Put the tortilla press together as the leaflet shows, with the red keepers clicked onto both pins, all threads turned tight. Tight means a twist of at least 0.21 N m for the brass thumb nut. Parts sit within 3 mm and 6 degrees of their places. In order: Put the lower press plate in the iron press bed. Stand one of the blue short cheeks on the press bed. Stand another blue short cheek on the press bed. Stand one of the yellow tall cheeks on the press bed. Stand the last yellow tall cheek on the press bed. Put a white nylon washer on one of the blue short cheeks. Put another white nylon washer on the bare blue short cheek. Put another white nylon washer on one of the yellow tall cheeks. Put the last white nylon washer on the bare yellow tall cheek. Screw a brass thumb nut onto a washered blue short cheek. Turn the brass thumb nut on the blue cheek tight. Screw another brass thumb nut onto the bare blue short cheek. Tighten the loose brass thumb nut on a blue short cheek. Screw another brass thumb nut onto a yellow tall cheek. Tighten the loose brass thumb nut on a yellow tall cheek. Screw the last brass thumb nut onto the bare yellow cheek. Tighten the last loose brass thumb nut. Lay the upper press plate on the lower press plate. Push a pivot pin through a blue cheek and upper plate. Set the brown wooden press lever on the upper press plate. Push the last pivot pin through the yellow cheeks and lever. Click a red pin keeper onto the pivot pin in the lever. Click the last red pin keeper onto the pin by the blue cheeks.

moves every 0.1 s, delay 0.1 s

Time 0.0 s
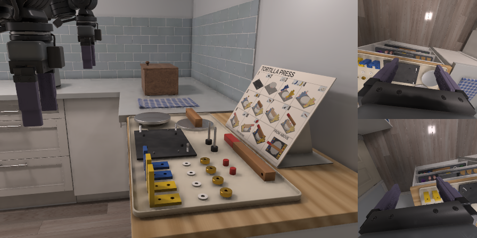C516 R439536369500600500480500598094e349490371 L424525487500600500480500598094e334484491

hold
B503503500
B510511500
B520521501
B529531501
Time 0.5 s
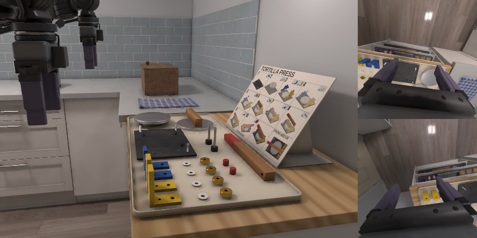C516 R442537374500600500480500598094e352490377 L427526492500600500480500598094e338484496

B536538501
B540541501
B541542501
B539541500
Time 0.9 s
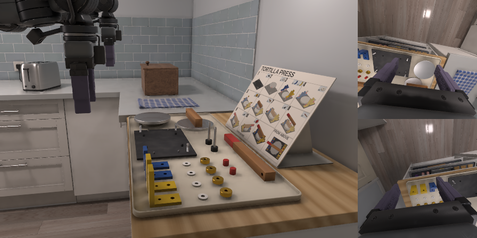C516 R456536395500600500480500598094e366490398 L440525513500600500480500598094e351484517

B534536500
B527529501
B518520501
B509509500
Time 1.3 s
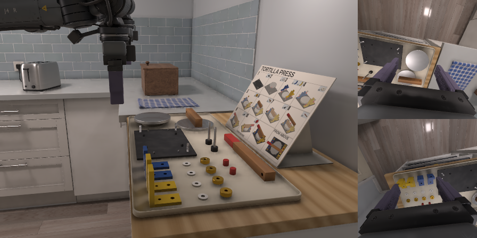C516 R466536412500600500480500598094e375490414 L450525530500600500480500598094e360484533

hold
hold
hold
hold
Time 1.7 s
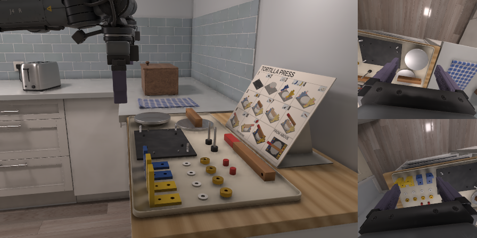C516 R466537412500600500480500598094e376490414 L450525529500600500480500598094e361484533

hold
R501499505500495499460 L501500502501505499460
R502498512500489498460 L502499505501511498460
R503496524499479496460 L504499509502521496460
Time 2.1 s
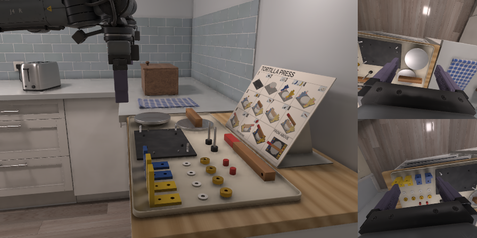C516 R466536414501600500472500596094e375490415 L451525530501600501488499599094e360484534

R505495534499469494500 L507498512503531495500
R506494541499463493460 L508498515504537494460
R507492544498461492460 L510497515505539493460
R507492545497460491460 L509498515506540493460
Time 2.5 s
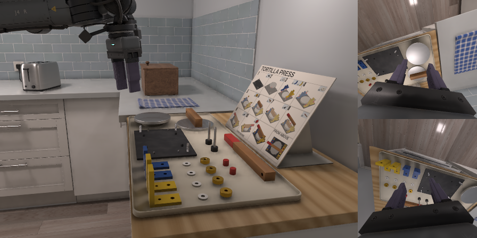C516 R469533431512599501427508568045e374491420 L454524537512599504540492591037e359485536

R507493545496460491460 L509497515507540494463
R507492544495460492469 L509498515508540494500
R507491545494460491500 L509497515509540494500
R507492546492461490500 L509497516511540494500
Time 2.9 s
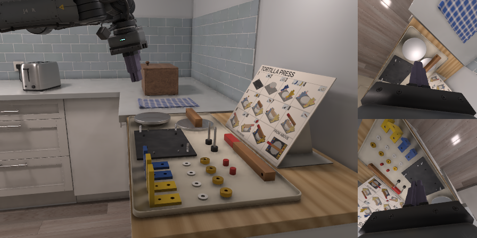C516 R472529451524597504403523512000e375490422 L458523543524597505584477549000e358485541

R506493545491461490500 L509497516512540494500
R507492545490460490500 L509497515513540494500
R507492545489461490500 L509496515515539494500
R507491545488462490500 L509497516516539494500
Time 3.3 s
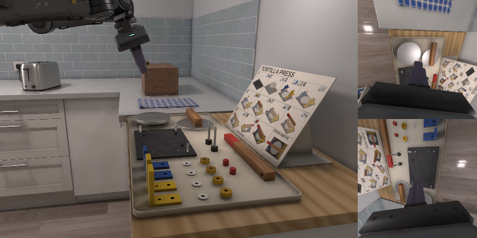C516 R474526472536593507420534451000e383486420 L462522550536593507593465486000e358484552

R507491545487462489500 L509497516516538495500
R507492544486463489500 L509496516517536495500
R506492543485465489500 L508497514518535495500
R506492541485467490500 L508497514519534496500
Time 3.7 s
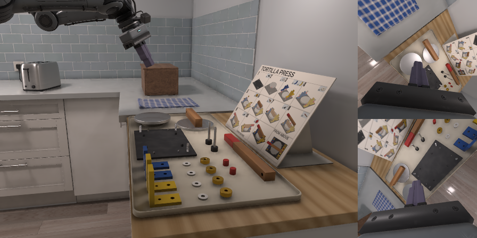C516 R477523492546588510466528410000e395476420 L466520557547588508566472430000e358478569

R506492538485470490500 L508497513518531496500
R506492535486473490500 L507497512517527496500
R504494531488476491500 L505498510515523495500
R503496521492483493500 L504498507510517496500
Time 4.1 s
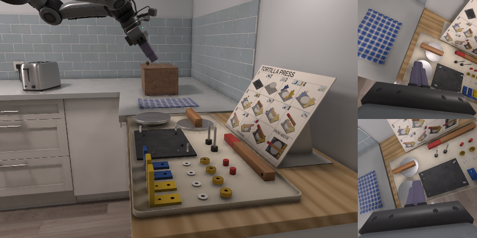C516 R479520507554583513510508401000e404465426 L469519562556583509528491405000e356471581

R502497512496491495500 L503499504505510497500
R501499506498496497500 L502499501502504498500
hold
L500500500500500500500
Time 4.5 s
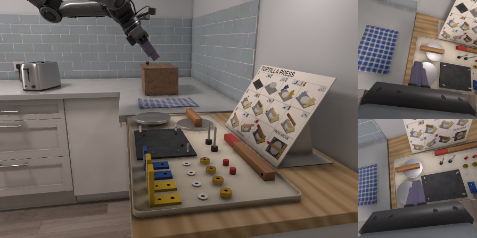C516 R480519510558581514519503402000e405463427 L469519563559581508519496402000e355469584

hold
hold
Re503496500
R500500501e508488500
R500499501e511482501
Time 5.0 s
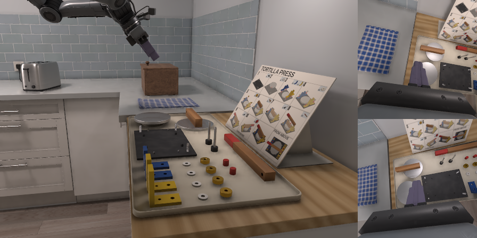C516 R480519511558580514519504402000e407461427 L469519564559581508519496402000e355469584

Re512480501
R500500499500500501500e511480501
Re507487501
hold
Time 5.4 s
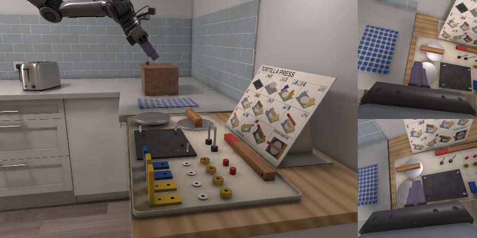C516 R480519511557581514519504402000e411453428 L469519564559581508519496402000e355469584

hold
R500500500
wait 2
R500503500 L500502500
R500507500e500506499 L500507500e500507499
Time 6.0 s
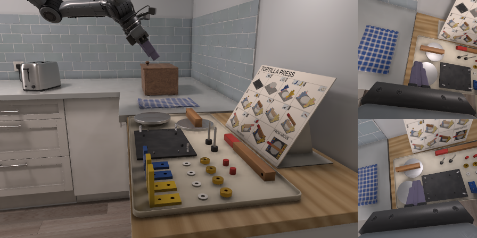C516 R480519511557581514519504402000e411453428 L469519564559581508519496402000e355469584

R500512500e500513499 L500512500e500514499
R500517499e501518499 L499517499e500519500
R500520500e500520499 L500520500e500521500
R500524500e500522500 L500525500e499521500
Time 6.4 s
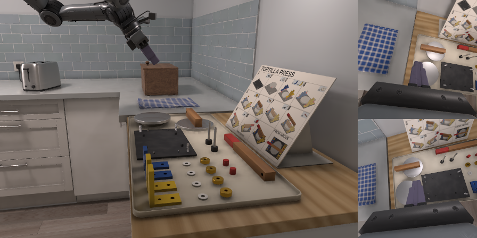C516 R480525510557581514519504402000e411460428 L469525563559581508519496402000e355477584

R500526500e499522500 L500526500e499521500
R500524500e499521500 L500524500e499521500
R500519501e500520499 L500520500e500520500
R500519501e500520499 L500519500e500520500
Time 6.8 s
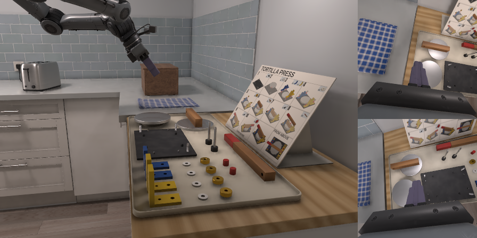C516 R480536510557581514519504402000e411470428 L469536563559581508519496402000e355486584

R500520500e500520499 L500519501e500520500
R500521500e500520499 L500521500e500520500
R500520500e500520499 L500520500e500520500
R500520500e500520499 L500520500e500520500
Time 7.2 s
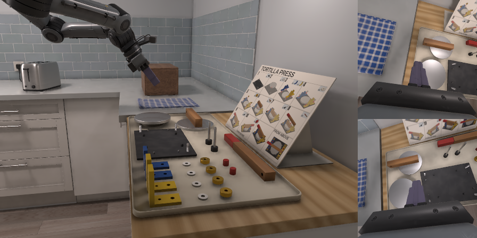C516 R480545511557581514519504402000e411479429 L469545563558581508519496402000e355495584

R500519500e501519499 L500519500e500520500
R500520500e501520499 L499520500e500520500
R500520500e500520499 L500520500e500520500
R500520500e500520499 L500520500e500520500
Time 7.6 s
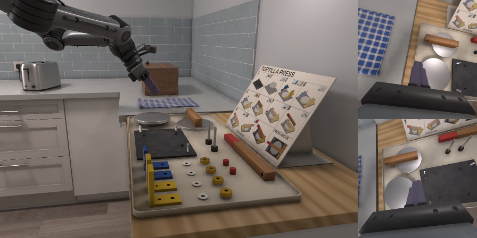C516 R480554511557581514519504402000e411488428 L469554563559581508519496402000e355504584

R500520500e500520499 L500520500e500520500
R500520500e500520499 L500520500e500520500
R500520500e500520499 L500520500e500520500
R500519500e500520499 L500519500e500520500
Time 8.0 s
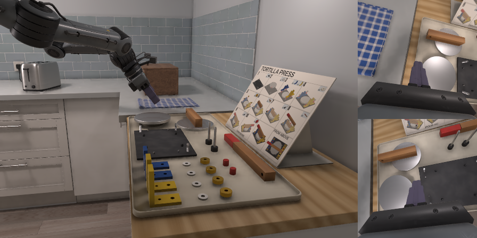C516 R480563511557581514519504402000e411497428 L469563563559581508519496402000e355513584

R500519500e500520499 L500519500e500520500
R500519500e500519499 L500519500e500520500
R500517500e501519499 L500517500e501520500
R500511500e501516499 L500511500e501517500
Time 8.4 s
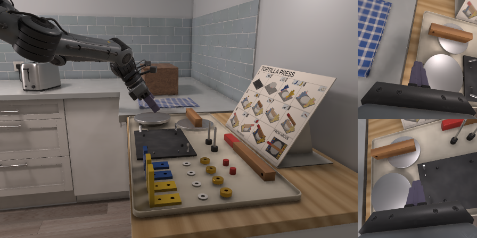C516 R480572510557581514519504402000e411505428 L469572563559581508519496402000e355522584

R500506500e501509499 L500506500e501509500
hold
hold
hold
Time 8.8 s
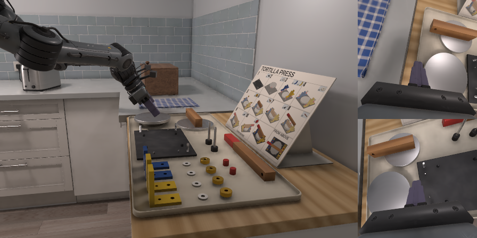C516 R480574511557581514519504402000e411508428 L469574563559581508519496402000e355524584

hold
L500500500
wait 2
R500504501 L501504499
R500509503 L501509498
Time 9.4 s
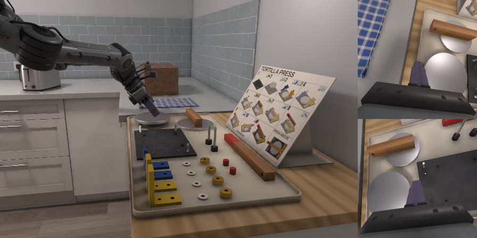C516 R480575511557581514519504402000e411508429 L470574563559581508519496402000e355524584

R500516505 L501516496
R499520507 L501521494
R498518508 L501519492
R499512508 L501513492
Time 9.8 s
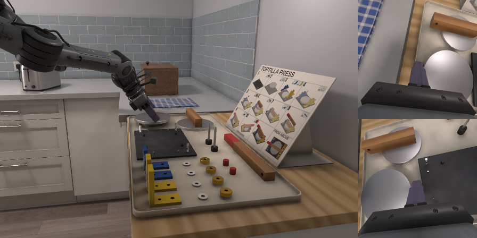C516 R479582513557581514519504402000e410509433 L470582561558581508519496402000e355526582

R499506509 L502506491
R499502508 L502502492
R498500509 L502500491
R497500511 L502501488
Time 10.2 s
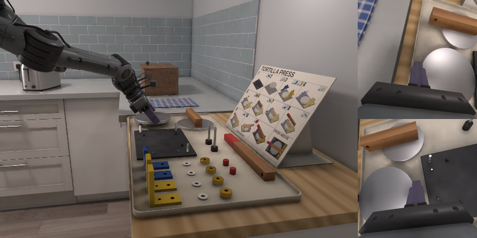C516 R479584515557581513518502402000e409509436 L471584559558581510520497402000e356526580

R497500512 L502501487
R496500512 L502501487
hold
hold
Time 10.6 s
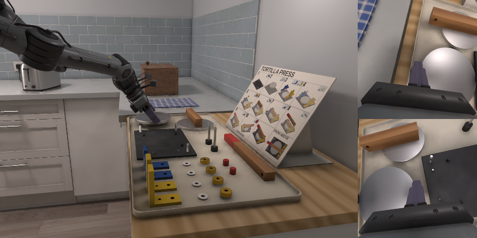C516 R479584516558581512518501402000e408509438 L471584559558581511521498402000e357526580

R496497510 L502497488
R496492510 L502492487
R496482509 L503483485
R498474506504499500500 L506475482
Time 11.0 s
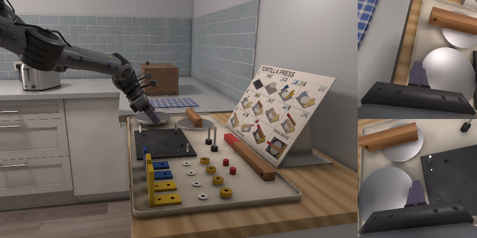C516 R479581515557581511518501402000e409508437 L470581558557581511521499402000e357526580

R502476495 L509476472
R504484482 L510483460e512503481
R506490471 L511491449e515505474
R508494466 L513495442
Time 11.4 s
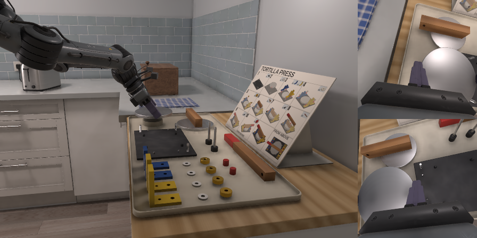C516 R482575504558581511517501402000e412507425 L473575547557581511521499402000e362526574

R509495464 L515495440
R509496463 L515495440
R509496462 L514496440
R508497462 L513497441
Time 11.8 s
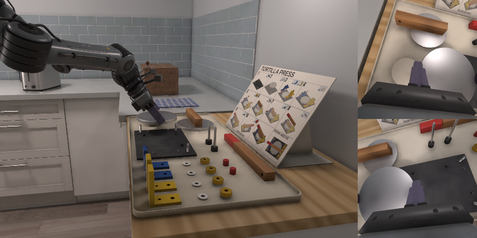C516 R487575483558581511518501402000e413507407 L479575525557581511521499402000e371525561

R508499465 L512497444
R507501471 L511499448
R505504478 L509504455
R503508484 L507507462
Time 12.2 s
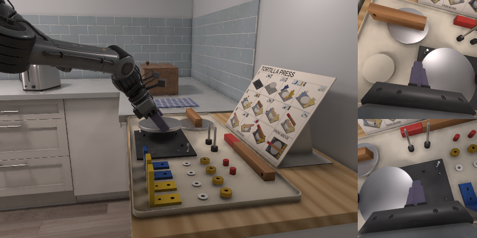C516 R491577465558581511517501402000e411506394 L483577508557581511521499402000e378522549

R502509489 L506508466
R501508494 L505507469
R500505499 L504504474
R499502505 L503501480
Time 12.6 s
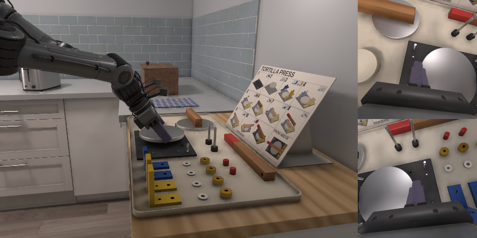C516 R493582457558581511517501401000e409506389 L485582500557581511521499402000e380520541

R498499509
hold
L502495487
hold
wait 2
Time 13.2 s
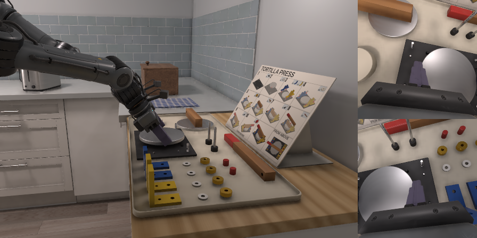C516 R493583456558581511517501402000e409506388 L485583499558581511521499402000e380520540

R499497513 L502496488
R499498513 L502497487
R499499512 L502498487
R498500512 L502499487
R498500512 L501500488
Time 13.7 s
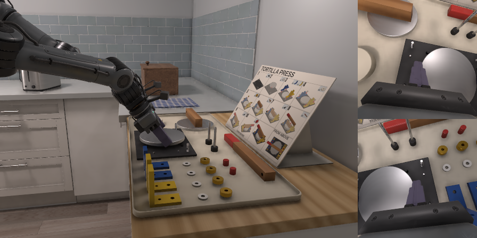C516 R493584456558581511517501401000e409507389 L485584499558581511521499402000e380520540

R498501513 L501500488
R498501513 L502500488
R498500513 L502499488
L501498487
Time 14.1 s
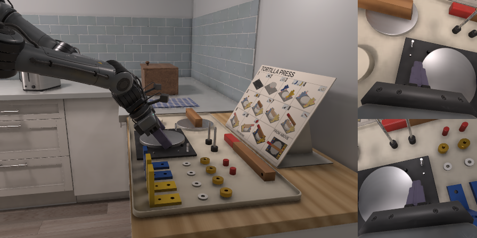C516 R493586456558581511517501401000e408508389 L485586499558581511521499402000e380520539

R498497513
hold
L502496488
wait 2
R498497511 L501496489
R498497510 L501496490
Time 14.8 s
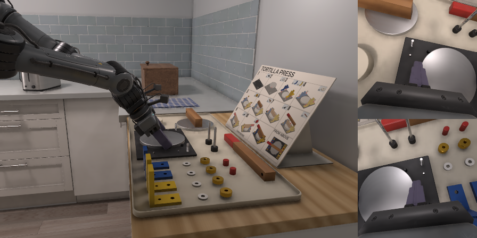C516 R493586456558581511517501401000e408508389 L485586499558581511521499402000e380520539

R499498507 L500497494
R500498503 L500498497
R501498497 L500498502
R502496492 L499497506e495506508
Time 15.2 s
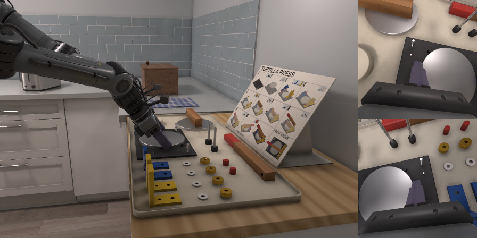C516 R493586455557581513519503402000e408508388 L485586500558581509519497402000e380520541

R503488490 L498492509
R502480491 L496486510
R500469493501500501500 L493473508501500498500
R498461493501502501532 L488461505501500495500
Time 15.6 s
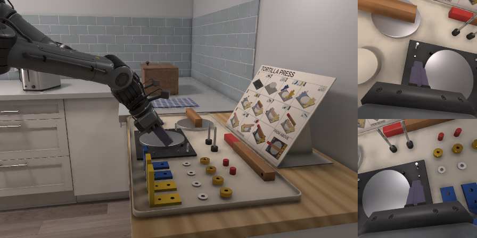C516 R494577452557581515519505402000e408504383 L483579503560580509519496402000e377523548

R490466486503507504500 L480455503502500493500
R480476478506512507500 L474452503503499491500
R469488466510519509500 L471450502503499490500
R461496457513524511500 L470449501503500490500
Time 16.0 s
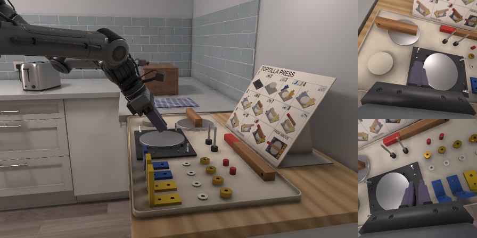C516 R486566442552584512500515401027e404500373 L473558504570571512519497402000e371525560

R458500453513527511500 L470450501503499490500
R457501452513529511500 L471450502503499489500
R457502453513529511500 L471449502503499489500
R457502453512529511500 L471449502503499490500
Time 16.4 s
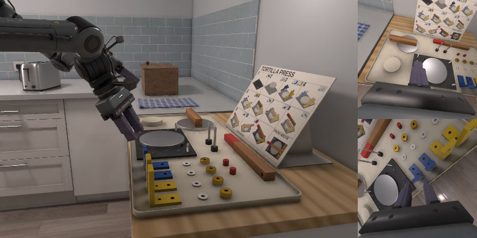C516 R468566421543590510456530415032e391498356 L459535505580558515519499402000e368524569

R456501452511530511500 L472453501503499491500
R456501452510530511500 L475458501503499491500
R456501452509530511500 L483469501502499493500e503493507
R457501453508531511500 L491482501e502495504
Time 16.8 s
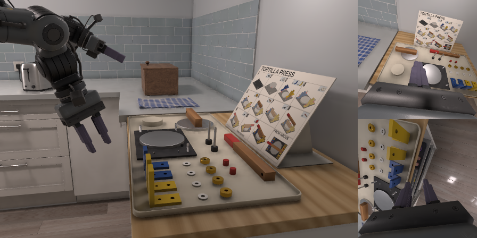C516 R448566400532594507420531449032e377489342 L448517505587547518520500402000e368522572

R457501453507531510500 L496492500501500499500e501498501
R458500453506531510500 Le501499500
R457500453506531509500 L500500500
R457500453505531509500
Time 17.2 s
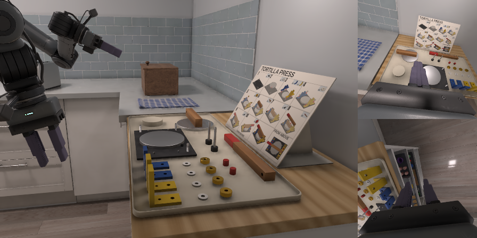C516 R430566379521598504402521496032e361472333 L447515506587546518520500402000e368521573

R457500453504531509500
R458500453503531508500
R458500453502531508500e474467500
R459500455501530508500
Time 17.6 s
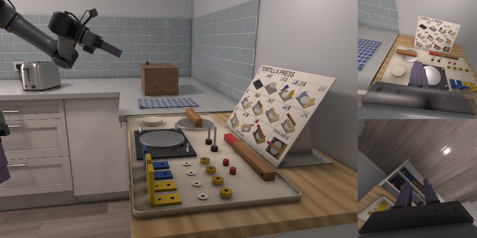C516 R411566358509600501410507543032e349455332 L447515506587546518520500402000e368521573

R464502461500527507500
R470506468500522506500
R481507479500514504500
R491506490500507502500
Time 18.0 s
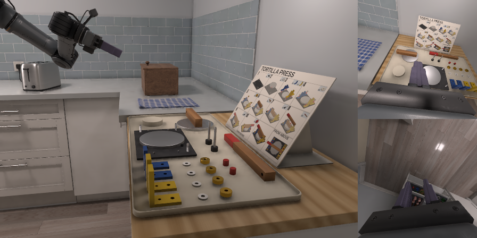C516 R398568343501600500429500570032e344448333 L447515505587546518520500402000e368521573

R497503496
hold
hold
B499499502
B498497509
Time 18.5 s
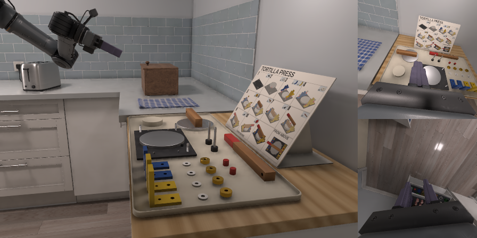C516 R397569342500600500430500572032e344448332 L447515506587546518520500402000e368521573

B498495518
B497492528
B495489537
B494487545
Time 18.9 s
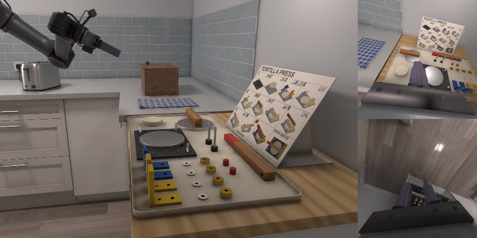C516 R405569345500600500425500567032e354448332 L444515511586546524527500404000e359521573

B493485552
B493483559
B492481565
R500500500 B492480570
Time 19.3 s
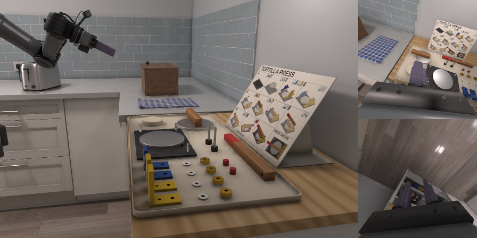C516 R424569355500600500415500553032e378448333 L435515525580546538543500410000e338521571

B491479574
B491478577
B491477578
B491477579
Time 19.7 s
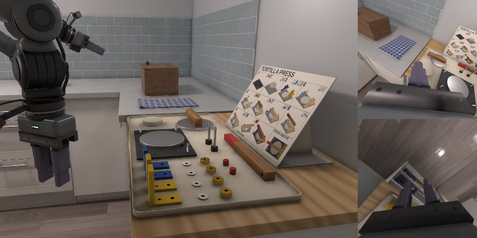C516 R447569373500600500405500532032e407448341 L418515541570546555562500422000e313521564

B491477579
B491478577
B491479574
B491480570
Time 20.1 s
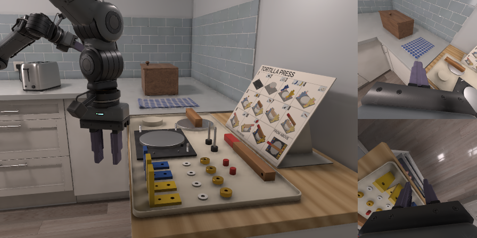C516 R465569397500600500400500508032e434448357 L397515553554546571579500439000e290521550

B492481565
B493483559
B494485552
B494487544
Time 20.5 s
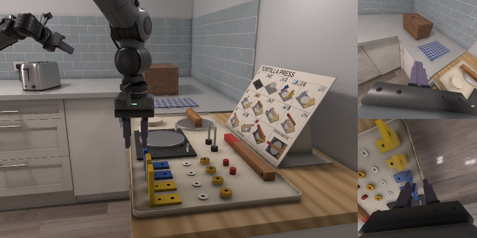C516 R476569419500600500401500489032e453448373 L378515559539546580590500456000e275521536

B495490536
B495494527
B496497518
B498499508
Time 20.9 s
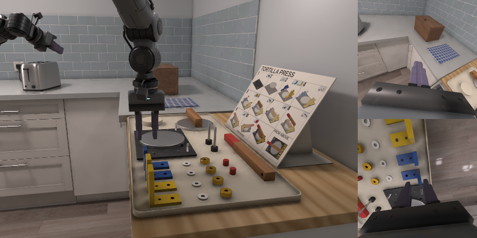C516 R479569431500600500402500479032e460448381 L368515560531546583594500465000e268521528

hold
hold
hold
hold
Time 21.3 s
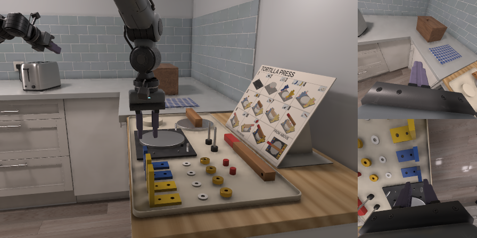C516 R479569432500600500402500478032e460448381 L367515560530546584594500466000e268521528

hold
R499502497500501500500
R498504494
R498506493500502500500
R498507494
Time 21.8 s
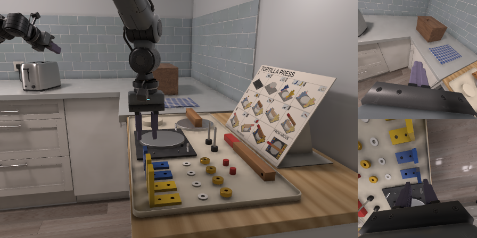C516 R479570430500600500402500479032e459448381 L367515560530546584594500466000e268521528

R499506496
R500504499
R500502500
hold
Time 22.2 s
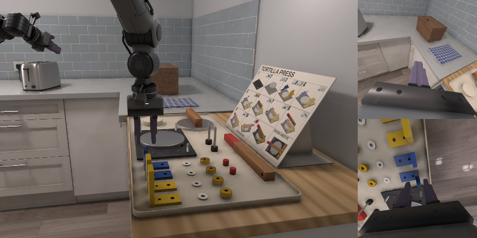C516 R478572429500600500402500480032e460448381 L367515560530546584594500466000e268521528

hold
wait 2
R500503500
R500508500
R499515500
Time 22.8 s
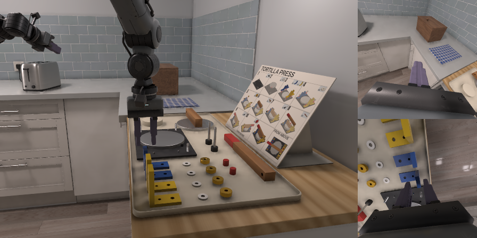C516 R478574429500600500402500480032e460449382 L367515560530546584594500466000e268521528

R499521499
R499523499
R499522500
R500516500
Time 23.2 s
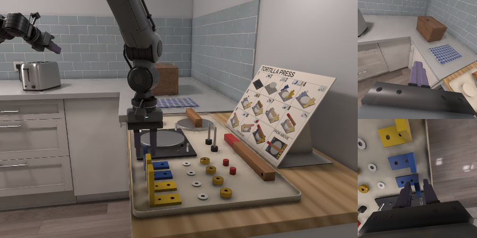C516 R478584429500600500402500480032e463455385 L367515560530546584594500466000e268521528

R500510500
hold
hold
R500500500500500500468
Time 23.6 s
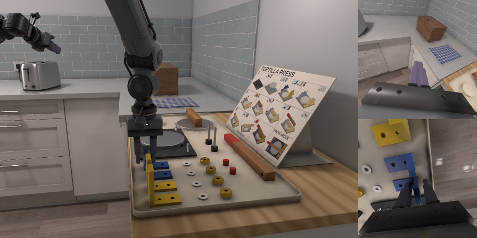C516 R478586429500600500402500480032e463457385 L367515560530546584594500466000e268521528

hold
hold
hold
hold
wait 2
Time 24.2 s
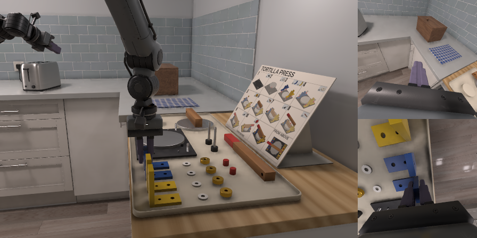C516 R478586429500600500402500480015e463457385 L367515560530546584594500466000e268521528

hold
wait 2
R500494500
R500486500
R501476502500498500500
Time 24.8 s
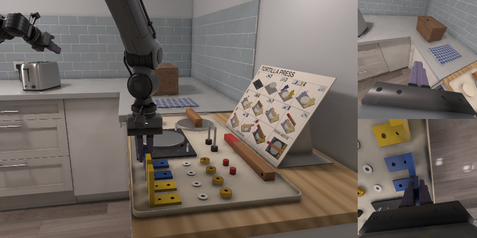C516 R477584429500600500402500480015e463455385 L367515560530546584594500466000e268521528

R501469505500494500500
R500472513500485500500
R499480521500474500500
R499490529500465500500
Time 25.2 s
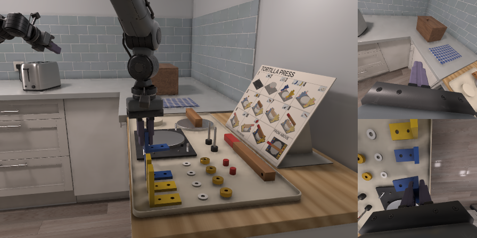C516 R478572434500600500409500458015e461450383 L367515560530546584594500466000e268521528

R500498535500459500500
R500501537500456500500
R500501537500455500500
R500501537500455499500
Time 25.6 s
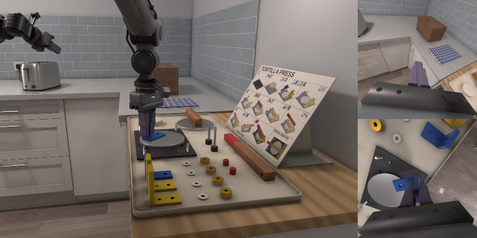C516 R477572450500600500454500411015e466461390 L367515560530546584594500466000e268521528

R499501537500455499500
R499500537500455500500
R500500537500455500500
R500500537500455500500
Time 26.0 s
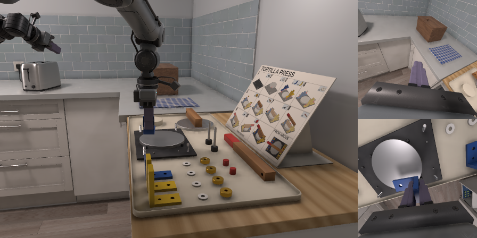C516 R477572466500600500521500402015e469476399 L367515560530546584594500466000e268521528

R500501537500455500500e502528528
R500501536500455500500e501522530
R499500537500454500500e501514532
R499501537500455500500e502503536
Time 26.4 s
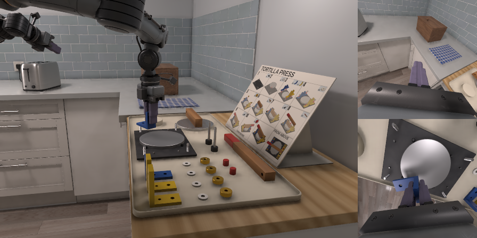C516 R476572482500600500579500439015e469487413 L367515560530546584594500466000e268521528

R500500537501456500500e502495537
R500500535501457500500e500493533
R500501532501460500500e499493532
R500503525500469500500e498496527
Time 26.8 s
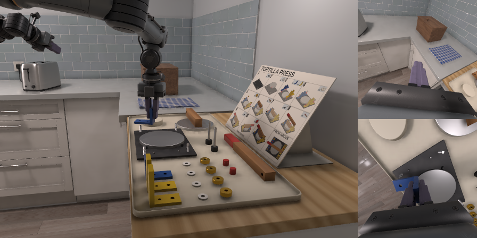C516 R476573498500600500600500500015e469484429 L367515560530546584594500466000e268521528

R500505516500480499500e497503516
R500505507500490500500e498503507
R500504502
R500501501501499500500
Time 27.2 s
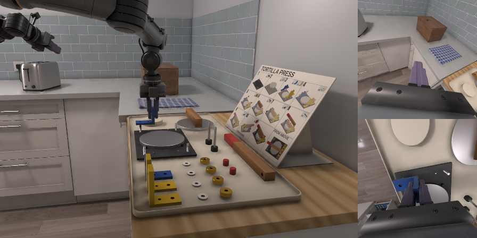C516 R476575503500600500598500519015e468485434 L367515560530546584594500466000e268521528

hold
hold
hold
hold
hold
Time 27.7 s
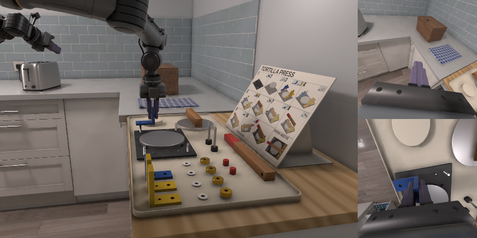C516 R476575503500600501598500519015e468485433 L367515560530546584594500466000e268521528

R500500500
R500501501499500500500
R499502501
R499503501
R500503500
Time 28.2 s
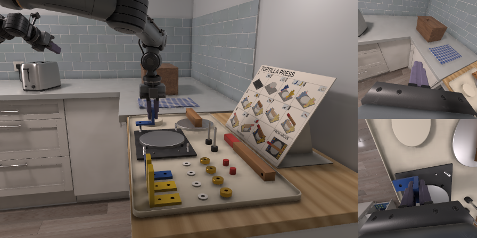C516 R476576503500600500598500519015e468485434 L367515560530546584594500466000e268521528

R500503500
R500504500
R500505500
R500505500
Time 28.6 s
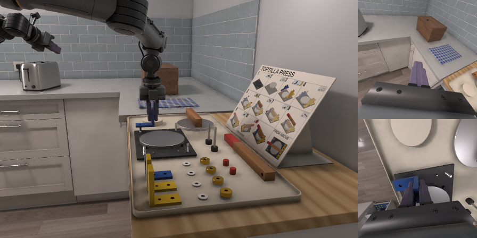C516 R476578503500600500598500519015e468486435 L367515560530546584594500466000e268521528

R500505500
R500505500
R500505500
R500505500
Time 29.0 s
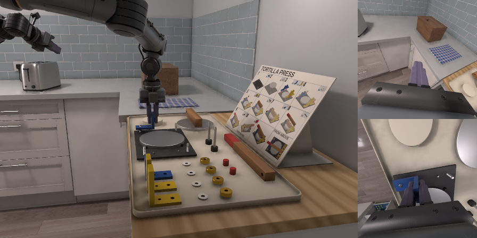C516 R476581503500600500598500519015e468487435 L367515560530546584594500466000e268521528

R501505500
R501505500
R500505500
R499504500
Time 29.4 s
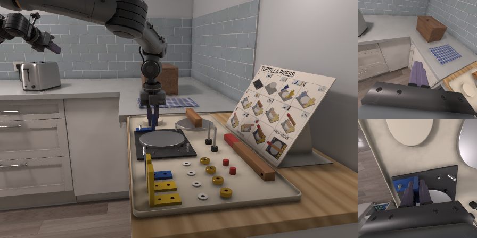C516 R476583503500600500598500519015e467488436 L367515560530546584594500466000e268521528

R500503500
R500502500
hold
hold
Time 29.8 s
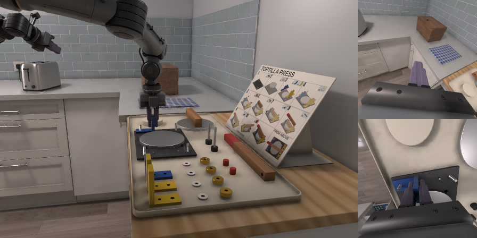C516 R476584503500600500598500519015e467488436 L367515560530546584594500466000e268521528

R500500500
hold
hold
hold
R500500500500500500513
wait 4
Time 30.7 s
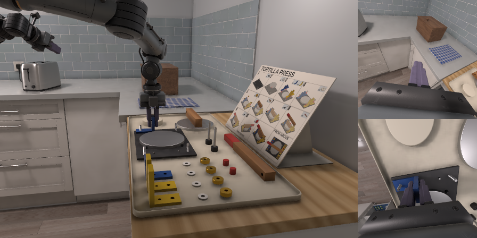C516 R476584503500600500598500519028e467488436 L367515560530546584594500466000e268521528

hold
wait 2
R500495500
R500488500
R500476500
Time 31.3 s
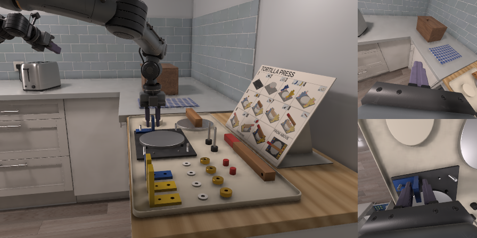C516 R476582503500600500598500519028e467487435 L367515560530546584594500466000e268521528

R500466498
R501464490e506478487
R501470480500501500504e507474480
R502482464
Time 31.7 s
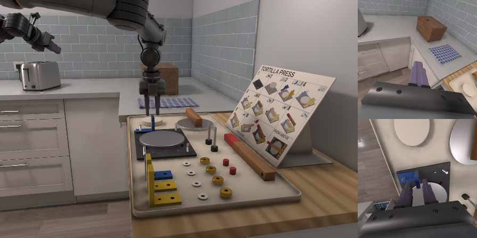C516 R476568500500600500598500519028e470479429 L367515561530546584594500466000e268521528

R502494450
R502502442
R502504440
R502504439
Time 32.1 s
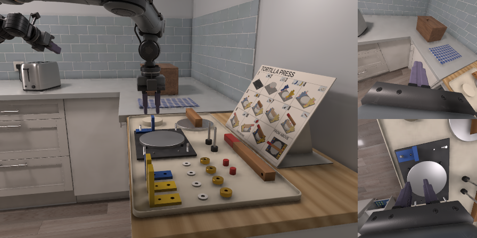C516 R477566478500600500598500518032e470474406 L367515560530546584594500466000e268521528

R503504439
R503505439
R502505439
R502504439e478484455
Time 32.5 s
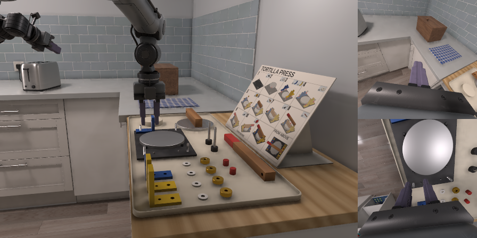C516 R478568451500600500598500518032e463466383 L367515560530546584594500466000e268521528

R503504439e475484457
R502505442e474485462
R502505446e476486470
R502506460e483490480
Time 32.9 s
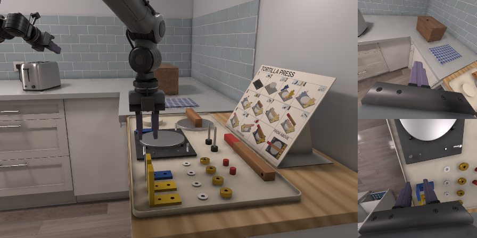C516 R480570424500600500598500518032e452460366 L367515560530546584594500466000e268522528

R502507474500499500500e490495489
R501506488
R500504497
R500502500
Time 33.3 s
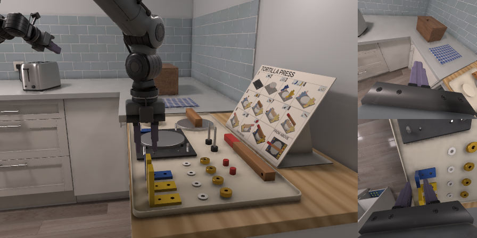C516 R480572414500600500598500519032e450458363 L367515560530546584594500466000e268521528

hold
hold
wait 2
R500503500
R500508500
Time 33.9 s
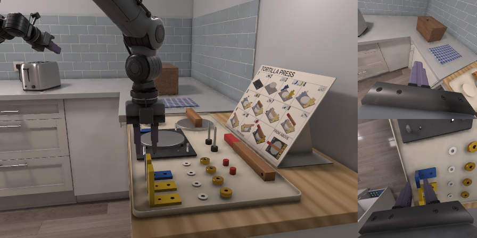C516 R480573414500600500598500519032e450459364 L367515560530546584594500466000e268521528

R500514500
R500520500500501500500
R501522500
R501521500
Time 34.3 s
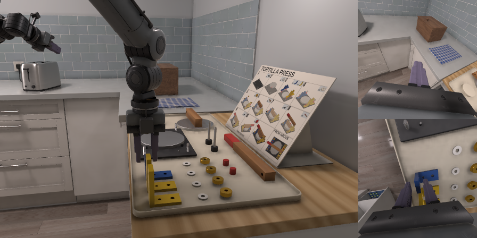C516 R480581414500600500598500518032e453461367 L367515560530546584594500466000e268521528

R500516500
R500510500
hold
R500501500
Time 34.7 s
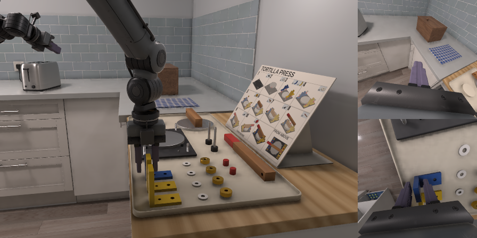C516 R480586414500600500598500519032e455462370 L367515560530546584594500466000e268521528

R500500500500500500468
hold
hold
hold
hold
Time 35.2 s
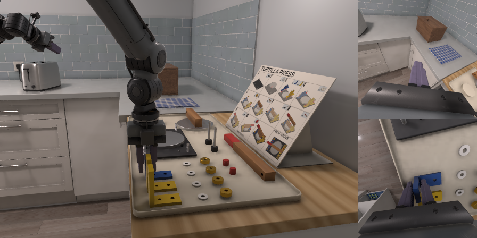C516 R480586414500600500598500519015e455462370 L367515560530546584594500466000e268521528

hold
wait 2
R500495501
R500490504
R501486515e500503500
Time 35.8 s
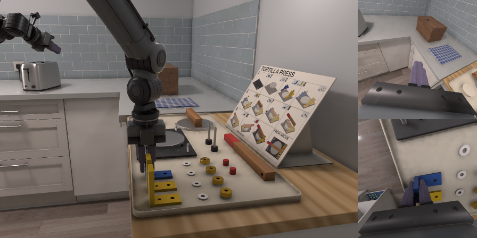C516 R480585415500600500598500519015e455462369 L367515560530546584594500466000e268521528

R503483528
R504486544
R504491555
R505493561
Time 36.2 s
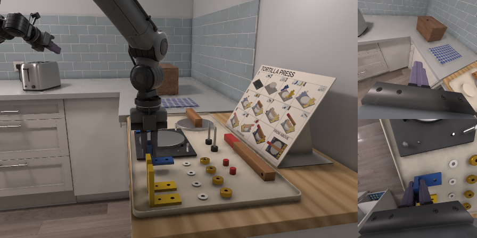C516 R481579429500600500598500519015e460466377 L367515560530546584594500466000e268522528

R505494562
R505495561
R505495561
R505494561
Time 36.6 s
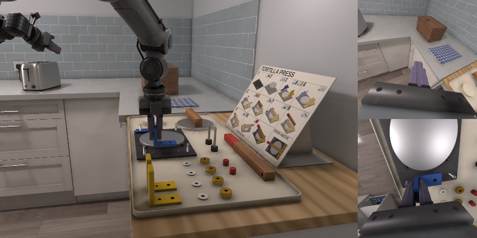C516 R483576457500600500598500518015e468473397 L367515560530546584594500466000e268522528

R505494561e510509553
R505494561e506507556
R505493561
R504496556
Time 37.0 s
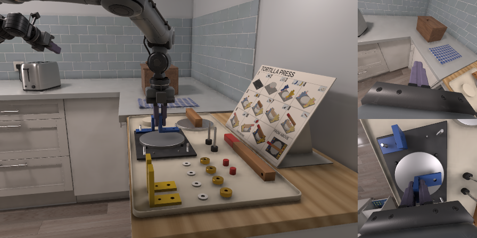C516 R485574484500600500598500519015e471477421 L367515560530546584594500466000e268521528

R504497551
R503501537
R502505522
R501506509
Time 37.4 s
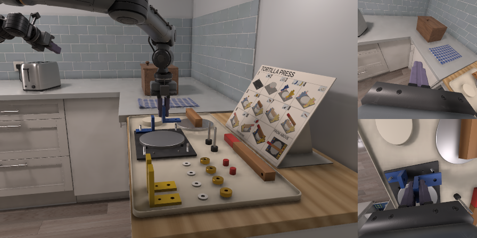C516 R486573504500600500598500519015e468480439 L367515561530545584594500466000e268521528

R500504502
hold
hold
hold
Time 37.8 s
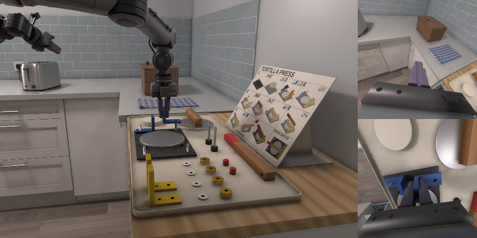C516 R486575505500600500598500519015e468480439 L367515560530546584594500466000e268521528

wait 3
R500501501
R500502501500499500500
R500502500
R500502500
R500503500
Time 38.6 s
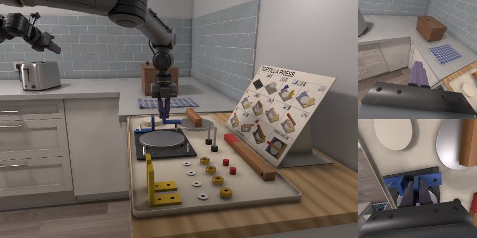C516 R486576505500600500598500519015e468481440 L367515560530546584594500466000e268521528

R500503500
R500504500
R500505500
R500505500
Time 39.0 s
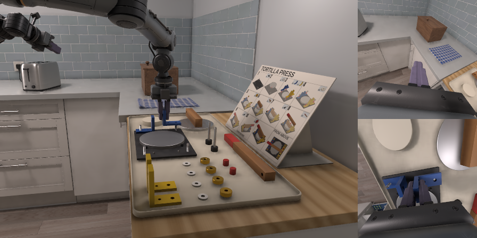C516 R486578505500600500598500519015e467482440 L367515560530546584594500466000e268521528

R500505501
R500505501
R500505500
R500505499
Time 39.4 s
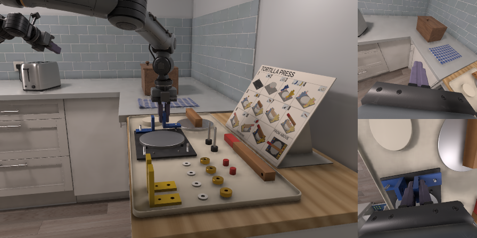C516 R486580505500600500598500519015e467483441 L367515560530546584594500466000e268521528

R500505500
R500505500
R500505500
R501504500
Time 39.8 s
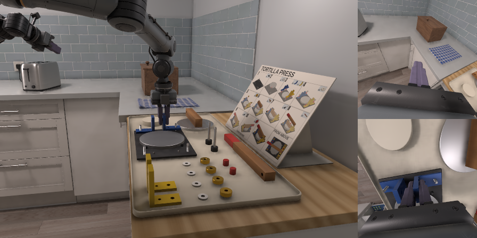C516 R486583505500600500598500519015e467484441 L367515560530546584594500466000e268521528

R500502500
hold
R500500500
hold
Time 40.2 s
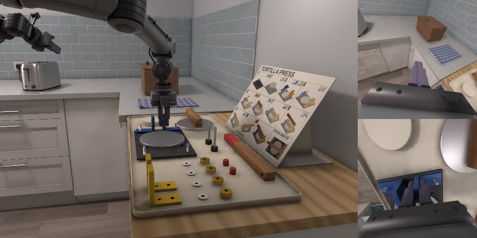C516 R486583505500600500598500519015e467484441 L367515560530546584594500466000e268521528

hold
R500500500500500500513
hold
hold
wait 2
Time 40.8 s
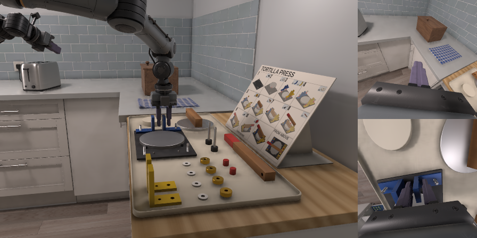C516 R486583505500600500598500519028e467484442 L367515560530546584594500466000e268521528

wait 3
R500495500
R500488500
R501477498
R500469494500500500504
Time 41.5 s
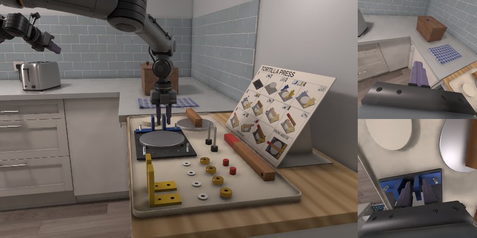C516 R486580505500600500598500519028e467482440 L367515560530546584594500466000e268521528

R499471482
R499478468
R498487453
R498494444
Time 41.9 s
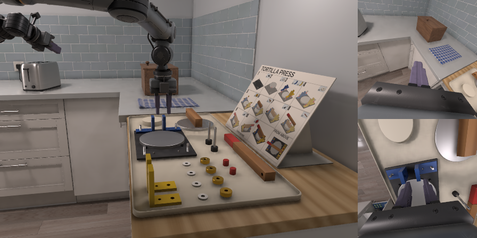C516 R486568495500600500598500519032e471477424 L367515561530546584594500466000e268521528

R498497440
R497497440
R497497441
R498498440
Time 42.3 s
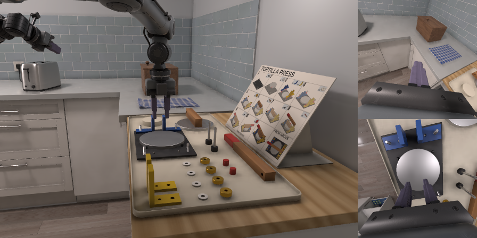C516 R485566468500600500598499519032e469472398 L367515560530546584594500466000e268521528

R498498441e484488449
R497497440e479489450
R497497441e476490453
R498497440e472488454
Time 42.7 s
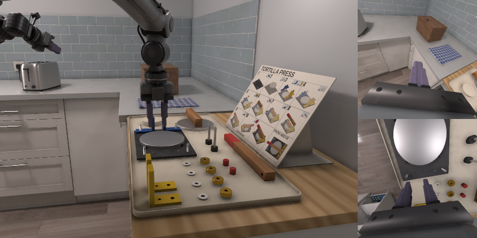C516 R484565442500600500598500519032e460467376 L367515560530546584594500466000e268521528

R498497441e470486458
R497497440e468487462
R497498443e469488468
R498499448e471490473
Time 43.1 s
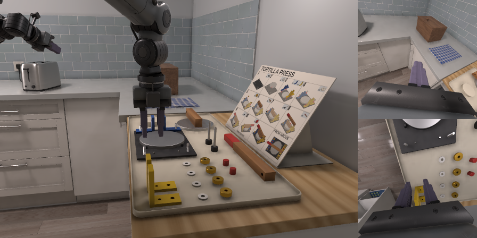C516 R483564415500600500598500519032e446461359 L367515560530546584594500466000e268522528

R499502462500501500500e480493483
R499504475e489496492
R500504489e495499496
R500503497
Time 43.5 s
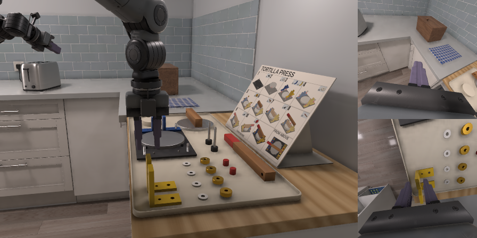C516 R483565400500600500598500519032e439459353 L367515560530546584594500466000e268522528

R500502500
hold
hold
hold
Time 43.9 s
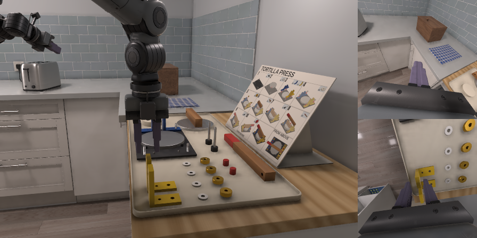C516 R483566400500600500598500519032e439459353 L367515560530546584594500466000e268521528

hold
R500505500
R500511500
R501520500
R501528500
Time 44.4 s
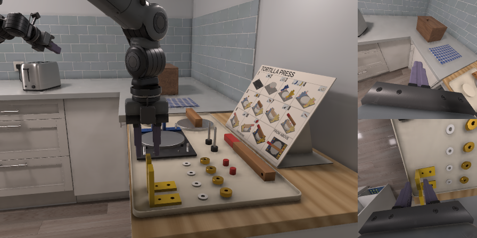C516 R483571400500600500598500519032e441460355 L367515560530546584594500466000e268521528

R501531500e510511507
R501530500e511512509
R500522500e508508507
R500513499e505505505
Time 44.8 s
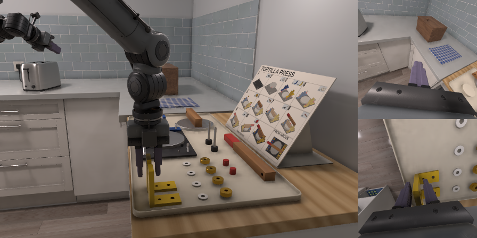C516 R483583400500600500598500519032e446465358 L367515561530546584594500466000e268521528

R500506499e502502502
Re500501500
hold
R501500500500500500468
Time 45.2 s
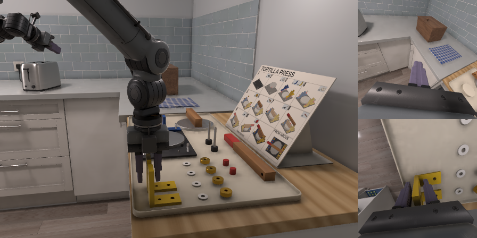C516 R483585400500600500598500519032e446465359 L367515560530546584594500466000e268521528

hold
hold
hold
hold
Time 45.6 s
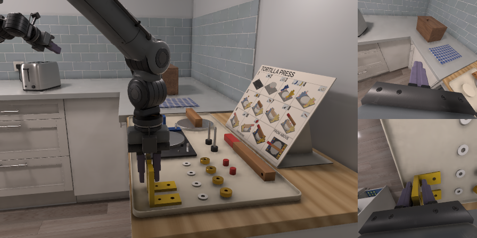C516 R483585400500600500598500519015e447465359 L367515560530546584594500466000e268521528

hold
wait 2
R500496502500503500500
R500493504500507500500
R501491509500516500500
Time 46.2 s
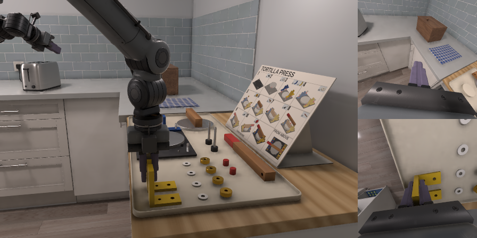C516 R483584400500600500599500515015e446465359 L367515560530546584594500466000e268521528

R501490515500527500500e501506501
R502491521500536500500e503511503
R502493524500542500500e505512506
R502494524500544500500e509510508
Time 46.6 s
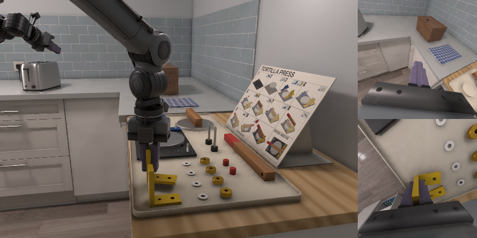C516 R484580407500600500596500470015e448469360 L367515560530546584594500466000e268521528

R502495524500545500500e509510510
R501495524500545500500e509510510
R502494525500545500500e510509512
R502494524500545500500e510506512
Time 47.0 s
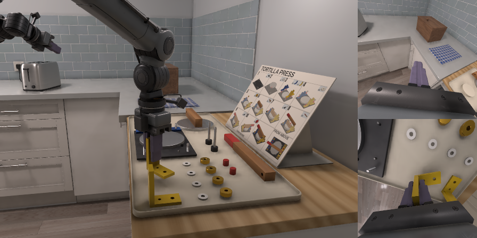C516 R485578418500600500555500417015e452473364 L367515561530546584594500466000e268521528

R502494525500545500500e511504514
R502495525500545500500e511505515
R502495524500545500500e511505516
R502494524500545500500e512503518
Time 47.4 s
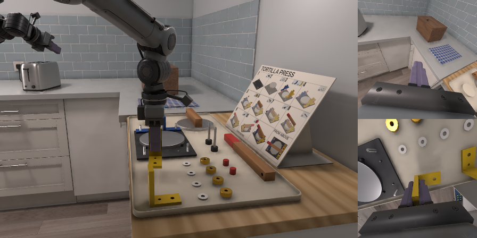C516 R485575429500600500489500401015e456475371 L367515560530546584594500466000e268521528

R502494524500545500500e511501517
R502494525500545500500e511501518
R502495524500545500500e511499519
R502495523500543500500e510499519
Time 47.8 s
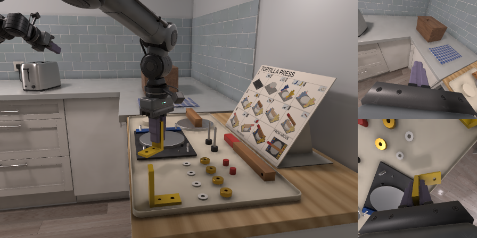C516 R486573440500600500429500430015e461475379 L367515560530546584594500466000e268521528

R502496521500539500500
R501499516500530500500
R501503510500520500500
R500504505500511500500
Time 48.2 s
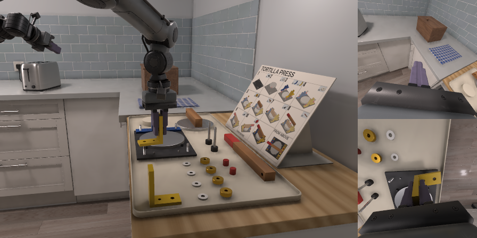C516 R487572448500600500403500475015e464474386 L367515561530546584594500466000e268521528

R500503502
hold
hold
hold
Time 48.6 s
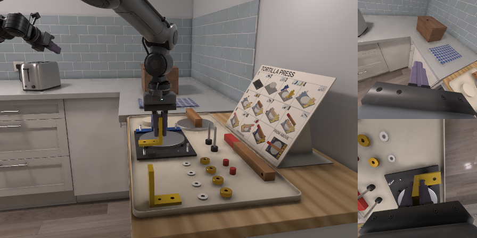C516 R487574449500600500402500481015e465474387 L367515560530546584594500466000e268521528

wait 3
R500500499
R500501499500500501500
R499502498
R499503499
R500503499
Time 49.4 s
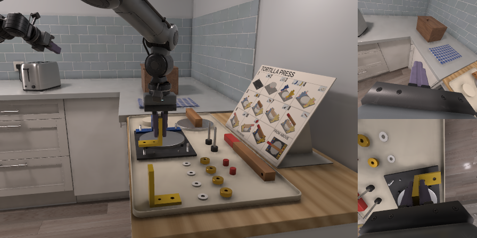C516 R486574449499600500402499481015e465474387 L367515560530546584594500466000e268521528

R500503500
R500503500
R500504500
R500505500
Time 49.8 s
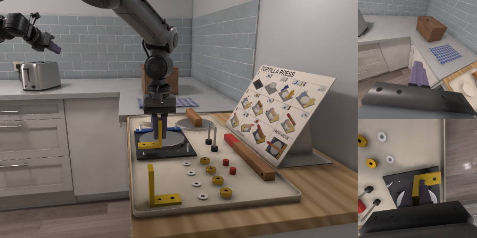C516 R486576449499600500402499481015e465474387 L367515560530546584594500466000e268521528

R500505500
R501505500
R501505500
R500505500
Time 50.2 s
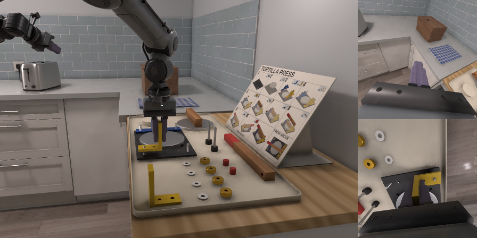C516 R487579449499600500402499481015e465474388 L367515560530546584594500466000e268521528

R500505500
R500505500
R500505500
R500504500
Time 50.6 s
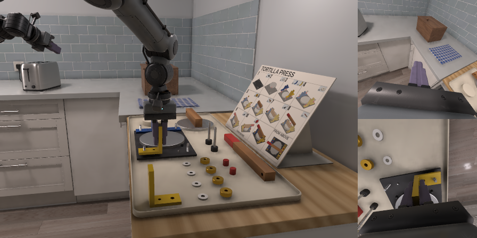C516 R486581449499600500402499481015e466474389 L367515560530546584594500466000e268521528

R500503500
hold
hold
R500500500500500500513
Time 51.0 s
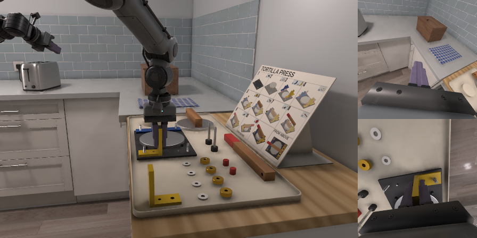C516 R486582449499600500402499481015e466474390 L367515560530546584594500466000e268521528

hold
hold
hold
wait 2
R500495500
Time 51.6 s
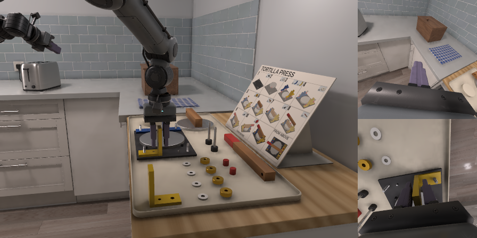C516 R486582449499600500402499481028e466474390 L367515560530546584594500466000e268521528

R500487500
R500475500
R500465499
R501458499
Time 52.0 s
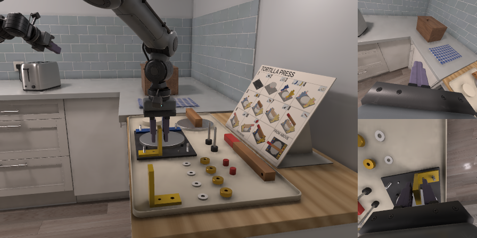C516 R486574449500600500402500481028e464474385 L367515560530546584594500466000e268521528

R500458496500500500504
R499467485e492497482
R499479472e488493476
R499492457e482486467
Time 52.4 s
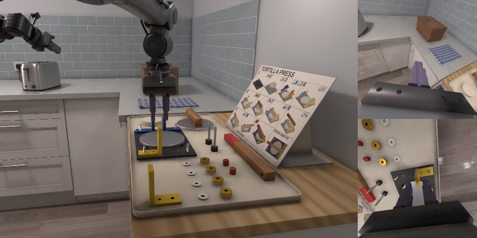C516 R486558444500600500402500481028e460472377 L367515561530546584594500466000e268521528

R499502446e476477463 Le500500500
R499507440e473467466
R499507440e472469470
R500507440e471477473
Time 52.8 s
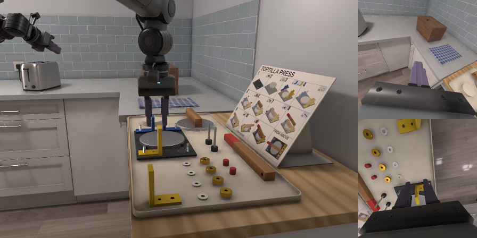C516 R486559420500600500402500481032e449460362 L367515560530546584594500466000e268521528

R499508440e471485475
R499508442e473491478
R499509447e476493482
R499509461e484495489
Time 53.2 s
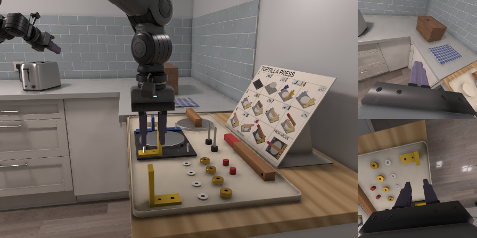C516 R486562394500600500402500481032e437455352 L367515560530546584594500466000e268521528

R499508475e491498494
R500507488e497502497
R500505496
hold
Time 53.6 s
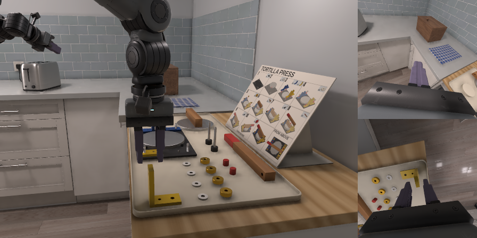C516 R486565384500600500402500481032e435455350 L367515560530546584594500466000e268521528

hold
hold
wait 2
R500505500
R500511500
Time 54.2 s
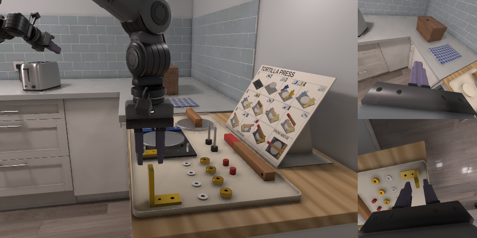C516 R486566384500600500402500481032e435456350 L367515560530546584594500466000e268521528

R501520501
R501528501
R500531500
R500529500
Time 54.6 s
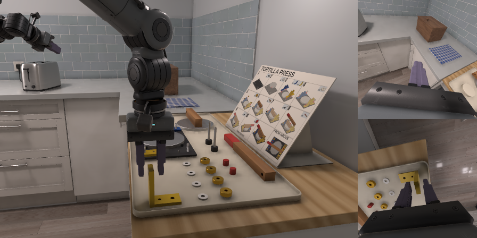C516 R486576384499600500402499481032e440460353 L367515560530546584594500466000e268521528

R500522500
R501513500e503509502
R501506500 Le500501500
hold
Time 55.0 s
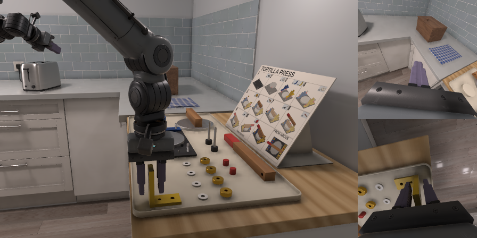C516 R487585385500600500402500481032e442464355 L367515560530546584594500466000e268522528

hold
R500500500500500499468
hold
R499500500500500500500
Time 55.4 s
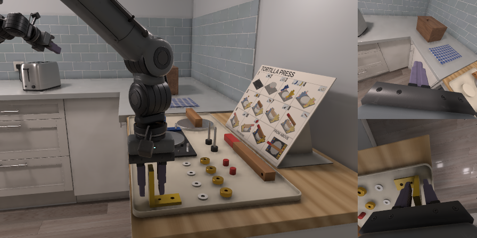C516 R487585384500600500402500481031e442463355 L367515560530546584594500466000e268521528

hold
hold
hold
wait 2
R501496504
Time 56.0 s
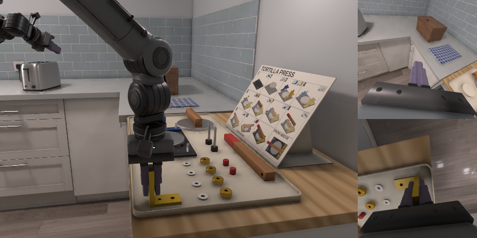C516 R486585384500600500402500481015e442463355 L367515560530546584594500466000e268521528

R502491510
R504485523
R507480537
R510478550e517504516
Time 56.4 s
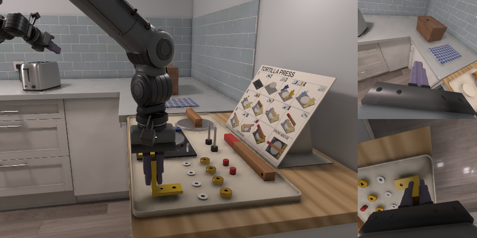C516 R488579394500600500402500481015e444462357 L367515560530546584594500466000e268521528

R511478558e522508522
R511478561e524508525
R511479560e525509530
R511479560e525509534
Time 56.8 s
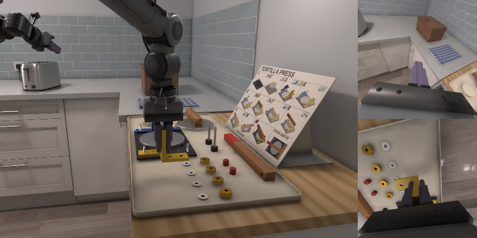C516 R493569420500600500402500481015e454466368 L367515560530546584594500466000e268521528

R510479560e524509538
R510483556
R509491549
R506506535
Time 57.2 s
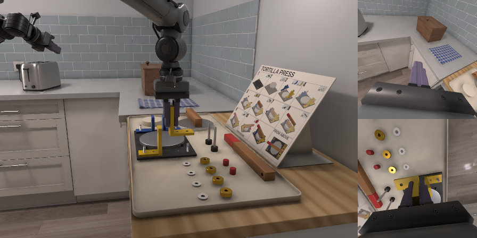C516 R497562445500600500402500481015e464469385 L367515560530546584594500466000e268521528

R503520520
R501525508
R501522502
R501514499
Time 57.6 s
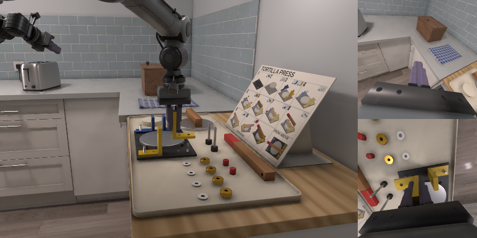C516 R498571451500600500402500481015e467471392 L367515560530546584594500466000e268521528

R500507499
hold
R500500500
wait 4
R500500500
R499501500
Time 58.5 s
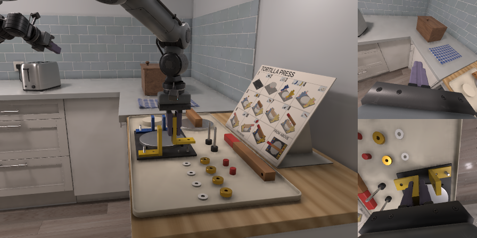C516 R498573451500600500402500481015e467471393 L367515560530546584594500466000e268521528

R499502500
R499503500
R500503500
R500503500
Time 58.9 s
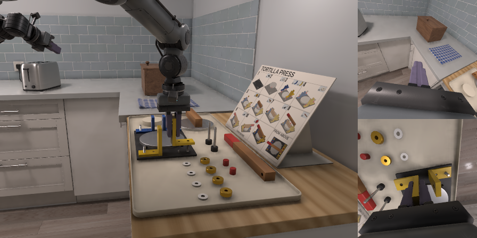C516 R497575451500600500402500481015e467471393 L367515560530546584594500466000e268521528

R500503500
R500504500
R500505500
R500505500
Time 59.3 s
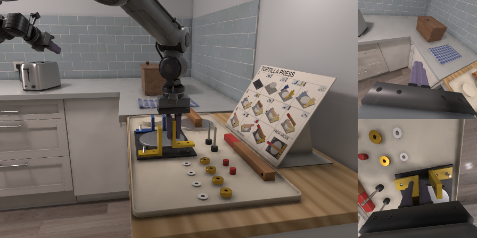C516 R497577451500600500402500481015e467472394 L367515560530546584594500466000e268521528

R500505500
R500505500
R500505500
R501505500
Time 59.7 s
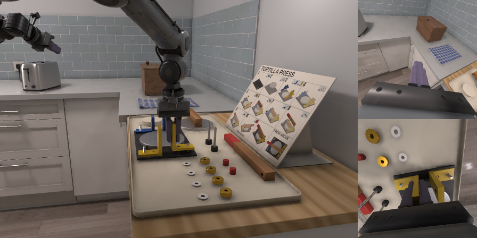C516 R497579451500600500402500481015e468472395 L367515560530546584594500466000e268521528

R501505500
R500505500
R500504500
R500503500
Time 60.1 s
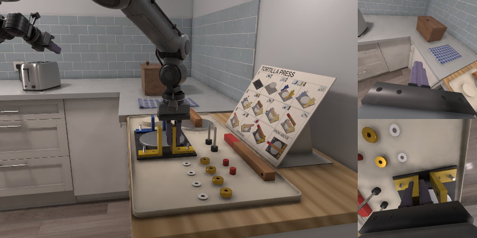C516 R497582451500600500402500481015e468473396 L367515560530546584594500466000e268521528

hold
hold
R500501500500500500513
hold
hold
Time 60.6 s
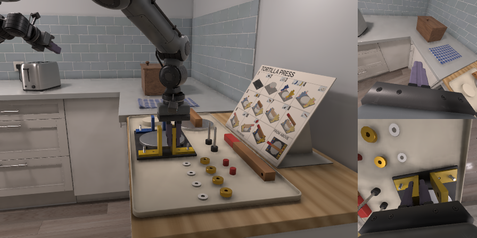C516 R497582451500600500402500481015e468473396 L367515560530546584594500466000e268521528

hold
hold
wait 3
R500494500
R500486500
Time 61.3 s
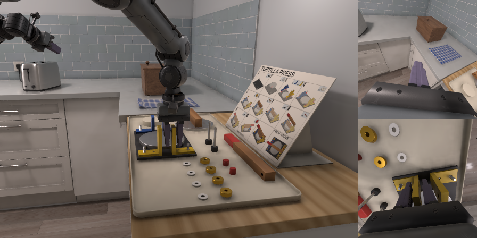C516 R497582451500600500402500481028e468473395 L367515560530546584594500466000e268521528

R500474500
R500464500
R501458499
R503459496500500500512
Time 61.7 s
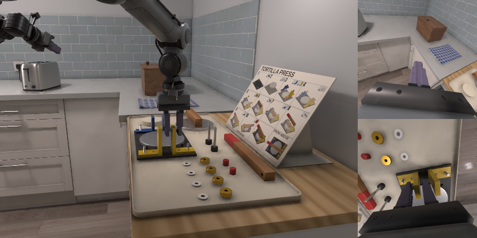C516 R497569451500600500402500481028e466470390 L367515560530546584594500466000e268521528

R508475487
R513494478
R518515471e497502492
R520530469e498504495
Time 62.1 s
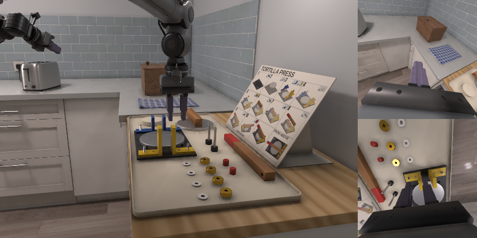C516 R502561444500600500402500481040e464469385 L367515560530546584594500466000e268521528

R515537476
R509538485
R503533494
R501524498
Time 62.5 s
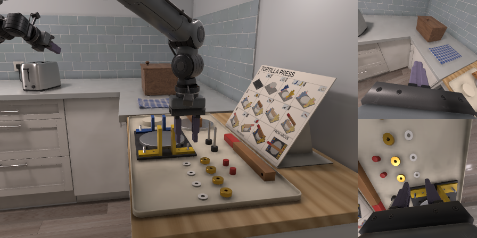C516 R507577434500600500402500481040e465471388 L367515560530546584594500466000e268521528

R500514500
R500507500
hold
hold
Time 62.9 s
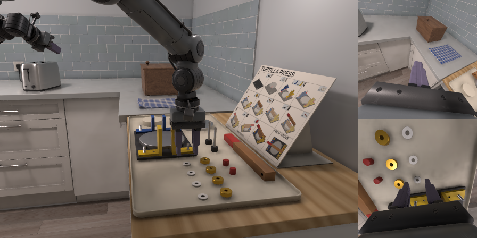C516 R507583434500600500402500481040e466471389 L367515560530546584594500466000e268521528

hold
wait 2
R500505500
R500511500
R500516500
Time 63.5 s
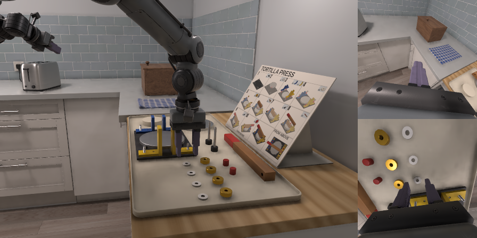C516 R507584434500600500402500481040e466472390 L367515560530546584594500466000e268521528

R500519500
R500515500
R500508500
hold
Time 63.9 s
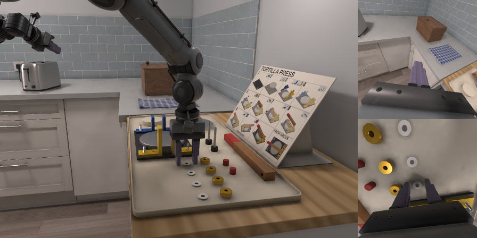C516 R507591434500600500402500481040e467474394 L367515560530546584594500466000e268521528

hold
R500500500500500500460
hold
hold
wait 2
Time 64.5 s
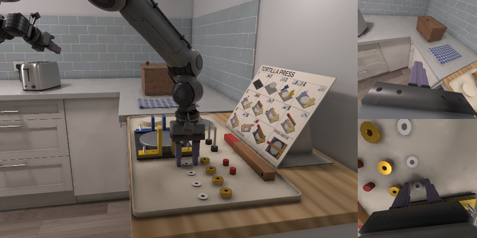C516 R507591434500600500402500481034e467474394 L367515560530546584594500466000e268521528

hold
hold
hold
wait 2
R500494500
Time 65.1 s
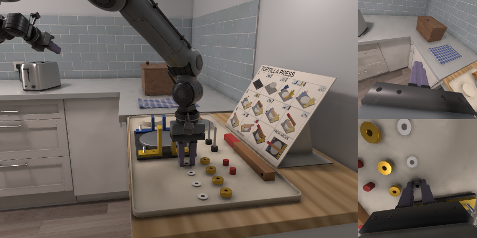C516 R507591434500600500402500481023e467474394 L367515560530546584594500466000e268521528

R500487500
R500476500
R500465501
R501457500
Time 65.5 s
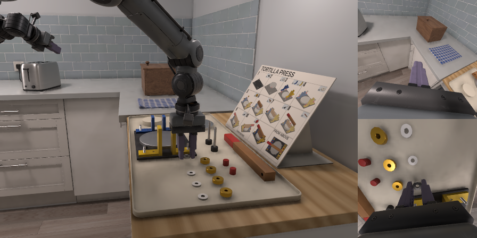C516 R507581434501600500402501481023e466471388 L367515560530546584594500466000e268521528

R500454500
R499454501e494497487
R498458504
R492468513
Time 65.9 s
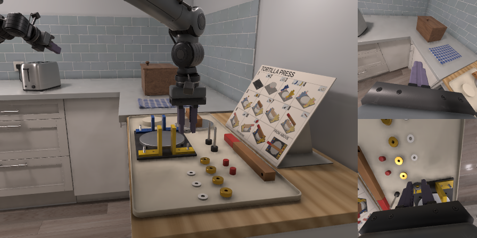C516 R507561435501600500402501481023e463468382 L367515560530546584594500466000e268521528

R485482523
R477496537
R471506546
R468511549
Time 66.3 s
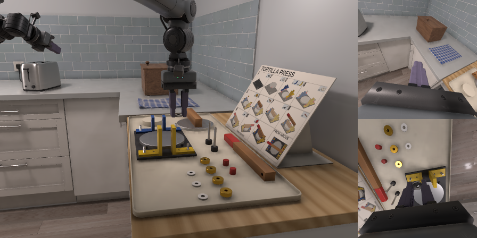C516 R498558450501600500402500481023e465469388 L367515560530546584594500466000e268521528

R468513550
R469513549
R468513550
R468512550
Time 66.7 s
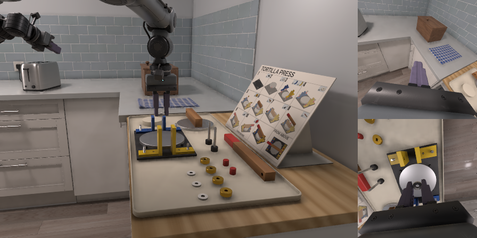C516 R483563472500600500402500481023e470473404 L367515560530546584594500466000e268521528

R468512550
R469513548
R471514546
R477518537e497509539
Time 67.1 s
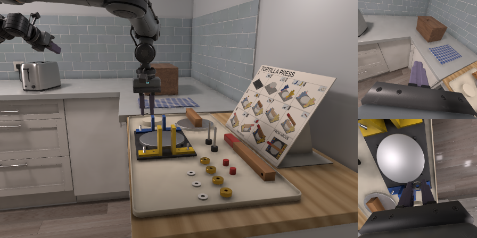C516 R469569493500600500402500481023e470478424 L367515560530546584594500466000e268521528

R484523526e496508530
R491523513
R497520504
R500513500
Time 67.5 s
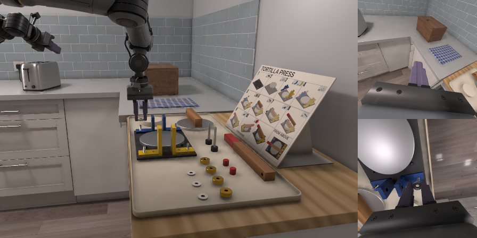C516 R464579500500600500402500481023e469482433 L367515560530546584594500466000e268521528

R500506500
hold
R500500500
hold
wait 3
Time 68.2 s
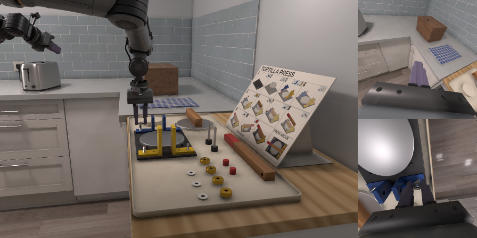C516 R464580501500600500402500481023e469482434 L367515560530546584594500466000e268521528

R500501499
R499502499
R499503499
R499503500
R500503500
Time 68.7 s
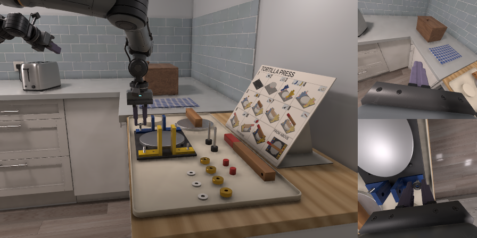C516 R464582500500600500402500481023e469483434 L367515560530546584594500466000e268521528

R500504500
R500505500
R500505500
R500505500
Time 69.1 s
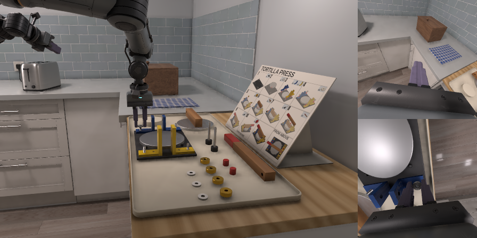C516 R464583500500600500402500481023e468483434 L367515560530546584594500466000e268521528

R500506500
R500506500
R500505500
R500503501
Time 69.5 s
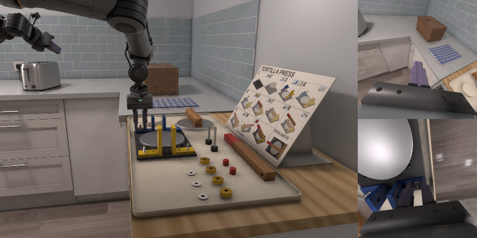C516 R464586500500600500402500481023e468485435 L367515560530546584594500466000e268521528

hold
R500500500
hold
hold
R500500500500500500513
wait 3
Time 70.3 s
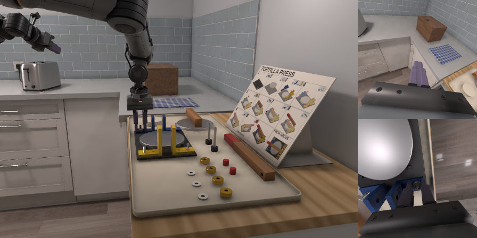C516 R464586500500600500402500481023e468485435 L367515560530546584594500466000e268521528

hold
hold
hold
hold
R500495500
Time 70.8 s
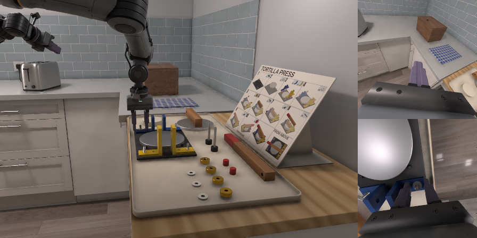C516 R464586500500600500402500481036e468485435 L367515560530546584594500466000e268521528

R500487500
R500475500
R500465500
R501459499
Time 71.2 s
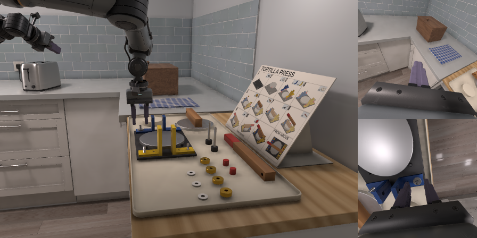C516 R464576500500600500402501481036e469481432 L367515560530546584594500466000e268521528

R502458496e503481492
R507465487e504477485 Le500500500
R513475477500500501504e504480475
R520488462e503489463
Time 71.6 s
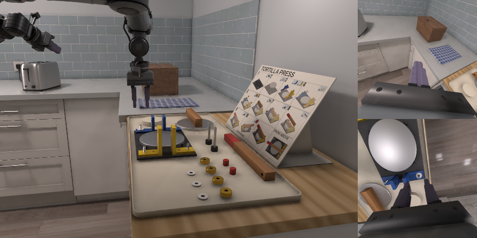C516 R467561495500600500402500481036e471472425 L367515561530546584594500466000e268521528

R526496453
R528502449
R529503448
R530503447
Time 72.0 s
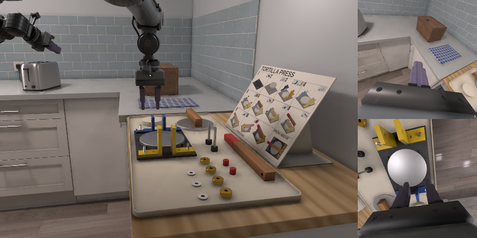C516 R480560473499600501402500481040e470471404 L367515560530546584594500466000e268521528

R530502447
R529502448
R529503448
R529503448
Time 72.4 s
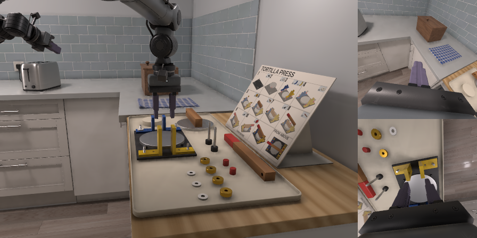C516 R493561450499600500402499481040e465470386 L367515560530546584594500466000e268521528

R530502447
R529503449
R527506452
R521514462
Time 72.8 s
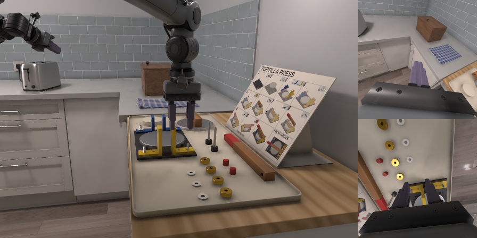C516 R506563427499600500402499481040e460468376 L367515560530546584594500466000e268521528

R515522474
R507530487
R502535495
R500531499
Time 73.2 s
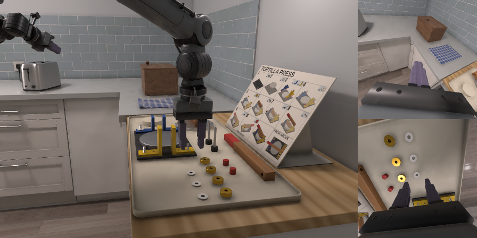C516 R510576419499600500402499481040e461469379 L367515560530546584594500466000e268521528

R500523500
R500513500
R500506501
hold
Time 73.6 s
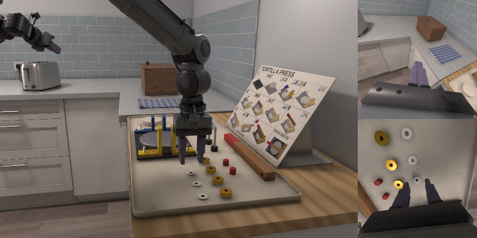C516 R510583419499600500402499481040e463470382 L367515560530546584594500466000e268521528

R500500500
hold
hold
hold
R501505500
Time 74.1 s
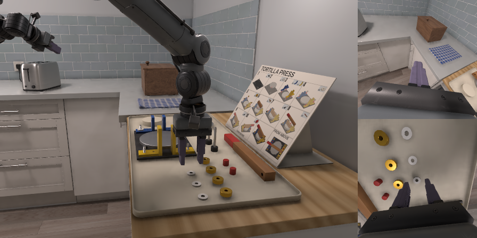C516 R510583419500600500402500481040e463470382 L367515560530546584594500466000e268521528

R501511500
R500516500
R500519500
R501515500
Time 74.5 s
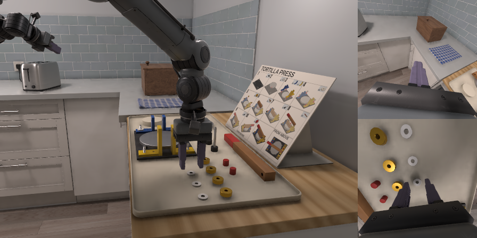C516 R510588419499600500402500481040e464471385 L367515560530546584594500466000e268521528

R501508500
hold
hold
R500500500500500499460
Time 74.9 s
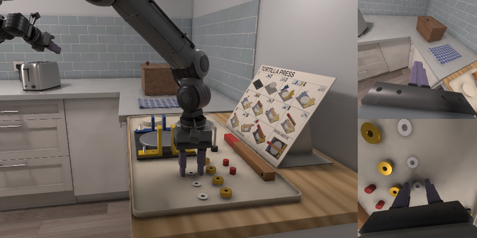C516 R510591419499600500402500481040e465472387 L367515560530546584594500466000e268521528

hold
hold
hold
hold
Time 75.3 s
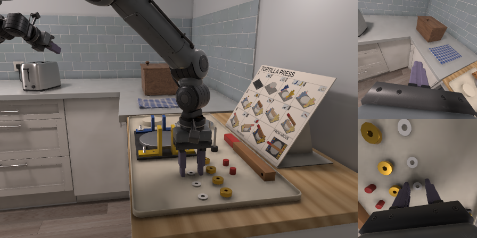C516 R510591419500600500402500481029e465472386 L367515560530546584594500466000e268521528

hold
hold
hold
R500494500
R500487500
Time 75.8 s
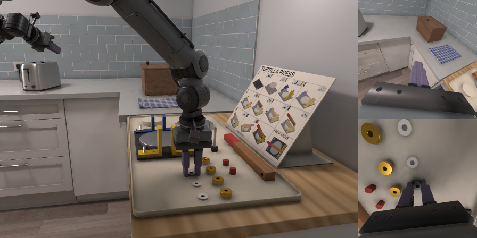C516 R510591419500600500402500481023e464472386 L367515560530546584594500466000e268521528

R500476500
R500465501e492496482
R500457500e489496480
R500455500500500501500
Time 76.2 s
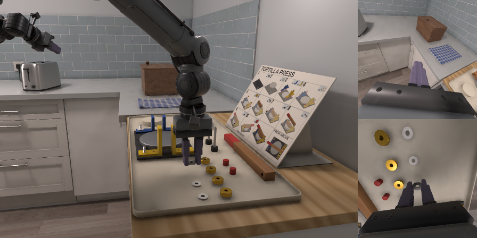C516 R510578420501600500402501481023e461469378 L367515560530546584594500466000e268521528

R500455501
R499457504
R498469515
R496483528
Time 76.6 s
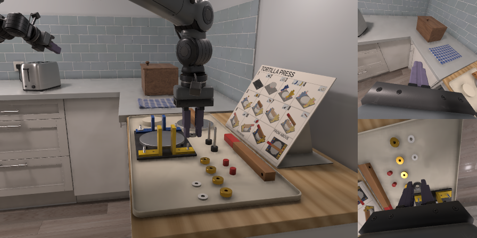C516 R510559421500600501402501481021e459467375 L367515560530546584594500466000e268521528

R494498544
R494509553
R493515557
R493516558
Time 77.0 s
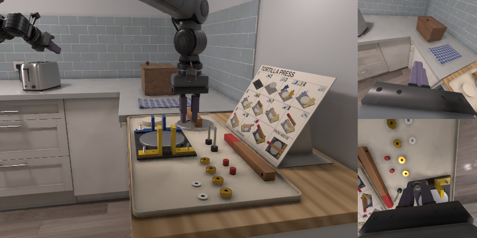C516 R508559441500600500402500481021e466469388 L367515560530546584594500466000e268521528

R493516558
R493516558
R493516557
R493515557
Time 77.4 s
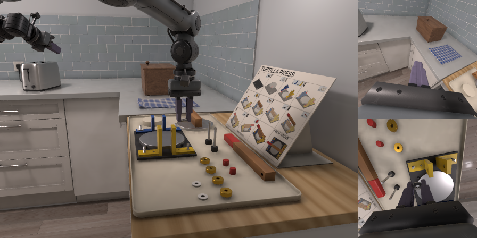C516 R504567466500600500402500481021e470474410 L367515560530546584594500466000e268521528

R492515558
R492516558
R493516555
R494515550e489509552
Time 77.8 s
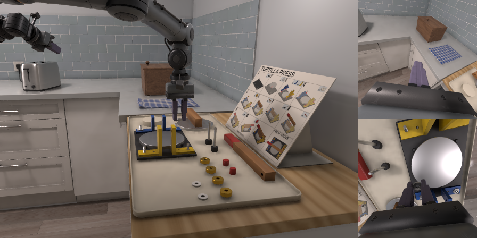C516 R501574492499600500402500481021e469480434 L367515560530546584594500466000e268521528

R496513537
R498510524
R499508510
R500505503
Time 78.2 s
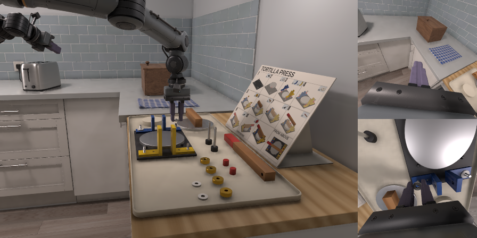C516 R499579507500600500402500481021e465483448 L367515561530546584594500466000e268521528

R500502500
hold
hold
hold
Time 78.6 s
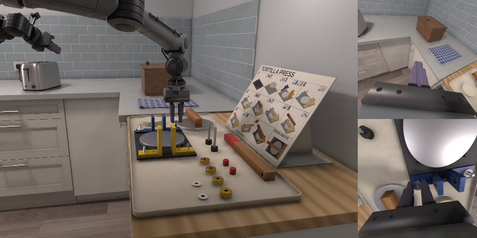C516 R499580507500600500402500481021e465483448 L367515560530546584594500466000e268521528

hold
R500501500
hold
R499502500
R499503500
R499503500
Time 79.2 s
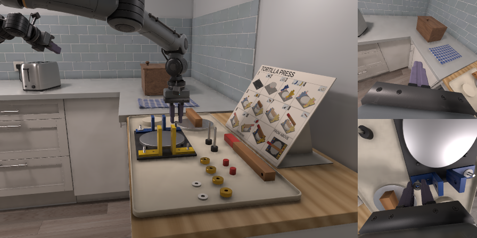C516 R498581507500600500402500481021e465484448 L367515560530546584594500466000e268521528

R500503500
R500504500
R500505500
R500506500
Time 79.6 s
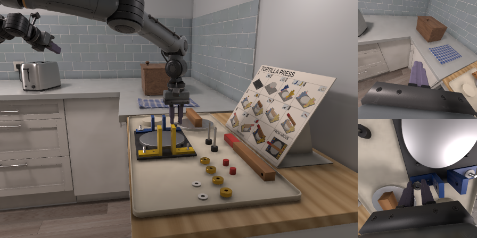C516 R498583507500600500402500481021e464485449 L367515560530546584594500466000e268521528

R500506500
R500506500
R500505500
R500504500
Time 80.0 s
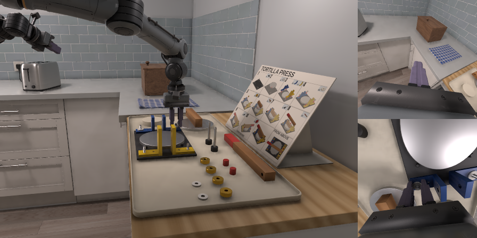C516 R498585507500600500402500481021e464486449 L367515560530546584594500466000e268521528

R500504500
hold
hold
hold
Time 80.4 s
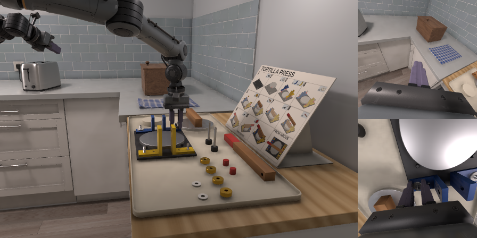C516 R498586507500600500402500481021e463486450 L367515560530546584594500466000e268521528

R500500500499500500515
hold
hold
hold
hold
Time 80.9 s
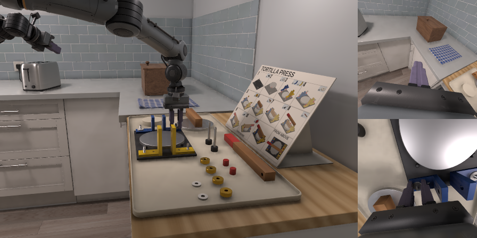C516 R498586507500600499402500481023e463487451 L367515560530546584594500466000e268521528

hold
hold
hold
R500494500
R500486500
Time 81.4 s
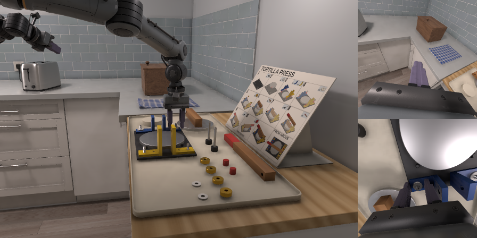C516 R498586507500600499402500481036e463486450 L367515560530546584594500466000e268521528

R500474500
R500463500
R501456498e507476487
R501456494500500500504e508471486
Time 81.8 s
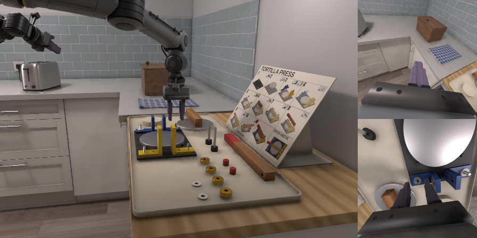C516 R498573507500600500402500481036e466478445 L367515560530546584594500466000e268521528

R503465481e508469476
R504478466e508476464
R506491451e510488452
R507499441e506498444
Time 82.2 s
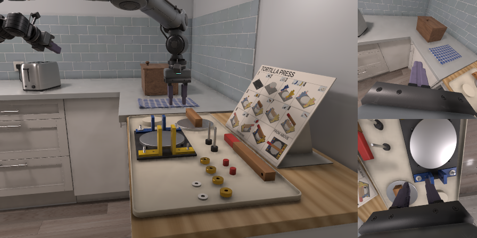C516 R500559496500600500402500481040e470468430 L367515561530546584594500466000e268521528

R508502437e502502442
R508502437
R508503438
R508503437
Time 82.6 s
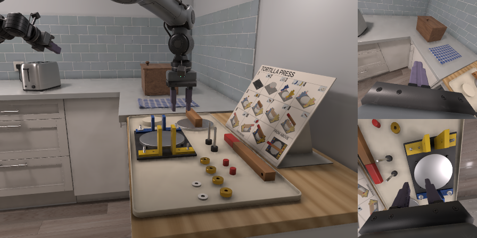C516 R504560468500600500402500481040e470470404 L367515560530546584594500466000e268521528

R509502436
R509502436
R508503437
R508504437e481497461
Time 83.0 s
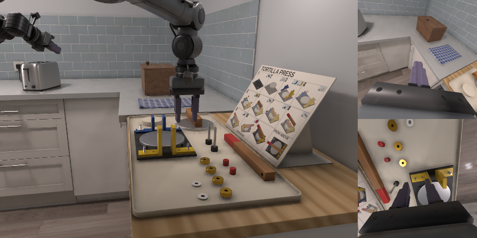C516 R508561440500600500402500481040e463472383 L367515560530546584594500466000e268521528

R508504438e483487467
R509504440e485482474
R508510451
R505520464
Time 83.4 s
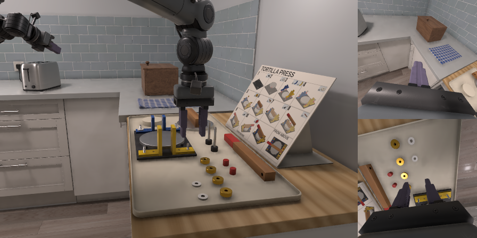C516 R512563413500600500402500481040e457467372 L367515560530546584594500466000e268521528

R502530480
R501536491
R500533498
R500524500
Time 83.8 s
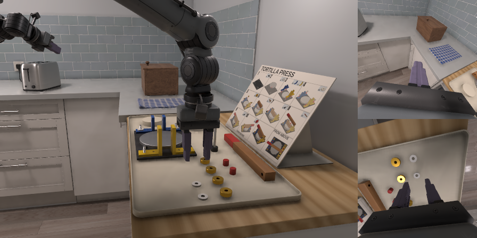C516 R513577405500600500402500481040e459468374 L367515560530546584594500466000e268521528

R500514501
R500507500
hold
hold
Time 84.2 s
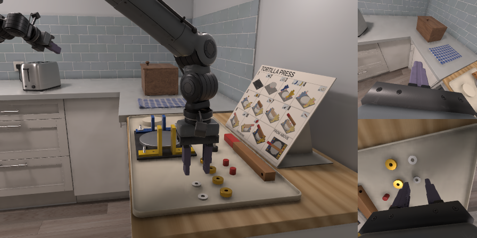C516 R513583405500600500402500481040e460469376 L367515560530546584594500466000e268521528

R500500501501500500500
hold
hold
R501504500
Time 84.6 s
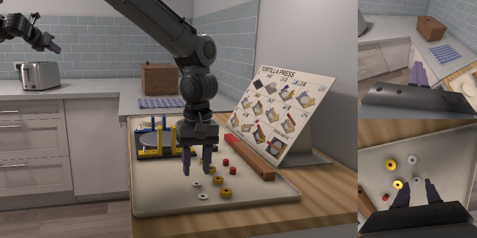C516 R513583405500600500402500481040e460469376 L367515560530546584594500466000e268521528

R501510500
R501516501
R501519501
R501515500
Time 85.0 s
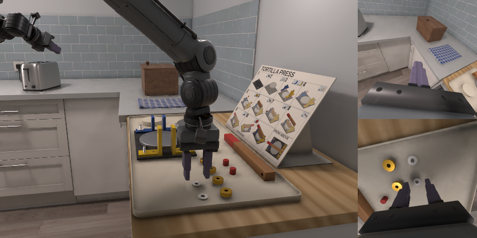C516 R513588405500600500402500481040e462471380 L367515560530546584594500466000e268521528

R500508500
hold
hold
R500500500500500500460
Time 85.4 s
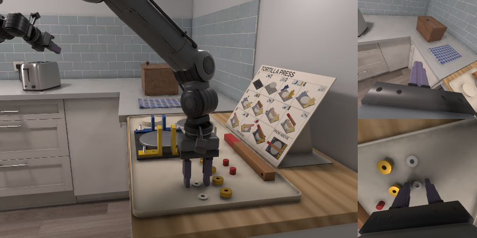C516 R513591405500600500402500481040e462471381 L367515560530546584594500466000e268521528

hold
hold
hold
hold
hold
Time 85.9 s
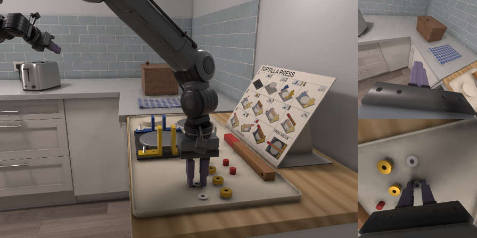C516 R513591405500600500402500481023e463471381 L367515560530546584594500466000e268521528

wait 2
R500494500
R500487500
R499476501e492496485
R495468506e489496481
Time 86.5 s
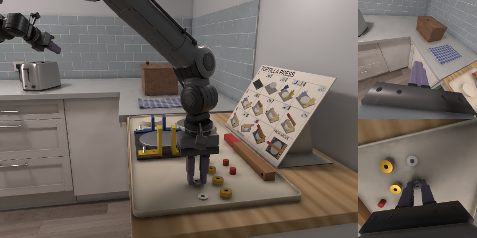C516 R513587405500600500402500481023e460470377 L367515560530546584594500466000e268521528

R487467515
R477470526
R468476535
R462481542
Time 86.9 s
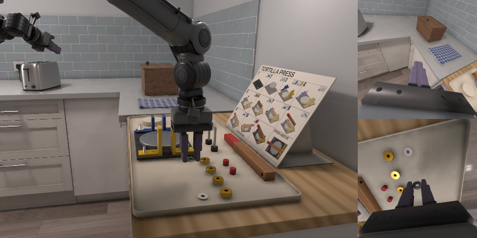C516 R506573414500600500402501481023e456468371 L367515560530546584594500466000e268521528

R459483544
R459484545e504505507
R460485544
R463487542
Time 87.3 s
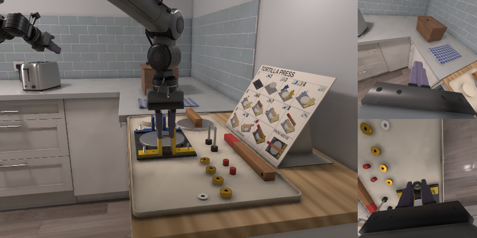C516 R488566433500600500402500481023e458469373 L367515560530546584594500466000e268521528

R469498534
R477511525
R487525513
R495533505
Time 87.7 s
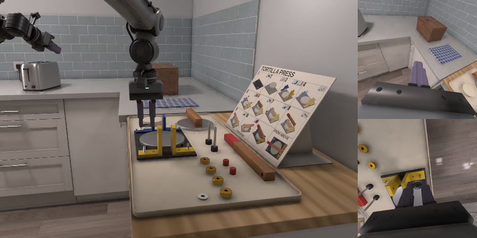C516 R475567446500600500402500481023e462469381 L367515560530546584594500466000e268521528

R499531501
R500523500
R501514500
R501507500
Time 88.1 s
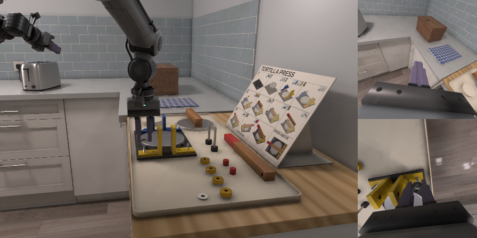C516 R475579447500600500402500481023e464471385 L367515560530546584594500466000e268521528

hold
hold
hold
hold
R500500500
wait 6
R499501499
R499502499499500500500
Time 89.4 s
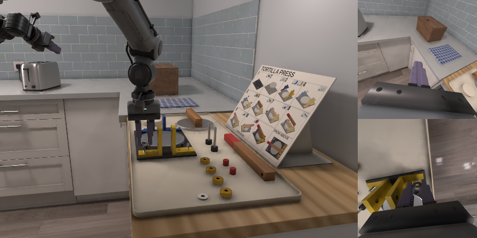C516 R475580447500600500402500481023e464471385 L367515560530546584594500466000e268521528

R499503499
R500503500
R500503499
R500504499
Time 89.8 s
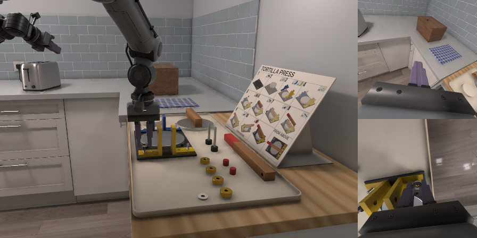C516 R475581446500600500402500481023e465471386 L367515560530546584594500466000e268521528

R500505500
R500506500
R500506500
R500506499
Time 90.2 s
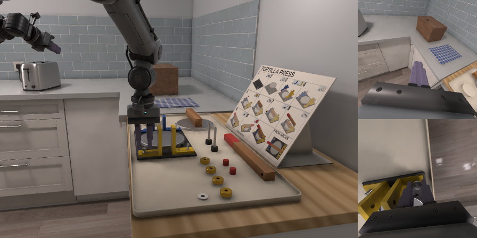C516 R474584446500600500402500481023e465471388 L367515560530546584594500466000e268521528

R500505500
R500504500
R500504500
hold
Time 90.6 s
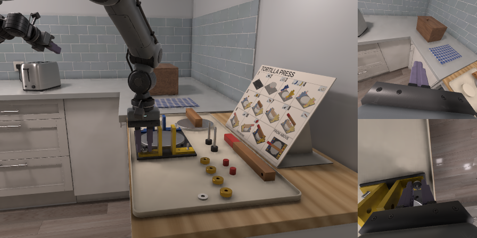C516 R475586446500600500402500481023e466472389 L367515560530546584594500466000e268521528

hold
hold
R500500500500501500513
hold
R500500500500500500500
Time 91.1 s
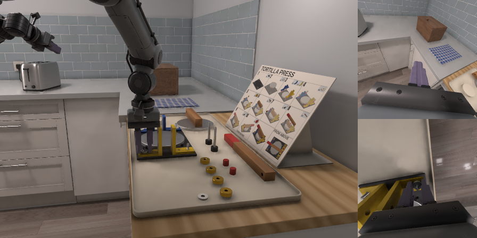C516 R475586446500600500402500482023e466472389 L367515560530546584594500466000e268521528

hold
hold
hold
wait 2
R500495500
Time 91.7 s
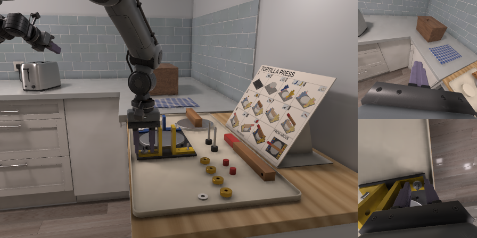C516 R475586446500600500402500482036e466472389 L367515560530546584594500466000e268521528

R500487500
R500476500
R500466500
R501460499e492497484
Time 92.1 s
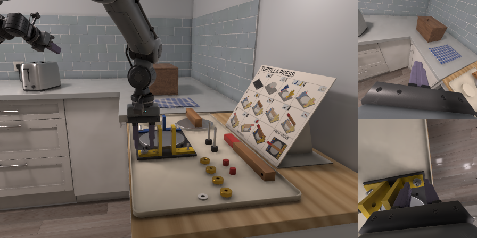C516 R474578446500600500402500481036e464470384 L367515560530546584594500466000e268521528

R502459497e492499484
R506468490e491499483
R513480482500500500504e490496482
R521496470
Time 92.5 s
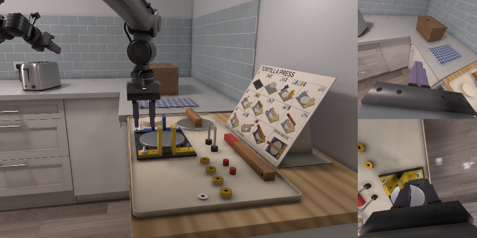C516 R477563444500600500402500481036e460469376 L367515561530546584594500466000e268521528

R528508461
R532515456
R533517455
R533517455e493499490
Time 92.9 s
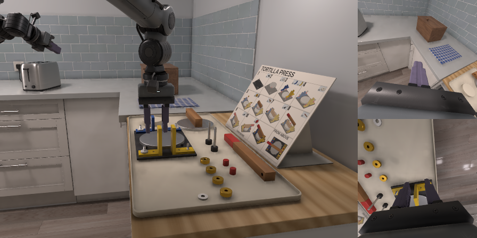C516 R489567426500600500402500482040e455466369 L367515560530546584594500466000e268521528

R532517455e495501493
R532517455
R532517455
R531516457
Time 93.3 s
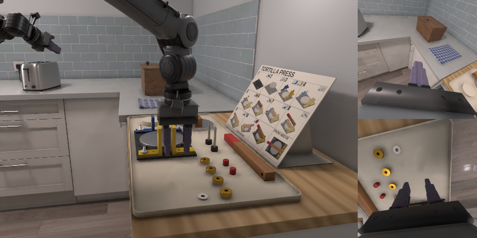C516 R504574406500600500402500481040e454466368 L367515560530546584594500466000e268521528

R528516461
R521514471
R513512483
R506508492
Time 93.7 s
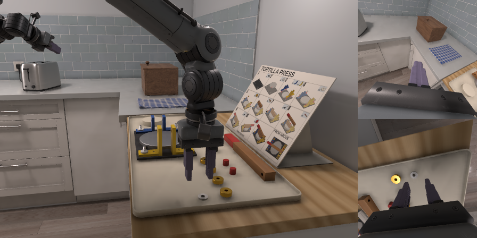C516 R515581391500600500402500481040e458468373 L367515560530546584594500466000e268521528

R502505498
hold
hold
hold
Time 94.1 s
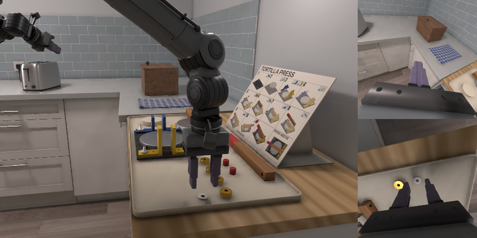C516 R516583390500600500402500481040e458468373 L367515560530546584594500466000e268521528

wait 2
R500505500
R500510500
R500516501
R500519501
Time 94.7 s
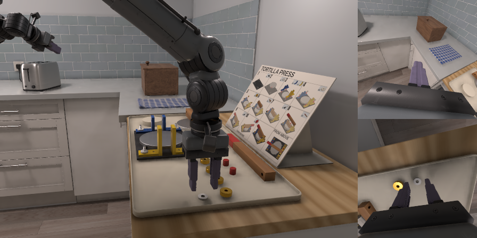C516 R516586390500600500402500481040e459470376 L367515560530546584594500466000e268521528

R500515500
R500508500
hold
hold
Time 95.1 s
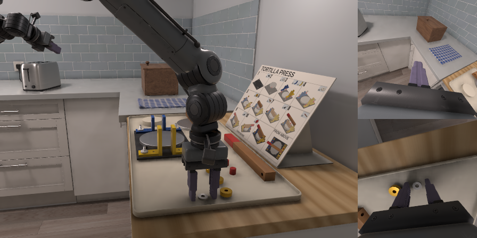C516 R516591390500600500402500481040e461471378 L367515560530546584594500466000e268521528

R500500500500500500460
hold
hold
hold
hold
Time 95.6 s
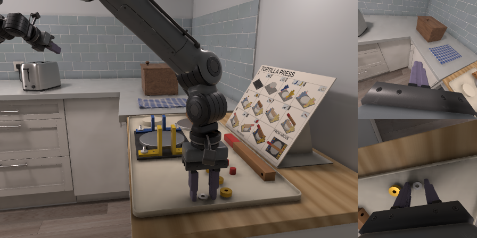C516 R516591390500600500402500481023e461471378 L367515560530546584594500466000e268521528

hold
hold
hold
R500497503
R499493508e497500496
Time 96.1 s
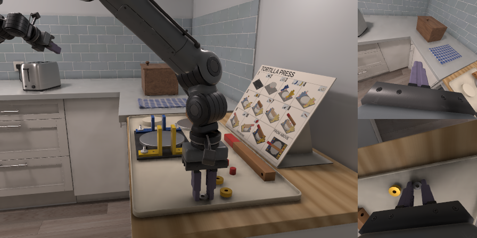C516 R516591391500600500402500481023e461471378 L367515560530546584594500466000e268521528

R498490521e498501497
R497488535
R496488547
R494490553
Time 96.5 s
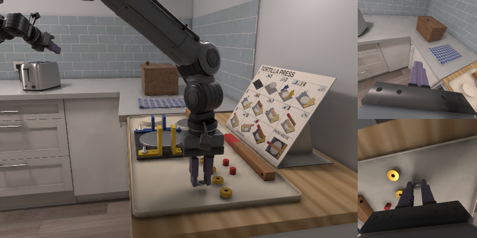C516 R515586405500600500402500481023e461471379 L367515560530546584594500466000e268521528

R494491556
R494491557
R494490557
R494490556
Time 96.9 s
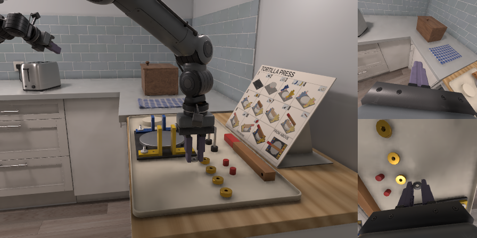C516 R512582430500600500402500481023e465472388 L367515560530546584594500466000e268521528

R495492554
R495494549
R496498535
R498502521
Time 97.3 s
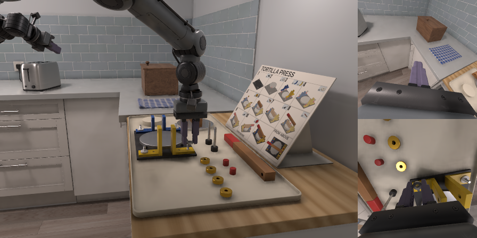C516 R509579451500600500402500481023e469474400 L367515561530546584594500466000e268521528

R499503510
R500503504
hold
hold
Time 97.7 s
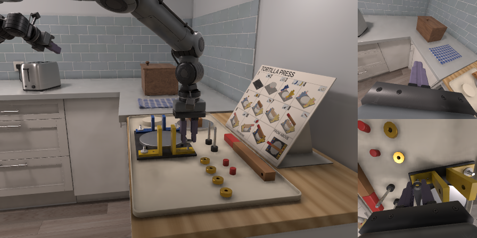C516 R509580453500600500402500481023e470474403 L367515560530546584594500466000e268521528

R500500499
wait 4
R499501500
R499503499
R499504499
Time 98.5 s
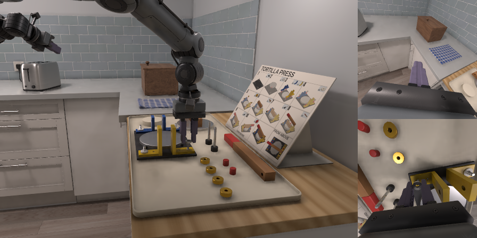C516 R509581453500600500402500481023e469474403 L367515560530546584594500466000e268521528

R500503500
R500503500
R500505500
R500506500
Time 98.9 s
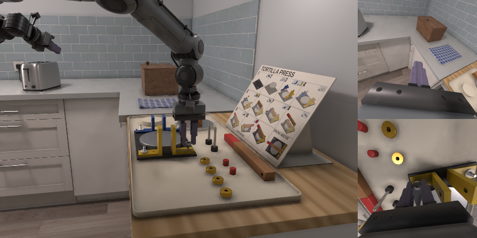C516 R509583453500600500402500481022e470475404 L367515560530546584594500466000e268521528

R500506500
R500505500
R500505500
R500505500
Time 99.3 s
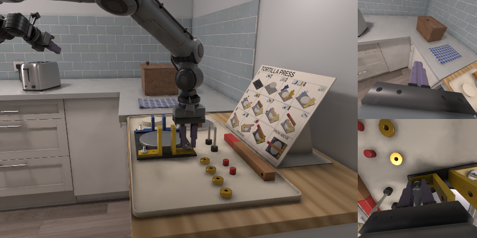C516 R509585453500600500402500481022e470475405 L367515560530546584594500466000e268521528

R500504500
R500502500
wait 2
R500500500500499500513
hold
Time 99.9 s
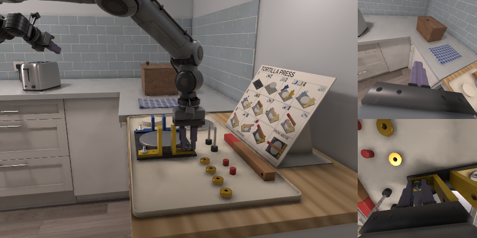C516 R509586453500600500402500481023e470476405 L367515560530546584594500466000e268521528

hold
hold
hold
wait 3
R501497499500498500500
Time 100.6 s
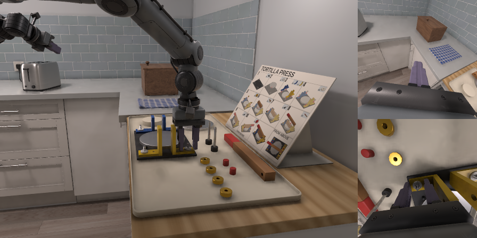C516 R509586453500600500402500481036e470476405 L367515560530546584594500466000e268521528

R502494497500495500510
R505492493500487500500
R508491489500477500500
R511493485500469500500
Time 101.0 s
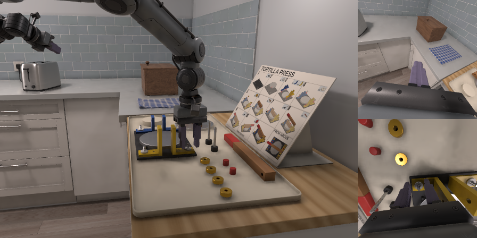C516 R511583450500600500408500461036e469475403 L367515560530546584594500466000e268521528

R513495483500464500500
R514496482500462500500
R514496482500462500500
R513497483500463500500
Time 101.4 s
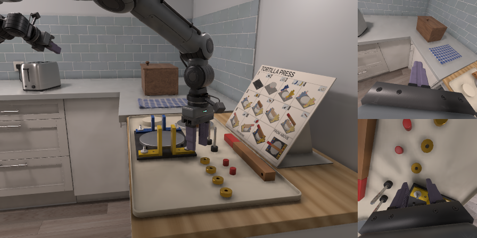C516 R517581442500600500443500417046e469474400 L367515560530546584594500466000e268521528

R512498484500467500500
R509501488500476500500
R505504494500485500500
R502505498500493499500
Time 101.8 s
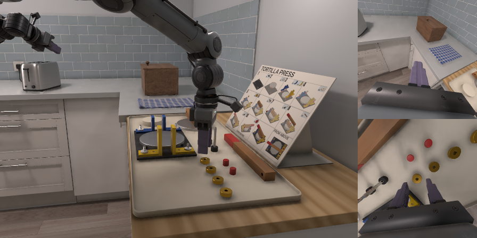C516 R521581437500600500478500402046e469474400 L367515560530546584594500466000e268521528

R501503499
R500502499
hold
hold
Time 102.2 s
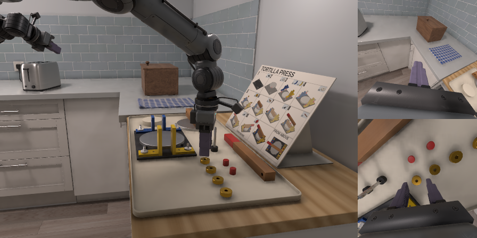C516 R521582437500600500480500402046e469475400 L367515560530546584594500466000e268521528

hold
hold
R501505500
R501510501
R500516501
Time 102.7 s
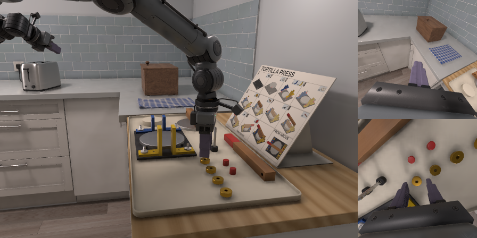C516 R522584437500600500479500402046e469475401 L367515560530546584594500466000e268521528

R500520502
R500515501
R500508501
hold
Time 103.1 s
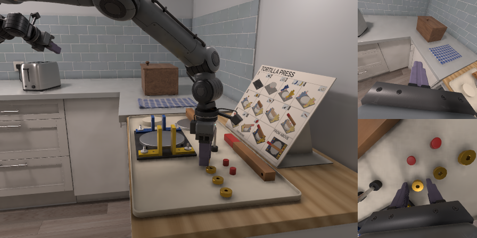C516 R521591438500600500480500402046e470478405 L367515560530546584594500466000e268521528

hold
R500500500500500500460
R500500500500500500460
R500500500500500500460
hold
R500500500500500500468
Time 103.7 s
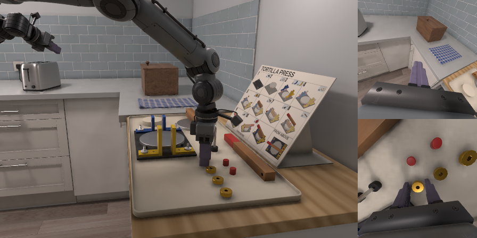C516 R522591438500600500479500402027e470478405 L367515560530546584594500466000e268521528

hold
hold
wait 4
R500494500
R500486500
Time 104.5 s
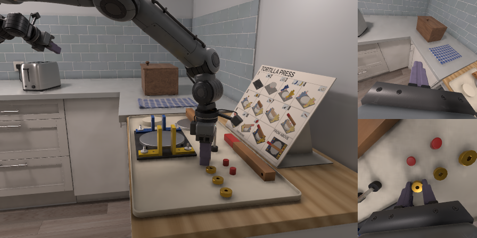C516 R521590438500600500480500402027e470477404 L367515560530546584594500466000e268521528

R501474499
R500463500
R499457501500498501500
R497456503500495501500
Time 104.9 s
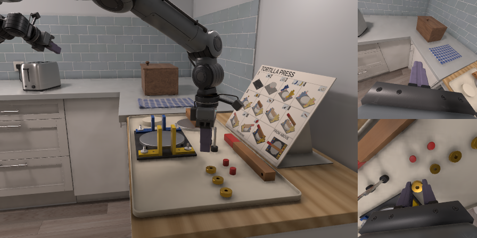C516 R521575438500600500481500402027e468473397 L367515560530546584594500466000e268521528

R492465510500487500500
R485476517500478500500
R478488525499467501500
R473497531499459501500
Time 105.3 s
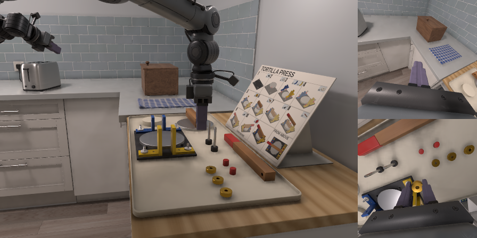C516 R515563445500600500514500401027e468471395 L367515560530546584594500466000e268521528

R471501533500457500500
R471501533501456500500
R471501533500455500500
R470500534500456500500
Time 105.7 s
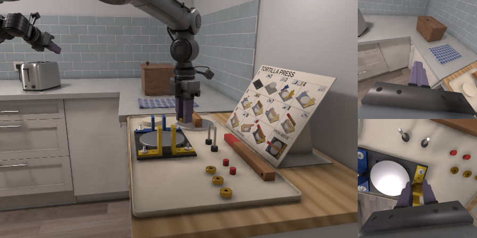C516 R502564459500600500573500432027e469472399 L367515560530546584594500466000e268521528

R471501533500456501500
R471501533500455501500
R471500533500456500500e504499521
R471500533500456500500e504498524
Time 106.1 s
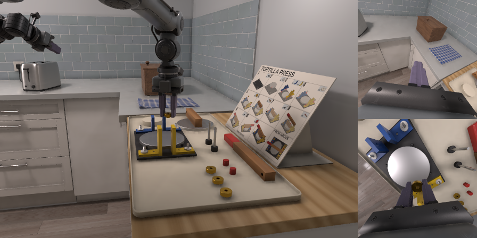C516 R489564474500600500600500494027e470472408 L367515560530546584594500466000e268521528

R471500533500456500500e503499526
R471501532500455501500
R471501533500455501500
R471501533500457500500
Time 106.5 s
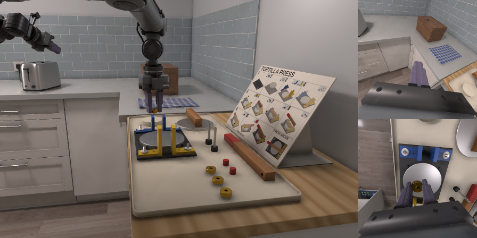C516 R476565488500600500581500559027e471473420 L367515560530546584594500466000e268521528

R473504530501460500500
R476509526501464500500
R484519518500474500500
R491527511500485500500
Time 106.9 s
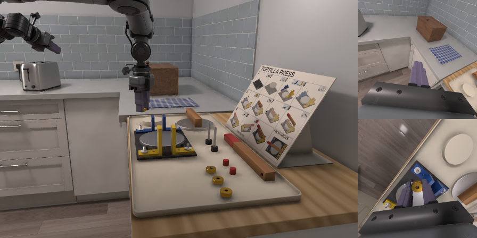C516 R466569500500600500540500592027e470475432 L367515560530546584594500466000e268521528

R496528504
R499523501
R501514500500500500500
R500506500
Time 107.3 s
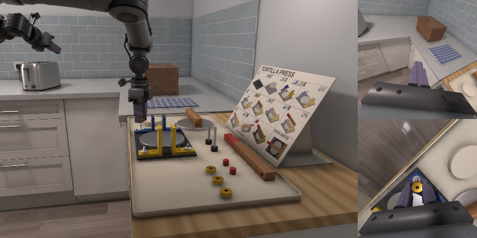C516 R464579501500600500535500594027e469478435 L367515560530546584594500466000e268521528

R500502500
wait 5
R500500500
R499501499
R498502499
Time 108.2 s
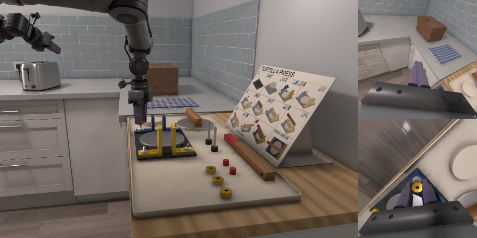C516 R464580501500600500535500594027e469479435 L367515560530546584594500466000e268521528

R499502499
R500502500
R500503500
R500503500
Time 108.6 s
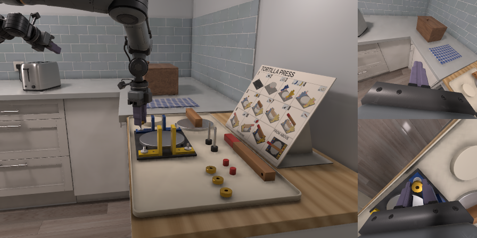C516 R464581501500600500535500594027e469479435 L367515560530546584594500466000e268521528

R500504500
R500505500
R500505500
R500504500
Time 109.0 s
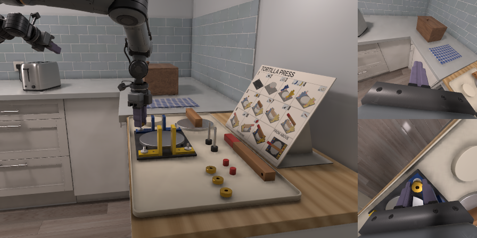C516 R464583501500600500535500594027e469480436 L367515560530546584594500466000e268521528

R500502500
hold
hold
R500500500500524500504e500499500
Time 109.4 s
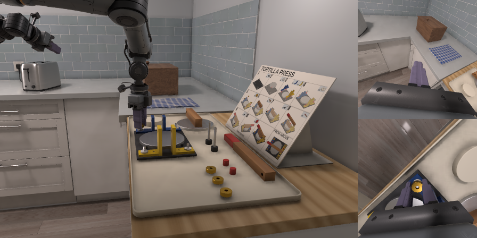C516 R464584501500600500535500594027e469480436 L367515560530546584594500466000e268521528

R500500500500549500500
R500500500500558500500
R500499500500559500500
R500499500500559500500
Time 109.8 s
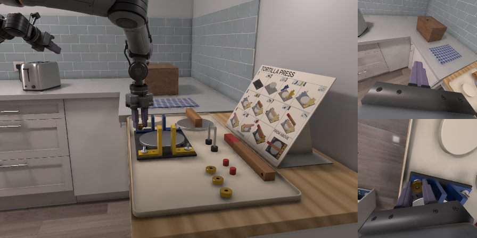C516 R464584501500600500592500538027e468482435 L367515560530546584594500466000e268521528

R500499499500558500500
R500499500500558500500e500502499
R499499500500559500500
R499499500500559500500
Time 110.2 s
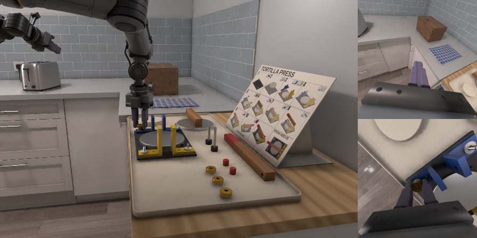C516 R464584501500600500588500452027e468484434 L367515560530546584594500466000e268521528

R499499500500556500500
R499499500500542500500
R499499500500527500500
R499499500500520500500
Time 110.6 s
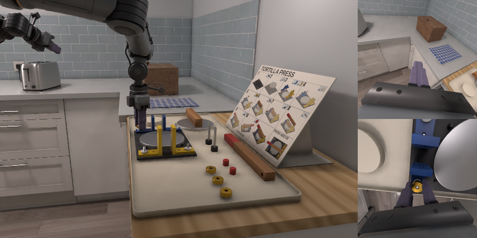C516 R464584501500600500540500409027e468486434 L367515560530546584594500466000e268521528

R499499500500519500500
R499499500500519500500
R499499500500522500500
R499499501500536500500e500500500
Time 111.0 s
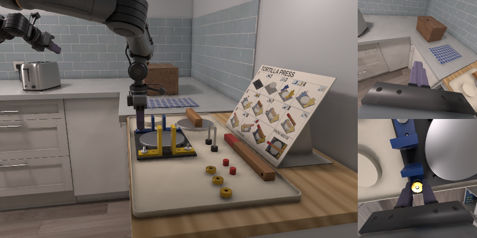C516 R464584500500600500510500400027e468487433 L367515560530546584594500466000e268521528

R499499501500550500500
R499499501500557500500
R499499501500559500500
R499499501500559500500
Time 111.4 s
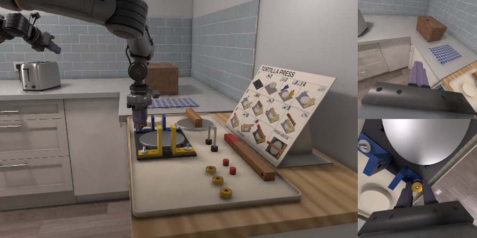C516 R464584500500600500433500425027e468489433 L367515560530546584594500466000e268522528

R499499501500558500500e499503499
R500499501500558500500
R500499502500559500500
R500499501500559500500
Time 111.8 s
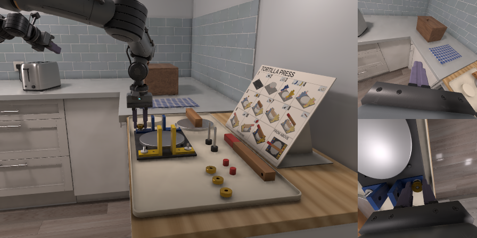C516 R464584500500600500400500505027e467491432 L367515560530546584594500466000e268521528

R500499501500555500511
R500499501500534500500e500500500
R500499501500512500500
hold
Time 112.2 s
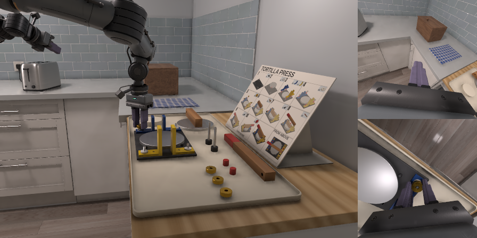C516 R464584501500600500417500555038e467491432 L367515560530546584594500466000e268521528

R500500500500496500500
R500500500500476500500
R500500500500455500500
R500500500500446500500
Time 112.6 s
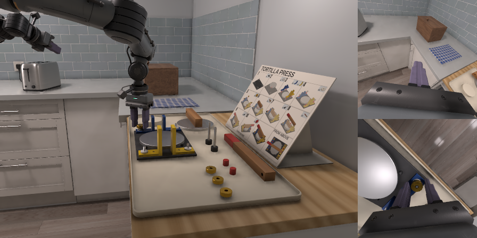C516 R464584501500600500403500523038e467491433 L367515560530546584594500466000e268521528

R500500499500444500500
R500500500500444500500
R500500500500444500500e502492500
R500500500500444500500
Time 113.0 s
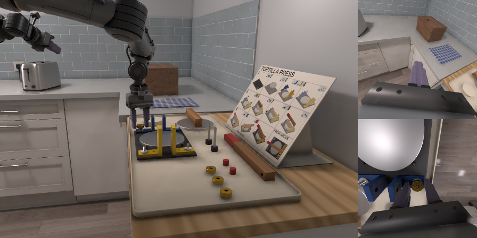C516 R464584501500600500419500441038e468489433 L367515561530546584594500466000e268521528

R500500500500444500500
R499500500500444500500
R500500499500444500500
R500500499500444500500
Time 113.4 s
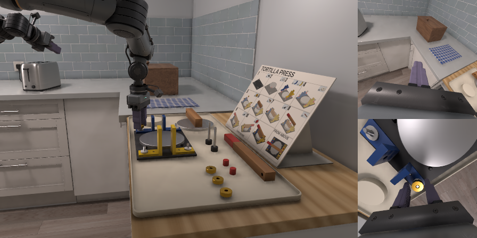C516 R464584501500600500492500400038e468487433 L367515560530546584594500466000e268522528

R500500500500444500500e501493502
R500500500500444500500
R500500501500445500500
R500500500500445500500
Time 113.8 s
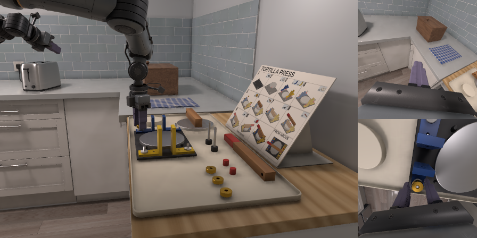C516 R464584501500600500570500428038e468485434 L367515560530546584594500466000e268521528

R500500500500444500500
R501500500500444500500
R501500500500444500500e501492501
R500500500500444500500
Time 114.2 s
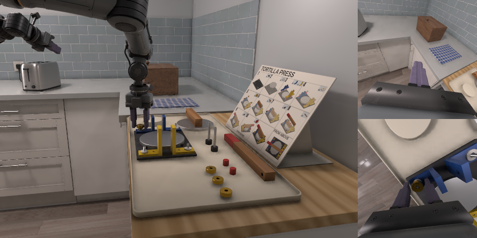C516 R464584500500600500600500506038e468483435 L367515560530546584594500466000e268522528

R500499500500444500500
R499500500500444500500
R500500500500448500483
R500500500500468500500
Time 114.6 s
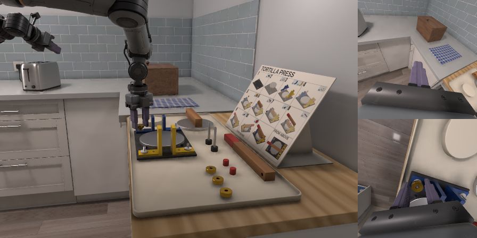C516 R464584501501600500563499578038e469481436 L367515560530546584594500466000e268522528

R500500500500489501500
hold
hold
hold
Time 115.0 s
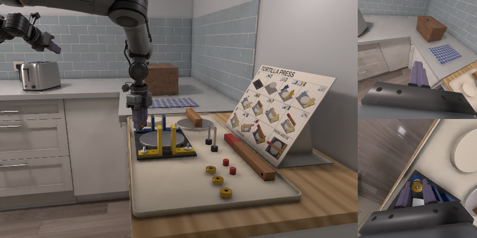C516 R464584501500600500555500584027e469481436 L367515560530546584594500466000e268522528

R500500500500504500500
R500500500500524500500
R500500500500546500500
R500500500500556500500e500502500
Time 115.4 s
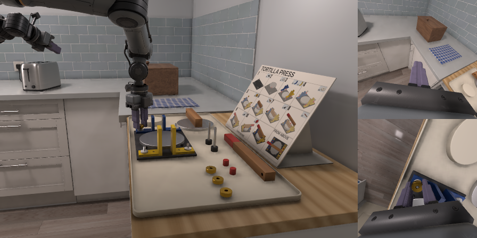C516 R464584501500600500581500559027e469482435 L367515560530546584594500466000e268522528

R500500500500557500500
R500500500500557500500
R500500500500558500500
R500500500500558500500
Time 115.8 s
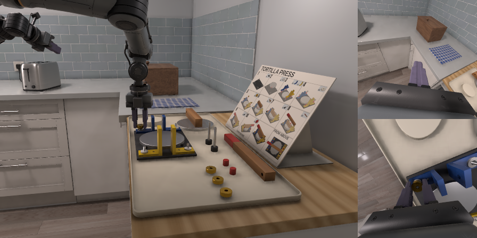C516 R464584501500600500597500475027e468483434 L367515560530546584594500466000e268522528

R500500500500557500500
R500500500500557500500
R500500500500557500500
R500500500500557500500e499503500
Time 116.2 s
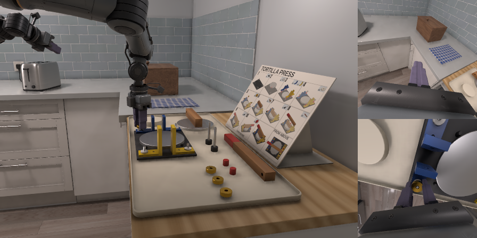C516 R464584501500600500543500410027e468486434 L367515560530546584594500466000e268522528

R500500500500555500500
R500500501500541500500
R500500501500526500500
R500500501500520500500
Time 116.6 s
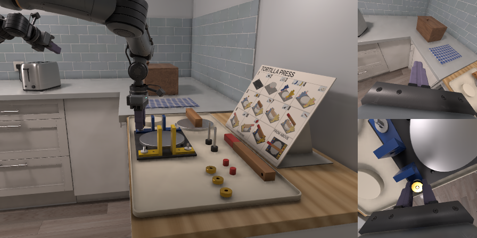C516 R464584500500600500481500402027e468487433 L367515560530546584594500466000e268521528

R500500501500519500500
R500500501500519500500
R500500501500522500500
R500500501500535500500
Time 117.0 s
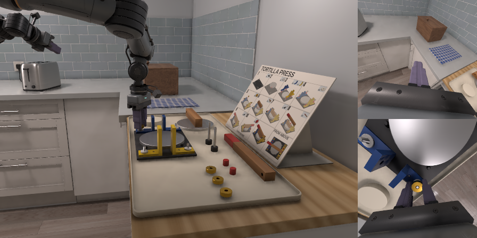C516 R464584500500600500452500412027e468488433 L367515560530546584594500466000e268521528

R500500501501549500500e500501499
R500500501501556500500
R500500501500557500500
R500500501500557500500
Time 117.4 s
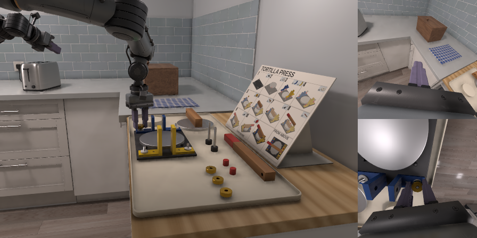C516 R464584500500600500403500474027e467490433 L367515560530546584594500466000e268521528

R500500501501557500500
R500500501501557500500
R500500501500553500511
R500500501500533500500e500500500
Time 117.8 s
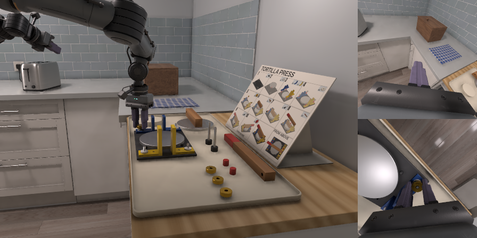C516 R464584500500600500417500555027e467492432 L367515560530546584594500466000e268521528

R500500501500512500500
hold
hold
hold
hold
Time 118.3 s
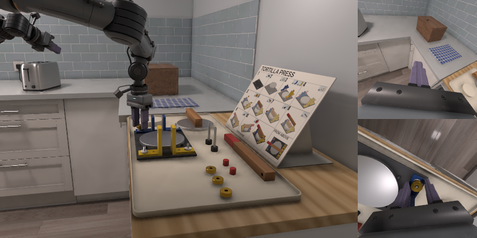C516 R464584501500600500423500564038e467492432 L367515560530546584594500466000e268521528

R500500500500476500500
R500500500500452500500
R500500500501445500500
R500500500500444500500
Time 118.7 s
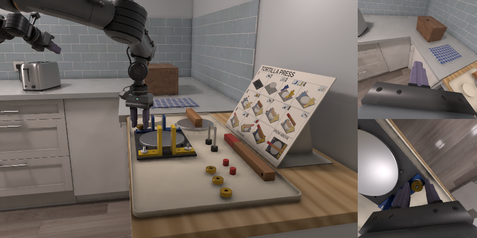C516 R464584501500600500401500512038e467491432 L367515560530546584594500466000e268521528

R500500499500444500500
R500500500500447500500e501494502
R500500500500460500500
R500500501500474500500
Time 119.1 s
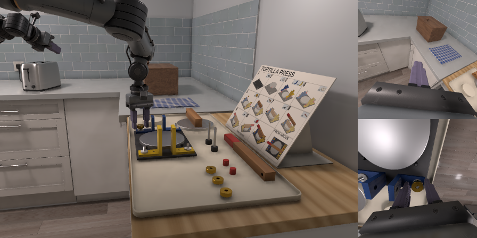C516 R464584501500600500420500441038e467489433 L367515560530546584594500466000e268521528

R500500500500480500500
R500500500500482500500
R500500500500482500500
R500500500500479500500
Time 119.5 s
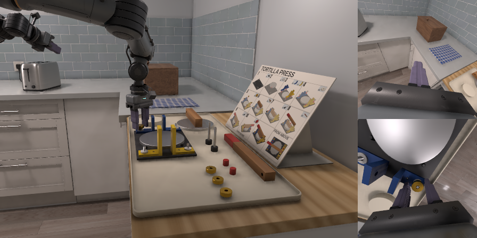C516 R464584501500600500440500420038e468489433 L367515560530546584594500466000e268521528

R500500500500466500500
R500500500500452500500
R500500500500446500500e501494502
R500500500500444500500
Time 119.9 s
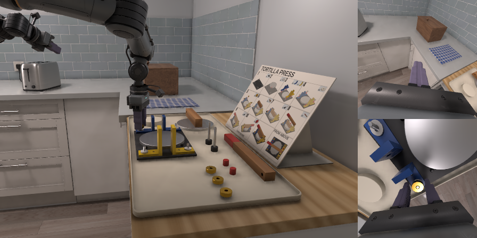C516 R464584501500600500502500400038e468487434 L367515560530546584594500466000e268521528

R500499500500444500500
R500500500500447500500
R500500500500460500500
R500500500500474500500
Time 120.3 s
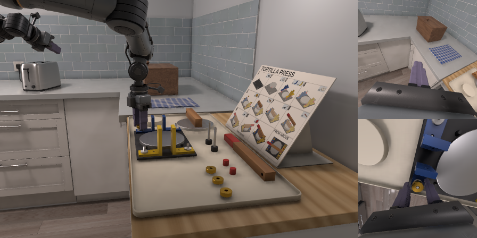C516 R464584501500600500570500429038e468485434 L367515560530546584594500466000e268521528

R500500500500480500500
R500500500500481500500e501495501
R500500500501482500500
R500500500500480500500
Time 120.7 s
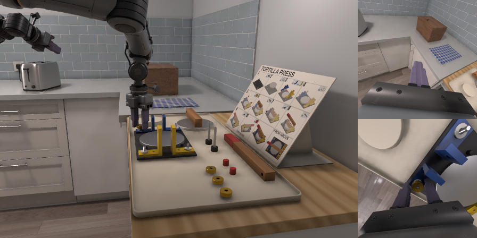C516 R464584501500600500588500453038e468484434 L367515561530546584594500466000e268522528

R500500500500466500500
R500500501500452500500
R500500499500446500500
R500500500500444500500
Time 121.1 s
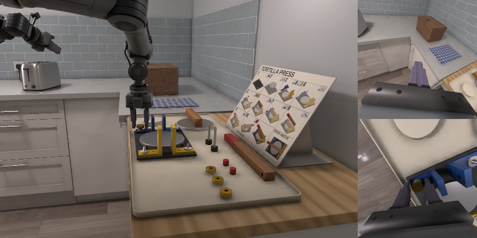C516 R464584501500600500599500517038e468483435 L367515560530546584594500466000e268522528

R500500500500444500500e500494504
R500499501500448500483
R500500500500468500500
R500501499500489500500
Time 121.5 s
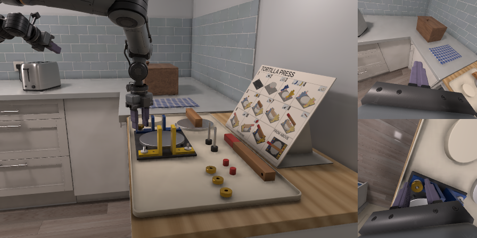C516 R464584501500600500565500576038e468481436 L367515561530546584594500466000e268520528

hold
hold
hold
R500499500500504500500
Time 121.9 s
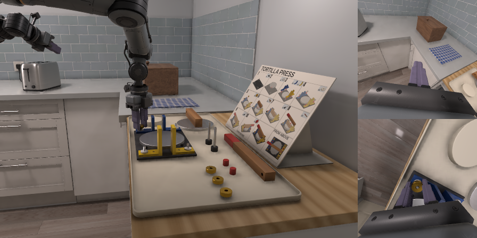C516 R464584501500600500563500577027e468481436 L367515560530546584594500466000e268521528

R500499500500524500500
R500499500500546500500
R500500500500556500500
R500500500500557500500
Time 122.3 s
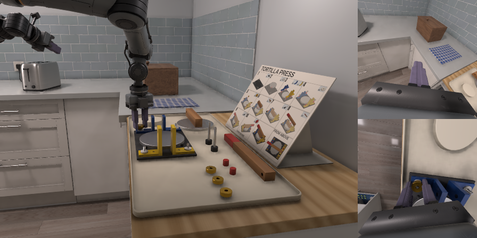C516 R464584501500600500595500530027e468483435 L367515560530546584594500466000e268521528

R500500500500557500500e500502499
R500500500500557500500
R500500500500557500500
R500500500500557500500
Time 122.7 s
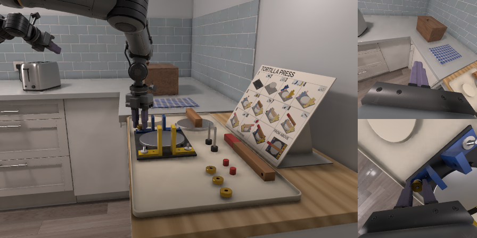C516 R464585501500600500584500446027e468484435 L367515560530546584594500466000e268521528

R500500500500558500500
R500500500500558500500
R500500501500557500500e500501498
R500500501500557500500
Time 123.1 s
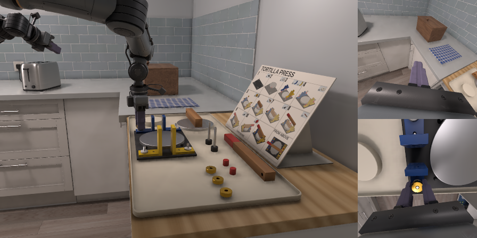C516 R464585500500600500512500401027e468486434 L367515560530546584594500466000e268521528

R500500501500557500500
R500500501500557500500
R500500501500557500500
R500500501500557500500
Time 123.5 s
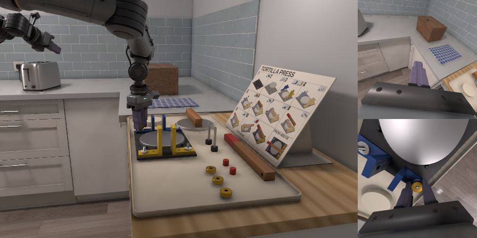C516 R464585500500600500432500427027e468489433 L367515560530546584594500466000e268522528

R500500501500558500500
R500500501500558500500e499503499
R500500501500557500500
R500500501500557500500
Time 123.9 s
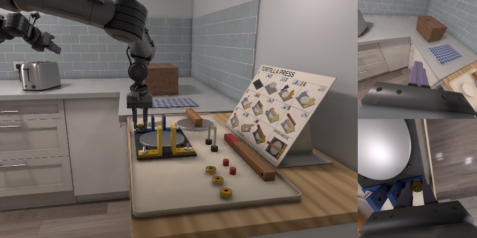C516 R464585500500600500400500506027e467491432 L367515560530546584594500466000e268521528

R500500501500557500500
R500500501500554500511
R500500501500534500500
hold
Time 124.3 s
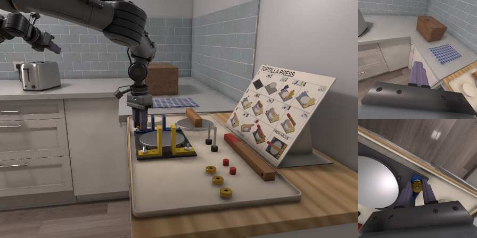C516 R464585501500600500429500571031e467493432 L367515560530546584594500466000e268521528

hold
R500500499500496500500
R500500499500476500500e502494501
R500500499500457500500
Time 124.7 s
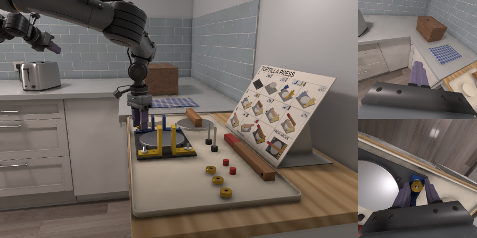C516 R464585501500600500420500559038e467492432 L367515560530546584594500466000e268521528

R501499500500462499500
R500500500500474500500
R499500500500480500500
R500500500500482500500
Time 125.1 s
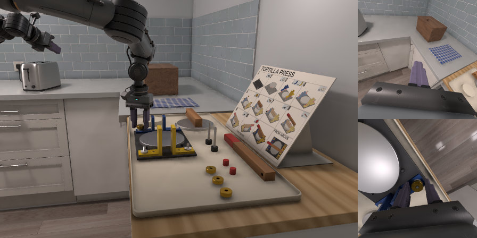C516 R464585501500600500401500517038e467491432 L367515560530546584594500466000e268521528

R500500500500482500500
R500500500500479500500
R500500500500466500500
R500500500500452500500
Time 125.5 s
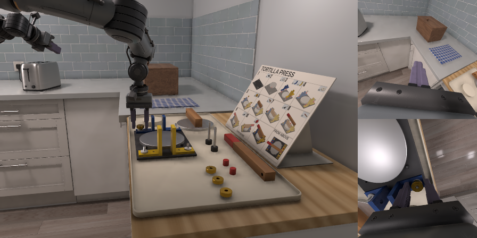C516 R464585501500600500402500478038e467490432 L367515560530546584594500466000e268521528

R500500500500446500500
R500500500500444500500e501493503
R500500501500444500500
R500500500500444500500
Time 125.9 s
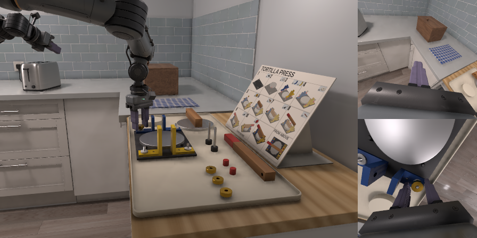C516 R464585501500600500451500413038e468488433 L367515560530546584594500466000e268521528

R500500500500444500500
R500500500500444500500
R500500501501445500500
R500500500501445500500e501494502
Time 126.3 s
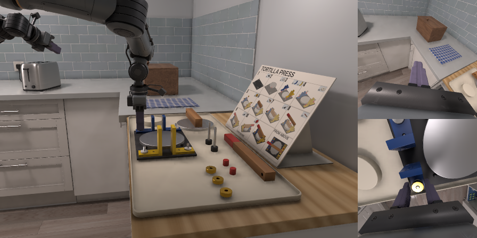C516 R464585501500600500534500406038e468487434 L367515561530546584594500466000e268521528

R500500499500444500500
R500499500500446500500
R500500500500459500500
R500500500500474500500
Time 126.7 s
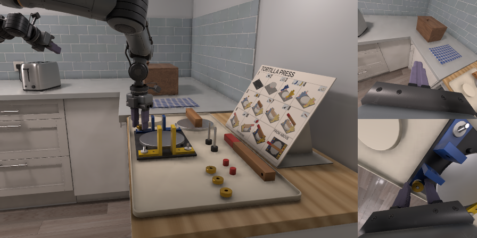C516 R464585501500600500589500455038e468484435 L367515560530546584594500466000e268521528

R500500500500481500500
R500500500500482500500
R500500500500482500500
R500500500500479500500
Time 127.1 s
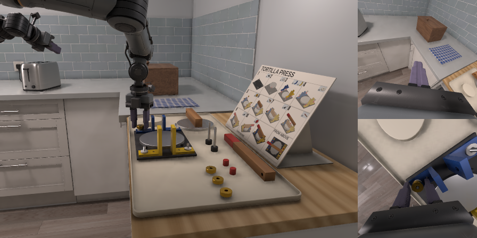C516 R464585501500600500599500483038e468484435 L367515560530546584594500466000e268521528

R500500500500466500500
R500500500500455500500e501493502
R500500500500461500500
R500499500500474500500
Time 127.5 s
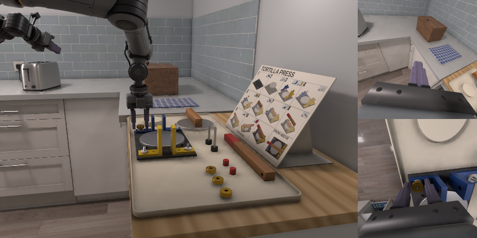C516 R464585501500600500593500538038e468482436 L367515560530546584594500466000e268522528

R500500500500481500500
R500500500500482500500
R500500500500482500500
R500500500500483500483
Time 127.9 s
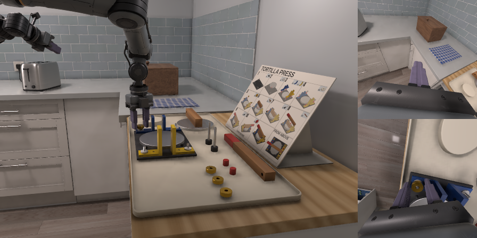C516 R464585501500600500578500563038e468481436 L367515560530546584594500466000e268521528

R500500500500489500500
hold
hold
hold
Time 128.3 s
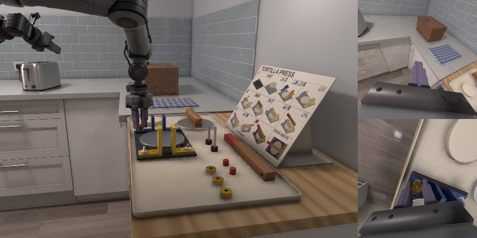C516 R464585501500600500571500570027e468481436 L367515560530546584594500466000e268521528

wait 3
R500500500500525500500
R500500500500549500500
R500500500500556500500
R500500500501557500500e500502498
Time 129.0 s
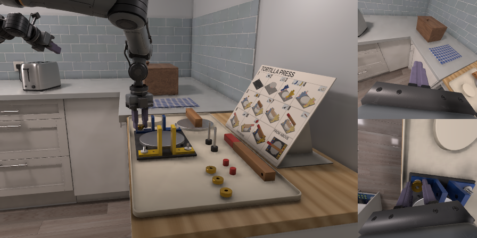C516 R464585501500600500595500530027e468483435 L367515560530546584594500466000e268521528

R500500500501557500500
R500500500500557500500
R500500500500557500500
R500500500500557500500
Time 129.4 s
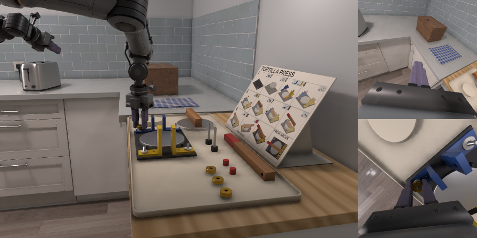C516 R464585501500600500584500446027e468485434 L367515560530546584594500466000e268521528

R500500500500557500500
R499500500500558500500
R499500500500558500500e500502498
R499500500500557500500
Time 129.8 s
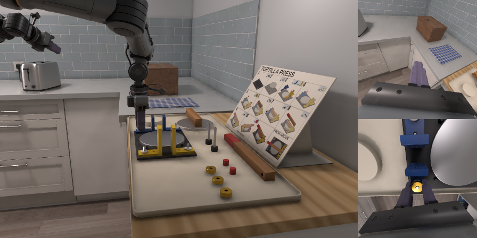C516 R464585500500600500512500401027e468487434 L367515560530546584594500466000e268521528

R499500501500557500500
R499500501500557500500
R499500501500557500500
R500500501500557500500
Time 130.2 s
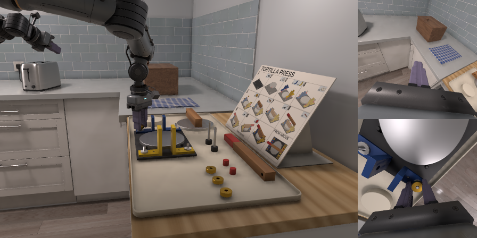C516 R464585500500600500432500427027e467489433 L367515560530546584594500466000e268521528

R500500501500557500500
R500500501500557500500e499503499
R500500501500558500500
R500500501500558500500
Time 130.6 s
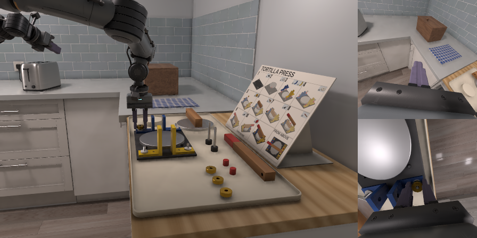C516 R464585500500600500400500506027e467491432 L367515560530546584594500466000e268521528

R500500501500557500500
R500500501500553500500e500501500
R500500501500533500500
R500500501500513500500
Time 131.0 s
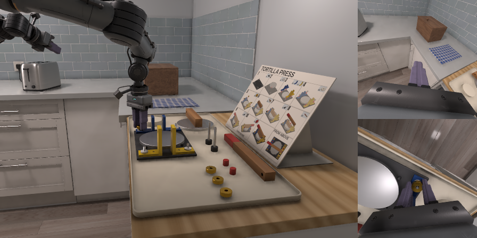C516 R464585501500600500434500575028e467492432 L367515560530546584594500466000e268521528

hold
hold
R499500500500501500516
hold
hold
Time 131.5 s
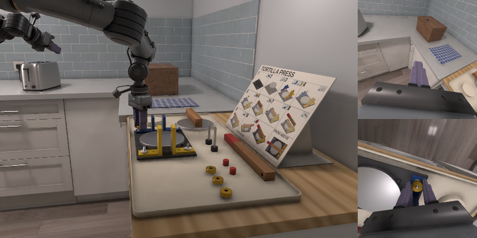C516 R464585501500600500437500578028e467492432 L367515560530546584594500466000e268521528

hold
hold
hold
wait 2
R501495500
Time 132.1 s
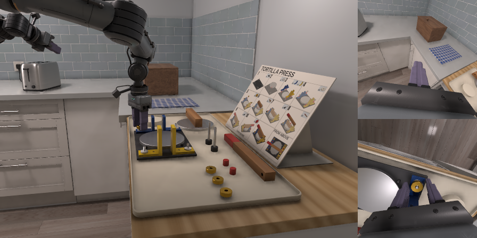C516 R464585501500600500438500578044e467492432 L367515560530546584594500466000e268521528

R502488498500499500500
R506479493500494500500e505485491
R511474485500487500500e507479483
R521475472500477500500
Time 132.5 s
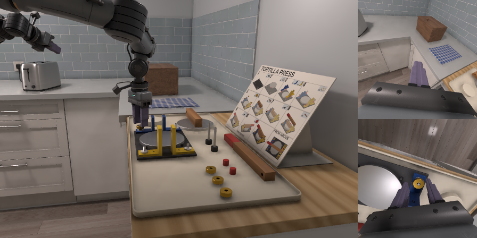C516 R466578498500600500433500574044e469487428 L367515561530546584594500466000e268521528

R530481460500468500500
R535485453500462500500
R536487451499459500500
R537487450500458500500
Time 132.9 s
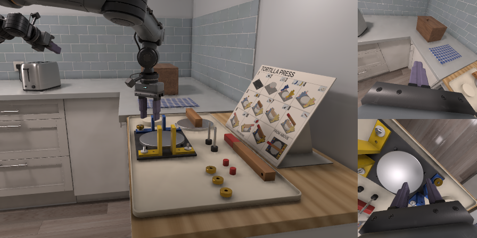C516 R479570480500600500405500532044e470478410 L367515560530546584594500466000e268521528

R538487450500458500500
R538487450500458500500
R538487451500458500500
R538487450500457500500
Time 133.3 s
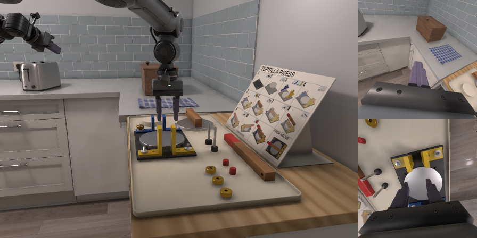C516 R496564459500600501405500469044e467470394 L367515560530546584594500466000e268521528

R538487449500457499500
R537488450500458499500
R536489452499459500500
R533495457499463500500
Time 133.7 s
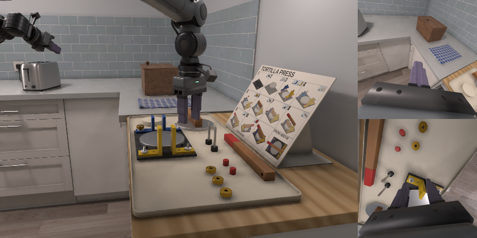C516 R513558436500600500442500418044e465465387 L367515560530546584594500466000e268521528

R527504465500469499500
R517519477500480499500
R508532489500490500500
R502540497500496500500
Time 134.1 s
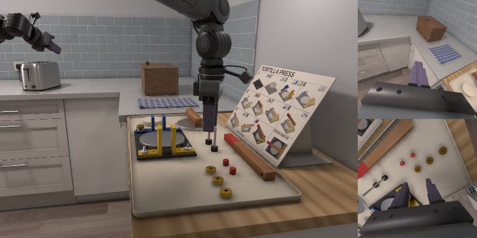C516 R523563423500600500478500402044e465466388 L367515560530546584594500466000e268521528

R500541500
R500534500
R500525500
R501515500
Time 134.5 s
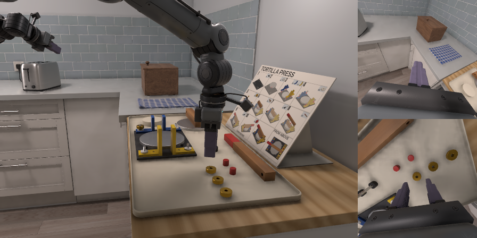C516 R523579423500600500480500402044e467472393 L367515560530546584594500466000e268521528

R501507500
R500502500
hold
hold
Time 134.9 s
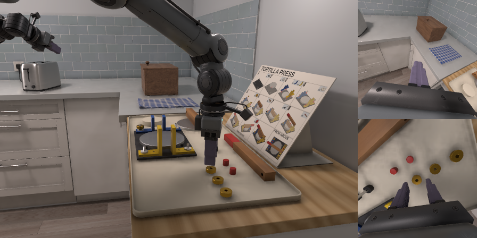C516 R524582422500600500480500402044e467472394 L367515560530546584594500466000e268521528

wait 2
R501505500
R501510500
R501516501
R502519501
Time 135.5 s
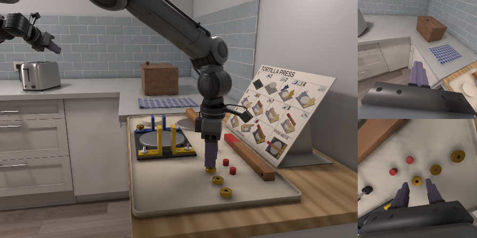C516 R524585423500600500480500402044e468475396 L367515560530546584594500466000e268521528

R502515501
R501508499
hold
hold
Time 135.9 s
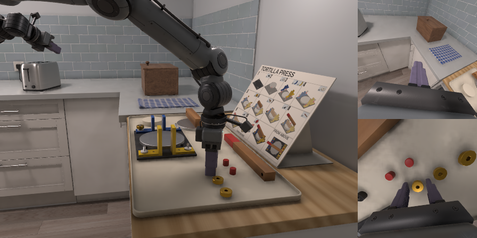C516 R525591423500600500480500402044e468478398 L367515560530546584594500466000e268521528

R500500501500500500460
R500500501500500500460
R500500500500500500460
hold
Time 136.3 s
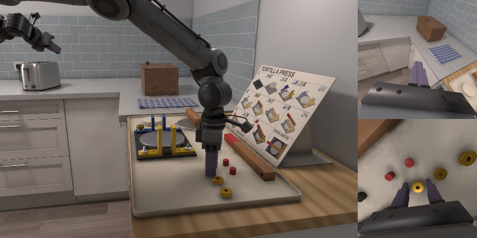C516 R525591423500600500480500402044e468478398 L367515560530546584594500466000e268521528

R500500500
R500500500500500500462
hold
hold
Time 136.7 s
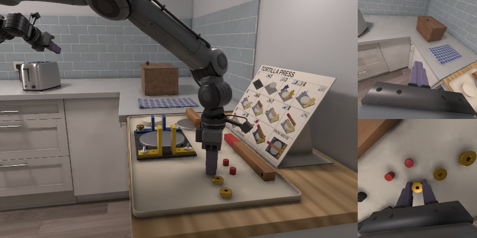C516 R525591423500600500480500402027e468478398 L367515560530546584594500466000e268521528

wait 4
R500494500
R500488502500499500500
R499480508500494500500
R495476516500486500500
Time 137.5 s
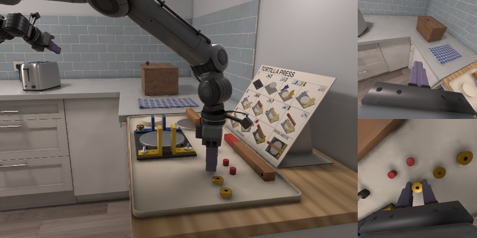C516 R524586424500600500484500401027e468475396 L367515560530546584594500466000e268521528

R491480530500475500500
R487488541500466501500
R485493550500460501500
R484494554500457500500
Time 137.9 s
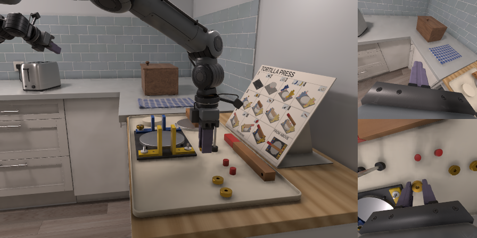C516 R519579441500600500532500405027e469476399 L367515560530546584594500466000e268521528

R484495554500456500500e505507526
R484495554500455500500
R485494555500455500500
R484496553500456500500
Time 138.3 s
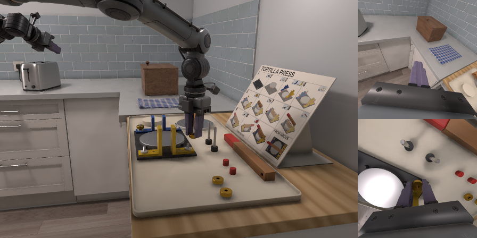C516 R512577465500600500585500447027e470479412 L367515560530546584594500466000e268521528

R484496554501456500500
R485496553500456500500
R485495553500456500500
R484496553500456500500
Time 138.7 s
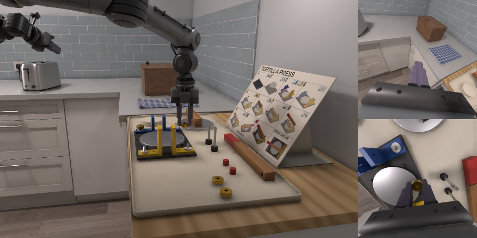C516 R505575489500600500599500512027e469482430 L367515560530546584594500466000e268521528

R486500547500461500500
R488504540500467500500e490496540
R492509526501478500500e493497527
R497511514501488499500
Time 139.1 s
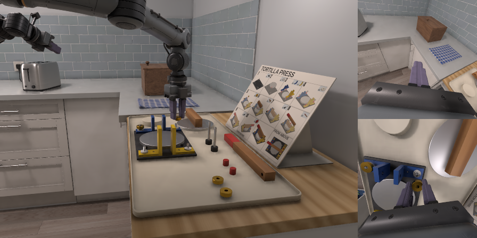C516 R499576507500600500582500558027e465482447 L367515561530545584594500466000e268521528

R499511503
R499506501500499500500
R500502500
hold
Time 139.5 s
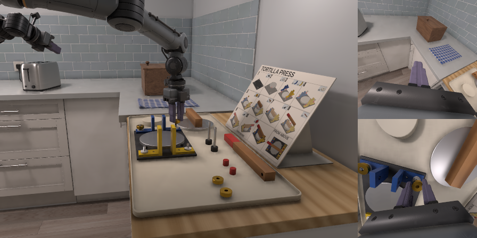C516 R499580508500600500579500561027e464483449 L367515560530546584594500466000e268521528

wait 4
R500500500
R499501499
hold
R499502499499500500500
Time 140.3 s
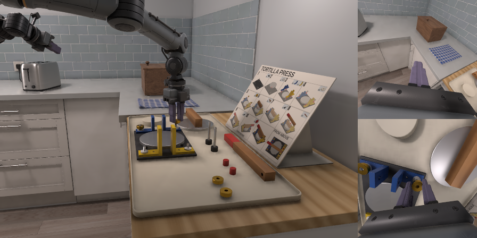C516 R499580507500600500579500561027e465483448 L367515560530546584594500466000e268521528

R499503499
R499505499
R499507499
R499500499
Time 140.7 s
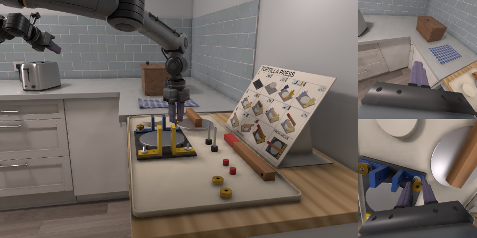C516 R499580507500600500579500561027e464483449 L367515560530546584594500466000e268521528

hold
hold
hold
hold
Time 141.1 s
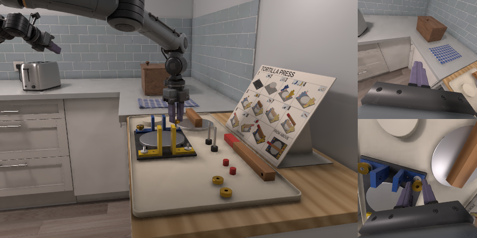C516 R498580507500600499579500561027e464483448 L367515560530546584594500466000e268521528

hold
R500499500
R500498500
R500497500
R500497501
R500498501
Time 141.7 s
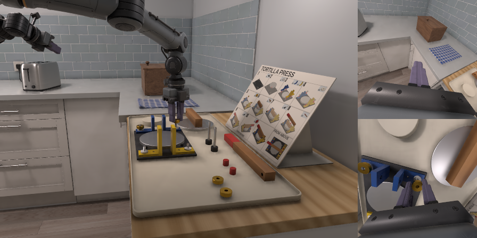C516 R498579507500600499579500561027e465483448 L367515560530546584594500466000e268521528

hold
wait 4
R500501500
R500502500
R499503500
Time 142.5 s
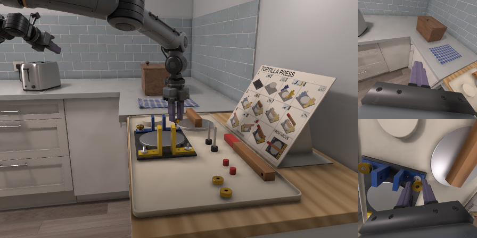C516 R498579507500600499579500561027e465483448 L367515560530546584594500466000e268521528

R499504500
R500503500
R500504500501500500500
R500505500
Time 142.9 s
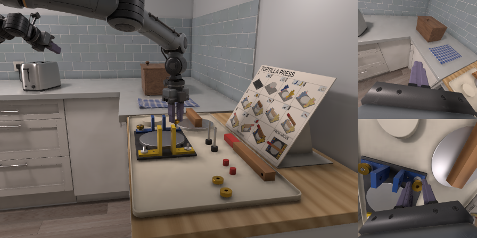C516 R498580507500600500579500561027e465483448 L367515560530546584594500466000e268521528

R500500500500500500500
hold
hold
hold
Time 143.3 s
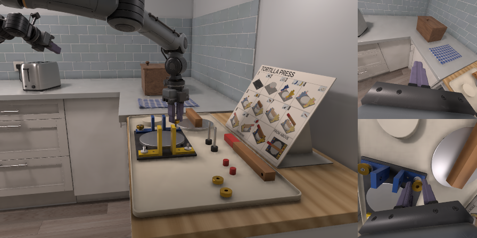C516 R498580507500600500579500561027e465483448 L367515560530546584594500466000e268521528

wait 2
R500499499
R500497499
R500497500
R500497501
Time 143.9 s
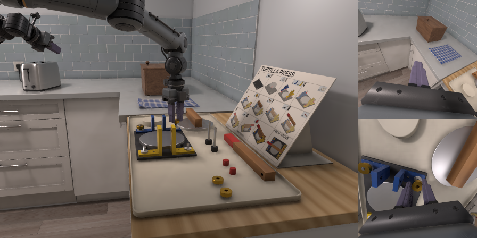C516 R498579507500600500579500561027e465483448 L367515560530546584594500466000e268521528

hold
hold
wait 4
R500501500
R500502500
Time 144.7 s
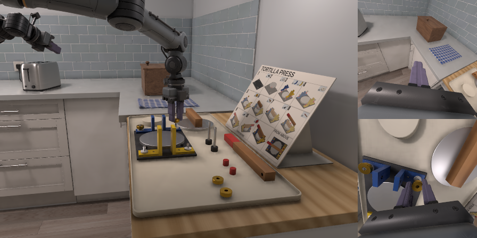C516 R498579507500600500579500561027e465483448 L367515560530546584594500466000e268521528

R500503500
R500503500
R500503500
R500504500
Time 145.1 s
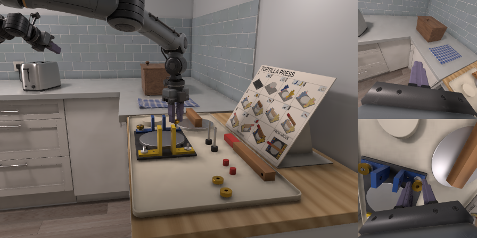C516 R498580507500600500579500561027e465483448 L367515560530546584594500466000e268521528

R500505500
R500500500
hold
hold
hold
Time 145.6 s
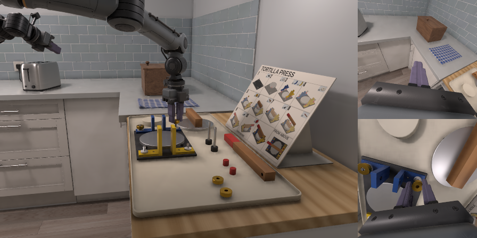C516 R498580507500600500579500561027e465483448 L367515560530546584594500466000e268521528

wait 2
R500499500
R500498500
R500497500
R500497500
R500498500
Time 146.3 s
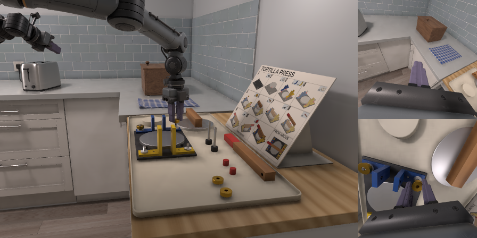C516 R498579507500600500579500561027e465483448 L367515560530546584594500466000e268521528

hold
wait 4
R501501501
R501502501
R501503501
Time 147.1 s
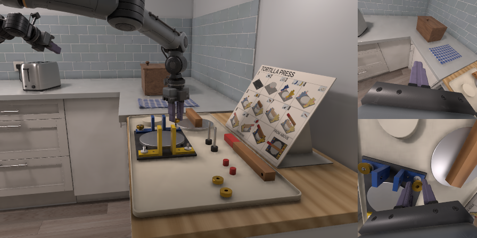C516 R498579507500600500579500561027e465483448 L367515560530546584594500466000e268521528

R501503500
R500503500
R500503500
R500505500
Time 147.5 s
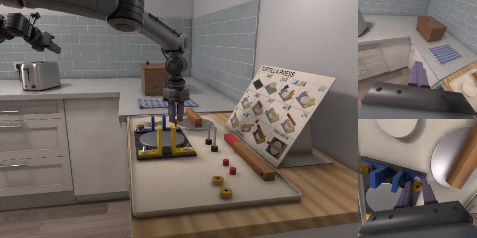C516 R498580507500600500579500561027e464483449 L367515560530546584594500466000e268521528

R500507500500500499500
R500500500
hold
hold
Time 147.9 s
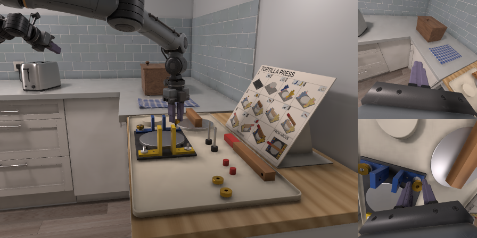C516 R498580508500600500579500561027e464483449 L367515561530546584594500466000e268521528

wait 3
R501499499
R501498499
R500497500
R499497501
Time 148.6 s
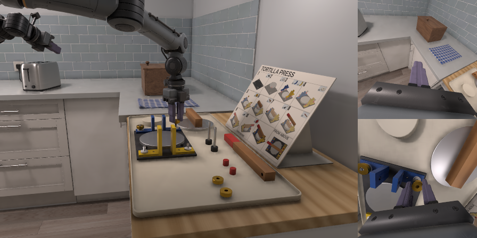C516 R499579507500600500579500561027e465483448 L367515560530546584594500466000e268521528

hold
hold
hold
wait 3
R500500499
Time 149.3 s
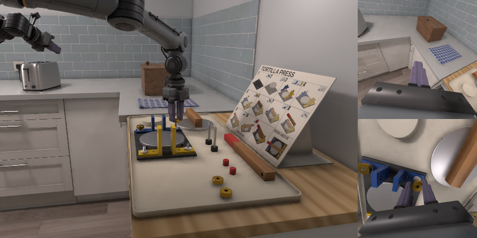C516 R498579507500600500579500561027e465483448 L367515560530546584594500466000e268521528

R500501499
R500503499
R500503499
R500503499
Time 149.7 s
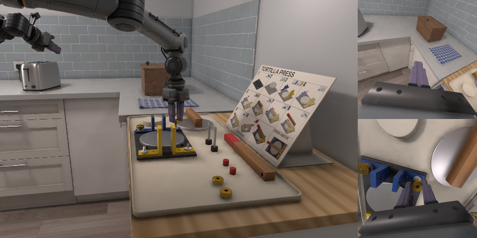C516 R498580507500600500579500561027e465483448 L367515560530546584594500466000e268521528

R500503500
R500505500
R500500500
hold
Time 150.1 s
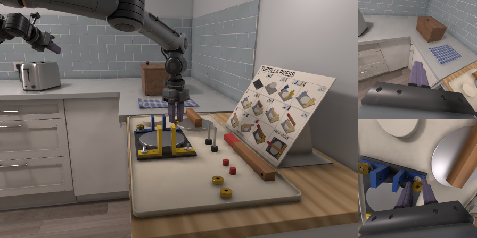C516 R498580507500600500579500561027e465483448 L367515560530546584594500466000e268521528

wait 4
R500499500
R500498500
R501497500
R501497500
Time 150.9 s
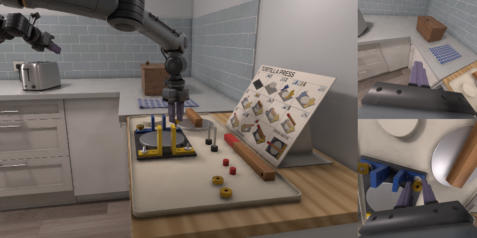C516 R498579507500600500579500561027e465483448 L367515560530546584594500466000e268521528

hold
hold
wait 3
R499500500
hold
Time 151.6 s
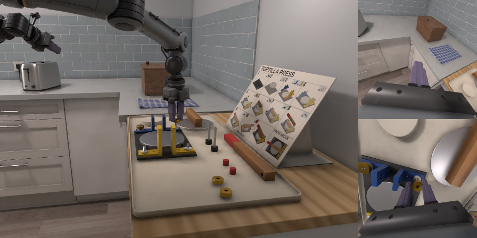C516 R498579507500600500579500561027e465483448 L367515560530546584594500466000e268521528

R499501500
R499503501
R499504501
R500503500
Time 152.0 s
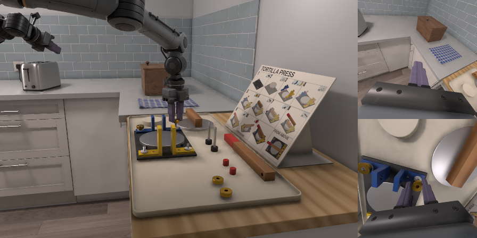C516 R498580507500600500579500561027e465483448 L367515560530546584594500466000e268521528

R500503500
R500505500
R500506499
R500505499
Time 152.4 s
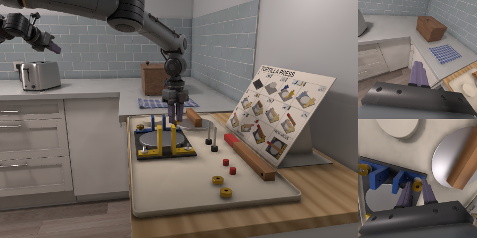C516 R498581507500600500579500561027e464484448 L367515561530546584594500466000e268521528

R500505499500500501500
R500504499
R500503499
hold
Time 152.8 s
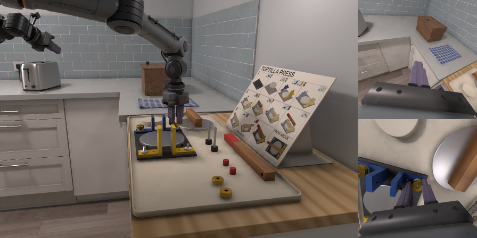C516 R498583508500600500579500561027e464485449 L367515561530546584594500466000e268521528

hold
R500500500
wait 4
R499501499500525500504
R499502498500550500500
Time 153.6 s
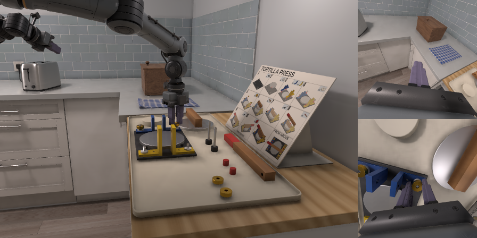C516 R498583508500600500582500557027e464485449 L367515560530546584594500466000e268521528

R498502498499557500500
R498502498499558500500
R497502498500559500500
R497502499500559500500
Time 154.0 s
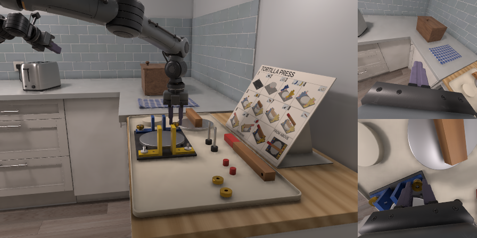C516 R498583508500600500596500473027e464489448 L367515561530546584594500466000e268521528

R496502499499559501500
R496502499500559501500
R496502500500559501500
R495502500500558501500
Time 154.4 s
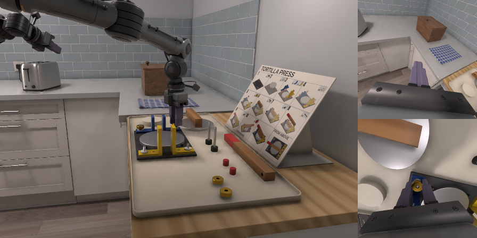C516 R498583507501600500539500408027e463492448 L367515561530546584594500466000e268521528

R495502501500558501500
R495502501500558501500
R496502502501559501500
R496502502501559501500
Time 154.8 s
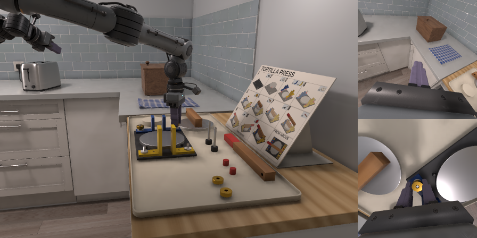C516 R498583507501600499452500412027e462494448 L367515560530546584594500466000e268521528

R496502503501559501500
R497502503501558501500
R498502503501559500500
R498502503501559500500
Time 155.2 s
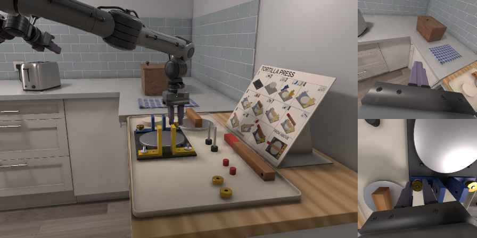C516 R498583507500600499402500482027e461497449 L367515560530546584594500466000e268521528

R499502503501559500500
R499502503501559500500
R500502503501559499500
R500502503501555499511
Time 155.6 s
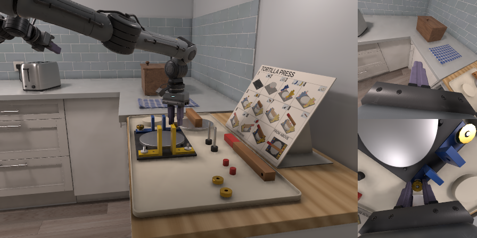C516 R498583507500600499425500566027e460499449 L367515560530546584594500466000e268521528

R500502502501534499500
hold
hold
hold
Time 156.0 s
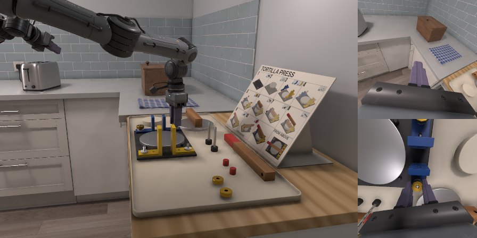C516 R498583507500600499458500591036e459500449 L367515560530546584594500466000e268521528

hold
R501500500500499500500
R501500500500493500500
R500500501500485500500
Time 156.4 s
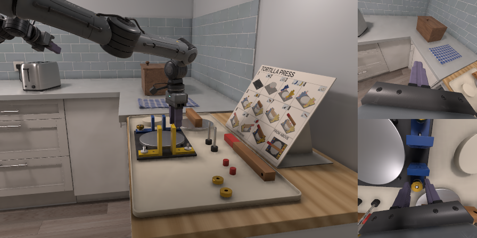C516 R498584507500600499456500590038e459500449 L367515560530546584594500466000e268521528

R500500501500482500500
R500500501500481500500
R500499500500481500500
R500499500500479500500
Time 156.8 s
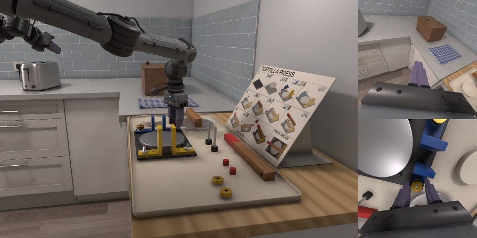C516 R498584508500600500433500574038e459500449 L367515560530546584594500466000e268521528

R499500500500466500500
R499500500500452500500
R500500500500446500500
R500500500500444500500
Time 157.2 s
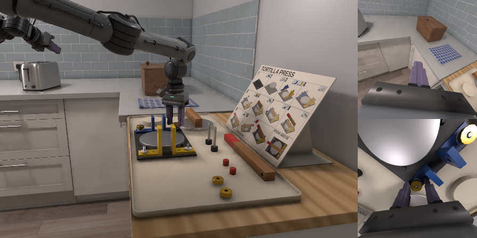C516 R498584508500600500403500525038e460498448 L367515560530546584594500466000e268521528

R499500500500444500500
R499500500500444500500e504491500
R500500499500445500500
R500500499500445500500
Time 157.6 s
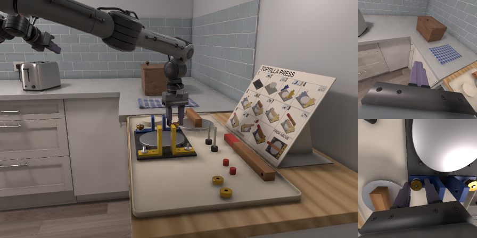C516 R497584508500600500418500442038e462495448 L367515560530546584594500466000e268521528

R500500500500444500500
R500500500499444500500
R500500500500444500500
R500500500500444500500
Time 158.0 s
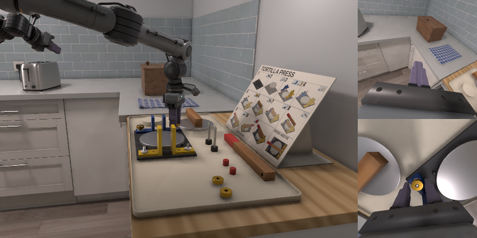C516 R497584508500600500489500401038e462493448 L367515560530546584594500466000e268521528

R501500499500444500500
R500500500500444500500
R500500500500444500500
R500500500500444500500
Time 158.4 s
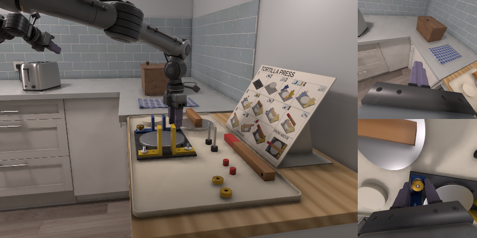C516 R498584507500600500569500427038e463490448 L367515560530546584594500466000e268521528

R500500500500445500500
R500500500500445500500
R500500500500444500500
R500500500500448500483
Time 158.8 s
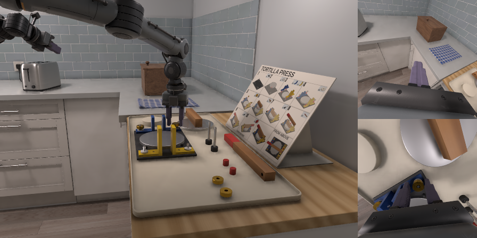C516 R498584507500600500600500504038e464487449 L367515560530546584594500466000e268521528

R501499501500468500500
R500500500
R500500500500499500500
hold
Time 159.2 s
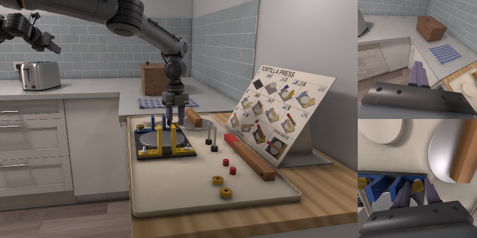C516 R498584507500600500591500542034e464486449 L367515560530546584594500466000e268521528

hold
R499500499500504500500
R499500499500524501500
R499500499500546501500
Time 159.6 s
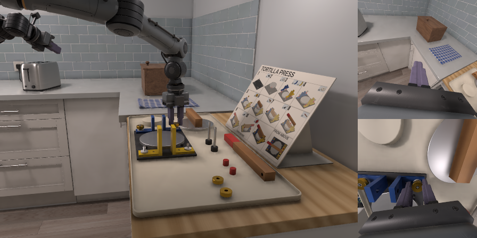C516 R498584508500600500594499535027e464487449 L367515561530546584594500466000e268521528

R498500499499556500500
R498500499499558500500
R498500499500558501500
R498500499500558501500
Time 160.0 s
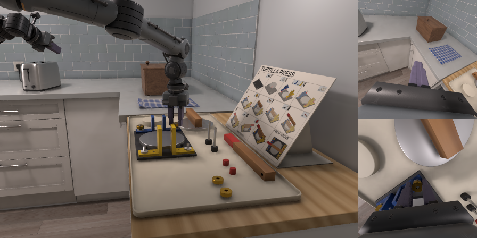C516 R498584508501600500589500455027e463490449 L367515561530546584594500466000e268521528

R497500499500558500500
R497500500500558501500
R497500500500558501500
R497500500500558501500
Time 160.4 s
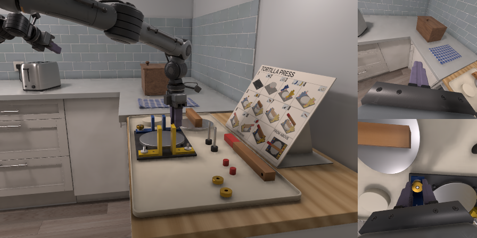C516 R499584507501600500522500402027e462493448 L367515560530546584594500466000e268521528

R497500500500558501500
R497500501501557500500
R497500501501557500500
R497500502501558501500
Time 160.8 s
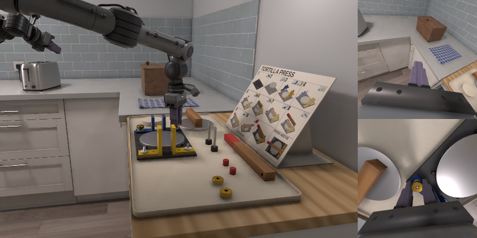C516 R498584507501600499439500420027e461495448 L367515560530546584594500466000e268521528

R497500502501558501500
R497500502501558500500
R498500502501558500500
R498500502501558500500
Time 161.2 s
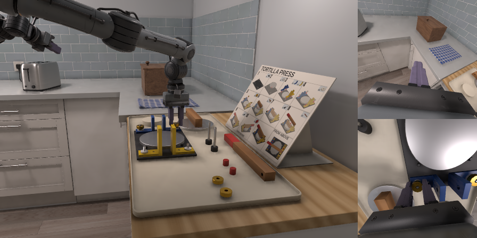C516 R498584507500600499400500496027e460498448 L367515560530546584594500466000e268521528

R498500502501558500500
R499500502501558500500
R499500502501558500500
R499500502501554500511
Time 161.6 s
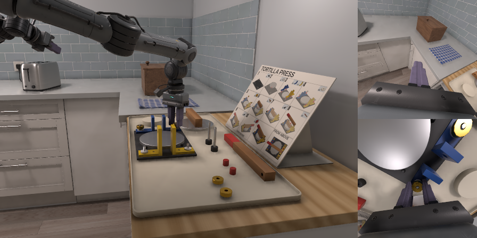C516 R498584507500600499433500574027e459500448 L367515560530546584594500466000e268521528

R499500502501533500500
R499500501500511500500
hold
hold
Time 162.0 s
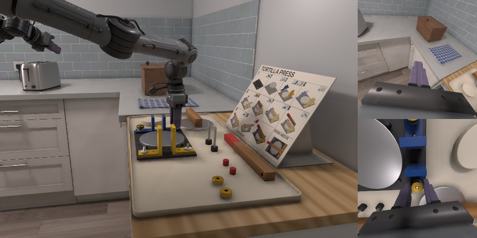C516 R497584507500600499468501595038e459501449 L367515560530546584594500466000e268521528

R501500500
hold
hold
hold
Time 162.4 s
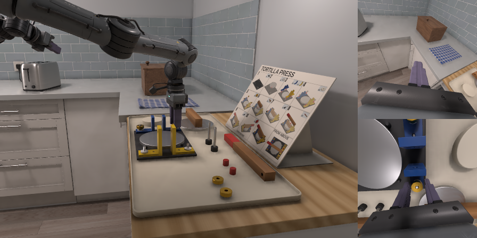C516 R498584508500600499468500595038e459501449 L367515560530546584594500466000e268521528

R500500500500476500500
R500500500500453500500e503493497
R500500500500445500500
R501500500500444500500
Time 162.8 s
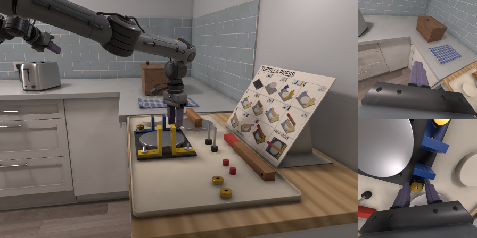C516 R498584508500600500422500563038e460499449 L367515560530546584594500466000e268521528

R500500500500444500500
R500500500500444500500
R500500500500444500500
R500500499500444500500
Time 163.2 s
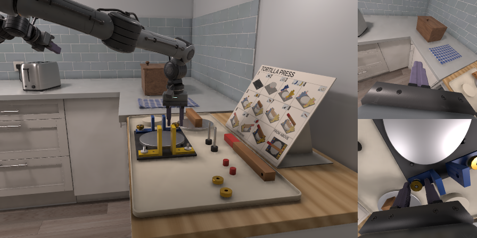C516 R498584508500600500402500482038e461497448 L367515560530546584594500466000e268521528

R500499499500444500500
R500499500500445500500
R500500501500445500500
R500500501500444500500
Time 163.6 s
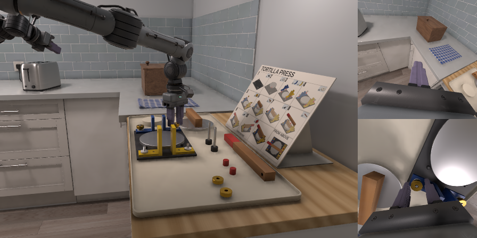C516 R498584507500600500449500414038e462495448 L367515560530546584594500466000e268521528

R500500500500444500500
R500500500500444500500
R500500500500444500500
R500500500500444500500
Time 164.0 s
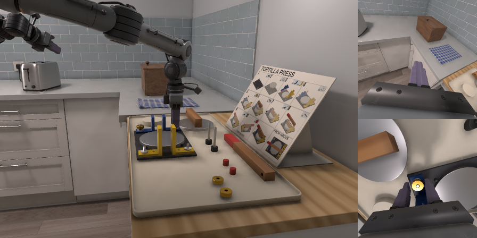C516 R498584508500600500532500405038e462492448 L367515560530546584594500466000e268521528

R501500499500444500500
R500500500500444500500
R500500500500445500500
R500500500500445500500
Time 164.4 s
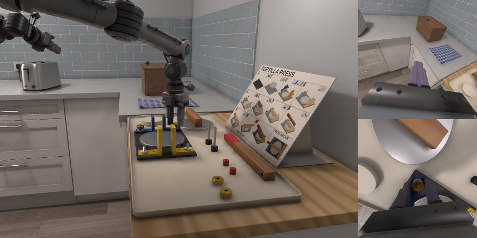C516 R498584507500600500592500462038e463490449 L367515560530546584594500466000e268521528

R500500500500444500500
R500500500500448500483
R500500500500468500500
R500500501500489500500
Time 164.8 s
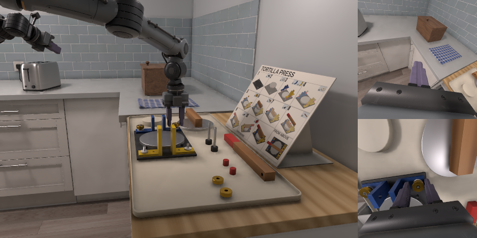C516 R498584507500600500595500531038e463487449 L367515560530546584594500466000e268521528

hold
hold
hold
R499500499500504500500
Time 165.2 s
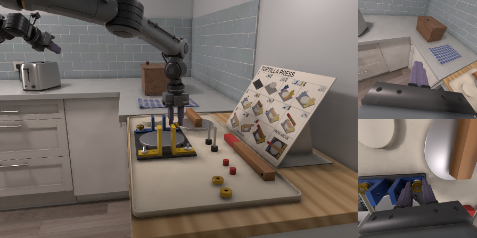C516 R498584508500600500595500532027e463487449 L367515560530546584594500466000e268521528

R499500499500524500500
R499500499500546500500
R498500499500556500500
R498500499500558500500
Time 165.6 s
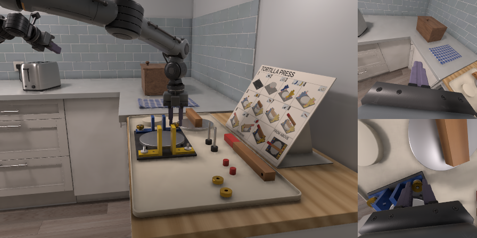C516 R498584508501600500597499476027e463489449 L367515561530546584594500466000e268521528

R498500499500558501500
R497500499500559501500
R497500500500558501500
R497500500500558501500
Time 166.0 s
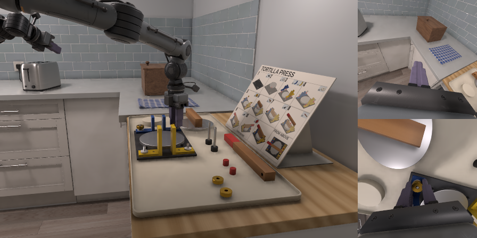C516 R499584507501600500543499410027e462492449 L367515560530546584594500466000e268521528

R497500500500558501500
R497500500501558500500e501504498
R497500501501558500500
R497500501501558501500
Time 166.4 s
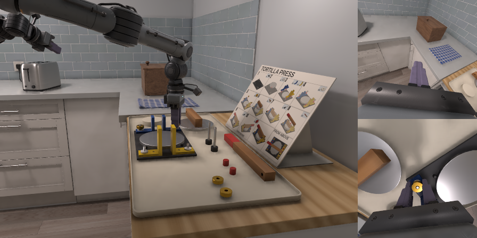C516 R498584507501600499458500409027e462494448 L367515560530546584594500466000e268521528

R497500501501558501500
R497500502501558500500
R497500502501559500500
R498500502501558500500
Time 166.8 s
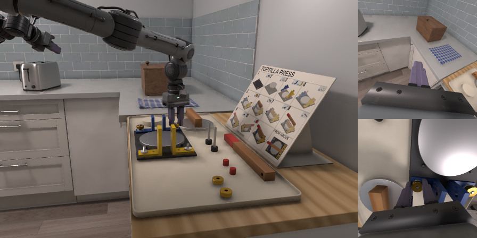C516 R498584507500600499403500475027e461497448 L367515560530546584594500466000e268521528

R498500502501557500500
R498500502501558500500
R498500502501558500500
R499500502501558500500
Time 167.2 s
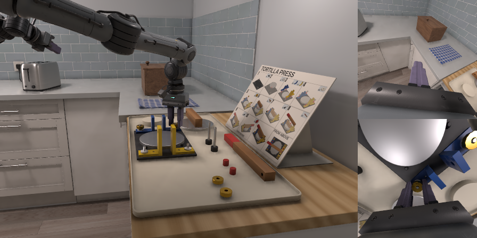C516 R498584507500600499418501557027e460499448 L367515560530546584594500466000e268521528

R499500502501559500500
R499500502501554500511
R500500502500534500500
hold
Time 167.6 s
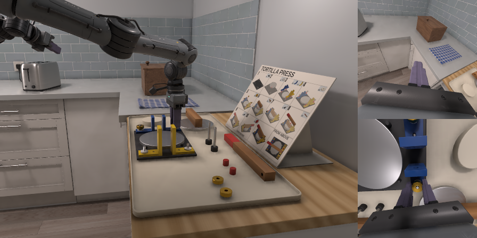C516 R498584507500600499477501597027e459501449 L367515560530546584594500466000e268521528

R500500501501502500500
hold
R500500499
R500500500500496500500
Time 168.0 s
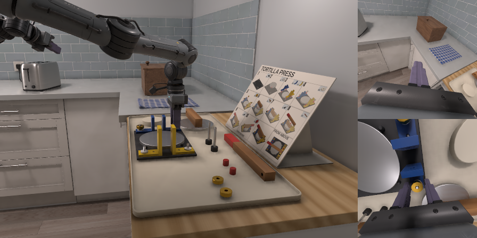C516 R498584507500600500478500598038e459501448 L367515560530546584594500466000e268521528

R500500500500476500500
R500500500500455500500
R500499500500446500500
R500500500500445500500
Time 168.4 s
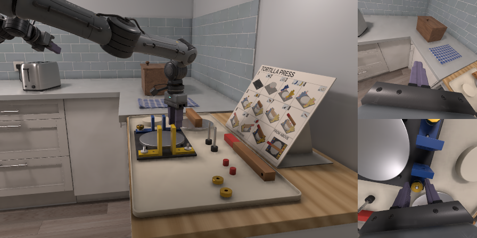C516 R498584507500600500429500570038e460500448 L367515560530546584594500466000e268521528

R500500500500445500500
R500500500500444500500
R500500500500444500500
R500500500500444500500
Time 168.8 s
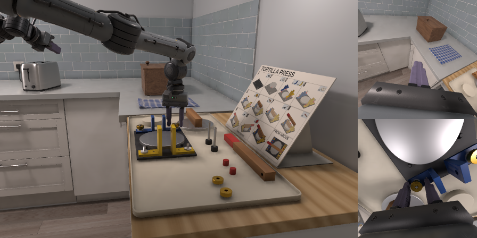C516 R498584507500600500400500493038e460498448 L367515560530546584594500466000e268521528

R500499500500444500500
R500500500500445500500e503491500
R501500500500445500500
R501500500500444500500
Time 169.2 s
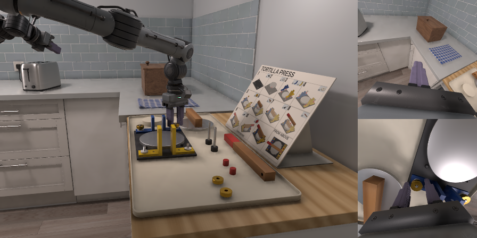C516 R498584507500600500440500420038e461495448 L367515560530546584594500466000e268521528

R500500500500444500500
R499500500500444500500
R500500500500444500500
R500500500500445500500
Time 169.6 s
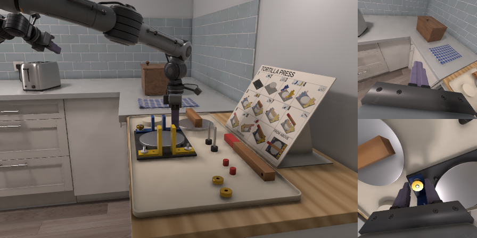C516 R498584507500600500522500402038e462492449 L367515560530546584594500466000e268521528

R500499500500445500500
R500500500500444500500
R500500500500444500500
R500500500500444500500
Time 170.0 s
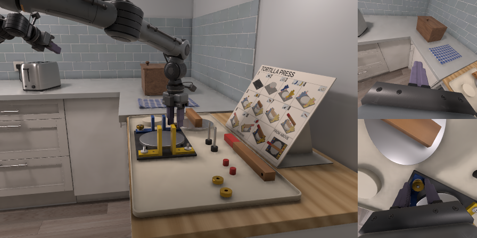C516 R498584507500600500588500452038e463490449 L367515560530546584594500466000e268521528

R500500501500444500500
R500500500500448500483
R500500500500468500500
hold
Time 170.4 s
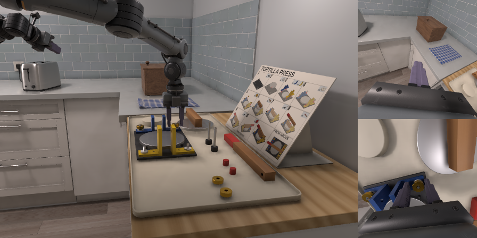C516 R498584507500600500598500521033e463487449 L367515560530546584594500466000e268521528

hold
R498500500500500501500
hold
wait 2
R498500500500525501500
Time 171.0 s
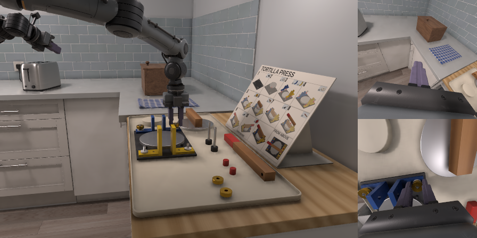C516 R498584507501600500598499522027e463487449 L367515560530546584594500466000e268521528

R498500500500549501500
R498500500500557501500
R498500500500558500500
R498500500500558500500
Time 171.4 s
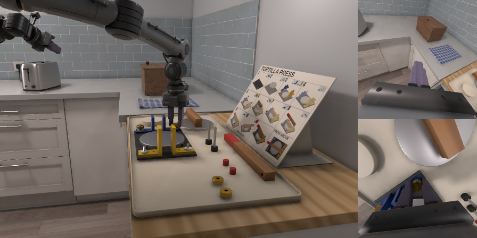C516 R498584507501600500589499455027e463490449 L367515560530546584594500466000e268521528

R498500500500558501500
R498500500500558501500
R497500500501558500500
R497500500501558500500
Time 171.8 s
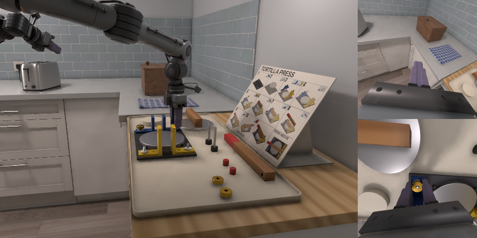C516 R498584507501600499523499403027e462493448 L367515560530546584594500466000e268521528

R497500501500559501500
R497500501500559501500
R497500501501558501500
R498500501501558501500
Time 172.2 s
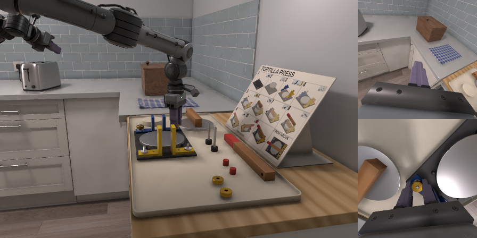C516 R498584507501600499440500420027e461496448 L367515560530546584594500466000e268521528

R498500501501559500500
R498500501501559500500
R498500502501558500500
R498500502501558500500
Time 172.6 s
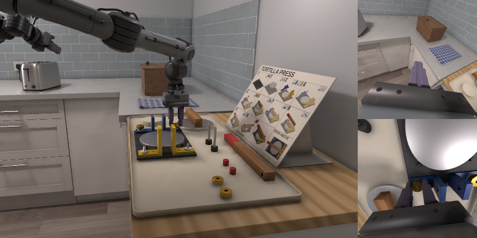C516 R498584507500600499400500495027e460498448 L367515560530546584594500466000e268521528

R498500502501558500500
R498500502500558500500
R499500501500559500500
R499500501501559500500
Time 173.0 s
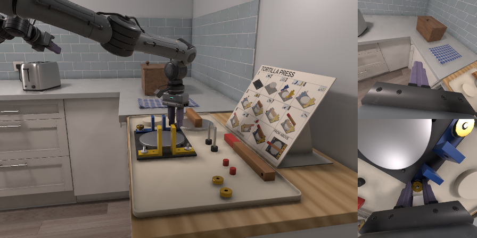C516 R498584507500600499432501574027e459501449 L367515560530546584594500466000e268521528

R499500501501554500500
R499500501501535500500
R499500501500514500500
hold
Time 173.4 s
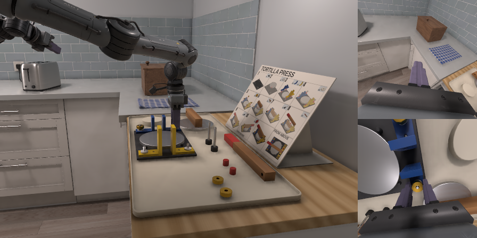C516 R498584507500600500487500599029e459502448 L367515560530546584594500466000e268521528

hold
R500500501500501500515
hold
hold
hold
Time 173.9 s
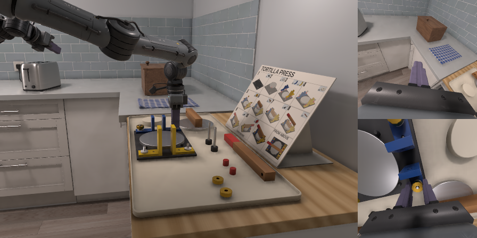C516 R498584507500600500488500599029e459502448 L367515560530546584594500466000e268521528

hold
hold
hold
hold
hold
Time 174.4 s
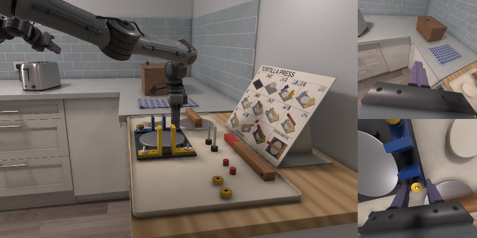C516 R498584508500600500489500599044e459502449 L367515560530546584594500466000e268521528

R500494500e505490498
R501488499500499500500e509483496
R504481493500494500500e512480488
R504479484500487500503e515478479
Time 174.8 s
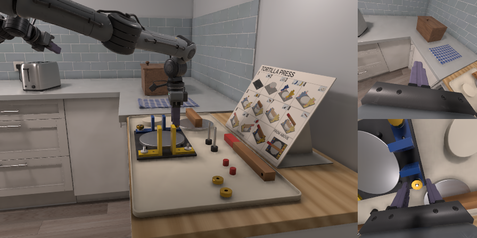C516 R498579507501600500485500599044e462496446 L367515561530546584594500466000e268521528

R508484470500477500500e517475467
R511493458500467501500e516477461
R513500450500460501500
R514502448500458500500
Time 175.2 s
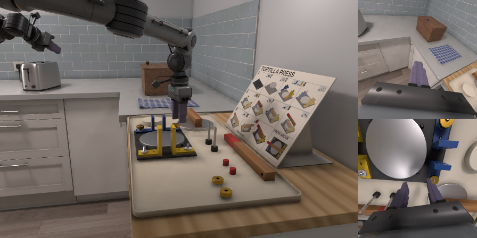C516 R503575489500600500442500581047e469487429 L367515560530546584594500466000e268521528

R515502447500457500500
R515502447500456500500
R515503447500456500500
R515503447499456500500
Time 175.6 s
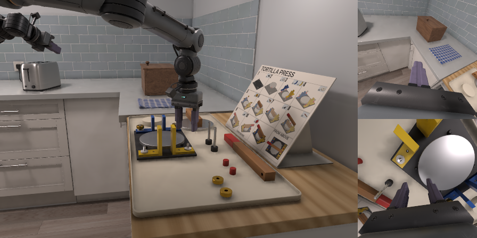C516 R510577466500600500404500528047e470481411 L367515560530546584594500466000e268521528

R515503447499456500500
R515502448500457500500
R515502447500457500500
R515503447500456500500
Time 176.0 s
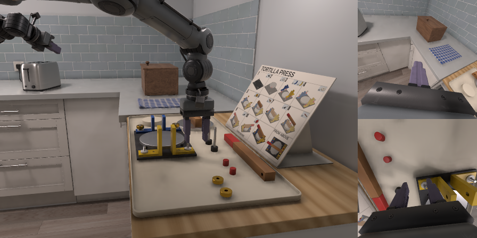C516 R516578442500600500407500463047e468474398 L367515560530546584594500466000e268521528

R515503447500456500500
R515502448500457500500
R514503450500458500500
R513504453500461500500
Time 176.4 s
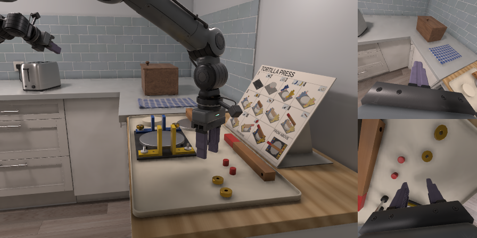C516 R523579419500600500450500414047e467469391 L367515560530546584594500466000e268521528

R510505465500471500500
R507506478500481500500
R503506490500490500500
R501504497
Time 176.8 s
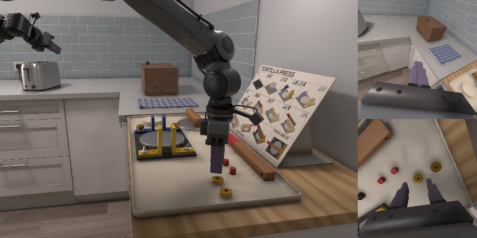C516 R526582408499600500480500402047e466469391 L367515560530546584594500466000e268521528

R501502500
hold
R500500500
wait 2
R501505500
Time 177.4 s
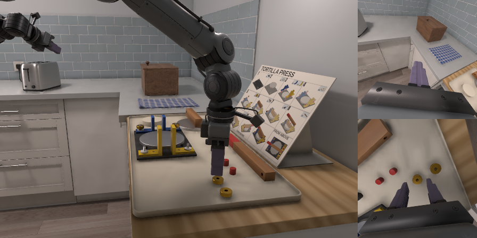C516 R527582408500600500480500402047e466470391 L367515560530546584594500466000e268521528

R501511500
R501517500
R502519499
R501515499
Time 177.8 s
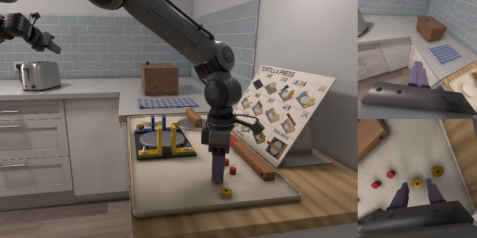C516 R527589408499600500480500402047e467475394 L367515560530546584594500466000e268521528

R501508500
R500503500
hold
hold
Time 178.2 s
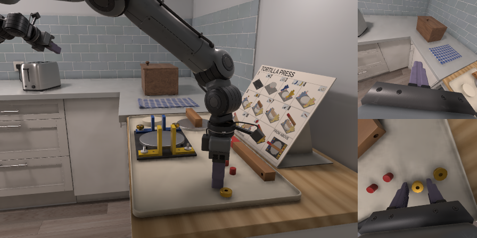C516 R527591408500600500480500402047e467476395 L367515560530546584594500466000e268521528

R501500500500500499460
R501500500500500500460
R500500500500500500460
R500500501500500500460
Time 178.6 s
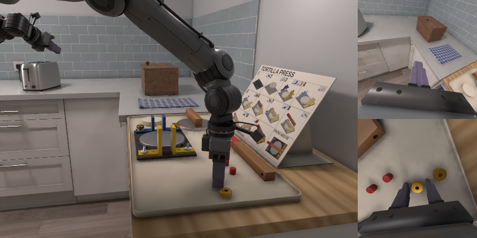C516 R528591408500600500480500402027e467476395 L367515560530546584594500466000e268521528

R500500500500500500473
R500500500
hold
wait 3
R499496501500497500500
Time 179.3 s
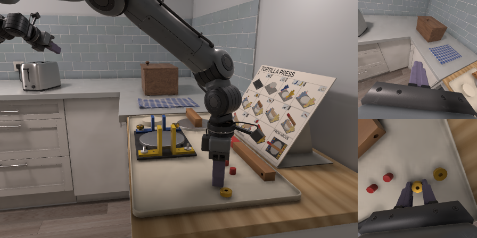C516 R527591408500600500480500402027e467476395 L367515560530546584594500466000e268521528

R498493504500493500500
R496491511500484500500
R493490518500475500500
R491490524500466500500
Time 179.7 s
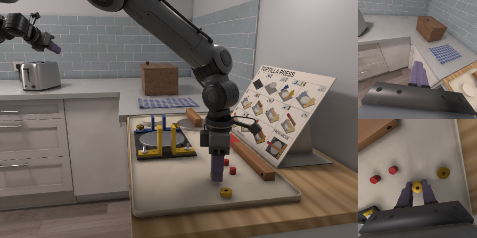C516 R526587412500600500504500400027e467473393 L367515560530546584594500466000e268521528

R490492528500460500500
R489493530500458501500
R488493529500458501500
R488494529500457500500
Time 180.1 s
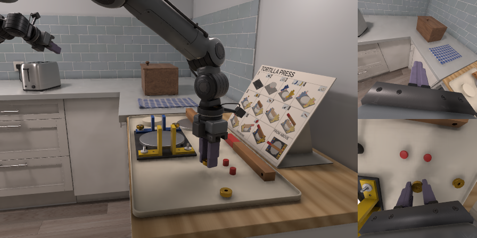C516 R521584425500600500562500421027e467472394 L367515560530546584594500466000e268521528

R489494529500457500500
R489493530500458500500
R489493529500458500500
R488494528500457501500
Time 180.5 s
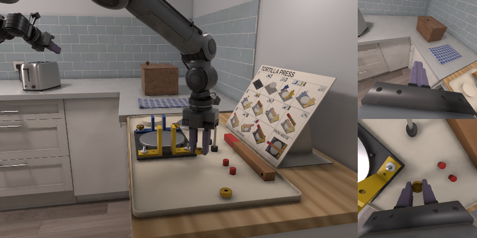C516 R516581438500600500597500476027e468473396 L367515560530546584594500466000e268521528

R488494528500458501500
R489494528500460500500
R491495526500463500500
R493499519500472500500
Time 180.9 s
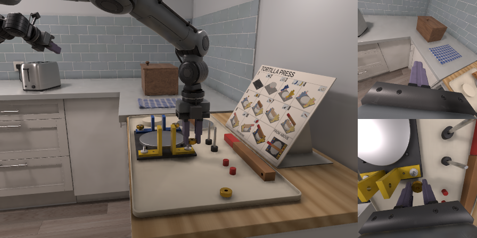C516 R511579450500600500593500536027e469476400 L367515560530546584594500466000e268521528

R495503512500482500500
R498504505500491500500
R500503501
R500502500
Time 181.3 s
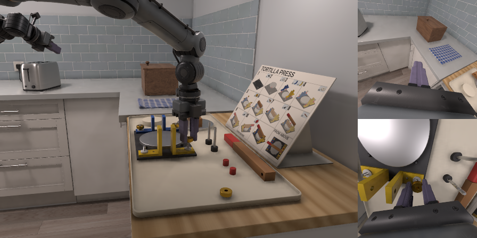C516 R509580453500600500586500551027e469478402 L367515560530546584594500466000e268521528

hold
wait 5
R499501501
R498502501
R498503501500499500500
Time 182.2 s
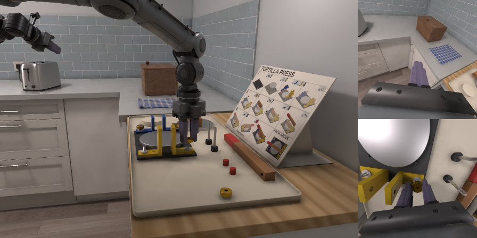C516 R509580453500600500586500551027e469478402 L367515560530546584594500466000e268521528

hold
R500502500
R501503500
R500505500
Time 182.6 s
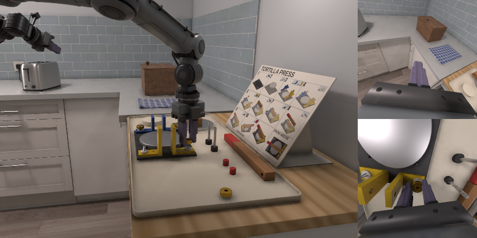C516 R509582454500600500585500552027e469478402 L367515560530546584594500466000e268521528

R500505500
R500505499
R500503499
R500502500
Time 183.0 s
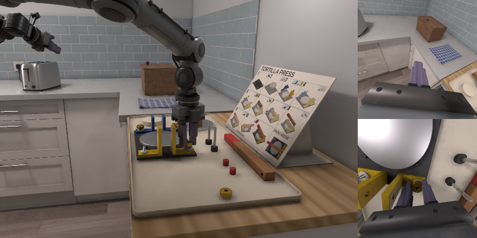C516 R509584454500600500585500552027e469479403 L367515560530546584594500466000e268521528

R500500500
hold
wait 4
R500500500500504500504
R500500500500525500500
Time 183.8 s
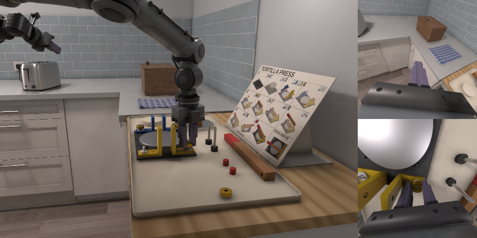C516 R509584454500600500586500551027e469479403 L367515560530546584594500466000e268521528

R500500500500548500500
R500500500500557500500
R500500500500558500500
R500500500500559500500
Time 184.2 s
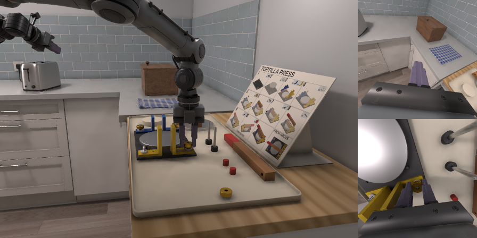C516 R509584454500600500599500484027e469480403 L367515560530546584594500466000e268521528

R499500500500559500500
R499500500500558500500
R499500500500558500500
R499500500500559500500
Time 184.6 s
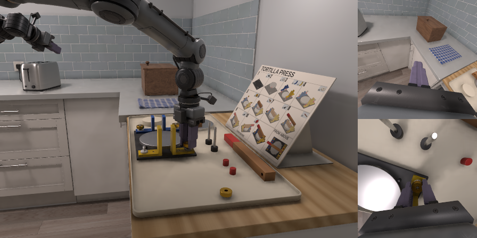C516 R509584453500600500549500413027e469480402 L367515560530546584594500466000e268521528

R498500501500559500500
R498500501500558500500
R498500501500558500500
R498500501500559500500
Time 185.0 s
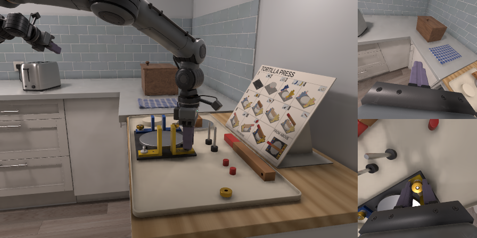C516 R509584453500600500462500408027e469481402 L367515560530546584594500466000e268521528

R499500502500559500500
R499500502500558500500
R499500502500558500500
R499500502500559500500
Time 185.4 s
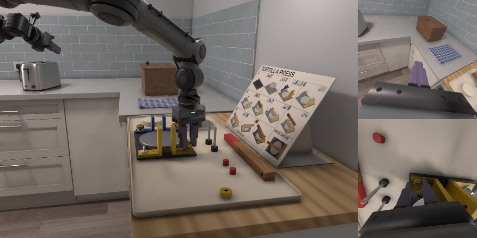C516 R509584453500600500404500472027e468481402 L367515560530546584594500466000e268521528

R499500502500559500500
R500500502500558500500
R500500502500558500500
R500500502500559500500e501499502
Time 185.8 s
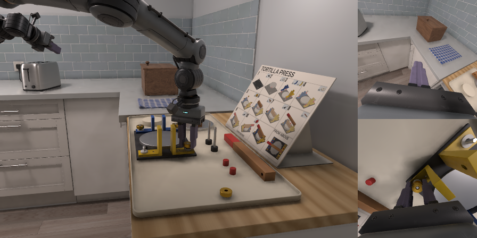C516 R508584453500600500418500557027e468482401 L367515560530546584594500466000e268521528

R501500502500555500511
R501500502500534500500
hold
hold
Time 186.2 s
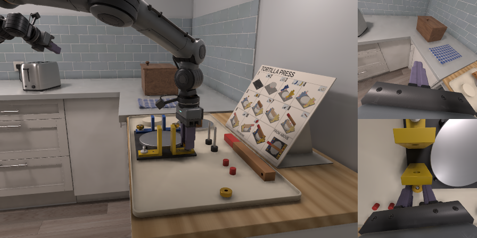C516 R509584453500600500469500595038e469482402 L367515560530546584594500466000e268522528

R500500500500496500500
R500500500500476500500
R500500500500455500500
R500500500500446500500
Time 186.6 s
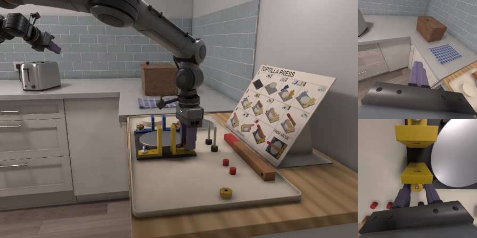C516 R509584454500600500446500584038e469482402 L367515560530546584594500466000e268522528

R500500500500444500500
R500500500500444500500
R500500500500444500500
R500500500500444500500
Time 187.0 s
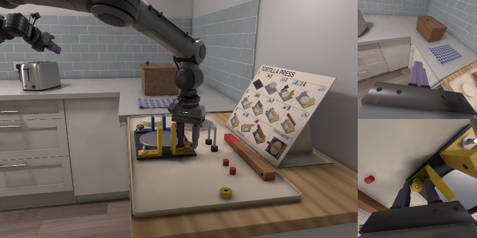C516 R509584453500600500401500515038e469481402 L367515560530546584594500466000e268522528

R500500500500444500500
R500500500500444500500
R500500500500444500500
R500500500500444500500
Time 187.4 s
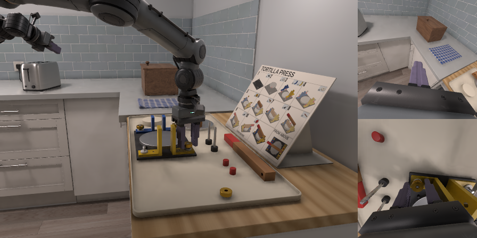C516 R509584453500600500424500435038e469481402 L367515560530546584594500466000e268522528

R500500500500444500500
R500500500500445500500
R500500500500444500500
R500500500500444500500
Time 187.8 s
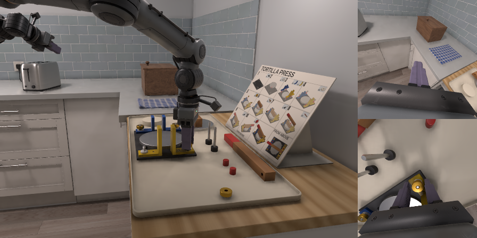C516 R509584453500600500499500400038e469481402 L367515560530546584594500466000e268522528

R500500500500444500500
R500500500500444500500
R500500500500445500500
R500500500500444500500
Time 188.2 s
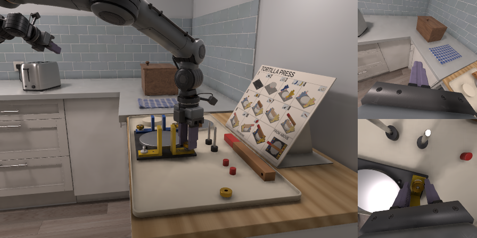C516 R509584454500600500575500434038e469481402 L367515560530546584594500466000e268522528

R500500500500444500500
R500500500500445500500
R500500500500448500483
R500500500500468500500
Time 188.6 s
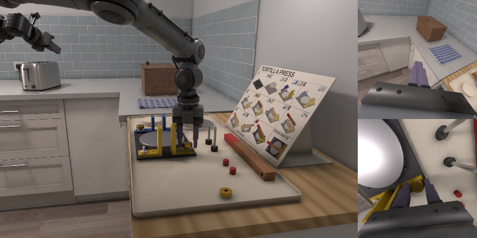C516 R509584454500600500599500513038e469480402 L367515560530546584594500466000e268522528

R500500500500489500500
hold
hold
hold
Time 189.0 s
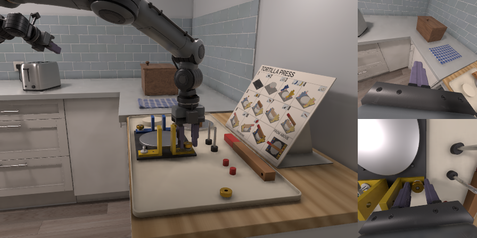C516 R509584454500600500595500532027e469480402 L367515560530546584594500466000e268522528

R500500500500504500500
R500500500500525500500
R500500500500546500500
R500500499500555500500
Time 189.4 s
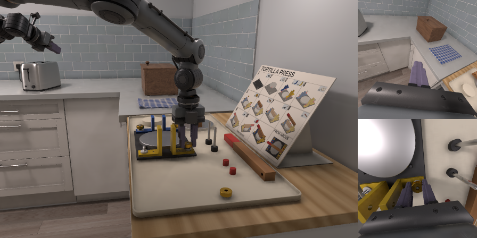C516 R509584454500600500600500506027e469481402 L367515560530546584594500466000e268522528

R500500499500557500500
R499500500500557500500
R499500500500557500500
R499500500500558500500
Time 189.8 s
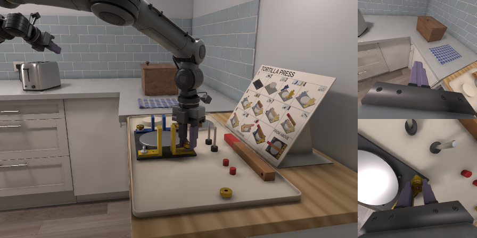C516 R509584454500600500569500428027e469481402 L367515560530546584594500466000e268522528

R499500500500557500500e500497500
R498500500500557500500
R498500501500557500500
R498500501500557500500
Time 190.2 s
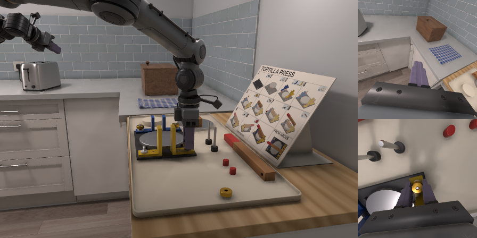C516 R509585453500600499488499401027e469481403 L367515560530546584594500466000e268522528

R498500501500557500500
R498500502500558500500
R499500502500557499500
R499500502500557499500
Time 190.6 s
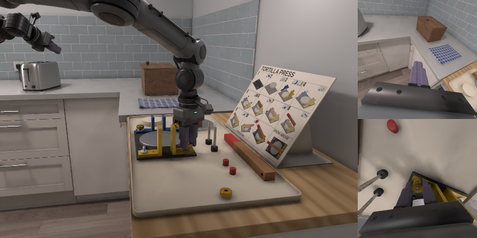C516 R509585453500600499416500446027e469481402 L367515560530546584594500466000e268522528

R499500502500557500500
R499500503501557500500
R500500503501557499500
R500500503500557499500
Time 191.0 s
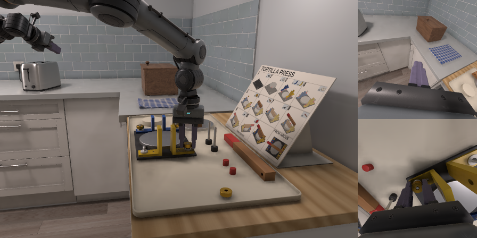C516 R509585453500600499405500530027e468482402 L367515560530546584594500466000e268522528

R500500503500557499500
R501500502501558499500
R501500502500553499511
R501500502500533499500
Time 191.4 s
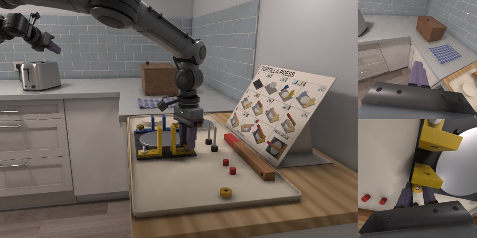C516 R508585453500600499461500592027e468483402 L367515560530546584594500466000e268522528

hold
hold
hold
R501500500500500500500
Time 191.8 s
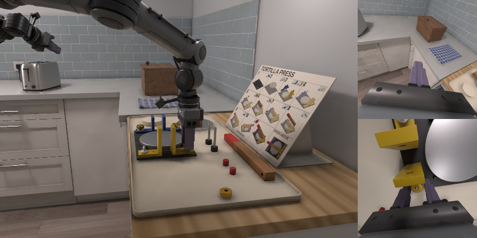C516 R509585454500600500479500598038e468483402 L367515561530546584594500466000e268522528

hold
hold
R500500500500476500500
R500500500500452500500
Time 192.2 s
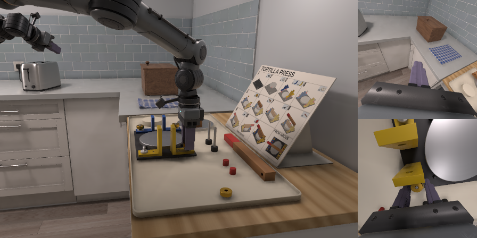C516 R509585454500600499475500597038e468483402 L367515560530546584594500466000e268522528

R500499500500445500500
R500500499500444500500
R500500499500444500500
R500500500500444500500
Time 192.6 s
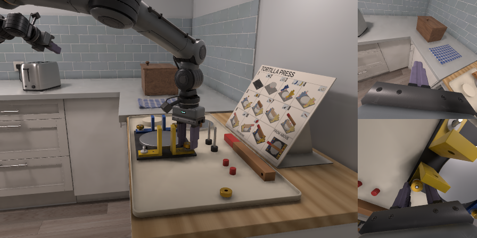C516 R509585453500600500411500545038e468482402 L367515560530546584594500466000e268522528

R500500501500444500500
R499500501500444500500
R499500500500444500500
R500500500500444500500
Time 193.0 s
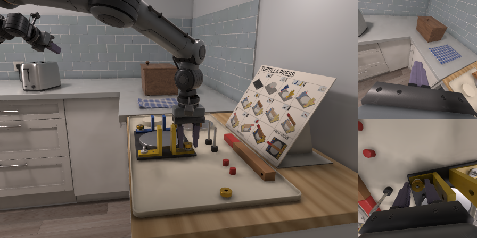C516 R509585454500600500407500462038e469482402 L367515560530546584594500466000e268522528

R500500500500445500500
R500500500500444500500
R500500500499444500500
R500500500499444500500e501497503
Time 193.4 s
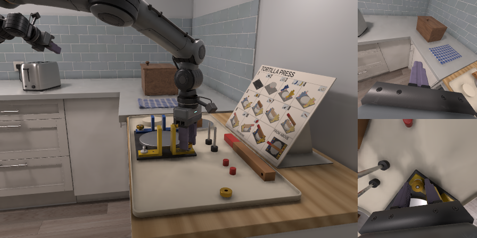C516 R509585453500600500468500405038e469481402 L367515560530546584594500466000e268522528

R500500500500444501500
R501500500500444500500
R500501499500445500500
R500500500500445500500
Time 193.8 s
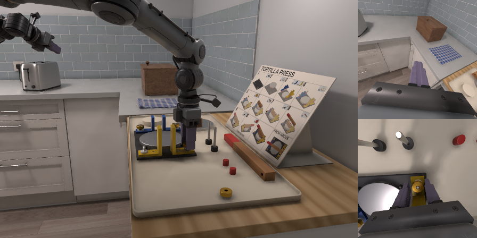C516 R509585453500600500551499414038e469480403 L367515560530546584594500466000e268521528

R500499500500444500500
R500500500500444500500
R500500500500444500500
R500500501500448501483
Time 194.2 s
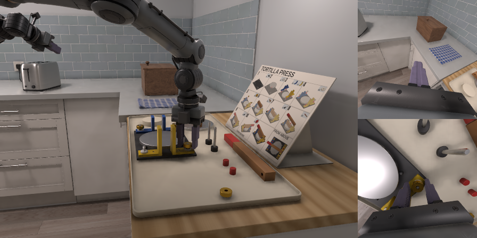C516 R509585453500600500598500481038e469480402 L367515560530546584594500466000e268521528

R500500500500468501500
R500500500500489500500
hold
hold
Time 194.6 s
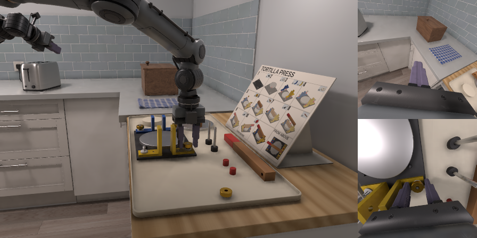C516 R509585454500600500598500521037e469480403 L367515560530546584594500466000e268521528

hold
R500500500500504500500
R500500500500524500500
R500500500500546500500
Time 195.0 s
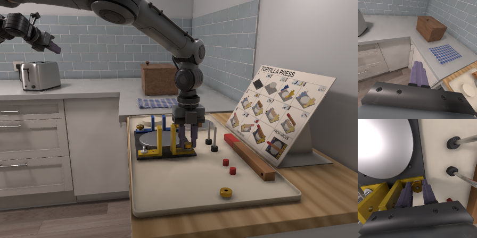C516 R509585454500600500599500513027e469480403 L367515560530546584594500466000e268521528

R500500500500556500500
R500500500500557500500
R499500500500557500500
R499500500500557500500
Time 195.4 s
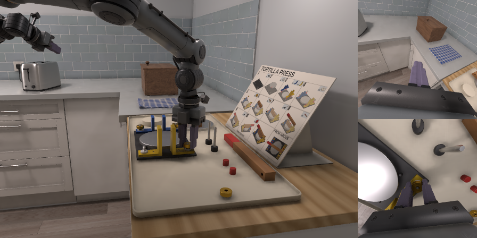C516 R509585453500600500576500435027e469481403 L367515560530546584594500466000e268521528

R499500500500557500500
R499500500500557500500
R499500501500557500500
R499500501500557500500
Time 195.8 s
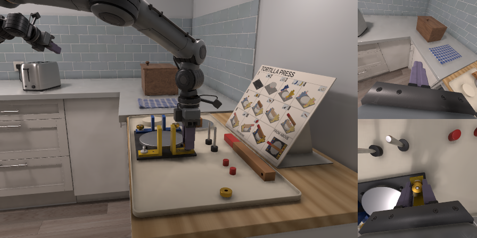C516 R509585453500600500500500400027e469481402 L367515560530546584594500466000e268521528

R499500501500557500500
R499500501500558500500
R499500502500557500500
R499500502500557500500e500498500
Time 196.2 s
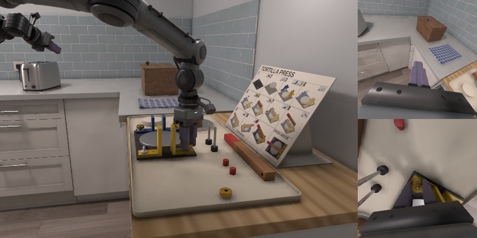C516 R509585453500600500423500437027e468482402 L367515560530546584594500466000e268521528

R499500502500557500500
R499500502500558500500
R500500502500558500500
R500500502500557500500
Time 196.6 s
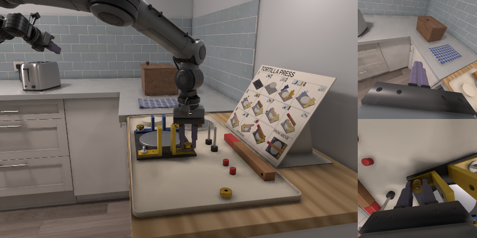C516 R509585453500600500402500519027e469481402 L367515560530546584594500466000e268521528

R500500502500557500500
R500500502500557500500
R501500502500557500500
R501500502500553500511
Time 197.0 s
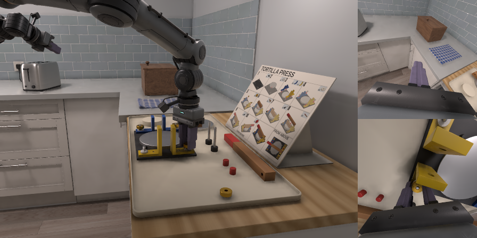C516 R508585453500600500452500587027e468482402 L367515560530546584594500466000e268521528

R501500502500533500500
R501500501500512500500
hold
hold
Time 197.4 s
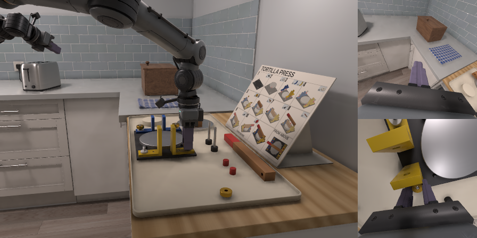C516 R508585453500600500491500600032e468483402 L367515560530546584594500466000e268521528

hold
R500500500499496500500
R500500500500476500500
R500500500500455500500
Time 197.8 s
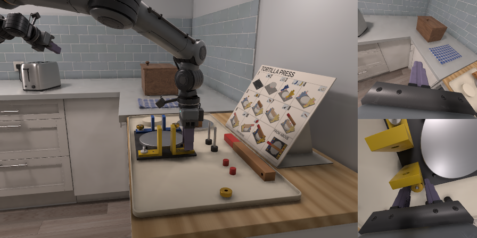C516 R509585454500600500483500599038e468483402 L367515560530546584594500466000e268521528

R501500499500446500500
R500500500500444500500
R500500500500444500500
R500500500500444500500
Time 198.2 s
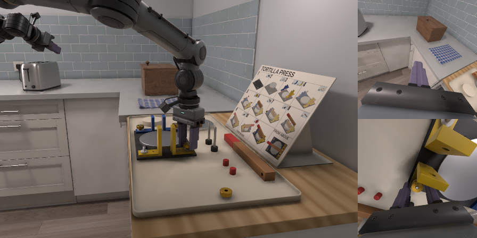C516 R509585453500600500416500555038e468482402 L367515560530546584594500466000e268521528

R500500500500444500500
R500500500500444500500
R500500500500444500500
R500500501500444500500
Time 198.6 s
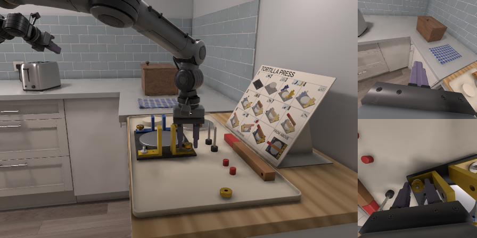C516 R509585453500600500404500473038e469482402 L367515560530546584594500466000e268521528

R500500501500444500500
R500500500500444500500
R500500500500444500500
R500500500500444500500
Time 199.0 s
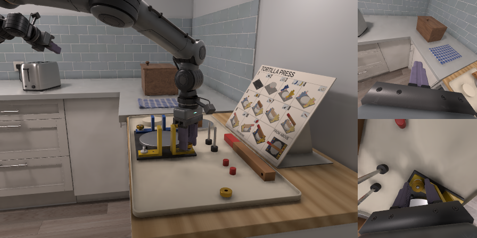C516 R509585454500600500458500409038e469482402 L367515560530546584594500466000e268521528

R500500500500444500500
R500500499500444500500
R500500500500444500500
R500500500500444500500
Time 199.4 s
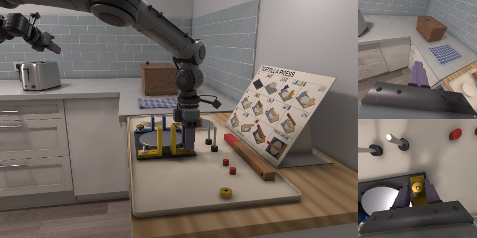C516 R509585453500600500541500409038e469481402 L367515560530546584594500466000e268521528

R500500500500444500500
R500500500500445500500
R500500500500445500500
R500500500500448500483
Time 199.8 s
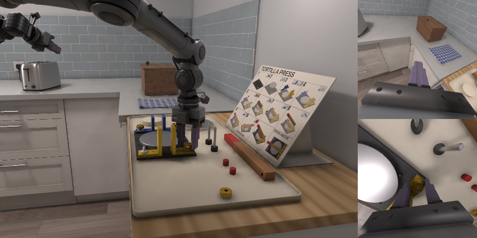C516 R509585454500600500596500471038e469481402 L367515560530546584594500466000e268521528

R500500500500468500500
R500500500500489500500
hold
hold
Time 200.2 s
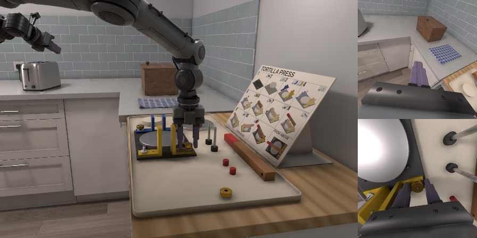C516 R509585453500600500599500510031e469481402 L367515560530546584594500466000e268521528

hold
hold
hold
R500500500500524500500
R500500500500549500500e501498502
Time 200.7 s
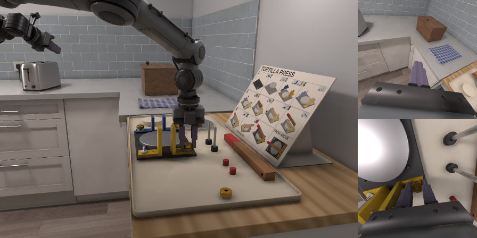C516 R509585454500600500600500495027e469481402 L367515560530546584594500466000e268521528

R500500500500556500500
R499500500500557500500
R499500500500557500500
R499500500500557500500
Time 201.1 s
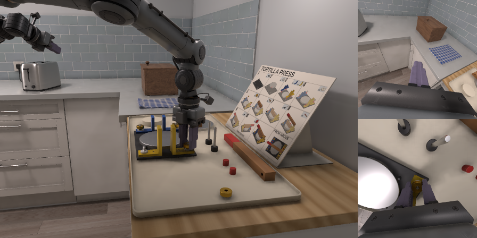C516 R509585453500600500561500421027e469481403 L367515560530546584594500466000e268521528

R499500500500557500500
R499500501500558500500
R499500501500558500500
R499500501500557500500
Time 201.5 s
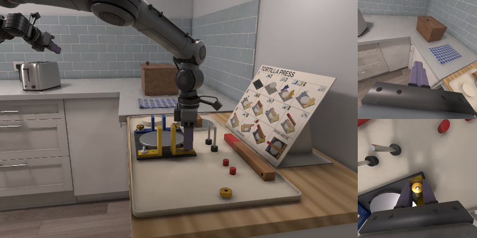C516 R509585453500600500478500403027e469481403 L367515560530546584594500466000e268521528

R499500501500557500500
R499500501500557500500
R499500502500557500500
R499500502500557500500
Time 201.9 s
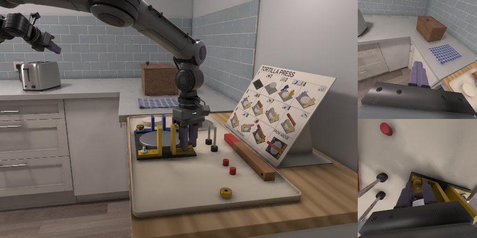C516 R509585453500600500411500455027e469482402 L367515560530546584594500466000e268521528

R499500502500557500500
R500500502500558500500
R500500502500557500500
R500500502500557500500
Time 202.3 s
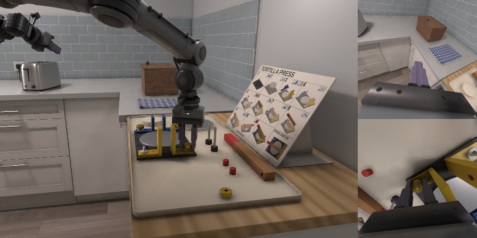C516 R509585453500600500408500539027e468482402 L367515560530546584594500466000e268521528

R500500502500558500500e501499502
R500500502500558500500
R501500502500557499500
R501500502500553499500
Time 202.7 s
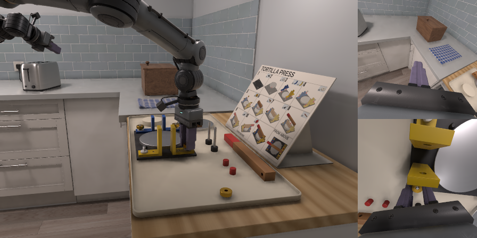C516 R509585453500600500471500596027e468482402 L367515560530546584594500466000e268521528

R501500501500534500500
R499500501500513500500
hold
hold
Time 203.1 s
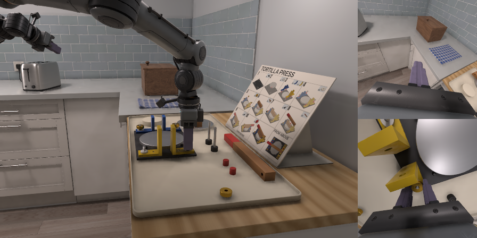C516 R509585453500600500500500600029e468483402 L367515560530546584594500466000e268521528

R500500501500501500515
hold
hold
hold
hold
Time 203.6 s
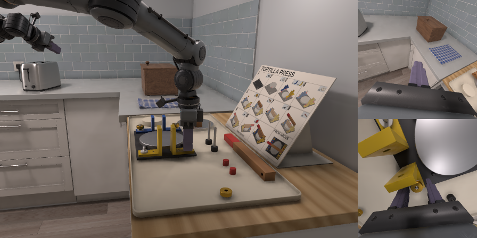C516 R509585454500600500501500600044e468483402 L367515560530546584594500466000e268521528

hold
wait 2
R500494500
R500488499500499500500
R502481495500493500500
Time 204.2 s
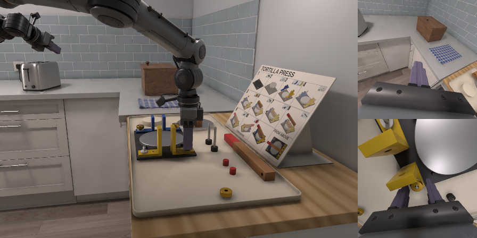C516 R509582453501600500500500600044e468481401 L367515560530546584594500466000e268521528

R503479490500486501503
R506484482500475501500
R508493475500465500500
R509499471500459500500
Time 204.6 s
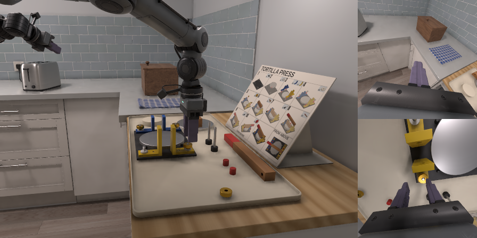C516 R511576446500600500464500593047e468473397 L367515561530546584594500466000e268521528

R510501469500456500500
R511503468500455500500
R511503468500455500500
R511502469500455500500
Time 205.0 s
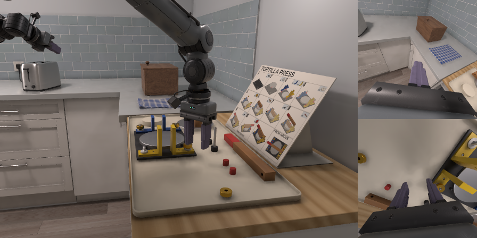C516 R516577432500600500413500550047e467467393 L367515560530546584594500466000e268521528

R511502468500455500500
R511503468500455500500
R511503468500455500500
R511502468500455500500
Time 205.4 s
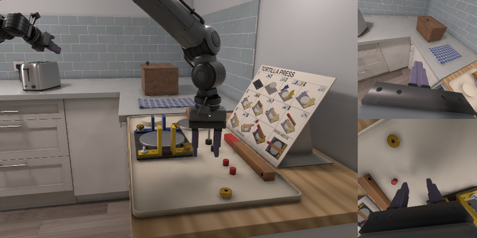C516 R521578418500600500401500483047e467463392 L367515560530546584594500466000e268521528

R511502468500455500500
R511502469500454500500
R511503469500455500500
R511503470500457499500
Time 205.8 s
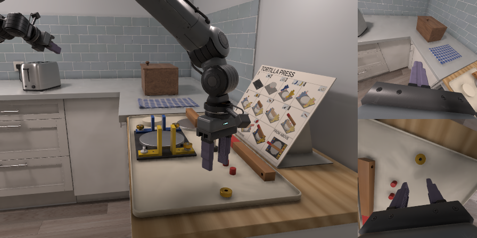C516 R526579404499600500435500424047e467461393 L367515560530546584594500466000e268521528

R509503472500460499500
R507505478500469500500
R505507486500480500500
R502506494500490500500
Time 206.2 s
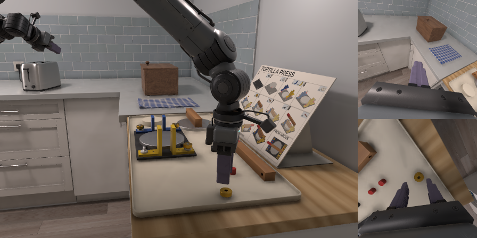C516 R529581394500600500477500403047e467464393 L367515560530546584594500466000e268521528

R501504498
hold
hold
hold
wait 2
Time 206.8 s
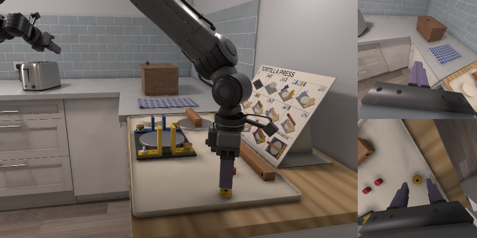C516 R530582393500600500480500402047e467465393 L367515560530546584594500466000e268521528

R500505500
R501511500
R501517500
R502519499
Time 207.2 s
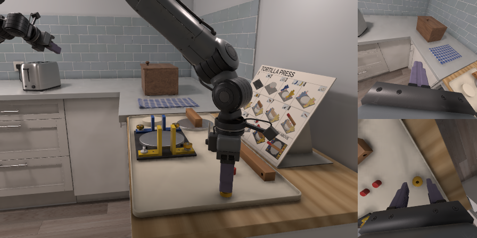C516 R530587393500600500480500402047e467470393 L367515560530546584594500466000e268521528

R501514499
R501507500
hold
R500501500
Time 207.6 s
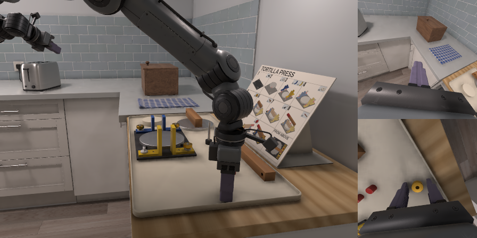C516 R531591393500600500480500402047e467476393 L367515560530546584594500466000e268521528

hold
R500500500500500500460
R500500500500500500460
R500500500500500500460
hold
R500500500500500500460
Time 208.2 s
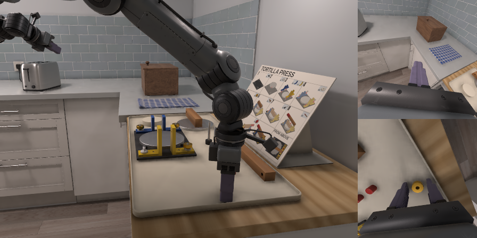C516 R530591393500600500480500402036e467476393 L367515560530546584594500466000e268521528

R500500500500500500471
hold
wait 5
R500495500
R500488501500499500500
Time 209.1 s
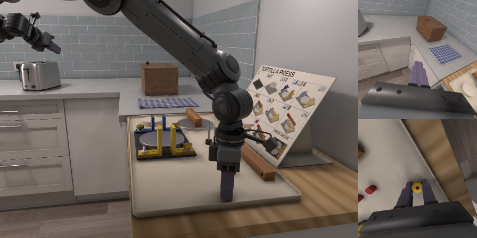C516 R530591393500600500480500402027e467475393 L367515560530546584594500466000e268521528

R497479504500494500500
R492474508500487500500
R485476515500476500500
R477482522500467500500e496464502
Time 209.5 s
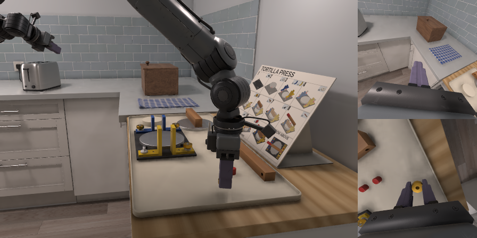C516 R528581396500600500494500400027e467459394 L367515560530546584594500466000e268521528

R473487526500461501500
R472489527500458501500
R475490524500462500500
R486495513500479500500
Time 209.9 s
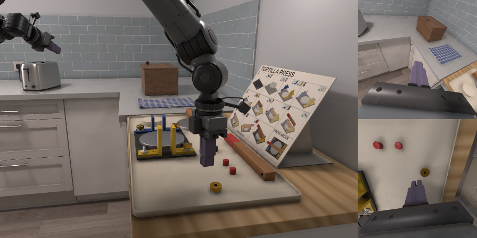C516 R516575407500600499552499415000e465446397 L367515560530546584594500466000e268521528

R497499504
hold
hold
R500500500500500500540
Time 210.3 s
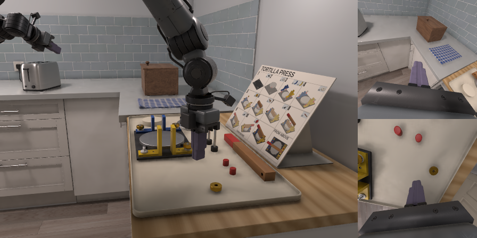C516 R514575409500600500561499421000e465446397 L367515560530546584594500466000e268521528

R500500500500500500540
R500500500500500500540
R500500500500500500540
R500500500500500500540
R500500500500500500531
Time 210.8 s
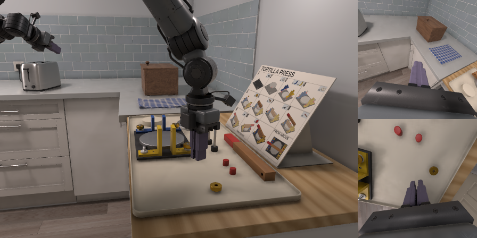C516 R514575409501600499561499421022e465446398 L367515560530546584594500466000e268521528

hold
hold
hold
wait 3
R501498499500502500500
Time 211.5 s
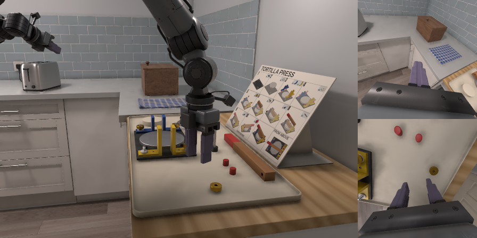C516 R514575409501600499561499421045e465446398 L367515560530546584594500466000e268521528

R502496498500506500500
R506497495500514500500
R510501491500522500500
R513506488500530500500
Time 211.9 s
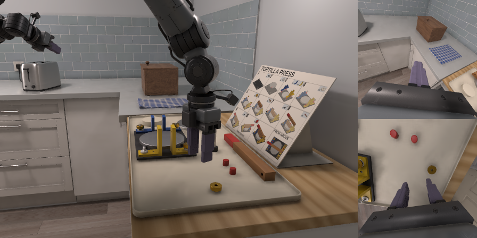C516 R516574408500600499548499412045e465447396 L367515560530546584594500466000e268521528

R516510486500535500500
R515512486501535500500
R514512488500532500500
R510511491500524500500
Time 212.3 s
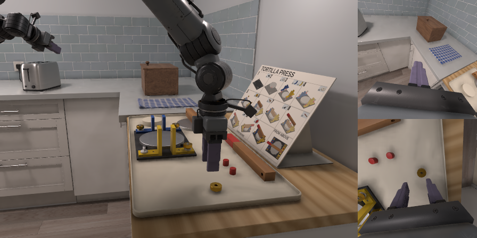C516 R523578402500600500499500400045e466457393 L367515560530546584594500466000e268521528

R506510495500514500500
R503507497500506500500
R501504499
R500502500
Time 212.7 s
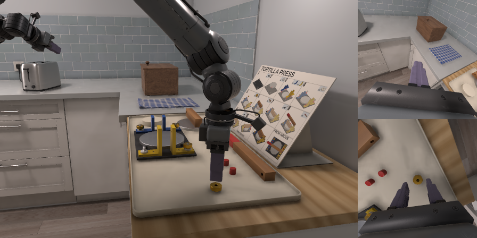C516 R525582400500600500480500402045e467461393 L367515560530546584594500466000e268521528

hold
hold
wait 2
R500505500
R500511499
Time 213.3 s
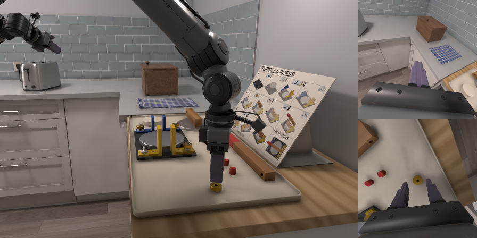C516 R525582400500600500480500402045e467462393 L367515560530546584594500466000e268521528

R500517499
R500519500
R500514500
R501508500
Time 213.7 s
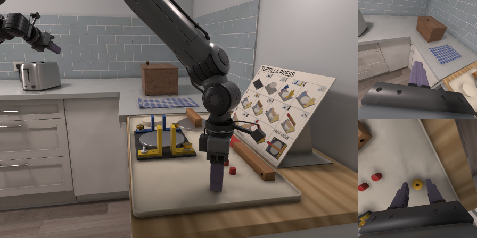C516 R525590399499600500480500402045e467469393 L367515560530546584594500466000e268521528

hold
hold
hold
R500500500500501500460
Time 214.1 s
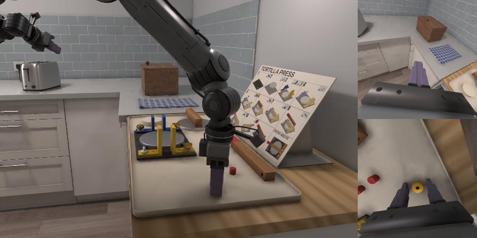C516 R525591399500600500480500402045e467470393 L367515560530546584594500466000e268521528

R500500500500501500460
R500500500500500500460
R500500500500500500460
R500500500500500500470
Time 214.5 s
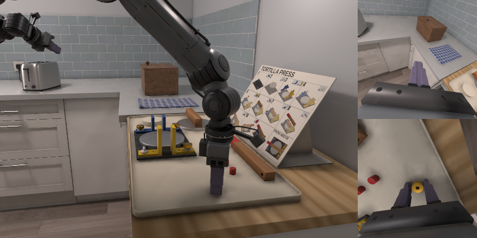C516 R525591399500600500479500402029e467470393 L367515560530546584594500466000e268521528

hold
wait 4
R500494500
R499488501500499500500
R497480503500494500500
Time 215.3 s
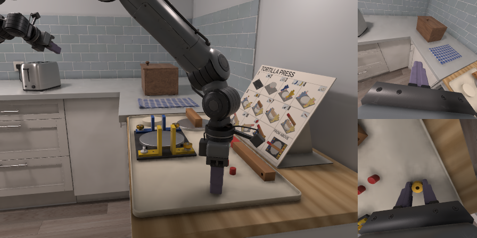C516 R525589399500600500480500402029e467467393 L367515560530546584594500466000e268521528

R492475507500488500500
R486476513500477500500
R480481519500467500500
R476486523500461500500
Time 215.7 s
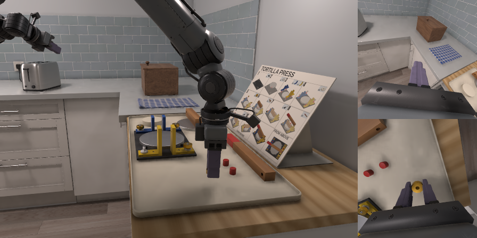C516 R521579404500600500507500400029e466453394 L367515560530546584594500466000e268521528

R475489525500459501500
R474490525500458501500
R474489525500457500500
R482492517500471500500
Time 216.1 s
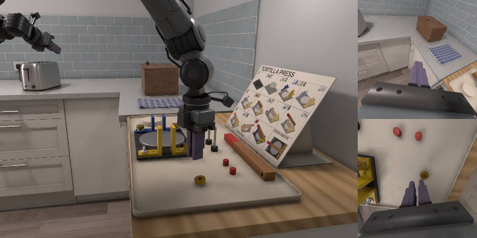C516 R509574415500600500565500424000e464442399 L367515560530546584594500466000e268521528

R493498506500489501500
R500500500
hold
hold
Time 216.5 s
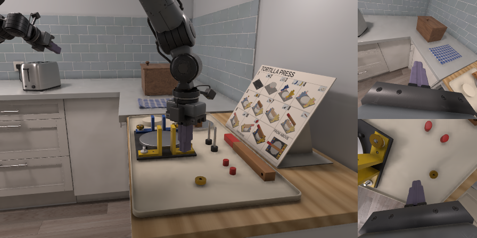C516 R506573417500600499578500437000e464441400 L367515560530546584594500466000e268521528

hold
R500500500500500500540
R500500500500500500540
R500500500500500500540
R500500500500500500540
R500500500500500500540
R500500500500500500540
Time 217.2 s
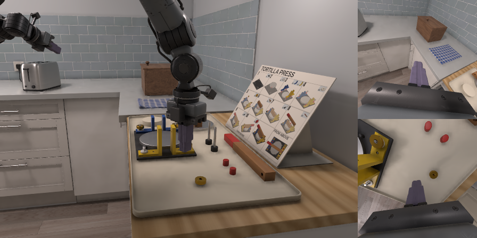C516 R506573418500600500578500437013e464441400 L367515560530546584594500466000e268521528

hold
hold
hold
hold
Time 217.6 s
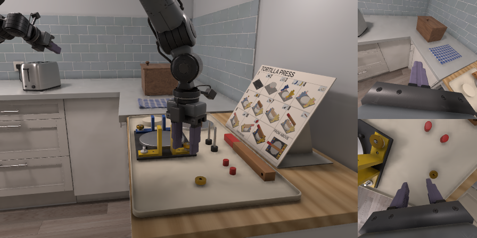C516 R506573418500600500578500437046e464441400 L367515560530546584594500466000e268521528

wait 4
R502499497500502500500
R506501494500505500500
R514508486500510500500
R519516480500515500500
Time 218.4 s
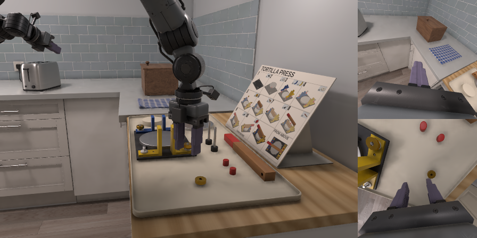C516 R509574414500600500572500431046e465443399 L367515561530546584594500466000e268521528

R519520480500516500500
R515520484500513500500
R509515491500507499500
R503508496
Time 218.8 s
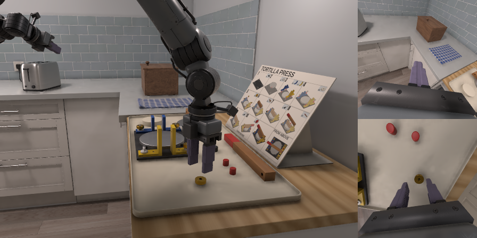C516 R516582408500600500558500418046e467454396 L367515560530546584594500466000e268521528

hold
R500500500500500500500
hold
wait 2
R501505500
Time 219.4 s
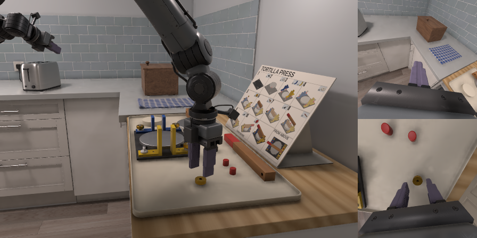C516 R516583407500600500558500418046e467454396 L367515560530546584594500466000e268521528

R501510500
R500516500
R500519501
R500515500
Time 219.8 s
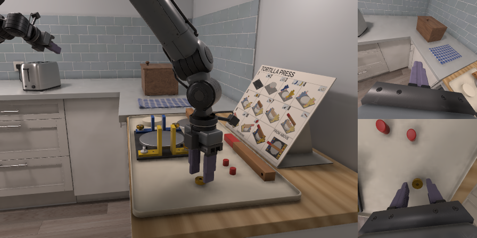C516 R516589408500600500558500418046e467461396 L367515560530546584594500466000e268521528

R500508500
hold
hold
R501500500500500500460
R500500500500500500460
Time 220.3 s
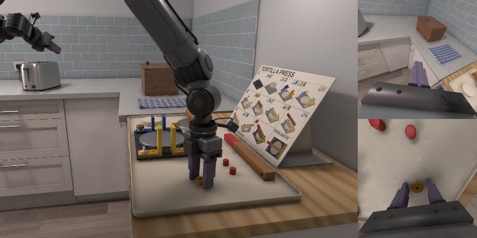C516 R516591407500600500558500418046e468463395 L367515560530546584594500466000e268521528

R500500500500500500460
hold
hold
R500500500500500500469
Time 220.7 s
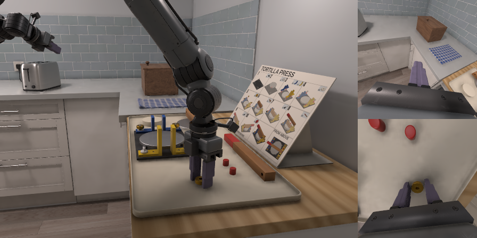C516 R516591407500600500558500418027e468463395 L367515560530546584594500466000e268521528

hold
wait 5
R500498500
R500496500
R500492500
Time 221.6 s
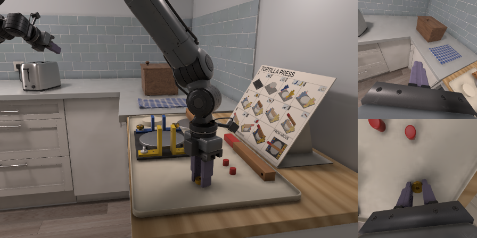C516 R516591407500600500558500418027e468462395 L367515560530546584594500466000e268521528

R500488500
R500487500
R500488500
R499491500
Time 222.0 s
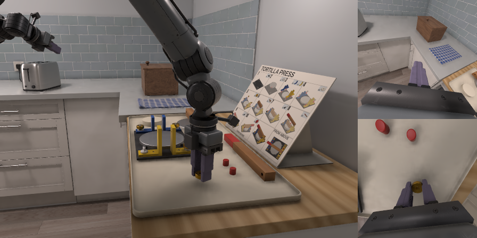C516 R516586408500600500558500418027e467457396 L367515560530546584594500466000e268521528

R500494500
hold
hold
hold
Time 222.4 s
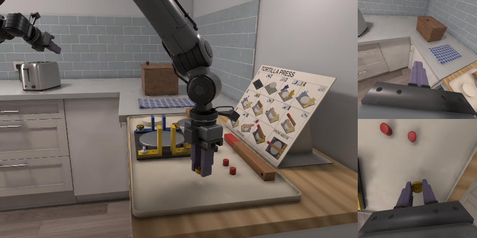C516 R516584407500600500558500418027e467455396 L367515560530546584594500466000e268521528

R498498503500497500500
R495495506500492500500
R489491511500484500500
R484488515500476500500
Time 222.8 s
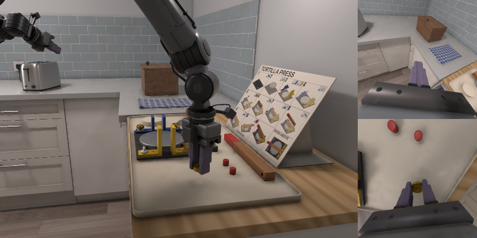C516 R514582410500600500568500427027e466452397 L367515560530546584594500466000e268521528

R481486518500472500500
R479484520500470500500
R479483521500468500500
R479484521500468501500
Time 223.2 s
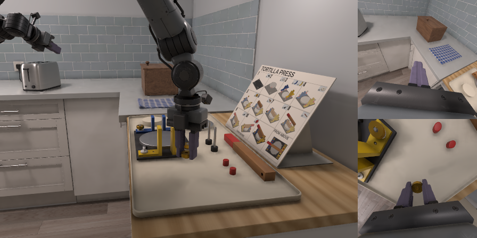C516 R504575419501600500594499465027e465441402 L367515560530546584594500466000e268521528

R479484520500469501500
R478484521500469500500
R479484521500469500500
R479484521500468501500
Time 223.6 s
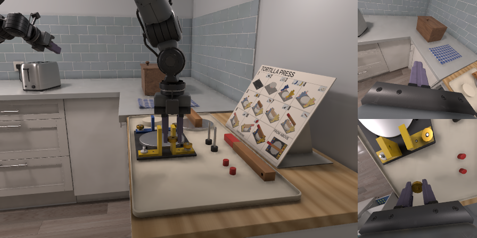C516 R495568428501600500599499513027e462431409 L367515560530546584594500466000e268521528

R479483520500468501500
R479483520500469500500
R478484521500469500500
R478484521500469501500
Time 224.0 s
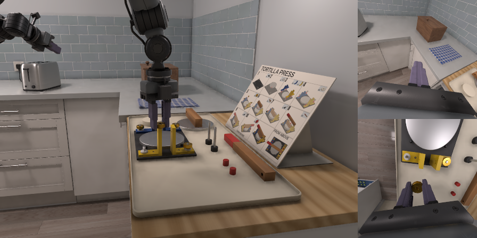C516 R485560437501600500581500558027e457422416 L367515560530546584594500466000e268521528

R479485521500469501500
R481487519500470501500
R484493516500475500500
R487502513501481500500
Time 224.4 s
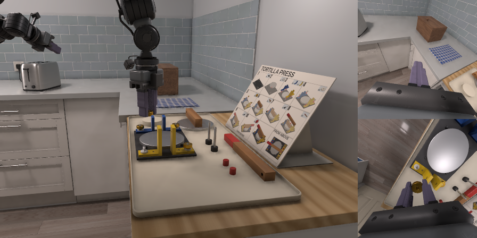C516 R477555445500600500549500587027e452416423 L367515560530546584594500466000e268521528

R492514507501489500500
R497524503500496500500
R500529501
R500530500500500500500
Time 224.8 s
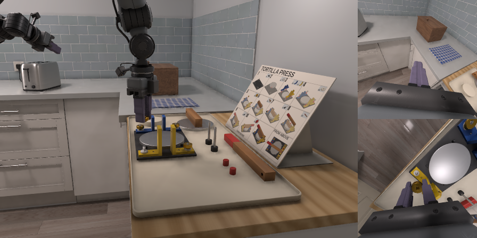C516 R474565447500600500539500592027e458424426 L367515560530546584594500466000e268521528

R500529500
R500528500
R500523500
R501518500
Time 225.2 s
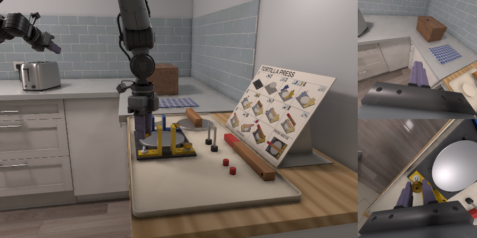C516 R474577447500600500539500592027e463435426 L367515560530546584594500466000e268521528

R500511500
R500505500
R500501500
hold
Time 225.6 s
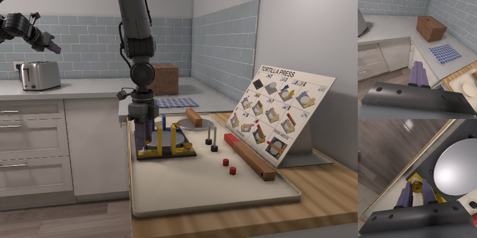C516 R474580447500600500539500592027e465438426 L367515560530546584594500466000e268521528

hold
R500500500
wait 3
R500500499
R499501498
R499502498
R499503499
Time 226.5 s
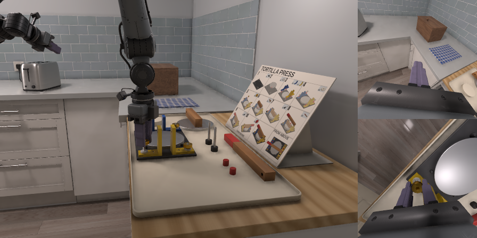C516 R474581447500600500539500592027e465438426 L367515560530546584594500466000e268521528

R500503500
R500503500
R500503500
R500503500
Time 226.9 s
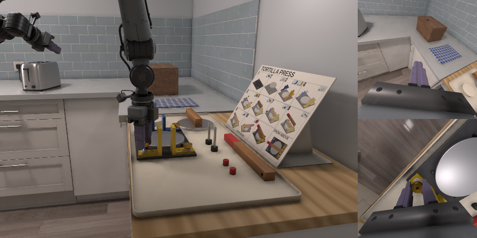C516 R474582447500600500539500592027e465440426 L367515560530546584594500466000e268521528

R500504500
R500505500
R500504500
R500503500
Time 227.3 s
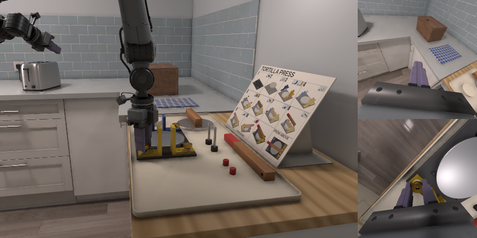C516 R474584447500600500539500592027e466442426 L367515560530546584594500466000e268521528

hold
hold
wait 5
R501500500500525500504
R501500500500550500500
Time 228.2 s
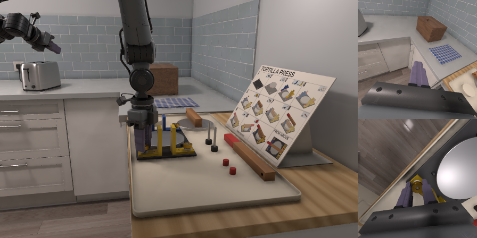C516 R474584447500600500553500585027e467443424 L367515561530546584594500466000e268521528

R501500499500557500500
R500500499500558500500
R500500499500559500500e502510479
R500500499500559500500
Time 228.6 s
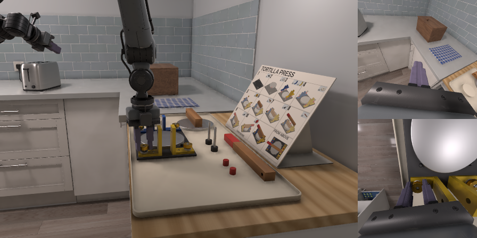C516 R474584447500600500599500512027e468447413 L367515561530546584594500466000e268521528

R499500499500558500500
R499500499500558500500
R499500499500558500500
R498500499500559500500e499507487
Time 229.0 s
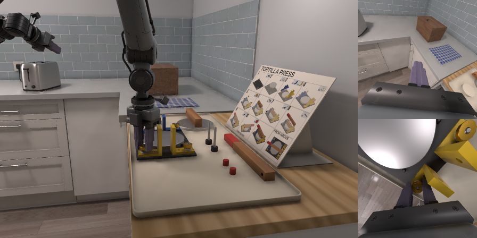C516 R475584447500600500572500430027e468453405 L367515561530546584594500466000e268521528

R498500499500559500500
R498500499500559500500
R498500500500558500500
R498500500500558500500
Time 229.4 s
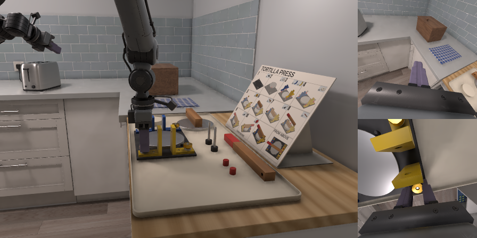C516 R475584446501600500490500400027e468457400 L367515560530546584594500466000e268522528

R497500500501559500500
R498500501501559500500
R498500501501559501500
R498500501501558500500
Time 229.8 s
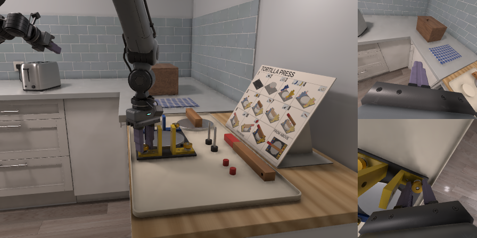C516 R475584446500600500416500446027e468459397 L367515560530546584594500466000e268522528

R498500502501558500500
R498500502501559500500
R499500502501559500500
R499500502501555500511
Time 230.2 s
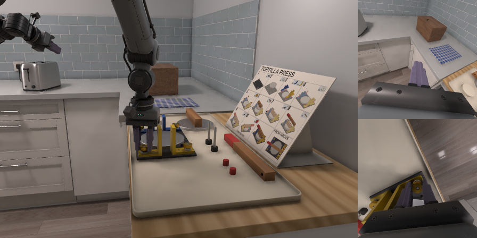C516 R474585446500600499405500533027e467461396 L367515560530546584594500466000e268522528

R500500502501533500500
R500500502501511500500
hold
hold
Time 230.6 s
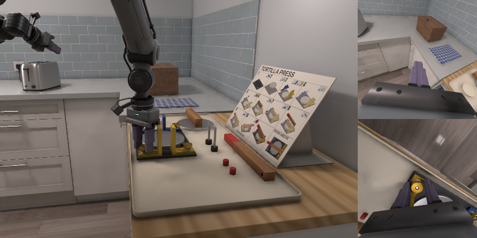C516 R474585447500600500419500559038e467461396 L367515561530546584594500466000e268522528

hold
R500500499500496500500
R500500500500476500500e501496504
R500500500500455500500
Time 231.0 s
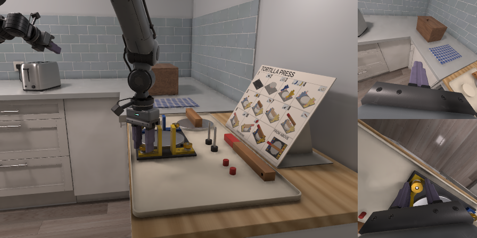C516 R474585447500600500411500545038e468460396 L367515560530546584594500466000e268522528

R500500500500446500500
R500500500500445500500
R500500500500444499500
R500500500500444500500
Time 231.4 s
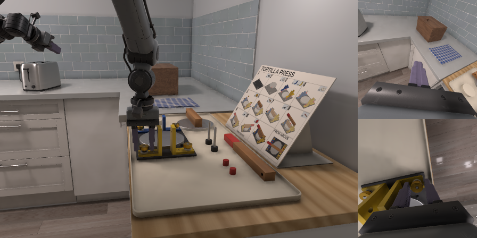C516 R474585447500600500407500464038e468459397 L367515560530546584594500466000e268521528

R500500500500444500500
R500500500500444500500
R500500500500444500500e501493508
R500500500500444500500
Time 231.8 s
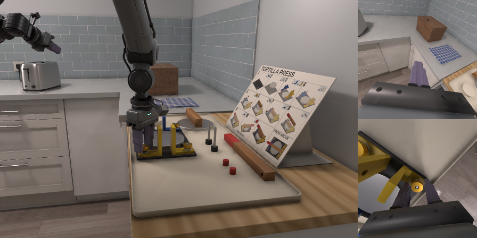C516 R474585447500600500467500406038e468457400 L367515560530546584594500466000e268521528

R500499500500445500500
R500499500500444500500
R501500500500444500500
R500501500500444500500
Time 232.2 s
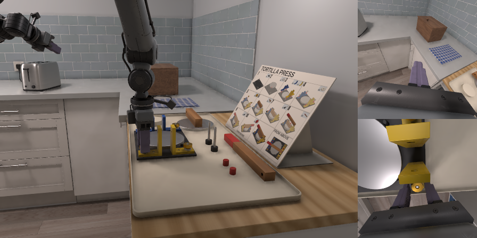C516 R474585447500600500549500413038e468454403 L367515560530546584594500466000e268521528

R500500500500444500500e500489514
R500500500500444500500
R500500500500444500500
R500499500500444500500
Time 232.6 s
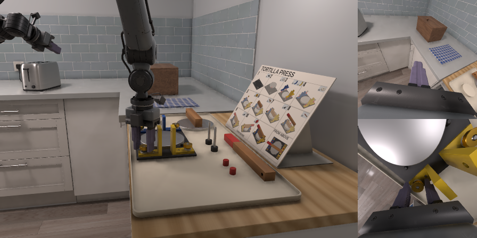C516 R474585446500600500598500481038e468450409 L367515560530546584594500466000e268522528

R500500500500445500500e499487520
R500500500500444500500
R500500500500444501500
R500500500500449501483
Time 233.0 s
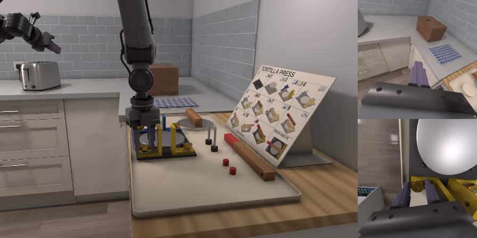C516 R474585446500600500579500561038e468445418 L367515561530546584594500466000e268521528

R500500500500468500500
hold
hold
hold
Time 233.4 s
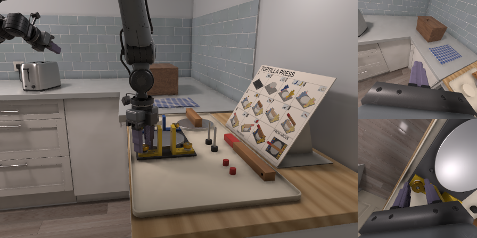C516 R474585447500600500559500581027e467444422 L367515560530546584594500466000e268521528

R500500500500500500500
R500500500500504500500
R500500500500524500500e501503492
R500500500500546500500
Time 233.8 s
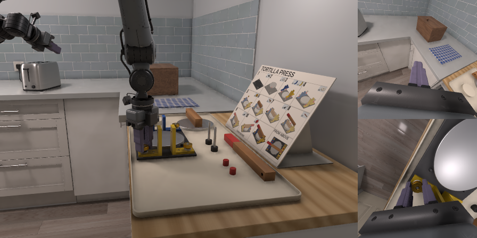C516 R474585447500600500571500571027e467444420 L367515561530546584594500466000e268521528

R500500499500556500500
R500500499500557500500
R499500499500557500500e501510481
R499500499500557500500
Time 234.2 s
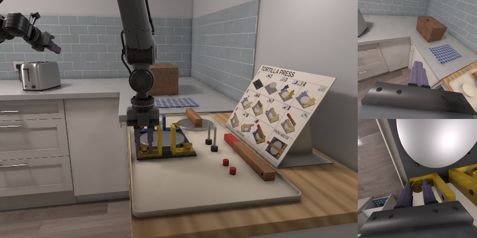C516 R474585447500600500600500492027e468449410 L367515561530546584594500466000e268522528

R499500499500557500500
R499500499500557500500
R499500499500557500500
R499500499500557500500
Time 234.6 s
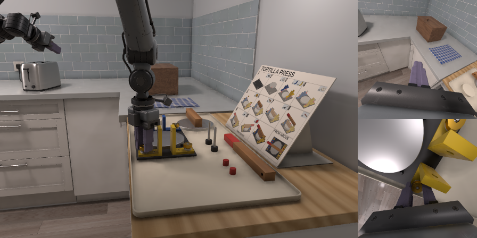C516 R475585447500600500558500419027e468454403 L367515561530546584594500466000e268522528

R498500500500558500500
R498500500500557500500
R498500500500557500500
R498500500500557500500
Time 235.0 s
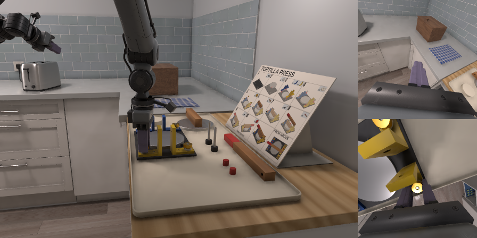C516 R475585446500600500474500403027e468458399 L367515560530546584594500466000e268522528

R498500500500557500500
R498500500500557500500
R499500500500558500500
R499500501500557500500
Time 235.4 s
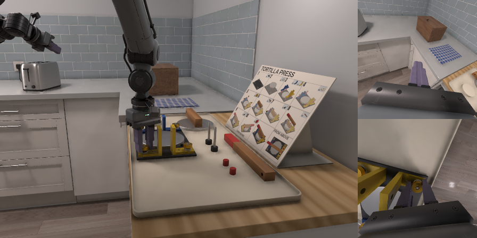C516 R474585446500600500409500458027e468460397 L367515560530546584594500466000e268522528

R499500501500557500500
R499500501500557500500
R499500501500558500500
R499500501500553500511
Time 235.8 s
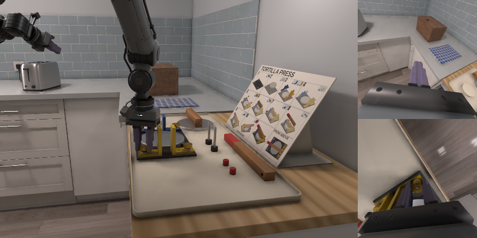C516 R474585446500600500410500543027e467461396 L367515560530546584594500466000e268522528

R499500501500533500500
R500500501500511500500
R500500500
hold
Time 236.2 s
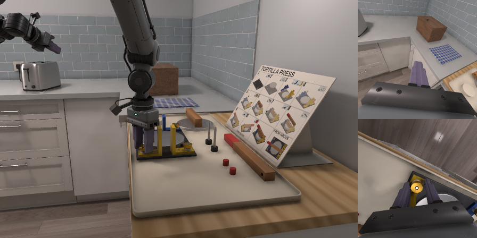C516 R474585447500600500426500567038e467461395 L367515561530546584594500466000e268522528

hold
hold
R500500500500476500500
R500500500500453500500e501495505
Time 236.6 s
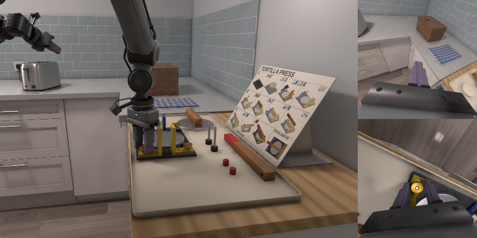C516 R474585446500600500417500555038e467461395 L367515560530546584594500466000e268522528

R500500500500445500500
R500500500500444500500
R500499501500444500500
R500500500500444500500
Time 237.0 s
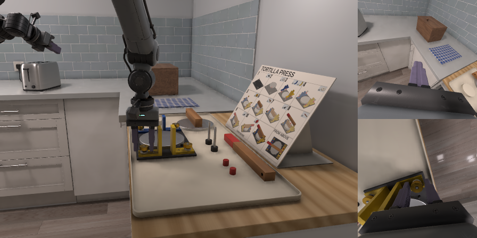C516 R474585447500600500403500474038e468460397 L367515560530546584594500466000e268522528

R500500500500444500500
R500500500500444500500
R500500500500444500500
R500500500500444500500
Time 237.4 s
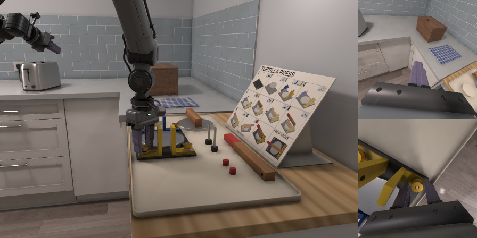C516 R474585447500600500457500410038e468458399 L367515560530546584594500466000e268522528

R500500500500444500500e501491508
R500500500501445500500
R500500500500444500500
R500500500500444500500
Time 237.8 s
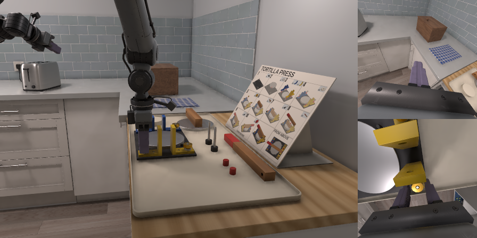C516 R474585446500600500539500408038e468455402 L367515560530546584594500466000e268521528

R500500500500444500500
R501499500500444500500
R500499500500444500500e500488516
R500500500500445500500
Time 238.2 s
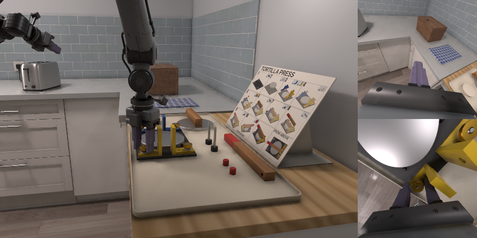C516 R474585446500600500595500470038e468451408 L367515560530546584594500466000e268521528

R500500500500445500500
R500500500500445500500e499489519
R500500500500444500500
R500500500500448501483
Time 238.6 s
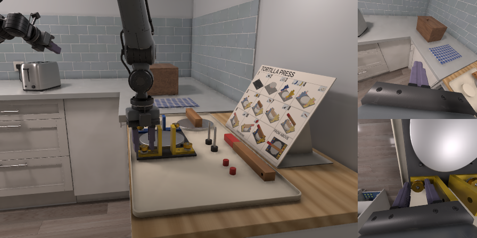C516 R474585447501600500585500552038e468446416 L367515560530546584594500466000e268521528

R500500500500468501500
R500500500500489500500
hold
hold
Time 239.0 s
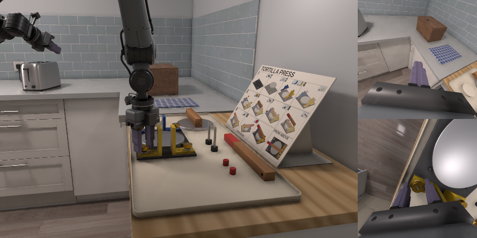C516 R474585447500600500567500574027e468445419 L367515560530546584594500466000e268521528

hold
R500500499500504500500
R500500499500525500500e501504492
R500500499500546500500
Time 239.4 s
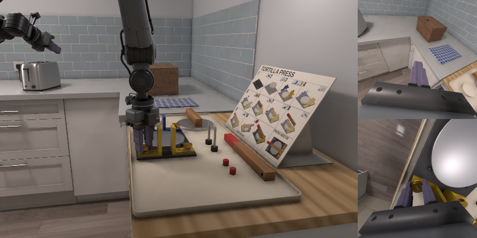C516 R474585447500600500578500562027e468446418 L367515561530546584594500466000e268521528

R500500499500555500500
R500500499500557500500
R499500499500558500500e500509482
R499500499500557500500
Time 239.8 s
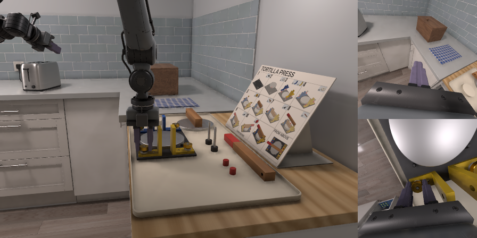C516 R474585447500600500598500481027e468451409 L367515561530546584594500466000e268522528

R499500499500557500500
R499500499500557500500
R499500499500557500500
R498500499500558500500
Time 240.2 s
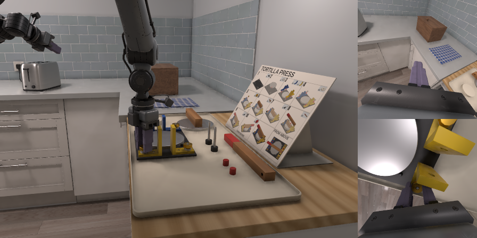C516 R475585447500600500549500413027e468455402 L367515560530546584594500466000e268522528

R498500500500558500500
R498500500500557500500
R498500500500557500500
R498500500500557500500
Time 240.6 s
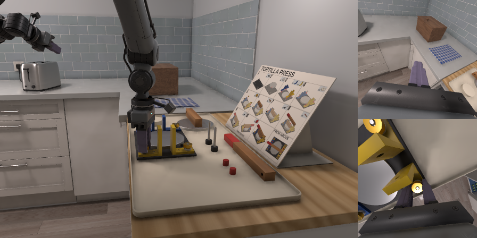C516 R475585446500600500464500407027e468459398 L367515560530546584594500466000e268522528

R498500500500557500500
R498500501501557500500
R498500501501557500500
R499500501500557500500
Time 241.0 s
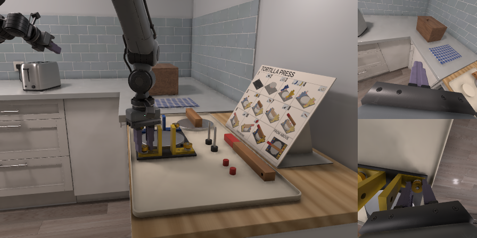C516 R474585446500600500405500468027e468460397 L367515560530546584594500466000e268522528

R499500501500557500500
R499500501500558500500
R499500501500558500500
R499500501500553500511
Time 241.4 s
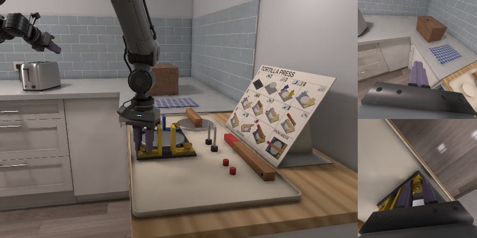C516 R474585446500600500415500552027e467462395 L367515560530546584594500466000e268522528

R500500501500533500500
hold
hold
hold
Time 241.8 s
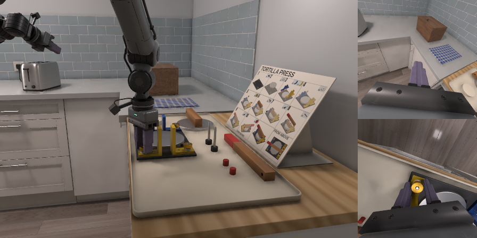C516 R474585447500600500433500575038e467462395 L367515560530546584594500466000e268522528

hold
R500500499500496500500
R500500500500477500500
R500500500500455500500e501496504
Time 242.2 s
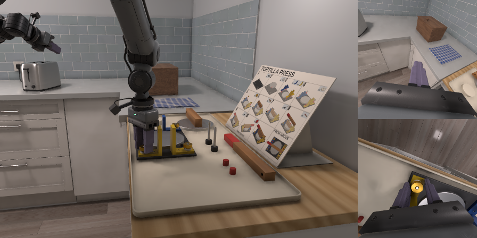C516 R474585447500600500423500563038e467462395 L367515560530546584594500466000e268522528

R500500500500446500500
R500500500500444500500
R500500500500444500500
R500500500500445500500
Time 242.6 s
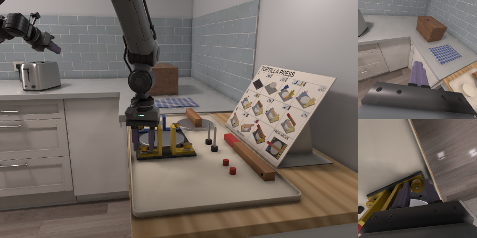C516 R474585447500600500401500484038e468460397 L367515560530546584594500466000e268521528

R500500500500444500500
R500500500500444500500
R500500500500444500500
R500500500500444500500e501492508
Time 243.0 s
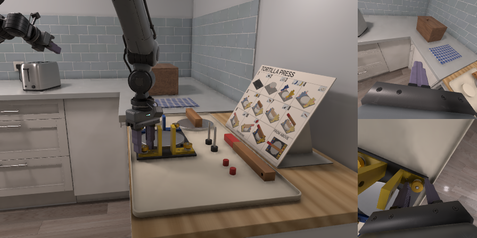C516 R474585446500600500447500415038e468460398 L367515560530546584594500466000e268521528

R500500500501444500500
R500500500500445500500
R500499500500444500500
R500500500500444500500
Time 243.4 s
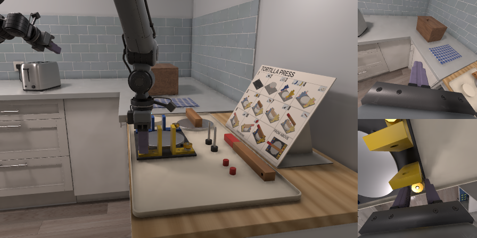C516 R474585446500600500529500404038e468456401 L367515560530546584594500466000e268521528

R500500500500444500500
R500500500500444500500
R500500500500444500500
R500500501500445500500e500488516
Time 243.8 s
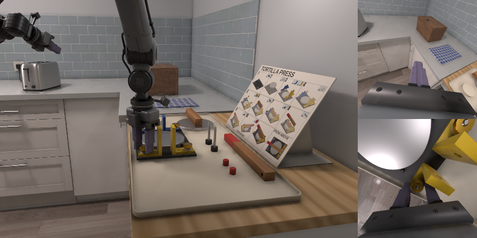C516 R474585446500600500592500460038e468453405 L367515560530546584594500466000e268521528

R500500500500445500500
R500500500500444500500
R500500500500444500500
R500500500500448501483
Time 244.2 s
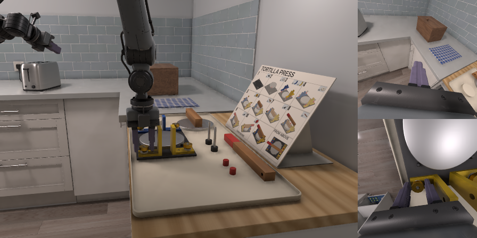C516 R474585447501600500590499543038e468448414 L367515560530546584594500466000e268522528

R500500500500468501500e499492514
R500500500500490500500
hold
R500500499500500500500
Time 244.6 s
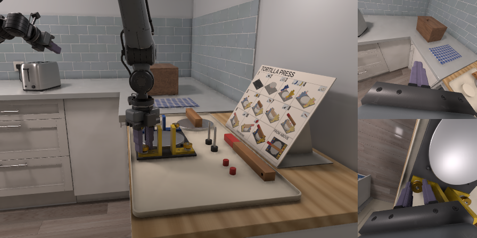C516 R474585447500600500575500567027e468446417 L367515560530546584594500466000e268521528

hold
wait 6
R500500498500525500500
R500500498500549500500
R500500498500556500500
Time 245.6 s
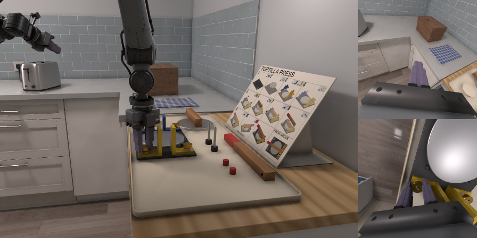C516 R474585447500600500589500545027e468448413 L367515561530546584594500466000e268521528

R500500498500557500500
R499500498500558500500e500509484
R499500498500558500500
R499500498500558500500
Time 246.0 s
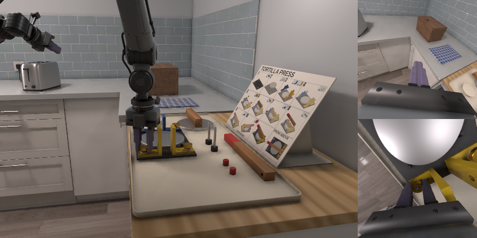C516 R474585447500600500592500461027e468453405 L367515561530546584594500466000e268521528

R499500498500557500500
R499500498500557500500
R498500499500558500500
R498500499500558500500
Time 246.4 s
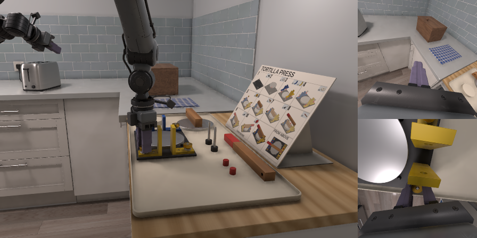C516 R475585447501600500529500404027e468457400 L367515561530546584594500466000e268521528

R498500499500558501500
R498500499500558501500
R498500499501558500500
R498500499501557500500
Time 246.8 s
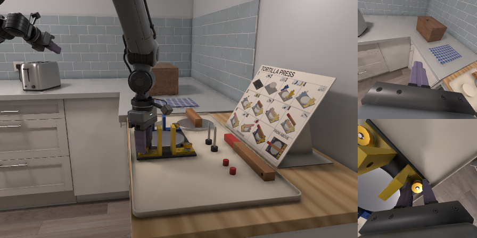C516 R475585446500600500445500417027e468459398 L367515561530546584594500466000e268521528

R498500500500557500500
R499500500500557500500
R499500500500558500500
R499500500501558500500
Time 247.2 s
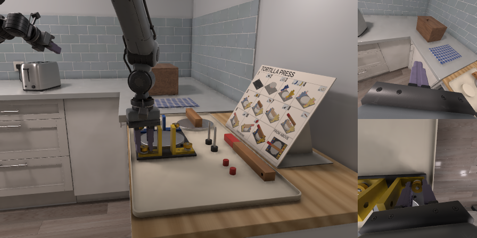C516 R474585446500600500401500489027e468461396 L367515560530546584594500466000e268521528

R499500500501557500500
R499500500500557500500
R499500500500554500500
R500500500500534500500
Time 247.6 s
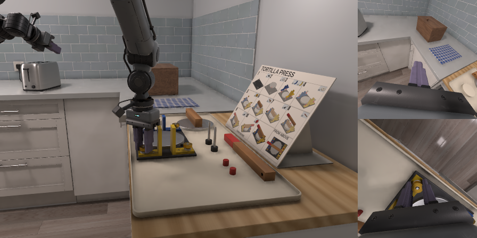C516 R474585446501600500426501568028e467462395 L367515560530546584594500466000e268521528

R500500500500513500500
hold
hold
hold
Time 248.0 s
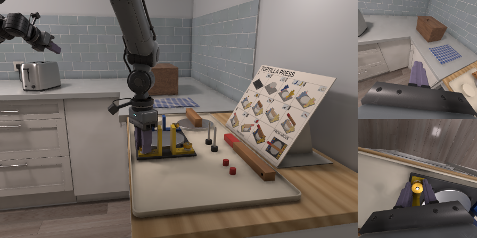C516 R474585446500600500441500581029e467462395 L367515560530546584594500466000e268521528

hold
hold
R501500501
hold
hold
R501500501501501500515
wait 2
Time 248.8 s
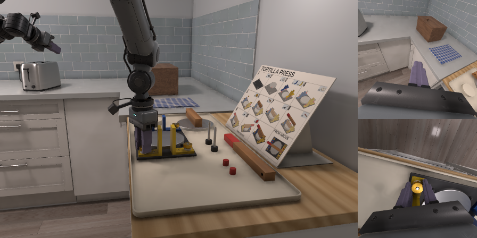C516 R474585446500600500442500581029e467462395 L367515560530546584594500466000e268521528

hold
hold
hold
hold
hold
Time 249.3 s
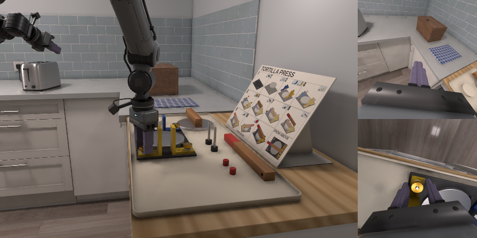C516 R474585447500600500442500581044e467462395 L367515560530546584594500466000e268521528

R500494500
R500487500
R500475500e497474504
R500464500
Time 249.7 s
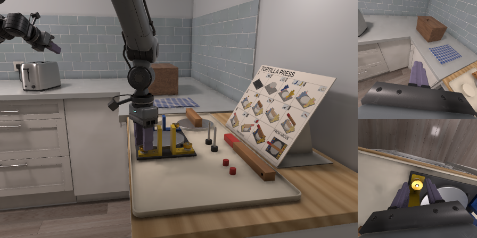C516 R474579447500600500442500581044e467455396 L367515560530546584594500466000e268521528

R501457500500499500500
R502456501500496500508
R506462504500489500500
R511469508501480499500
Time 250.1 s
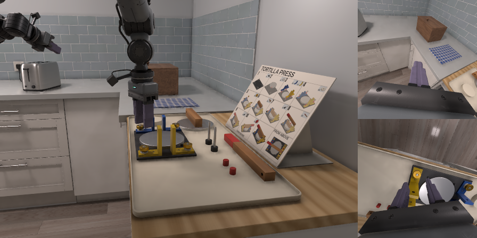C516 R476561447501600501435500576046e462439395 L367515560530546584594500466000e268521528

R516477512503470499500
R520484515504462499500e496488506
R523487515504458498500e498490510
R523487516504457497500e499491510
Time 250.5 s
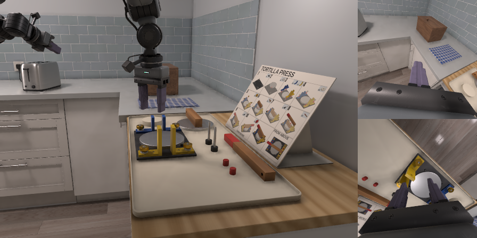C516 R484552453501600507405499532052e460433397 L367515560530546584594500466000e268522528

R523488517504457496500e499492511
R522488517504457495500e499492512
R522487516504458494500e499493513
R523487516504458494500e499492514
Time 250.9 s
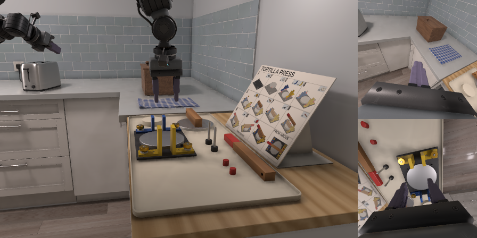C516 R494547461501599513406506467052e459429403 L367515560530546584594500466000e268521528

R522488516504459493500e498492515
R522488516504459492500
R522487516504459492500
R523487515503459491500
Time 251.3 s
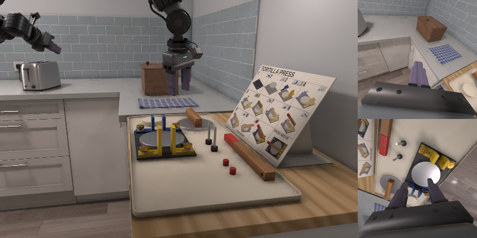C516 R504541468501598520445518419052e459426410 L367515560530546584594500466000e268522528

R523487515503458490500
R522487517504458490500e499495520
R522487516504459489500e499497520
R523488516504459488500e500500518
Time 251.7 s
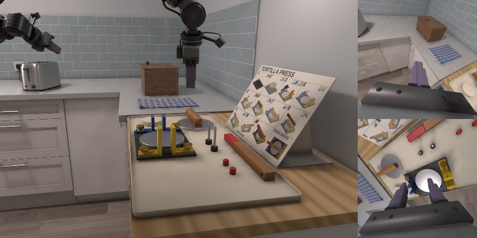C516 R514535475502596527508526404052e458424419 L367515561530546584594500466000e268521528

R522488516504459488500e501502517
R522487516504459487500
R522487516504460486500
R522488515504462486500
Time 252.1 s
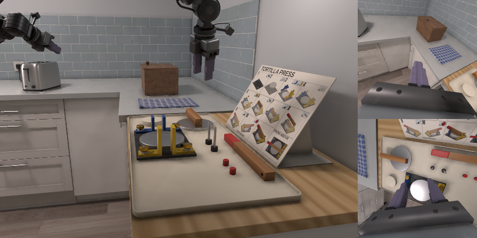C516 R523530483501594533567524430052e459426426 L367515560530546584594500466000e268521528

R521488515504463486500
R520488514503464486500
R519489513504467486500
R517490512505472488500
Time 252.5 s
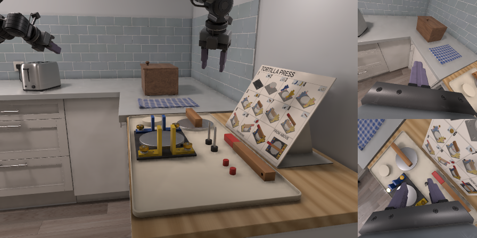C516 R532524489501592539597508478052e461431431 L367515561530546584594500466000e268521528

R512493509504480492500
R507496506503488495500
R503499503502495497500
hold
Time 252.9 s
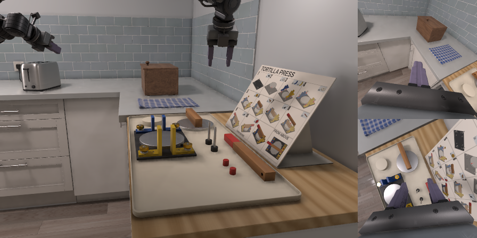C516 R536522492501590544600500499052e463435432 L367515560530546584594500466000e268521528

R500500499500500500500
hold
B500500501
B500501511
B501501528
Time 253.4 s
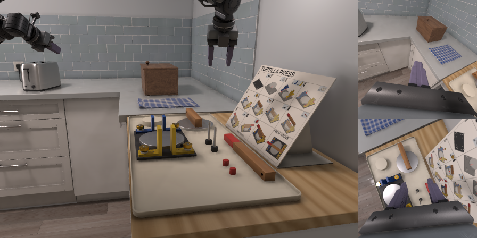C516 R535522494500590544600500500052e463435434 L365515561529546584594500467000e267521527

B502502544
B502503553
B502503551
B501502539
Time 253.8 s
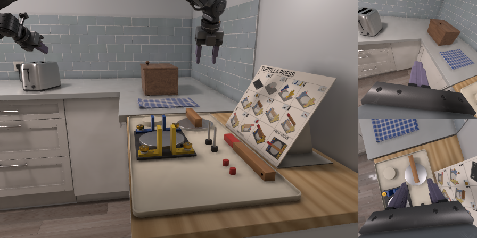C516 R522522526494590543599500515052e460435455 L344515567517546587598500481000e252521519

B500501521
hold
hold
hold
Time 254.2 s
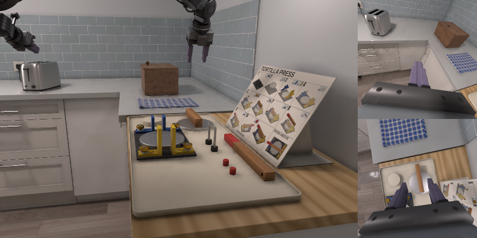C516 R519522533492590543598500519052e458435460 L339515567513546588599500485000e249521516

hold
hold
R500501500 L500501500
R500505500e500505500 L500505500e500505500
R500511500e500511500 L500511500e500512500
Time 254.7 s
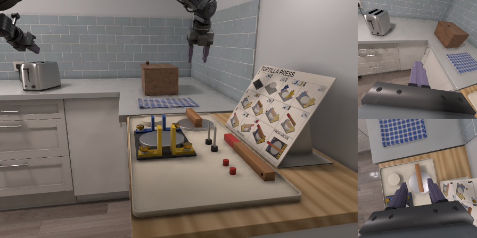C516 R519523533492590543598500519052e459436460 L340516567513546588599500485000e249522516

R500516499e500517500 L500516500e501518500
R500520500e500520500 L500520500e500520500
R500524500e501522500 L500524500e498519501
R500526500e501523501 L500526500e497517501
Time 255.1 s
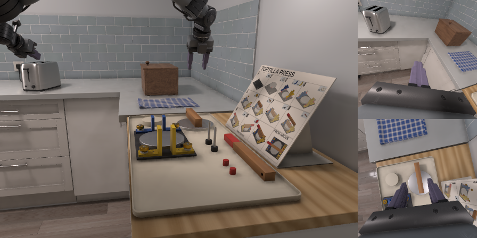C516 R519532533492590543598500519052e459444460 L340525567513546588599500485000e248530517

R500522500e500521501 L500522500e499519500
R500520500e500520500 L500520500e499520500
R500520500e500520500 L500520500e499520500
R500520500e500520500 L500519500e500521500
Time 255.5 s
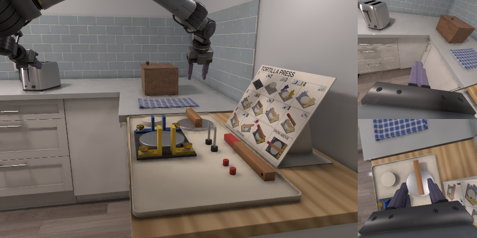C516 R519542533492590543598500519052e459454460 L340535567513546588599500485000e248538517

R500520500e500520500 L500519500e501521500
R500520500e500520500 L500521500e500521500
R500521500e500521500 L500522500e499520500
R500520500e500520500 L500519500e500521500
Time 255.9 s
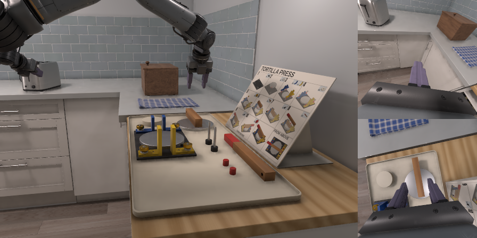C516 R519552533492590543598500519052e459463460 L340544567513546588599500485000e248548517

R500519500e500520500 L500519500e501522499
R500519500e500520500 L500520500e501522499
R500521500e500521500 L500521500e499520500
R500521500e500520500 L500520500e500520500
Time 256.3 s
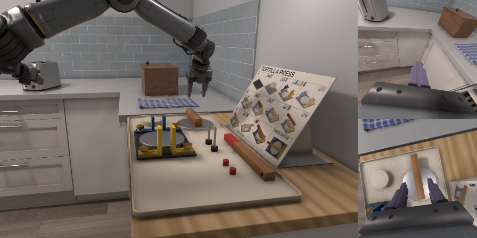C516 R519560533492590543598500519052e459472460 L340553567513546588599500485000e248557517

R500520500e500520500 L500520500e500520500
R500520500e500520499 L500520500e500520500
R500520500e500520500 L500520500e500520500
R500519500e500519500 L500519500e500520500
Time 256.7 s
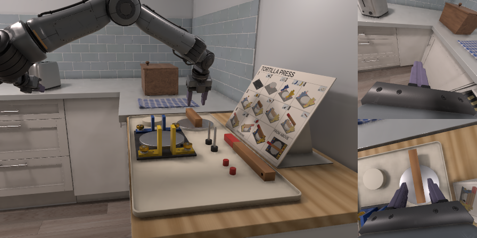C516 R519570533492590543598500519052e459481460 L339562567513546588599500485000e248566517

R500516500e499518499 L500517500e502522499
R500511500e499515499 L500511500e504522498
R500506500e499508500 L500506500e502513499
hold
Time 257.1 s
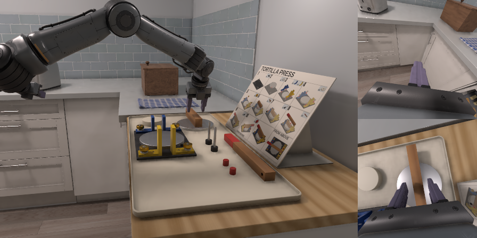C516 R519575533492590543598500518052e458487460 L339568567513546588599500485000e249574516

hold
hold
hold
hold
hold
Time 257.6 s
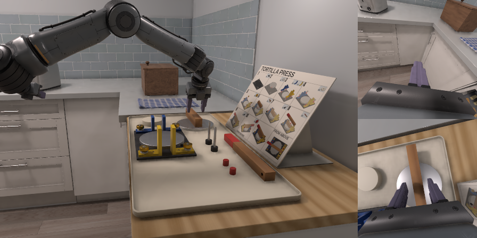C516 R519575533492590543598500519052e458487460 L339568567513546588599500485000e249574516

R500500501
hold
R500500501
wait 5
R500504500
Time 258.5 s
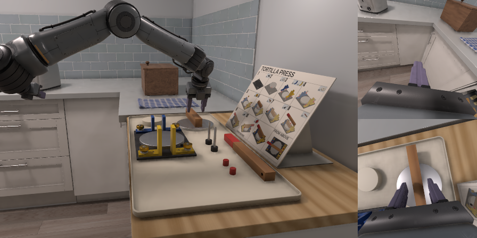C516 R519575534492590543598500519052e458487460 L339568567513546588599500485000e249574516

R499509500
R499515501
R499518501
R499516501
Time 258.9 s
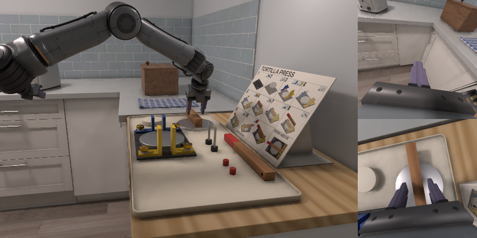C516 R518579534492590543598500519052e459490461 L339568567513546588599500485000e249574516

R500510501
R500505501
R500501500
hold
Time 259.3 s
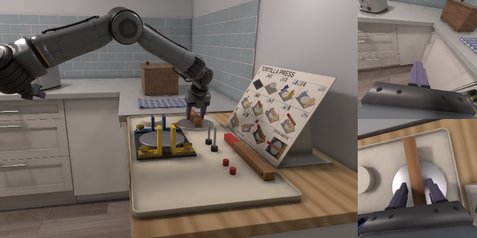C516 R518583534492590543598500519052e460492462 L339568567513546588599500485000e249574516

R500500500500500500460
R500500500500500500460
R500500500500500500460
hold
R500500500500500500460
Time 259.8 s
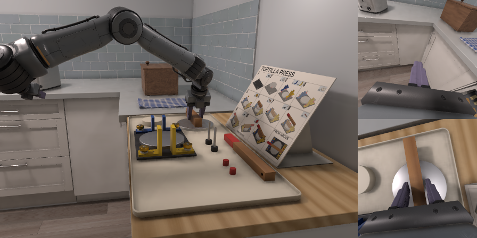C516 R518583534492590543598500519030e460492462 L339568567513546588599500485000e249574516

R500500500500500500470
hold
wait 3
R500494500
R500487500
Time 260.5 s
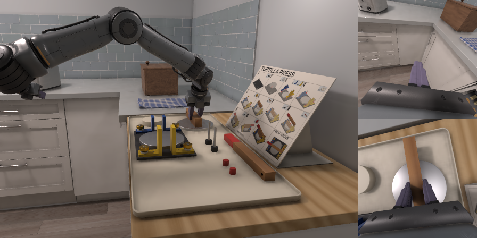C516 R518583534492590542598500518030e460492462 L339568567513546588599500485000e249574516

R500473502
R501463501
R498458495
R493462487 L501500500
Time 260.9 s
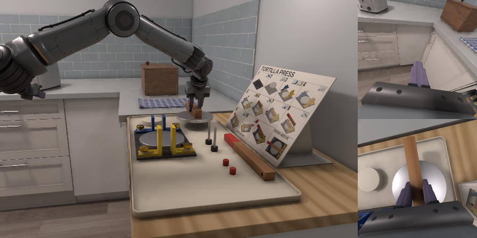C516 R517570533492590542598500518030e457483459 L339568568513546588599500485000e249574516

R485474474
R478485462
R473491455
R471493452
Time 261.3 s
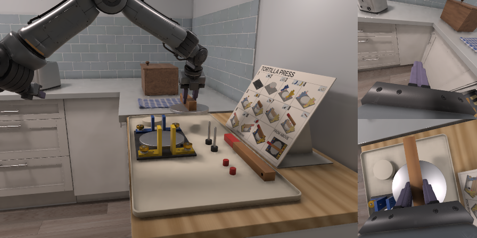C516 R508562517493590543598499518030e449468448 L339568567513546588599500485000e249574516

R471495450e483473458
R471495450e486480445
R470495450e485486440
R470496452e484493441
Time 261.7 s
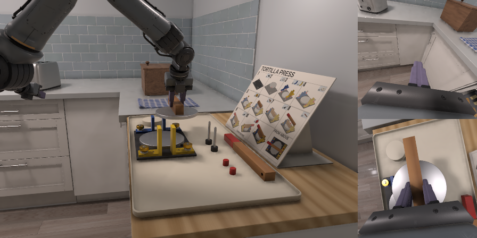C516 R495561495493590543598499518030e442458427 L339568567513546588599500485000e249574516

R474500458e486499448
R479505466e491504458
R487508478e498508471
R494510490e504511482
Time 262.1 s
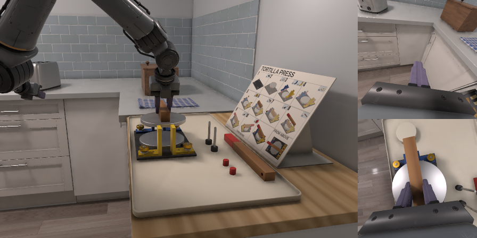C516 R486564480492590543598500518030e438459408 L339568567513546588599500485000e249574516

R499507497e506511489
R500503500e505508493
R501499500e502504497
Re501502499
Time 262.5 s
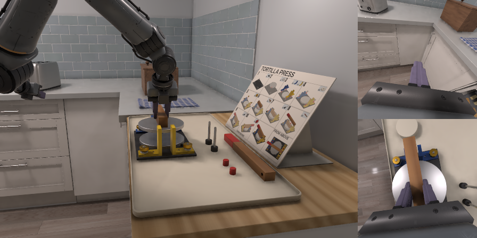C516 R485567479492590542598500519030e440462405 L339568567513546588599500485000e249574516

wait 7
R501498500
Re503504496
R502499500500499500500e504507494
R502500501e506509494
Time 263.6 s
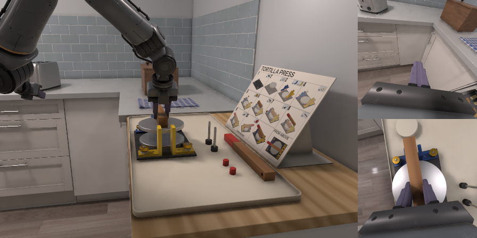C516 R485567479492590542598500519030e441463404 L339568567513546588599500485000e249574516

R501501501e504506496
R501501500
R501501500
R501502500
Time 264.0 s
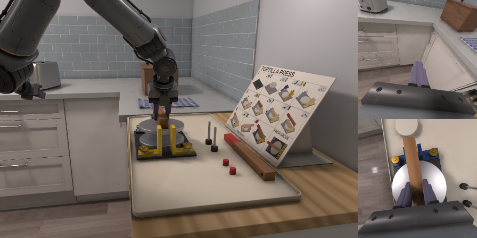C516 R486568479492590543598500520030e442465402 L339568567513546588599500485000e249574516

R501504500
R501503500
R501503500
R501503500
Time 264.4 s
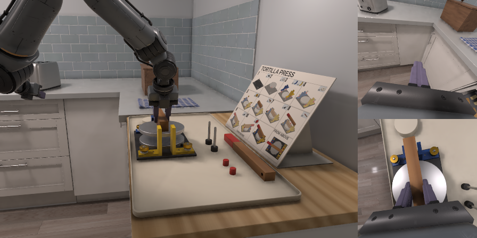C516 R486571479492590542598500519030e443466403 L339568567513546588599500485000e249574516

R500503500
R500503500
R501503500
R501503500
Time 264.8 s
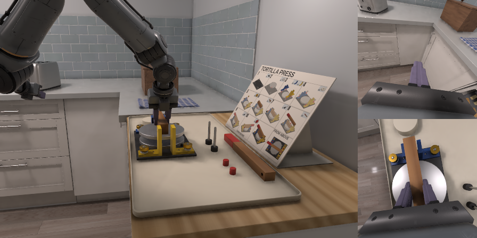C516 R486573479492590542598500519030e444467403 L339568567513546588599500485000e249574516

R501503500
R501503500
R501503500
R501503500
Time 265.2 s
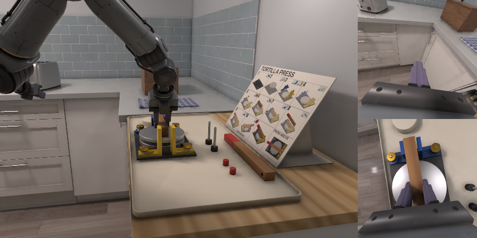C516 R486576479492590542598500519030e446468404 L339568567513546588599500485000e249574516

R501502499
R501501499
R501500500
hold
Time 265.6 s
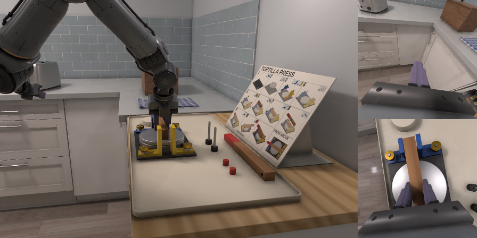C516 R486578479492590542598500519030e446469404 L339568567513546588599500485000e249574516

hold
R500500500500500500516
hold
hold
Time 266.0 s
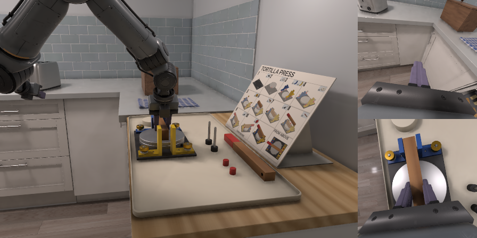C516 R486578479492590543598500520036e447469404 L339568567513546588599500485000e249574516

hold
hold
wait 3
R500495500
R500488500
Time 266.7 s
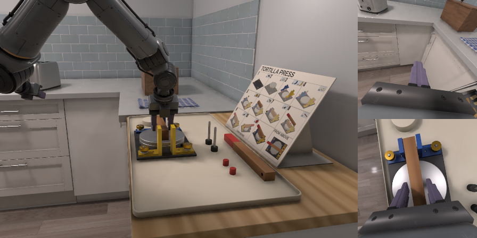C516 R486577479492590542598500520046e446469404 L339568567513546588599500485000e249574516

R502477500
R505470498501500501500
R516471493506500501500
R527478487510500502500
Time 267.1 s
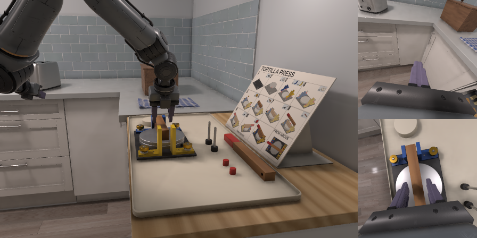C516 R488567479491589544598500520046e442466400 L339568568513546588599500485000e249574516

R538487482514501503500
R547493478518501503500
R551496476519500503500
R551497475519501503500
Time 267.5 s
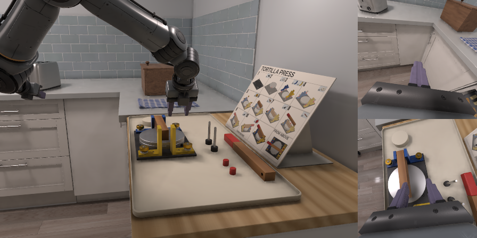C516 R506561470488576564598500519046e447479391 L339568567513546588599500485000e249574516

R550498476519501503500
R546501478517501503500
R536510483513501502500
R525520489509501501500
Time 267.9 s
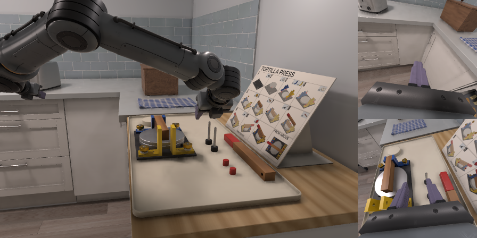C516 R527561460485556582598500518046e456502388 L340568567513546588599500485000e249574516

R513530494505501501500
R504534498
R501530500
R501522500
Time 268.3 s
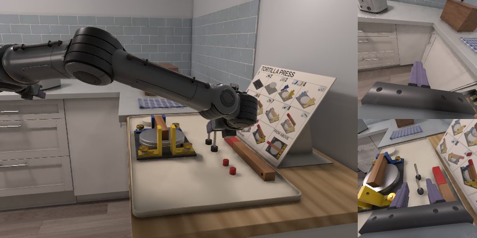C516 R532574458485550585598501517046e459513390 L339568567513546588599500485000e249574516

R501513500
R500506500
R500503499
hold
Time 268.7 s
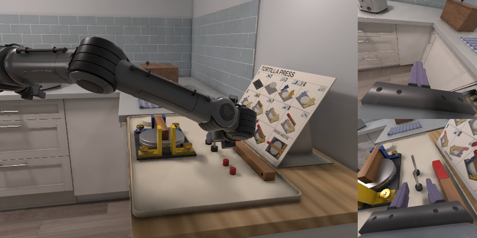C516 R532579458485550585599500517046e460515390 L339568567513546588599500485000e249574516

hold
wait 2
R499503502
R499506505
R499511510
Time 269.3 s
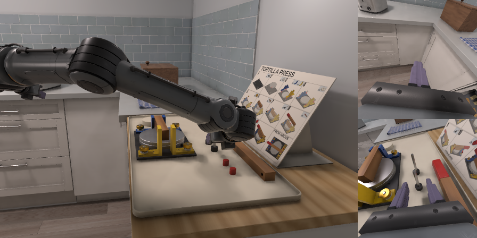C516 R532581459485550585599500517046e460516391 L339568567513546588599500485000e249574516

R498516512
R498515512
R498512509
R499508505
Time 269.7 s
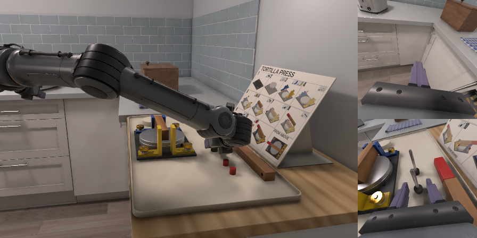C516 R531587464485550585599500517046e462519393 L339568567513546588599500485000e249574516

R500504503
hold
hold
R500500499500500500460
R500500499500500500460
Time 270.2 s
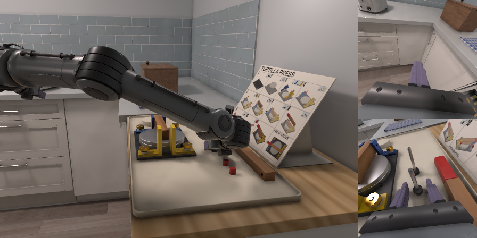C516 R531588464485550585599500517046e462520394 L339568567513546588599500485000e249574516

R500500500500500500460
hold
R500500500500500500465
hold
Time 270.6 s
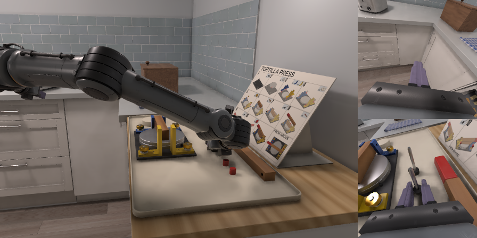C516 R531588464485550585599500517022e462520394 L339568567513546588599500485000e249574516

hold
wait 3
R500495500
R500487500
R500475500
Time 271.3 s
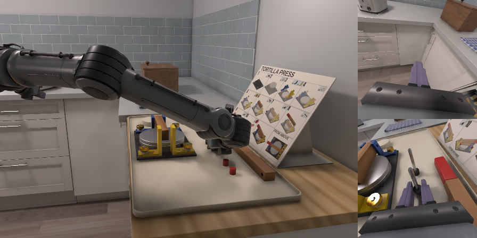C516 R531585464485550585599500517022e461518393 L339568567513546588599500485000e249574516

R499466501
R496464502498500502500
R492468504495501504500
R484479508491502508500
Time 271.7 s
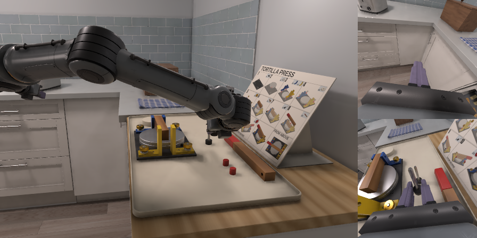C516 R529571465485553583599504516022e459507391 L340568567513546588599500485000e249574516

R476490511488504513500
R471497514486506517500e494476503
R467499515484508519500
R461499517481510521500
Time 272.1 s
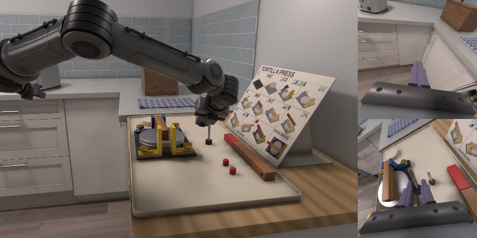C516 R517568471477565572596529503022e456495392 L339568567513546588599500485000e249574516

R456499519477512522500
R453499521475514522500
R450498523472517522500
R449497522470519521500
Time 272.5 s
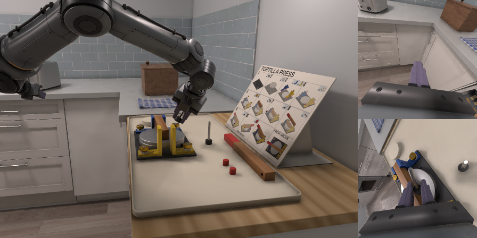C516 R496568480467580550578553467022e455484400 L339568567513546588599500485000e249574516

R448497522469519518500
R448497522469520515500
R450497522468520513500
R453497521469520510500
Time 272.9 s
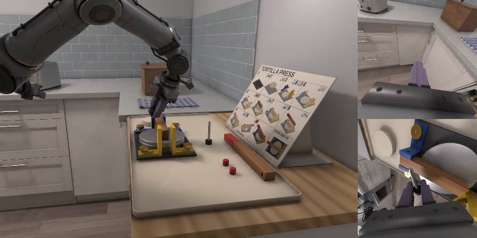C516 R473566489458588520549541423022e457479414 L339568567513546588599500485000e249574516

R456497520471518507500
R460499517474516505500
R466505515478514504500
R477515511485509503500
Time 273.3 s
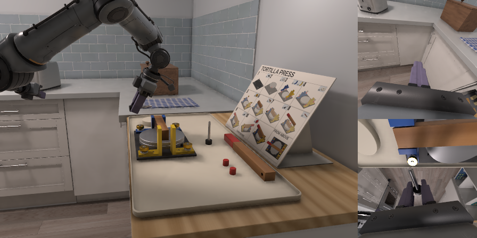C516 R455567497453588495524508403022e459479431 L339568567513546588599500485000e249574516

R487525506491505502500
R497527503
R503524501499501500500
R506515501
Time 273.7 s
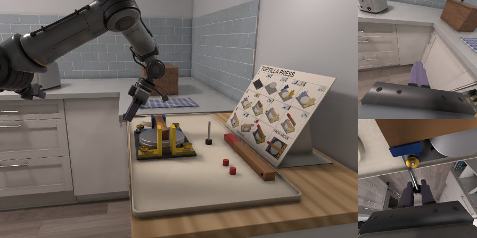C516 R452578498451586490519499402022e462484439 L339568567513546588599500485000e249574516

R507506501
R507502502
hold
R501499500
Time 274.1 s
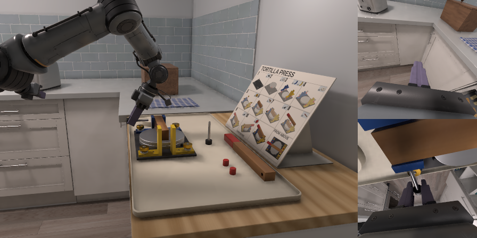C516 R455580499451587490519499402022e462484440 L339568567513546588599500485000e249574516

R501499500
hold
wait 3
R501501500
R502501500
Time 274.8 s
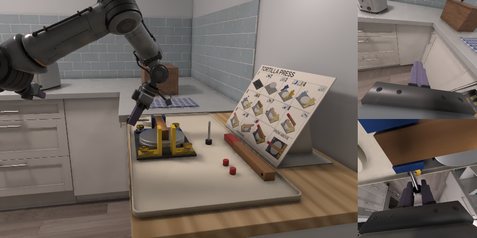C516 R455580499451587490519499402022e462484440 L339568567513546588599500485000e249574516

R503501500
R504501500501500501500
R504501500
R504500500
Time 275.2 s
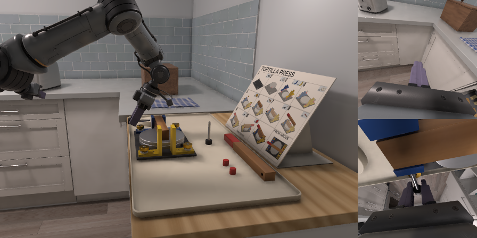C516 R456580499450586491519501402022e462485441 L339568567513546588599500485000e249574516

R503500501
R503500501
hold
hold
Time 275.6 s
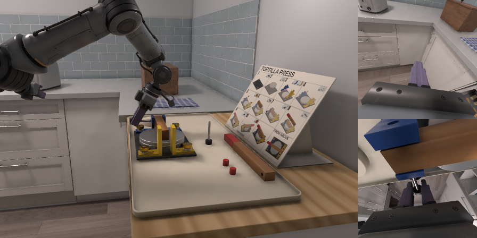C516 R458580499450586491519500402022e462485441 L339568567513546588599500485000e249574516

hold
R501500500
hold
R502500501
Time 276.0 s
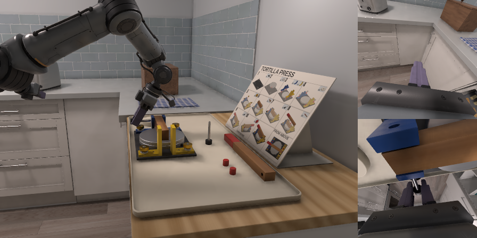C516 R458580499450586491519501402022e462485442 L339568567513546588599500485000e249574516

R503500501
R504500501
R504500501
R504500501
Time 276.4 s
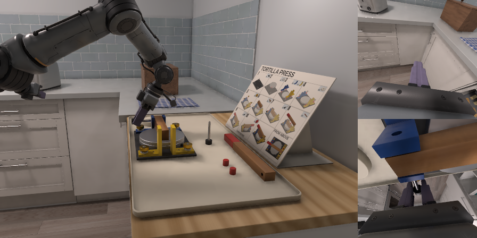C516 R460580500450586491519500402022e462484443 L339568567513546588599500485000e249574516

R504500501
R503499501
hold
R501500501
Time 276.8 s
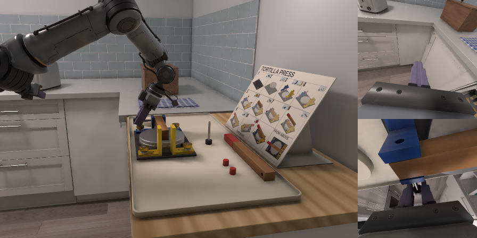C516 R461580500450586491519500402022e461484444 L339568567513546588599500485000e249574516

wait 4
R501500501
R503500501
R504500501
R505500501
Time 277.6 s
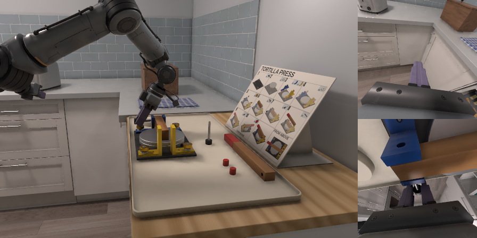C516 R462580500450586491519500402022e461484445 L339568567513546588599500485000e249574516

R505499501
R505500501
R505500501
R504500501
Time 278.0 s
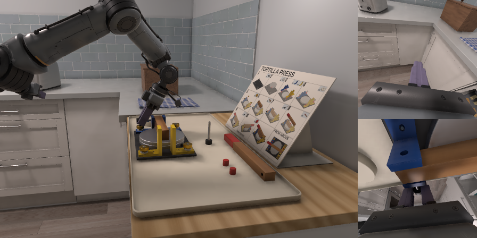C516 R464580500450586491519500402022e461484446 L339568567513546588599500485000e249574516

R503500501
R502500500
hold
hold
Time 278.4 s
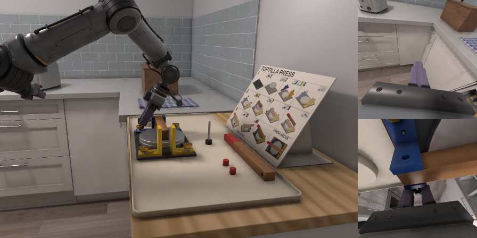C516 R465580501450586491519501402022e461484447 L339568567513546588599500485000e249574516

R500500500500501500512
hold
hold
hold
hold
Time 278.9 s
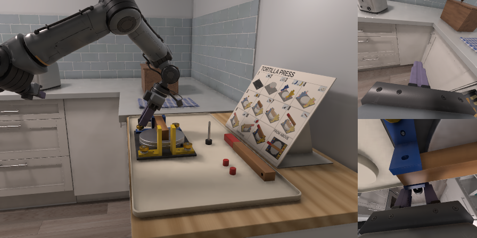C516 R465580501450586491519501402034e461484446 L339568567513546588599500485000e249574516

hold
R498499500500499499500
R494499499500499496500
R490499498502500489500
R487499497504501480500
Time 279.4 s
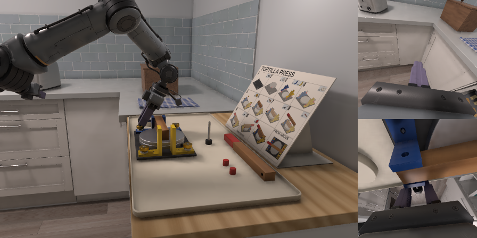C516 R464580500455589491519500402034e461483442 L339568568513546588599500485000e249574516

R486499497505500472500
R487500498505500468500
R491499499505500474500
R495499500503500484466
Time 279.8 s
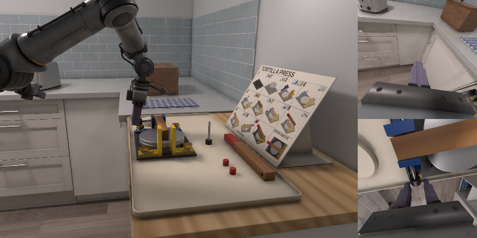C516 R458580499494600499519500402034e459478431 L339568567513546588599500485000e249574516

R498499500501500492500
hold
hold
hold
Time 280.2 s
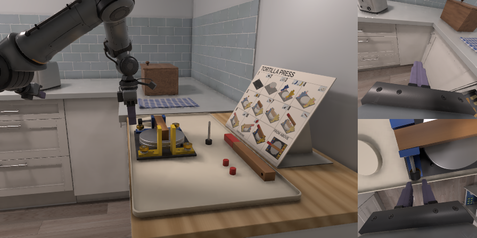C516 R457579499505600501519500402011e458477432 L339568567513546588599500485000e249574516

hold
hold
hold
R501500500
hold
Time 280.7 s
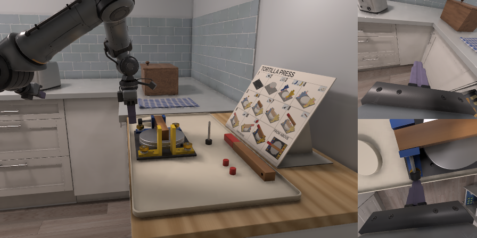C516 R457579499505600501519500402000e458477432 L339568567513546588599500485000e249574516

R502501500
R504501501
R505500501
R505499501
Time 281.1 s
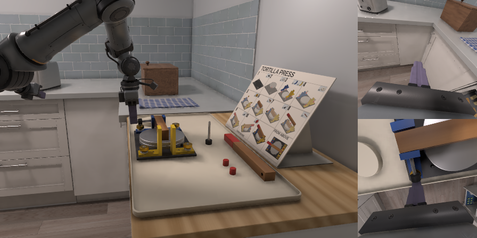C516 R458580499505600501519500402000e458477432 L339568567513546588599500485000e249574516

R505500501
R506500501
R506500501
R505500500
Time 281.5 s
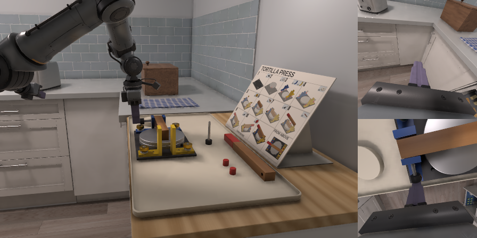C516 R461579500505600501519500402000e459477432 L339568567513546588599500485000e249574516

R505500500
R505500501
R505500502
R505500501
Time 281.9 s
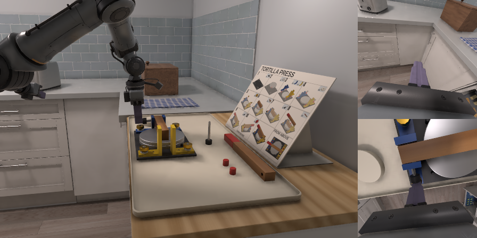C516 R463580500505600501519500402000e459478432 L339568567513546588599500485000e249574516

R505500501
R505500501
R505500501
R505500501
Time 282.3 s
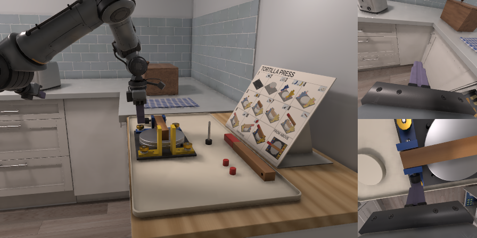C516 R465580501505600501519500402000e459478433 L339568567513546588599500485000e249574516

R505500501
R505500501
R505500501
hold
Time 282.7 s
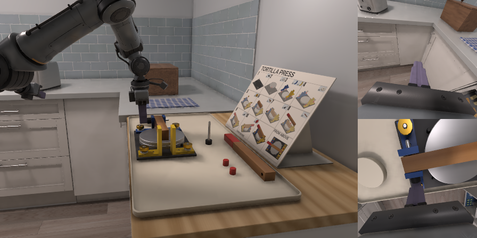C516 R467580501505600500519500402000e459478433 L339568567513546588599500485000e249574516

R504499501
hold
R501499500500500500500
hold
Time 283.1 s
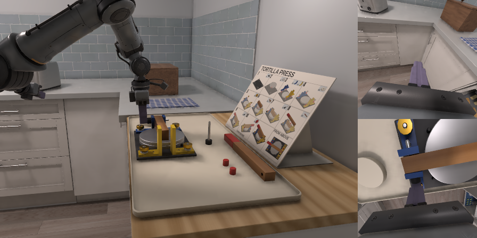C516 R467580501504600500519500402000e459478433 L339568567513546588599500485000e249574516

hold
hold
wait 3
R500498500501500499500
R498495500
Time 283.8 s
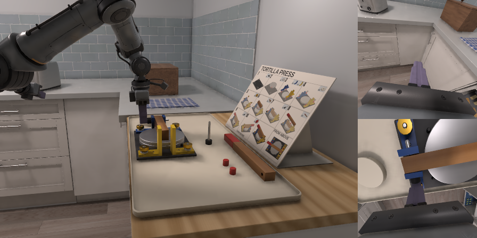C516 R467580501504600500519500402000e459478433 L339568567513546588599500485000e249574516

R497488498500502499500
R500481495499504500540
R513479489500509500540
R528481483500516500540
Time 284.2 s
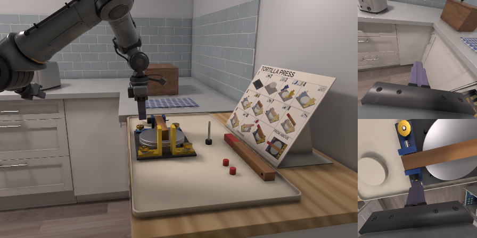C516 R467573499505600501515500401000e457475429 L339568567513546588599500485000e249574516

R541487476500523501540
R550494471500527501539
R553498469500529501500
R554499469500530501500
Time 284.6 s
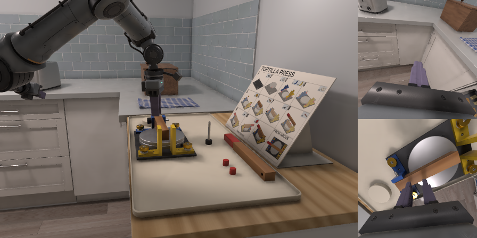C516 R487569488503600499478500402042e458477422 L339568567513546588599500485000e249574516

R554499469500530500500
R554498469500530500500
R554498469500530500500e506507510
R554498469500530500500e504504518
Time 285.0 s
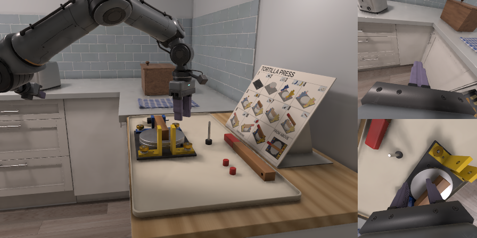C516 R511568475501600499437500423045e460481423 L339568567513546588599500485000e249574516

R554498469500530500500e506508524
R553498470500530500500e509517529
R549499473500527500500e509521533
R545501475501525499500e509524534
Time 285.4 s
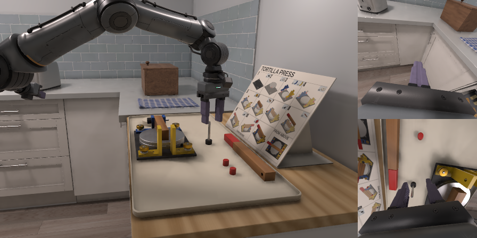C516 R534567461500600499409499459045e464487436 L340568567513546588599500485000e249574516

R540505479501522499500e509530528
R534513481500519500500e511539520
R524521486500513500500e510537508
R513530492500507499500
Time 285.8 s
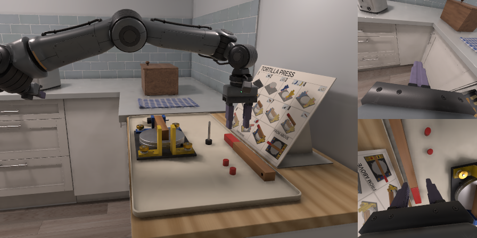C516 R551570452499600499401499490045e468502445 L340568567513546588599500485000e249574516

R505530497
R501522500
R500512502
hold
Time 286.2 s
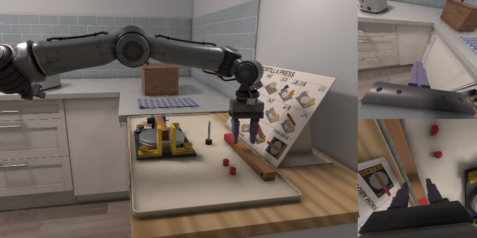C516 R553581451500600500400500493045e469507444 L339568567513546588599500485000e249574516

hold
hold
B497499501
B487496505
B474492510
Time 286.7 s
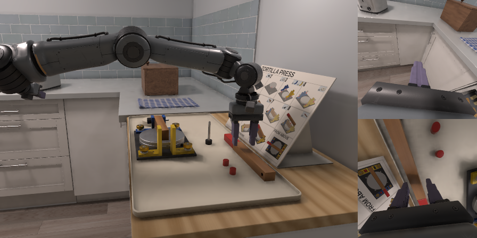C516 R553581451500600500400500493045e469507442 L339567567513545588599500485000e249574514

R501500495 B462488514
B452485517
B446483519
B443482521
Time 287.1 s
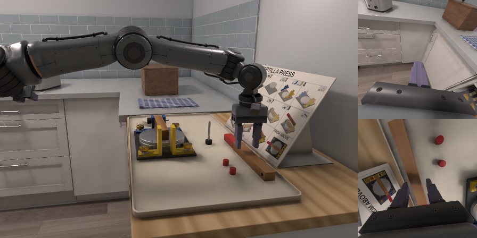C516 R555581443500600500401500488045e472507429 L336568549509546589599500490000e248574489

B445482520
B450483519
B458486516
B468490512
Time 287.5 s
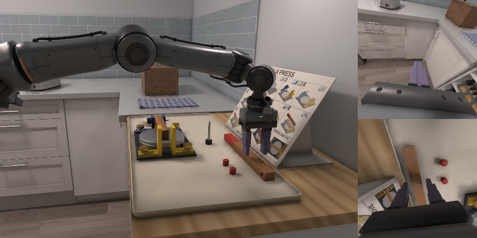C516 R558581431500600499402500482045e476507415 L333568524504546589600500496000e249574461

B481494507
hold
hold
B500500500
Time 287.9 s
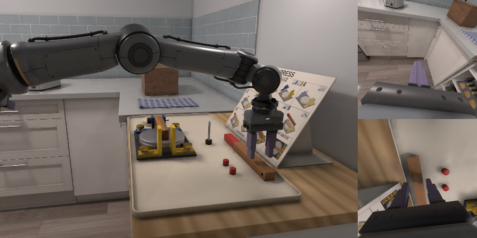C516 R559581428500600500402500480045e477507411 L333568517502546589600500498000e249574455

hold
R500500496
hold
hold
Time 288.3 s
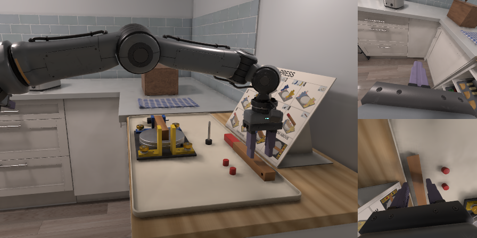C516 R559581428500600500402500481045e477507411 L333568517502546589600500498000e249574455

hold
hold
hold
hold
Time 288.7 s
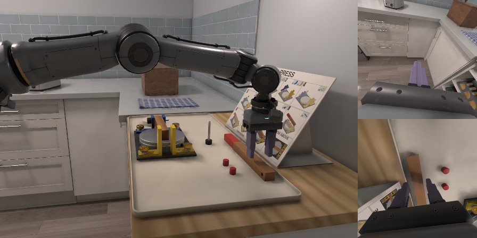C516 R559581429500600500402500480045e477507411 L333568517502546589600500498000e249574455

hold
R500503499
R500507499
R500513498
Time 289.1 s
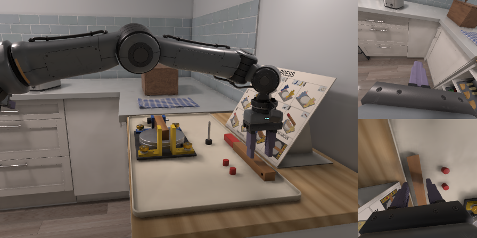C516 R559582428500600500402500480045e477507411 L333568517502546589600500498000e249574455

R499516498
R499514498
R500509499
hold
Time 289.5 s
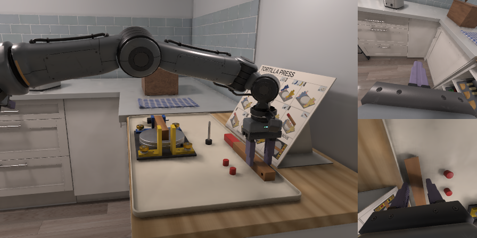C516 R559588428500600500402500480045e478509410 L333568517502546589600500498000e249574455

R501501500
R500500500501501500460
R500500500501501500460
R500500500500500500460
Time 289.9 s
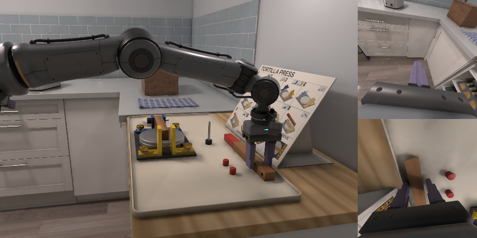C516 R559589428500600501402500481045e478509409 L333568517502546589600500498000e249574455

hold
R500500500500500500466
hold
hold
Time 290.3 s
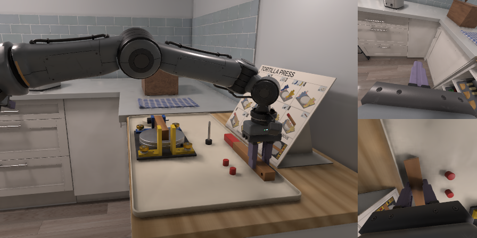C516 R559589428500600500402500481029e478509409 L333568517502546589600500498000e249574455

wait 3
R500494500
R500487500
R501474501
R500463501
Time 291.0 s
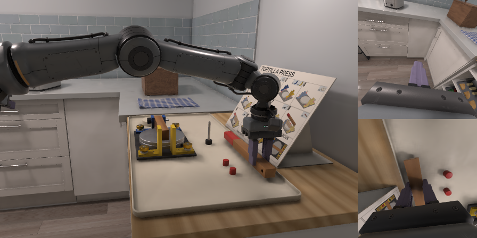C516 R559583427500600500402500481029e477507410 L333568517502546589600500498000e249574455

R499456502
R496457502500500500500
R486464507
R475474513
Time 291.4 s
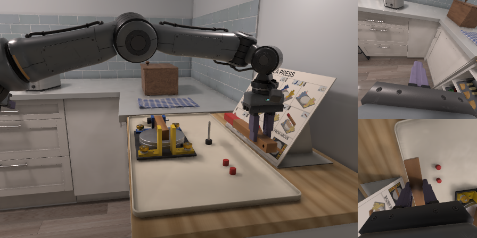C516 R556565429501600500402501481029e474497411 L333568517502546589600500498000e249574455

R465485518e493471486
R458493521e495474473
R451497524e493470464
R447497527e489469466
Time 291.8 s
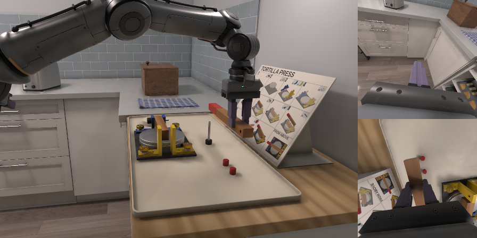C516 R538561438501600499402501481029e471484401 L333568517502546589600500498000e249574455

R445497529e489475474
R444498529e490480482
R445498529e492487487
R445498529e496493491
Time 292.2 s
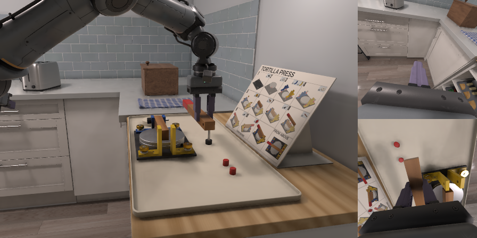C516 R514560450501600499402501481029e467475392 L333568517502546589600500498000e249574455

R447499528e498497496
R451499526e499499500
R462502520e500501502
R475505513
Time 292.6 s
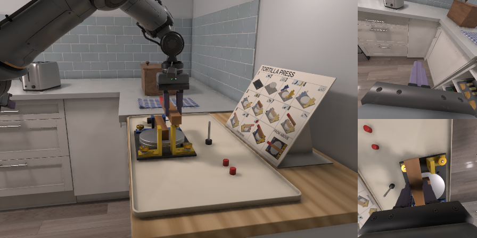C516 R493560460501600500402501481029e466474392 L333568517502546589600500498000e249574455

R487505508
R495504503
R499502501
hold
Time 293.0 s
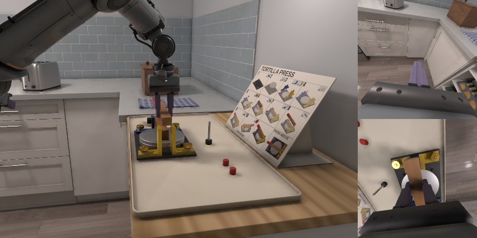C516 R489562462501600500402501481029e467475392 L333568517502546589600500498000e249574455

R501500501501500500500
hold
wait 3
R500500501
R500501501501500501500
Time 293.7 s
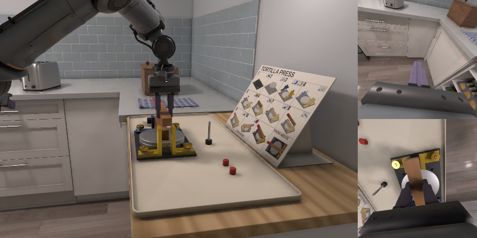C516 R489562462501600500402501481029e467475392 L333568517502546589600500498000e249574455

R500503501
R500504501
R500503501
R500503500
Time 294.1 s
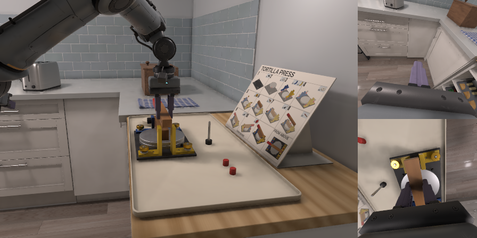C516 R489564462500600500402500481029e467476393 L333568517502546589600500498000e249574455

R500504500
R500505500
R500505500
R500505500
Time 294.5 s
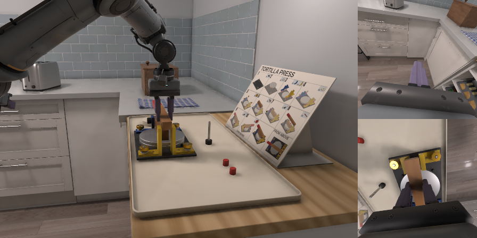C516 R489566462500600501402500481029e468477393 L333568517502546589600500498000e249574455

R500505500
R500505501
R500505501
R500505500
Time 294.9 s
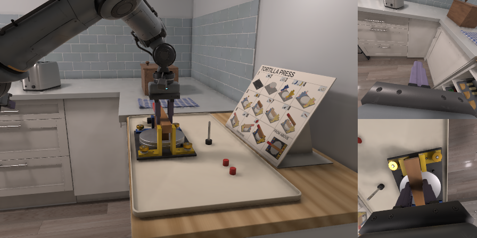C516 R489568462500600500402500481029e469478393 L333568517502546589600500498000e249574455

R500505500
R501505501
R501504501
R500503500
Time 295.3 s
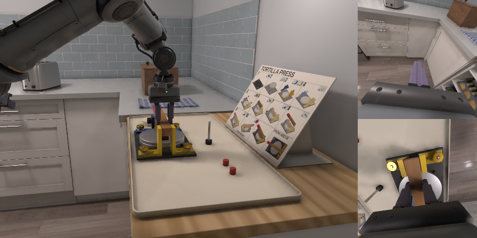C516 R489571462500600500402500481029e470480393 L333568517502546589600500498000e249574455

hold
hold
R500500500
hold
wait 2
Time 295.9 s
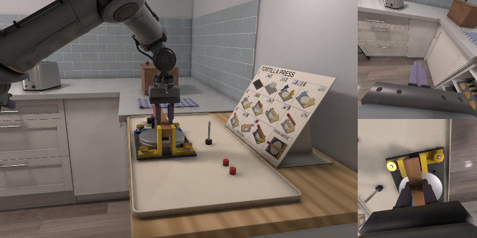C516 R489571462500600501402500481029e470480393 L333568517502546589600500498000e249574455

hold
R500500500500500500515
hold
hold
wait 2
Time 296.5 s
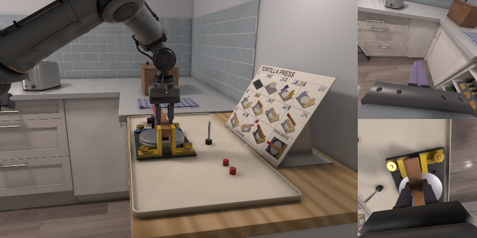C516 R489571462500600500402500481040e470480393 L333568517502546589600500498000e249574455

hold
hold
hold
R500495500
R500489500
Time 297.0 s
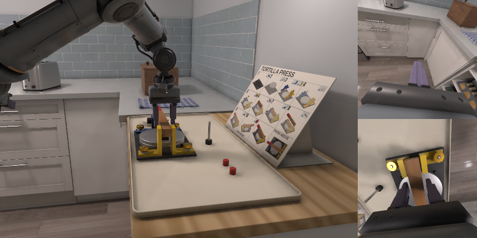C516 R489570462500600501402500481044e470479393 L333568517502546589600500498000e249574455

R501478500501498500500
R502471501502495499500
R507475502504486498500
R512486503507476497500
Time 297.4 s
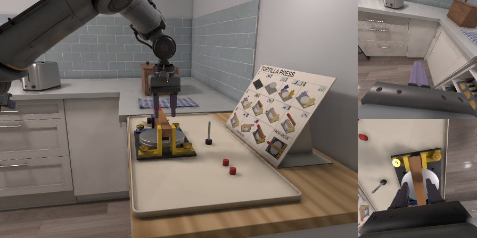C516 R491560463501600504405503470044e467474390 L333568517502546589600500498000e249574455

R515497504510468496500
R517506505512463495500
R518509505513461493500e502506478
R518509505513461491500
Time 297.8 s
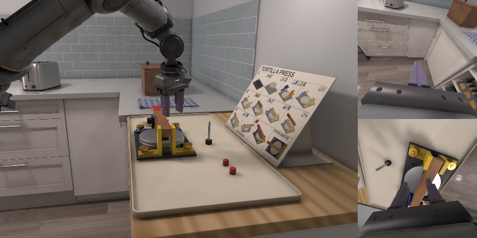C516 R498561465501597523434518427044e467476381 L333568517502546589600500498000e249574455

R518508505513461489500
R518508505513462487500
R519508505514463484500
R519508505514463482500
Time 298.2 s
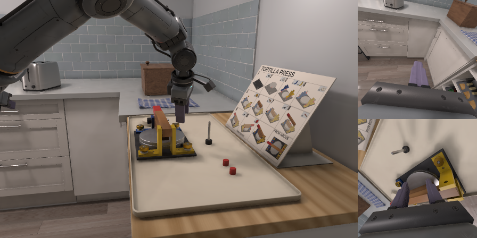C516 R506565467501590543490542410044e468479374 L333568517502546589600500498000e249574455

R519508505514463480500
R519508505514463478500
R519508505514465476500
R519508505514467475500
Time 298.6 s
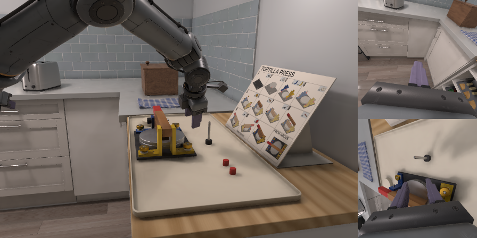C516 R515568470499579561552552433044e470483370 L333568517502546589600500498000e249574455

R518507505514469474500
R517506504513472474500
R515505503511476476500
R513505503510480477500
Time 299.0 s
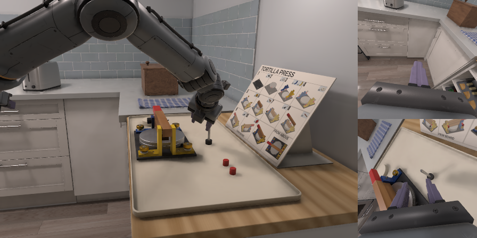C516 R522571472498566575590534473044e472489371 L333568517502546589600500498000e249574455

R512505503509483478500
R511505503509485480500
R510507502509488484500
R508510502509491488500
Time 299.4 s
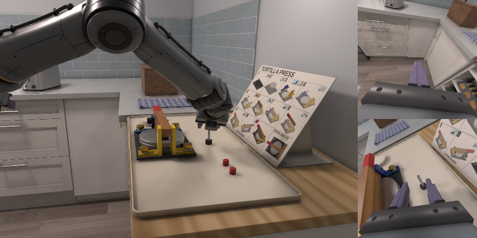C516 R527574473498556583600507498044e475495373 L333568517502546589600500498000e249574455

R505513502507494493500
R502514501504497497500
R501510501502499499500
R501506500
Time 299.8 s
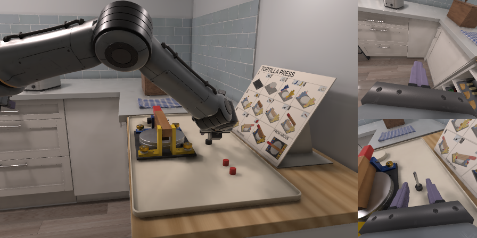C516 R529579473496550587600500505044e477502374 L333568517502546589600500498000e249574455

hold
hold
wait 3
R500503502
R499507505
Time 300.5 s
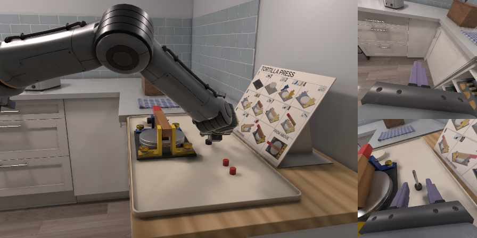C516 R529580474496550587600500505044e478503375 L333568517502546589600500498000e249574455

R499512510
R499515513
R499515513
R499512510
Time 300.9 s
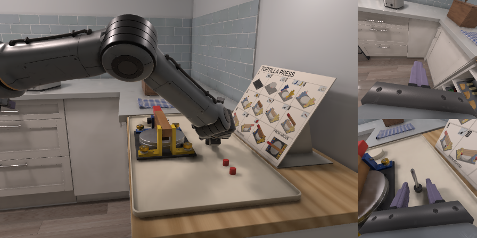C516 R528586479496550587600500505044e479508379 L333568517502546589600500498000e249574455

R499508506
R500504503
hold
hold
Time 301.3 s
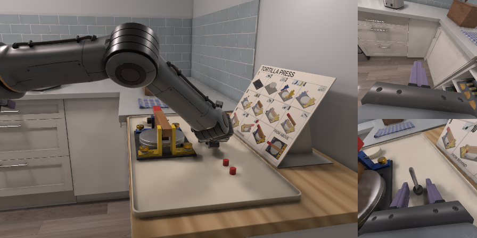C516 R528588480496550587600500505044e480509380 L333568517502546589600500498000e249574455

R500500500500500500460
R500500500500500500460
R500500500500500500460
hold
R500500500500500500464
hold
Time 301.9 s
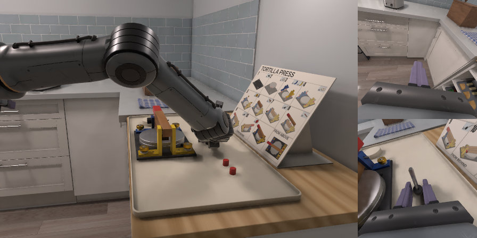C516 R528588480496550587600500505023e480509380 L333568517502546589600500498000e249574455

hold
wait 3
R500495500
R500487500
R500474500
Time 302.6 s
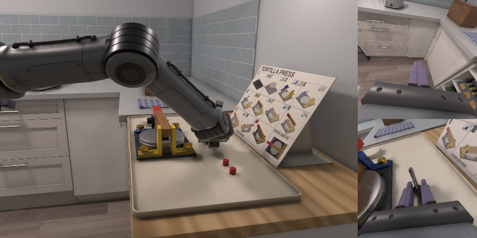C516 R528587480496550587600500505022e479508379 L333568517502546589600500498000e249574455

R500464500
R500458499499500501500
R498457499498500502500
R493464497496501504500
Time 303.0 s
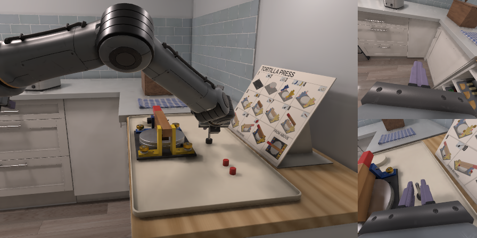C516 R528570480496550586600501504005e476497375 L333568517502546589600500498000e249574455

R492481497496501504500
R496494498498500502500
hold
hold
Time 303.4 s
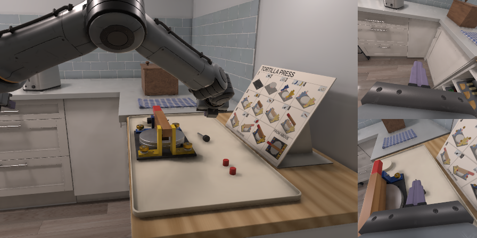C516 R526563479494554584600505504000e474493373 L333568517502546589600500498000e249574455

R500500500
R500500500500500500540
R500500500500500500540
R500500500500500500540
R500500500500500500540
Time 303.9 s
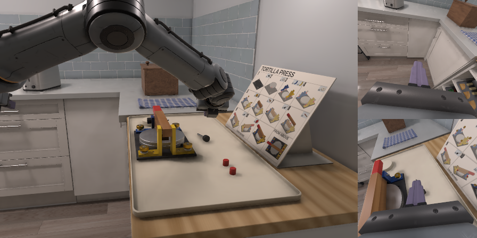C516 R526563479494554584600505504007e474493373 L333568517502546589600500498000e249574455

R500500500500500500537
hold
hold
hold
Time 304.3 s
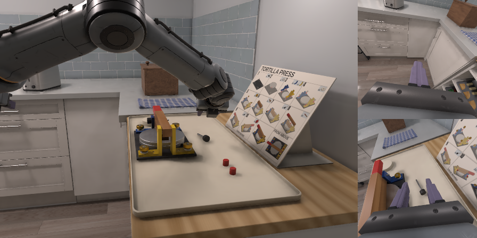C516 R526563479494554584600505504044e474493373 L333568517502546589600500498000e249574455

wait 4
R500499501498500500500
R500498501494499500500
R500502502486496499500
R500508504479494499500
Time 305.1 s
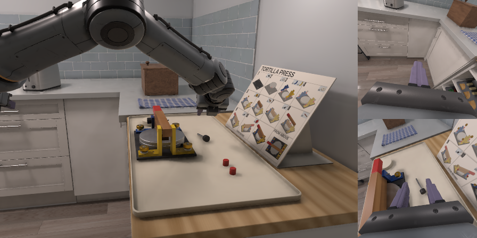C516 R526563479493563577600505506044e474490377 L333568517502546589600500498000e249574455

R499512506477493498500e499489539
R499513505477493497500e498493541
R499514503477493497500e496494546
R499513502478494496500e492492551
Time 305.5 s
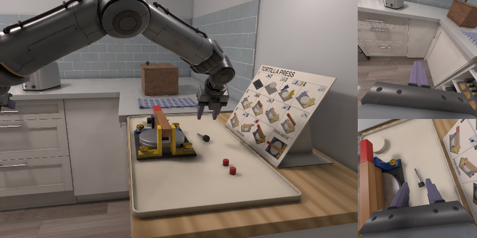C516 R525569481489586550599504515044e473486396 L333568517502546589600500498000e249574455

R500513503478494495500e488494553
R500513503479493495500
R500514503478492494500
R501515502475492492500
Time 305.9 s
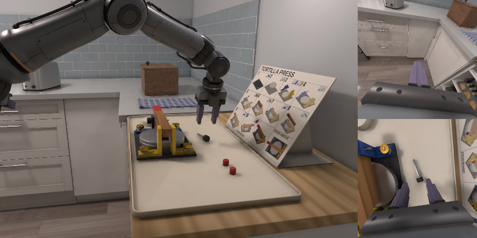C516 R526574483493598518597503524044e466485420 L333568517502546589600500498000e249574455

R502516503474491491500
R501516503480492492500
R501514502487495494500
R502509499493498497500
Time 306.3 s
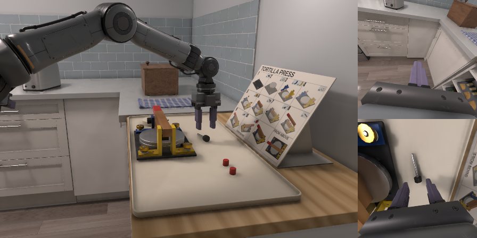C516 R526581484504599488594500534044e457493441 L332568517502546589600500498000e249574455

R501504499
R501501500
hold
hold
hold
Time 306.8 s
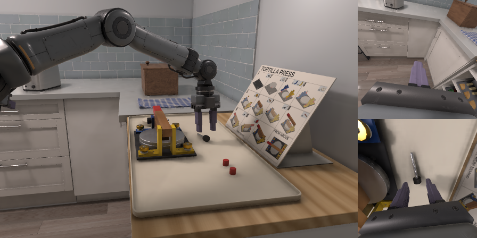C516 R526582484505599486594500535044e457495442 L333568517502546589600500498000e249574455

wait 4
R500503499
R500507499
R500513498
R500517498
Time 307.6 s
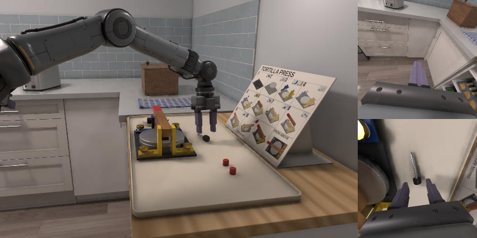C516 R526584484505599486594500535044e457496442 L333568517502546589600500498000e249574455

R500516498500501499500
R501512499
R501508499500500500500
R501504500
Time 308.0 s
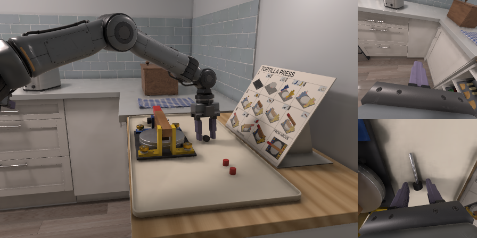C516 R526590483506599486594500534044e458499442 L333568517502546589600500498000e249574455

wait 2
R500500500500500500460
R500500500500500500460
R500500500500500500460
hold
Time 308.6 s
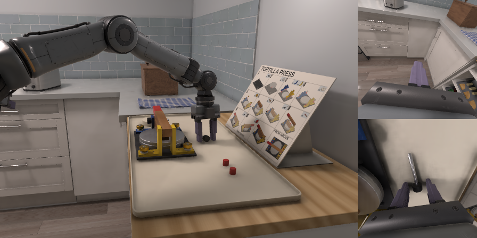C516 R527591483505599486594500534044e458499442 L333568517502546589600500498000e249574455

R500500500500500500460
hold
hold
hold
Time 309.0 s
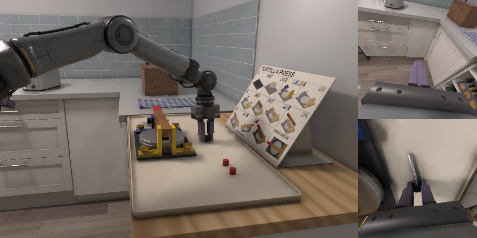C516 R527591483505599486594500534022e458499442 L333568517502546589600500498000e249574455

R500499500
R500497500
R500493500
R500490500
R500489500
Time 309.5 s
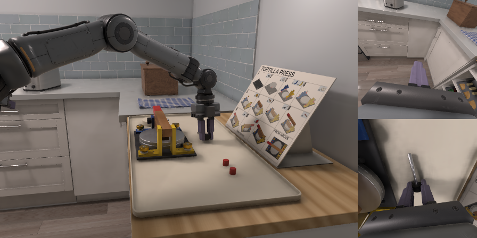C516 R527588483506599486594500534022e458497442 L333568517502546589600500498000e249574455

R500488500
R500488500
R500490500
R500493500
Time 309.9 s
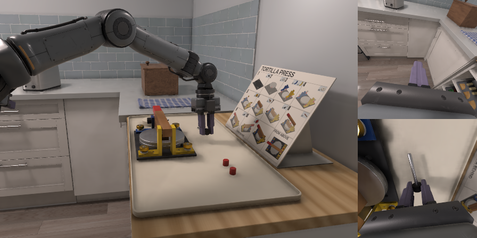C516 R527583483505599486594500534022e457494441 L333568517502546589600500498000e249574455

R500495500
hold
hold
hold
R500497500
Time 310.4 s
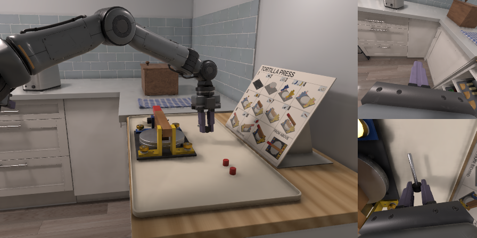C516 R527582483505599486594500534022e457494441 L333568517502546589600500498000e249574455

R500492500
R500484501
R500478501
R500473500
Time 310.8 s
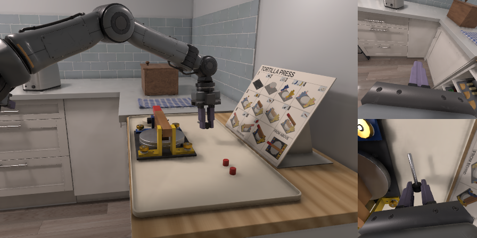C516 R527576483506599486594500534022e456491441 L333568517502546589600500498000e249574455

R499472499
R496473497500503500500
R490478494500508500500
R479486488500515501500
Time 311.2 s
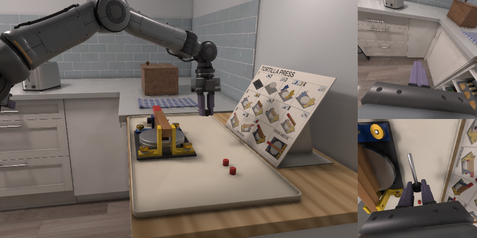C516 R524564482505599486596499529022e453483439 L333568517502546589600500498000e249574455

R469492483501522501500
R463497479502527500500e499470470
R460499477502530500500
R459501476501531500500e511482456
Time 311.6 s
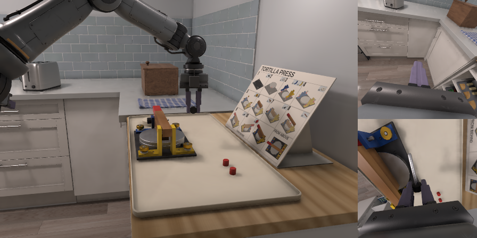C516 R509562473500599488599499490022e452470426 L333568517502546589600500498000e249574455

R458501477501531500500e519492449
R458500477502530500500
R458500477501530500500
R459501477501531500500
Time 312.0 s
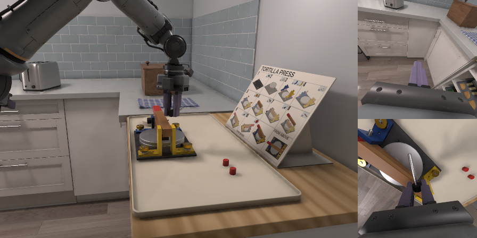C516 R491562462496600492584499446022e460467403 L333568517502546589600500497000e249574455

R459501477501531499500
R459500477501531499500
R460500477501530499500e502505460
R462502478501529499500e499503466
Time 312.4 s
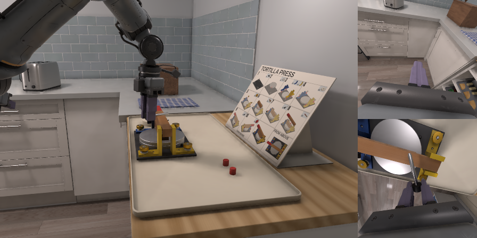C516 R473562452495600497551500414022e463470383 L333568517502546589600500498000e249574455

R464505479501527499500
R472511484500521499500
R482517490500514500500
R494519496500508500500
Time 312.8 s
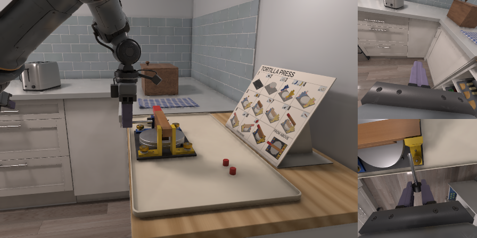C516 R460567444496600499521500402022e464474374 L333568517502546589600500498000e249574455

R502518499
R506512501
R507505502
R506501501
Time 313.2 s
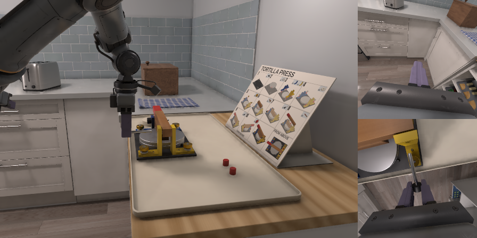C516 R462572445496600499518500402022e466476375 L333568517502546589600500498000e249574455

R504500500
hold
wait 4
R501500500
hold
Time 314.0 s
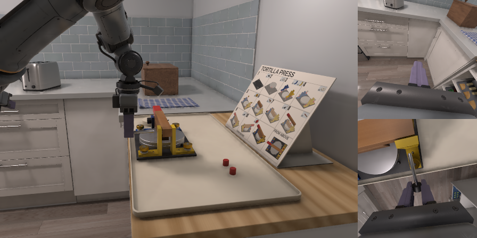C516 R463572445497600499518500402022e466476375 L333568517502546589600500498000e249574455

R502500500
R504501500500499500500
R504501500
R504500501
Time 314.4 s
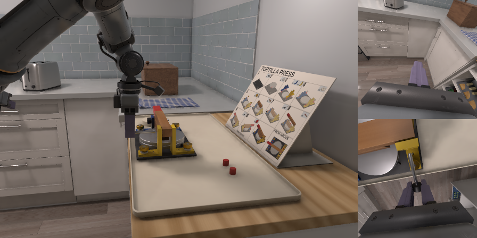C516 R465573445497600499519500402022e466476375 L333568517502546589600500498000e249574455

R504500501
R504500501
R503500500
R502500500
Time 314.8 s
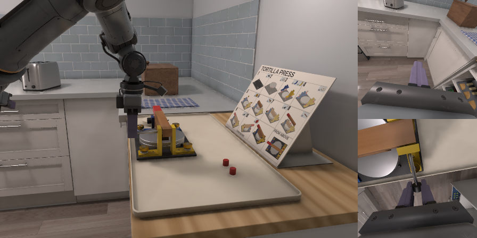C516 R466573445496600499519500402022e467476376 L333568517502546589600500498000e249574455

hold
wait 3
R501500501
R502500501
R504500502
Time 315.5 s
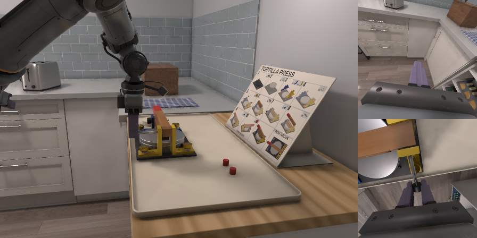C516 R467573445497600499519500402022e467476376 L333568517502546589600500498000e249574455

R504500502
R504500502
R504500501
R504499501
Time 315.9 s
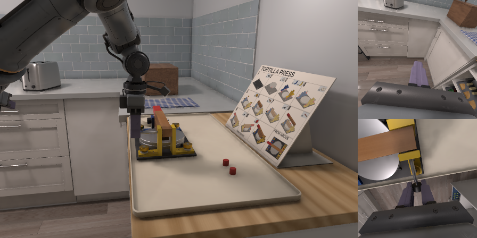C516 R469573445497600499518500402022e467476376 L333568517502546589600500498000e249574455

R503499501
R502500501
hold
hold
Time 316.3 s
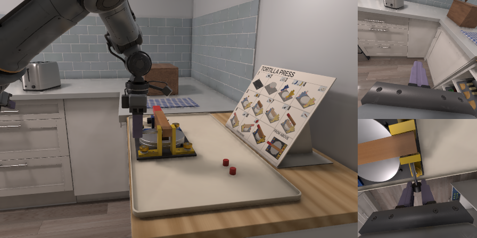C516 R470573446497600499519500402022e467476377 L333568517502546589600500498000e249574455

hold
R501500501
R502500501
R503500501
R504499501
R505499501
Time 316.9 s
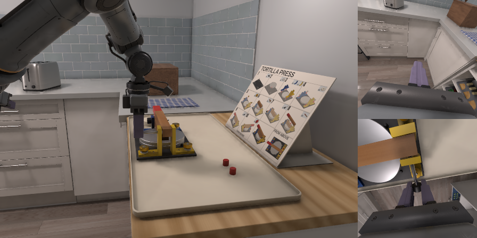C516 R471573446497600499519500402022e467476377 L333568517502546589600500498000e249574455

R506500501
R506500501
R505500501
R503500501
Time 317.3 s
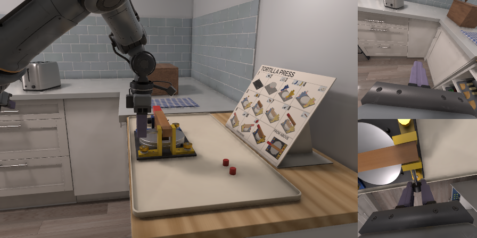C516 R473573446497600499519500402022e467476377 L333568517502546589600500498000e249574455

hold
R501500500
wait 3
R500500500500500500512
hold
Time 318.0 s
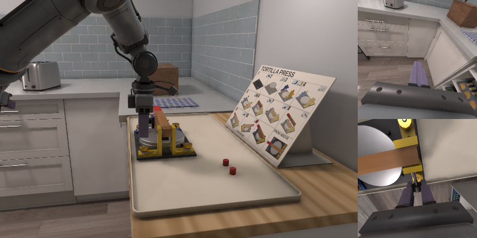C516 R474573446497600499519500402022e467476378 L333568517502546589600500498000e249574455

hold
hold
hold
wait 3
R497499500
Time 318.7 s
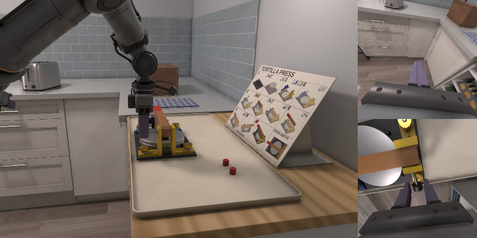C516 R474573446497600499519500402034e467476378 L333568517502546589600500498000e249574455

R494498499500500499500
R490499498501500497500
R486499497501500495500
R488500497501500495500
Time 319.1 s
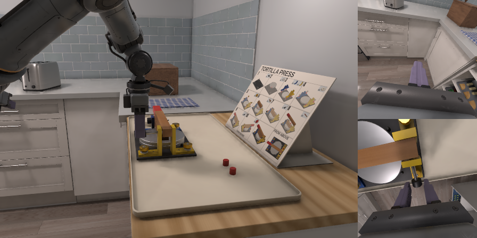C516 R470572446501600500519500402034e466476376 L333568517502546589600500498000e249574455

R492500499501500496500
R496500500
R499500500500500499500
hold
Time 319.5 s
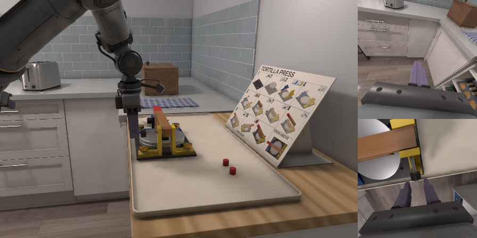C516 R467572445505600501519500402034e466475375 L333568517502546589600500498000e249574455

R500500500500500500466
hold
hold
hold
hold
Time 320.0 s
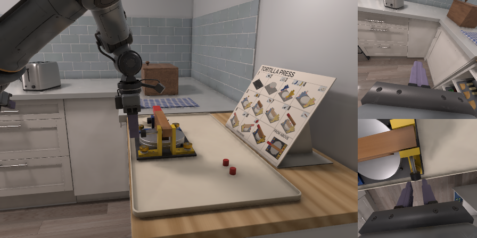C516 R467572445505600501519500402012e466475375 L333568517502546589600500498000e249574455

hold
hold
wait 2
R501500500
R503500500
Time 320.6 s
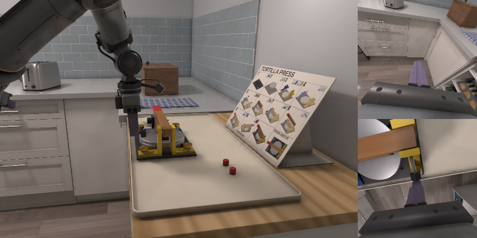C516 R468572445505600501519500402000e466475375 L333568517502546589600500498000e249574455

R504500500
R504500501
R505500501
R505500501
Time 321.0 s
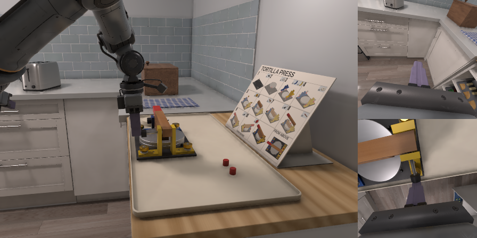C516 R470573446505600501519500402000e466475376 L333568517502546589600500498000e249574455

R505500501
R505500501
R506500501
R505500501
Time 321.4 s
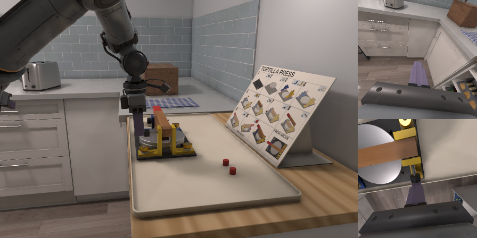C516 R472573446505600501519500402000e466475376 L333568517502546589600500498000e249574455

R505500501
R505500501
R506500501
R506500501
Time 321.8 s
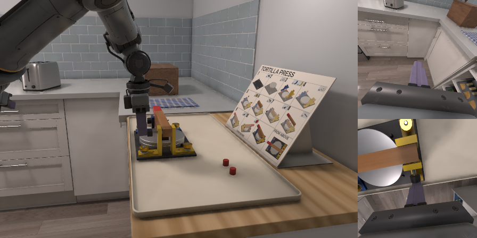C516 R474573446505600501519500402000e466475376 L333568517502546589600500498000e249574455

R505500501
R505500501
R505500501
R505500501
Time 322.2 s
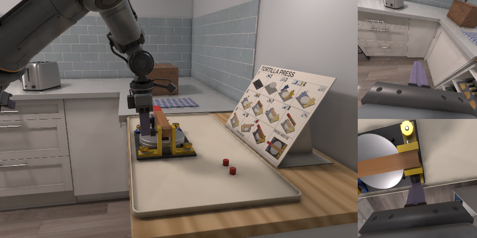C516 R477573447505600501519500402000e466476377 L333568517502546589600500498000e249574455

R505500501
R504500501
R503500501
R504499501
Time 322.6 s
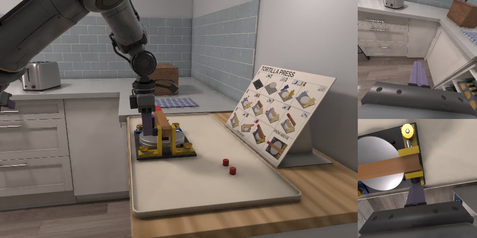C516 R478573447504600501519500402000e467476378 L332568517502546589600500498000e249574455

hold
hold
R502497500
R500494500
R497486500
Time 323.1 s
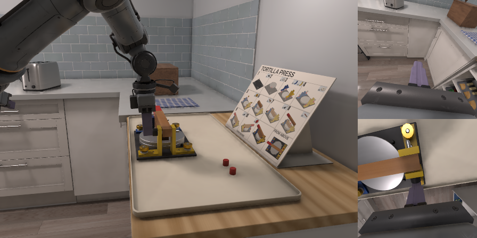C516 R478572447504600501519500402000e466475377 L333568517502546589600500498000e249574455

R496477501
R500473509503497496500
R506474520507493492540
R514484537513488485500e497495501
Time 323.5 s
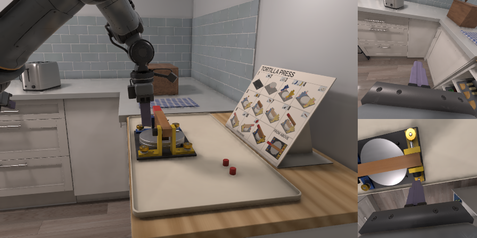C516 R477562450509599505522503403000e463471375 L333568517502546589600500498000e249574455

R520495552518483479500e503503506
R522503560519481475500
R523505565519480472500
R524504565518481469500
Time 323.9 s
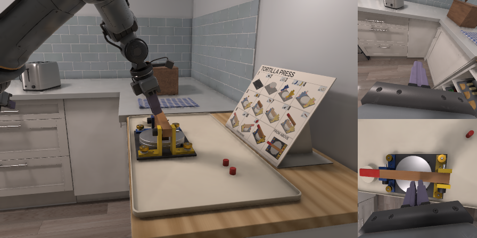C516 R486560473535587535549514414022e467475381 L333568517502546589600500498000e249574455

R523503563517483468500
R519503556515486471500
R516502545513489475500
R511501530509493482500
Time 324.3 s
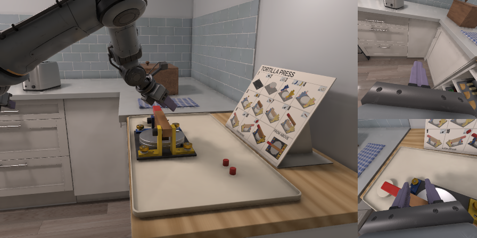C516 R495562499555556563573505432040e473487391 L333568517502546589600500498000e249574455

R506501516506497490500
R503501508503499495500
R501501502
hold
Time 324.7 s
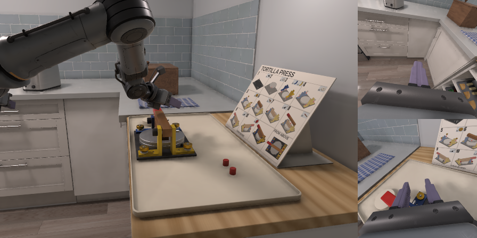C516 R497562506559543569576499435040e475491393 L333568517502546589600500498000e249574455

hold
B500500497
B502501486
B504502472
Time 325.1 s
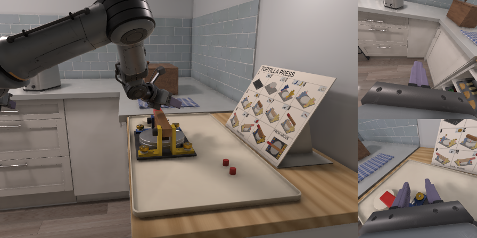C516 R499562503560543568575499434040e475490391 L335568517504546589600500496000e250574457

B505503458
B506503446
B507503438
B508504432
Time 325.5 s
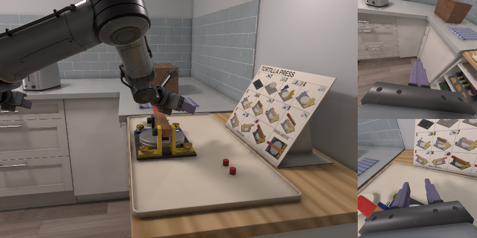C516 R515562478570543557564499423040e474490372 L355568518517546587598500480000e262574471

B508505429
B508504430
B508504435
B507504441
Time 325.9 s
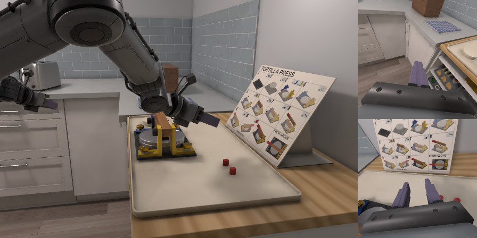C516 R530562441580543541546500411040e467490346 L382568514536546582592500460000e282574488

B506503451
R499501500500500500500 B505502464
R500500500 B503501478
hold
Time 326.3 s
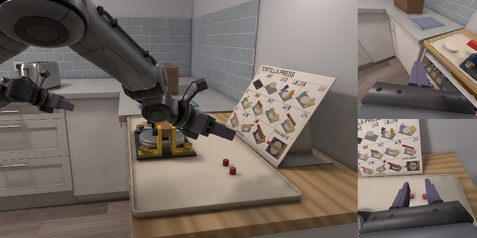C516 R536562420585543532535500406040e461490333 L397568510545546577586500449000e294574496

hold
hold
hold
hold
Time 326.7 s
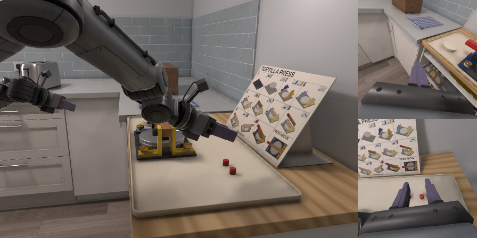C516 R535562420585543532535500406040e461490333 L397568510545546577586500449000e294574496

hold
hold
R500506500
R500514500
R500525499
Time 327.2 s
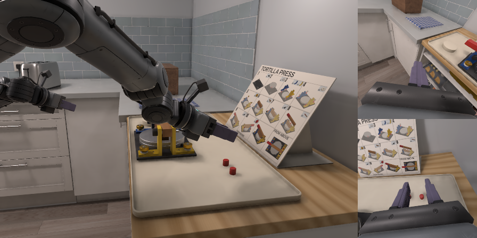C516 R536563420585543532535500406040e462492333 L397568510545546577586500449000e294574496

R501533498
R501531499
R500523499
R500513500
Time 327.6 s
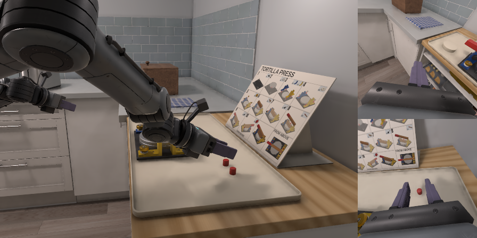C516 R536576420585543532535500406040e465500334 L397568510545546577586500449000e294574496

R500506500
hold
hold
hold
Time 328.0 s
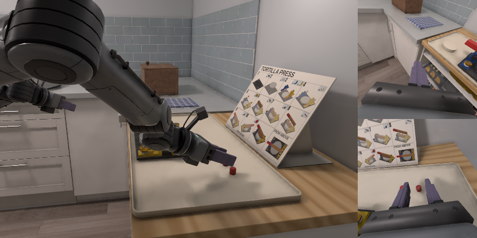C516 R536579420585543532535500406040e466501334 L397568510545546577586500449000e294574496

R500500500
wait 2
R502503501
R505507502
R507512503
R510515505
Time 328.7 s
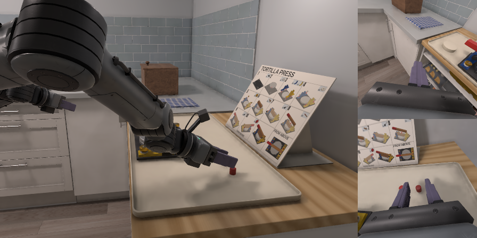C516 R538582420585543532535500406040e467506333 L397568510545546577586500449000e294574496

R510516505
R508513503
R505507501
R502503500
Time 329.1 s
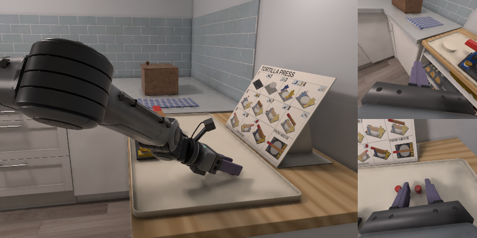C516 R541587422585543532535500406040e467517332 L397568510545546577586500449000e294574496

hold
R500501500
R500500500500500500460
R500500500
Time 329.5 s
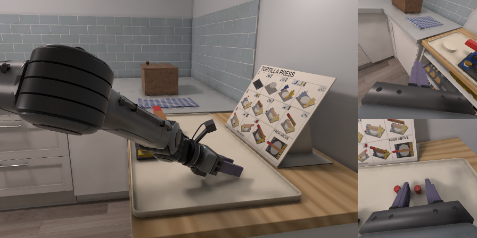C516 R541588422585543532535500406040e467518332 L397568510545546577586500449000e294574496

hold
hold
hold
hold
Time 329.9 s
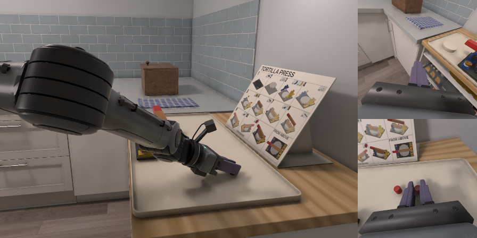C516 R541587422585543532535500406017e467518332 L397568510545546577586500449000e294574496

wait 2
R500499500
R500497500
R500493501
R500490500
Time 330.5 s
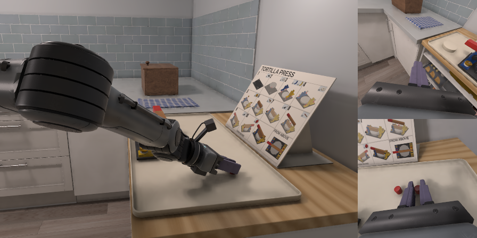C516 R541586422585543532535500406017e467516332 L397568510545546577586500449000e294574496

R500489500e500483504
R500488500
R500489500
R500490500
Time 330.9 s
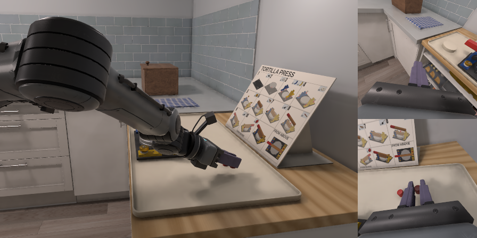C516 R541581422585542532535500406017e467509333 L397568510545546577586500449000e294574496

R500493500
R500495500
R500498500
hold
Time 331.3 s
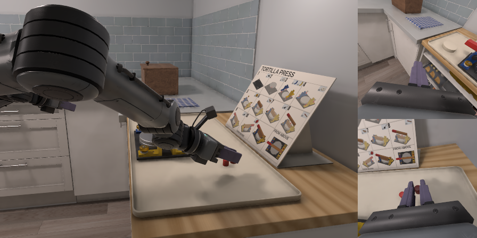C516 R541579422585543532535500406017e467507334 L397568510545546577586500449000e294574496

hold
R498500503500499503500 L506500496500503500500
R495500507499497508500 L514501490500507500500
R490499514497494516500 L527502480499512499500
R485498518496492524500e502500505 L539502471498517499500
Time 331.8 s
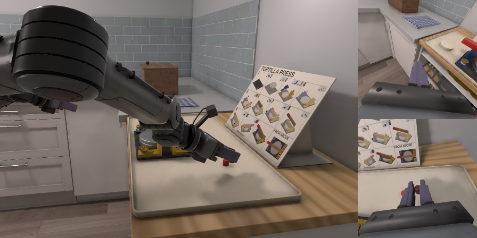C516 R540579424580550534538501408017e467509333 L402568507551546573582500443000e297574496

R481497520496492529500e504478521 L547502466499522498500
R478497522496492532500e504464533 L551503462499524498500
R475497526497492533500e504467539 L551502462500524497500
R475495525498493533500 L551502460500525496500
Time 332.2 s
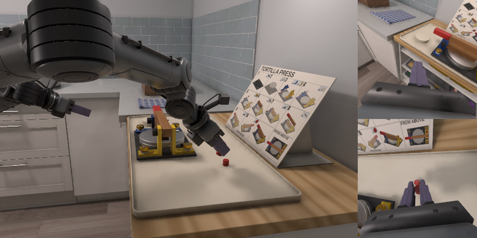C516 R531578433546581538546515412017e469497345 L423569491572545552559497420000e306571495

R474494524498494533500 L550502461500525496500e521485503
R474493524499495534500 L550502460501525495500e523489498
R475492524499497534500 L550501459501524494500
R475491524499498533500 L548501460501524493500
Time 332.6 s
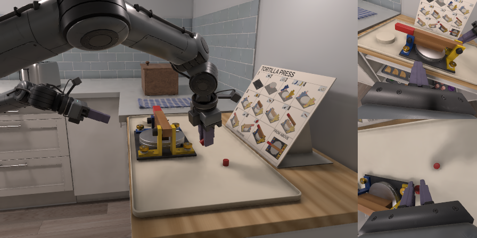C516 R520575444497593537539535415017e470492366 L445570474589539522526496404000e317566495

R476490523499499532500 L548501460502524493500
R478492520499500529500 L547501461502524492500
R484496514499501521500 L544500463502522492500
R490500508499501513500 L538500467501519492500
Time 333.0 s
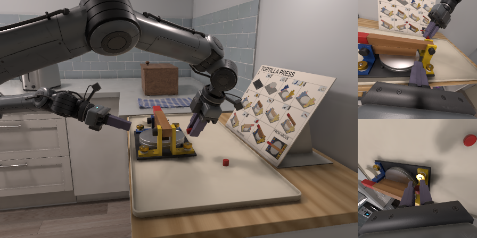C516 R510571454457583534521546414017e469497387 L467571457595529490490497401000e331561489

R495502504500501507500 L527500476501514494500
R499503501e501503499 L516501486501508496500
R500502500e501500497 L507500494
Re500499498
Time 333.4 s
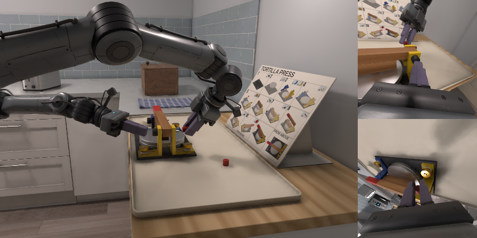C516 R508572455450579535516548414017e469500388 L477571448594522474473500404000e338559484

L500500501
hold
hold
hold
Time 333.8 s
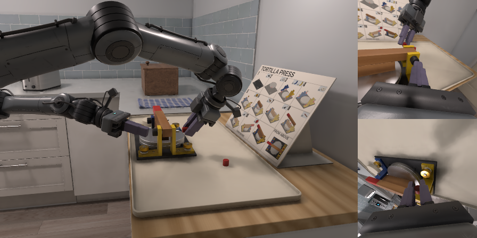C516 R508572455450579535516548414017e469499388 L477571448594522474473500404000e338559484

hold
R500501499500499500500 L501500500
R499501498 L502500500500501500500
R497501497 L503500499
R497500497 L504500499
R497500499 L504500498
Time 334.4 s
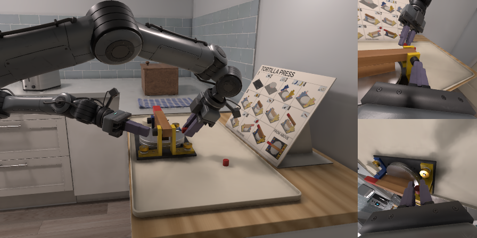C516 R507573454450579534517548414017e470499387 L478571447594522473472500404000e339558483

R496500500 L504500498
R496500500 L504500499
R497500499
R498500499 L503500499
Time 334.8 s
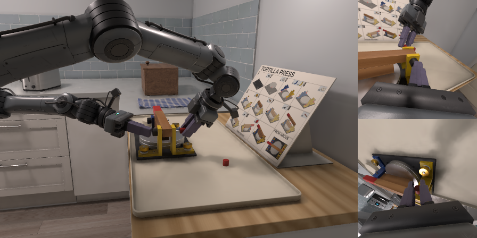C516 R506573454450579534517548414017e470498385 L480571447594522473472500404000e341558482

R498499499
R498499499
R497500499
R496500499
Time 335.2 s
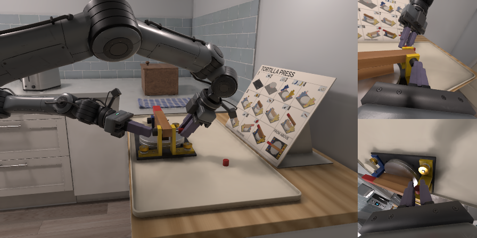C516 R504573453450579534517548414017e470497383 L480571447594522473472500404000e341558482

R497500500
R498500500
hold
R499500500
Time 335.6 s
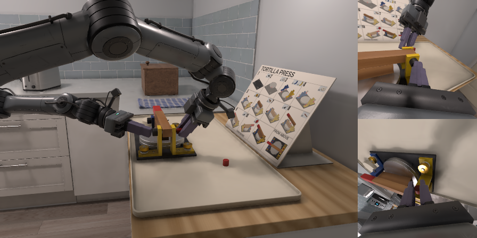C516 R503573453450579534517548414017e470497382 L480571447594522473472500404000e341558482

hold
hold
hold
L504501501
R500500500 L505501501
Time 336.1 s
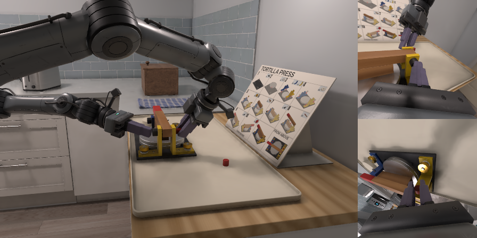C516 R503573453450579534517548414017e470497382 L480571447594522473472500404000e341558482

R498500500 L507501501
R496499499 L509500501
R494499499 L509500502
R492500499 L510500502
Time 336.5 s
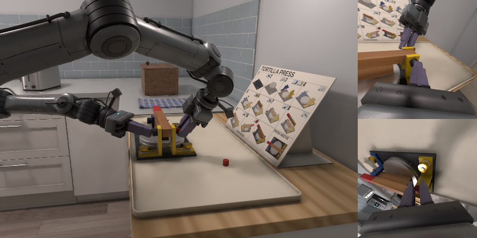C516 R503573453452580535517548414017e470496380 L480571447593522472471501404000e341557482

R491500499
R491500499
R491500499
hold
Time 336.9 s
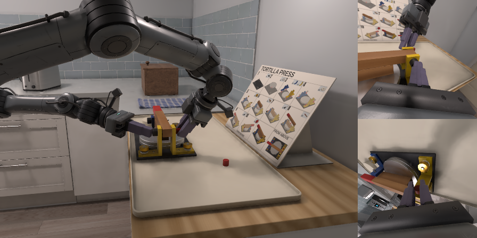C516 R502573453452580536517548414017e470496379 L480571447593522472471501404000e341557482

hold
R492500499 L508500501
R493500500 L507500501
R496500500 L505501501
R499500500 L502501500
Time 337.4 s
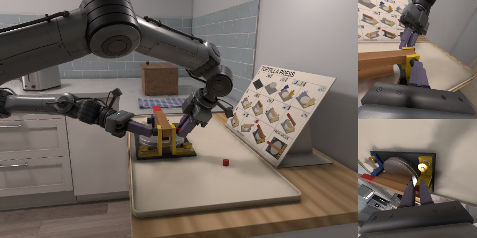C516 R502573453452580535517548414017e470496380 L480571447594522472471501404000e341557482

R500500501 L500501499
R501500501 L499501499
L498501499
L498501499
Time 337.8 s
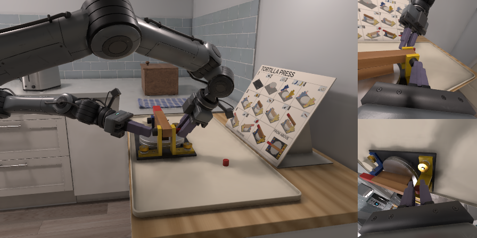C516 R502573453450579534517548414017e470496382 L479571446594522473472501404000e340558482

R502499500
hold
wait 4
L501499501
hold
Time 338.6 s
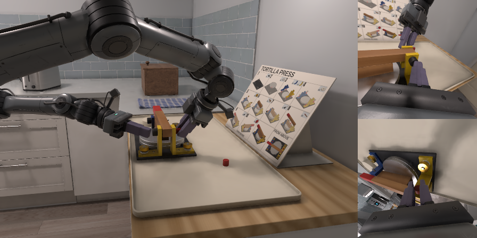C516 R502573453450579534517548414017e470496382 L479571446594522473472500404000e340558483

hold
hold
R502500500500501500511
hold
hold
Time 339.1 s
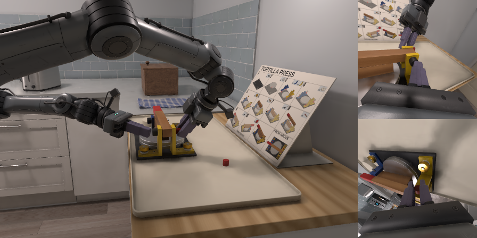C516 R502573453450579534516548414017e470497382 L479571447594522473472500404000e340558483

hold
hold
hold
hold
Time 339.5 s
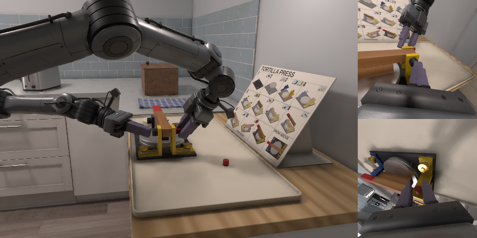C516 R503573453450579535516548414028e470497382 L479571447594522473472500404000e340558483

hold
hold
R501495500500499499500 L499500500
R502490499500499496512 L497500499
R507488495501499488500 L493500499
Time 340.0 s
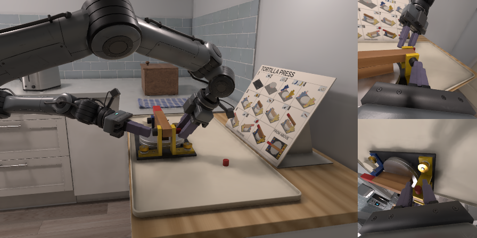C516 R503571453451580534518548414028e469495381 L479571447594522473472500404000e340558483

R514489490501499479500 L490500498e492507503
R521493486501500469500 L490500497
R527498483502501460500 L491500498
R530500481502502457500 L493500499
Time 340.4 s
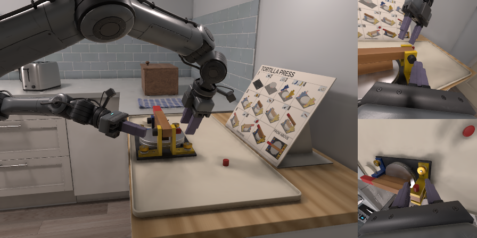C516 R510568448484592536535539415040e467486364 L475571446594522473472500404000e336560485

R530498481501505457500 L495501499
R530496482502508457500e494503463 L498500500
R530495482503509457500e496507471
R528498482504510459500e500511482
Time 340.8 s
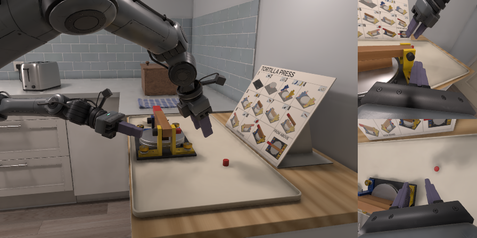C516 R524567440546581538546515412040e465488347 L473571445594522473472500404000e335561485

R525501483505511463500
R518510486504509472500
R511521490503506483500
R506527494502503492500
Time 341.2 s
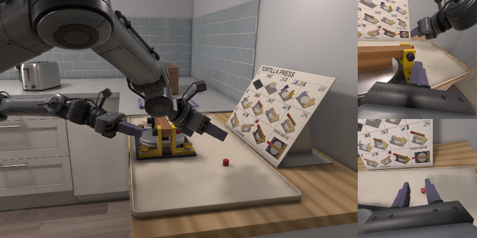C516 R533569434582547533537500407040e468494347 L473571445594522473472500404000e335561485

R502525498500501497500
R501516500
R500508501
R500503500
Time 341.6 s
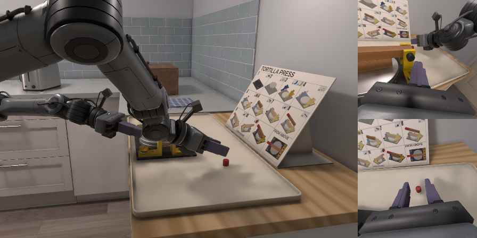C516 R534578433585543532535499406040e470497350 L473571445594522473472500404000e335561485

hold
hold
R500500500
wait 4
L499501500
hold
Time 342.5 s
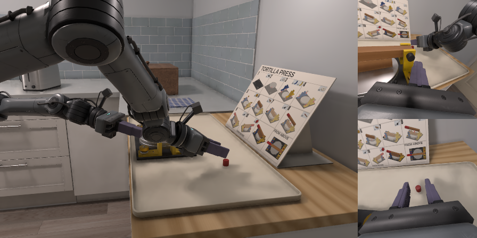C516 R534579433585543532535499406040e470497350 L473571445594522473472500404000e335561485

hold
hold
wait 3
R502503501
R504507502
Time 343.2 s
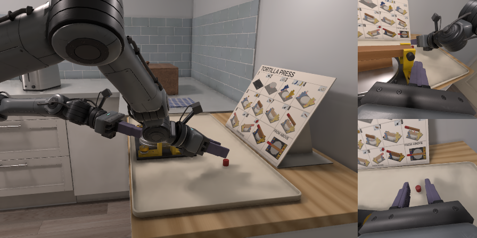C516 R534579433585543532535499406040e470497350 L473571445594522473472500404000e335561485

R507512504501500500500
R509516505
R509515504
R507512503
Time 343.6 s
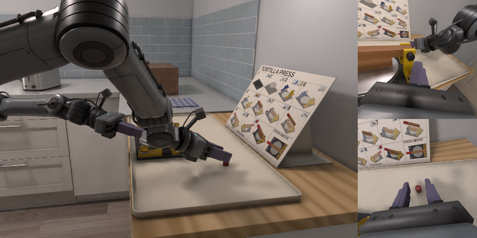C516 R537585435585543532535500406040e471499356 L473571445594522473472500404000e335561485

R504507502
R502503501
R501502500
hold
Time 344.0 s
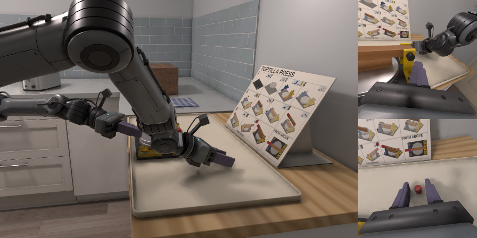C516 R539588435585542532535500406040e472500358 L473571445594522473472500404000e335561485

hold
R500500500500500500460
hold
hold
hold
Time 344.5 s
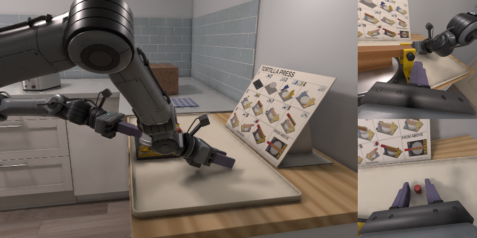C516 R539588435585543532535500406030e472500358 L473571445594522473472500404000e335561485

hold
hold
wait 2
R500498500
R500496500
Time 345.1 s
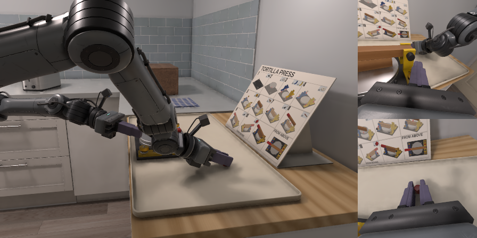C516 R539588435585543532535500406017e472500357 L473571445594522473472500404000e335561485

R500494500
R499492500
R499489500
R500488500
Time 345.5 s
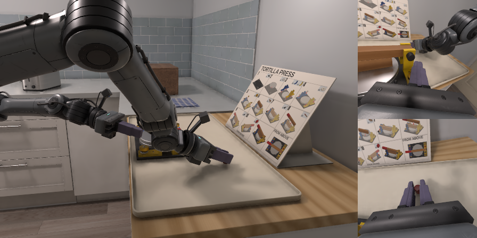C516 R538584435585543532535500406017e471499355 L473571445594522473472500404000e335561485

R501488500
R501489500
R500493500
R500496500
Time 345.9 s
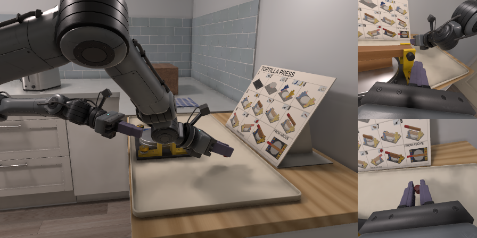C516 R539579435585543532535500406017e470498353 L473571445594522473472500404000e335561485

hold
hold
hold
R498499501499500503500
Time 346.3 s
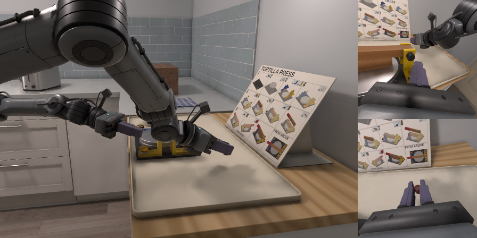C516 R539579435585543532535500406017e470498353 L473571445594522473472500404000e335561485

R495498503498499508500
R492496505496498516500
R488494506494498524500
R485492507494498529500
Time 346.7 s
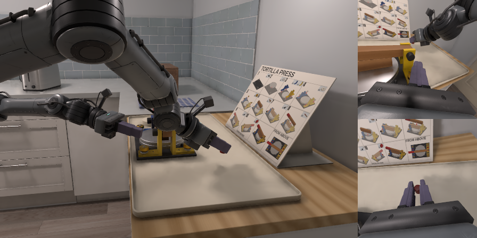C516 R535577437572563531537503407017e469495352 L473571445594522473472500404000e335561485

R482491508494498532500
R480490508494498533500
R479489508495499533500
R479489509496500533500
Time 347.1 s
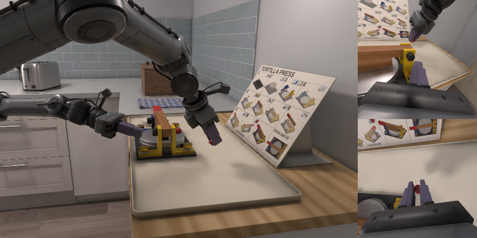C516 R527573440533591525536513407017e468488361 L473571445594522473472500404000e335561485

R479488509496500534500
R478487509497501534500
R478486509497502533500
R480486509498502531500
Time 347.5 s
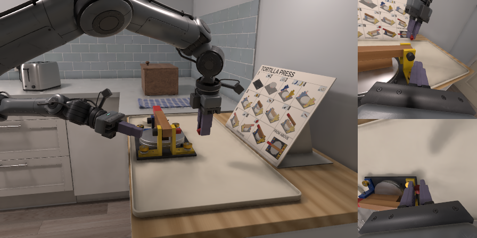C516 R518567444484597520524523406017e466487382 L473571445594522473472500404000e335561485

R482486509499502528500e493515550
R487489506499502520500e495512530
R492493502499501512500e499509514
R496497500500501506500e500505505
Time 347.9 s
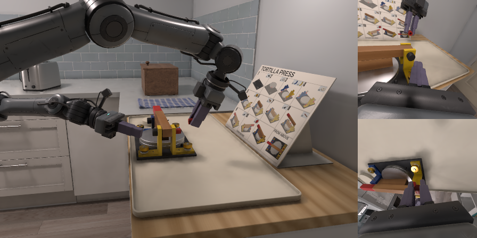C516 R512562447456588519513527405017e464492397 L473571445594522473472500404000e335561485

R499499500500500502500e501502501
Re500500499
hold
hold
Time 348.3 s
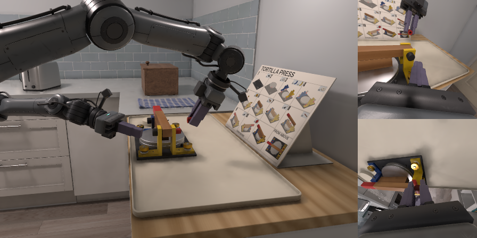C516 R511562447455587519513527405017e464493397 L473571445594522473472500404000e335561485

B501500500
B506505501
B515513503
B525522505
B535529507
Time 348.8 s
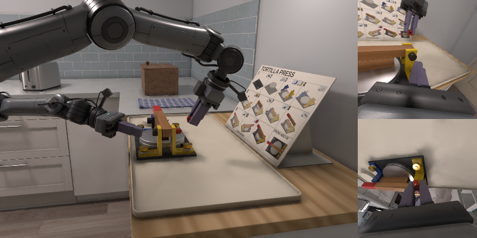C516 R510562452454587519513527405017e463493406 L472571451594522473473500404000e333561493

B542535508
B545538508
B545538508
B543536508
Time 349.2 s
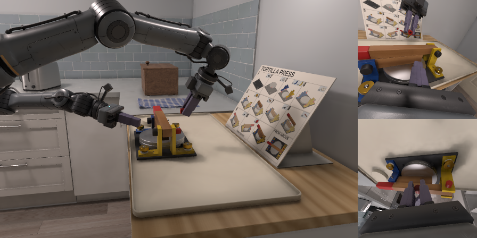C516 R505562482454587518516528405017e458493434 L466571479594522476475500403000e326561518

B538533507
B531527506
B522519505
B512509502
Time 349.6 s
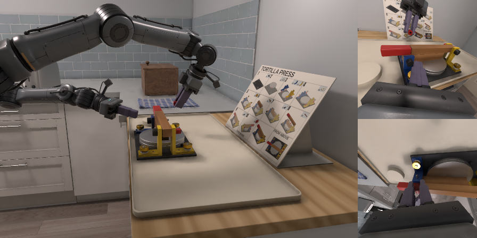C516 R499562507454587517518528406017e453493456 L460571503595522478477501403000e320561537

hold
hold
hold
hold
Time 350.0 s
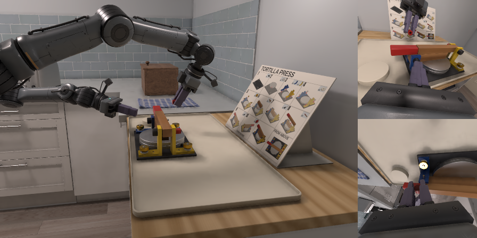C516 R499562508454587516518527405017e454493456 L460571504595522478477500403000e320561537

hold
hold
hold
R500506500 L502502499
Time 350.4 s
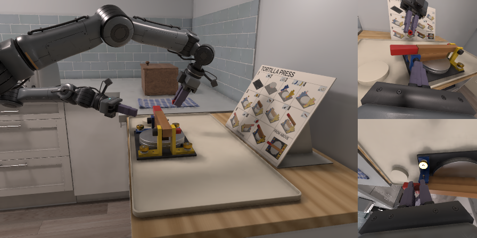C516 R498562508454587516518527406017e454493456 L460571505595522478477500403000e320561538

R499514500e504502493 L504503498500501500500
R499525500e506505490 L507506496500502500500
R499532500e508509490 L510510494500502500500
R499531500e507510492 L511511493500503500500
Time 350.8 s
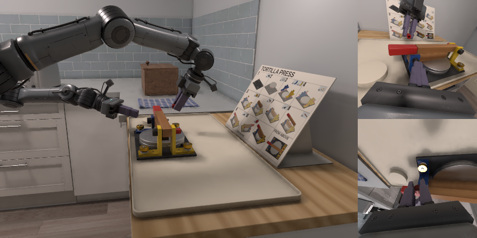C516 R498570508453587516518527405017e456495453 L462573504595522476475500403000e323561535

R499523501 L510510494500503500500
R500513501 L508508496500502500500
R500506500 L505505497
hold
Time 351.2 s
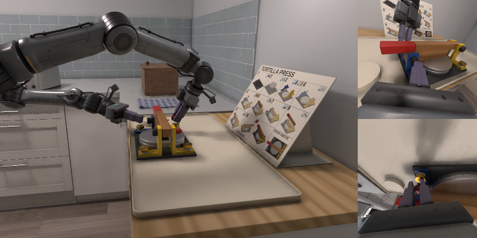C516 R498579509454587516518528406017e457498452 L466577501594522473472500404000e326561532

hold
hold
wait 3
L501500500
R499500499 L502500500
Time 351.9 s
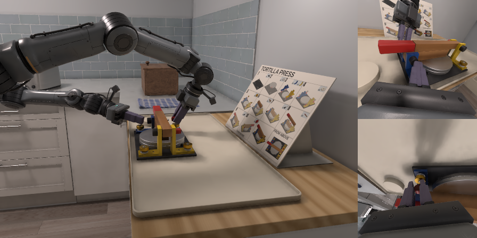C516 R498579508454587516518527406017e457498452 L467577501594522473472500404000e327561532

R498500498 L503500500
R497501497 L503500499
R497500498 L503500499
R496500499 L504500500
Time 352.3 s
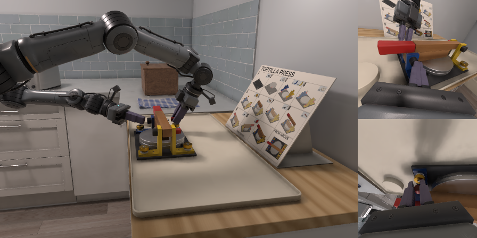C516 R497579507454587517518527406017e458497451 L468577501594522472472500404000e328560531

R496500500 L504500500
R497500500 L504500499
R498500499 L502500499
R498500499 L502500499
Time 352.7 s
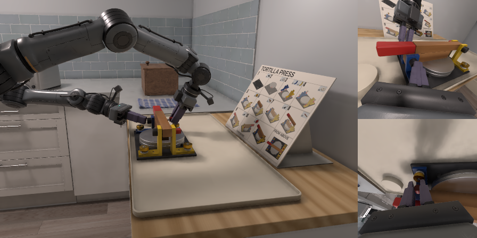C516 R495579507454587516518527406017e458496450 L469577501594522473472500404000e329560530

R498500499
R497500499
R496499499
R496499499
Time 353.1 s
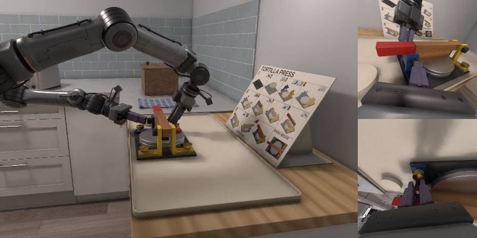C516 R494580507454587516518527406017e458495448 L469577501594522473472500404000e329560530

R497499499
R498500500
hold
hold
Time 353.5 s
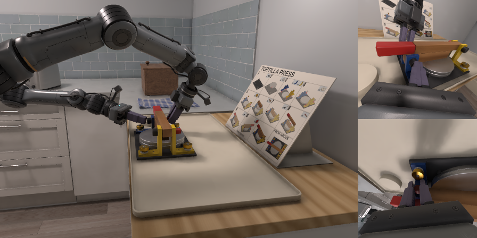C516 R492580507454587516518527406017e458494447 L469577500594522473472500404000e329560530

hold
R500499500 L503500500
R499499500 L504500500
R498499499 L506500501
R497499499 L508500501
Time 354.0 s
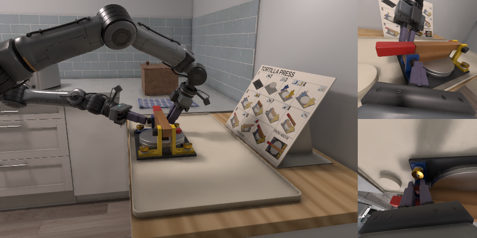C516 R492580507454587517518527406017e458494447 L469577501594522472472500404000e330559530

R495499499 L509500501
R493499499 L509500501
R492499499
R491500499
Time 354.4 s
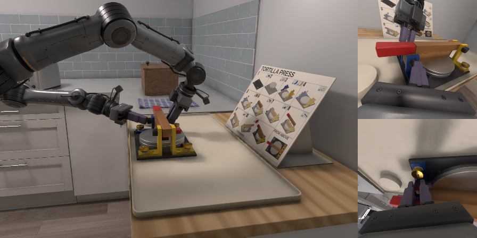C516 R492579506456588517518528406017e458493445 L470577501593522472471501404000e330559530

hold
hold
R493500499 L508500501
R494500499 L507500501
R497500500 L504500500
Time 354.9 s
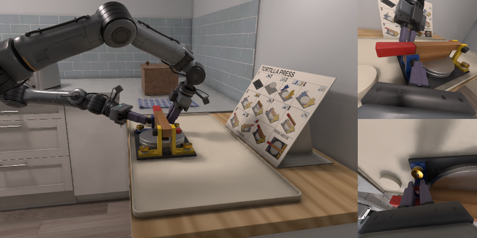C516 R492579506456588517518528406017e458493445 L470577501593522472471501404000e330559530

R500500501 L502500500
R501500501 L500500499
R502499501 L498500499
L497500499
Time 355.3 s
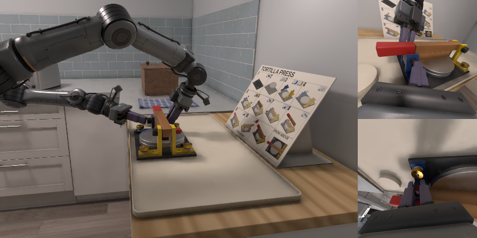C516 R492579506453587516518527406017e458494447 L469577500594522473472500404000e329560530

L498500500
hold
hold
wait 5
R503499500500500500511
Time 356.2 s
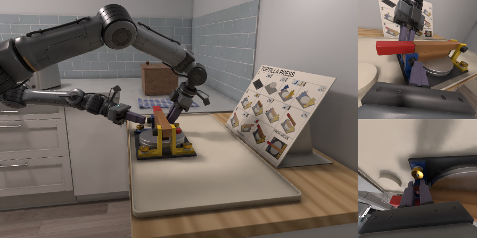C516 R492579506453587516518527406017e458494447 L468577500594522473472500404000e328560531

hold
hold
hold
hold
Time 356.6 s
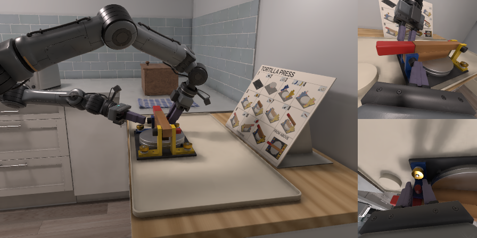C516 R493579507453587516518527406028e458494447 L469577500594522473472500404000e328560531

R499501500
hold
hold
hold
R503500501 L498500499
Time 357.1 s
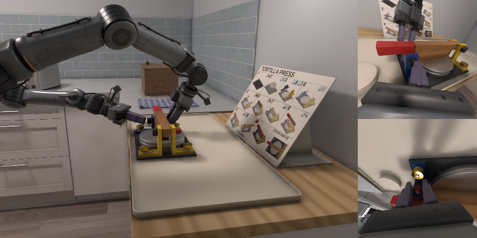C516 R492579507453587516518527406028e458494447 L468577500594522473472500404000e328560531

R506499501 L493500498
R510495501 L487499498
R513489501500500500540 L481496498500499500540
R513478496500500500540 L476489499500500500540
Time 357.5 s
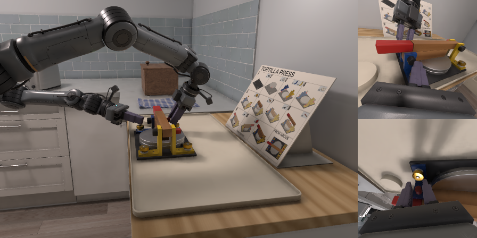C516 R496578507453587516518527406028e457495450 L464577499594522473472500404000e324562534

R512468490500500500540 L474481500500500500540
R510459484500500500540 L473475502500500500540
R509454479500500500540 L473471502500500500540
R508455478500500500539 L475471502500500500540
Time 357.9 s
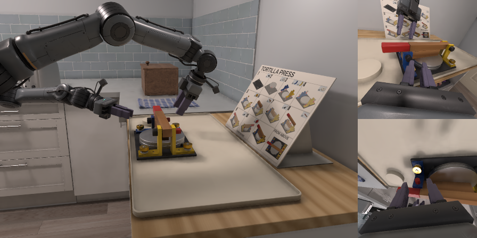C516 R501562502454587516518528406062e455487448 L452568500594522473473500404033e314561542

R507460480 L478474502500501500540
R505471486 L484481502500501500539
R502483492 L490489501
R501493496
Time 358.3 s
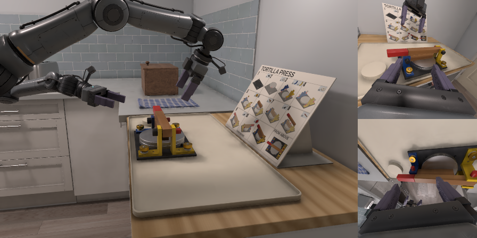C516 R504547494454587517518528406094e452481446 L444558500594522473472501404091e309558547

R500498499 L499499500
hold
hold
hold
hold
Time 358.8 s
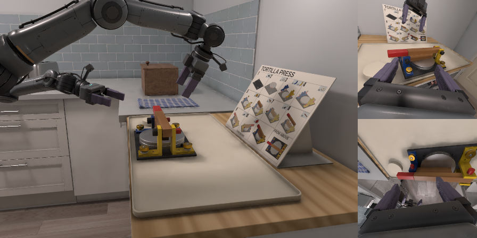C516 R504546494453587516518527406094e452481446 L443557500594522473472501404094e309558547

hold
hold
L500501499
hold
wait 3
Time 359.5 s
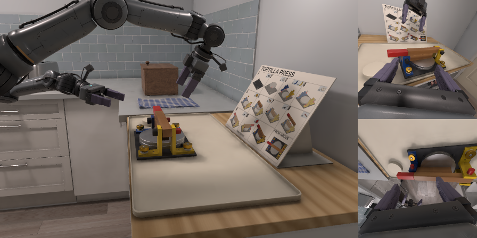C516 R504546494453587516518527406094e452481446 L443557500594522473472501404094e309558547

hold
hold
hold
hold
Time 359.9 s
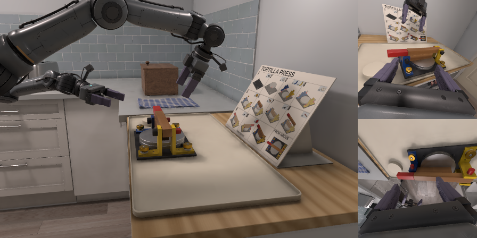C516 R504546494453587516518527406094e452481446 L443557500594522473472501404094e309558547

hold
hold
hold
hold
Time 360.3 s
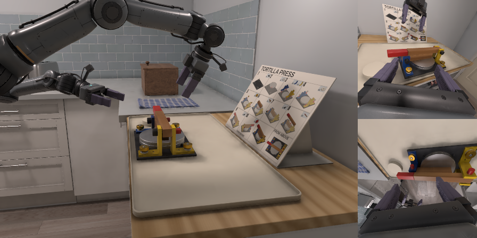C516 R504546494453587516518527406094e452481446 L443557500594522473472501404094e309558547

done
